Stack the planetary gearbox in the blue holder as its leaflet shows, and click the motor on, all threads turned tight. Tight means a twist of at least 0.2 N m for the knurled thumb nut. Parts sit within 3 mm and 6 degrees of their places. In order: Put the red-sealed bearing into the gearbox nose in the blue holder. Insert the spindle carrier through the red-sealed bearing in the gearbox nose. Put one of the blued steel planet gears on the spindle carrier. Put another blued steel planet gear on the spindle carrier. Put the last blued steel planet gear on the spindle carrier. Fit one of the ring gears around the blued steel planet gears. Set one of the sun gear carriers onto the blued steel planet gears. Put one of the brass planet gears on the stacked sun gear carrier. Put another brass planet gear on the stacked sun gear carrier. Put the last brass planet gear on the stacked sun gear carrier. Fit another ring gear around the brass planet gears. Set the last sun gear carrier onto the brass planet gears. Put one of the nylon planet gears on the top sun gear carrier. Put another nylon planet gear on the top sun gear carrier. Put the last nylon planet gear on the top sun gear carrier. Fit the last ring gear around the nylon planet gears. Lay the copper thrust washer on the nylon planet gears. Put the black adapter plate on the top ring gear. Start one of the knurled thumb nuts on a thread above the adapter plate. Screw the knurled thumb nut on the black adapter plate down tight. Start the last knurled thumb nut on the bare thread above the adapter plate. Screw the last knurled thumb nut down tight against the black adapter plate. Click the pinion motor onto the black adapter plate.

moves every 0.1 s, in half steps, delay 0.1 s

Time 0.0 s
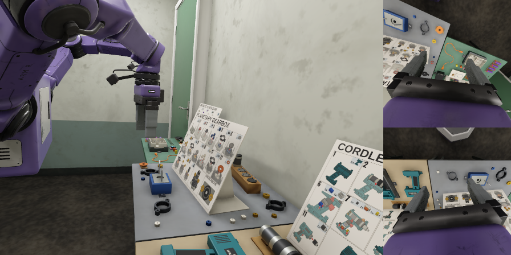C511 R467537405500600500456500590094e453478322 L445520522500600500456500590094e362466512

hold
R500496500 L500496500
R500484500e500486500 L500484500e500484500
R500468500e500468500 L500468500e500468500
R500450500e500452500 L500450500e500452500
R498436499e497442501 L498436499e501444498
R498434499e496440500 L498434499e500440496
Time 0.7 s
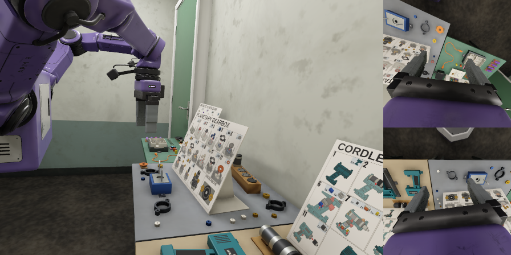C511 R467533405500600500456500590094e453474322 L446516522500600500456500590094e362462512

R500438500e497440501 L500438500e499442497
R500442500e500442500 L500442500e501444498
R500442500e500444500 L500442500e500444500
R500444500e500444500 L500444500e500444500
R500444500e500444500 L500444500e500444500
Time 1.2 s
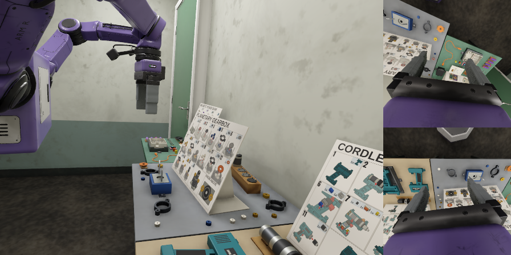C511 R467520405500600500456500590094e453462322 L445503522500600500456500590094e362450511

R500446500e500444500 L500444500e500444500
R500446500e500444500 L500446500e500444500
R500452500e503446499 L500452500e499446502
R500462500e504454500 L500462500e500452504
hold
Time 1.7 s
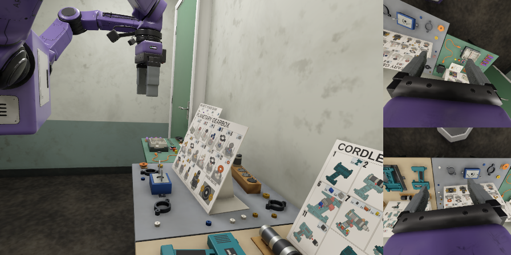C511 R467509405500600500456500590094e453451322 L445492522500600500456500590094e362439511

hold
hold
hold
hold
B500500505
B500500517
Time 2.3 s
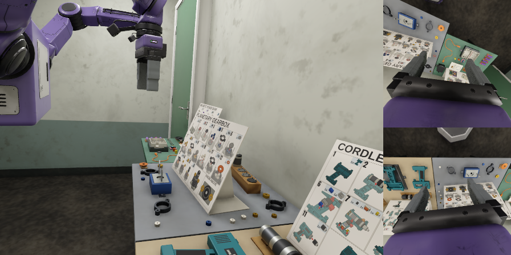C511 R467507405500600500456500590094e453448322 L446490522500600500456500590094e362436512

B500500533
R498498503 L496500503 B500500548
B500500560
R497498505 L495500504 B500500568
L496500502 B500500571
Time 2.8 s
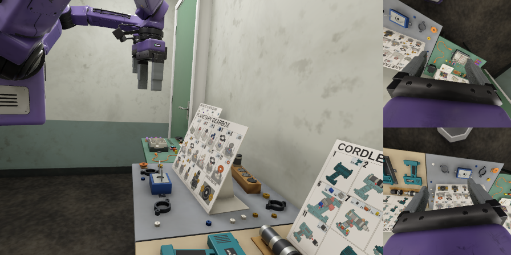C511 R466506419500600500444500583094e463447335 L429490532500600500444500583094e347435511

B500500569
B500500562
B500500552
B500500539
B500500523
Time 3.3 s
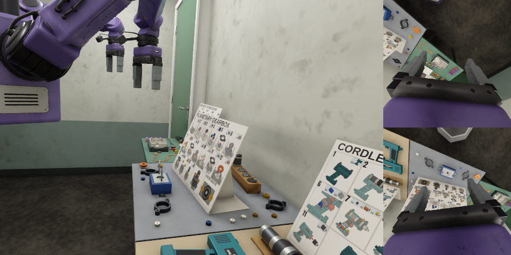C511 R459506444500600500426500567094e476447361 L395490545500600500426500567094e322436505

R503500497 L503498497 B501500506
R503500495 L506498498 B508500490
B518500476
L510502502 B528499463
B537498450
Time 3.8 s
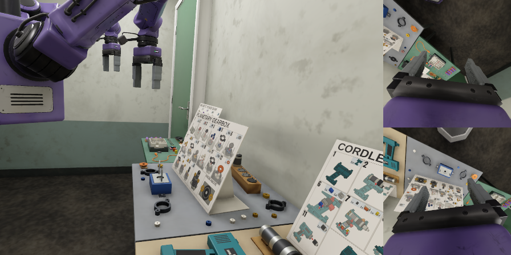C511 R460506446500600501425500566094e479447365 L395489547500600500425500566094e323435507

R510504505 L512504505 B545498441
B551497434
B555496428
B557496424
B557496426
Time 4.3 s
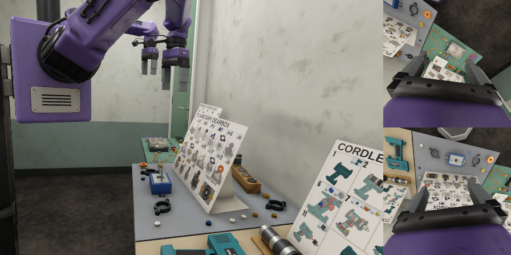C511 R486506441500600500442500582094e485448356 L446490553500600500442500582094e366435529

B556496427
B553496432
B547497440
B540498450
B531498460
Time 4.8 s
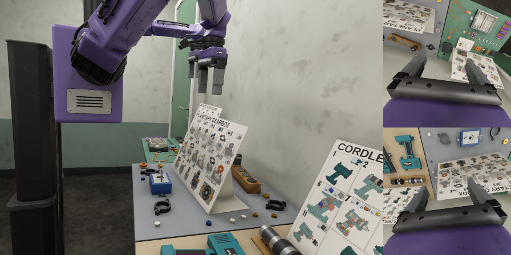C511 R513507426500600500465500594094e490448345 L505490545499600500465500594094e420435543

B522499472
L491498501 B511499486
R493496502 L489498503
hold
R493498502
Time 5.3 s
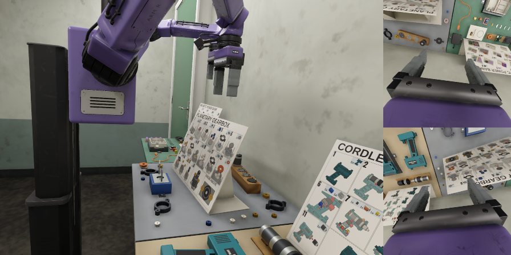C511 R522507420500600500474500596094e491448341 L523490539499600500474500597094e439435545

hold
R504502499
hold
hold
L498498501
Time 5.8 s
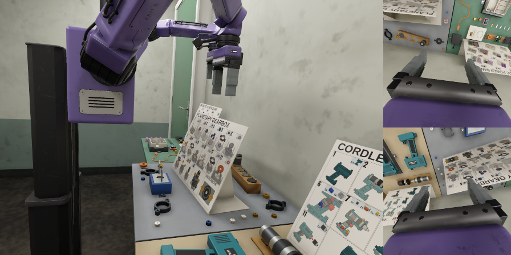C511 R521506420500600500474500596094e491447341 L522490539500600500474500597094e439435545

hold
hold
hold
B500500500 E500503
E498518
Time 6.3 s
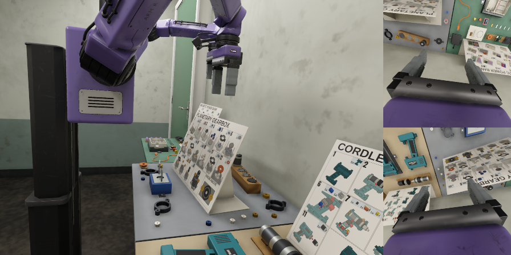C511 R521506420500600500474500597094e491447341 L522490539500600500474500597094e439435545

E495540
E493554
E493549
hold
hold
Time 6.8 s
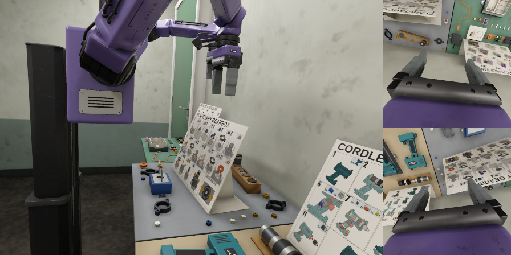C511 R521506420500600500474500597094e491447341 L522490539500600500474500597094e439435545

hold
hold
hold
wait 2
L498510501498512499460
L495524503496526499460
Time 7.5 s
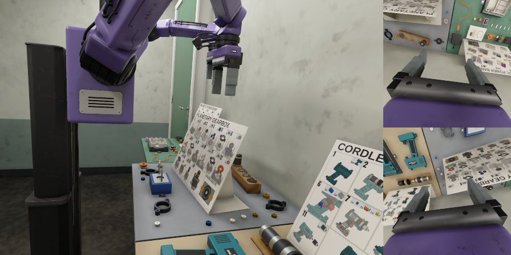C511 R521506420500600500474500597094e491447341 L522490539500600500474500597094e439435545

L489554503494540500467
L484580504492550500500
L481604501490558499500e490556560
L479618494490564497500e491566564
L478624490490568497500e492572562
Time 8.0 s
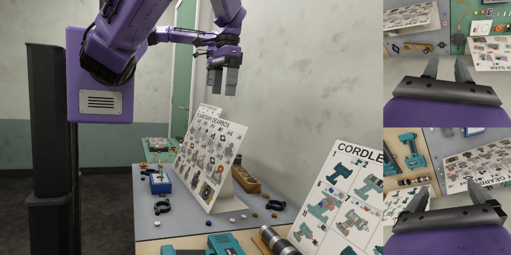C511 R521506420500600500474500597094e491447341 L520501540499600496500504600040e437441552

L477624486489570495500
L476622487489570495500
L478620488489570493500
L479618492490570491500
L479618494490570491500
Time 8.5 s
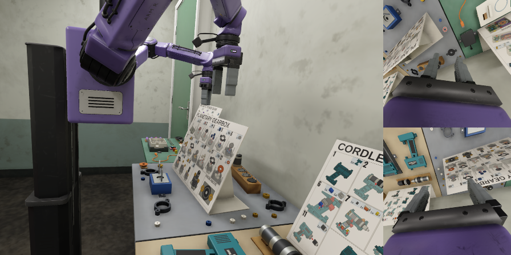C511 R521506420500600500474500597094e491447341 L516525537498599489546510588040e437455563

L480620499492570490500e497572532
L477622500492570490500
L478626498492570490500
L476630496493570488500
L476632487493570488500
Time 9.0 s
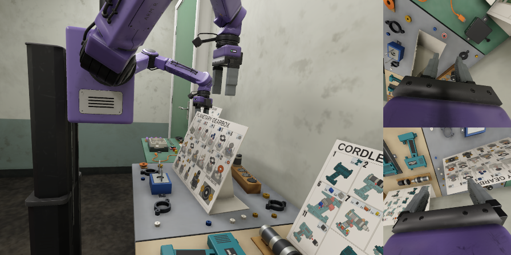C511 R521506420500600500474500597094e491447341 L512547537498599484580511560040e437469568

L477634479493570488500e516562509
L476632467493568488500
L477626454493564486500
L480610451495554488500
L485590455495544488500
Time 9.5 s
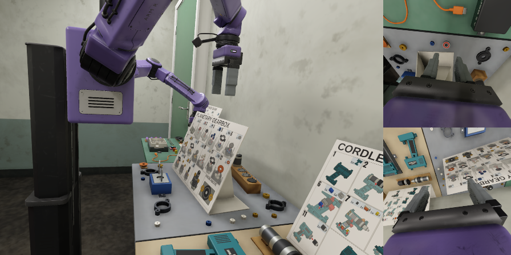C511 R521506420500600500474500597094e491448341 L508574533497598480599506515040e441480570

L490566466496530493500
L495546480497520495500
L498528491
L499514498501504498500
hold
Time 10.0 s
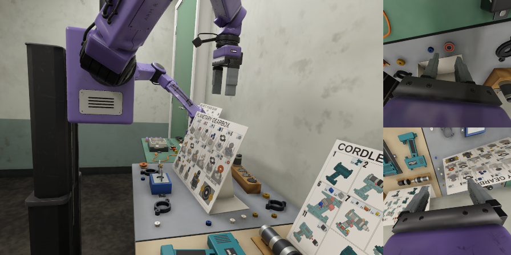C511 R521506420500600500474500597094e491447341 L505590526497598478599501489040e447486568

hold
L500500500
hold
hold
L502520501
L503538503
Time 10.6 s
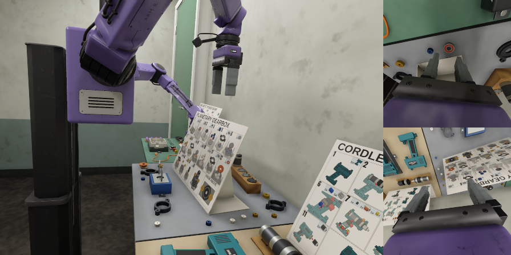C511 R521506420500600500474500597094e491448341 L505590526497598479599500489040e447486568

L503548503
L503544503e514526495
L501530502
L500516500
hold
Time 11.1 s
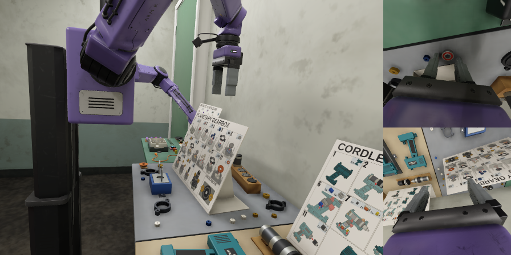C511 R521506420500600500474500597094e491448341 L506598526497598478599500489040e450490567

L500502500500500500460
L500500500
hold
hold
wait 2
L500480500
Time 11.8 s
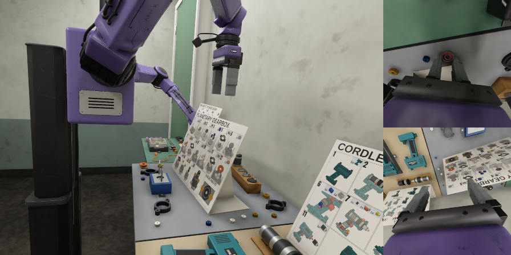C511 R521506420500600500474500597094e491448341 L506599527497598478599500489027e450491567

L498460501
L494432507500502500500
L488412513498502501500
L475392522497504503500
L463380529495506505500e414470527
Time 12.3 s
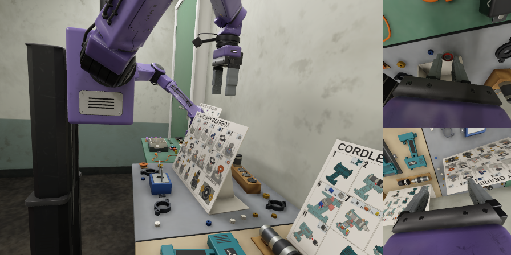C511 R521506420500600500474500597094e491448341 L505588528497598478599500488027e446486569

L445376527494506507500e398478526
L431378517494508509500e388490524
L419386495494510509500
L411396468494510509500
L411416437494512507500
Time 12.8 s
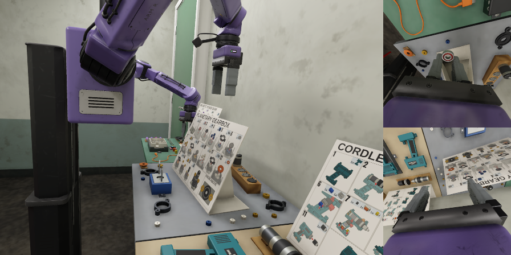C511 R521506420500600500474500597094e491448341 L493564531493597475599503484027e426482574

L417436409494512507500
L429460388497512505500
L443478373497512503500
L458496362498512501500
L471508360498512499500e604450482
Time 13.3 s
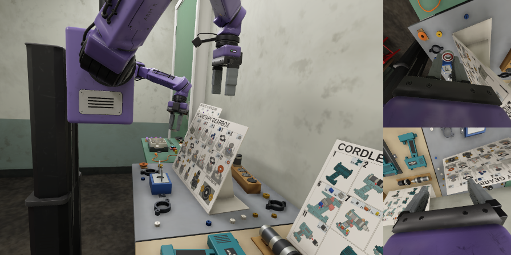C511 R521506420500600500474500597094e491448341 L479554512488596474597505476027e417483574

L483520357501510498500e634448470
L491528357501510498500e654454452
L493534355499508496500e661464433
L495536356500508494500e662474415
L491538355502508494500e660484396
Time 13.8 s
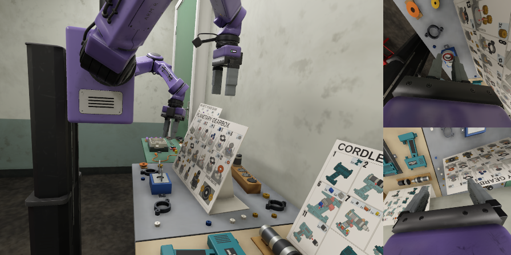C511 R521506420500600500474500597094e491447341 L476559485488596476595505469027e444472567

L489538356502508494500e650494381
L482540359502508492500e637502369
L480544368502506492500e617512366
L480556397502506494500
L485566432
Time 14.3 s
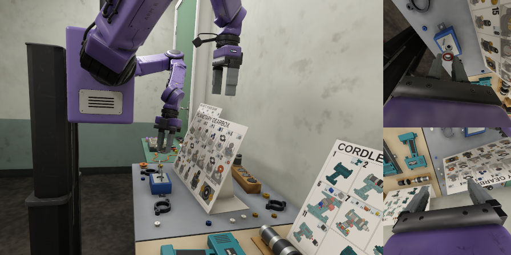C511 R521506420500600500474500597094e491447341 L474567458491598480593502464027e473470544

L491566464499502498500
L496556484
L497538495
hold
hold
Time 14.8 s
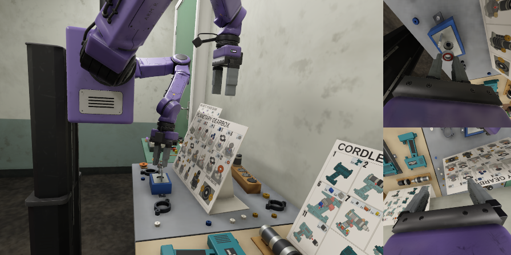C511 R521506420500600500474500597094e491447341 L472578452492598480593500463027e482477532

hold
hold
L500500500
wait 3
L500516500
L499532502e505530495
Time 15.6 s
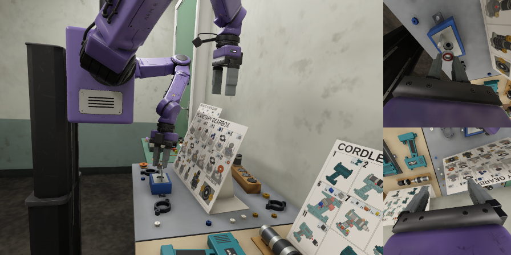C511 R521506420500600500474500597094e491447341 L472578452492598480593500463027e482477532

L499542502
L502542501
L502536501
L500528500
L500522500
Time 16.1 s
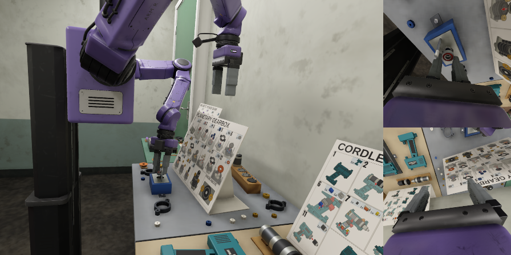C511 R521506420500600500474500597094e491447341 L473585452492598480593500463027e483483531

L500516500
L500512500
hold
hold
hold
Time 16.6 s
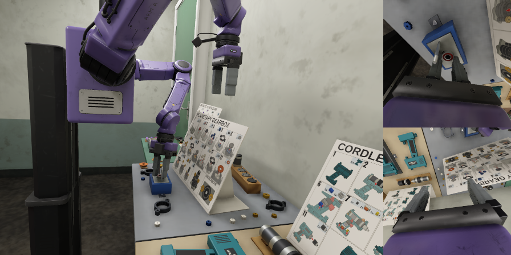C511 R521506420500600500474500597094e491447341 L473588452492598480593500463027e484485530

L500492500
L498478499
L498460499e493474511
L498450499
L498452499
L500462500
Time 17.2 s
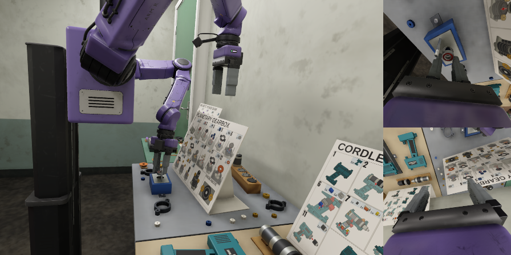C511 R521506420500600500474500597094e491447341 L473583452492598480593500463027e483481531

L500476500
hold
hold
hold
hold
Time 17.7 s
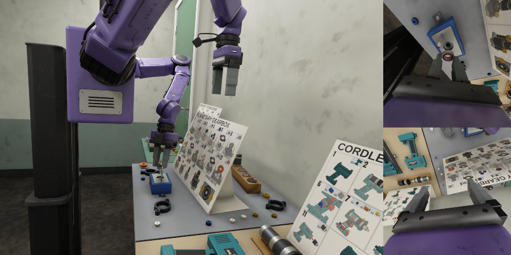C511 R521506420500600500474500597094e491447341 L472578452492598480593500463027e482478532

L500500500
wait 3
L500516500
L499532502
L499542502
L500542500e507534498
L500536500
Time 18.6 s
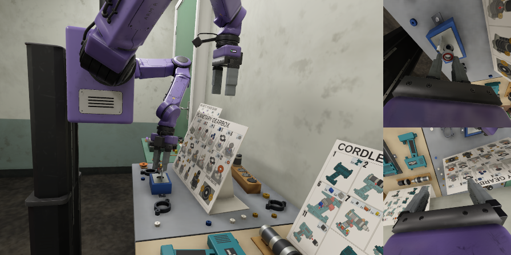C511 R521506420500600500474500597094e491447341 L472582452492598480593500463027e483480531

L500528500
L500522500
L500516500
L500512500
hold
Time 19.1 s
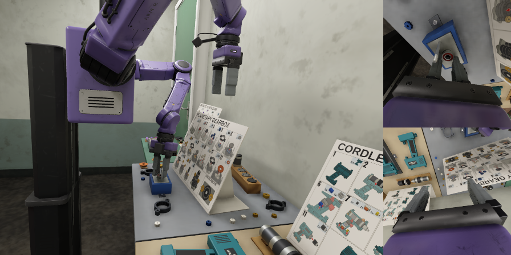C511 R521506420500600500474500597094e491447341 L473588452492598480593500463027e484485530

hold
hold
hold
hold
L500498500500500500510
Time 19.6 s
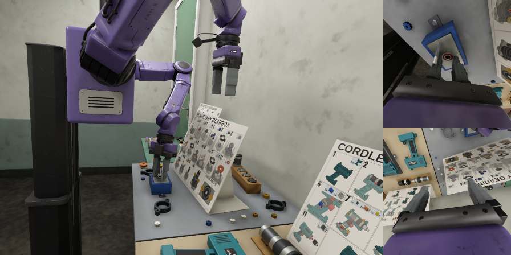C511 R521506420500600500474500597094e491447341 L473589452492598480593500463027e484485530

L500498500500500500507
hold
hold
R501500502500502500460 L500498500
R514504510500510500460 L500484500
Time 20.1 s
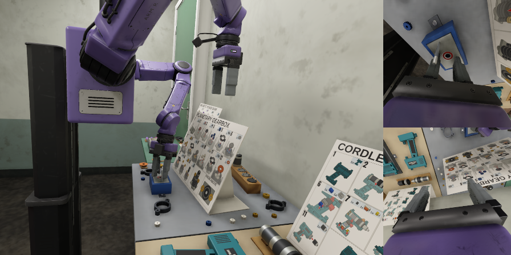C511 R521506420500600500474500597094e491447341 L473589452492598480593500463034e484485530

R530510520501518498474 L498464499
R552522537501528498500 L499438502
R571532550499534498500e541488565 L499420502e483444518
R588542565499540496500e552492584 L500418508502494501500e479442523
R598552574501546496500e557500596 L499428518503488503500
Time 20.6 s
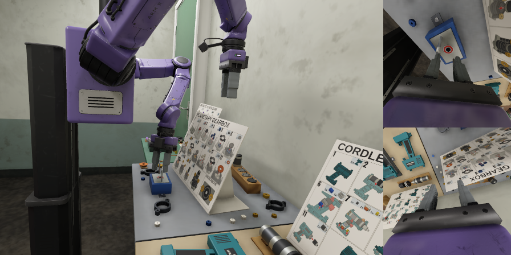C511 R528509424501600500487500599050e495445348 L472580452492598480593500463034e483479532

R603562579501550496500e557506604 L499446549506474508500
R600570581503554497500e556516608 L499462581510462511500
R593582579503556497500e552526607 L501474610511452513500
R583592578503558497500e548536606 L506480626513444514506
R571604573503558497500e545546601 L508486633515440512500
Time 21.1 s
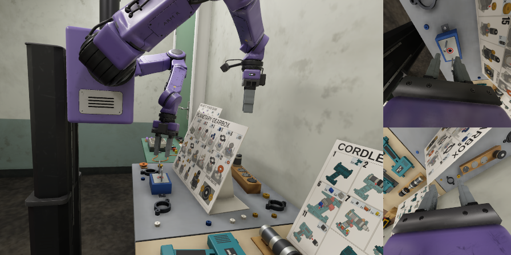C511 R547521439501600500521500598050e506447368 L473570462491598482598506481034e474470542

R560614568503556497500e542556598 L510488633516438510500
R550624561502552499500e538564591 L510492631516436509500
R540630558502550499500e532572587 L511496629517436507500
R531634554502546501500e528580582 L509498627518436503500
R524636550502542501500e523586577 L507502626518436501500
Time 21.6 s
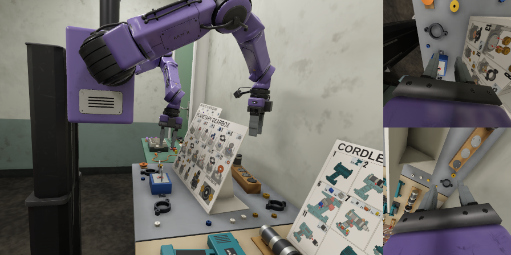C511 R559544452501600499555500583050e514458388 L475567488491599488596512524040e454465559

R517636544502538501500e516588571 L505504628517436498500
R512632539502534501500e512592563 L503506627516438496500
R509620529502528499500e509586552 L500510616514444493500
R505604520501522498500 L498514601514450493500
R503582511501514498500 L499516574512460495500
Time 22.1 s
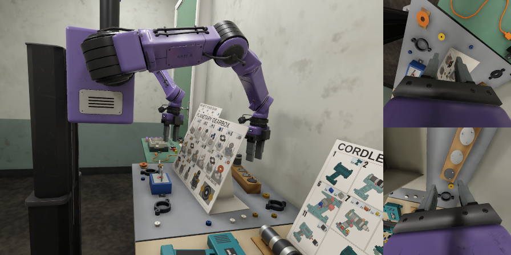C511 R563570461499600500575501566050e518476402 L476568513496600495578506563040e432467569

R501560504 L499516551509468496500
R500536500 L500512529507480498500
R500518500
L500502506502496499500
hold
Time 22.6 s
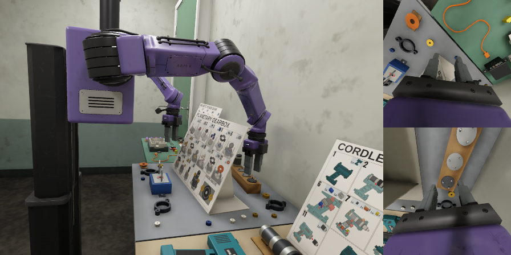C511 R563581462500600500579500561050e518484406 L476570523499600499563501578040e424470571

hold
hold
hold
R503520497500498500500
R505538497500494500500
R505548497
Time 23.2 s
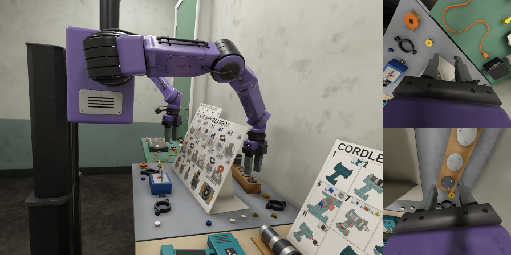C511 R563582462500600500579500562050e518484407 L476570524500600500563500578040e424470571

R504542499
R502528499
hold
hold
R498502499500500500460
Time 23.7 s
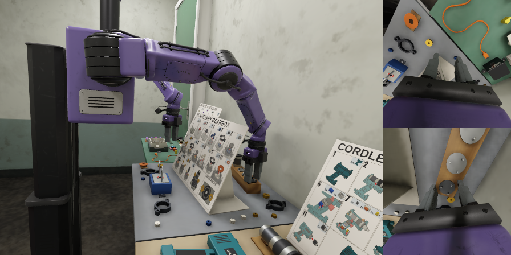C511 R564589462500600500577500563050e518490408 L476570524500600500563500578040e424470571

R498500499500500500460
R500500500500500500462
R500500500
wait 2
R500482500
R500462500
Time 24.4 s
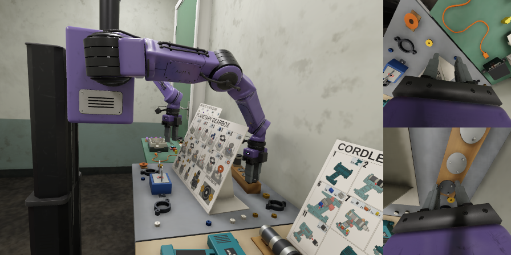C511 R564590462500600500577500563038e518490408 L476570524500600500563500578040e424470571

R500442500e505460483
R498430499500498500500
R496408499500488500500
R494386498502478501500
R484362500502464501500e494410459
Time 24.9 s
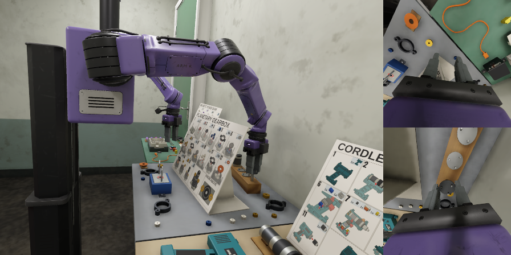C511 R564581462501600500577500564038e518482405 L476570524500600500563500578040e424470571

R473346499500454500500e488404451
R461336498501444498500e482400445
R453336498501438498500e476406444
R445344498501434498500e473416445
R441356497501432498500e473428447
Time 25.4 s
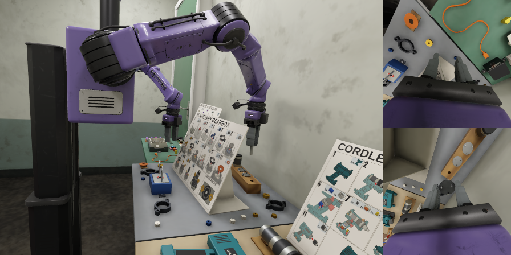C511 R559550462502600502553498585038e516463396 L476570524500600500563500578040e424470571

R439372496499430498500e474440452
R439388496499430498500e477452456
R439404496499430498500e480464459
R439418496499430498500e483472462
R437432495499430498500e487480465
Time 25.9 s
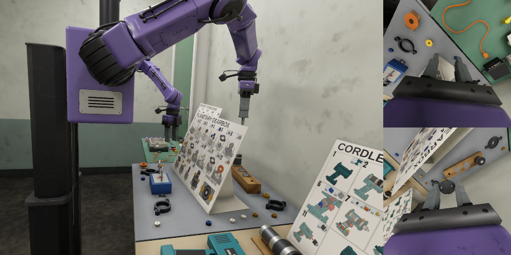C511 R547524461503600503508497600038e511451386 L476570524500600500563500578040e424470571

R437444495499430498500e489484470
R437458495496430499500e493490471
R437468495496430499500e497496474
R435482495496430499500e500502475
R435494495499430498500e502506476
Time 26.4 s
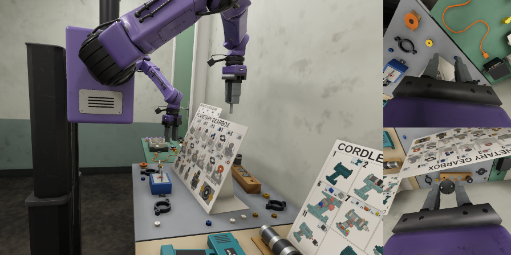C511 R535513461504600503461498592038e508448379 L476570524500600500563500578040e424470571

R433506494499430498500e506512479
R431514494498430499500e507516481
R429524493496432499500e510520486
R431530494496434499500e513522489
R450526495498452499500
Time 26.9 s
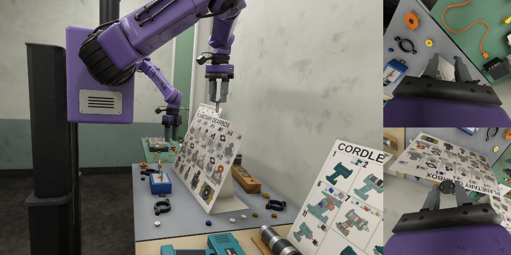C511 R521514460504600504423501563038e509450375 L476570524500600500563500578040e424470571

hold
hold
hold
hold
R476518498498478499500
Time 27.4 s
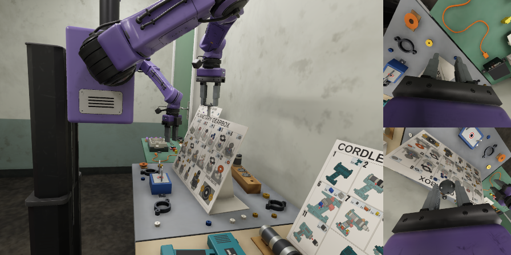C511 R515518459503600504411501546038e511452374 L476570524500600500563500578040e424470571

R452538495498458499500
R432556492496440499500
R422566491496434499500e521538508
R418576490496432499500e525546513
R416584490498430499500e526552519
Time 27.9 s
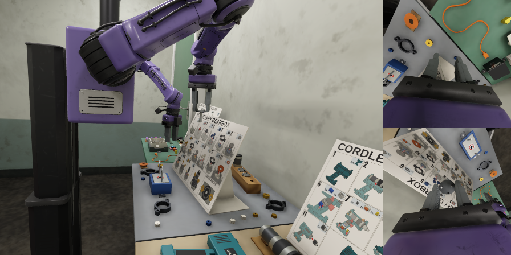C511 R508524458503600503403503525038e513455374 L476570524500600500563500578040e424470571

R414590489498430501500e526554526
R412596489498430501500e526560534
R410602488498432501500e526568542
R408610488498432501500e523572552
R414614489498434501500e520578557
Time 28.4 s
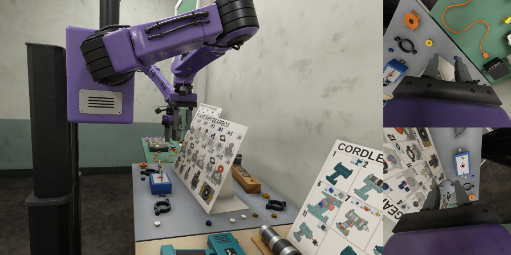C511 R489543456502600502404503473038e518467380 L476570524500600500563500578040e424470571

R422616489497436503500e513582559
R440608492497446503500e509584550
R456596494499456502500
R474574495499468502500
R486556496500480500500
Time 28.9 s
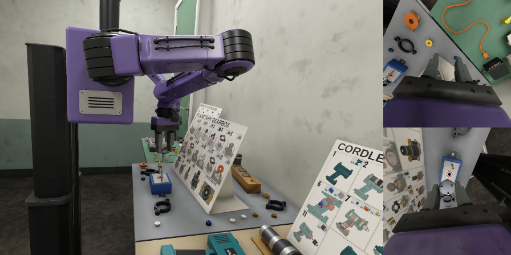C511 R475566454500600500423500437038e521482391 L476570524500600500563500578040e424470571

R494534498500490500500
hold
hold
hold
hold
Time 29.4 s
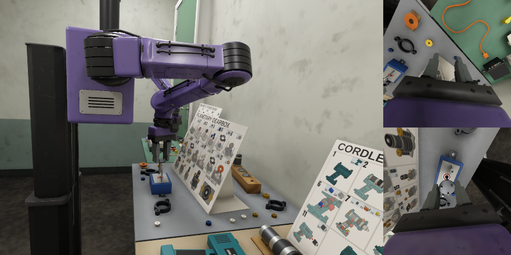C511 R473573454500600500429500430038e521487393 L476570524500600500563500578040e424470571

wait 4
R502514499500498500500
R502528499
R502534499e501528498
R501530498
R500524500
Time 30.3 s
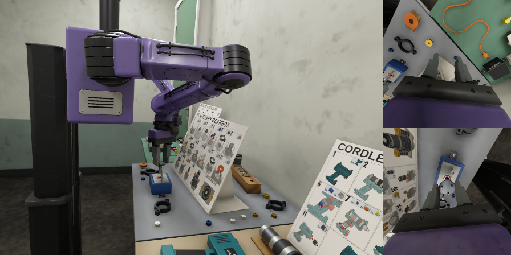C511 R474576454500600500429500429038e521490393 L476570524500600500563500578040e424470571

R500520500
R500512500
hold
hold
hold
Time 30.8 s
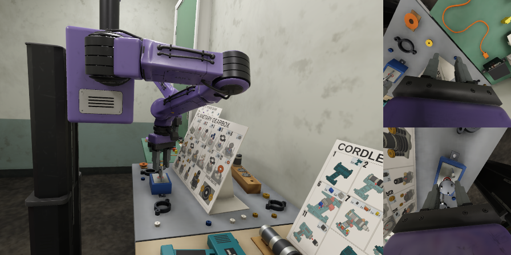C511 R474580454500600500429500429038e521493393 L476570524500600500563500578040e424470571

R500520500
R500540500
R500550500e497538503
R500546500
R500530500
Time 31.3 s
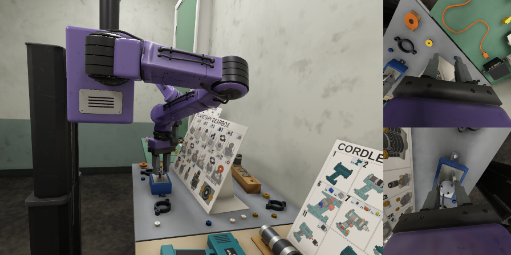C511 R474586454500600500429500429038e521496394 L476570524500600500563500578040e424470571

R500516500
hold
hold
hold
R500500500500500500510
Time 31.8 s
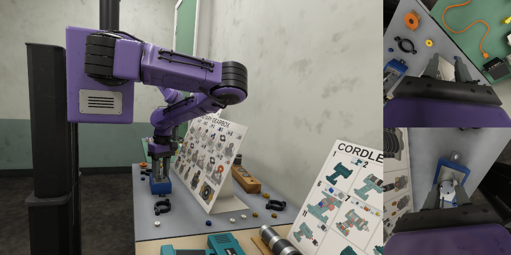C511 R474589454500600500429500429038e521499394 L476570524500600500563500578040e424470571

R500500500500500500507
hold
hold
R501496498
R501480498
R500458500
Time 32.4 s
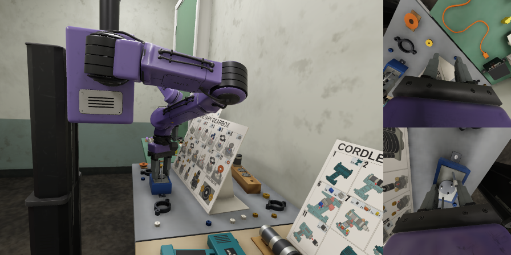C511 R474589454500600500429500429045e521499394 L476570524500600500563500578040e424470571

R500430500e504454493
R496412501500498500500e507444489
R484414514501490502500
R467432530502478507500
R448464554506462510500
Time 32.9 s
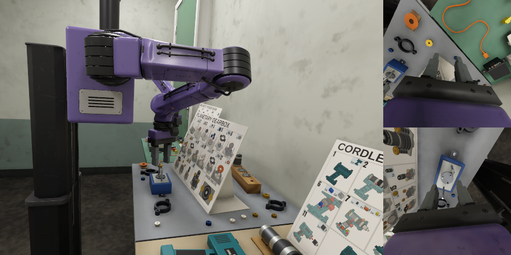C511 R473575455500600501431500428045e521490393 L476570524500600500563500578040e424470571

R437498574507450512500e484536568 L500500500
R430538574507442512500e479570571
R435572563507442512480
R443590543506452510500
R454592525505462505500
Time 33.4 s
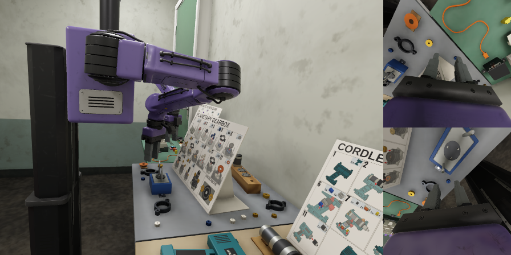C511 R461578468491600502460499409025e518497405 L476570524500600500563500578040e424470571

R468578512505474503500e480560521
R482560506e485548508
R491536502
hold
R498506499500498500500
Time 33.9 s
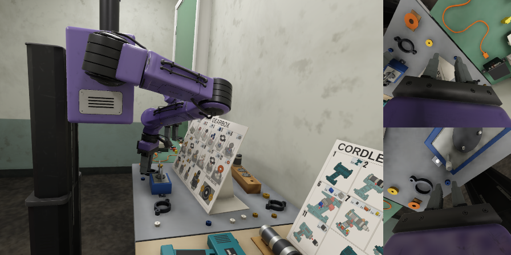C511 R456591470489599503473500404025e515508410 L476570524500600500563500578040e424470571

hold
hold
hold
hold
R501520498
R501538498
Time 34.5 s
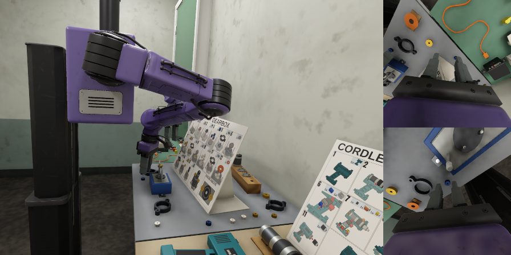C511 R455592470489599503474500403025e514509410 L476570524500600500563500578040e424470571

R501548498e491532495
R501544498
R501528498
hold
R500506500
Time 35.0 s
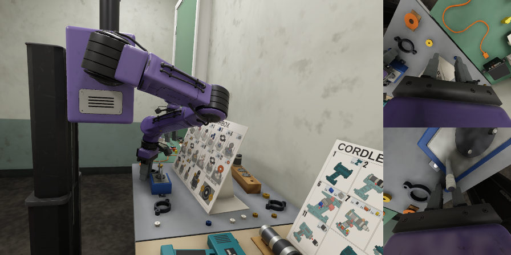C511 R455599470489599503474500403025e513513410 L476570524500600500563500578040e424470571

R500502500500500500476
hold
hold
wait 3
R501480498499502502500
R499460496499506504500
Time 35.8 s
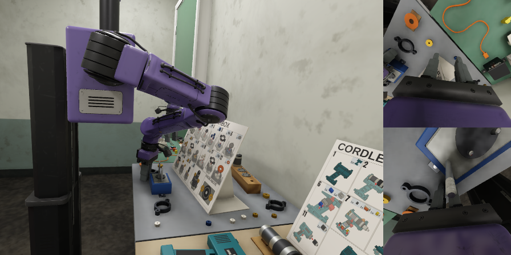C511 R455600470489599503474500403013e513514410 L476570524500600500563500578040e424470571

R498434483497516510500e521464477
R500416469494528515500e530454456
R511398451491542516500e537444433
R526390443490554516500e539428415
R540394436489562511500e533422407
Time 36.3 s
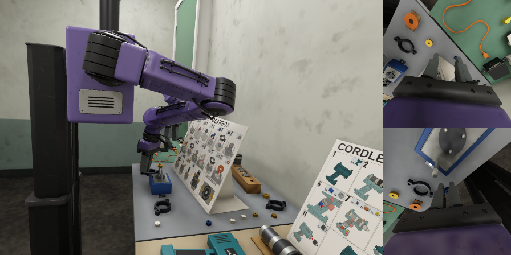C511 R456587466483598503462496408013e517507404 L476570524500600500563500578040e424470571

R550408437491564504500e525420405
R558432439493564494500e516430411
R563458444497562487500
R562484453500554484500
R557502464503544482500
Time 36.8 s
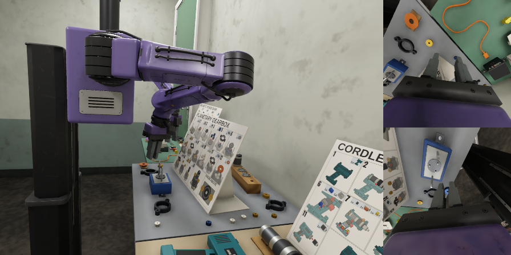C511 R464571455482598506430491429013e522492386 L476570524500600500563500578040e424470571

R544514477502530486500
R526518486501520490500
hold
R504508499
hold
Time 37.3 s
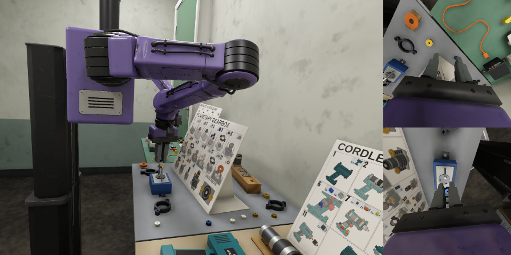C511 R474572449493599510414499450013e522489379 L476570524500600500563500578040e424470571

hold
hold
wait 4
R500520500
R500540500e499534504
R500556500
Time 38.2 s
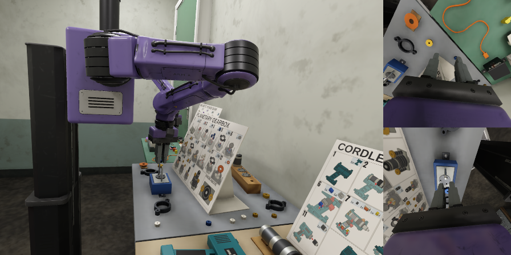C511 R474573449494599510413500450013e522489379 L476570524500600500563500578040e424470571

R500560500
R500552500
R500540500
R500530500
R500522500
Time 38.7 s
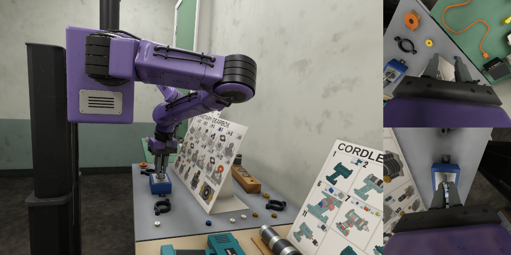C511 R474584449494599510413499450013e522497381 L476570524500600500563500578040e424470571

R500514500
hold
hold
hold
hold
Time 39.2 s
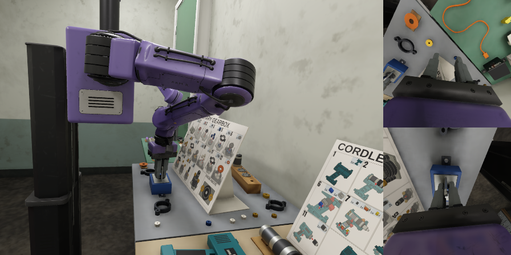C511 R474587449494599510413500450013e522499381 L476570524500600500563500578040e424470571

R501504498
R499506498
hold
R498504499501500498510
R500502500500500500505e499508496
hold
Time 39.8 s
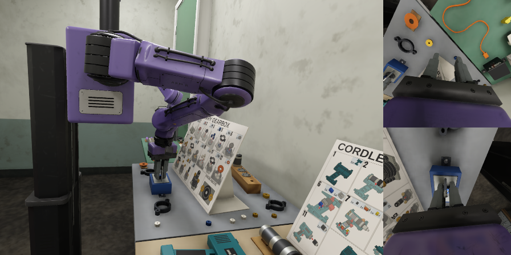C511 R474587449494599510413500450023e521499381 L476570524500600500563500578040e424470571

hold
R500496500
R500482500
R500462500
R500438500
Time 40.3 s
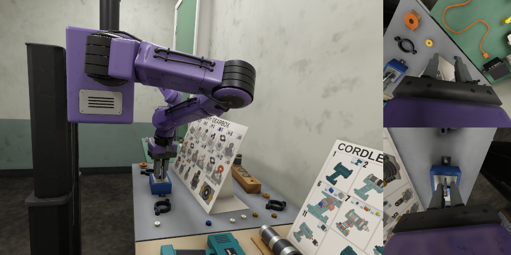C511 R474586449494599510413500450018e521500380 L476570524500600500563500578040e424470571

R501420496500502500500e504444485
R512422480498508499500e501448465
R527438462496516499500
R553466435494528500500
R576490417494536500500
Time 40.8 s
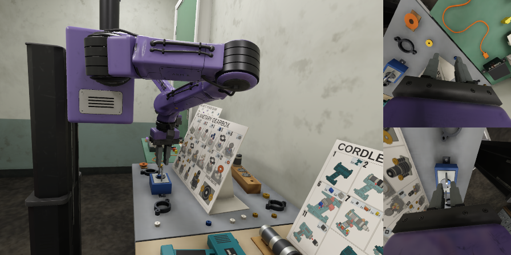C511 R476573446495599510411500455018e522490376 L476570524500600500563500578040e424470571

R589512406492544500500e465492368
R595526401492546500506 Le500500500
R593536399490550499500
R593538394490550497500
R589542391490548497500e437510394
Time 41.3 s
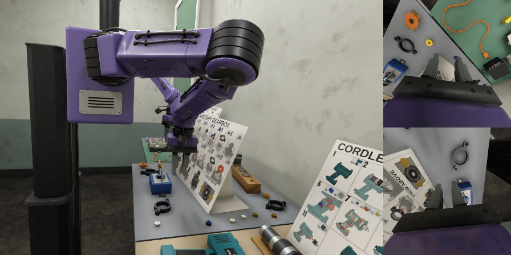C511 R494576427497600506401498483024e515487351 L476570524500600500563500578040e424470571

R586542388492546498500e431516403
R581544391492544498500e432518415
R577546399492540498500
R568548417494534498500
R556548436494528498500
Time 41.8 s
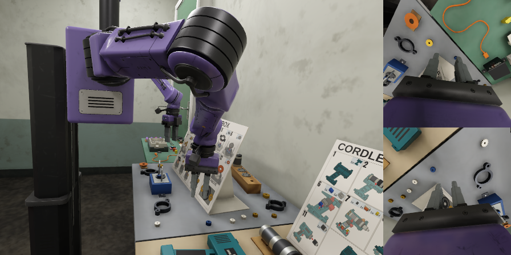C511 R510584407499600502401499514024e502490333 L476570524500600500563500578040e424470571

R538544460497520497500
R522538479497514497500
R511526490
hold
hold
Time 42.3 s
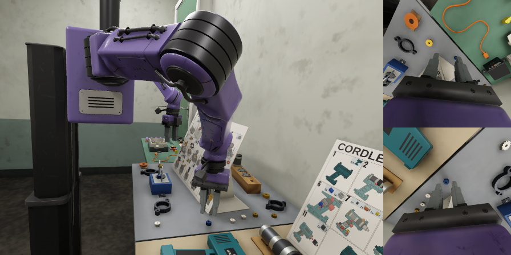C511 R517592400500600500403500526024e500492331 L476570524500600500563500578040e424470571

hold
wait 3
R500518500
R501536498
R501546496
R501544496
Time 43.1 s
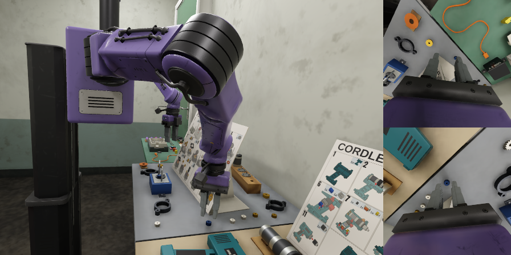C511 R517593400500600500403500526024e501493332 L476570524500600500563500578040e424470571

R501528498
hold
R500504500
R500502500502500501476
hold
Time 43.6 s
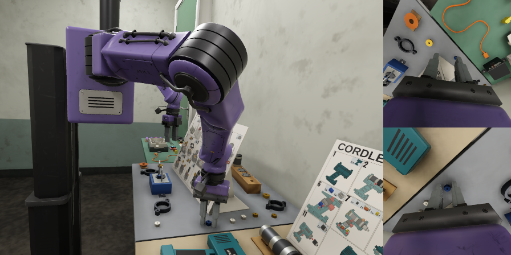C511 R517600399500600500403500526024e503495334 L476570524500600500563500578040e424470571

hold
R500500500500500500500
hold
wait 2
R498480501e492496492
R494460507500498500500e488488484
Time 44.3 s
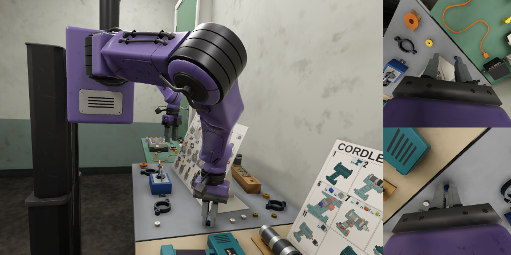C511 R517600399500600500403500526013e503495334 L476570524500600500563500578040e424470571

R482436522500496500500e489484487
R464424542499494502500
R446418564499492502500
R432418583499490502500
R423424595499488502500
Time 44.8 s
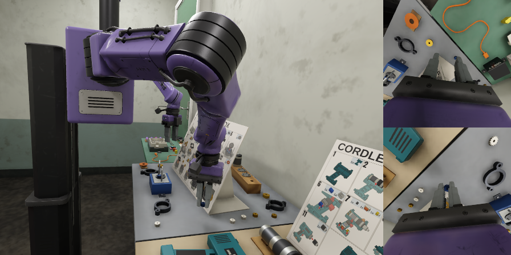C511 R511587407500600500403500523013e502492333 L476570524500600500563500578040e424470571

R416430604499486502500e565468588
R415438608501486502500e566472609
R412446611501484502500e564476623
R409456614502484501500e560482640
R407466616502484501500e549486658
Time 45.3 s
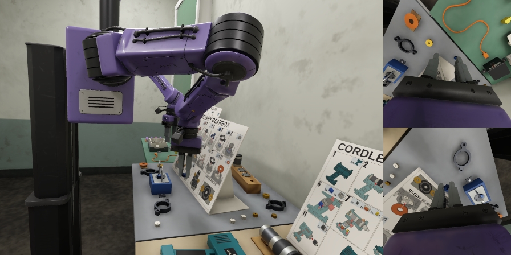C511 R495574427499600500401499513013e514485351 L476570524500600500563500578040e424470571

R407476616500486500500e538490668 Le500498500
R407486614500486500500e523498670
R414496603500488500500e511506652
R427506588502490501500
R447516565502492499500
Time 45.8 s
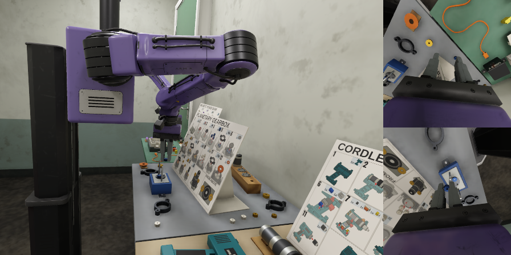C511 R477570449500600499400500504013e522483383 L476570524500600500563500578040e424470571

R464520540502494499500
R482516522
hold
hold
hold
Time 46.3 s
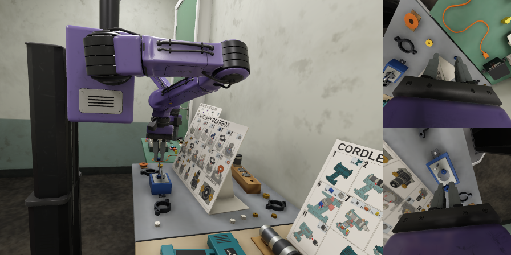C511 R471573456501600500400501500013e521486397 L476570524500600500563500578040e424469571

hold
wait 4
R500520500
R500540500e501530502
R500556500e498542508
R500560500e498544508
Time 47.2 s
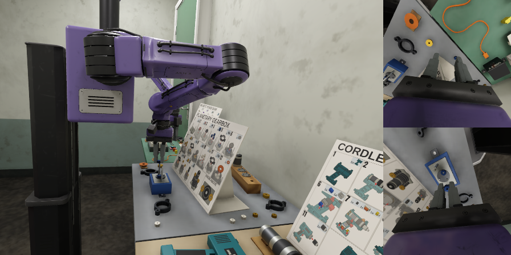C511 R471576457500600500400500500013e521487397 L476570524500600500563500578040e424470571

R500552500e498534508
R501540498e499526502
R500530500e500520500
R500522500
R500514500
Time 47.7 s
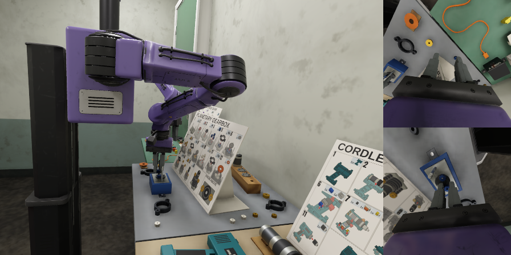C511 R471585457500600500400500500013e520494399 L476570524500600500563500578040e424470571

hold
hold
hold
R498504499
R499506498
hold
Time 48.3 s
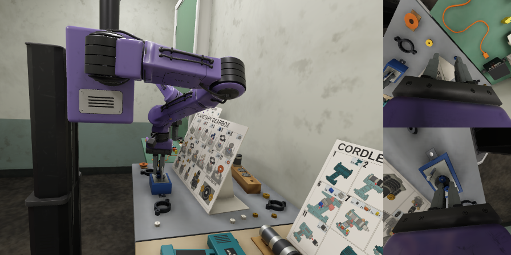C511 R471587456501600500400501500013e520496399 L476570524500600500563500578040e424470571

R501504498500500500510
R500502500500500500505
hold
hold
R500496500 L502500501498502499484
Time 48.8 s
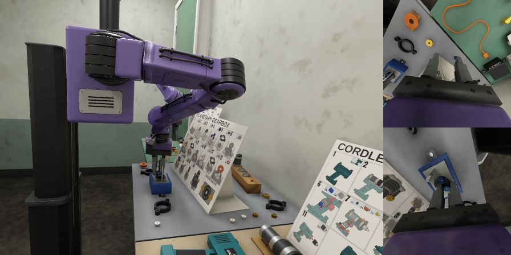C511 R471588456501600500400501500018e520496399 L476570524500600500563500578040e424470571

R500482500 L510496503492510498500
R500460500 L519494507487520494500
R500432500e505458489 L533500509480534490500
R503410497e506444477 L545508510478546488500
R517396482e506432454 L554518515481556487500
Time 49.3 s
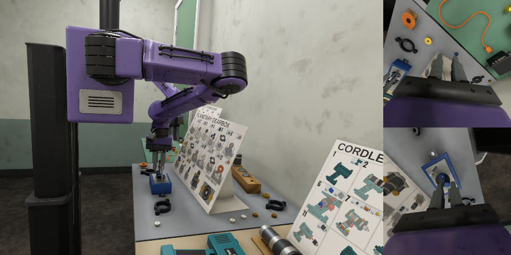C511 R471581456501600500400501500018e520492398 L479570525502600492572504570024e420473572

R539392463e507424421 L557530519487560488500
R563400442e500430390 L555550519496558491500
R580412426e493442364 L551570512504554493500
R591424415e482456344 L539584500507542496500
R597432410500500500522e469468338 L529586491509532496500
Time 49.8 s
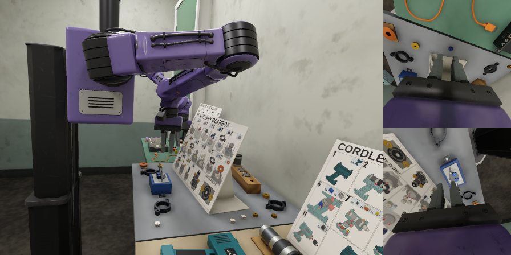C511 R481561448501600500400501500018e521479382 L490579528503599485593502537024e427476572

R602438407e455482343 L517574490507520498500
R602442407498500499500e445490349 L508556494
R602448405e437500359 L501534496
R602454405e432510374 L499518498
R599462409
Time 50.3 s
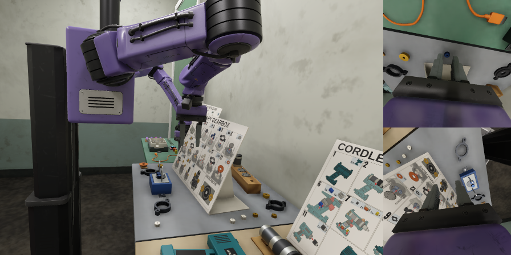C511 R501549429501600501400501500040e513475351 L493591527503599488597500526024e442478569

R591472417498500501500
R577488430
R560498446
R538504465
hold
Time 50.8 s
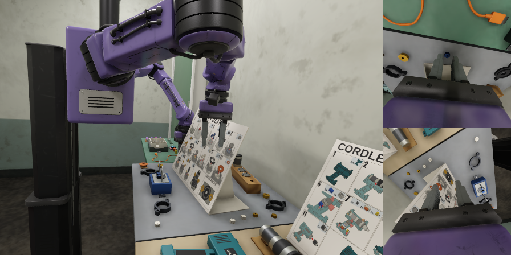C511 R516545416500600500400500500040e502478334 L493592527503599489596500526024e443478569

hold
hold
hold
L499520502
L499538502
L499546502
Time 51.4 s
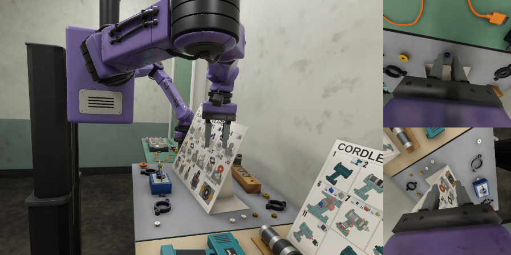C511 R519545414500600500400500500040e501479333 L493592527503599489596500526024e443479569

L500542500
L502528501
R500500500
hold
L500500500500500500476
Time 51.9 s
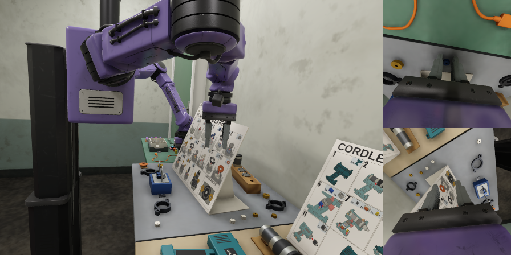C511 R519545414500600500400500500040e501479333 L493600527503599488596500526024e447482567

L500500500
hold
hold
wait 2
L500480500500502500500
L498456501e470480511
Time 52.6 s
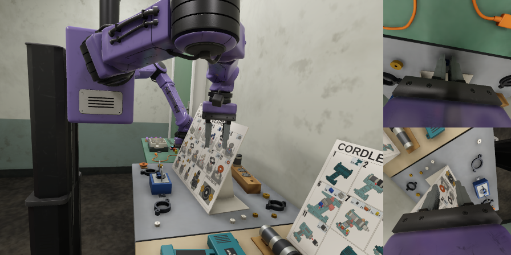C511 R519545414500600500400500500040e501479333 L493600527503599488597500526013e448482567

L496428507498504499500e443474518
L490406514498508499500
L482386520496512501500
L473370524494518500500
L461364512491526502500e361512523
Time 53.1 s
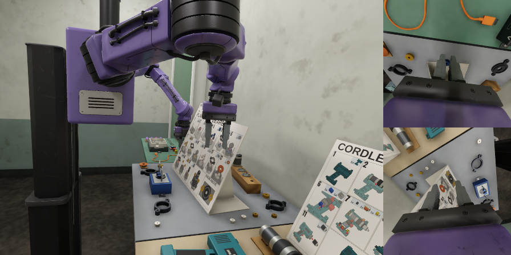C511 R519545414500600500400500500040e501479333 L491583530503599487598500522013e436477571

L455364492490536499500
L453384452490548499500
L457408414490556497500
L466444381492560498500
L475474363495560497500
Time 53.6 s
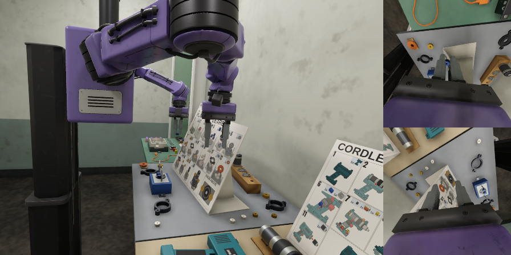C511 R518545414500600500400500500040e501479333 L483560523500598481600498494013e414480574

L482498352497558495500
L483514348497558495500e651430454
L483524346499560496500e666446439
L485530347500562494500e673466418
L485532347502562494500e673480397
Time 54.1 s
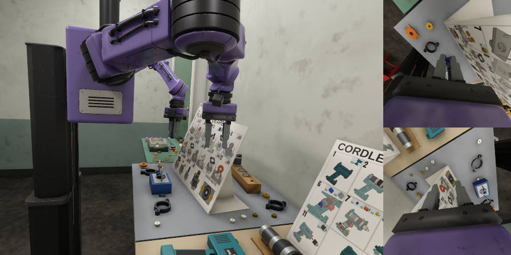C511 R519545414500600500400500500040e501479333 L480560495495598482589497455013e438465567

L487534347503562495500e668492375
L491534350505560497500e653506361
L494536360507556498500e634518356
L498534377506548500500e606526369
L498534400506540500500e580530389
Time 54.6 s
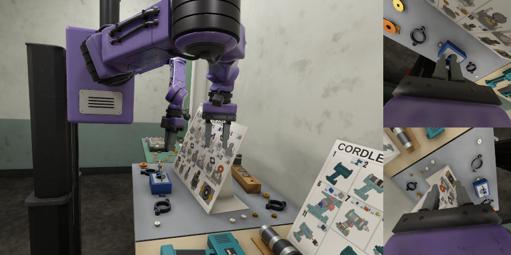C511 R519545414500600500400500500040e501479333 L478567467491599490564498423013e471463543

L500530432504528501500
L499528458502520501500
hold
hold
hold
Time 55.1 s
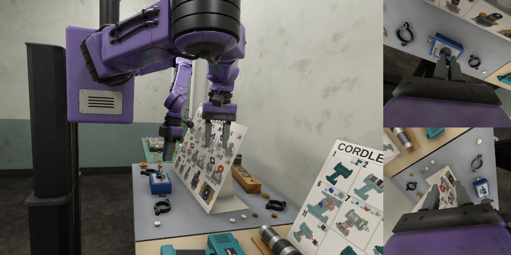C511 R519545414500600500400500500040e501479333 L478572456489599494550501414013e482468527

hold
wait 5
L500520500
L500540500
L499558502
L499562502
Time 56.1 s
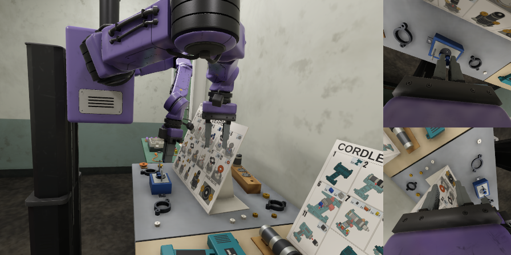C511 R519545414500600500400500500040e501479333 L478575456489599494550501413013e483469526

L499552502e512538493
L500540500e509530496
L500528500
L500522500
L500516500
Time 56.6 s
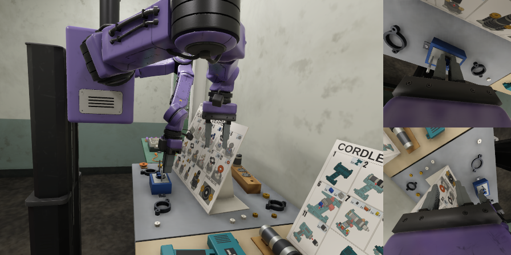C511 R519545414500600500400500500040e501479333 L478585456489599494550500413013e485476524

L500508500
hold
hold
L498504499
L498506499
hold
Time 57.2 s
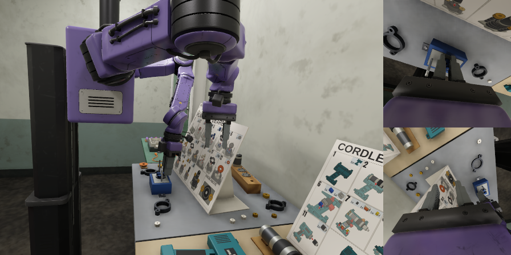C511 R519545414500600500400500500040e501479333 L478587456489599494550500413013e486477523

L500504500500500500510
L500502500500500500506
L500498500
L498482499
R498502501500500500526 L500464500
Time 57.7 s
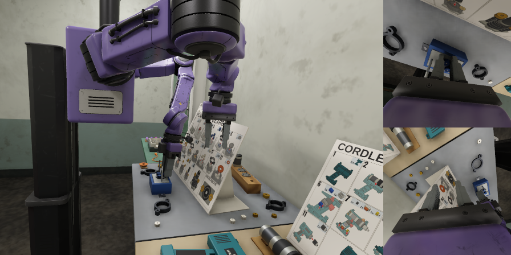C511 R519545414500600500400500500040e501479333 L478587456489599494550500413019e486478523

R486514507500504500500 L500438500
R469530514498508501500 L499422502e479448525
R447554519498512501500 L496422514499492502500
R432574523496516501500e530520529 L495434534501484502500
R417592523498518501500e532532534 L492452568503474505500
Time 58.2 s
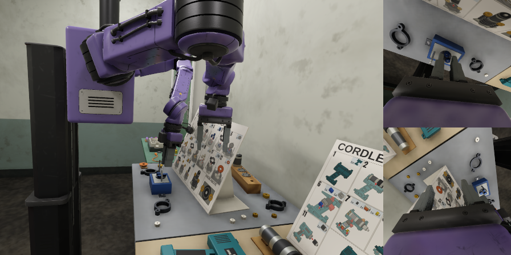C511 R515549415500600499400500504066e503479334 L478576456490599494551500414019e483470526

R409602521498520501500e537538539 L489466603504466507500
R408608519500522500500e537546547 L487476625504458507500
R408612517500522500500e538554550 L486482635507454506521
R410612511502522499500e531562548 L488486638507452504500
R410608503504520499500e521570537 L489488640510450503500
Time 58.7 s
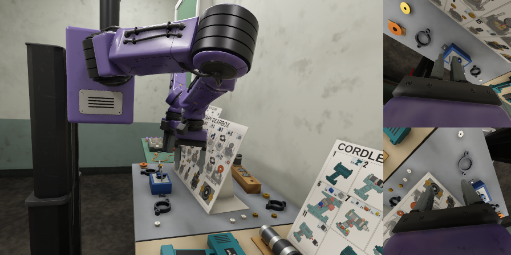C511 R498570419499600497402500518066e510486343 L477569475488599493569504428034e470463544

R417596492505518497500 L492490639511448499500
R427578485504514499500 L494492639511448497500
R448560484504510499500 L494496637512448495500e369506570
R466544489504506499500 L497502634510448492500
R483528493502504499500 L499510620511450490500
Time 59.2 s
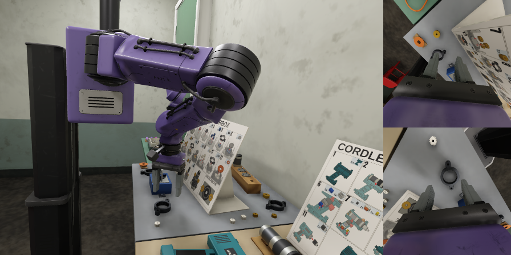C511 R483588418500600499404500529066e513499348 L475567503491599495590506457040e445460562

L503514604509454490500
L504520576509462490500
L505520551508470492500
L502516530e483514508
Le493510504
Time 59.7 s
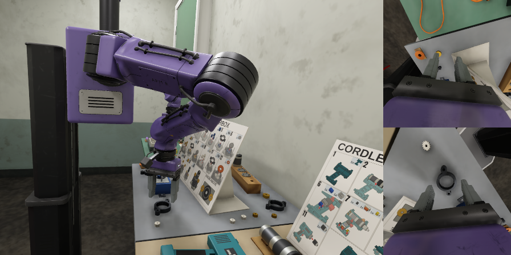C511 R481592418500600500405500531066e512501348 L476569522499600498599501485040e427465569

hold
hold
hold
hold
R501520498
R502538499
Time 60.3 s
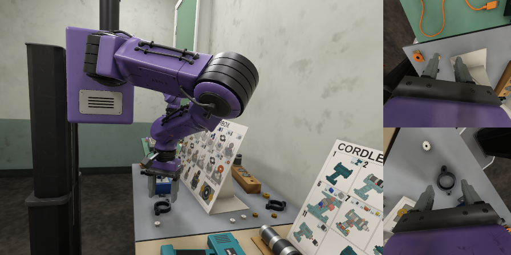C511 R481592417500600500405500531066e512501348 L476570524500600500599500489040e426466570

R501548498
R502542501
R500528500e497520505
hold
hold
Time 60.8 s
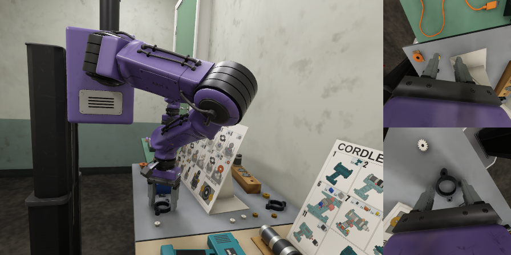C511 R481599417500600500405500531066e513505350 L476570524500600500599500489040e426466570

R500502500500500500460
R500500500500500500460
R500500500500500500460
R500500500500500500490
R500500500500500500490
R500500500500500500490
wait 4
R500480500
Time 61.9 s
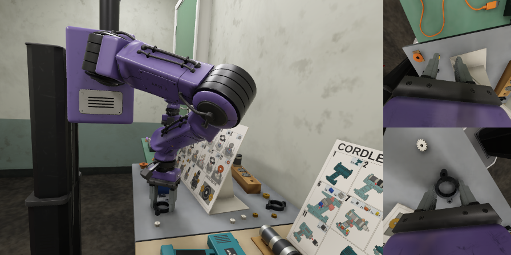C511 R481600417500600500405500531053e512506350 L476570524500600500599500489040e426466570

R503460505499496502500
R509434519501488502500
R515416535501480504500e515450512
R518400557501472504500e523446531
R515392574501464504500
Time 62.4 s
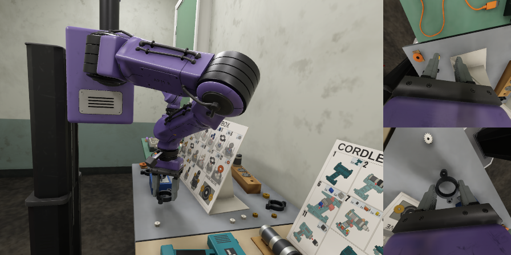C511 R483589420499600500403499525053e513501350 L476570524500600500599500489040e426466570

R501394589501456502500
R484402599501452502500
R465422609502452501500e534456627
R453446612501454498500e526474642
R450472602501460496500e515494639
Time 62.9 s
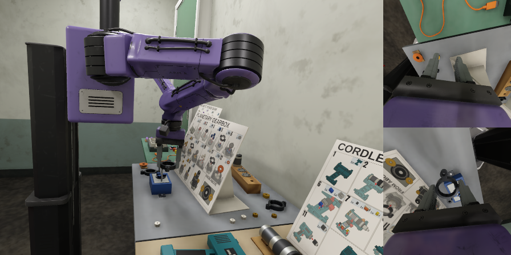C511 R481570439497600500400497495053e520489366 L476570524500600500599500489040e427466570

R455492589501468496500e505506621
R466508563501476496500
R479516538501484498500
R491514518
hold
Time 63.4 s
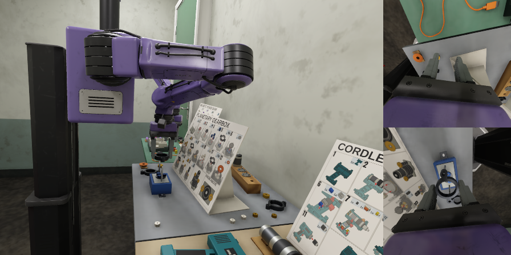C511 R474570454500600499403500475053e522489389 L476570524500600500599500489040e426466570

hold
hold
hold
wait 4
R500508500500498500500
R501518498
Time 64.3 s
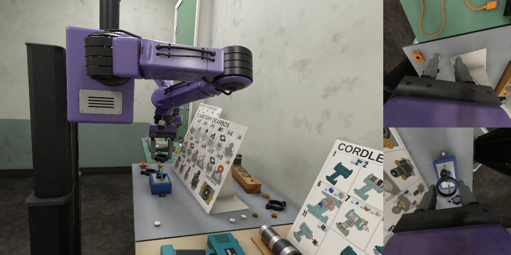C511 R474571454500600500403500474053e522490390 L476570524500600500599500489040e426466570

R501522498
R501520498
R500516500
R500514500
hold
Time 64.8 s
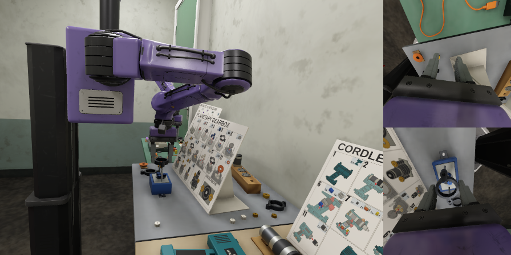C511 R474574454500600500404500474053e522492391 L476570524500600500599500489040e426466570

hold
hold
hold
R500520500e498522501
R500540500
R500552500
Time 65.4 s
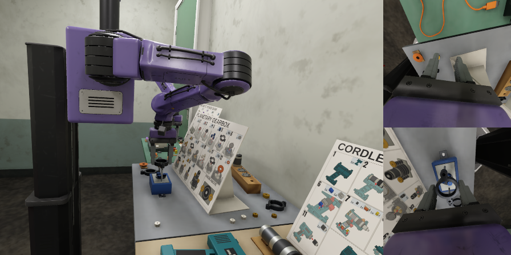C511 R474576454500600500404500474053e522493391 L476570524500600500599500489040e426466570

R500550500
R500540500
R500532500
hold
hold
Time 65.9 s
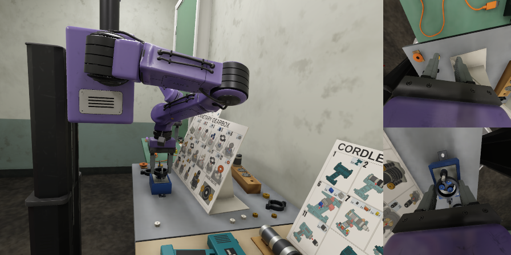C511 R474585454500600500404500474053e521499392 L476570524500600500599500489040e426466570

hold
hold
R500510500e499512498
R500516500e499516496
R500516500
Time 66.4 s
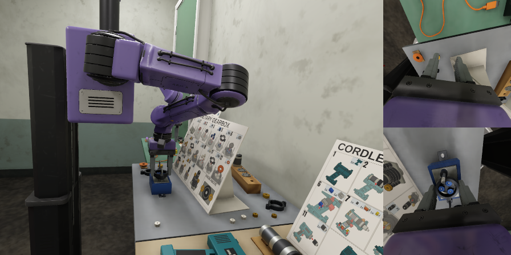C511 R474587454500600500404500474053e521500392 L476570524500600500599500489040e426466570

hold
hold
hold
hold
R500500500501500498510
R500500500501500498507
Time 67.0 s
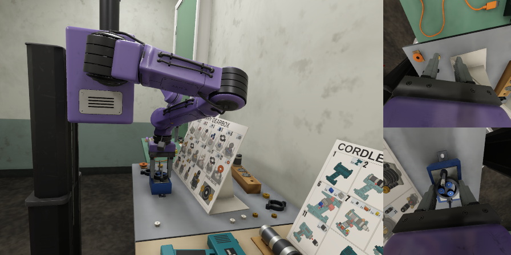C511 R474589454500600500404500474053e520502392 L476570524500600500599500489040e426466570

hold
hold
R499490498 L501488498500498500510
R499474498 L503466495
R500448500 L511436490499496502500
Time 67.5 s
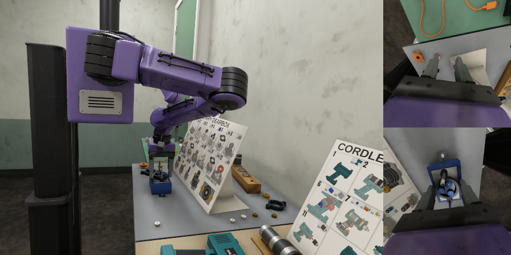C511 R474588454501600500404500474060e520502392 L476569524500600500599500489050e426466570

R500424500e506450491 L517408484499494504500e481456485
R508404492e508438477 L527386476499492504500e488444476
R522390479e507428452 L535374470498492506500e496436468
R541390461e504424422 L545368464498490506500e509428459
R563400442e497430389 L553366458498490508500e521426454
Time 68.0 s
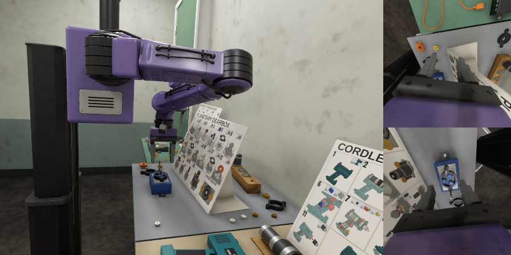C511 R475571452501600500404501474060e522492389 L481550520498600500600502494050e423457566

R580414426e486444366 L562370455498488508500e533426447
R591424417e474456352 L573376451498486508500e545430440
R596432412498500499480e460468348 L588390451498484506500e561436434
R599438411e448478354 L603406449498482506500e579446428
R601444409e440490360 L619432451499480504500
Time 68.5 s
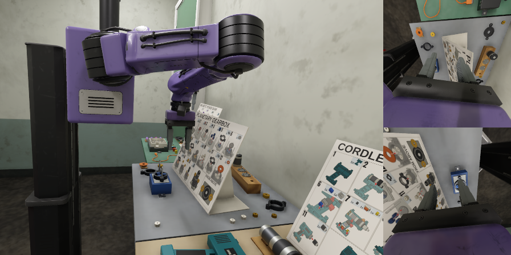C511 R492555438501600500404501474041e519481363 L494525512493600499600507504050e430443556

R602448407 L632464457499480504500
R601456409 L640498463499480502500
R595466416499500502500 L643528468500482500500
R582480427 L638552473501482498500
R568494440 L631570473501482496500
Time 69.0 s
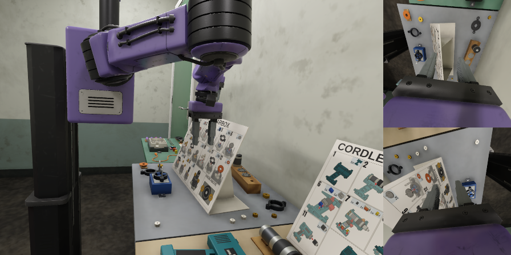C511 R509546422501600500404501474040e506480339 L518520505491600498598510516050e451439541

R546502459 L625586476502484494500
R525504476 L617598473502484492500
R511502489 L607608473502486492500
L597614470502486492500e583594446
L587622468502488492500e572600447
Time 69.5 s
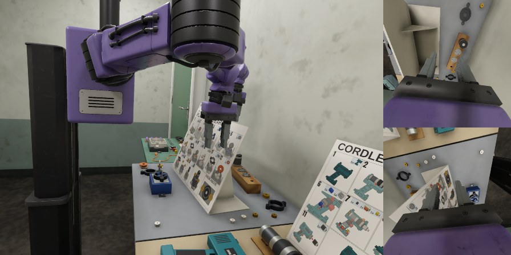C511 R519545414500600500404500473040e501482332 L544538499493600498596507528050e473451528

L575630466503488490500e564604447
L561636465503488490500e556604445
L547638465503488490500e543600449
L533632470502490492500
L520620479502492492500
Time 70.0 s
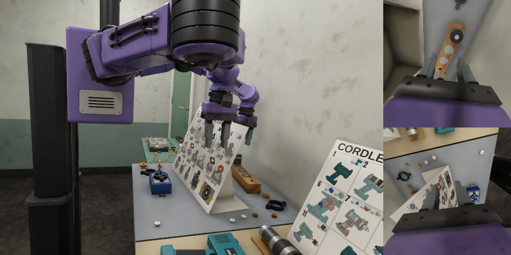C511 R519545414500600500404500474040e501482332 L558564492497600499593503535050e486471517

L510600486
L504578493
L502552499
hold
L499514502
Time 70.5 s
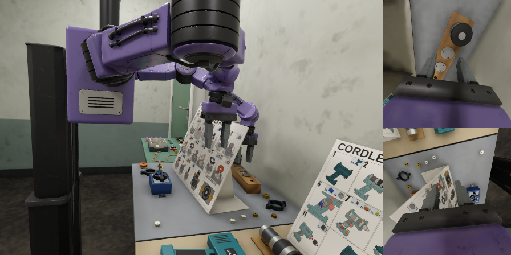C511 R519545414500600500404500474040e501482332 L560581489499600500593501538050e489485511

hold
hold
hold
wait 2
L500518500500494500500
L500536500500490500500
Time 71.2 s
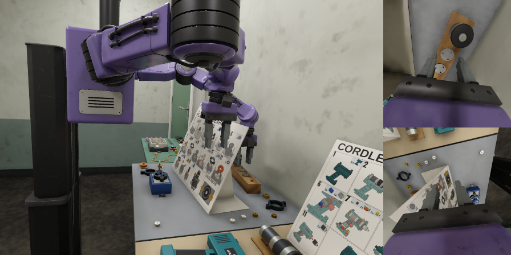C511 R519545414500600500404500474040e501482332 L559582489500600500593500538050e489486511

L500546500
L500544500
L500530500
hold
hold
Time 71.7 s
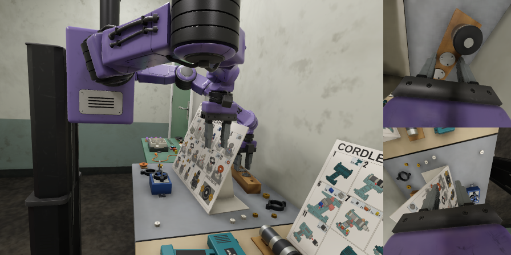C511 R519545414500600500404500474040e501482332 L559589489500600500591500542050e490492509

L500500500500500500460
L500500500500500500460
L500500500500500500460
L500500500500500500490
L500500500500500500490
L500500500500500500490
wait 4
L500480500
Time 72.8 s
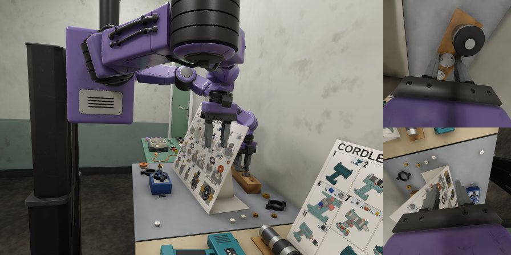C511 R519545414500600500404500474040e501482332 L560590489500600500591500542037e490493509

L500460500
L500428500499502502500
L495406495501506504500
L490382489502510507500
L484368481504514509500e488418507
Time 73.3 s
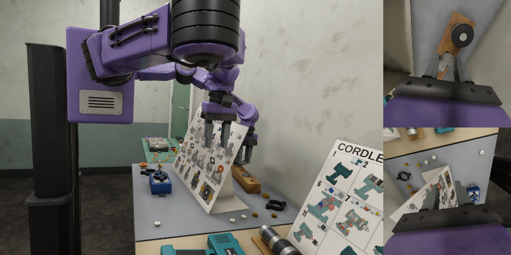C511 R519545414500600500404500474040e501482332 L559579489499600500591501541037e489485510

L478360475503516511500e486420507
L468358471503518513500
L459358468502520515500
L449360468502522515500
L438364467500524515500
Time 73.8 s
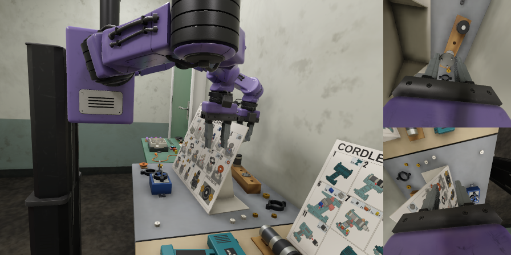C511 R519545414500600500404500474040e501482332 L554551484492600503595507530037e486469512

L427370470500526515500
L415380471498528514500
L401390475499530512500
L386408478497534512500e440424540
L373428480495538509500e435432551
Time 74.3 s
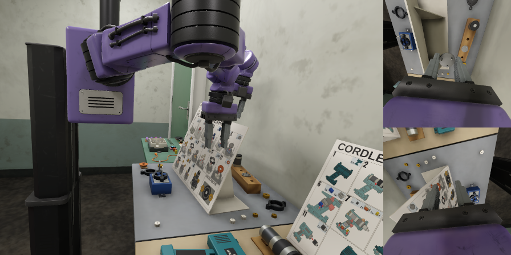C511 R519546414500600500404500474040e501482332 L539527478485599505598514512037e477451514

L362462483494540507500
L359494485495540505500
L362528483493540502500
L369554477492538500500
L379576472493534496500e479500538
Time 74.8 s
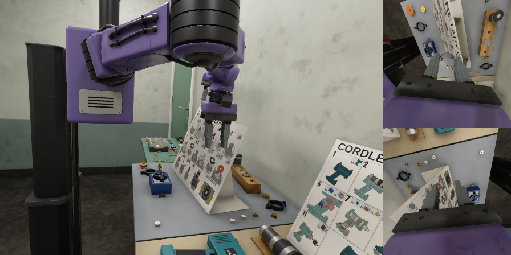C511 R519545414500600500404500474040e501482332 L512523475484599505597517485037e465440524

L387588466491530494500
L395596459492528492500
L401600453492526490500
L407602446494524490500
L412604443494522490500e539510440
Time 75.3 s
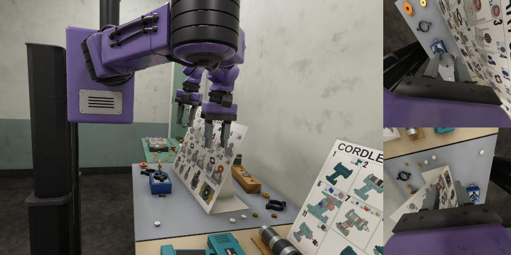C511 R519545414500600500404500474040e501482332 L493539468489599504594512467037e463440528

L419604441495520488500e544514421
L426604443493518488500e542516404
L441598451492516490500
L455588461494512492500
L471572476495510495500
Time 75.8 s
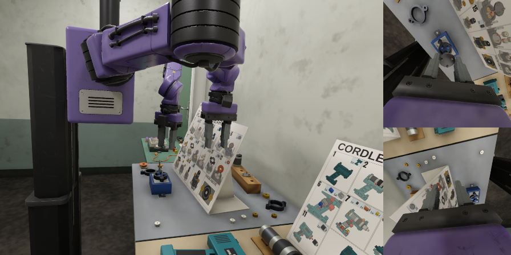C511 R519545414500600500404500474040e501482332 L476562456498600501588503453037e471443512

L485554486
L495534495
hold
hold
hold
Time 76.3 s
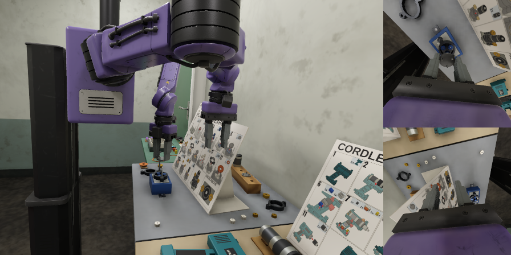C511 R519545414500600500404500474040e501482332 L474571454500600500587500450037e475446500

hold
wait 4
L499518502
L499538502500498500500e514522473
L499556502e525538469
L500560500e532550480
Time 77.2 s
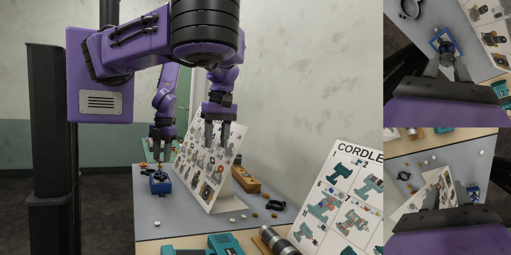C511 R519545414500600500404500474040e501482332 L474573454500600500587500450037e476447499

L499552502e531550494
L499540502501500498500e525544500
L499530502e519536505
L500522500e516530509
hold
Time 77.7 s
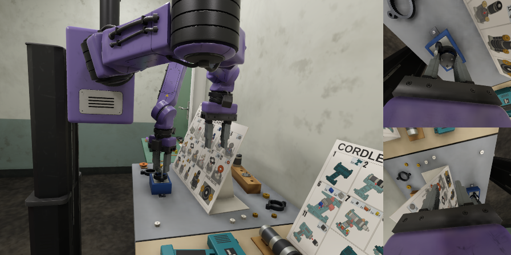C511 R519546414500600500404500474040e501482332 L474583454500600500587500451037e481456497

hold
L500502500
hold
hold
L498502499e504510507
L498504499e507516512
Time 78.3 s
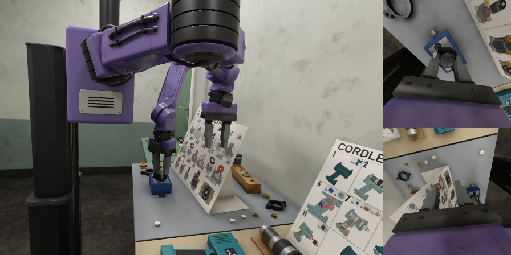C511 R519545414500600500404500474040e501481332 L474585454500600500587500451037e483458497

Le506512510
L500504500500500500510
L500502500500500500507
hold
hold
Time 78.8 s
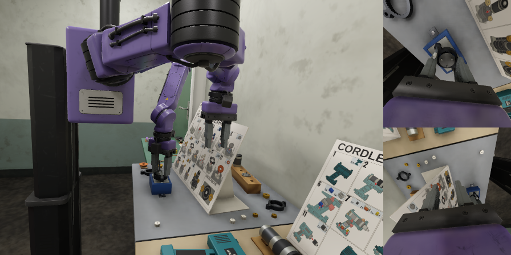C511 R519545414500600500404500474040e501481332 L474586454500600500587500451044e484460499

R502500499500500500484 L500496500
R519500493502504501500 L500482500
R540500482502508501500 L500462500
R567506473503512503500 L499436502
R588516464503516503500e494516492 L501420511499500502500
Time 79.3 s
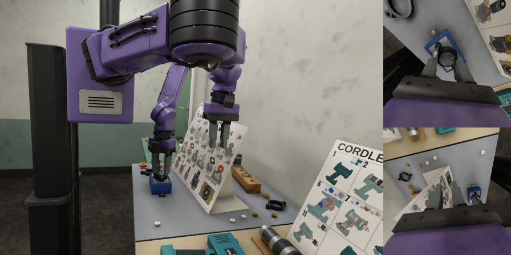C511 R521545413500600501403500475024e500482331 L474583454500600500587500451044e483459500

R608528461503518503500e501518498 L504424547498500506500
R620538464504520501500e512522509 L510440586497500510500
R625550474502522501500 L513458620497500512500e451482651
R626560486500524500500 L515472637499500512496e443494657
R620574499500524500500 L513480644
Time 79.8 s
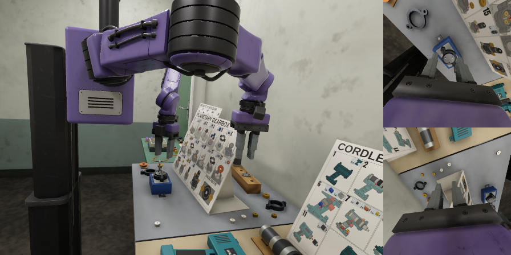C511 R539550406498600503401498486024e501485332 L475571462498600499587502451044e476450518

R612584514499524498500 L509484645500500506500
R598594528497522497500 L504486646
R582604541497520495500 L502488646e389508621
R566610547497518495500 L498492646502500499500e379514610
R551612549497516495500 L494496645503500497500
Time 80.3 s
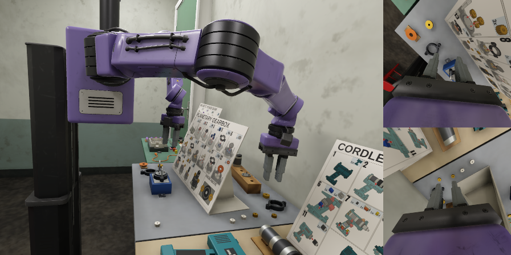C511 R563568408497600502400497503024e512490346 L477566493493600498587505451040e458450546

R534606542497514495500 L490504636503500495500
R520594532497510495500e516548556 L490512622502500492500
R511576520 L491524595505500491500
R505556512499504498500 L494530567505500491500e452526531
R500534506 L495526540
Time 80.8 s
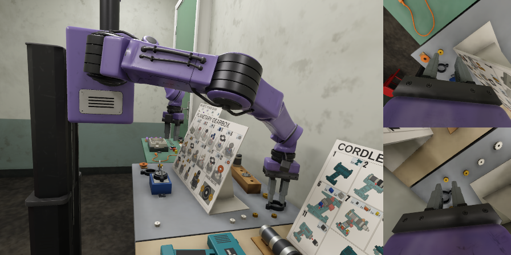C511 R570588415499600500401499512024e518500360 L476567519497600498587501451040e435454562

hold
R500506500
hold
hold
hold
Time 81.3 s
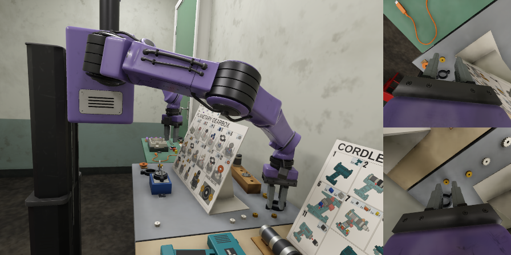C511 R571592416500600500401500513024e518502361 L476570524500600500587500451040e432456565

hold
R501520498
R503538495
R502548494
R503542497
R501528498
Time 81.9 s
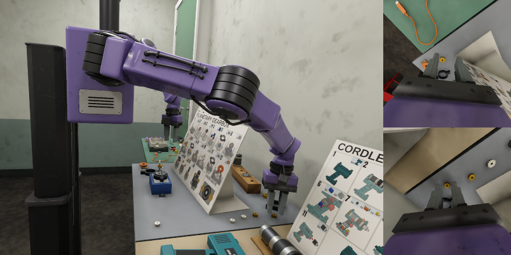C511 R571596416500600500401500513024e518504363 L476570524500600500587500451040e432456564

R500514500
L500500500
R500502500501500498476
hold
hold
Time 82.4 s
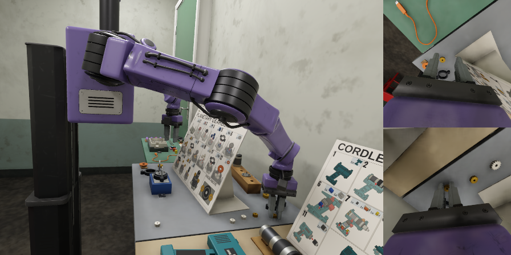C511 R571600416500600500401500513013e518506364 L476570524500600500587500451040e433456564

hold
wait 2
R500482500
R500460500
R499428502e500468477
R498404506e500458475
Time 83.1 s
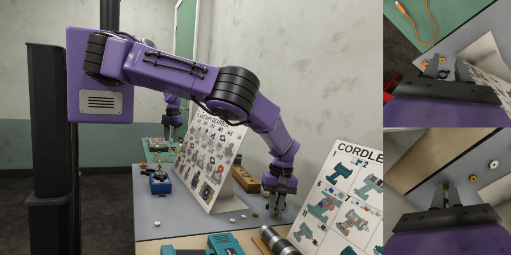C511 R571597415501600500401501513013e518504363 L476570524500600500587500451040e433456564

R497384510e500450475
R496368514499500502500e498442477
R495360519
R489356524
R484356529
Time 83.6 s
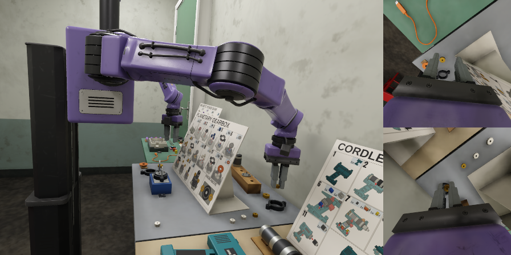C511 R571573418501600500401501513013e517494358 L476570524500600500587500451040e433456564

R479356532e497438497
R472358536
R463362538
R452368541
R438374545e490438506
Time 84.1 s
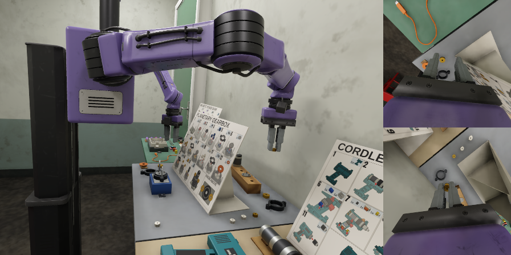C511 R566545425501600500401501513013e517481357 L476570524500600500587500451040e433456564

R421386549
R405400551
R389424549
R375448547e487458503
R366476545
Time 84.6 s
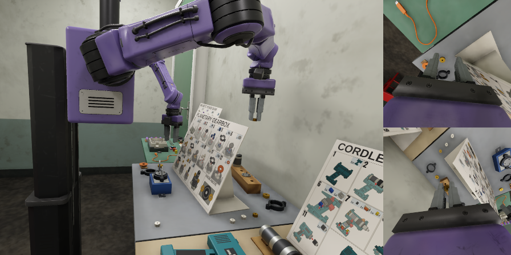C511 R549524434501600500401501513013e514469358 L476570524500600500587500451040e433456564

R361500541
R362522537e497484510
R362540535e504492518
R365554534e508498523
R368564531e512502532
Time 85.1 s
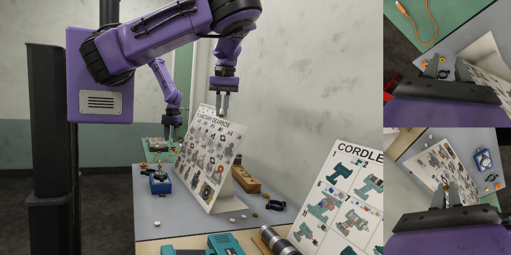C511 R522526442501600500401501513013e513464359 L476570524500600500587500451040e432456564

R372572530e517508544
R374576530
R378582531
R382586530
R386592531e521524593
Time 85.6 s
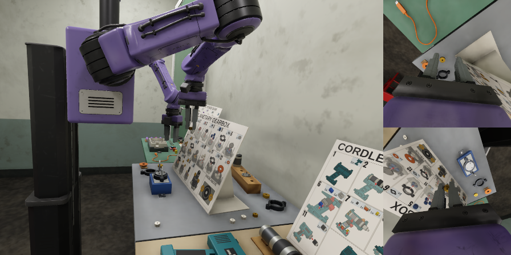C511 R497541449500600499401501513013e516464368 L476570524500600500587500451040e433456564

R392594531e518534602
R399600531e515544607
R407602529e508548608
R425598523e504554594
R445588518e501556575
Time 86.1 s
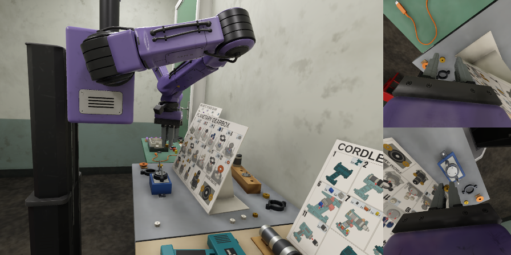C511 R477560455500600499401500513013e519470389 L476570524500600500587500451040e433456564

R466572512e502548548
R482556506e500538531
R491534502e500524516
hold
hold
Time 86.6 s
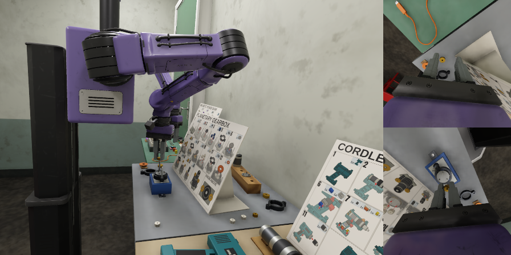C511 R471572456500600500401500513013e519479399 L476570524500600500587500451040e433456564

R500502500
hold
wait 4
R500516500
R502532499
R502544499
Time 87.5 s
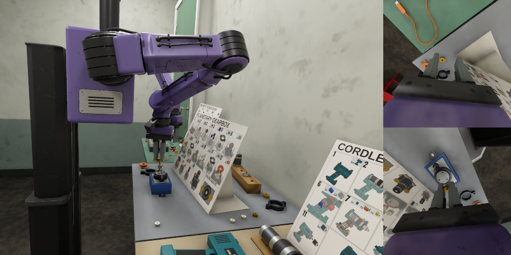C511 R471573457500600500401500513013e519480400 L476570524500600500587500451040e433456564

R501544498e499532510
R500538500e500530508
R500528500e501526502
R500522500e498518506
R500518500e498512506
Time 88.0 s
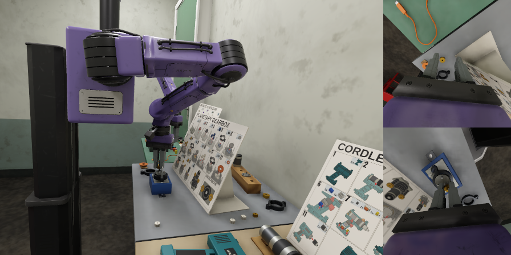C511 R471581456500600500401500513013e520485401 L476570524500600500587500451040e433456564

R500512500e499508504
hold
hold
hold
R499504498
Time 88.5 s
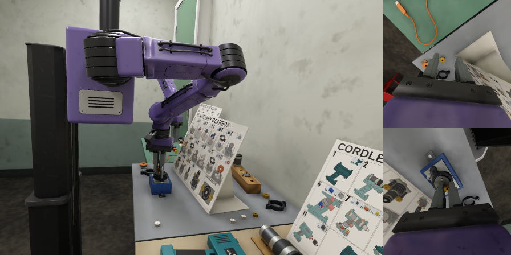C511 R471584456500600500401500513013e520487402 L476570524500600500587500451040e432456564

R497506497
hold
R498504499500500500510
R500502500500500500505
R500500500
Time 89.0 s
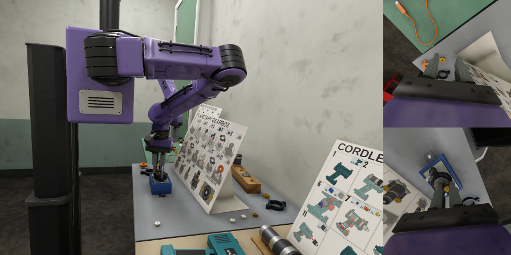C511 R471584456500600500401500513015e520487402 L476570524500600500587500451040e432456564

hold
R500496500
R500482500
R501462498
R503438495500498500500e501460480
R510426484502496501500e506450456
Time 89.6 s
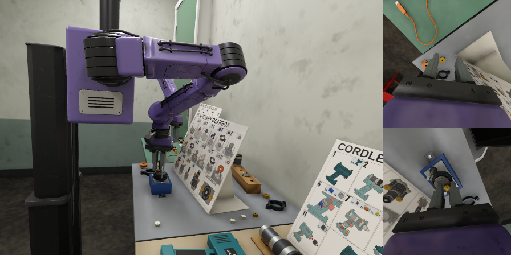C511 R471583456500600500401500513018e520486402 L476570524500600500587500451040e432456564

R533434455502490501500e511456414
R560452423504486501500e512466364
R579468399505484503500e500480330
R588480387505482503506e485490308
R591488384505480503500e466498304
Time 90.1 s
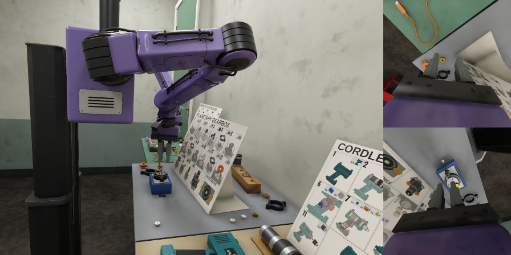C511 R479570447499600502400499506018e521478383 L476571524500600500587500451040e432456565

R593492384506478502500e444508307
R595498387506476502500e427516319
R599502388504476501500e414522334
R604508391504476501500e409530360
R609512397504474499500e411530383
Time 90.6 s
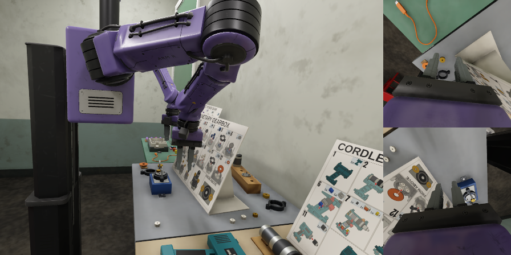C511 R498569424497600507400497492024e510479345 L476570524500600500587500451040e432456565

R615516403504474499500e425528416
R621520412504472499500e445524444
R627528427502472499500e476516475
R633534445502474499500e505512503
R638542471502474499500e538506535
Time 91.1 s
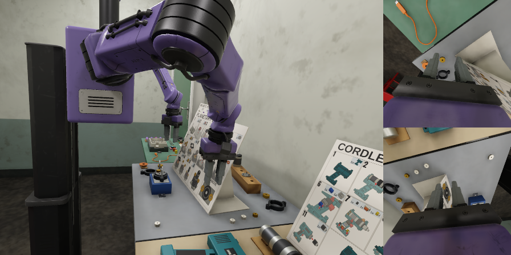C511 R520572406495599510404498473024e497485328 L476570524500600500587500451040e433456565

R638550496502474499500e557510557
R627556528503476497500e572516579
R614560553501478496500e576524595
R590560568501482496500
R564556569501484496500
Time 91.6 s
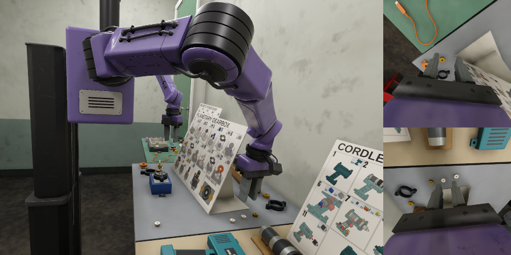C511 R546582405493599510410498457024e507487339 L476570524500600500587500451040e432457564

R539550554
R521542537501492496500
R509528519
hold
hold
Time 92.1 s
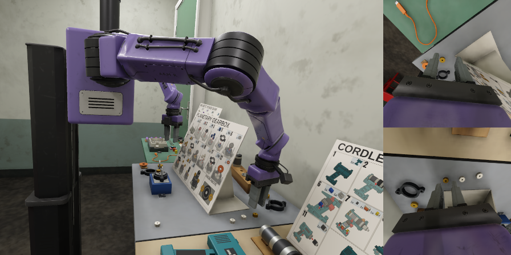C511 R555591415494599510413500450024e515492352 L476570524500600500587500451040e432457564

hold
hold
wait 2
R502520499
R503538497
R503548497
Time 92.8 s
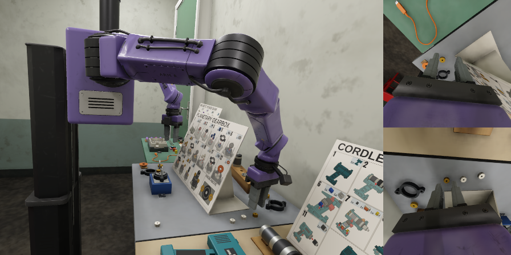C511 R555592415494599510414500450024e516493353 L476570524500600500587500451040e432457564

R502542499
R500528500
R500514500
hold
R500502500500500500476
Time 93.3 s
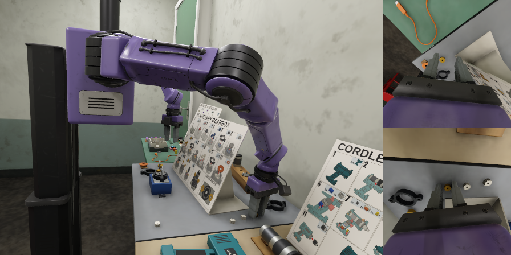C511 R556600415494599510414500450024e517496356 L476570524500600500587500451040e432457564

R500500500
hold
hold
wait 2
R499480498e493496486
R496460493
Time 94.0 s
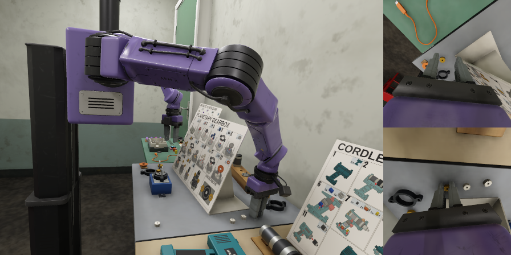C511 R556600415494599510414500450013e517497356 L476570524500600500587500451040e432457564

R483436479502500501500
R467422462
R442412445503500503500
R423408440503500503500
R402410447503500503500e420468396
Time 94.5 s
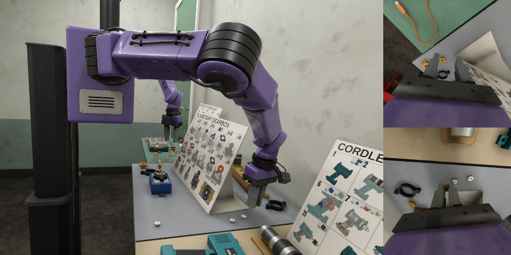C511 R550586409495599512413501450013e512490346 L476571524500600500587500451040e433456564

R386416461503500503500e416480405
R375424487503500503500e422490421
R370434513e440494445
R369448541
R373460565501500502500
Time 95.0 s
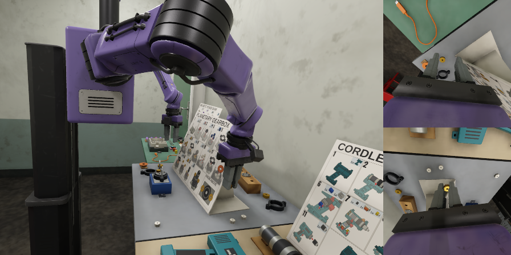C511 R527571404494599514413502450013e497486328 L476570524500600500587500451040e433456564

R378474583
R383484595
R386492600e573476582
R388500602499498502500e584480605
R388504602498498501500e587482629
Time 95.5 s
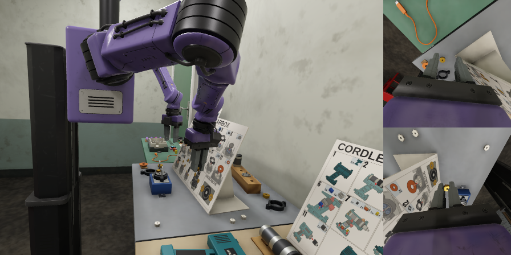C511 R504566422494599514413501450013e502482334 L476570524500600500587500451040e433456564

R388508602e582486648
R390512603498500499500e574492665
R392516600498500499500e557506673
R402518588498500499500
R418520575
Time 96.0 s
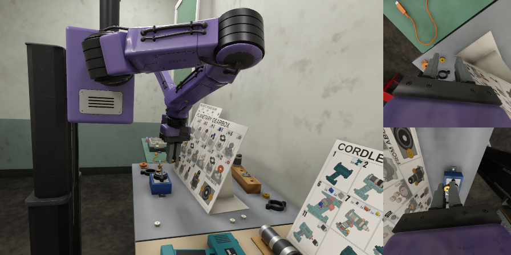C511 R483568441494599511413500450013e518479363 L476570524500600500587500451040e433456564

R440522554500500500500
R460522535
R478518519
hold
R497504503
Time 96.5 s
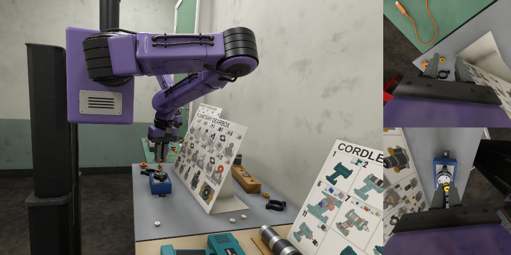C511 R473572450494599510414500450013e522482384 L476570524500600500587500451040e432457564

hold
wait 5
R502516501
R502532501e503526503
R502544501e502536507
R502546501e502536507
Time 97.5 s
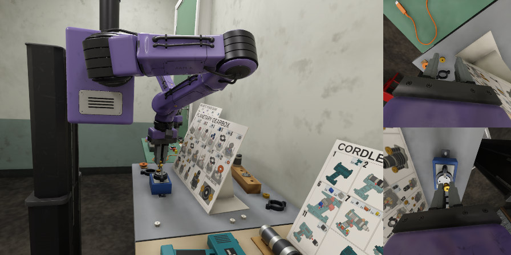C511 R473575451494599511414500450013e522484385 L476570524500600500587500451040e432457564

R500538500e500532506
R501530498e501520502
R500522500e501516504
R500518500e498512506
Re499510504
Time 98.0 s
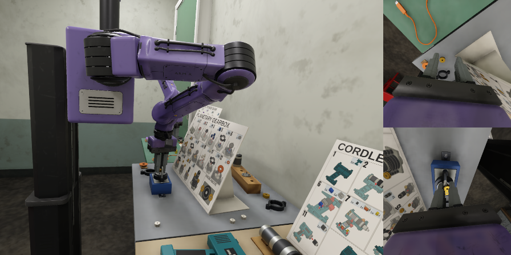C511 R473582451494599511413500450013e522489386 L476570524500600500587500451040e433456564

hold
hold
hold
R499504498
R499506498
hold
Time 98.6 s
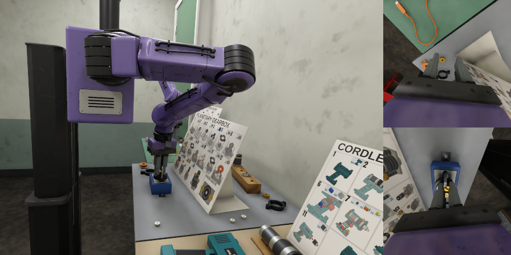C511 R473584451494599511414500450013e522491386 L476570524500600500587500451040e433456564

R498504499500500500510
R498502499500500500505
hold
R500500500
R500496500 L501498502500500500484
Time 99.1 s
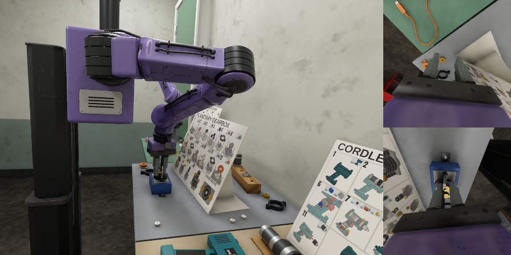C511 R473584451494599511414500450018e522491386 L476570524500600500587500451040e433456564

R500482500 L513488514502500499500
R500462500 L527476530505498495500
R503438495498500499500e500452484 L547464550508498492500
R510422486e496446470 L563460567511498490500
R532430457496500501500e492448430 L580460580511496490500
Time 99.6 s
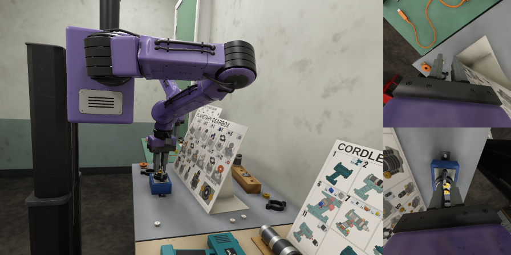C511 R473580450494599511413500450018e522487385 L480568528502600502587500452024e431455564

R558450424494500500500e485456386 L593464587513496489500
R580468401492500500500e476464359 L608470585518494488500
R593480392492500500522e462476347 L618480577520494487500
R598486390492500498500e449486350 L629494560523494485500
R600490388492500498500e436494352 L636510541525494486500
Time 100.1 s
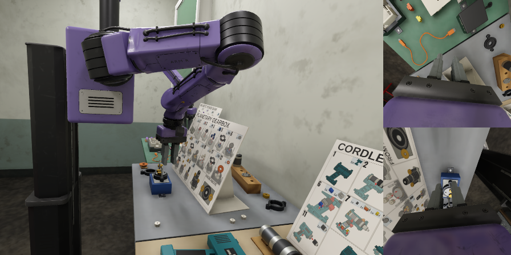C511 R484569437494600507413499450039e519479364 L498561544509599512589498454024e433453563

R599492388492500498500e427502364 L638524518525494486500
R597494385493500496500e418514374 L639536500524494488500
R597498385493500496500e414522382 L636544487522494489500
R597502387493500494500 L636550481522496489500
R596506397 L632556480519496491500
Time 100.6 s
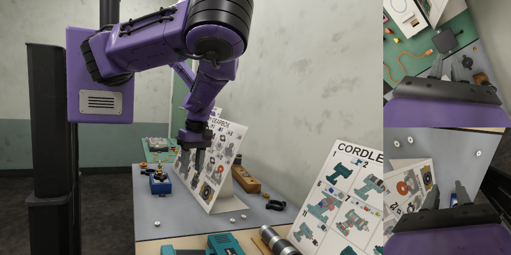C511 R502567418496600503414498450040e504479336 L522564549515595527591498458024e457457552

R590510410495500495500 L627562482519496493500
R578516432 L618570486516496494500e592598427
R563518451497500497500 L606576491516496494500
R541514470 L585580494514496495500
L561578498512498495500
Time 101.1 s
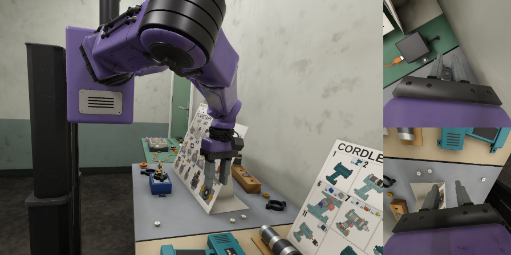C511 R520569399499600501414500450040e493484325 L549577547517590541592500461024e478473537

L533566499
L515550500
R500500500 L504532499503500497500
hold
hold
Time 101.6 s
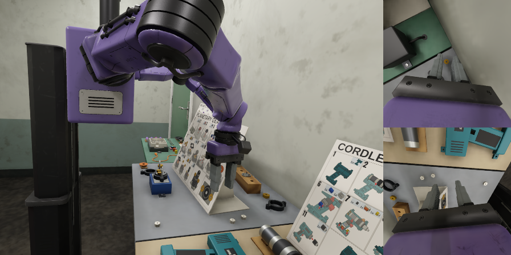C511 R523570397500600500414500450040e493484325 L557590546518587546593501462024e484487530

hold
hold
hold
hold
L501520502
L503538503
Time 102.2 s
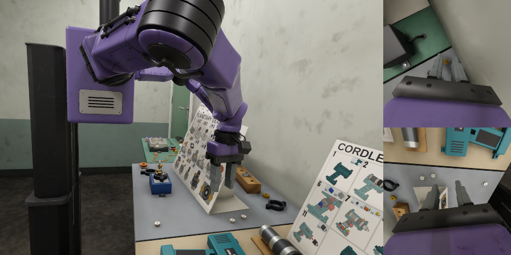C511 R523570397500600500414500450040e493484325 L557591546519587546593500462024e485487529

L503548503
L502542501
L500528500
L500514500
hold
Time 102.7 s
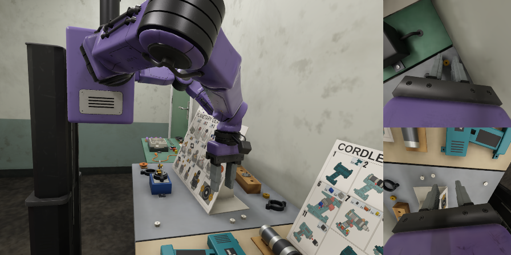C511 R523570397500600500414500450040e493484325 L558598547519587546593500462024e485494527

L500502500500500500476
L500500500
hold
hold
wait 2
L500480500
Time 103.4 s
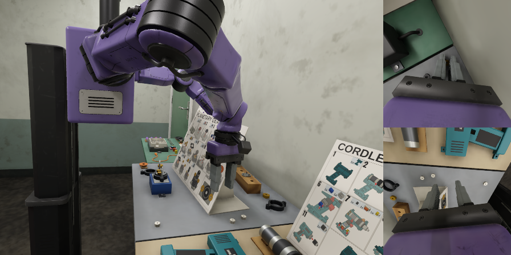C511 R523570397500600500414500450040e493484325 L558599547519587546593500462013e485495527

L499460498498496499500e496468515
L492432492495490497500
L484412483491484495500
L471394469487478494500
L461382459485472494500
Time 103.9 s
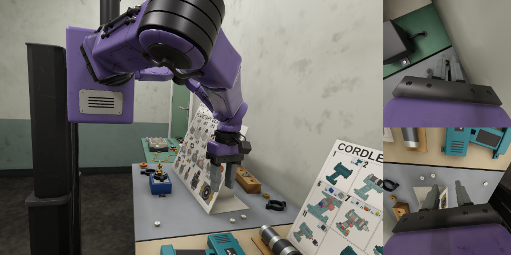C511 R523570397500600500414500450040e493484325 L556588545518588545594497467013e484486530

L452378446483468493500e463386521
L448376440483466493500
L445378435483466495500
L445378435483464495500
L443380433484462498500
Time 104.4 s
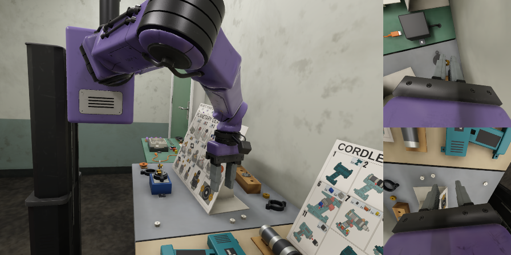C511 R523570397500600500414500450040e493484325 L547564534515591538599489489013e477464533

L442382431484458498500e448414494
L439384428482456497500
L437386425482454499500
L434390422482450499500
L431394419481446501500
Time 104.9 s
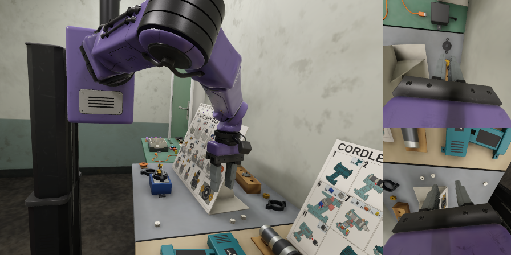C511 R523570397500600500414500450040e493484325 L536541521508595530597486518013e467446532

L427402416481440503500
L424412413482436506500
L422430413483434508500e455454465
R500500500 L420450412485434510500
L420472412486432513500
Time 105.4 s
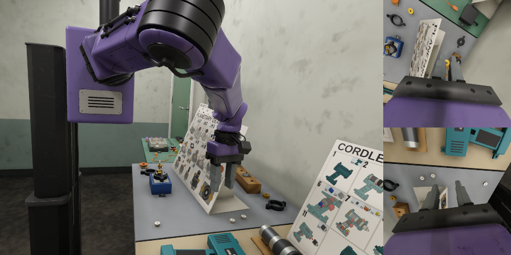C511 R523570397500600500414500450040e493484325 L521523504496598520581492557013e456433526

L420492412488432515500
L419514410490432516500
L419534410491432518500
L417554407493434519500
L419570408496434522500
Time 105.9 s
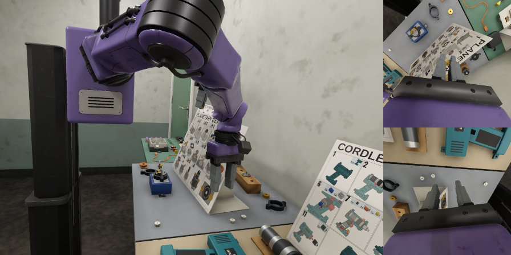C511 R523570397500600500414500450040e493484325 L505524487481598507548503588013e451428517

L421582408498438522500
L424592411500440525500e550524453
L430600413501444525500e561536452
L435606416504446524500e567546450
L442612422506450524500e570556446
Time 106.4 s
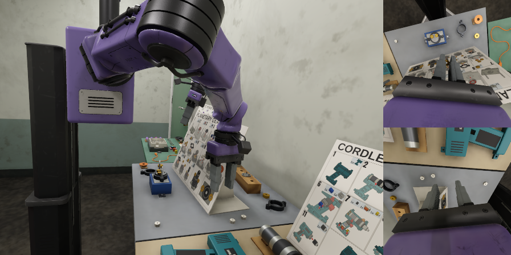C511 R523570397500600500414500450040e493484325 L490541469465593496507507599013e459430507

L451612429506454522500
L462606442505460520500
L474594458506468518500e563570473
L484576475503476511500e552562493
L491558487502484507500e538550504
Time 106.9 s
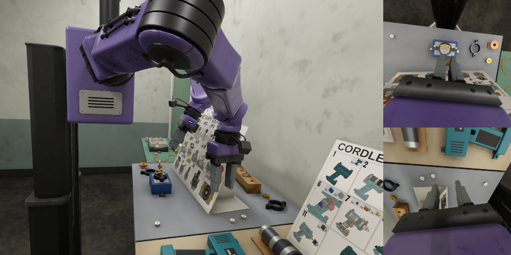C511 R523570397500600500414500450040e493484325 L482561457453588489479501598013e472443497

L495534495
hold
hold
hold
L500502500
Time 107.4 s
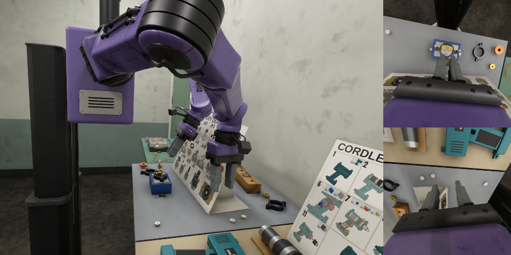C511 R523570397500600500414500450040e493484325 L481567456452587487474500596013e477449498

hold
hold
hold
hold
L485506496
L471516492
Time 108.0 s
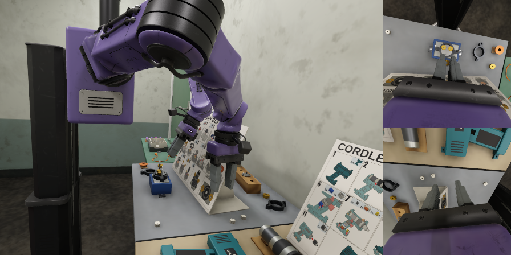C511 R523570397500600500414500450040e493484325 L481567456452587487474500596013e477449498

L463536492e514520495
L465552493e524538502
L477558494e529548506
L488556497e528548505
L496544499e522542504
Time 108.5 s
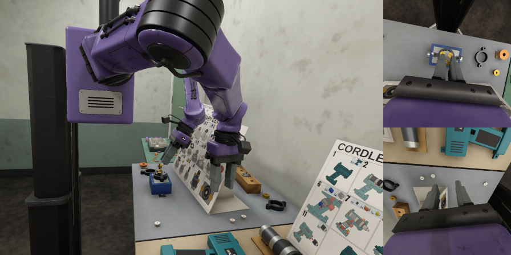C511 R523570397500600500414500450040e493484325 L475575455452587487474500597013e480454497

L498534499e516532509
L500524500
L500520500
hold
hold
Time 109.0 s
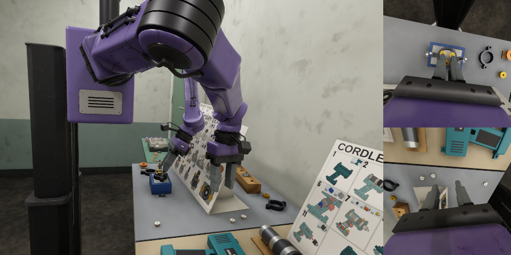C511 R523570397500600500414500450040e493484325 L475582455452587487474500596013e483460499

hold
hold
L500504500
L498506499
hold
L498504499500500500510
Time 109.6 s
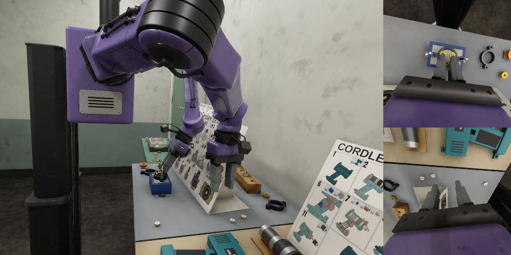C511 R523570397500600500414500450040e493484325 L475583454452587487474500597013e484461498

L500502500500500500506
R498498501500498500526 L500498500
R488492505500490500500 L500480500
R475486514500478500500 L500458500
R456484532502464501500 L499430502
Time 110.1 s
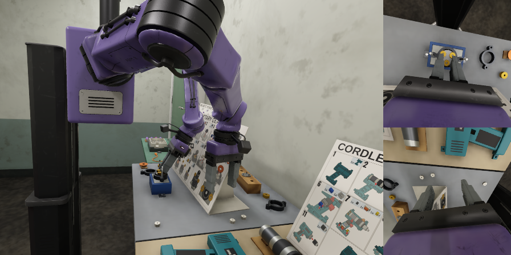C511 R523570397500600500415500447066e493484325 L475582454452587487474500597019e484461498

R437486551502452501500 L500408508
R424490575502444501500 L499394533501500498500
R417496594501438502500e571482569 L499390566503500495500
R418504611503436503500 L499398597504500493500
R422508620503434503500 L499412620505500491521
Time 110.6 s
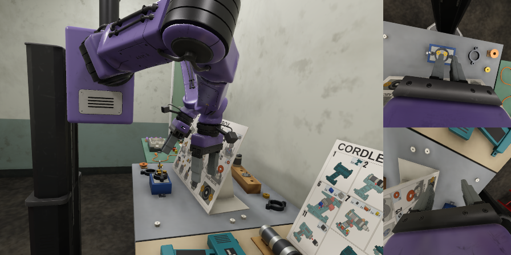C511 R511568407499600501435500424066e499481331 L475565458454588487474500596019e476447504

R431512626504434501500 L498428632505502489500
R436516630504434501500e580502648 L495440642506502487500e403440582
R439518633504436501500e568514655 L494454647507502483500e401450577
R443520636504436499500e553524657 L491466651507500481500e400460572
R443520636504436499500e538528657 L490482653508500479500
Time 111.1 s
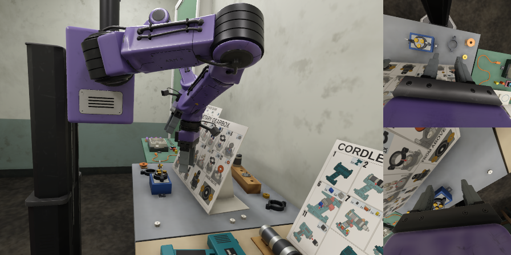C511 R497571434498600501479501402066e517479358 L475550487463593490474500597040e457432520

R443522636504436499500e523536655 L488498652508500477500
R439524633504436499500e510538650 L486518652509500473500e425488548
R436526630502436499500e498542645 L487534650510500472500
R429528624502436499500e487544641 L488550646510502472500
R424530620502436499500e473546638 L487564640510502472500e486504527
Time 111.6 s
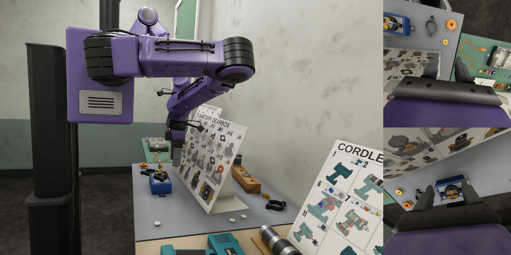C511 R485575461498600501523502403066e522485389 L473552517480598494473500596040e440428532

R416534612502438499500e462548633 L490574624507502473500e507522535
R410536604501438498500e452550626 L490578605509500475500e525530531
R407542591501442498500e444552615 L494576577508500479500e541532524
R408544579501446498500e440552600 L495566550506500485500e554530508
R422546560501454496500e446548579 L499546529
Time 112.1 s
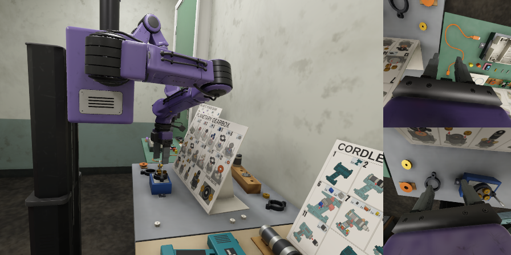C511 R468583482499600500561501421066e514495415 L472566538496600498474501596040e441433540

R439544542501462498500
R463540523502474499500 L499508504501500496500
R480534511502484499500
R491522504
R498512501500496500500 L500500500
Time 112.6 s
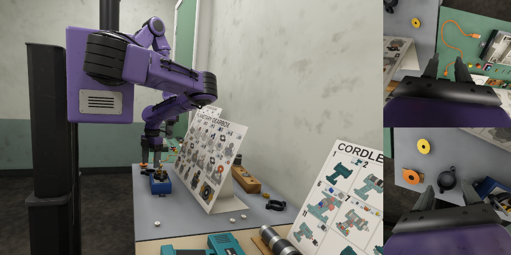C511 R458591488500600500577500436066e506503427 L471570541500600500474500596040e446435540

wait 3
R500500500
hold
hold
R502520501e498528493
R502538501e495550486
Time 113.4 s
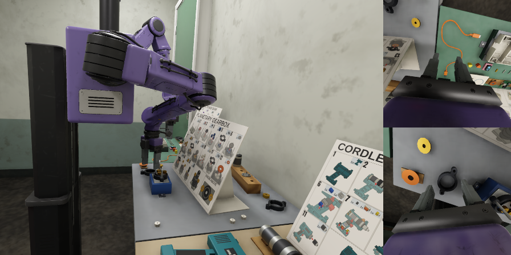C511 R458592488500600500577500437066e505504427 L471570541500600500474500596040e446435540

R501546498e493554486
R501542498
R501528498
R500516500
hold
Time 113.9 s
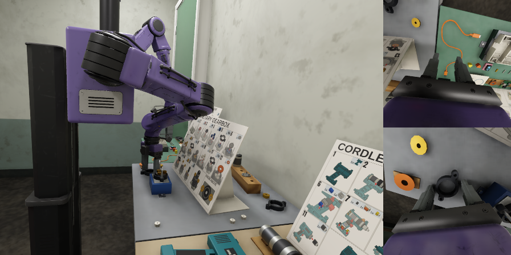C511 R458599488500600500577500437066e504512426 L471570541500600500474500596040e446435540

R500502500500500500460
R500500500500500500460
R500500500500500500460
R500500500500500500490
R500500500500500500490
R500500500502500501490
hold
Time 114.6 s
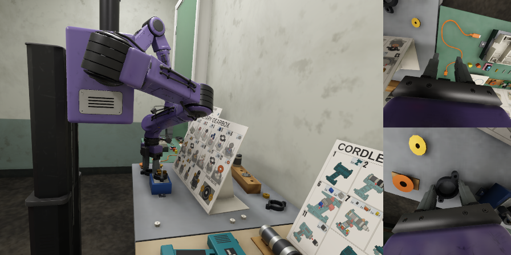C511 R458600488500600500577500437053e504512426 L471570541500600500474500596040e446435540

hold
R500500500500500500500
hold
hold
hold
hold
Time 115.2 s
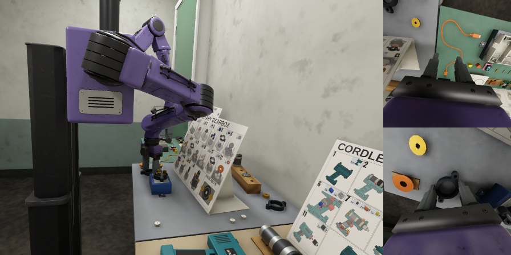C511 R458600489500600500577500437053e504512426 L471570541500600500474500596040e446435540

R500484500500502500500
R501466498500506500500
R500450492500518500500e516470494
R500442484500530500500e519464491
R500436471499544502500e526458482
R502432461499556502500e529450477
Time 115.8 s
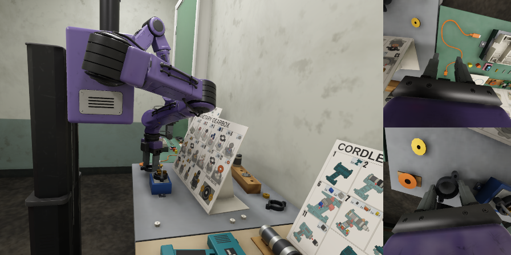C511 R458594488500600500572500431053e506508425 L471570541500600500474501596040e446435540

R504434454498562501500e530446473
R507436450498566501500e529442470
R510442449498566501500e528444466
R514444448498566499500e526444464
R518450447498566499500e525446459
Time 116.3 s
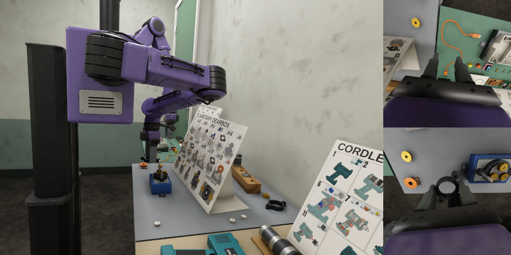C511 R459581479499600500538501408053e512498419 L471570541500600499474501596040e446435540

R523454446498566499500e525446453
R528458443498566499500e521448452
R530462442498568499500e521450446
R535468441498568499500
R539476440498566499500
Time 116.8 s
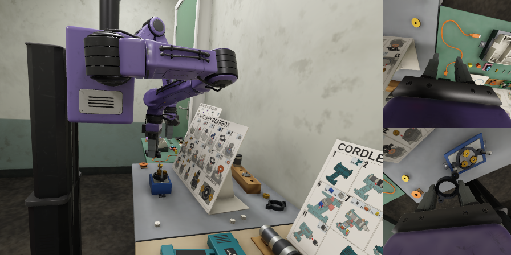C511 R464572468499600500493500400053e517487410 L471570541500600499474501596040e446435540

R541482441498564499500
R540490442498560499500e514472433
R534498451501554498500
R526506464501544498500
R516510477501530498500
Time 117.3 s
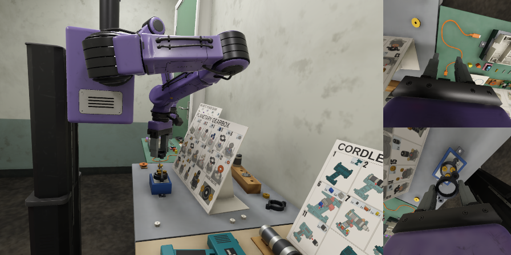C511 R471568458499600500455500411053e520480397 L471570541500600499474501596040e446435540

R509514488498520499500
hold
hold
hold
hold
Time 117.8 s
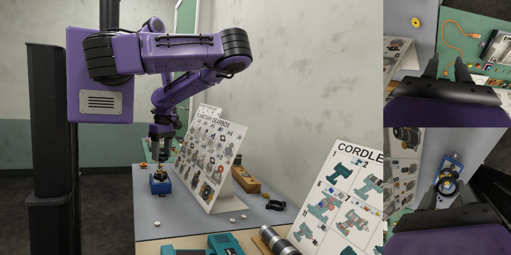C511 R474570454500600500439500420053e520479395 L471570541500600500474501596040e446435540

hold
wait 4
R500510500
R500518500
R500522500
R500518500
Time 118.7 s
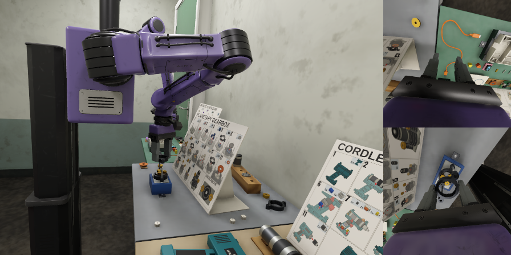C511 R474572454500600500439500420053e520480395 L471570541500600500474500596040e446435540

R501516498
R501514498e503516497
R500510500
hold
hold
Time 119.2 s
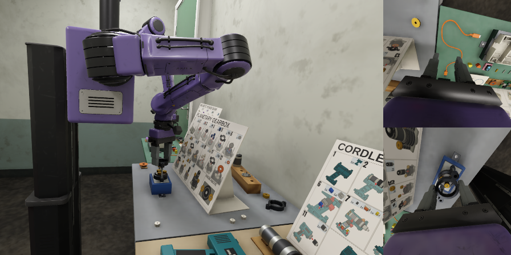C511 R474575454500600500439500420053e521483395 L471570541500600500474500596040e446435540

hold
R500514500
R500528500
R501536498
R500534500
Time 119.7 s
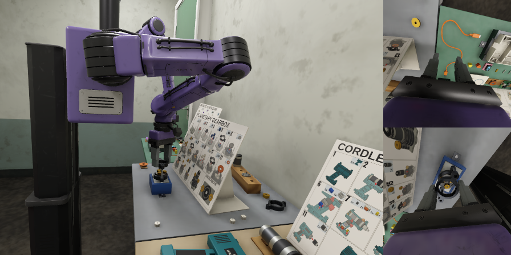C511 R474577454500600500439500420053e521484396 L471570541500600500474500596040e446435540

R500528500
R500522500
R500514500
hold
hold
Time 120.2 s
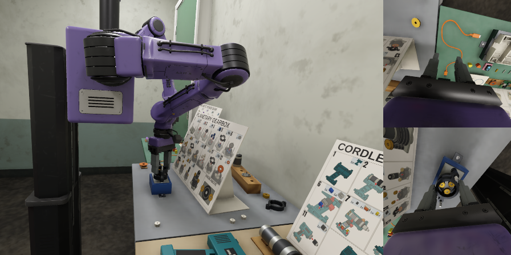C511 R474583454500600500439500420053e521488397 L471570541500600500474500596040e446435540

hold
R500508500
R500514500e502516501
R500514500
hold
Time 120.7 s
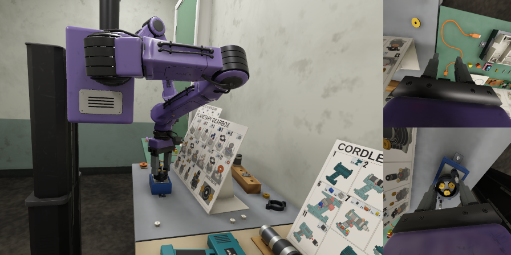C511 R474584454500600500439500420053e521489398 L471570541500600500474500596040e446435540

hold
hold
hold
R500500500500500500510
R500500500500500500507
hold
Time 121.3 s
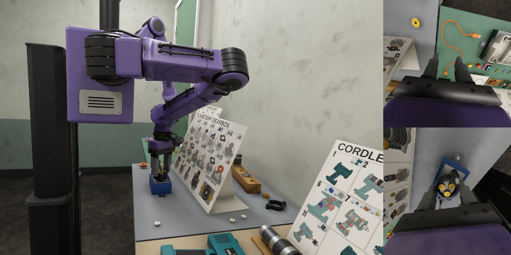C511 R474585454500600500439500420063e521490397 L471570541500600500474500596040e446435540

hold
R499490498
R501472498
R500448500
R500426500e500452484
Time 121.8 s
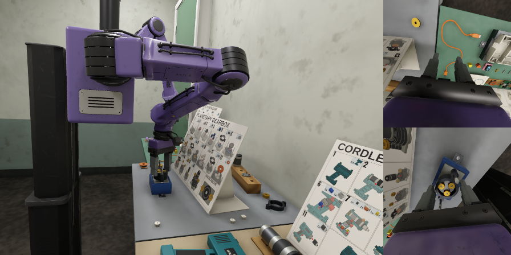C511 R474584454500600500439500420060e521489397 L471570541500600500474500596040e446435540

R504406501500508500500e497436479
R510390503499520502500e497426466
R523378506499534502500e493416457
R535372509499542504500e486414451
R550370514499550504490e481416447
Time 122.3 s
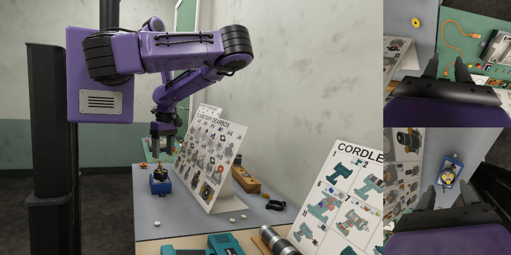C511 R475566454500600500433500426060e520476392 L471570541500600500474500596040e446435540

R564372515497554503500e479422449
R575376520497560505500e476430452
R585384523497562505500e475438460
R595394525497566503500e474446472
R600406527497568503500e477452484
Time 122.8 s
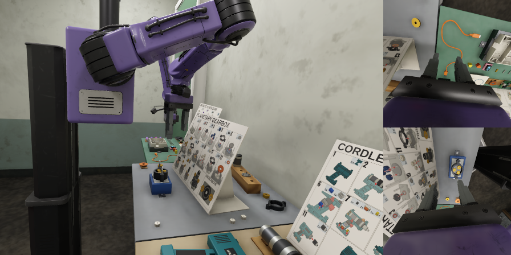C511 R488541458497600500411497455050e516461382 L471570541500600500474500596040e446435540

R607420527497570503500e480460497
R609434527496570501500e483468508
R611448528496570501500
R611460528496568499500
R610472530496568499500 L500500500
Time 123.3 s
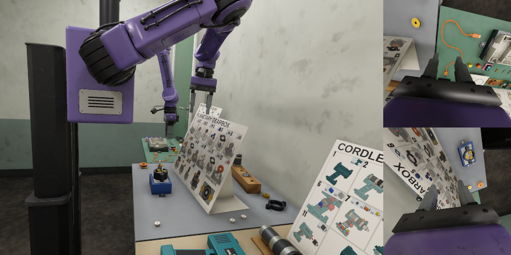C511 R509525463495600499400495502050e512453381 L471570541500600500474500596040e446435540

R610484530497568497500e497498541
R609500527497570497500
R609514527497570497500
R607530527499570498500
R605544526499568496500
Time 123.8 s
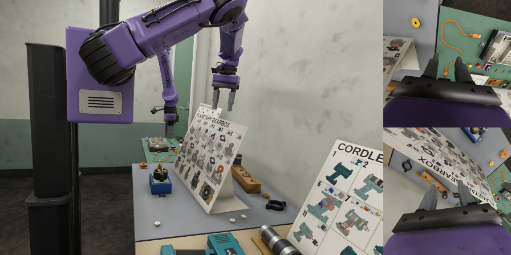C511 R528522468494600499410495543050e511453390 L471570541500600500474500596040e446435540

R599564525497568495500e511546559
R593582523497568495500e514558562
R586602521498566493500e515568558
R576620516500562494500e515574554
R563632513500556494500e512580549
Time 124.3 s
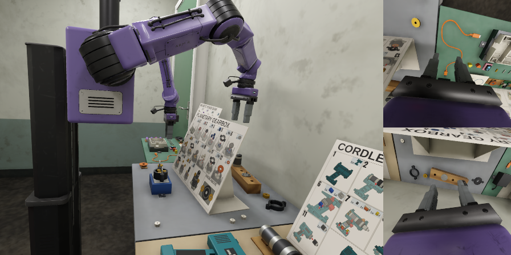C511 R550535474495600499444498583050e514462402 L471570541500600500474500596040e446435540

R547640509500550494500e509584544
R533644507500544494500e506586541
R524644504502536494500e504586532
R514636502502530494500
R508622500501522496500
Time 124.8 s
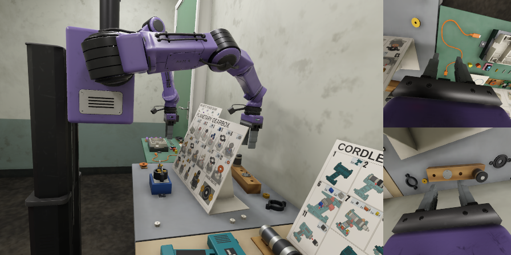C511 R560561476498600499475500597050e515478411 L471570541500600500474500596040e446435540

R504600501501516496500
R500576500501510498500
R498550499
R498528499
hold
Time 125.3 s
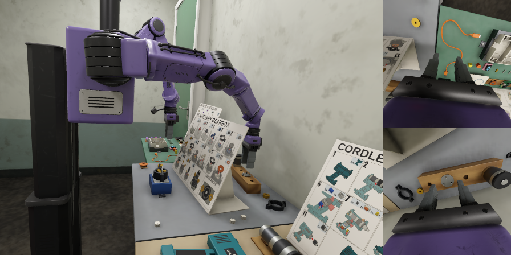C511 R561580476500600500487500599050e514490416 L472570541500600500474500596040e446435540

hold
hold
hold
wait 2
R502520501500496500500
R502538501500492500500
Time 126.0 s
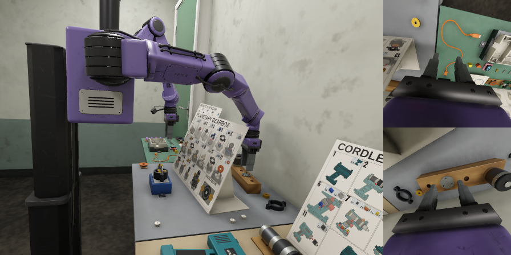C511 R561582476500600500487500599050e514491416 L471570541500600500474500596040e446435540

R502548501500492500500
R500544500
R500530500
hold
hold
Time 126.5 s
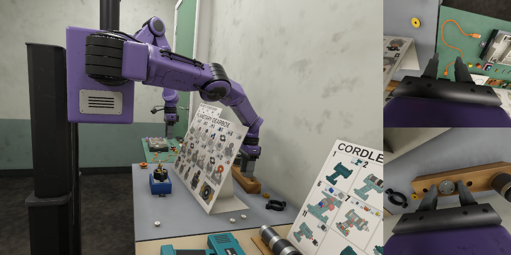C511 R561589476500600500483500599050e512498418 L472570541500600500474500596040e446435540

R501500498501500498460
R500500500500500500460
R500500500500500500490
R500500500500500500490
R500498500500500500490
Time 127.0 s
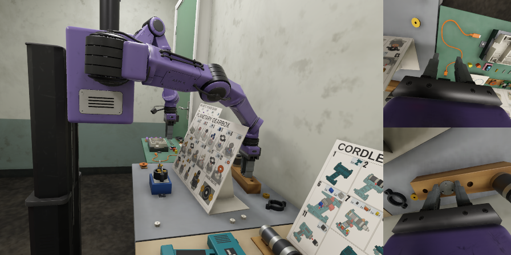C511 R561590476500600500483500599037e512499418 L471570541500600500474500596040e446435540

hold
hold
R500500500
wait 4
R500480500
R500458500500498500500
R500426500500496500500
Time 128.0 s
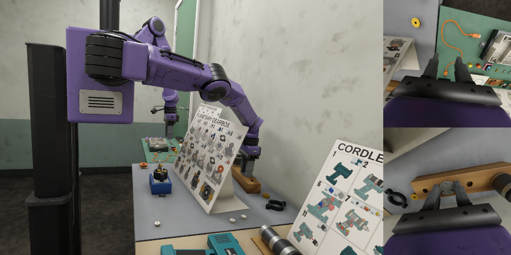C511 R561589476500600500483500599037e512498418 L472570541500600500474500596040e446435540

R496402499499494502500e516430471
R492378498499492502500
R488364497499490504500
R482354497499486504500
R476352496498484506500
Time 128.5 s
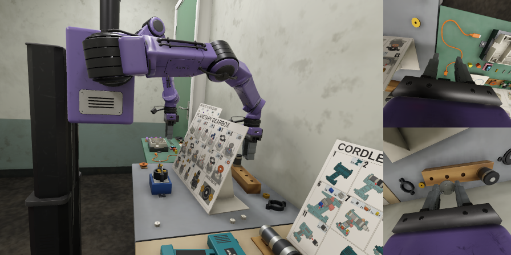C511 R561568476500600500478500598037e515483413 L472570541500600500474500596040e446435540

R467352493498480506500e493410465
R455354490498478506500e490412462
R441360488498474506500e485414455
R428368483498470508500e480416451
R409382478498466508500e477420446
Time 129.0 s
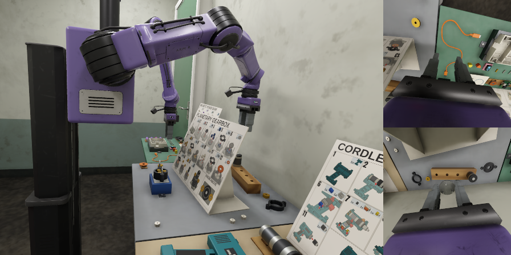C511 R553539474497600499464500593037e514465405 L472570541500600499474500596040e446435540

R393396473498462506500e475424439
R378418469500458506500
R366440466500456506500
R359468462501454504500e478454436
R355492461501456504500e483466441
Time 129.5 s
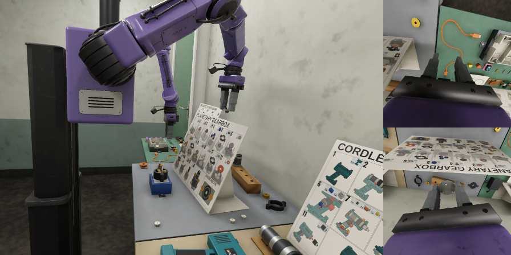C511 R531521469494600498441498581037e509450393 L471570541500600499474501596040e446435540

R355516461501456502500e489480449
R359536462501456502500e494488461
R365554462502458501500e499498473
R371570465502460499500e503504488
R380584468502462499500e509510505
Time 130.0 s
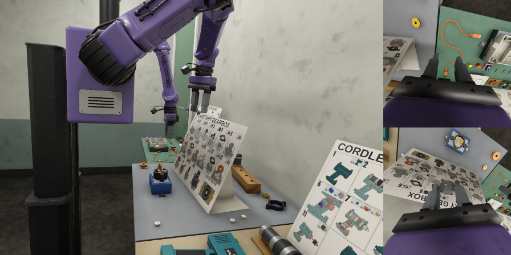C511 R503526461495600498420497560037e506445383 L471570541500600500474501596040e446435540

R388596470502464499500e511516522
R400606473502466499500e515522537
R409616476503470497500e514526556
R421620479503472497500e515534568
R432622482503474497500e512540578
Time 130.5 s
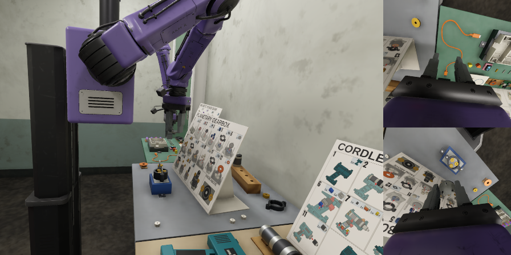C511 R482547456498600498408499539037e508448388 L471570541500600500474500596040e446435540

R450616487503478497500e510544577
R465604491503482497500e510546569
R479582494502488499500e506540555
R488558497502492499500e505530536
R496534499
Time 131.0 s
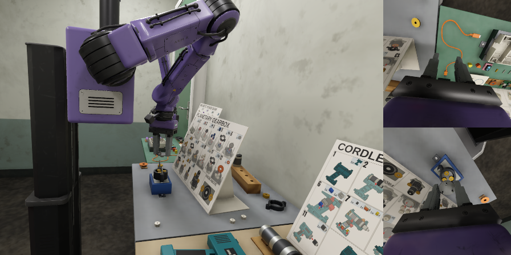C511 R474568454500600499404500527037e511456403 L471570541500600500474500596040e446435540

hold
hold
hold
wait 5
R500516500500498500500
R501532498
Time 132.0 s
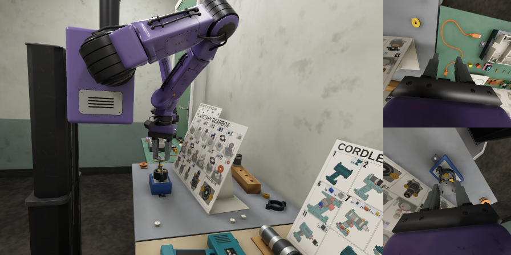C511 R474571454500600500403500526037e511458406 L471570541500600500474500596040e446435540

R501544498
R500544500500498500500
R500538500
R500528500
R501522498
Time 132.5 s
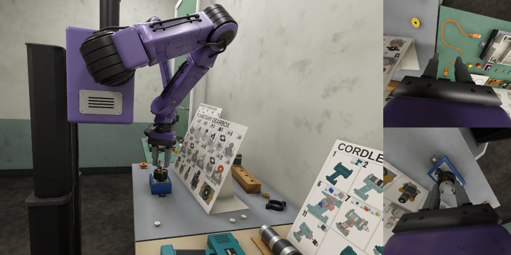C511 R474578454500600500403500524037e511463410 L471570541500600500474500596040e446435540

R500518500e505516505
R500512500
hold
hold
hold
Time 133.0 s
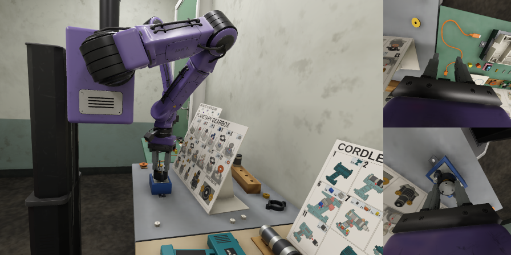C511 R474582454500600500403500524037e512465411 L471570541500600500474500596040e446435540

R498502499
R498504499
hold
R500504500500500500510
R500502500500500500507
hold
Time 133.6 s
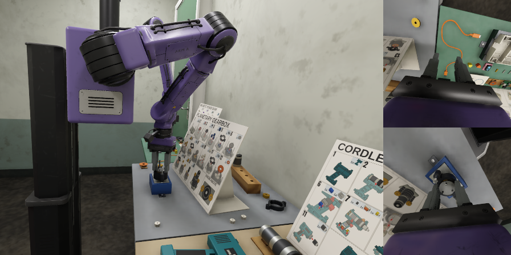C511 R474582454500600500403500524039e512466411 L471570541500600500474500596040e446435540

hold
R500496500
R500482500
R501462498
R502446494499504502500
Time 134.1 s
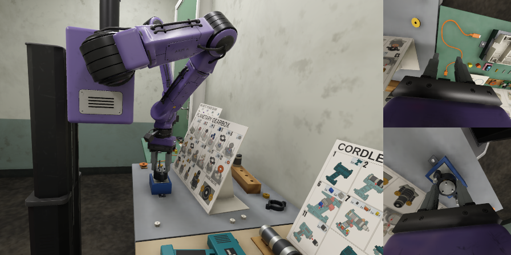C511 R474582454500600500403500524044e512465411 L471570541500600500474500596040e446435540

R502438484499508504500e500460452
R511448453497520510500e511468422
R519464420494532515500e518476393
R528488387491544518500e521488375
R531508370488548520480e516498370
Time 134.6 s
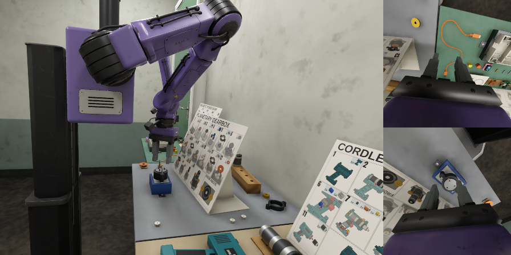C511 R475572448496600499406497533044e513458400 L471570541500600499474501596040e446435540

R532532364487552517500e512510379
R532550366486552515500e508522392
R531566370483550510500e509532411
R526574372484548506500e507534427
R515572374483546502500e504536433
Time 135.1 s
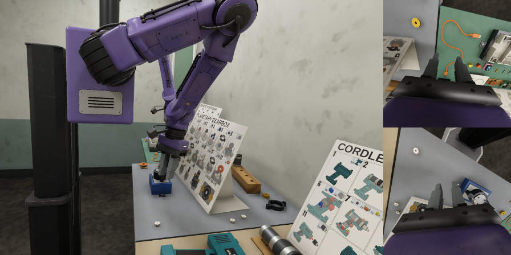C511 R482578423484598495423491563024e515460376 L471570541500600499474501596040e446435540

R503562374484544500500
R485544386486538498500
R476528404488530497500
R476520436491522495500
R485518463493514496500
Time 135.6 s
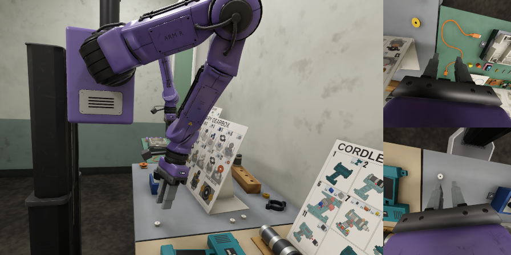C511 R482589399480598491444497583024e515466363 L472570541500600500474500596040e446435540

R492516483
hold
hold
hold
hold
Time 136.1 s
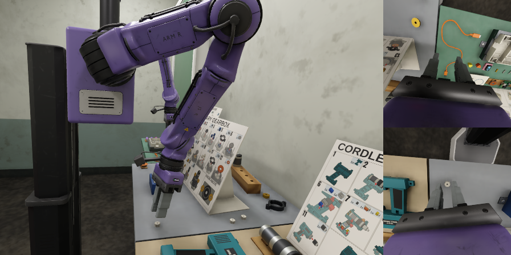C511 R480592395481598489449500586024e515468361 L472570541500600500474500596040e446435540

hold
hold
R500518500
R501538498
R499546498
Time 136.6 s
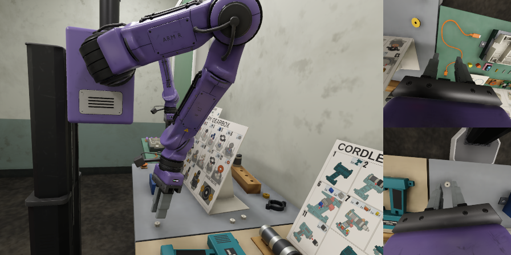C511 R480592395481598489449500586024e515469361 L471570541500600500474500596040e446435540

R499542498
R500528500
hold
R500506500
R500502500500500500476
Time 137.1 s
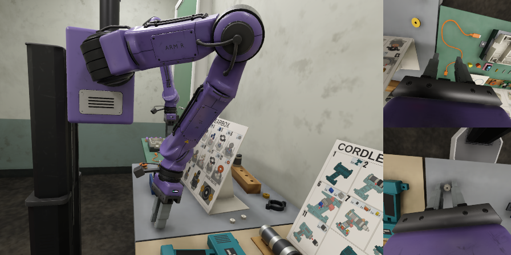C511 R480599394481598489449500586024e518476363 L472570541500600500474500596040e446435540

hold
hold
hold
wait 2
R499480502502498501500
R502460507502494501500e489462495
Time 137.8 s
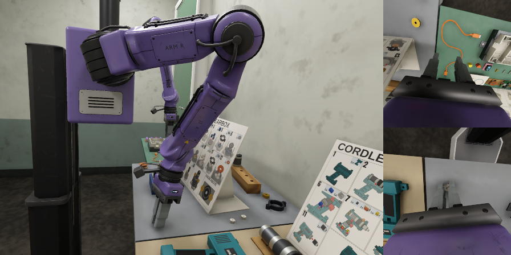C511 R480600394481598489449500586013e518476363 L471570541500600500474500596040e446435540

R511442530502484501500e490444514
R516432556504474501500
R516428585504462501500
R513424607506454500500
R501426618506448500500e492450585
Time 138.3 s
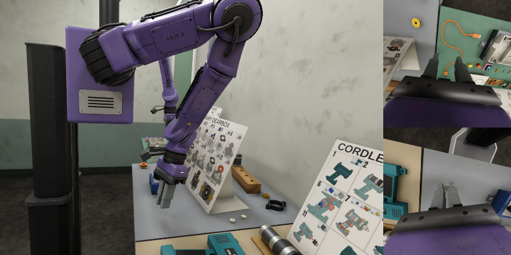C511 R483588404483598488437498577013e516466367 L471570540500600500474500596040e446435540

R488428623504444499500e493462587
R473432625504440499500e491474595
R462438626502438499500e488482605
R455448631501438498500e486494614
R452458632498440499500
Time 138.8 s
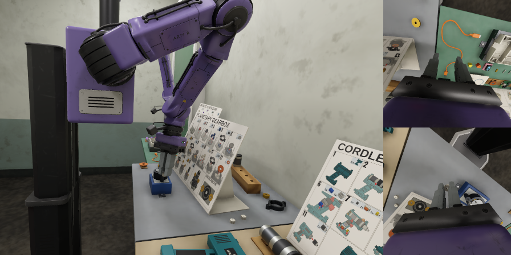C511 R479574428490598485412498547013e515458386 L471570541500600500474500596040e446435540

R455470631498442499500
R462480626496446499500e476524614
R473492609496452499500
R482502588496460499500
R490510560498472499500
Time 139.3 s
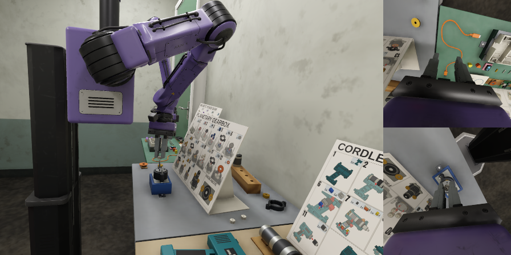C511 R472569453498598479401500511013e510460409 L471570541500600500474500596040e446435540

R495516534498482499500
R498512516500490500500
hold
hold
hold
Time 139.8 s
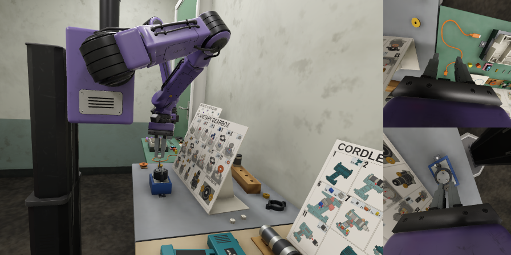C511 R471571459500598478400500500013e508464417 L471570541500600500474500596040e446435540

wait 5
R501512490
R503524482
R501534482e508520502
R501538488e506524508
R499534496e503524511
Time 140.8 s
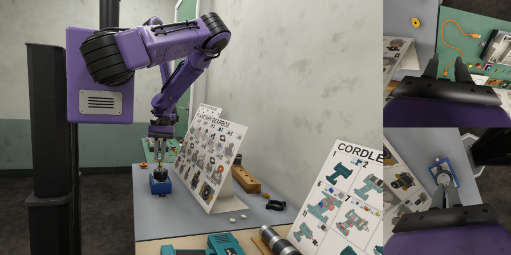C511 R471574457500598478400500500013e509465417 L471570541500600500474500596040e446435540

R501528498e502518509
R500520500
R500516500
hold
R500506500
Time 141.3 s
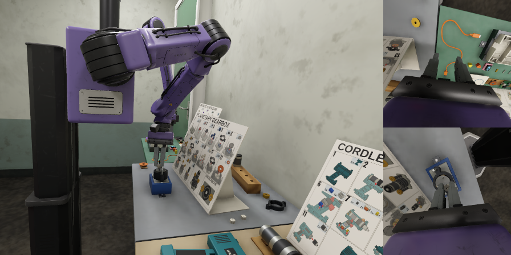C511 R471579456500598478400500500013e509469419 L471570541500600500474500596040e446435540

hold
hold
hold
R498504499
R498506499
hold
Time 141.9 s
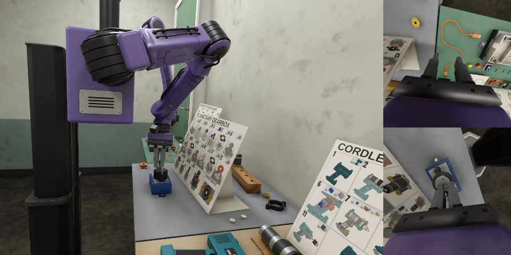C511 R471580456500598478400500500013e509470419 L471570541500600500474500596040e446435540

R498502499500500500510
R500502500500500500506
hold
R501500498
R501496498
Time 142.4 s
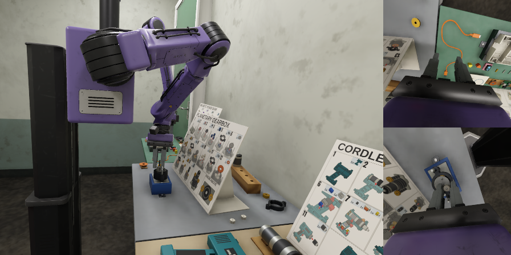C511 R471581456500598478400500500019e509470420 L471570541500600500474500596040e446435540

R501480498
R501462498
R509446488502498501500e508464463
R522440471506496502500e518458434
R546450444510494503500e532460395
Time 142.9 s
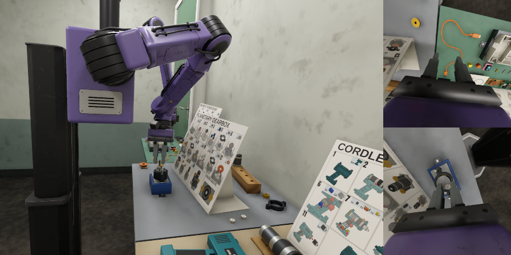C511 R472575455500598479400500499019e509467417 L471570541500600499474501596040e446435540

R570464417514492504500e537468363
R587480399515490504500e536480334
R595488393517490505505e524490318
R597496392516488502500e510502310
R597500392516488502500e492514307
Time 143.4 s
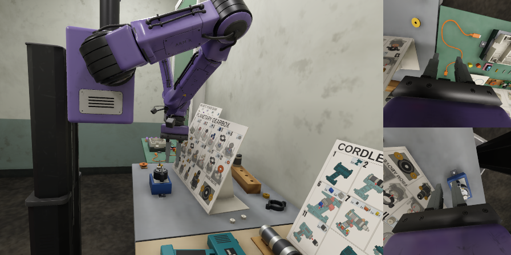C511 R487569439498599489400498493024e516461390 L472570541500600499474501596040e446435540

R596506389516488502500e473524308
R596512389514488502500e457534314
R596518389514488502500e441544325
R598524392512488501500e434552346
R602532397513488499500
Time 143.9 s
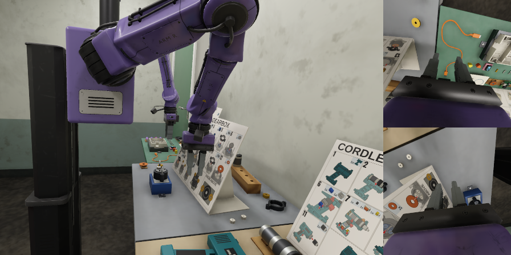C511 R506571417497600501401497485024e511466352 L471570541500600499474501596040e446435540

R608542407513490499500
R611556426511490499500
R611568449509490498500
R597574476507490498500
R577576500507492498500
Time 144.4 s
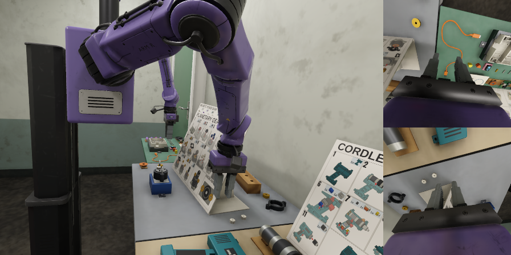C511 R527580402496600509403498477024e502476334 L471570540500600500474500596040e446435540

R549566509505494497500
R527552509e524530525
R511534505e513520514
Le503500497
hold
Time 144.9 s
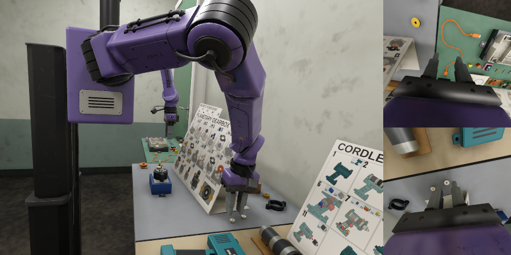C511 R535591403497599511403500474024e508482340 L472570541500600500474500596040e446435540

hold
hold
hold
hold
R502518499
R503536497
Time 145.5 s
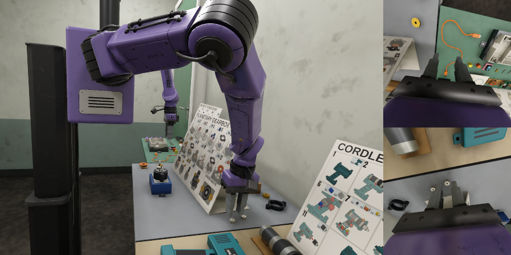C511 R535592403497599511403500474024e508482341 L472570541500600500474500596040e446435540

R503546497
R502544499
R500530500
hold
hold
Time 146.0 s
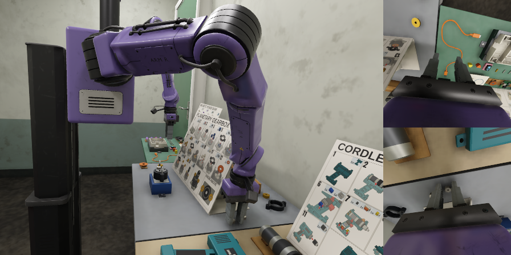C511 R536599403497599511403500474024e511485344 L472570541500600500474500596040e446435540

R501500498500500500476
hold
hold
R500500500
hold
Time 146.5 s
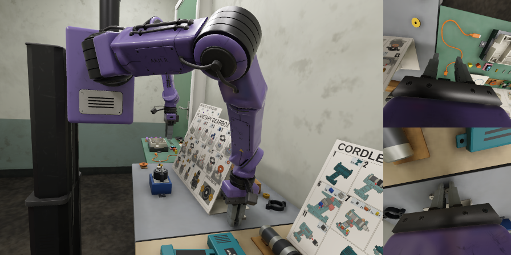C511 R536600403497599511403500474013e511485344 L471570541500600500474500596040e446435540

hold
R498480499e490498485
R496458499502498501500e482486474
R481430495502496501500e468472458 Le502500501
R460414493501494502500e454464446
R432406498503492503500
R410404513503490505500
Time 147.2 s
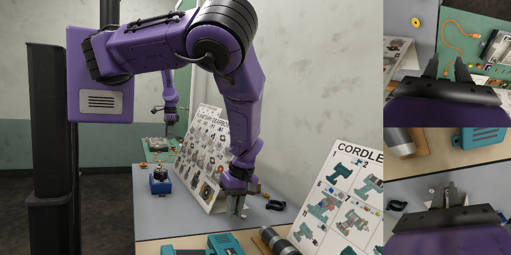C511 R534591402497599512404500472013e506482338 L472570541500600500474500596040e447435540

R395410536503490505500
R391422560503488505500
R393436581501488502500e517464527
R395448596501486502500e542460559
R395460604501486502500e558460586
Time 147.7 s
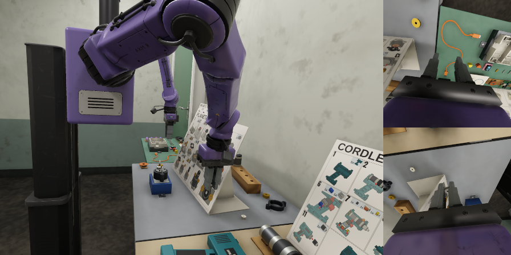C511 R517575408495599514406500467013e500475333 L471570540500600500474500596040e446435540

R395470606501486502500e565460606
R390482607500486500500e568466632
R387490604500488500500e562474647
R386500602501488498500e554482660
R389506598500488500500e543494665
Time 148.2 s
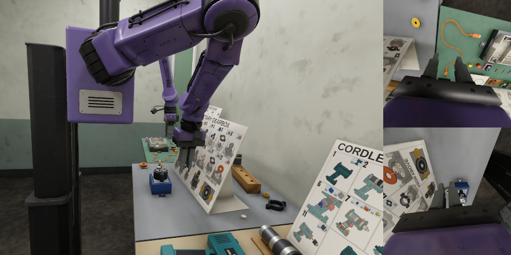C511 R494568430494599512410499457013e512467355 L471570541500600500474500596040e446435540

R399512589498488499500e530506659
R415518577498490499500
R439522556500492500500
R461522537500494500500
R478516521
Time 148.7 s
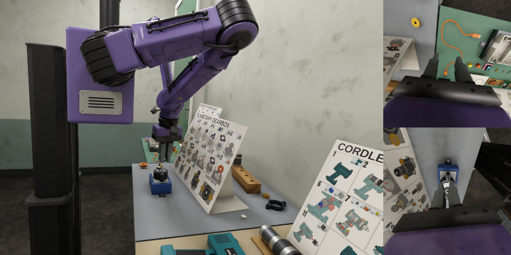C511 R476570447494599510413500451013e518467384 L471570541500600500474500596040e446435540

R489510510
hold
hold
hold
hold
hold
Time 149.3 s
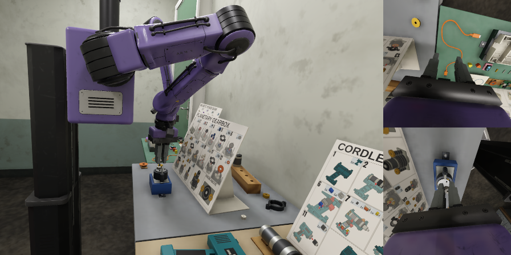C511 R473573449494599510414500450013e519469390 L471570541500600500474500596040e446435540

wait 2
R502516501
R504530499
R504538499
R502534499
R502526501e504524509
R500522500e505522505
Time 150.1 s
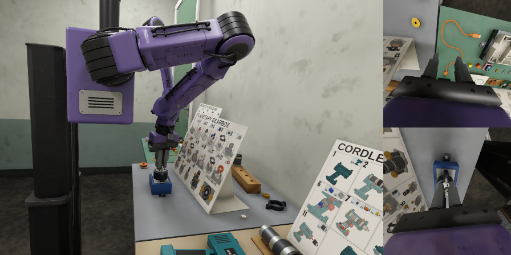C511 R474578449493599510414499450013e519472391 L471570541500600500474500596040e446435540

R500514500501500498500
hold
hold
hold
hold
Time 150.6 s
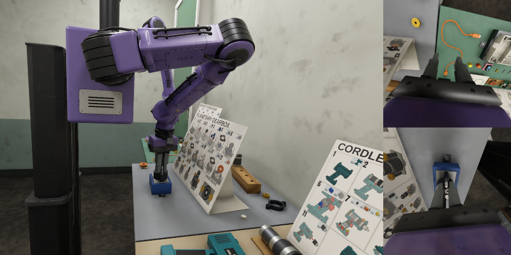C511 R474580449494599510414500450013e520475392 L471570541500600500474500596040e446435540

R498502499
R496506499
hold
R498504499500500500510
R498502499500500500506
hold
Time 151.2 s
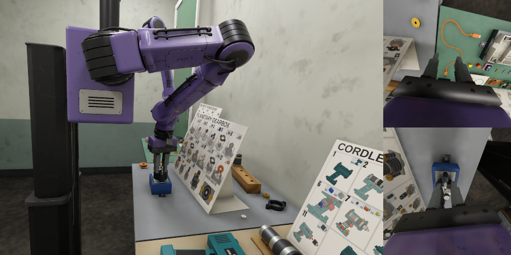C511 R474581449494599510414500450023e520476393 L471570541500600500474500596040e446435540

R501500498
R501496498
R501482498
R502464499
R511444490
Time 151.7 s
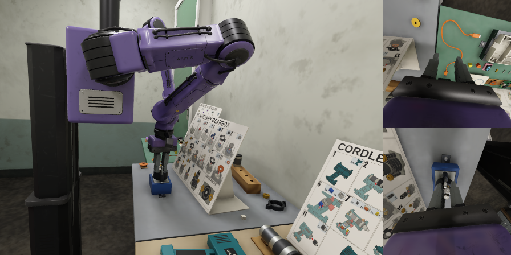C511 R474580449494599510414500450019e520475393 L472570541500600500474500596040e446435540

R525434478501498502500e492452431
R550436451e486458389
R573446429501496504500e480470350
R590458410501496504500e468484328
R597468402501494504505e454498324
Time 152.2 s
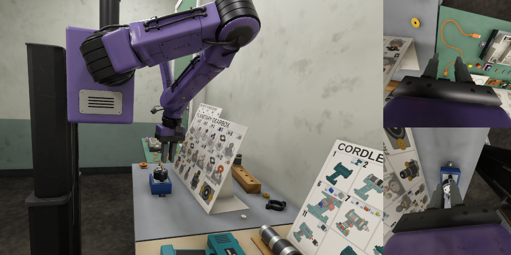C511 R480569443493599511414500449019e518466377 L471570541500600499474501596040e446435540

R597476400501494504500e442512329
R598484398501494502500
R602492399501494502500
R604498398
R609506401499494502500
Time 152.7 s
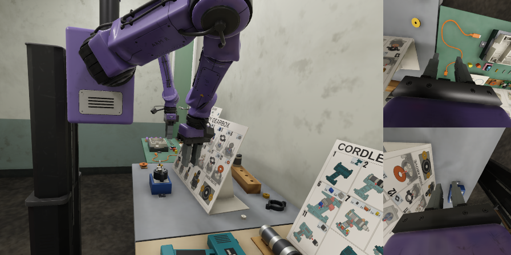C511 R502564422490599513416499445024e507469344 L471570541500600499474501596040e446435540

R612514406498494499500e450540431
R618526414
R622536425496494499500
R625550443497494497500
R625562465497494497500
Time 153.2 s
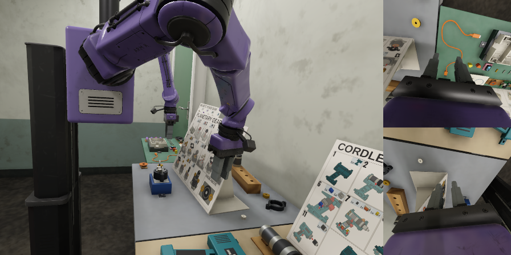C511 R525568405490599512419499442024e498476330 L471570541500600500474501596040e446435540

R613578497497496495500
R595588525497496495500e571528581
R567590543498496493500e566538580
R542584544498496493500
R522570535
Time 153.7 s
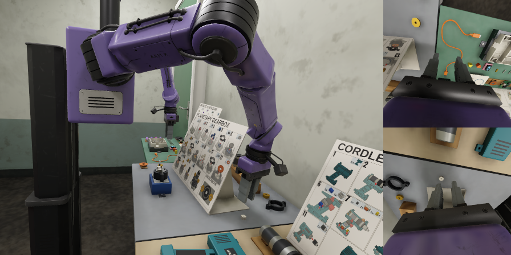C511 R544583406491599510420499439024e509480342 L472570541500600500474500596040e446435540

R509554521
R504534509
hold
hold
hold
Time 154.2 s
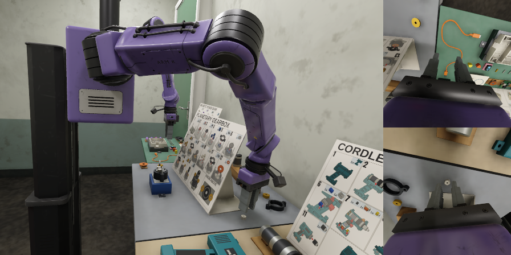C511 R546592409493599510421500439024e514485350 L471570541500600500474500596040e447435540

hold
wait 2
R501520498
R503538497
R503548497
R502544499
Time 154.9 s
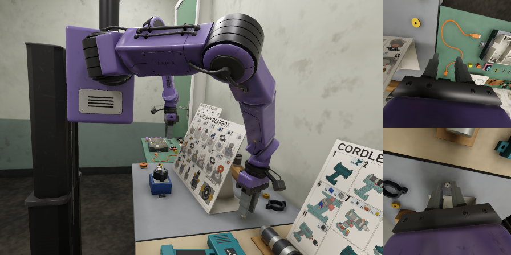C511 R546595409493599510421500439024e514486350 L471570541500600500474500596040e447435540

R500530500
hold
hold
R500500500500500500476
hold
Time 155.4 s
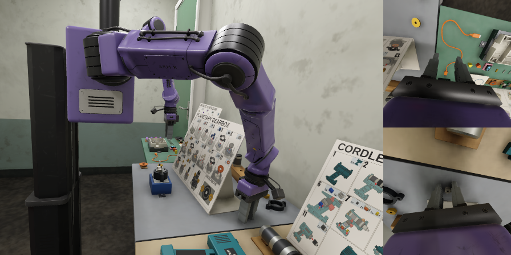C511 R546600409493599510421500439021e515489353 L471570541500600500474500596040e447435540

hold
R500500500
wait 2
R500480500
R499460498500498500500
R495432488502494501500e479470461
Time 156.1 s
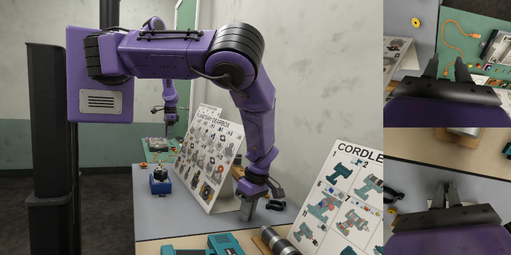C511 R546599409493599510421500439013e515489352 L472570541500600500474500596040e447435540

R485412477504488501500e464464441 Le498502499
R470396467508482500500
R451390460510478501500
R424394467510472501500
R401406482510466503500
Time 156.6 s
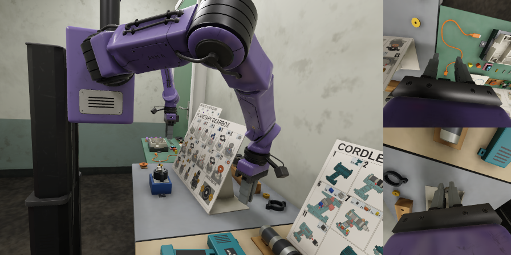C511 R542580404492599513427504431013e508481340 L472570541500600500474500596040e446435540

R384424508508462502500e435498435
R373444532506460500500
R373462557504460499500
R378476575503460497500
R385486589502460499500
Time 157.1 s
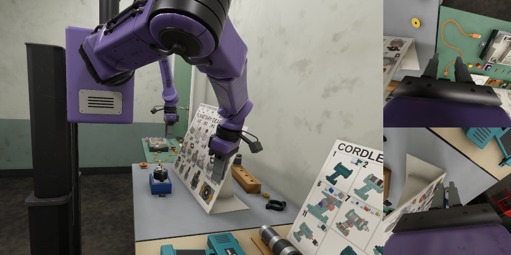C511 R519567408489598516447508415013e496479328 L471570541500600500474500596040e446435540

R393494598501460498500e569466583
R399502605499460498500e583470614
R406508611497462497500e588474635
R409512616497464497500e583480661
R412514619496466499500e571488676
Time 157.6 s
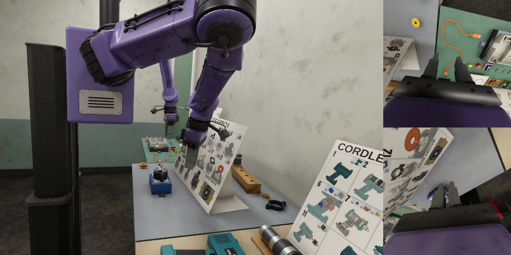C511 R499567428488599511472507404013e509473345 L471570541500600500474500596040e446435540

R415516616494466498500e553496680
R418516611494468498500e533506677
R427516596492472498500e518512658
R437516580494478498500e506514632
R456518556496482501500e502518594
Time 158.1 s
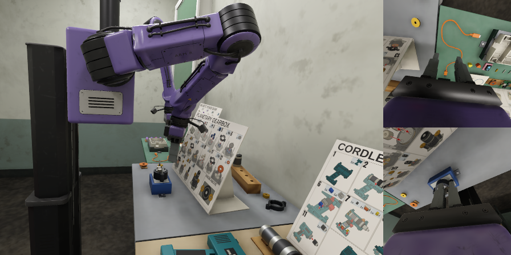C511 R483570449488599503493502400013e520472379 L471570541500600500474500596040e446435540

R472518536498486501500e501518558
R487514517
hold
hold
hold
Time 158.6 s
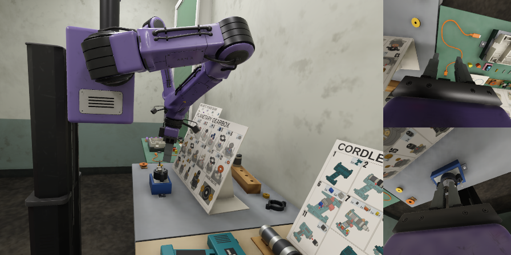C511 R479573455488599500501500400013e520474392 L472570541500600500474500596040e447435540

R499500502
hold
hold
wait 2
R502516501
R504532501
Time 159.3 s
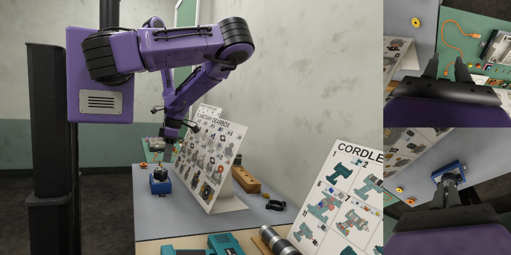C511 R479573455488599500501500400013e520474392 L471570541500600500474500596040e446435540

R504538501
R502534501
R500528500
R500522500
hold
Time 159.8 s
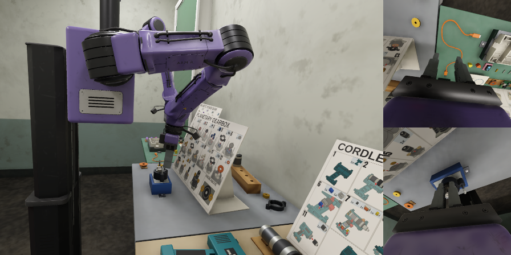C511 R479579455488599500501500400013e520478394 L472570541500600500474500596040e446435540

R501508498
hold
hold
R499490498e499498498
R497472497e498486491
R496460499e497476489
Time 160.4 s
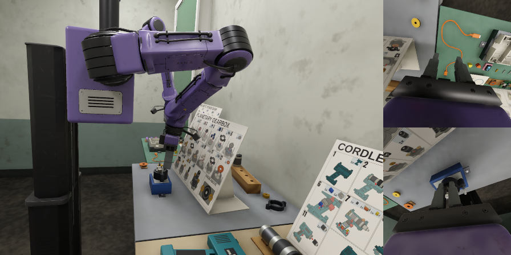C511 R479579455487599500501500400013e520478394 L471570541500600500474500596040e447435540

R496456499e497472487
R496470499e498480491
R498482499e499490496
hold
hold
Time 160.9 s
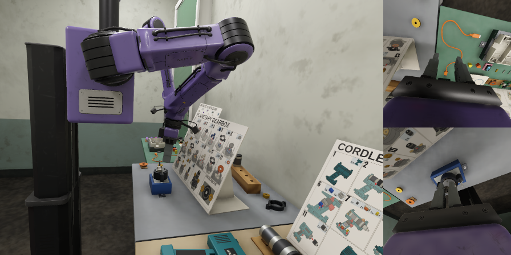C511 R478573455488599500501500400013e520475392 L471570541500600500474500596040e446435540

hold
hold
hold
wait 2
R502518499
R502532499
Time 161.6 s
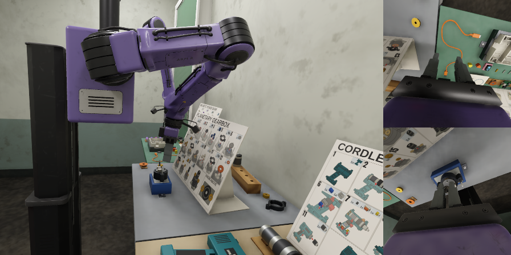C511 R479573455488599500501500400013e520474392 L471570541500600500474500596040e447435540

R502538499
R500534500
R502528501
R500522500
R500514500
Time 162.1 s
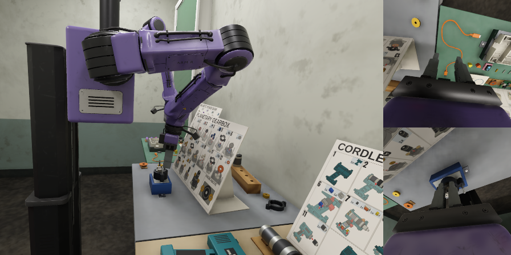C511 R479579455488599500501500400013e520478394 L471570541500600500474500596040e447435540

hold
hold
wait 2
R498504499
R496506499
hold
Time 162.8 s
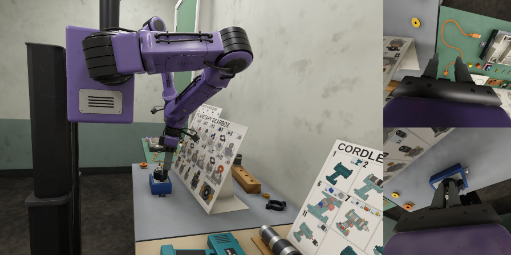C511 R479581455488599500501500400013e520479394 L471570541500600500474500596040e447435540

R498504499500500500510
R498502499500500500506
R500498500
R500480500e500492492
R500460500e497478487
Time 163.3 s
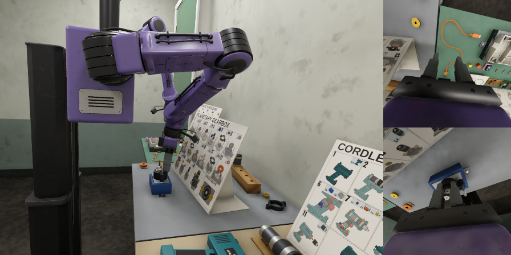C511 R479581455488599500501500400019e520480395 L471570541500600500474500596040e447435540

R500434500501506498500e496458478
R505412497499512498500e491442471
R516388494499524498500
R532374488497536497500
R552370485497546497500
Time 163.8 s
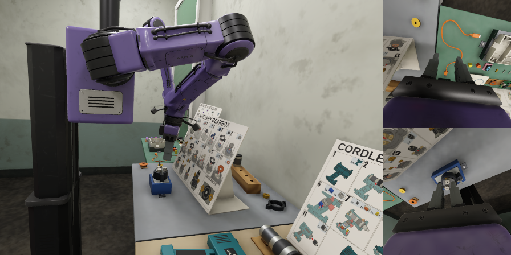C511 R479568455489599501495500400019e519471390 L471570541500600500474500596040e446435540

R569372481497550497540e467422416
R586378482497554497540e465436416
R596386482497556497535e465448422
R606394483497558497500e464454434
R614400485497560497500e466460447
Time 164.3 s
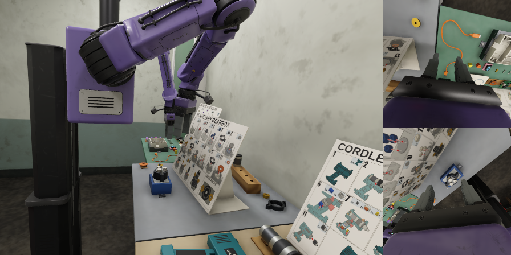C511 R493543451492600503462499408066e513456374 L471570541500600500474500596040e446435540

R622408487497562497500e469466461
R628416487499566498500e474472474
R632426488499568498500e480476488
R634438486499570498500e487480501
R632454486497570497500e494486513
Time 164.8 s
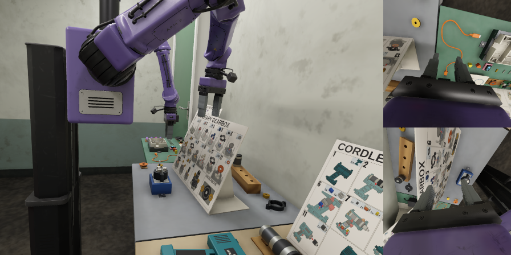C511 R517525449495600504427499432066e507449366 L471570541500600500474500596040e446435540

R628470485497570497500e501492521
R623490483497570497500
R619510482499572498500
R613534481499572498500
R608556477498572499500
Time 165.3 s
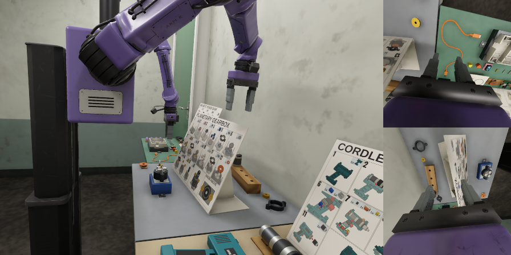C511 R542520446498600504403499474066e507448370 L471570541500600500474500596040e447435540

R600580473496570499500
R593602471496566499500e533548532
R585618469496562499500e535558530
R575630468497556497500e536566526
R564636470499550498500
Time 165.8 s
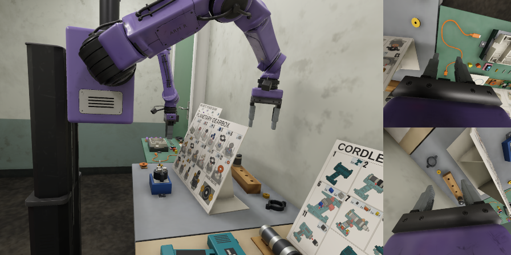C511 R562535441499600503402498522066e513455377 L471570541500600500474500596040e446435540

R555640471499546498500
R548644474498540499500
R542646476498536499500
R534648480498532499500
R529646483499528498500
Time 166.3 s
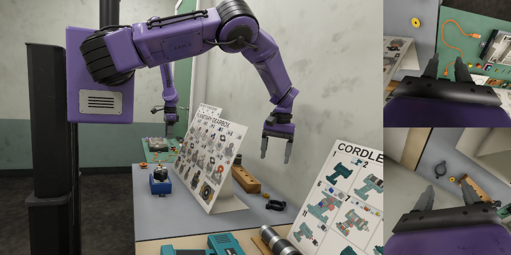C511 R574562435499600501414499551066e519469383 L471570541500600500474500596040e446435540

R520632487499524498500e514594531
R513616491499518498500
R505590495499514498500
R501566498
R498540499
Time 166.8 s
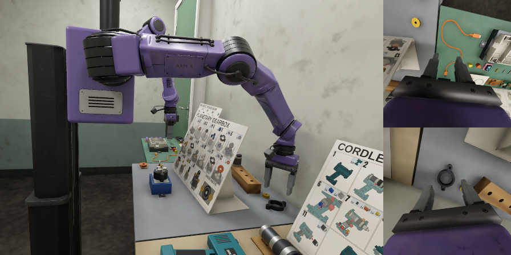C511 R578587432499600500424500565066e522487390 L472570541500600500474500596040e446435540

hold
R499508502
hold
R500502500
hold
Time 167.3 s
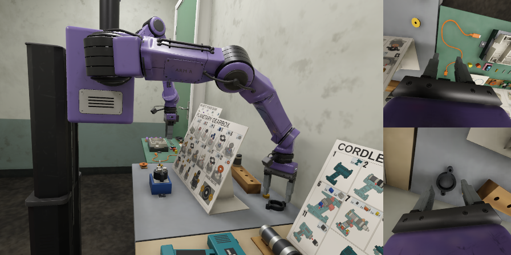C511 R578592432500600500425500566066e522490391 L471570541500600500474500596040e447435540

hold
R501510498500494500500
R503520497500490500500
R503530497500488500500
R502538499500490500500
R502536499
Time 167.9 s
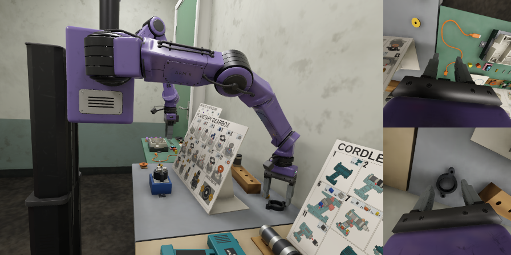C511 R578595432500600500422500562066e522493392 L471570541500600500474500596040e446435540

R500532500
R500520500
hold
hold
R500500500500500500460
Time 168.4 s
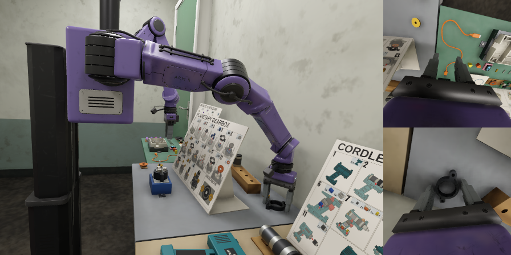C511 R578600432500600500420500561066e521498393 L471570541500600500474500596040e446435540

R500500500500500500460
R500500500500500500460
R500500500500500500490
R500500500500500500490
R500500500500500500490
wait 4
R500480500
R498460499
R498428499500496500500
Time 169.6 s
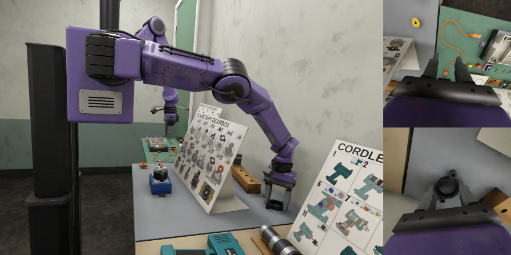C511 R578599432500600500420500560053e521497393 L472570541500600500474500596040e446435540

R491406502500494500500e504424468
R486382505500490500500
R478368506502488501500
R471360507501486502500
R464358509499486502500
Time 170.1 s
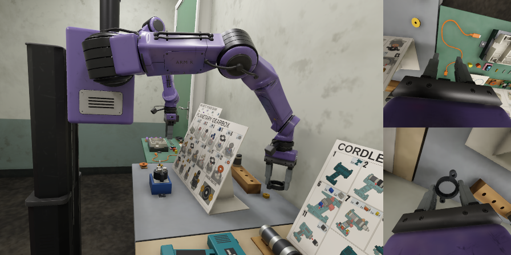C511 R576579433501600500417501556053e521482387 L472570541500600500474500596040e446435540

R460358512499484502500e476406465
R455358515499482502500
R450362518499480502500
R443364518499478502500
R439366521499474502500
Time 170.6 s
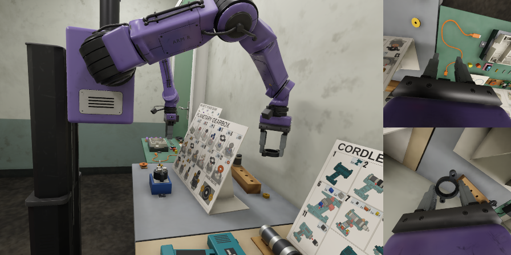C511 R568551435501600501411500546053e517462380 L472570541500600500474500596040e446435540

R432370523499472502500e460432471
R423376525499468502500e458440470
R414384529500464500500
R399400531500456500500
R385420533500450500500
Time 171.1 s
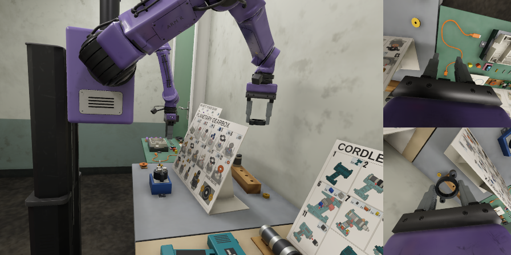C511 R554526440501600501404500527053e508448374 L472570541500600500474500596040e446435540

R373452534499444502500
R365482532499442502500e479480480
R364514528499442502500
R365538524500446500500
R368556520500450500500
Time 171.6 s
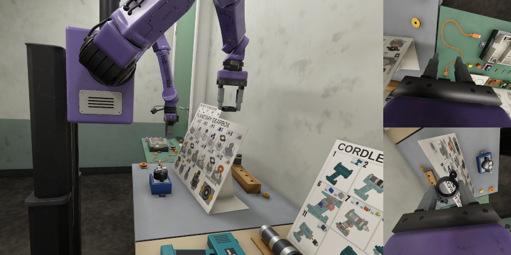C511 R529520447500600501401500490053e502441370 L471570541500600500474501596040e446435540

R371568517500452500500e508506515
R374576516499456502500
R378580515499460502500
R382586514499462502500
R385588513500464500500e518512565
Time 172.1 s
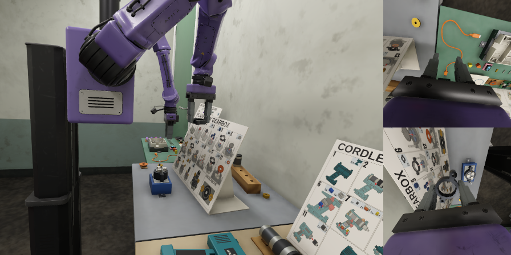C511 R504535450500600500408501460053e503442374 L471570541500600500474500596040e446435540

R387592511500464500500
R389596512502466501500
R397600512501468502500
R408602511499470502500e508536608
R427598509499472502500e506542601
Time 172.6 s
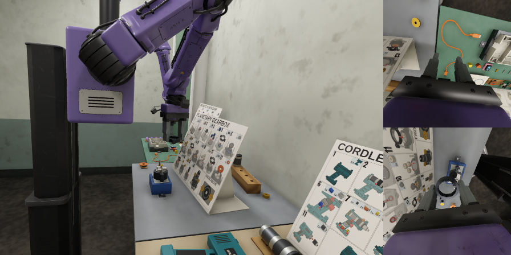C511 R482554453500600500420500439053e506445390 L471570541500600500474500596040e446435540

R448590507500476500500e505544588
R470572504502484501500
R483554502502490501500
R492532500
hold
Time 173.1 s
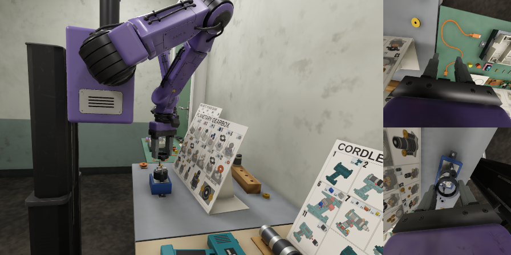C511 R474569454500600500429500429053e507452407 L471570541500600500474500596040e447435540

hold
hold
hold
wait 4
R502510501
R502518501500498500500
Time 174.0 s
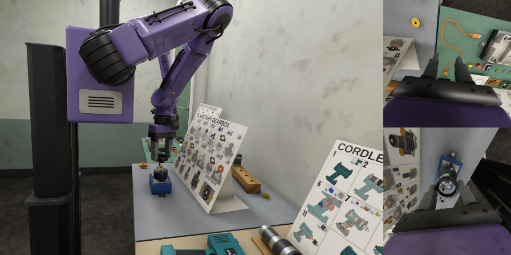C511 R473571454500600500430500429053e507453408 L471570541500600500474500596040e447435540

R500522500
R500520500
R498516499
R500514500
R501510498
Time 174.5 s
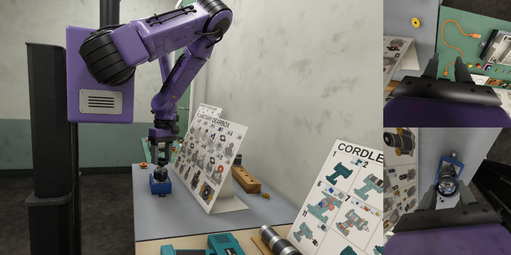C511 R473575454500600500430500428053e507456411 L471570541500600500474500596040e447435540

hold
hold
hold
R500510500
R500522500
R500526500
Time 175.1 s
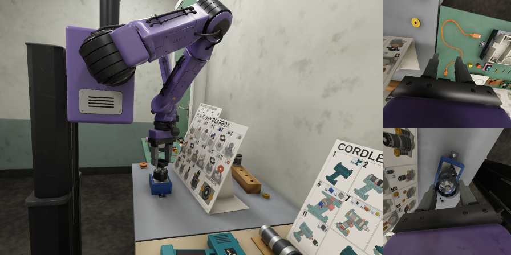C511 R474576454500600500430500428053e507457412 L471570541500600500474500596040e447435540

R500524500
R500516500
hold
hold
hold
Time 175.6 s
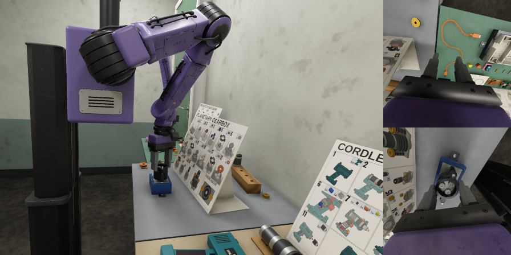C511 R474580454500600500430500428053e507459414 L471570541500600500474500596040e447435540

hold
R500506500e504510499
R500510500
R500510500
hold
hold
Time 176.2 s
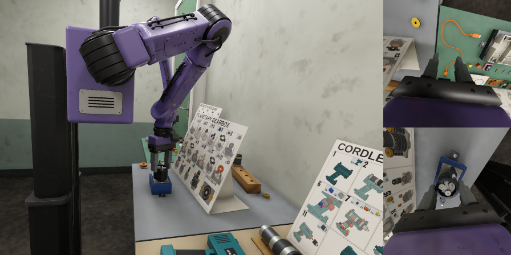C511 R474582454500600500430500428053e508461415 L471570541500600500474500596040e446435540

hold
R500500500500500500510
R500500500500500500507
hold
hold
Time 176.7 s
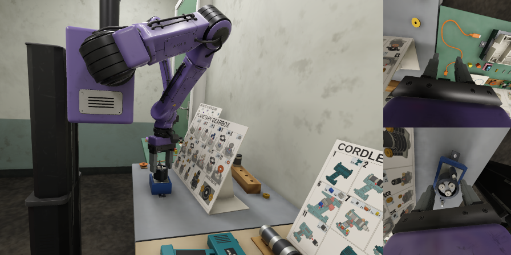C511 R474582454500600500430500428060e508461415 L471570541500600500474500596040e446435540

R501498498
R501482498
R500464500
R500450500500496500500
R498448501500488500500
R494456507501474502500
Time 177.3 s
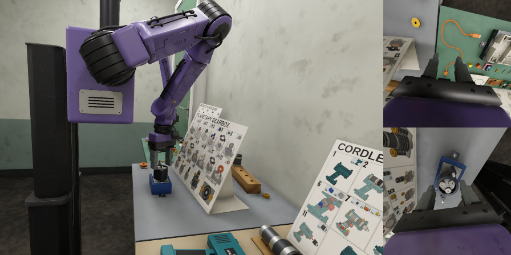C511 R474578454500600500430500428060e507458413 L471570541500600500474500596040e446435540

R488468515503460503500e511500476
R483478524505446503500e517516484
R479484534507438504493
R478488542509434505500
R477490546509432505500
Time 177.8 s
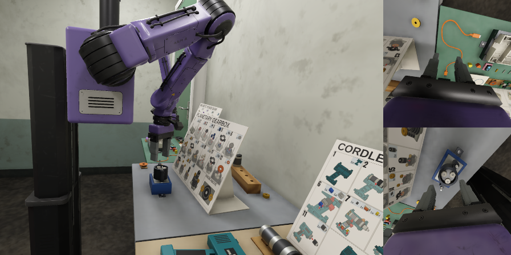C511 R471571457498600503453501412053e509457408 L471570541500600500474500596040e446435540

R476492550510430503500
R476494550510430503500e511538513
R476496550512430503500e511542513
R478500550512432501500e513544512
R477502548515432500500e511544513
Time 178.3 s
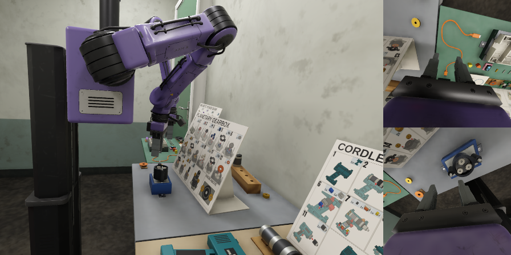C511 R467569467493600507498506400053e511464410 L471570541500600500474500596040e446435540

R477506546515432500500
R475508545515430500500
R476512543515430498500
R476514541517432498500
R475518539518432496500e502548517
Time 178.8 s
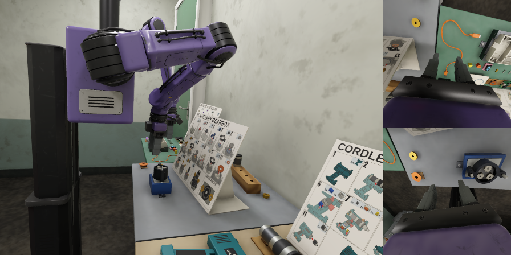C511 R462571476489599511545515412053e513473414 L471570541500600500474500596040e447435540

R476520537518432496500e502550515
R474522536518432494500e500552516
R474526536518432494500
R472528536520432495500
R470530535520434493500
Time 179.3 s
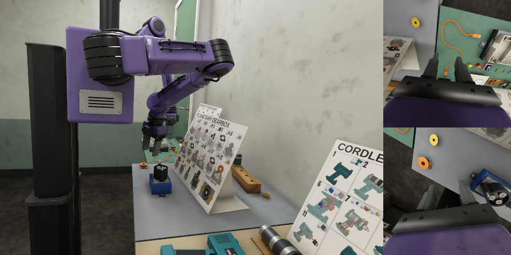C511 R457575484485597517580522444053e513482417 L472570541500600500474500596040e446435540

R470530535520434493500e493546519
R469532537521434491500e488546522
R471532540523434492500e486548521
R470530544523434490500e484546523
R473528547523434490500e482546522
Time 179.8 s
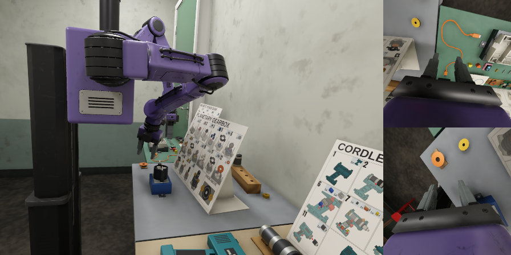C511 R451581491481596522597522489053e511492422 L471570541500600500474500596040e446435540

R473524553524434488500e479544523
R476520558524436488500e478554519
R480516561525438486500e477562515
R483510562525442486500e478554513
R490506553522450487500e480542511
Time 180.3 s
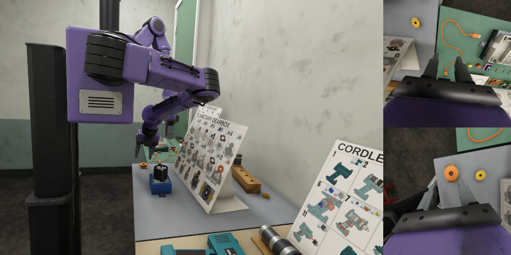C511 R446586502477593528593512536053e507502426 L471570541500600500474500596040e446435540

R495504542519458491500e484540506
R497508526512472493500e490538497
R498512514507482496500e494534492
R500512506e496526493
Re497514495
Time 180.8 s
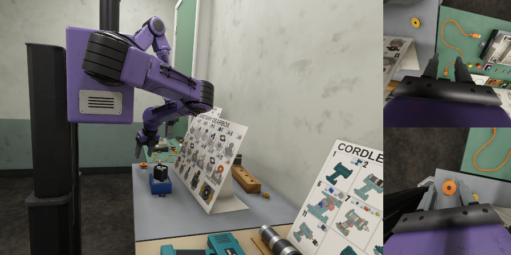C511 R445588510475592531580501560053e504510427 L471570541500600500474500596040e446435540

R500504500502500501500
R500500500
hold
hold
hold
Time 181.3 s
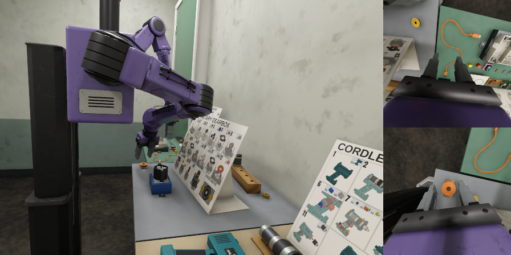C511 R445589510475591532579500561053e503512426 L471570541500600500474500596040e447435540

R500520500
R500538500
R500548500
R498544499
R501528498
hold
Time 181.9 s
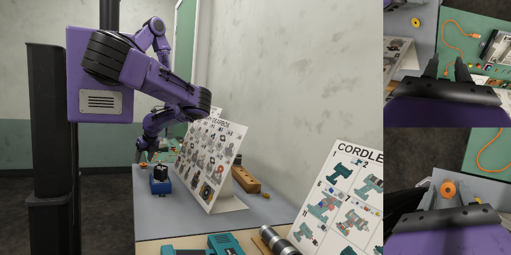C511 R445595510475591532579500561053e502515427 L471570541500600500474500596040e447435540

hold
R500502500500500500460
R500500500500500500460
R498500499500500500460
R498500499500500500490
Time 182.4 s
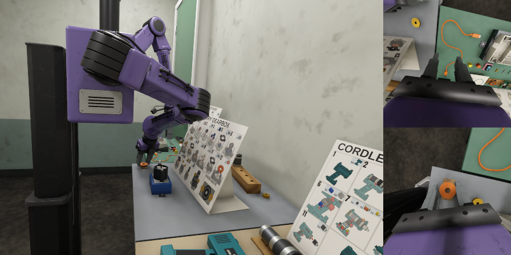C511 R445597510475591532579500561040e501515427 L471570541500600500474500596040e447435540

R500500500500500500490
R500500500500500500490
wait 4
R501482498e505498497
R503464495e512488495
R512444480500502500500e528472481
R522434458501504498500e542458466
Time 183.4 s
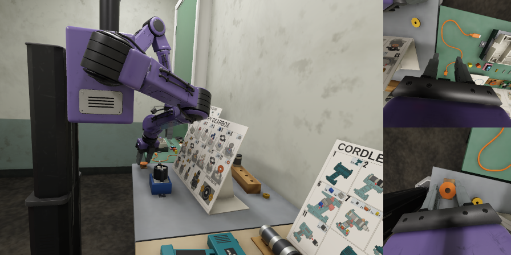C511 R445595510475591532579500561040e502515426 L471570541500600500474500596040e446435540

R535430433501506498500e556448445
R544432412501506498500e564444424
R552436398500506500500e564444408
R554440390500506500500e559448396
R556444385500506500500e552448385
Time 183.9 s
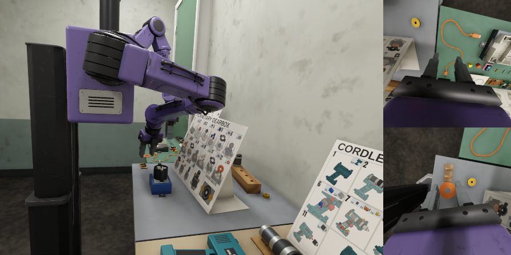C511 R452581497477591534581498558040e513505415 L471570541500600499474501596040e446435540

R556450383498506499500e546448374
R559454381498506501500e533450368
R559458381498508501500e523452359
R558462383e510458354
R555470386498506501500
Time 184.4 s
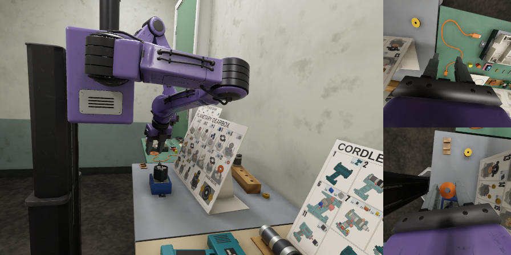C511 R463571474479591535584498555040e522495390 L471570541500600499474501596040e446435540

R550478399498506501500
R542490414498506501500
R531502438
R519512460
R510512480498502501500
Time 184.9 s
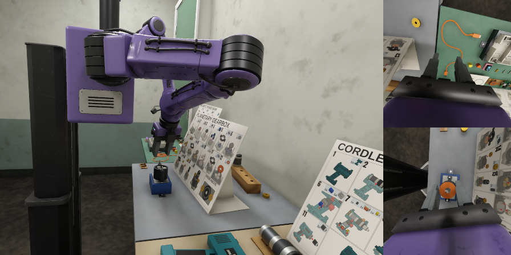C511 R473567455479591536586499551040e520489365 L471570541500600500474501596040e446435540

hold
hold
hold
hold
hold
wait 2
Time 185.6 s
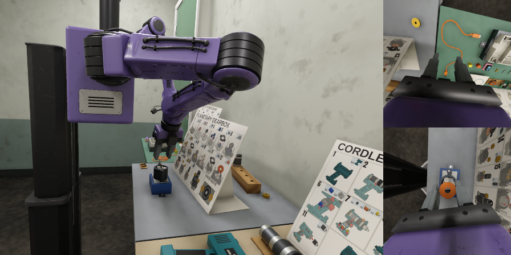C511 R474569453479591535586500550040e519490362 L471570541500600500474500596040e446435540

hold
R495512511e503520513
R490524520e507526529
R490538520e507534527
R493544512
R497540505
R498532501
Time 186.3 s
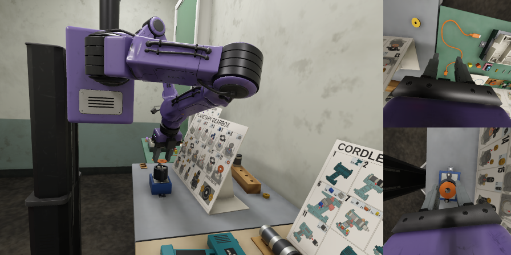C511 R473574456479591535586501551040e520494366 L471570541500600500474500596040e446435540

hold
R500510500
hold
hold
hold
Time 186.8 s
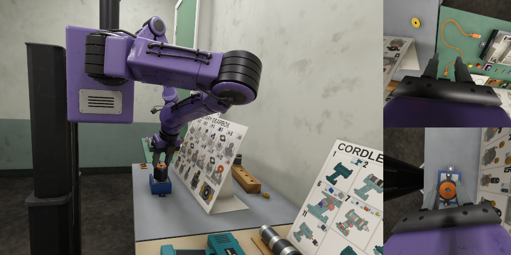C511 R473578456479591535586500550040e520497367 L471570541500600500474500596040e447435540

R500500500500500500510
R500500500500500500507
hold
hold
R500490500 L506498502500506500526
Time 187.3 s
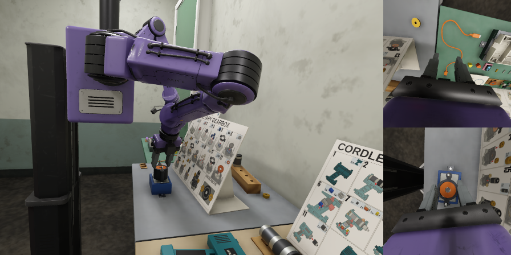C511 R473578456479591535586500550047e520497367 L471570541500600500474500596040e447435540

R500474500 L514496502500518500500
R501454498499504502500 L532494503500532500500
R503438497497510503500e500460485 L555494504500546500500
R517424490492522506500e495448474 L573496505500556500500e495518526
R535412478487536511500e487438457 L585498506498562499500e494544552
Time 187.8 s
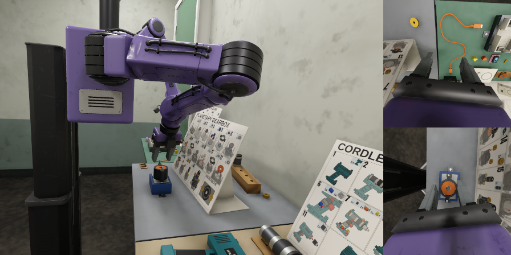C511 R473570455480591535588501548047e520492366 L477570541500600500492500600066e445436542

R554406467484550514500 L590500505498566499500e500550554
R570404457481558516500 L588500505498566499500e504554555
R579408451481564516493 L584502504501566498500e514552541
R587414447481564516500 L580504503501566498500e518550534
R590418443481566516500 L576506502499566498500
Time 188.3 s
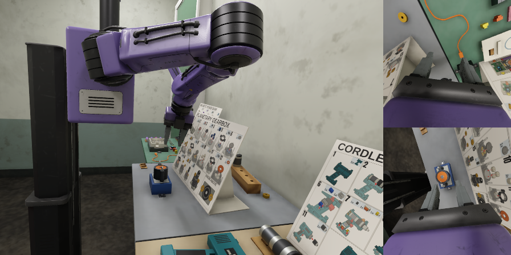C511 R484554449482593532598512518041e515480354 L493570542499600498532502595066e446446552

R590424443479566517500 L575506499499568498500
R590430443479566515500 L573508499499568498500
R589434445481568516500 L571510496501566498500
R587438445482568514500 L572514494501566498500
R588442443482568514500 L573516491501566498500
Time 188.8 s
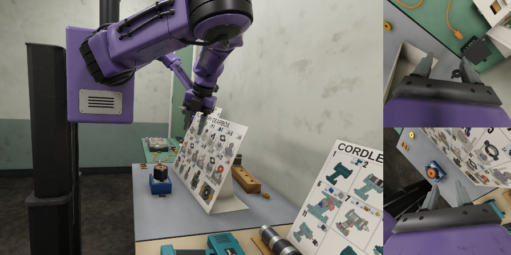C511 R503538437486595527592523467040e506471341 L509571542499600498575502567066e451456556

R585446444482568512500 L575518489501568498500
R585450444482568512500 L576522487501568498500
R583456446483568510500e481486487 L577526483501566498500
R582460448483568510500 L580530478501566498500
R580468447483568508500 L581534474501566496500
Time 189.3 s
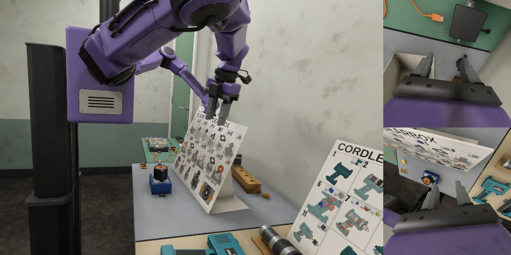C511 R519527426489597522564523427040e499467335 L524576540499600499597502526066e461466555

R580472449483570508500 L585540469501568496500
R578480450483570508500 L582546466501566496500
R576486454484570506500 L576552464501564498500e553576458
R574494456484568504500 L563552467501556498500e543576464
R571504459486568505500 L547548473501546498500e536564466
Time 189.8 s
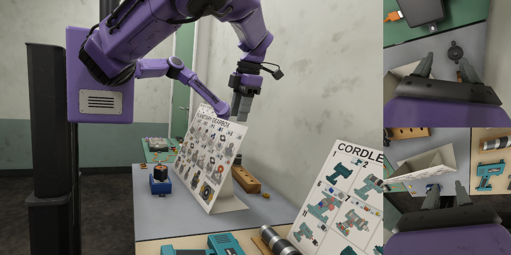C511 R535523417492599515522517404040e498464335 L540584533499600500598501480066e472479548

R569516460487568503500 L530542481501534498500e521548477
R566528464487570503500 L515534490501522498500
R563542467487570501500 L507526496501512498500
R559558472487570501500
R556578478487568501500e528510528
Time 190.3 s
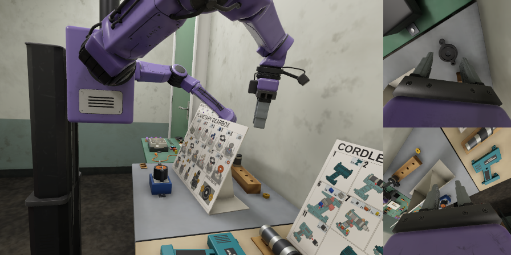C511 R549528409496599509474508404040e499461338 L545592530499600500592500462066e477489543

R550600482488568499500
R543618487490566499500
R535634493490562497500
R525638499493554496500
R516632502493544496500e539538539
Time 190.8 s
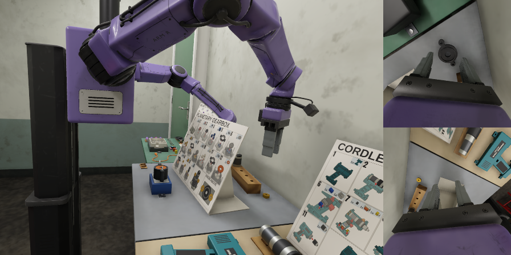C511 R558549406498600503434501425040e506464345 L545592530500600500592500461066e477489543

R508616502495534497500
R502596501497524497500
R500570500499516498500
hold
R499518502
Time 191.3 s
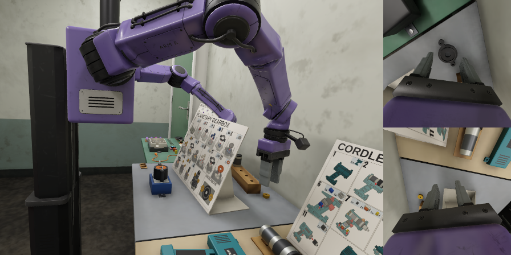C511 R560569406500600500420500440040e512470352 L545592530500600500592500461066e477489543

hold
hold
hold
L502520501
L504538501
L502548501500502500500
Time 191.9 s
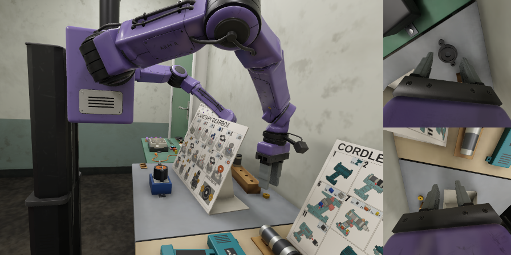C511 R559571407500600500420500441040e513471353 L545593531500600500592500461066e477490543

L502542501
L500528500
hold
hold
L500502500500500500460
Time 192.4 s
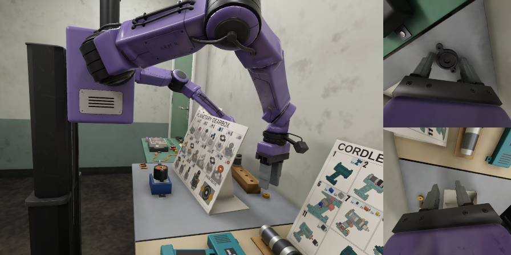C511 R560571407500600500420500441040e513471353 L546600531500600500592500460066e479495540

L500500500500500500460
L500500500500500500460
L500500500500500500490
L500500500500500500490
L500500500500500500490
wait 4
L500480500
L500456500
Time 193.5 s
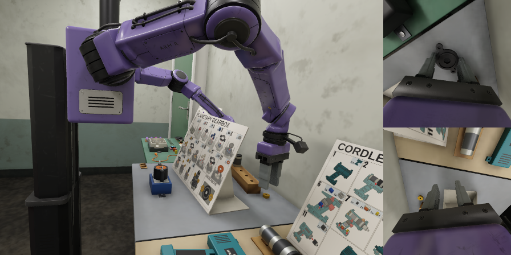C511 R559571407500600500420500441040e513471353 L546600531500600500592500460052e479495540

L501424498
L497400495
L494378490500500500500
L490364485e468410527
L485356477500498500500e465410524
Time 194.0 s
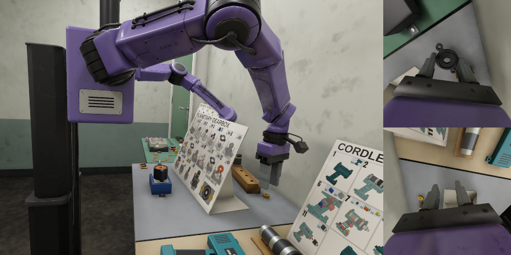C511 R560571407500600500420500441040e513471353 L545586530500600500592500460052e476485544

L481352472
L476352467500500500500
L473354462
L466358456498500499500
L460362450e451424504
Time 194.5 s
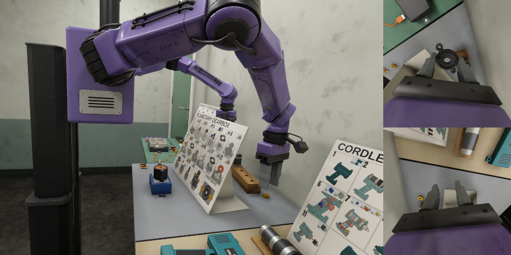C511 R560571407500600500420500441040e513471353 L542557525502600500592499461052e469466547

L452368441e448426501
L443374435e449430497
L431388426500500500500e448432492
L421402417
L407426409
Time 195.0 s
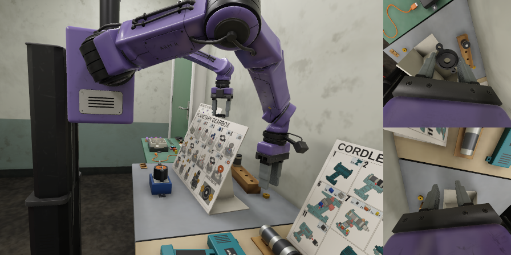C511 R560571407500600500420500441040e513471353 L533531513503600499592497461052e458451547

L398450400
L393480399
L391504396499498502500e475464479
L393530399
L396548402
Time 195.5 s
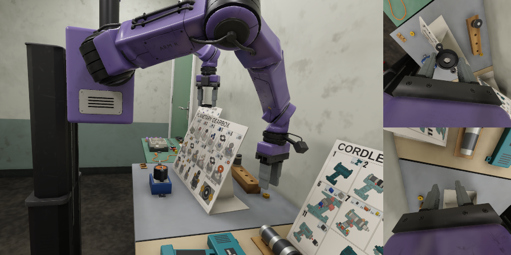C511 R559571407500600500420500441040e513471353 L513522494503600500592497461052e449440544

L399564405
L403574408499500504500
L408584411
L412592412e554492423
L417600416
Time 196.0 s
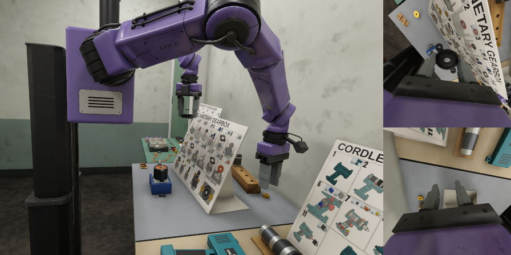C511 R559571407500600500420500441040e513471353 L494534475502600501593498462052e452435534

L422606419
L427612424497500503500
L434614430
L445608444
L460598456499500502500e543536385
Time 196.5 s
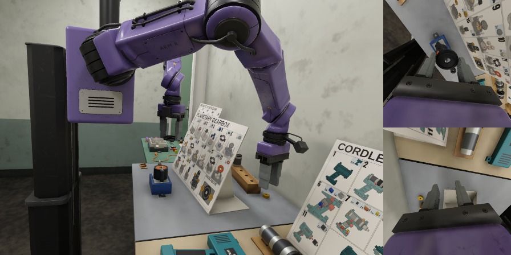C511 R559571407500600500420500441040e513471353 L479555460501600501593499462052e465436512

L474580472
L485560486
L493536494
hold
L498506499
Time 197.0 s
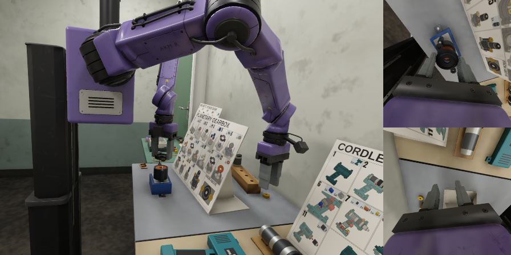C511 R560571407500600500420500441040e513471353 L474570454500600501593500462052e471442495

hold
hold
hold
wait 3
L500510500
L500518500e512514495
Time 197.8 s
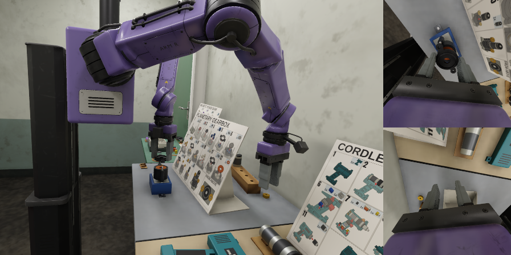C511 R559571407500600500420500441040e513471353 L474571454500600500593500462052e471442494

L500522500e518520496
L500520500e518520503
L500516500e515518504
L498516499e514518504
Le511512505
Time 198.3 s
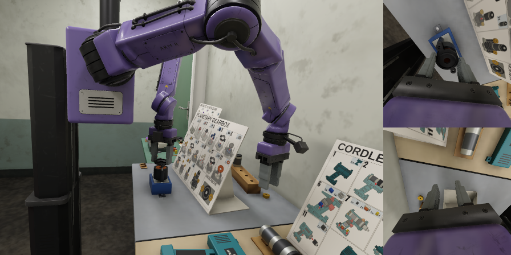C511 R560571407500600500420500441040e513471353 L474575454500600500593500462052e474445493

L500506500
hold
hold
hold
L500512500
L500520500e510516492
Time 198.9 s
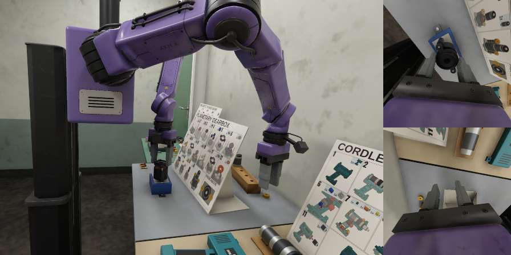C511 R559571407500600500420500441040e513471353 L474576454500600500593500462052e476447494

L500520500e512518495
L500512500
hold
hold
hold
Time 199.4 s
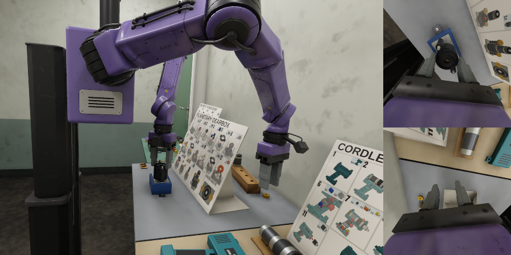C511 R560571407500600500420500441040e513471353 L474579454500600500593500462052e477450493

L500500500500500500510
L500500500500500500508
hold
hold
L498498499
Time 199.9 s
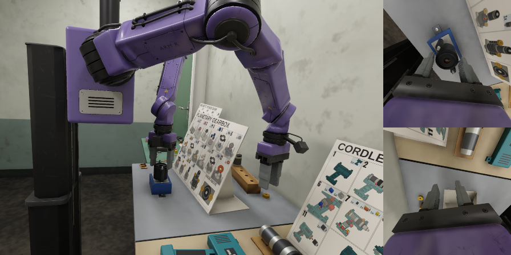C511 R560571407500600500420500441040e513471353 L474579454500600500593500462060e477450493

L498482499
L501466504500498500500
L506454524498492499500
L509454550498486501500
L512464586498478501500
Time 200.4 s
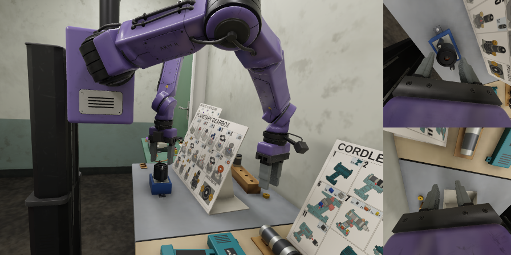C511 R560571406500600500420500441040e513471353 L474574456500600500593500464060e475447497

L513478613499472502500e469472599
L510498631499464502500
L502514637499458504478
L494532637499452502500e483496555
L487546633499446502500e495506534
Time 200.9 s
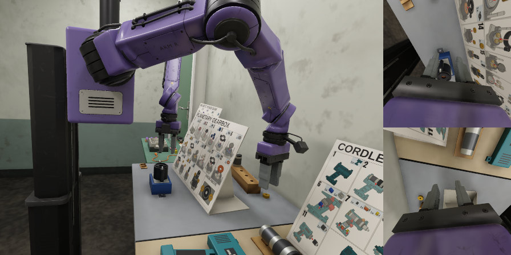C511 R559571407500600500420500441040e513471353 L476571479499600498599501486038e470441514

L476560626502440501500e510526540
L468568618504436501500e514552580
L461566606504436501500
L457562590504438499500
L460548570502446499500
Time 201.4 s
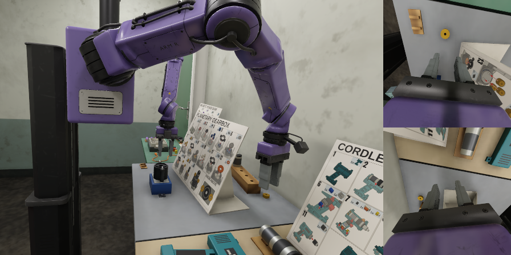C511 R560571406500600500420500441040e513471353 L471583502499600498596502527038e470447528

L467536547502456499500
L479528525502470499500
L489524511502482499500
hold
hold
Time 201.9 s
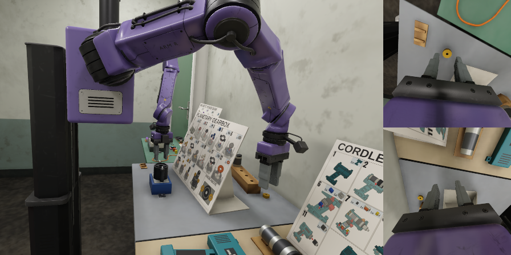C511 R559571407500600500420500441040e513471353 L466590510500600500587500550038e466459546

hold
hold
L498500499
hold
hold
hold
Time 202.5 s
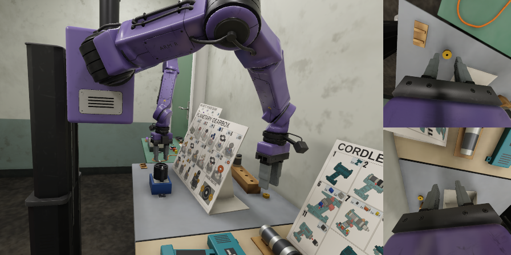C511 R559571407500600500420500441040e513471353 L466591510500600500586500551038e466461547

L500520500
L498538499
L498548499
L498544499
L500528500
L500514500500500500500
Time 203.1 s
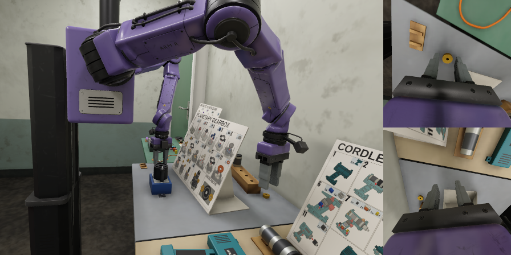C511 R560571407500600500420500441040e513471353 L466597510500600500586500551038e468468549

hold
L500502500500500500462
hold
L500500500
hold
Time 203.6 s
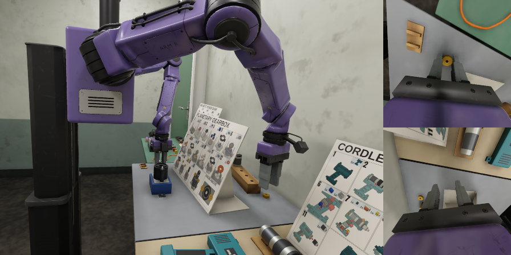C511 R559571407500600500420500441040e513471353 L466599510500600500586500551025e468470550

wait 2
L499482496502502501500
L502464486502504501500
L506452456502510499500
L510450426505514497500
L513448396505520497500
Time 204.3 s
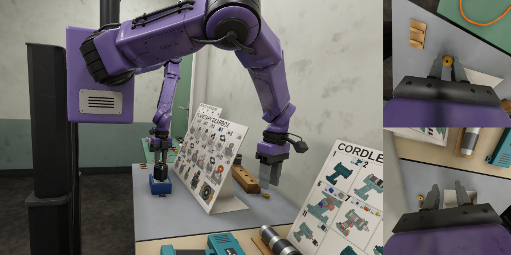C511 R559571407500600500420500441040e513471353 L466595508500600501587500549025e469466547

R501500498 L518442379504524499500
L518434370504528499500
L514424371502530501500
L508416376499530502500
L504414385497530503500e484442438
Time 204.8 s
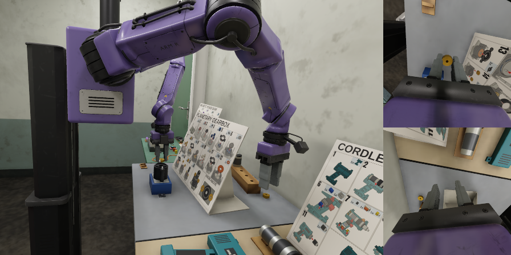C511 R560571407500600500420500441040e513471353 L470583485502600504594497534025e477456526

L503422397495526505500e483458464
L503436412493522504500e488476484
L505460435493518504500e498492491
L506482456495514503500e506504493
hold
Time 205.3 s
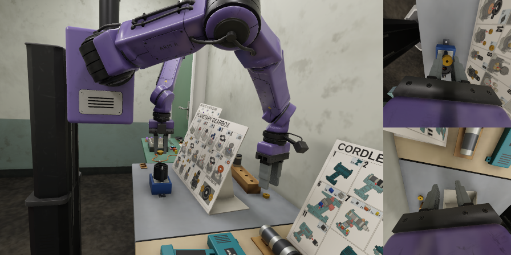C511 R559570407500600500420500441040e513471353 L471569466500600502599499517025e474448517

L503502490498504499500
L501502498
hold
hold
hold
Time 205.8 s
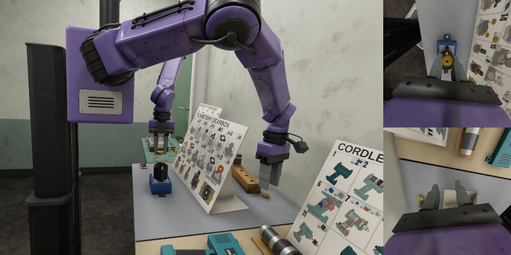C511 R560571407500600500420500441040e513471353 L471568463500600500599500514025e475449516

hold
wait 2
L498512499
L498524499
L498530499
L500526500
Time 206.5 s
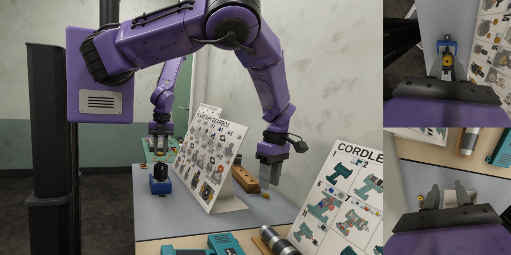C511 R559571407500600500420500441040e513471353 L471570463500600500599500514025e476450515

L500522500
L500518500
hold
L500506500
hold
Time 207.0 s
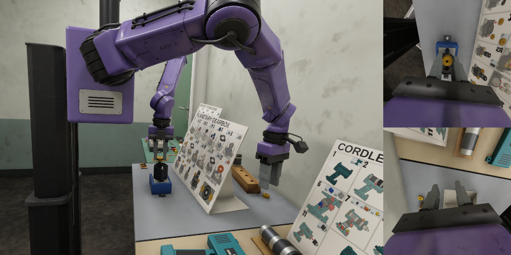C511 R560571407500600500420500441040e513471353 L471574463500600500599500514025e478452512

hold
hold
L500504500
L500506500500502500500
L500506500500514500500
L500502500500532500500e504510509
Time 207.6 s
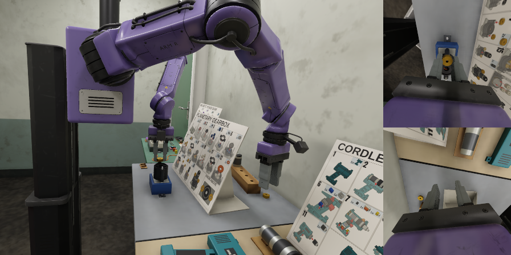C511 R559571407500600500420500441040e513471353 L471575463500600500599500513025e479453512

L500502500500558500500
L500502500500582500500
L500502500500608500500e506520522
L500502500500626500500
L500502500500636500500e507526527
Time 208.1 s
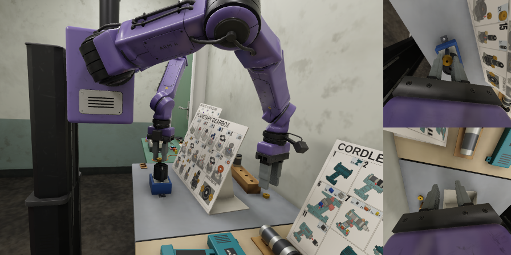C511 R559571407500600500420500441040e513471353 L471575463500600500594500465025e480455514

L500502500500642500500
L500502500500644500500e506524524
L500502500500644500500
L500502500500644500500e504524522
L500502500500644500500
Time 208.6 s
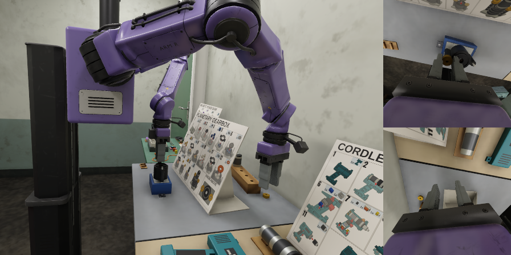C511 R559571407500600500420500441040e513471353 L471575463500600500524500403025e481459519

L500502500500646500500e505522520
L500502500500646500500
L500502500500646500500e503522519
L500502500500644500500
L500502500500644500500e503522519
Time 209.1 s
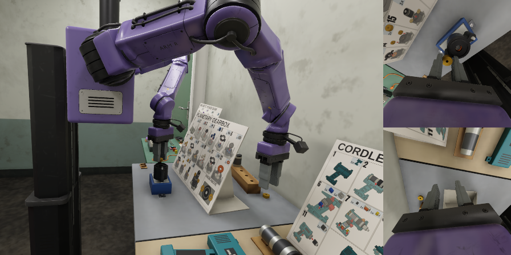C511 R559571407500600500420500441040e513471353 L471575463500600500432500427025e481463523

L500502500500644500500
L500502500500646500500e502522515
L500502500500638500500
L500502500500600500500
L500502500500558500500
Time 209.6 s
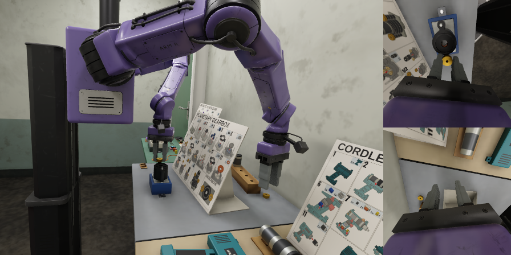C511 R559571407500600500420500441040e513471353 L471575463500600500400500507025e482467526

hold
hold
hold
hold
L500502500500456500510e501500498
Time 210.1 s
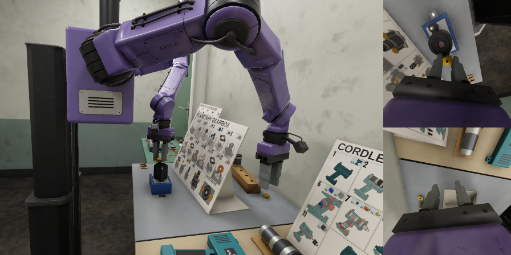C511 R559571407500600500420500441040e513471353 L471575463500600500405500532025e482467527

L500502500500414500509
L500502500500378500500e501490490
L500500500500366500500
L500500500500360500500e499484487
L500500500500360500500
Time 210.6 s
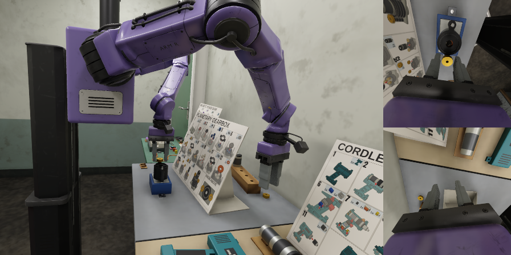C511 R560571407500600500420500441040e513471353 L471576463500600500405500469034e482466525

L500500500500358500500e498484485
L500500500500360500500
L500500500500360500500e498484483
L498500499500360500500
L498500499500358500500e499484481
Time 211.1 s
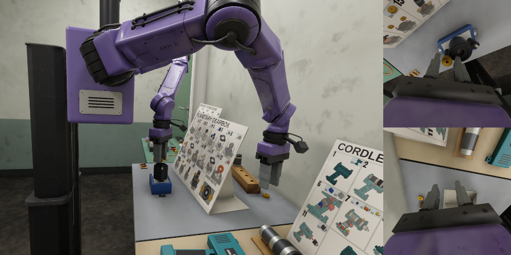C511 R560571407500600500420500441040e513471353 L471576463500600500472500404034e481462522

L500500500500358500500
L500500500500358500500e497484481
L500500500500360500500
L500500500500360500500e496482482
L499500502500360500500
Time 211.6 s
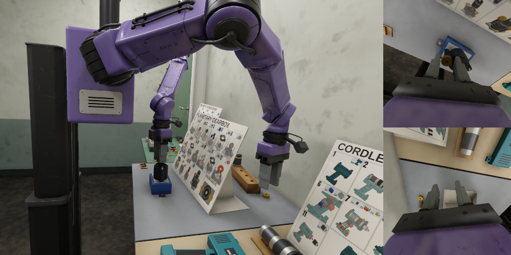C511 R560571407500600500420500441040e513471353 L471576463500600500564500423034e481459518

L500500500500358500500
L500500500499360502500e494480476
L500500500499370502500
L500500500499386502500e494486482
L500500500500408500500
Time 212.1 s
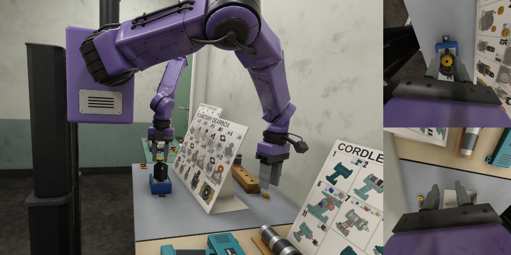C511 R560571406500600500420500441040e513471353 L471576463500600500600500506034e480454513

L500500500500434500466
L500500500500472500500
L498500499500510500500e503506505
L499500502500548500500e505512514
L499500502500578500500
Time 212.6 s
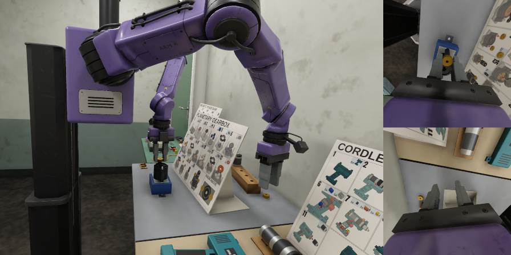C511 R559570406500600500420500441040e513471353 L471576463500600500594500534024e479453511

L499500502500604500500e506518524
L499500502502622501500
L500500500502634501500e507524527
L500500500502638501500
L500500500500640500500
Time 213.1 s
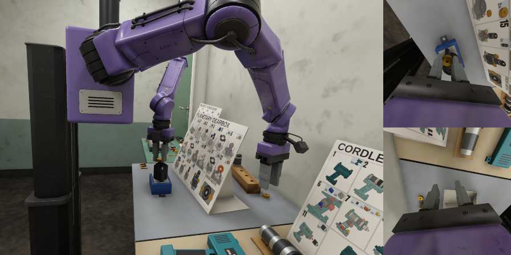C511 R559571406500600500420500441040e513471353 L471576463500600500595500470024e480456515

L502500501500642500500e504520522
L502500501500642500500
L502500501500642500500e504522522
L502500501500640500500
L502500501500640500500e503520519
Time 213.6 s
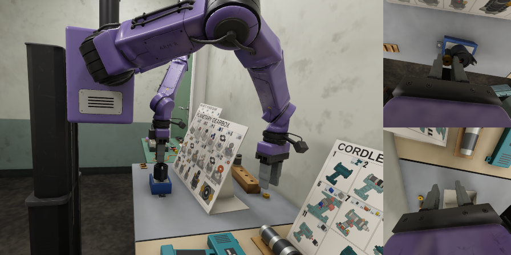C511 R559570407500600500420500441040e513471353 L471576463500600500519500402024e481460520

L502500501501640498500
L502500501501642498500e502520517
L502500499501642498500
L502500499500642500500e502520517
L502500499500640500500
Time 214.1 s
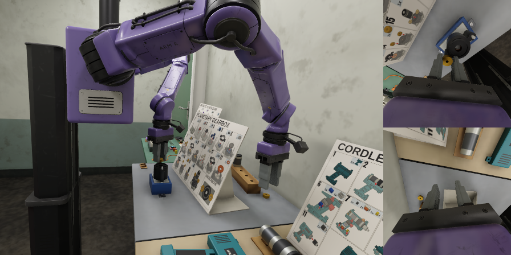C511 R559571407500600500420500441040e513471353 L471576463500600500430500429024e481464523

L501500498500640500500e502518515
L501500498501640498500
L501500498500634500500e501518511
L501500498500598500500
L501500498500556500500
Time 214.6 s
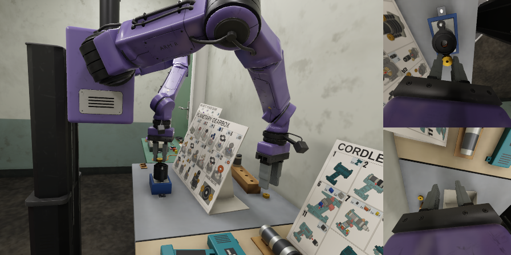C511 R560571407500600500420500441040e513471353 L471576463500600500401500515024e482467526

hold
hold
hold
hold
L501500498498458499510
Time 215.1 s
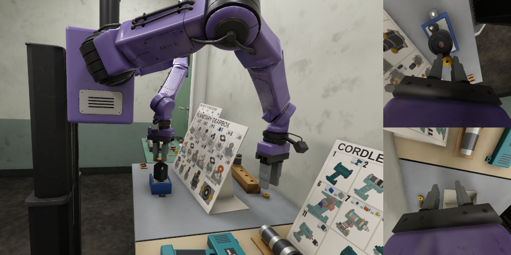C511 R559571407500600500420500441040e513471353 L471576463500600500405500531024e482468527

L501500498500414500500e500492494
L500500500500378500500
L498500499500364500500e499486487
L499500502500360500500
L498500499500360500500e500484485
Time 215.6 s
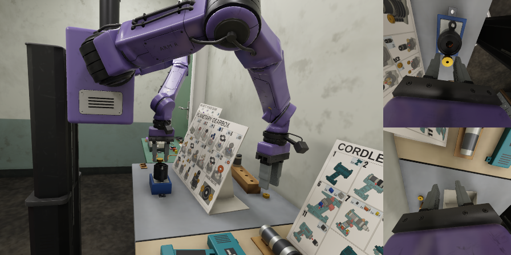C511 R560571406500600500420500441040e513471353 L471576463500600500405500469034e482466525

L500500500500360500500
L500500500500360500500e499484481
L500500500500360500500e498484483
L500500500500360500500
L498500499500358500500e498484483
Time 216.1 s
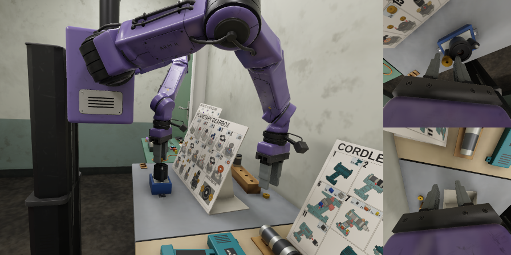C511 R560571406500600500420500441040e513471353 L471576463500600500472500404034e481463522

L500498500500358500500
L498498499500358500500e497482481
L499500502500360500500
L500500500500360500500e497482481
L500500500500360500500
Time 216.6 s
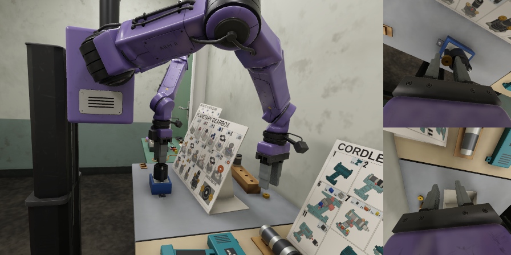C511 R560571407500600500420500441040e513471353 L471576463500600500556500417034e481459518

L500500500499358502500
L500500500499360502500e494480478
L500500500499370502500
L500498500500386500500e494484482
L499500502500408500500
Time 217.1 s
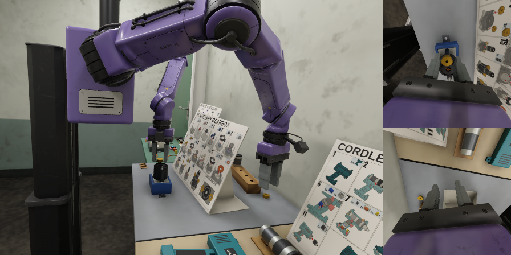C511 R560571407500600500420500441040e513471353 L471576463500600500600500506034e480455514

L499500502500434500466
L500500500500472500500
L500500500500510500500
L500500500500548500500e503510511
L500500500500578500500
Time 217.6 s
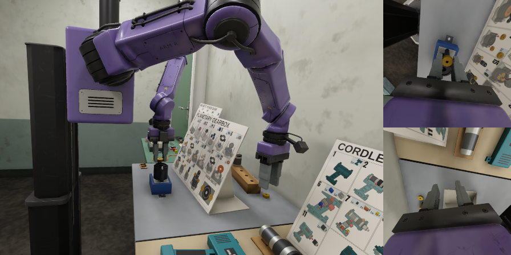C511 R559571406500600500420500441040e513471353 L471576463500600500593500537025e479453511

L500500500500604500500e506518524
L500500500500622500500
L500500500500634500500e506522524
L500500500502638501500e507522527
L500500500502640501500
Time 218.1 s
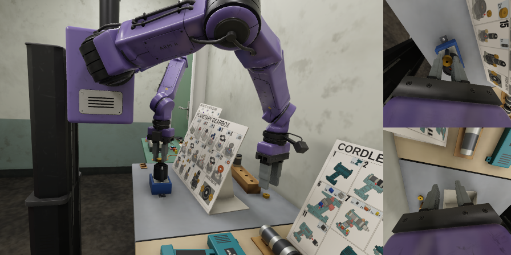C511 R559571407500600500420500441040e513471353 L471576463500600500592500461025e480456515

L500500500500640500500
L500500500500642500500e504520522
L500500500500642500500
L500500500500642500500e503520521
L500500500500640500500
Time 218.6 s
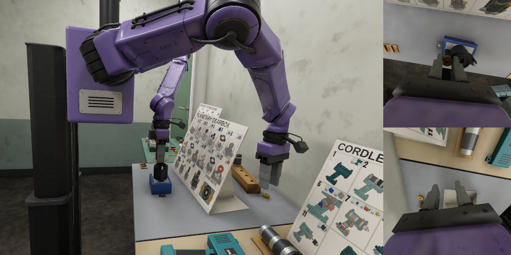C511 R559571407500600500420500441040e513471353 L471576463500600500519500402024e481460520

L500500500500640500500e503520521
L500500500500640500500
L500500500500642500500e502520515
L500500500500642500500
L500500500500642500500e502520517
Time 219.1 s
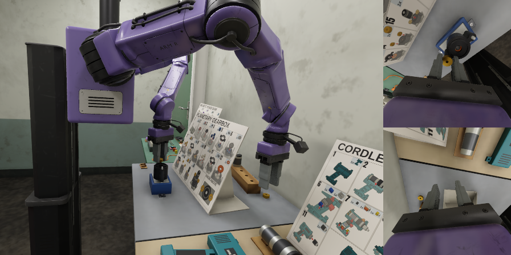C511 R559571407500600500420500441040e513471353 L471576463500600500430500429024e482464523

L500500500500640500500
L500500500500640500500e502520517
L500500500500634500500
L500500500500598500500
L500500500500556500500
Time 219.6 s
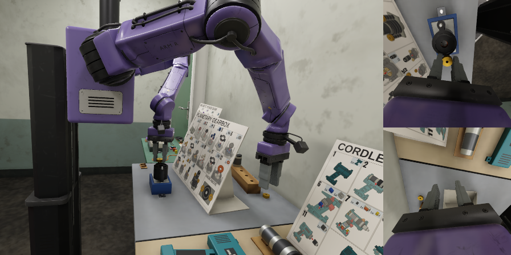C511 R560571407500600500420500441040e513471353 L471576463500600500401500515024e482467526

hold
hold
hold
hold
L500500500500458500510e500498500
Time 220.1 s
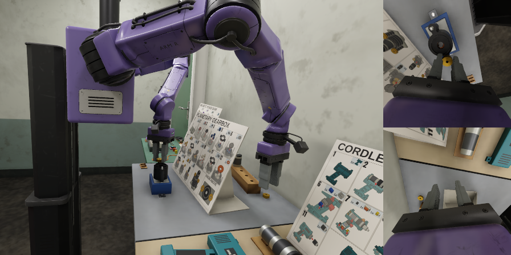C511 R559571407500600500420500441040e513471353 L471576463500600500405500531024e482468527

L500500500500414500500
L500500500500380500500e499488489
L500498500500366500500
L500498500500362500500e498486485
L500498500500360500500
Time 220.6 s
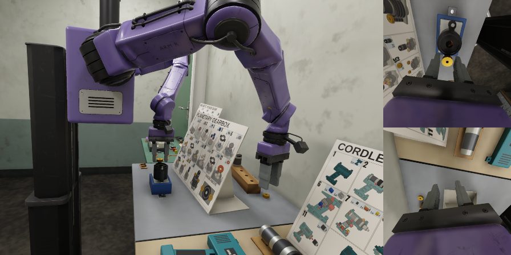C511 R560571407500600500420500441040e513471353 L471576463500600500405500469034e482466525

L500500500500360500500e500486485
L500500500500358500500
L500500500500358500500e498486483
L500500500500358500500
L498500499500360500500e498484483
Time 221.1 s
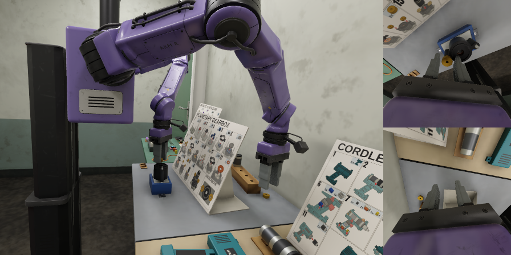C511 R560571407500600500420500441040e513471353 L471576463500600500472500404034e481463522

L500500500500360500500
L498500499500360500500e497484481
L499500502500358500500
L499498502500358500500e495482480
L500498500500358500500
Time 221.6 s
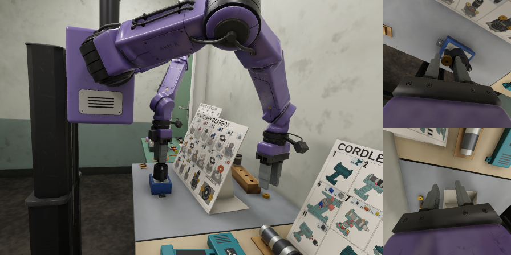C511 R560571407500600500420500441040e513471353 L471576463500600500564500423034e481459518

L500500500499360502500
L500500500499362502500e496482478
L500500500499372502500
L500500500500384500500e494486482
L500500500500408500500
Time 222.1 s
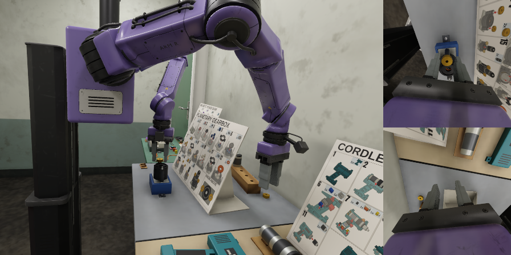C511 R560571407500600500420500441040e513471353 L471576463500600500600500506034e480455514

L498500499500432500466
L500498500500472500500
L500500500500510500500
L500500500500548500500e503508511
L500500500500578500500
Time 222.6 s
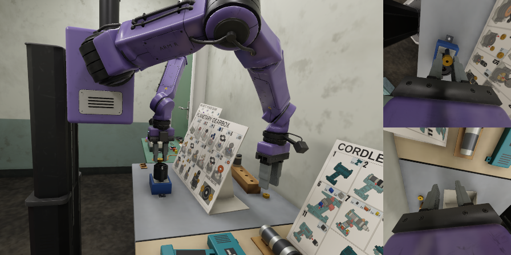C511 R559570406500600500420500441040e513471353 L471576463500600500594500534025e479453511

L500500500500604500500e506518522
L500500500500624500500
L500500500500634500500e507522527
L500500500500638500500
L502500501500640500500e506522524
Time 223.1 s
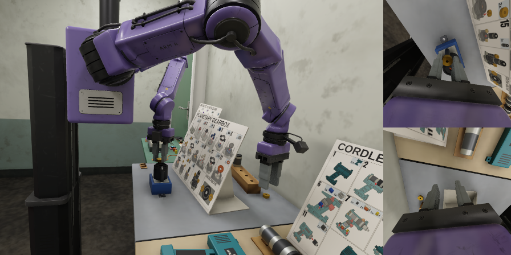C511 R559571407500600500420500441040e513471353 L471576463500600500592500460025e480456515

L502500501500640500500
L502500501501642498500e504522522
L502500501501642498500
L502500501501642498500e503520519
L502500501500640500500
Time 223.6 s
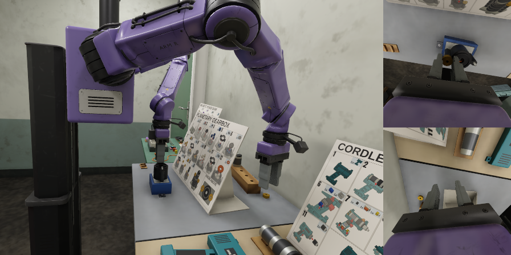C511 R559570407500600500420500441040e513471353 L471576463500600500519500402025e481460520

L502500501500640500500e501520519
L502500499500640500500
L502500499501642498500e502520517
L502500499501642498500
L502500499500642500500e502520517
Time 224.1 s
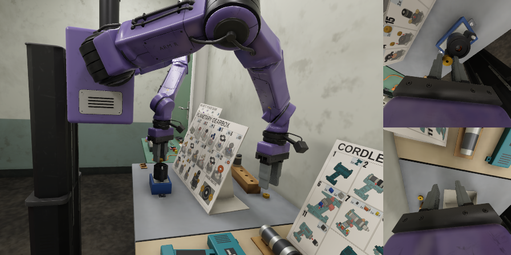C511 R559570407500600500420500441040e513471353 L471576463500600500430500429025e482464523

L501500498500640500500
L501500498500640500500
L501500498500634500500e502516515
L501500498500598500500
L501500498500556500500
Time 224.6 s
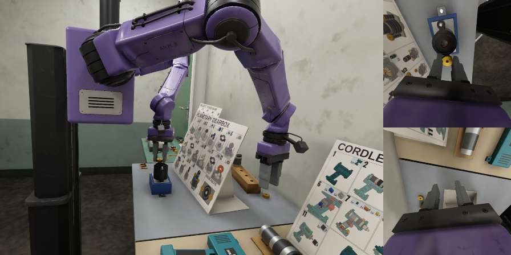C511 R559571407500600500420500441040e513471353 L471576463500600500401500516025e482467526

hold
hold
hold
hold
L501500498498458499510
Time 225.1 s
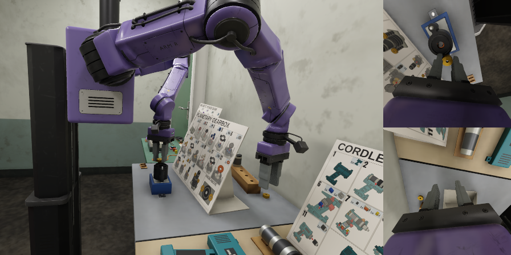C511 R559571407500600500420500441040e513471353 L471576463500600500405500531025e482468527

L501500498498414499509e499490489
L500500500500378500500e499486489
L498498499500364500500
L498498501500360500500e498484483
L498498499500360500500
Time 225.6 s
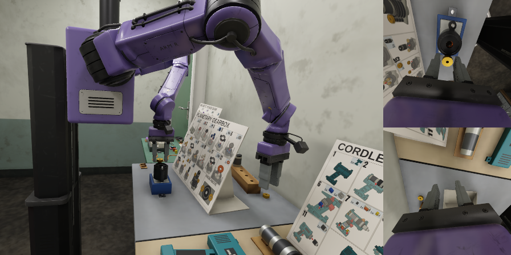C511 R560571406500600500420500441040e513471353 L471576463500600500405500469034e482466525

L500500500500360500500e500486485
L500500500500360500500
L500500500500360500500e498486485
L499500502500360500500
L500500500500358500500e498484483
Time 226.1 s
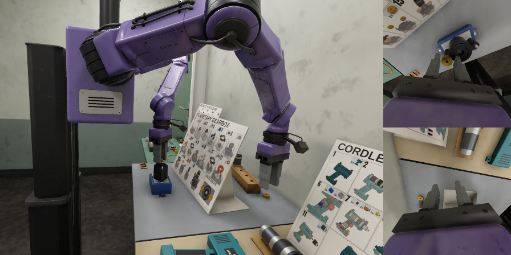C511 R560571407500600500420500441040e513471353 L471576463500600500463500407034e482463522

L500500500500358500500
L500500500500358500500e497482481
L500500500500360500500
L500498500500360500500e496482482
L500498500500360500500
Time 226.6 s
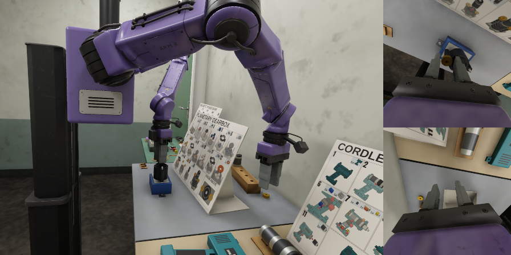C511 R560571407500600500420500441040e513471353 L471576463500600500564500423034e481459518

L498500499500358500500
L500500500500360500500e494478476
L498500499500370500500
L500500500500386500500e495484486
L499500502499408502500
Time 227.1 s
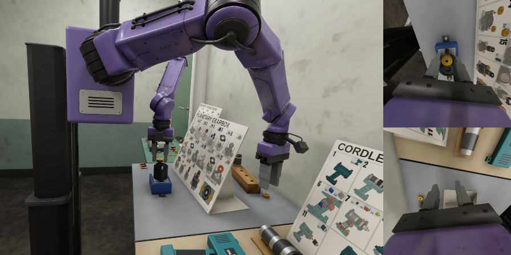C511 R560571407500600500420500441040e513471353 L471576462500600500600500506034e480455514

L499500502500434500466
L500500500500472500500
L500500500500510500500
L500500500500548500500
L500500500500578500500e505514520
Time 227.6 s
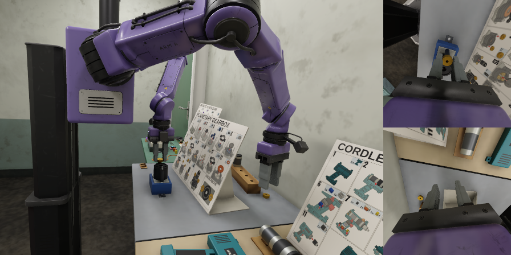C511 R559570407500600500420500441040e513471353 L471576463500600500594500534024e479453511

L500500500500604500500
L500500500500622500500e507522529
L500500500500634500500
L500500500500638500500e505522526
L500500500500640500500
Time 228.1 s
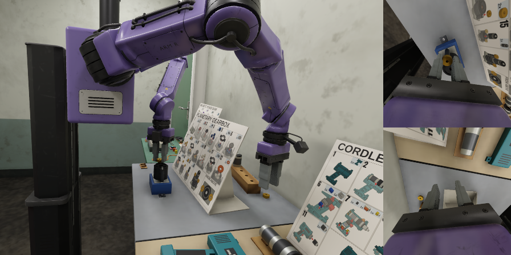C511 R559571407500600500420500441040e513471353 L471576463500600500592500461024e480456515

L500500500500640500500e504522524
L500500500500642500500
L500500500500642500500e504522522
L500500500500642500500
L500500500500640500500e504520518
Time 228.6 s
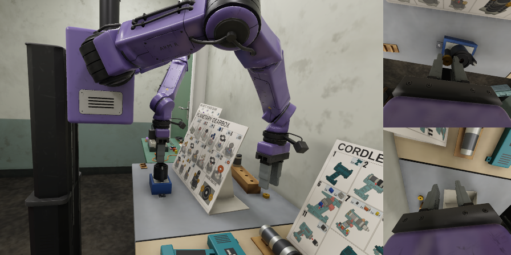C511 R559570407500600500420500441040e513471353 L471576463500600500519500402024e481460520

L500500500500640500500
L500500500500640500500e502520517
L500500500500642500500
L500500500501642498500e502520517
L500500500501642498500
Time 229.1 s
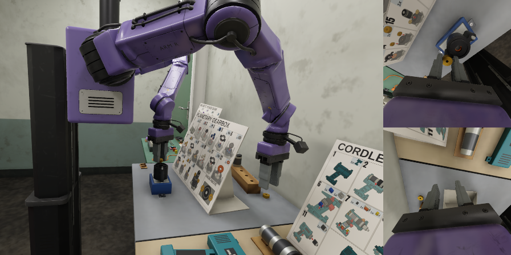C511 R560571407500600500420500441040e513471353 L471576463500600500430500429024e482464524

L500500500501640498500e502520515
L500500500500642500500
L500500500500634500500e500518515
L500500500500598500500
L500500500500556500500
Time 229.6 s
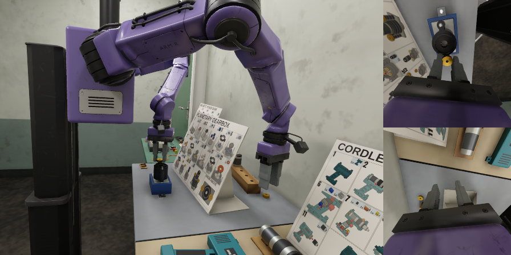C511 R560571407500600500420500441040e513471353 L471576463500600500401500516024e482467526

hold
hold
hold
hold
L500500500500458500510
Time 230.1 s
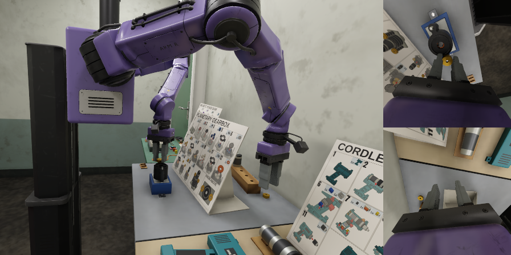C511 R559571407500600500420500441040e513471353 L471576463500600500405500531024e482468527

L500500500500414500500e500490492
L500500500500378500500
L501500498500364500500e501486490
L500500500500362500500
L500500500500360500500e499484487
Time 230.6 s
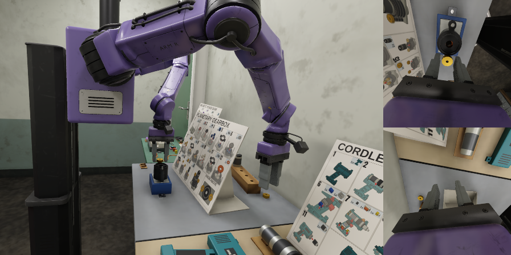C511 R559571406500600500420500441040e513471353 L471576463500600500405500469034e482466525

L500498500500360500500
L500498500500358500500e498484485
L500500500500358500500
L500500500500360500500e498484483
L498500499500360500500
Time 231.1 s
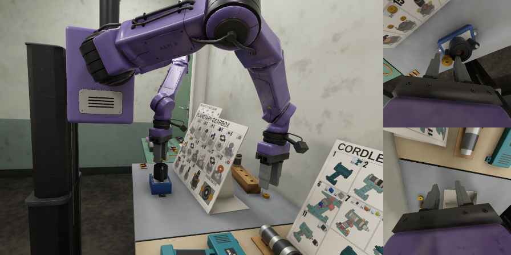C511 R559571407500600500420500441040e513471353 L471576463500600500472500404034e481463523

L500498500500360500500e496484482
L500500500500358500500
L500500500500358500500e496484482
L500500500500358500500
L498500501500360500500e497482481
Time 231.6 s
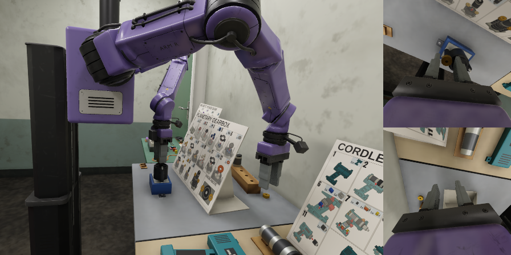C511 R560571407500600500420500441040e513471353 L471576463500600500556500417034e481459519

L498500501499360502500
L500498500499362502500
L500500500499370502500e494482478
L500500500500384500500
L500500500500408500500e496488484
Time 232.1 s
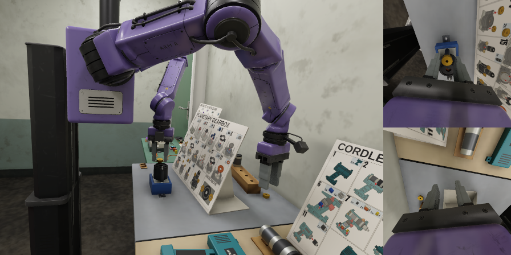C511 R560571407500600500420500441040e513471353 L471576463500600500600500506034e480455514

L500500500500434500466
L500500500500472500500
L500500500500510500500
L500500500500548500500e503510511
L500500500500578500500
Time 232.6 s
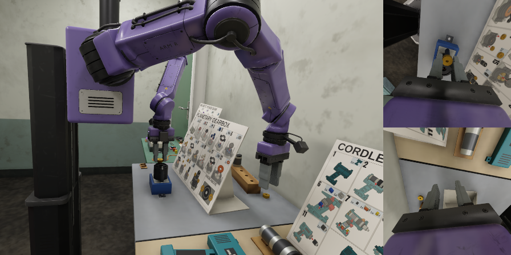C511 R559571407500600500420500441040e513471353 L471576463500600500594500534024e479453512

L500500500500604500500e506518522
L500500500500622500500
L500500500500634500500e506522524
L500500500500638500500
L500500500500640500500e504522524
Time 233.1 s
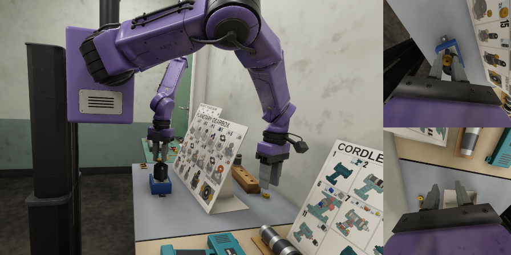C511 R559571407500600500420500441040e513471353 L471576463500600500592500461024e480457516

L500500500501642498500
L502500501501642498500e504522522
L502500501501642498500
L502500501500640500500e504520522
L502500501500640500500
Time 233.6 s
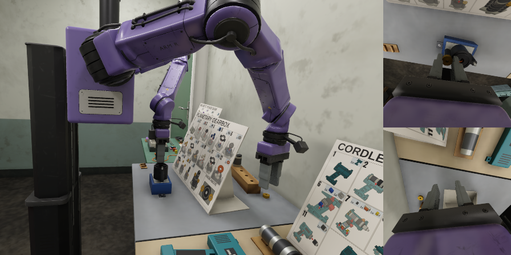C511 R559570407500600500420500441040e513471353 L471576463500600500519500402024e481461520

L502500501500640500500e503520521
L502500501500642500500
L500500500500642500500
L500500500500642500500e502518515
L501500498500640500500
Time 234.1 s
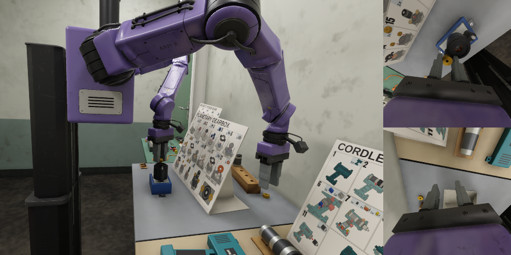C511 R559571407500600500420500441040e513471353 L471576463500600500430500429024e482464523

L501500498500640500500e502520517
L501500498500640500500
L501500498500634500500
L501500498500598500500
L501500498500556500500
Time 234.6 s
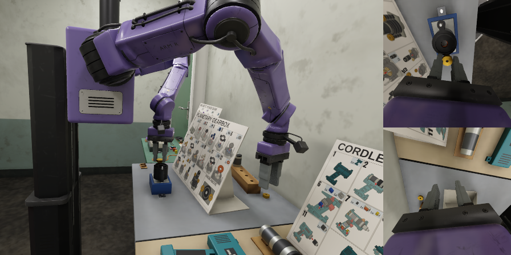C511 R559571407500600500420500441040e513471353 L471576463500600500401500515024e482467526

hold
hold
hold
hold
L500500500500456500510e499500502
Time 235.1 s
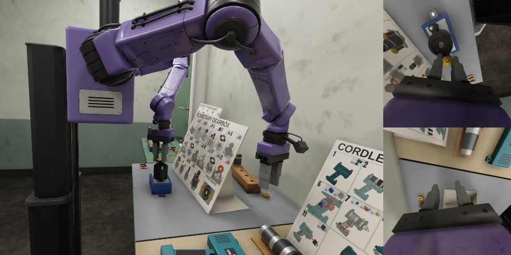C511 R559570407500600500420500441040e513471353 L471576463500600500405500532024e482468526

L500500500500414500500
L500500500500378500500e500490494
L500500500500366500500
L498500499500360500500e499486487
L500498500500360500500
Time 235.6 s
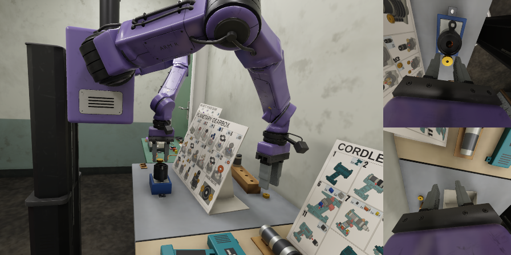C511 R560571406500600500420500441040e513471353 L471576463500600500405500469034e482467526

L500498500500358500500e497484487
L500500500500360500500
L498500499500360500500e500484485
L500500500500360500500
L498500499500358500500e498484483
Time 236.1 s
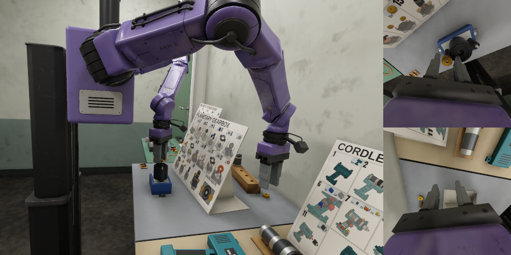C511 R560571407500600500420500441040e513471353 L471576463500600500472500404034e481463523

L500500500500358500500
L500500500500358500500e496482482
L500498500500360500500
L500500500500360500500e497482481
L500500500500360500500
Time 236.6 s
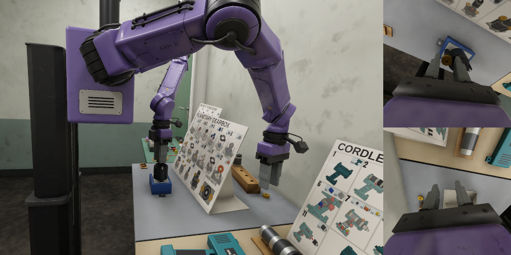C511 R560571407500600500420500441040e513471353 L471576463500600500564500423034e481459519

L498500499500360500500e496482478
L500498500500360500500
L500498500499370502500
L499500502499384502500e494482482
L500500500500408500500
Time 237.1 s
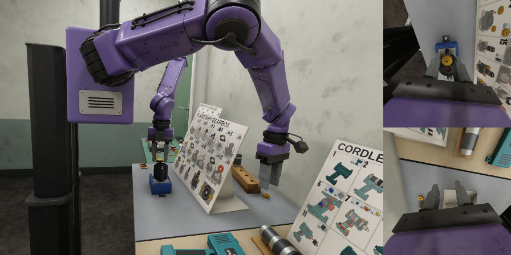C511 R560571407500600500420500441040e513471353 L471576463500600500600500506034e480455514

L499500502500434500466e499494489
L500500500500472500500
L500500500500510500500
L500500500500550500500
L500500500500582500500e505518520
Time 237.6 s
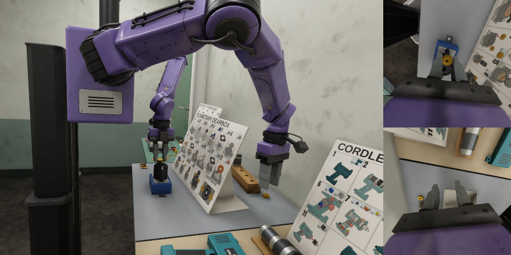C511 R559571407500600500420500441040e513471353 L471576463500600500594500534024e479454512

L500500500500608500500
L500500500500628500500
L500500500500638500500e506522524
L500500500500644500500
L500500500500646500500e506524524
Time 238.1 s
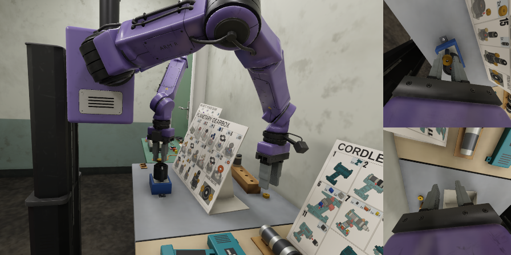C511 R559571407500600500420500441040e513471353 L471576463500600500591500458024e480457516

L500500500500646500500
L500500500500646500500e504522524
L502500501500646500500
L502500501500646500500e503522521
L502500501500646500500
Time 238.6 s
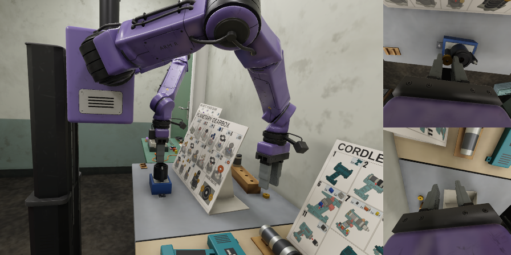C511 R559571407500600500420500441040e513471353 L471576463500600500513500401024e481461520

L502500501500646500500e502520517
L502500501500646500500
L501500498500646500500e502520517
L501500498498646499500
L501500498498646499500
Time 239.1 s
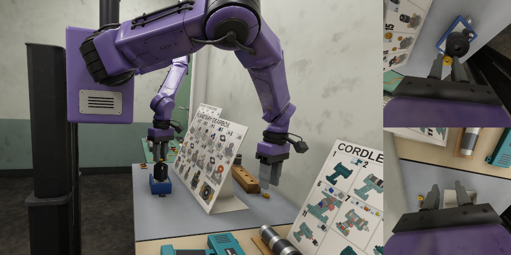C511 R559571407500600500420500441040e513471353 L471576463500600500423500436024e482464524

L500500500498640499500e500518515
L500500500500604500500
hold
hold
hold
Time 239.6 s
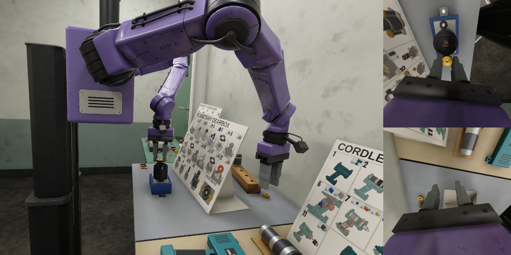C511 R559571407500600500420500441040e513471353 L471576463500600500400500503024e482467526

hold
hold
L500500500500504500510
L500500500500504500509
hold
hold
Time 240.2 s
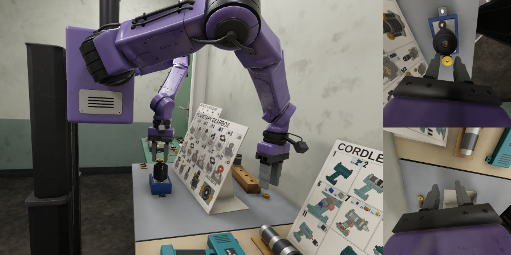C511 R559571407500600500420500441040e513471353 L471576463500600500400500505033e482467526

R501498502502502501497 L500498500
R506494516506508502497 L500484500500498500500
R512492534514516502500 L500466500500496500500
R519496559520522503500 L505440505499484498500e472458526
R528506580524528504500 L511420513499472498500e457444538
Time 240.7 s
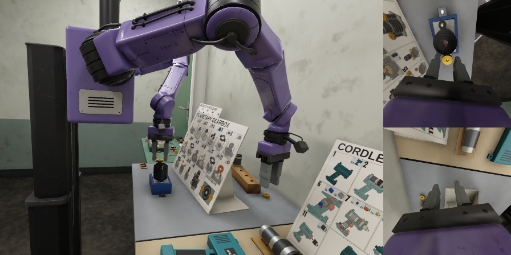C511 R560570408500600502418501442037e513472353 L471575463500600500400500506033e481466527

R535518602527532507500 L522402527499456498500e437432556
R537530616528534510500 L532390542499446498507e418428565
R539540624530534510500 L543388555499438498500e405432576
R539548624530534512500 L549390563499434498500e399444576
R536554620528532512500 L550400567497432497500
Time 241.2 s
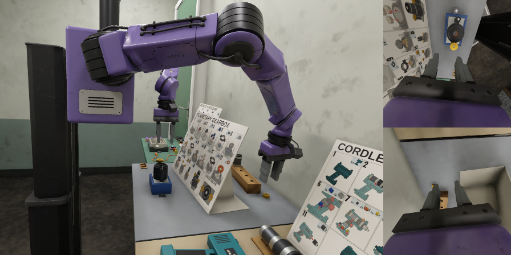C511 R567574428497598520407504463037e519479363 L476555468502600499403502477040e468453538

R535558609526530511500 L552408570497432497500
R528560590522526510500 L553416572497432497500
R521558568518522509500 L553422572498432499500
R514552541513516506500 L553430574498430499500
R509542521 L553438572498430499500
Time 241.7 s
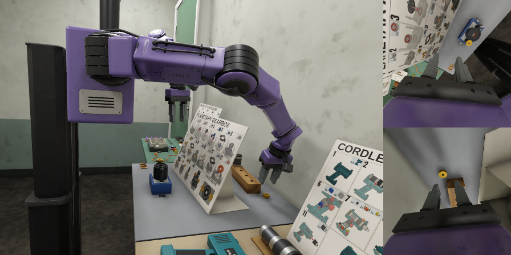C511 R573585448494593537402501482037e522494378 L486537482505600498424503436040e449446551

R504526509504506501500 L551444574498430499500
R501514504 L551450574498430499500
L549458573498432499500
R500502500 L549464573496432501500
L547472571496432501500e478498506
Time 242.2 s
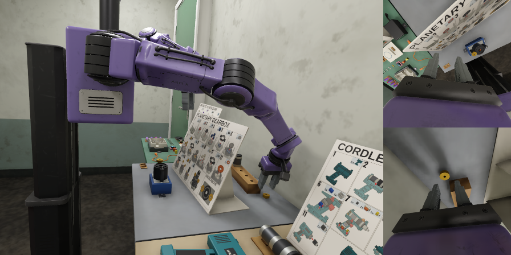C511 R574590451494591540401500486037e522499382 L496526496506600499462501408040e438444554

L546478568498432501500e485498502
L546484568498430501500
L544492566498430501500
L543500565498432501500
L541508563498432501500
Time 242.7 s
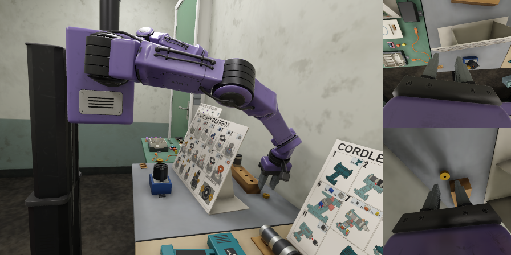C511 R574590451494591540401500486037e522499381 L506522510506600498509498400040e435444555

L540516560498432501500
L540524558498432501500
L538536558499432502500
L539546556499432502500
L535560553499432504500
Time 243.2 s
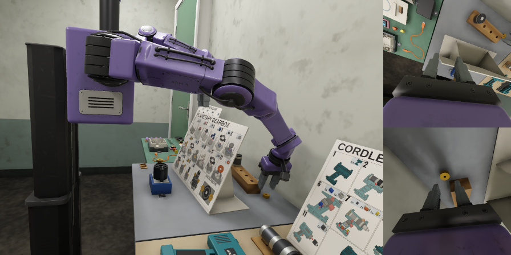C511 R574590451494591540401500486037e522499381 L514525522505600498553496415040e438442553

L535572549499432504500
L531588546499432504500
L530604543499434502500e562530492
L527618538499436502500e569538492
L523628531501438502500e573546489
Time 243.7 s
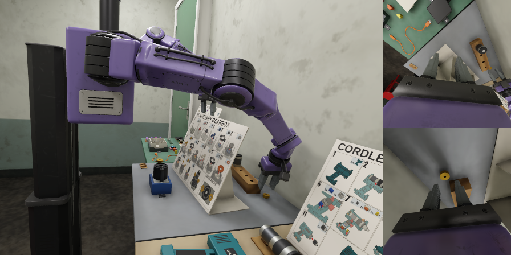C511 R574590451494591540401500486037e522499381 L521540532502600499586498449040e448445550

L517628523501446502500
L510620515501456502500
L506602508500466500500
L503580503500476500500
L500552500
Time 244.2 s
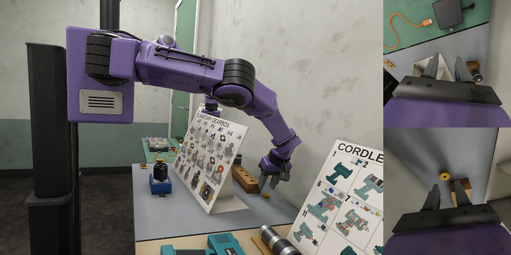C511 R574590451494591540401500486037e522499381 L524564537500600500599500483040e461454547

L500526500500492500500
hold
hold
hold
R502520499
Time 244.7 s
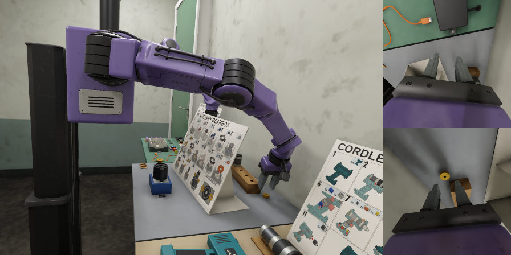C511 R574590451494591540401500486037e522499381 L524571537500600500599500490040e465457546

R504538499
R504546499
R502542499
R500528500
L498500499
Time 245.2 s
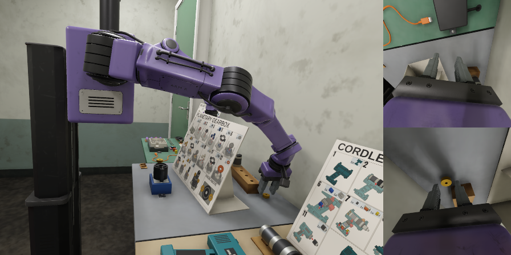C511 R575596451494591540401499486037e521504384 L524571537500600500599500490040e465457546

hold
R500502500501500498463
hold
hold
hold
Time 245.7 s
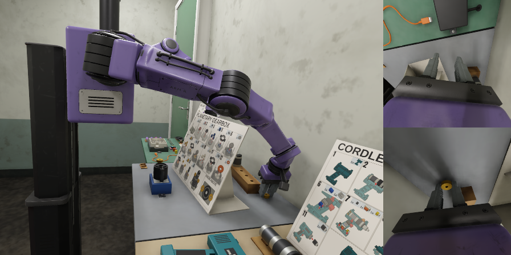C511 R575598450495591540401500486025e520505385 L524571537500600500599500490040e465457546

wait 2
R500480500
R500458500500498500500
R498426499e508450469
R492402500500496500500e507436458
R484378500500494500500
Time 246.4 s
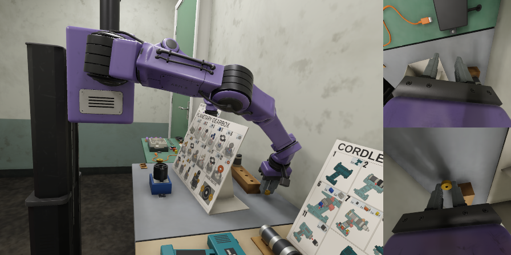C511 R575593450495591540401501486024e521501382 L524571537500600500599500489040e465457546

R475364500500492500500
R467356499498490499500
R461354500498488499500
R452356500498488499500
R446356500501486498500
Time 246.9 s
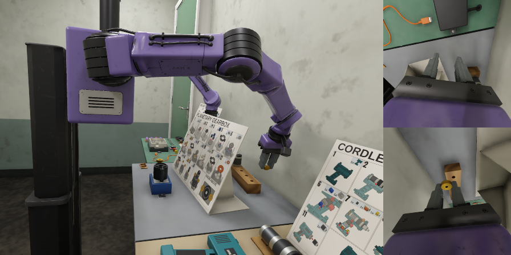C511 R570567450494592540402502481024e521483373 L524571537499600500599500489040e464458547

R438360500499486498500e473422453
R432364498499484498500
R423368500498484499500
R415374500498480499500
R403382499498478499500
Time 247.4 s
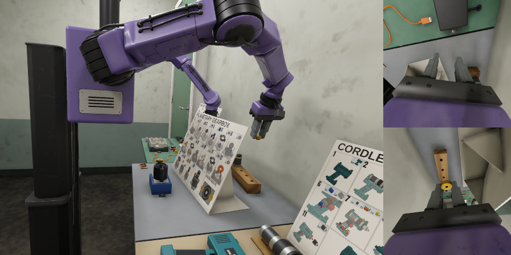C511 R559540450493592539404504472024e516467364 L524571537500600500599500490040e465457547

R391392498498476499500
R378410498498474499500
R367428495498472499500e462464463
R356456495498470501500e468476465
R351480493498468501500e473486468
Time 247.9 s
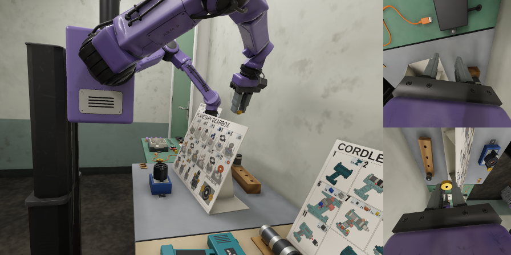C511 R540521450489592536409505459024e507455356 L524571537500600500599500489040e465457547

R351510493497468503500e482494474
R353534492497468503500e490500483
R359556491499470504500e498506491
R366572491499472504500e506510500
R374588491499474504500e516516510
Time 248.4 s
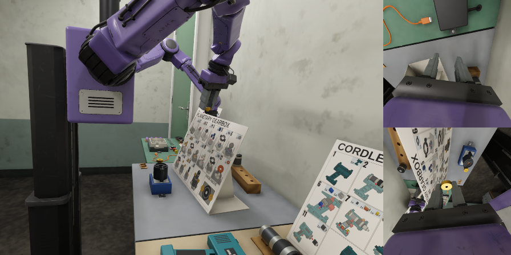C511 R508521449480593531420504439024e504454351 L524571537500600500599500489040e464458547

R382598491501476504500
R392608492500478506500
R403616492500480506500
R415622492501482504500
R429624493501484504500e545540564
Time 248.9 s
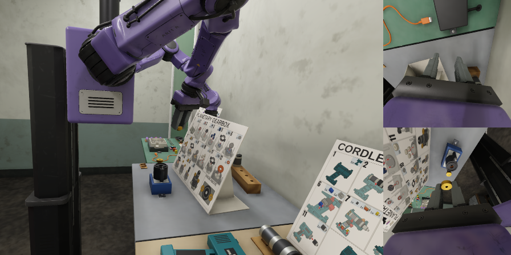C511 R487538448474592528430501428024e508457356 L524571537500600500599500490040e464458546

R446616494501486504500e542548561
R462602496501488502500
R478582496
R488560497502494501500
R494536498
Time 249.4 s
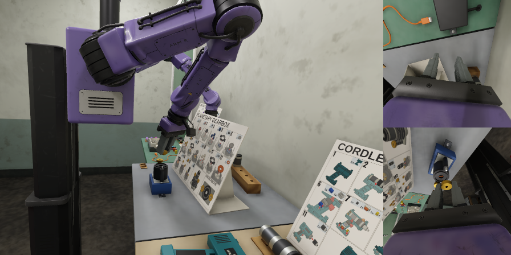C511 R475561447468592525438500421024e516465368 L524571537500600500599500489040e464458546

hold
hold
hold
hold
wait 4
R500512500
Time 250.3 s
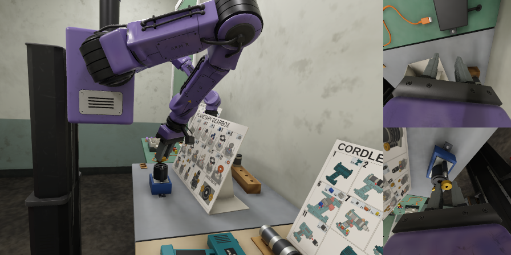C511 R474568446468591525440500420024e517468370 L524571537500600500599500489040e464458547

R500524500
R500530500
R500526500
R501522498
R501518498
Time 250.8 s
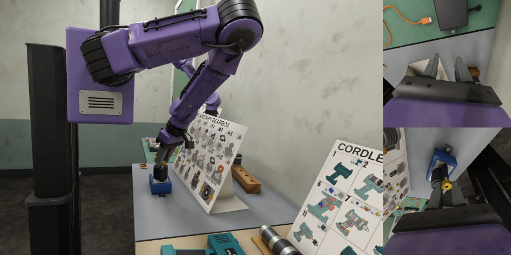C511 R474572447467591525440500420024e518470372 L524571537500600500599500490040e464458547

hold
R500506500
hold
hold
hold
R500502500e503508497
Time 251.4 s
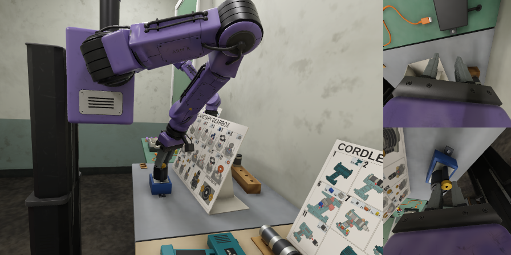C511 R474574446468591525440500420024e519471373 L524571537500600500599500489040e464458546

R500506500
hold
R500504500500500500511
hold
hold
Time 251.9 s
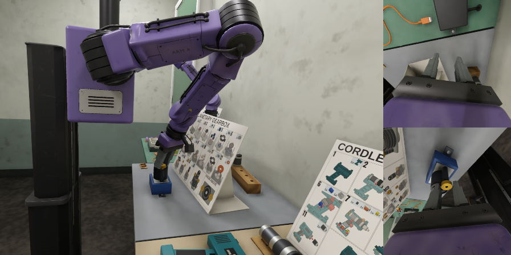C511 R474575446468591525440500420035e519472373 L524571537500600500599500490040e465457546

hold
R500500500499500498500
R501502498494496490500
R503504497489490478500
R503504497485486471500
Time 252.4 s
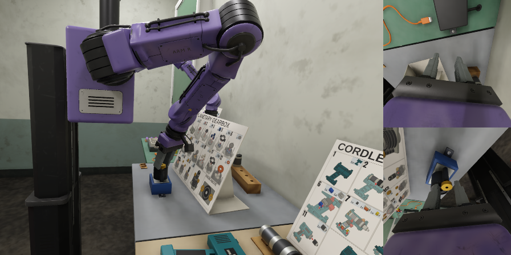C511 R475575446470593523441501420035e519471374 L524571537500600500599500489040e465457546

R505504497482482468500
R505504497482482468500
R505502497480482468500
R505502497480482468500
R505502497479476470500
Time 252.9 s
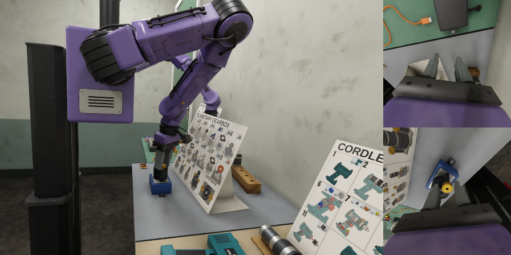C511 R475576446486599510450502414035e517463391 L524571537500600500599500490040e465457546

R503502497488446476500e481490555
R502500499493412486500
R501500498497384495500e507516498
R501500498499372498500
R500500500500366500500e515522483
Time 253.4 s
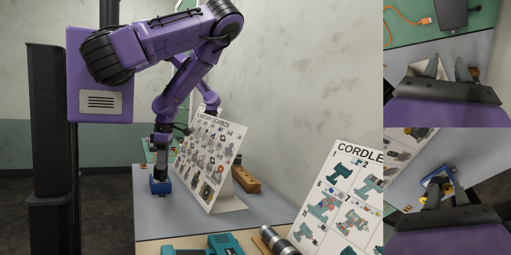C511 R476576445500600500499500400035e513460401 L524571537500600500599500489040e465457546

R500500500500366500500
R500500500500364500500
R500500500500364500500e510520484
R500500500500364500500
R500500500499368502500e513522481
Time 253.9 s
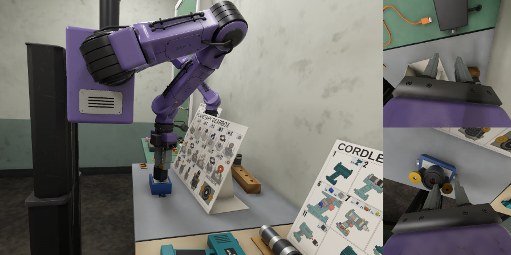C511 R476576445500600500579500439035e516464398 L524571537500600500599500489040e465457546

R500500500499376502500
R500500500500390500500
R500500500500412500500
R500500500500434500500e507510489
R498500499500458500500
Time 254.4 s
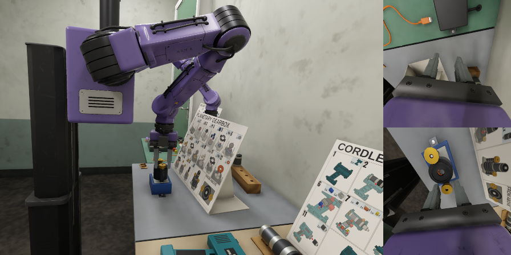C511 R476576445500600500599500512035e517467396 L524571537500600500599500490040e464457546

R500500500
hold
hold
hold
hold
R500500500500516500465
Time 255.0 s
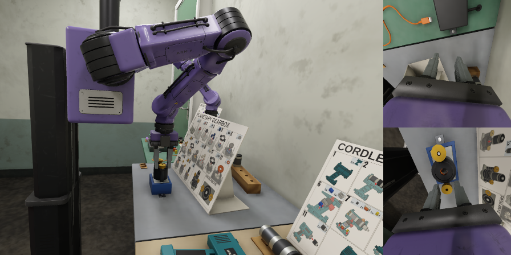C511 R476576445500600500597500525035e518468395 L524571537500600500599500489040e465457546

R500500500500528500500
R500500500500526500500
R500500500500522500500
R500500500500538500500
R500500500500566500500e497494503
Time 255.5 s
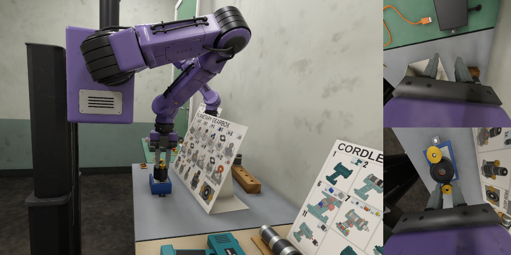C511 R476576445500600500599500514025e517468396 L524571537500600500599500489040e465457546

R500500500500596500500
R500500500500618500500e494486509
R500500500500630500500
R500500500500638500500e491482512
R500500500500640500500
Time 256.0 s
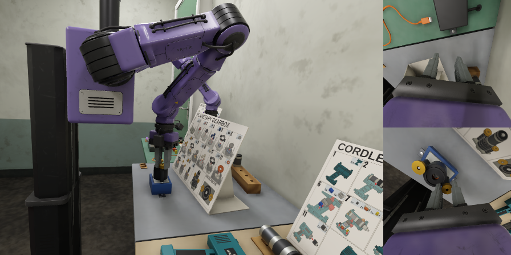C511 R476576445500600500588500452025e516465397 L524571537500600500599500489040e464458546

R500500500500640500500e490484514
R500500500500638500500
R498500499500640500500e488484515
R498500499501640498500
R500502500501640498500e487482517
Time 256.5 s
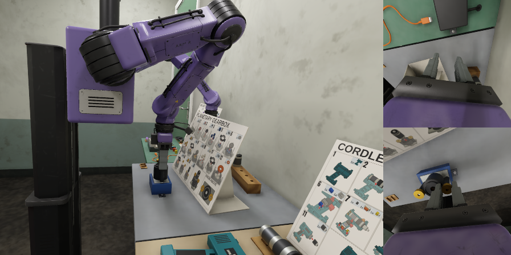C511 R476576445500600500511500401025e514461400 L524571537500600500599500489040e465457546

R500502500500638500500
R500502500500638500500e487484517
R500502500500640500500
R500502500500640500500e482480520
R499502502500640500500
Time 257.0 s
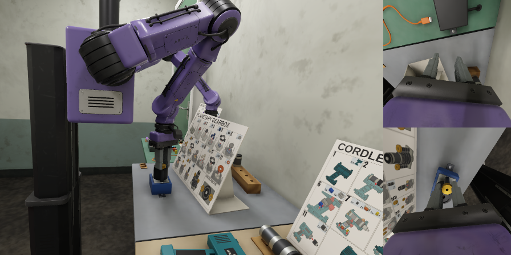C511 R476576445500600500425500434025e511457403 L524571537500600500599500490040e465457546

R499502502500640500500e480482520
R499502502500640500500
R499502502500632500500e480482521
R500502500500596500500
R500502500500556500500
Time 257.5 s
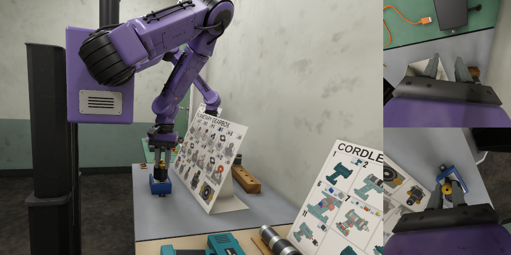C511 R476576445500600500403500523025e507453407 L524571537500600500599500489040e464458546

hold
hold
hold
hold
R500502500500456500510e510510492
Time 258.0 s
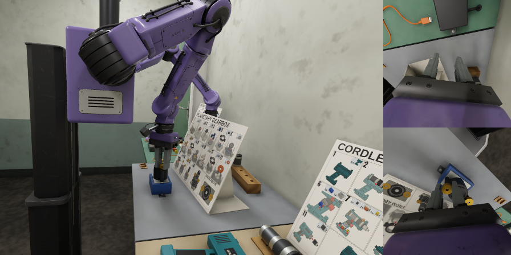C511 R476576445500600500411500546025e506452409 L524571537500600500599500490040e465457546

R500502500500414500509
R500500500500378500500e522522481
R502498501500366500500
R500498500500362500500e523524477
R500500500500362500500
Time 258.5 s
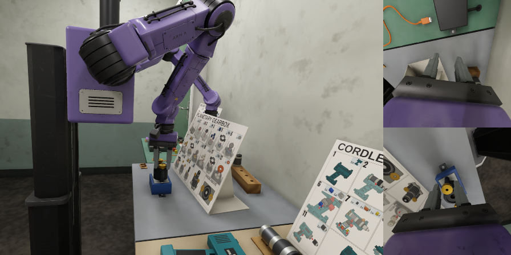C511 R476576445500600500400500494034e508454406 L524571537500600500599500489040e465457546

R499500502500360500500e520526480
R500500500500360500500
R500500500500360500500e517522482
R500500500500362500500
R500500500500362500500e515522481
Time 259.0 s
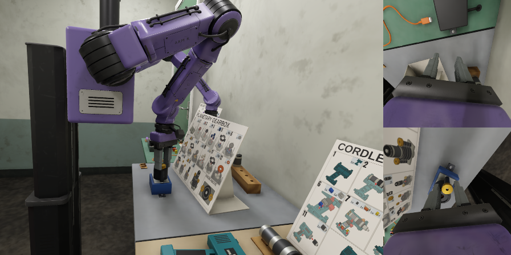C511 R476576445500600500448500415034e512459402 L524571537500600500599500489040e465457546

R500498500500362500500
R500498500500360500500
R500498500500360500500e513520483
R500500500500360500500
R500500500502360501500
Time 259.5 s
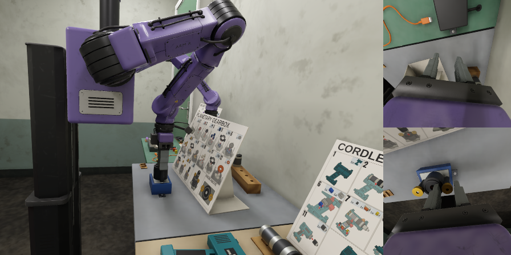C511 R476576445500600500540500408034e515463399 L524571537500600500599500489040e464458547

R500500500502362501500e510520484
R500500500500364500500
R500500500500372500500e510520486
R500500500500386500500
R500500500500408500500
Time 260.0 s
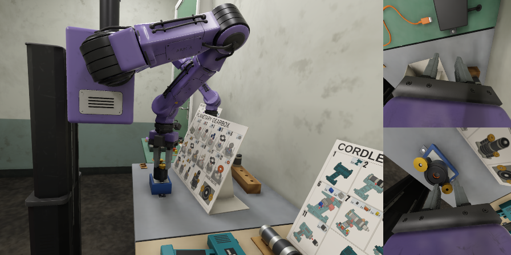C511 R476576445500600500598500478034e517466397 L524571537500600500599500490040e464458546

R500500500500434500466
R498500499500472500500e503506497
R500500500500510500500
R500500500500548500500
R500500500500578500500e497492505
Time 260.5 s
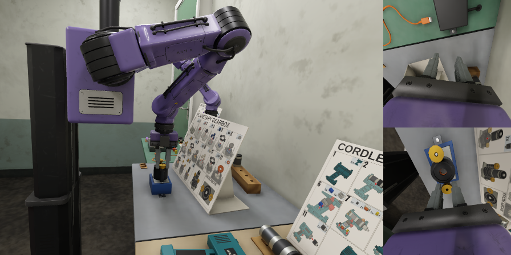C511 R476576445500600500598500518025e518468395 L524571537500600500599500489040e464458546

R500500500500604500500
R500500500500620500500e494486509
R500500500500632500500
R500500500500636500500e491482512
R498500499500638500500
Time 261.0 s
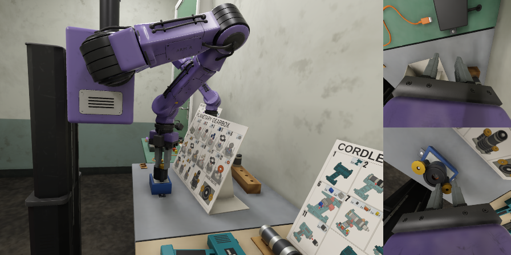C511 R476576445500600500588500452025e516465397 L524571537500600500599500489040e464458546

R498500499500640500500e490482514
R498500499500640500500
R498500499500640500500e490482514
R498500499500640500500
R500500500500640500500e488482515
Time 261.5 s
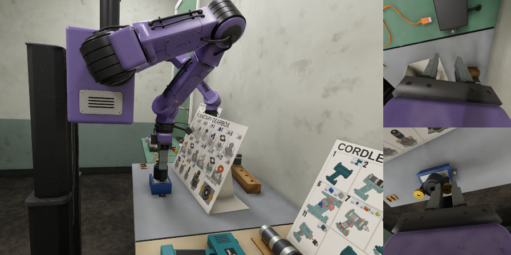C511 R476576445500600500511500401025e514461400 L524571537500600500599500490040e464458546

R500500500500640500500
R500500500500638500500e485482517
R500500500500638500500
R500500500500640500500e483480516
R499500502500640500500
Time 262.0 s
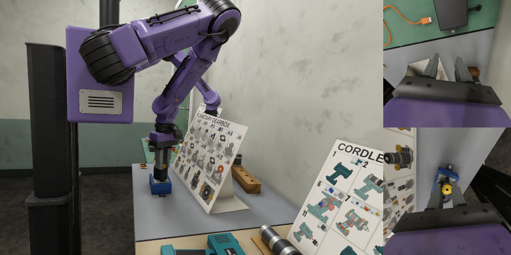C511 R476576445500600500425500434025e511457403 L524571537500600500599500489040e465457546

R499500502500640500500e480480520
R499500502500640500500
R500500500500632500500e478480521
R500500500500596500500
R500500500500556500500
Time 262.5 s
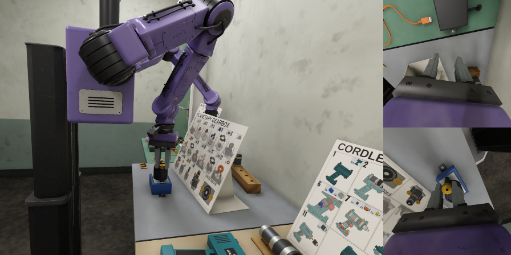C511 R476576445500600500403500523025e507453408 L524571537500600500599500489040e465457546

hold
hold
hold
hold
R500500500498456499510e508508494
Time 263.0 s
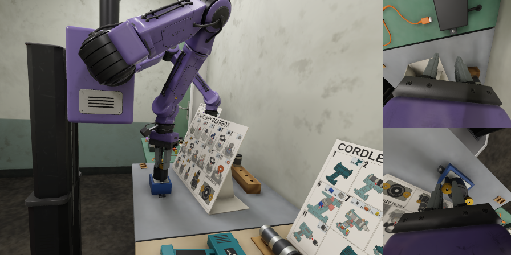C511 R476576445500600500411500546025e506452409 L524571537500600500599500489040e465457546

R500500500500414500500
R500500500500380500500e522524479
R500500500500368500500
R500500500500362500500e525528478
R500498500500362500500
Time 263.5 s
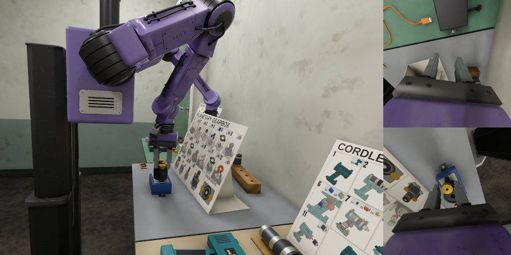C511 R476576445500600500400500494035e508454406 L524571537500600500599500490040e464458547

R500498500500360500500
R500500500500360500500e517522482
R500500500500360500500
R500500500500362500500e517524482
R500500500500362500500
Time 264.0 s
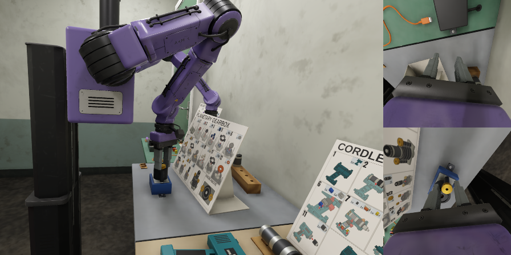C511 R476576445500600500448500415035e512459402 L524571537500600500599500489040e464458547

R500500500500362500500e515522483
R500500500500360500500
R500500500500360500500e513522483
R500500500500360500500
R500500500500360500500
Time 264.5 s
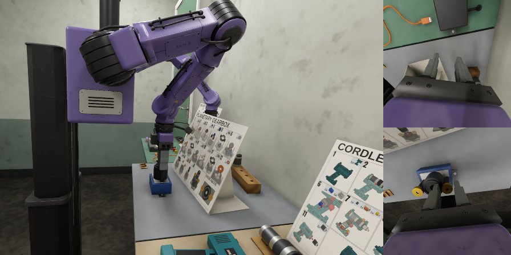C511 R476576445500600500540500408035e515463399 L524571537500600500599500489040e464458546

R500498500500362500500e510520484
R500498500500364500500
R500500500499372502500
R500500500499386502500e510518486
R500500500500408500500
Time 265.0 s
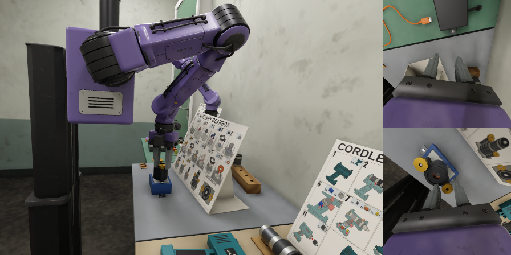C511 R476576445500600500598500478035e517466396 L524571537500600500599500489040e464458547

R500500500500434500466
R500500500500472500500
R500500500500510500500
R500500500500548500500
R500500500500578500500e497492503
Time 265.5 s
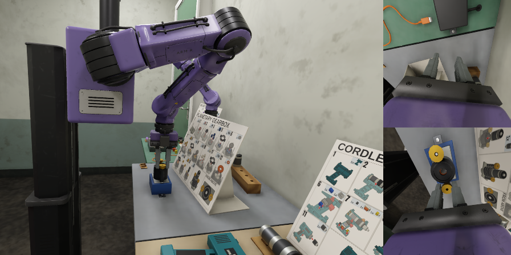C511 R476576445500600500598500518025e518468395 L524571537500600500599500490040e465457546

R500500500500604500500
R500500500500622500500e494488507
R500500500500632500500
R500500500500636500500e491482512
R500500500501638498500e490482514
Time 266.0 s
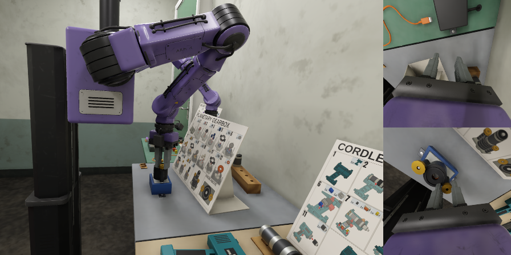C511 R476576445500600500588500452025e516466397 L524571537500600500599500489040e464458546

R500500500501638498500
R500500500501640498500e490482516
R500500500500640500500
R500500500500640500500
R500500500500640500500e485480517
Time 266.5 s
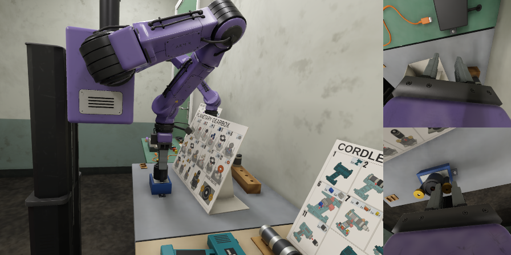C511 R476576445500600500511500401025e514462400 L524571537500600500599500490040e464457546

R500500500500640500500
R500500500500640500500e485482517
R500500500500638500500
R500500500500638500500e483480518
R500500500500640500500
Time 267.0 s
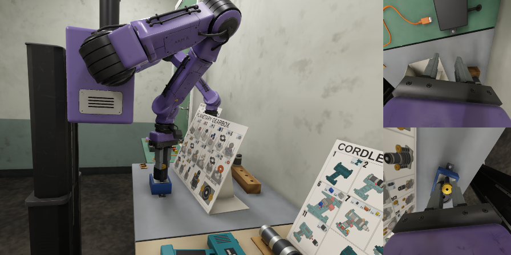C511 R476576445500600500425500434025e511458403 L524571537500600500599500489040e465457546

R500500500500640500500e480480520
R500500500500640500500
R500500500500632500500e478480521
R500500500500596500500
R500500500498556499500
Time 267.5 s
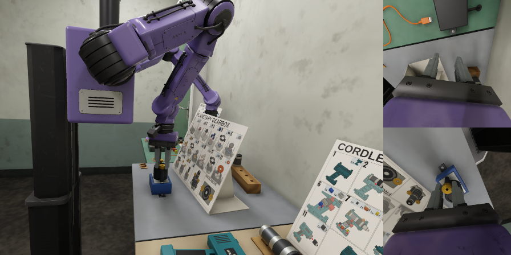C511 R476576445500600500403500523025e507453407 L524571537500600500599500489040e465457546

hold
hold
hold
hold
R500500500500458500510
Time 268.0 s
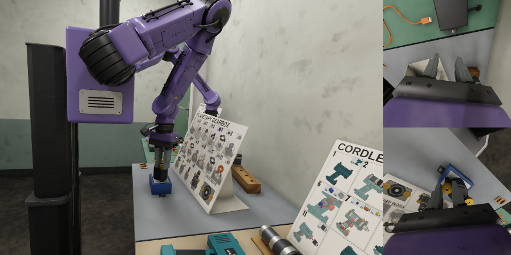C511 R476576445500600500411500546024e506452409 L524571537500600500599500489040e464457546

R500500500500414500500e517516484
R500500500500380500500
R500500500500366500500e525526478
R500500500500362500500
R500500500500362500500e522524479
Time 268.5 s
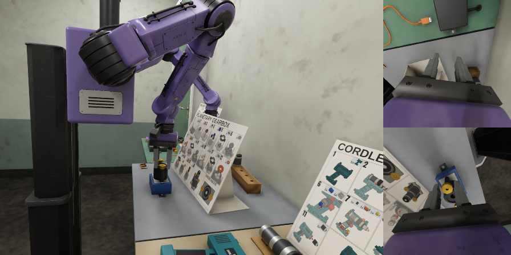C511 R476576445500600500400500494034e508455406 L524571537500600500599500489040e464458547

R500500500500362500500
R500500500500360500500e520522479
R500500500500360500500
R500500500500360500500
R500498500500362500500e515520483
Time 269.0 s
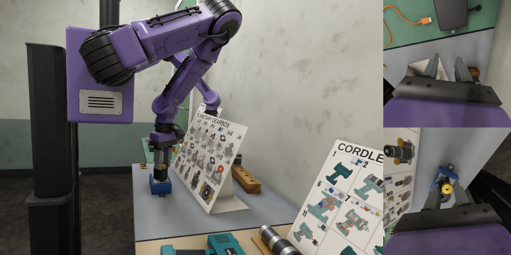C511 R476576445500600500448500415034e512459402 L524571537500600500599500490040e464457547

R500498500500362500500
R500500500500360500500e515522481
R500500500500360500500
R500500500500360500500e513522483
R500500500500362500500
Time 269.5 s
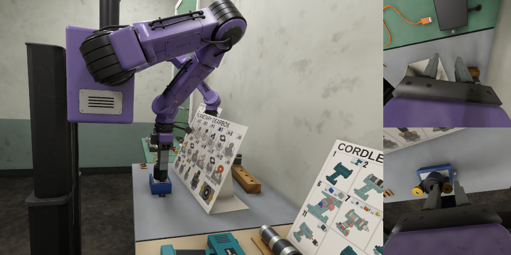C511 R476576445500600500540500408034e515463399 L524571537500600500599500489040e465457546

R500500500500362500500
R500500500500362500500e510520484
R500500500499372502500
R500500500499386502500
R500500500500410500500
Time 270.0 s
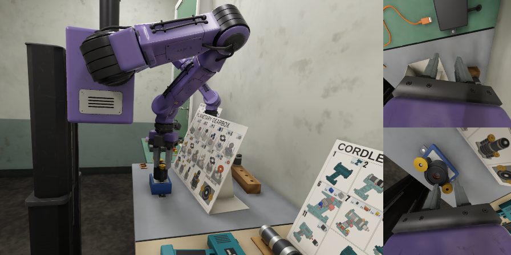C511 R476576445500600500598500479034e517467396 L524571537500600500599500489040e464458546

R498500499500434500466
R498500499500472500500e503506495
R500500500500510500500
R500500500500548500500
R500500500500576500500e497492505
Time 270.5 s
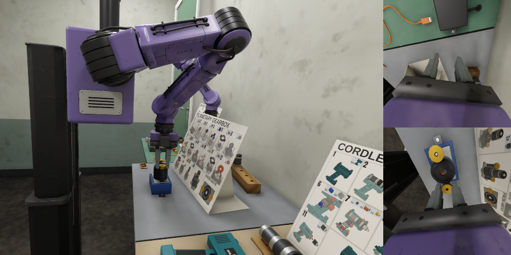C511 R476576445500600500598500518025e518468395 L524571537500600500599500489040e464458546

R500500500500602500500
R500500500500622500500e494486509
R500500500500632500500
R500500500500638500500e490484514
R500500500500638500500
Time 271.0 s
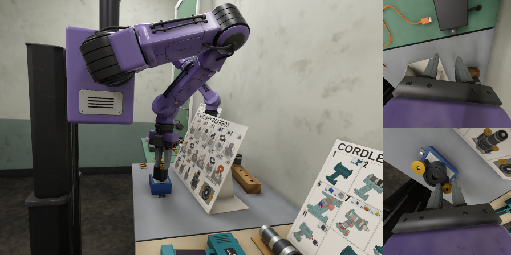C511 R476576445500600500588500452025e516466397 L524571537500600500599500490040e464458546

R500500500500640500500e490482514
R500500500501640498500e490482514
R500500500501640498500
R500500500501638498500
R500500500500638500500e485480517
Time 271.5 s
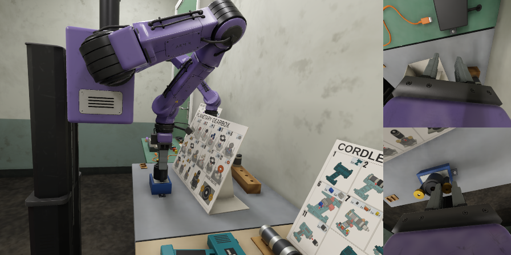C511 R476576445500600500511500401025e514462400 L524571537500600500599500489040e465458546

R500500500500640500500
R500500500500640500500e488482515
R499500502500640500500
R499500502500640500500e485482517
R499500502500640500500
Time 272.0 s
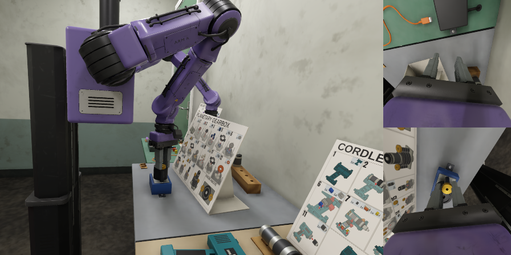C511 R476576445500600500425500434025e511458403 L524571537500600500599500490040e465457546

R499500502500640500500e481480518
R499500502500638500500
R499500502500632500500e478478519
R499500502500596500500
R500500500500556500500
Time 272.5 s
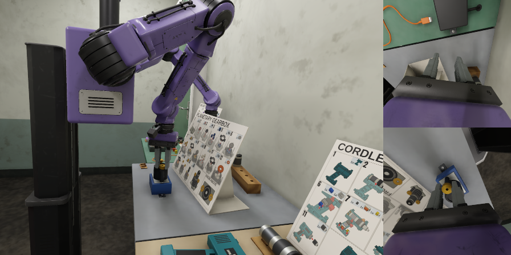C511 R476576445500600500403500523025e507453407 L524571537500600500599500489040e464458546

hold
hold
hold
hold
R500500500500458500510
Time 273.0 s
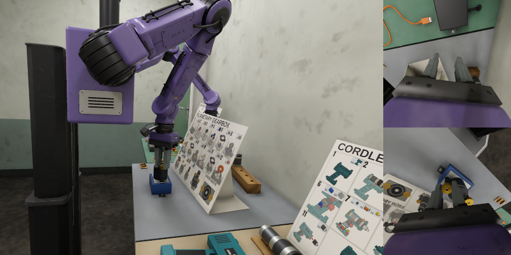C511 R476576445500600500411500546025e506452408 L524571537500600500599500489040e464458546

R500500500500414500500e518516486
R500500500500380500500
R502498501500368500500e525524478
R500500500500364500500
R499500502500362500500e523524477
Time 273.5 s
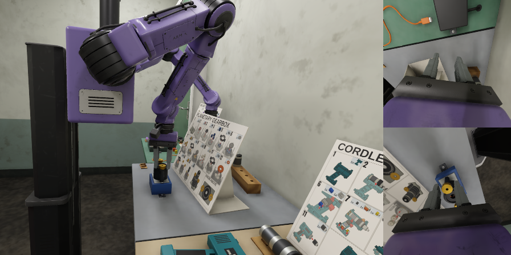C511 R476576445500600500400500494035e509455406 L524571537500600500599500490040e465457546

R500500500500360500500
R500500500500360500500
R500500500500360500500e518522480
R500500500500360500500
R500500500500360500500
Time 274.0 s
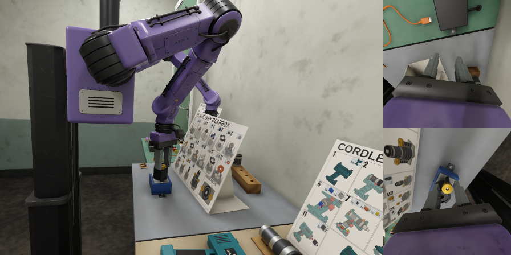C511 R476576445500600500448500415035e512459402 L524571537500600500599500489040e464458546

R500498500500362500500e513520483
R500498500500362500500
R498500499500362500500
R500500500500360500500e512522485
R500500500500360500500
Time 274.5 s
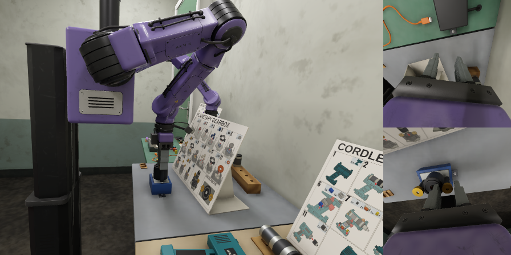C511 R476576445500600500539500408035e515463399 L524571537500600500599500489040e464458546

R500500500500360500500
R500500500500362500500e513520483
R498500499500372500500
R500500500499386502500
R500500500500410500500
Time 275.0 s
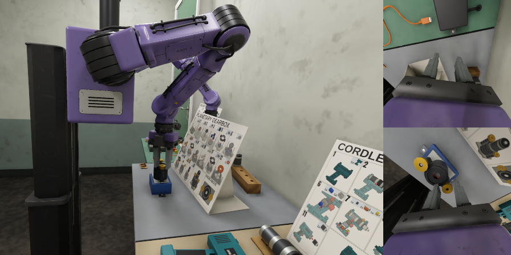C511 R476576445500600500598500479035e517467396 L524571537500600500599500490040e464457547

R500500500500434500465
R500500500500472500500e503506495
R500500500500510500500
R500500500500548500500
R500500500500578500500e497492503
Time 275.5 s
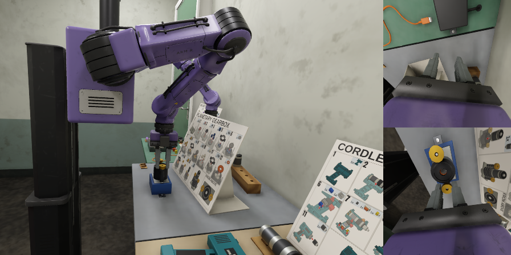C511 R476576445500600500598500518025e518468395 L524571537500600500599500489040e465457546

R500500500500604500500
R500500500500622500500e494486509
R500500500500632500500
R500500500500636500500e494482509
R500500500500638500500
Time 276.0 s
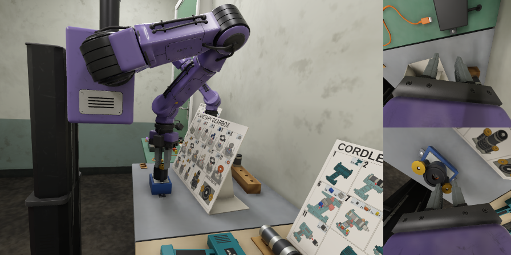C511 R476576445500600500588500452025e517466397 L524571537500600500599500489040e464458546

R500500500500638500500e491482512
R500500500500640500500
R500500500500640500500e488482513
R500500500501640498500
R500500500501640498500e488482515
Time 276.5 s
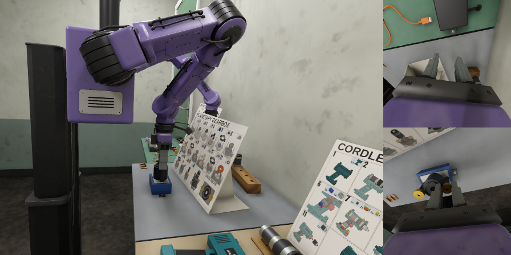C511 R476576445500600500511500401025e514462400 L524571537500600500599500489040e465458546

R500500500500640500500
R500500500500640500500e488482515
R499500502500638500500
R499500502500638500500e483480518
R499500502500640500500
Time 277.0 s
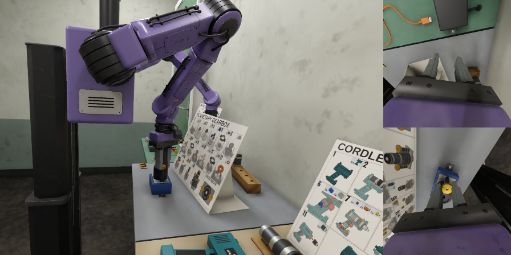C511 R476576445500600500425500434025e512458403 L524571537500600500599500490040e465457546

R499500502500640500500e480478520
R499500502500640500500e480478520
R499500502500632500500
R499500502500596500500
R500500500500556500500
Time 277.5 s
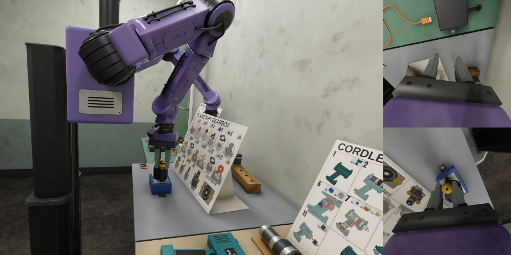C511 R476576445500600500403500523025e507453407 L524571537500600500599500489040e465457546

hold
hold
hold
hold
R502500501500458500510e511512490
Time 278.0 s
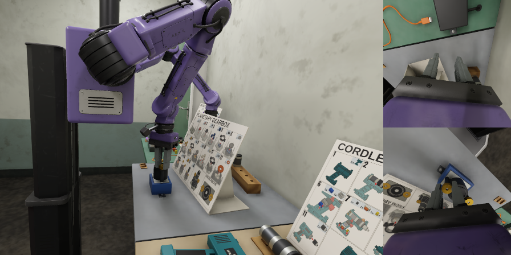C511 R476576445500600500411500546025e506452408 L524571537500600500599500489040e464458546

R502500501500414500509
R500500500500380500500e524524480
R500500500500366500500
R500500500500362500500e522526479
R499498502500362500500
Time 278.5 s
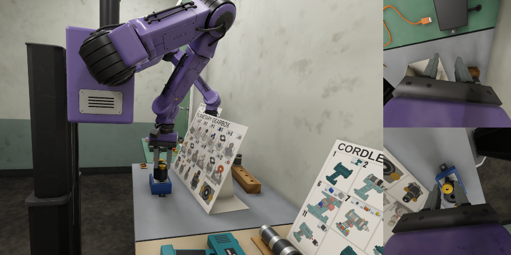C511 R476576445500600500400500494034e509455406 L524571537500600500599500490040e465457547

R500498500500362500500e518524480
R500500500500360500500
R500500500500360500500e517524482
R500500500500360500500
R500500500500362500500
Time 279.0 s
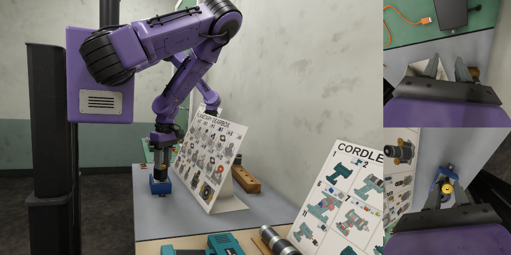C511 R476576445500600500448500415034e513459402 L524571537500600500599500489040e464457546

R500500500500362500500e515520481
R500500500500360500500
R500500500502360501500
R498500499500360500500e512520485
R498500499500362500500
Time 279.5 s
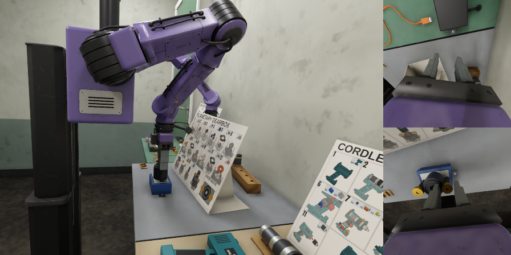C511 R476576445500600500531500405034e515463399 L524571537500600500599500489040e464458546

R500498500500362500500
R500500500500362500500e510520484
R500500500500372500500
R500500500500386500500
R500500500500408500500
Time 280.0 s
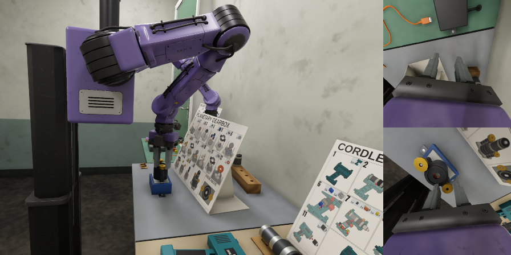C511 R476576445500600500598500478034e517467396 L524571537500600500599500489040e464458546

R500500500499434502466e507512489
R500500500500472500500
R500500500500510500500
R500500500500548500500
R500500500500578500500e497490505
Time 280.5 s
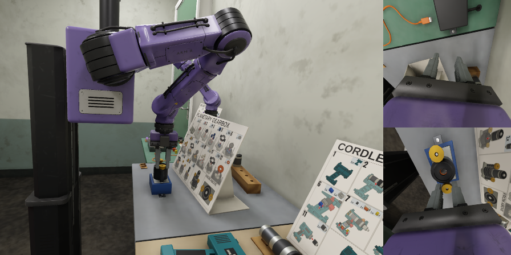C511 R476576445500600500598500518025e518469395 L524571537500600500599500490040e465457546

R500500500500604500500
R500500500500622500500e494486509
R500500500500632500500
R500500500500636500500e491484512
R500500500500638500500
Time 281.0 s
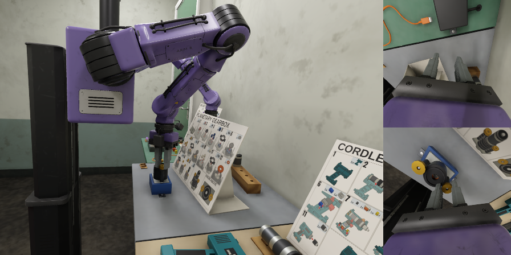C511 R476576445500600500588500452025e517466397 L524571537500600500599500489040e465457546

R500500500500638500500e491482512
R500500500500640500500
R500500500501640498500e490482514
R500500500501640498500
R500500500500640500500
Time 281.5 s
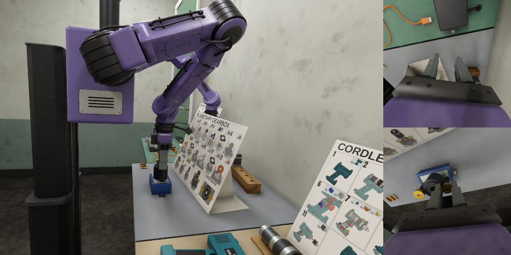C511 R476576445500600500511500401025e514462400 L524571537500600500599500489040e465457546

R500500500500640500500e486480515
R500500500500640500500
R500500500500638500500e485482517
R500500500500638500500
R500500500500640500500e483480518
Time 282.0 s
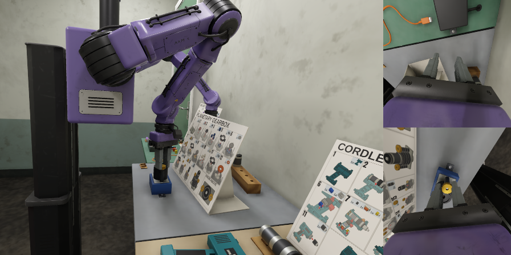C511 R476576445500600500425500434025e511458403 L524571537500600500599500489040e464458546

R500500500500640500500
R500500500500640500500e480480520
R500500500500632500500
R500500500500596500500
R502500501500556500500
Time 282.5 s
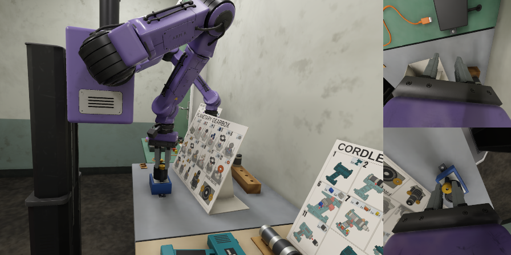C511 R476576445500600500403500523025e508454407 L524571537500600500599500489040e465457546

hold
hold
hold
hold
R500500500500458500510e511510490
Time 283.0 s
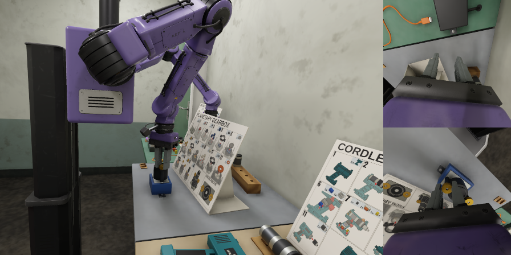C511 R476576445500600500411500546025e506452408 L524571537500600500599500489040e465457546

R500500500500414500509
R500500500500380500500e522524479
R500500500500366500500
R500500500500362500500e522524479
R499498502500362500500
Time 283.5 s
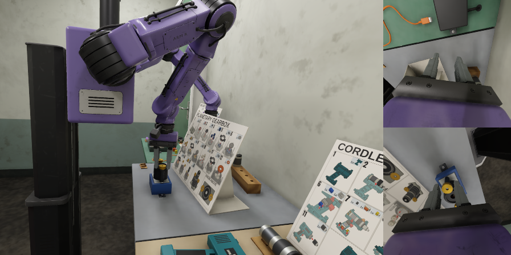C511 R476576445500600500400500494034e509455405 L524571537500600500599500489040e465458546

R499500502500362500500e519524482
R500500500500360500500
R500500500500360500500e515524483
R500500500500360500500
R498500499500362500500e515522481
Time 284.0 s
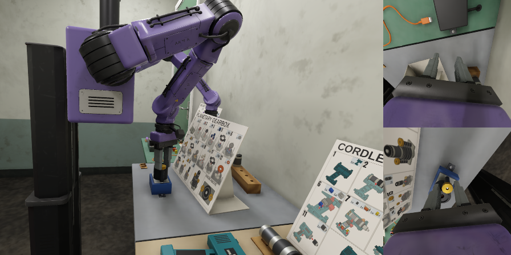C511 R476576445500600500448500415034e513459402 L524571537500600500599500490040e465457547

R498498499500362500500
R498500499500360500500
R501500498500360500500e513520483
R500500500500360500500
R500500500500362500500
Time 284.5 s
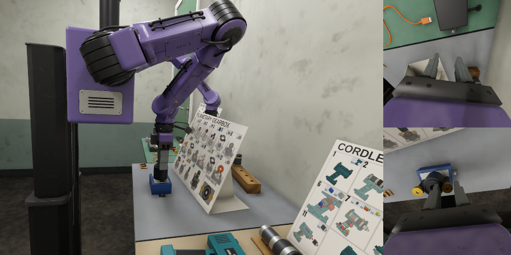C511 R476576445500600500540500408034e515463399 L524571537500600500599500489040e464458546

R500500500502362501500e511520482
R500500500500362500500
R500500500500372500500e513522481
R500498500500386500500
R500500500500410500500
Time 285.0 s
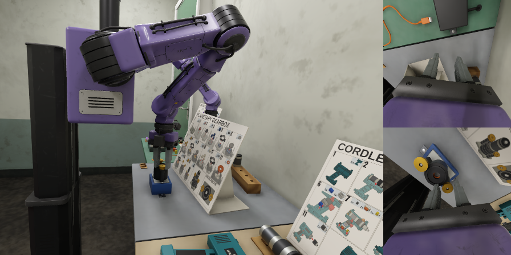C511 R476576445500600500598500479034e517467396 L524571537500600500599500489040e464458547

R500500500500434500466
R500500500500472500500
R500500500500510500500
R500500500500550500500e500496500
R500500500500580500500
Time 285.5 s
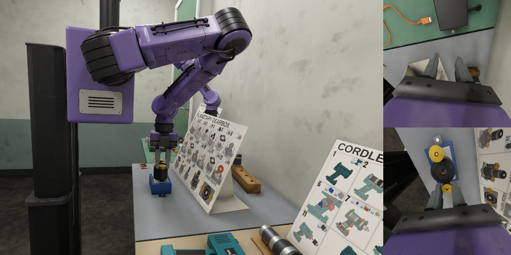C511 R476576445500600500598500518025e518468395 L524571537500600500599500489040e465457546

R500500500500608500500
R500500500500626500500e493484511
R500500500500636500500
R500500500500642500500e494484509
R500500500500644500500
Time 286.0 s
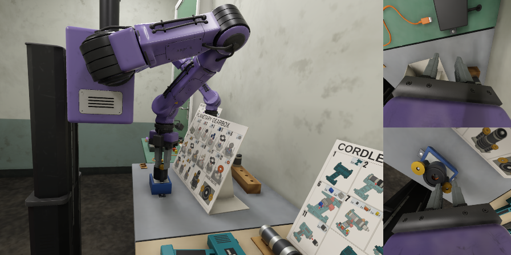C511 R476576445500600500586500449025e517466397 L524571537500600500599500489040e465457546

R500500500500644500500e490482514
R500500500500644500500
R500500500500644500500e488480515
R500500500500644500500
R500500500501644498500e488482513
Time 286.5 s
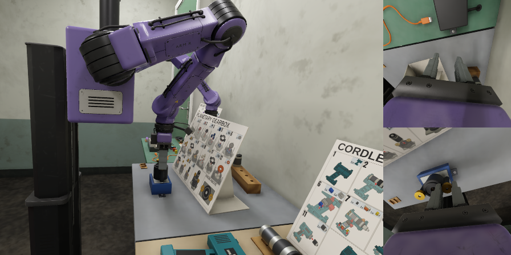C511 R476576445500600500505500400025e514462400 L524571537500600500599500489040e465457546

R500500500501644498500
R500500500501644498500
R500500500500644500500e482478520
R500500500500646500500
R500500500500646500500e480478520
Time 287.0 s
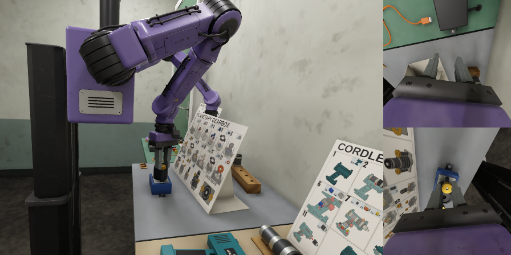C511 R476576445500600500419500441025e511458403 L524571537500600500599500489040e464457546

R500500500501638498500e480480520
R500500500501602498500
R502500501500560500500
hold
hold
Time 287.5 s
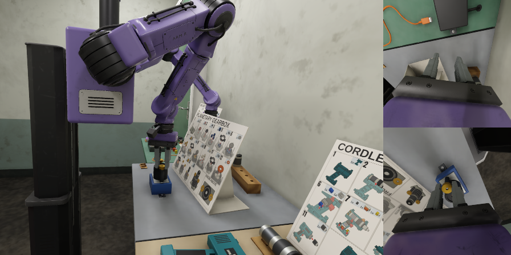C511 R476576445500600500401500517025e508454406 L524571537500600500599500489040e464458546

hold
hold
R502500501500510500500
R502500501500520500500
R502500501500538500500
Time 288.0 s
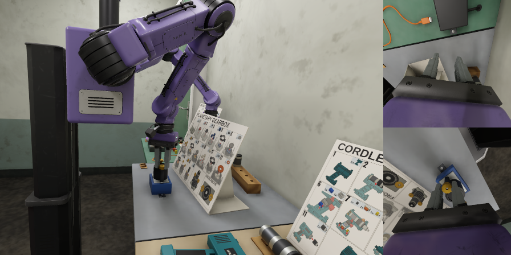C511 R476576445500600500403500523025e508454406 L524571537500600500599500489040e464458546

R502500501501548498500
R502500501501540498500
hold
R501500498500512500500
hold
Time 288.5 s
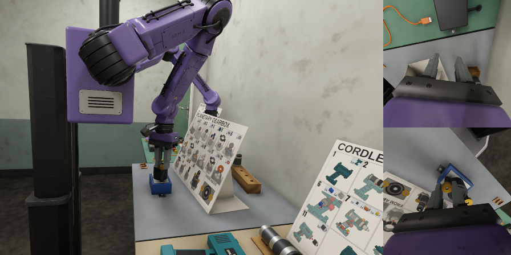C511 R476576446500600500410500544025e506452408 L524571537500600500599500490040e464458547

hold
hold
R501500498500504500510
R501500498500504500509
hold
hold
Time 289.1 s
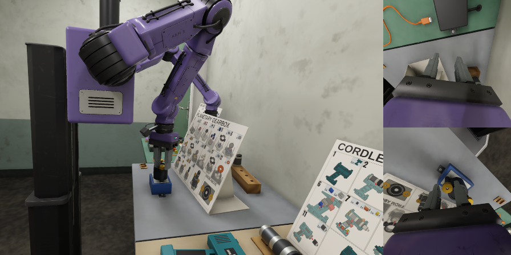C511 R476576445500600500411500545034e506452408 L524571537500600500599500489040e464458547

R500490500e503498488 L508496492501502498510
R501472498e502488476 L520488479501504498500
R515458483498498501500 L541484457501506498500
R536452460497496503500 L561482436501508498500
R561456436499494504500 L578486419501510498500
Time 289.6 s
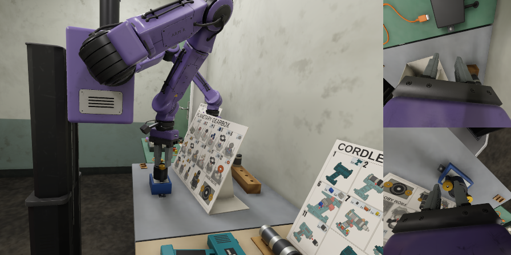C511 R476573445500600500411500546034e507451405 L527569534500600500599500488040e466457545

R581462414499492504500e509484349 L591490407500512500500
R595472401499490504507e503496335 L597492400500512500500
R597484394499490502500e495508333 L600494398500512500500
R593498392500490500500e485516347 L591498407500512500500
R584510394501490498500e480522368 L580502418500510500500
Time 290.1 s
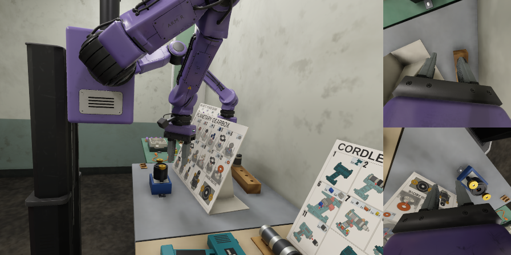C511 R492566429498600500409498541041e508447376 L544567517500600500598500480050e477463533

R569522407499492496500e482526398 L562510438498508499500
R555530428499494496500 L540518459
R536528450499496496500 L522520479
hold
R509508488
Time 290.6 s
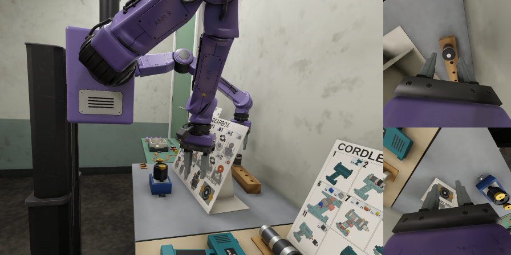C511 R505569412499600501407499536041e505452355 L556569505500600500597500475050e485473522

hold
hold
hold
hold
hold
L502518501
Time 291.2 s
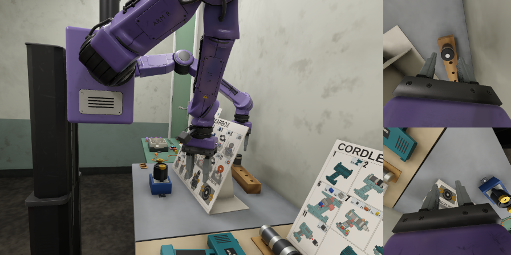C511 R507570410500600500407500536041e505453354 L557570504500600500597500475050e485474522

L502538501
L502556499
L502560501
L500554500500502500500
L500542500
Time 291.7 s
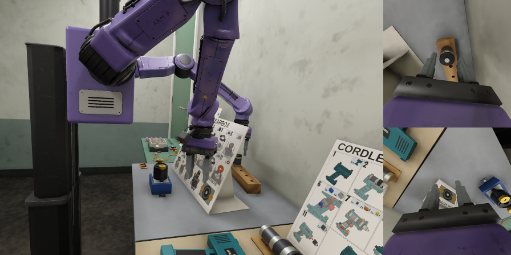C511 R507570410500600500407500536041e505453354 L557577504500600500597500475050e487479521

L498526499
hold
hold
L500500500500500500460
L500500500500500500460
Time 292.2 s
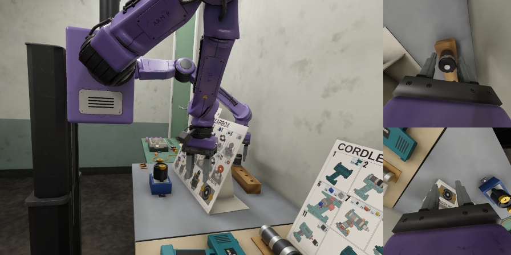C511 R507570410500600500407500536041e505453354 L557582504500600500597500475050e487483520

L500500500500500500464
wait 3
L500482500
L500460500
L499430498500504500500
R498500499 L495406497500508500500
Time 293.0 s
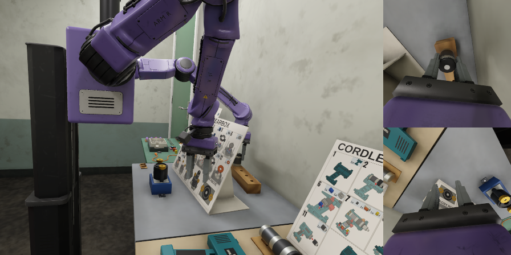C511 R507571410500600500407500536041e505453354 L557581504500600500597500475037e487481520

L486382490502514501500
L476368481501518502500
L466360474501522502500e462406519
L458360470501526502500
L450360464499528502500
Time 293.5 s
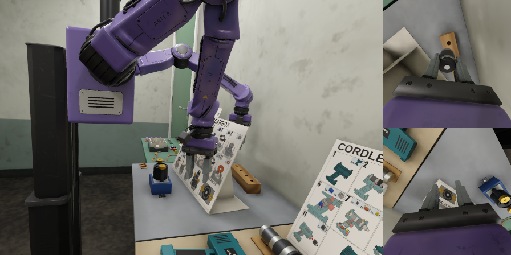C511 R507571410500600500407500536041e505453354 L554559502500600501594500466037e482465523

L444362462499530502500
L437366458499532502500
L431370455499536502500
L426376451501540502500
L419384447501544504500
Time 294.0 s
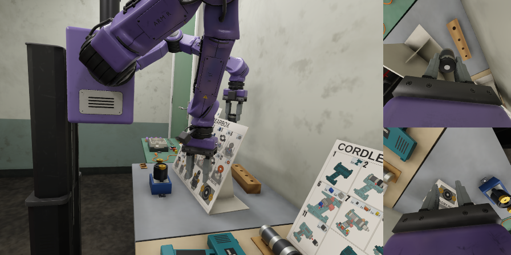C511 R507571410500600500407500536041e505453354 L543532495500600501585500447037e471448526

L407396444501548504500
L396414439499554504500
L385444436499558502500e443466526
L377476432499562502500
L375514433499562502500
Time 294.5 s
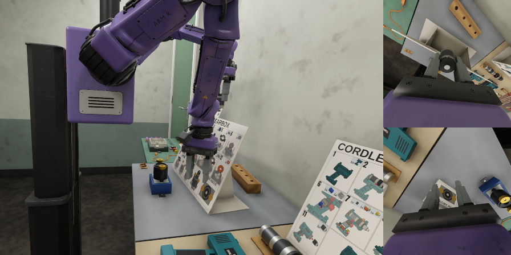C511 R507571410500600500407500536041e505453354 L525513483499600501563502422037e459437529

L379544434498558501500
L386568438498554501500
L392582440498548501500
L396592441498544501500
L399598444498540499500
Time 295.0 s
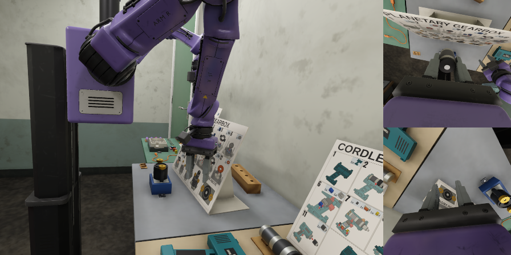C511 R507571410500600500407500536041e505453354 L502521471499600501529501404037e455435532

L403602445498538499500
L407604446498536499500
L411606447498532499500e553518440
L418606451498530499500
L434600461498526499500
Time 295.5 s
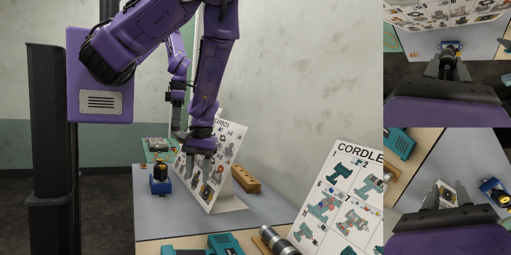C511 R507571410500600500407500536041e505453355 L483541460500600501503501400037e462437524

L450592472498522499500
L469574483498516499500
L482556491498512499500
L493532496
L498516499
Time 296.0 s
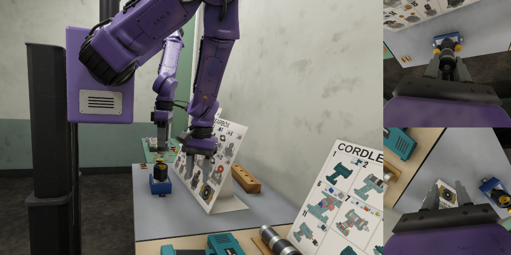C511 R507571410500600500407500536041e505453355 L474559454500600500489500401037e471442511

hold
hold
hold
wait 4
L498518499
L498536499
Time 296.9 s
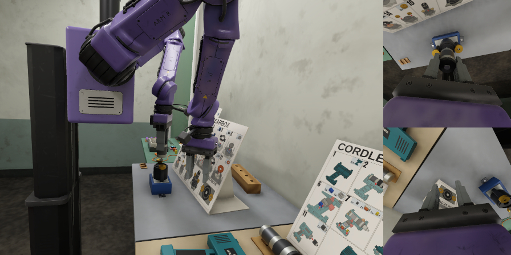C511 R507571410500600500407500536041e505453354 L474561454500600500487500401037e472443510

L498544499
L498540501
L498530499
L498524501
L500514500
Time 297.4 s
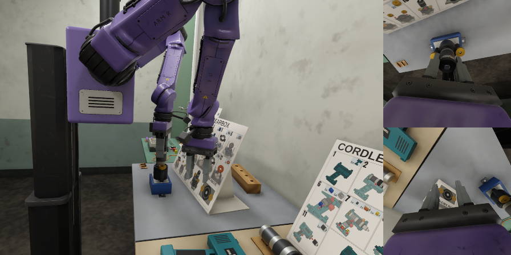C511 R507571410500600500407500536041e505453354 L473568454500600500487500401037e475446504

hold
L500502500
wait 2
L500506500
L500510500
L500514500
L500518500
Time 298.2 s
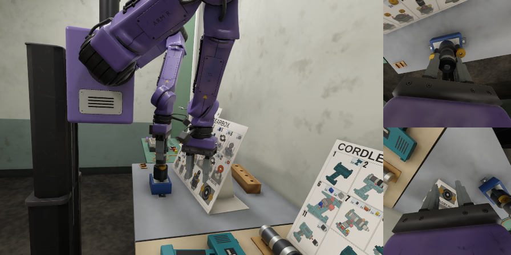C511 R507571410500600500407500536041e505453355 L473570454500600500487500401037e476447503

L500518500
hold
L498512499
L498506499
L498500499
L498496499
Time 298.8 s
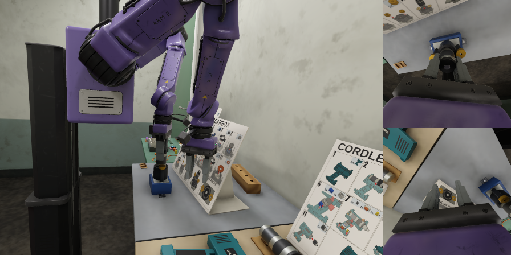C511 R507571410500600500407500536041e505453355 L473570454500600500488500401037e476447503

L498494499
L498494499500500500500
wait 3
L500496500
L500498500
hold
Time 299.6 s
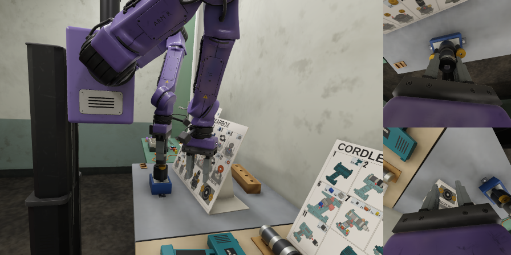C511 R507571410500600500407500536041e505453354 L473570454500600500488500401037e476447503

L498500499500500500510
L498500499500500500509
hold
hold
L499498502
L499482502
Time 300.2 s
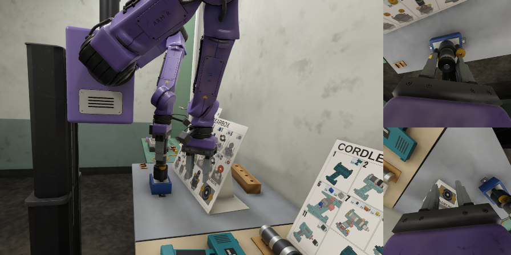C511 R507571410500600500407500536041e505453354 L473570454500600500488500401046e476447503

L500464500e487486532
L500438500e477476548
L502420499500500500504
L506410500
L510412501
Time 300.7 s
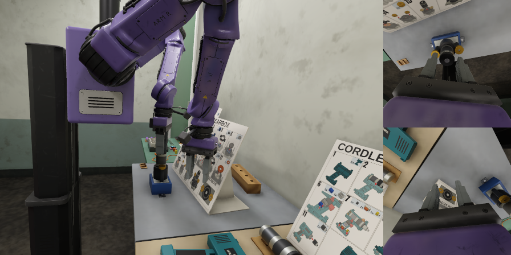C511 R507571410500600500407500536041e505453354 L473564454500600500488500401046e473443509

L512430503
L511450505
L509472506
hold
hold
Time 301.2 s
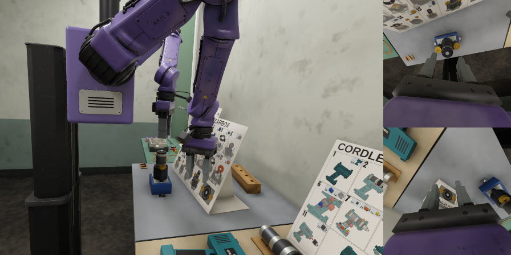C511 R507571410500600500407500536041e505453354 L475549455500600500488500401050e467439518

hold
hold
hold
hold
hold
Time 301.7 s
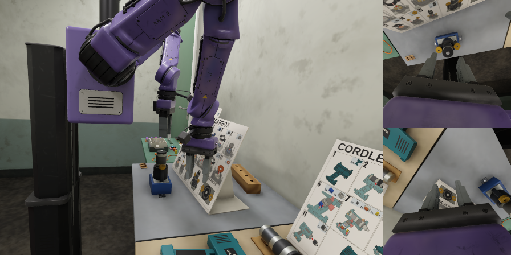C511 R507571410500600500407500536041e505453354 L476548455500600500488500401050e466439518

hold
hold
hold
hold
hold
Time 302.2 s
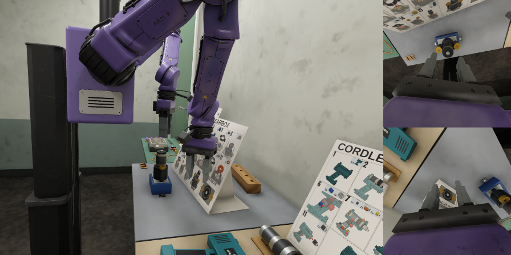C511 R507571410500600500407500536041e505453354 L476548455500600500488500401050e466439518

done
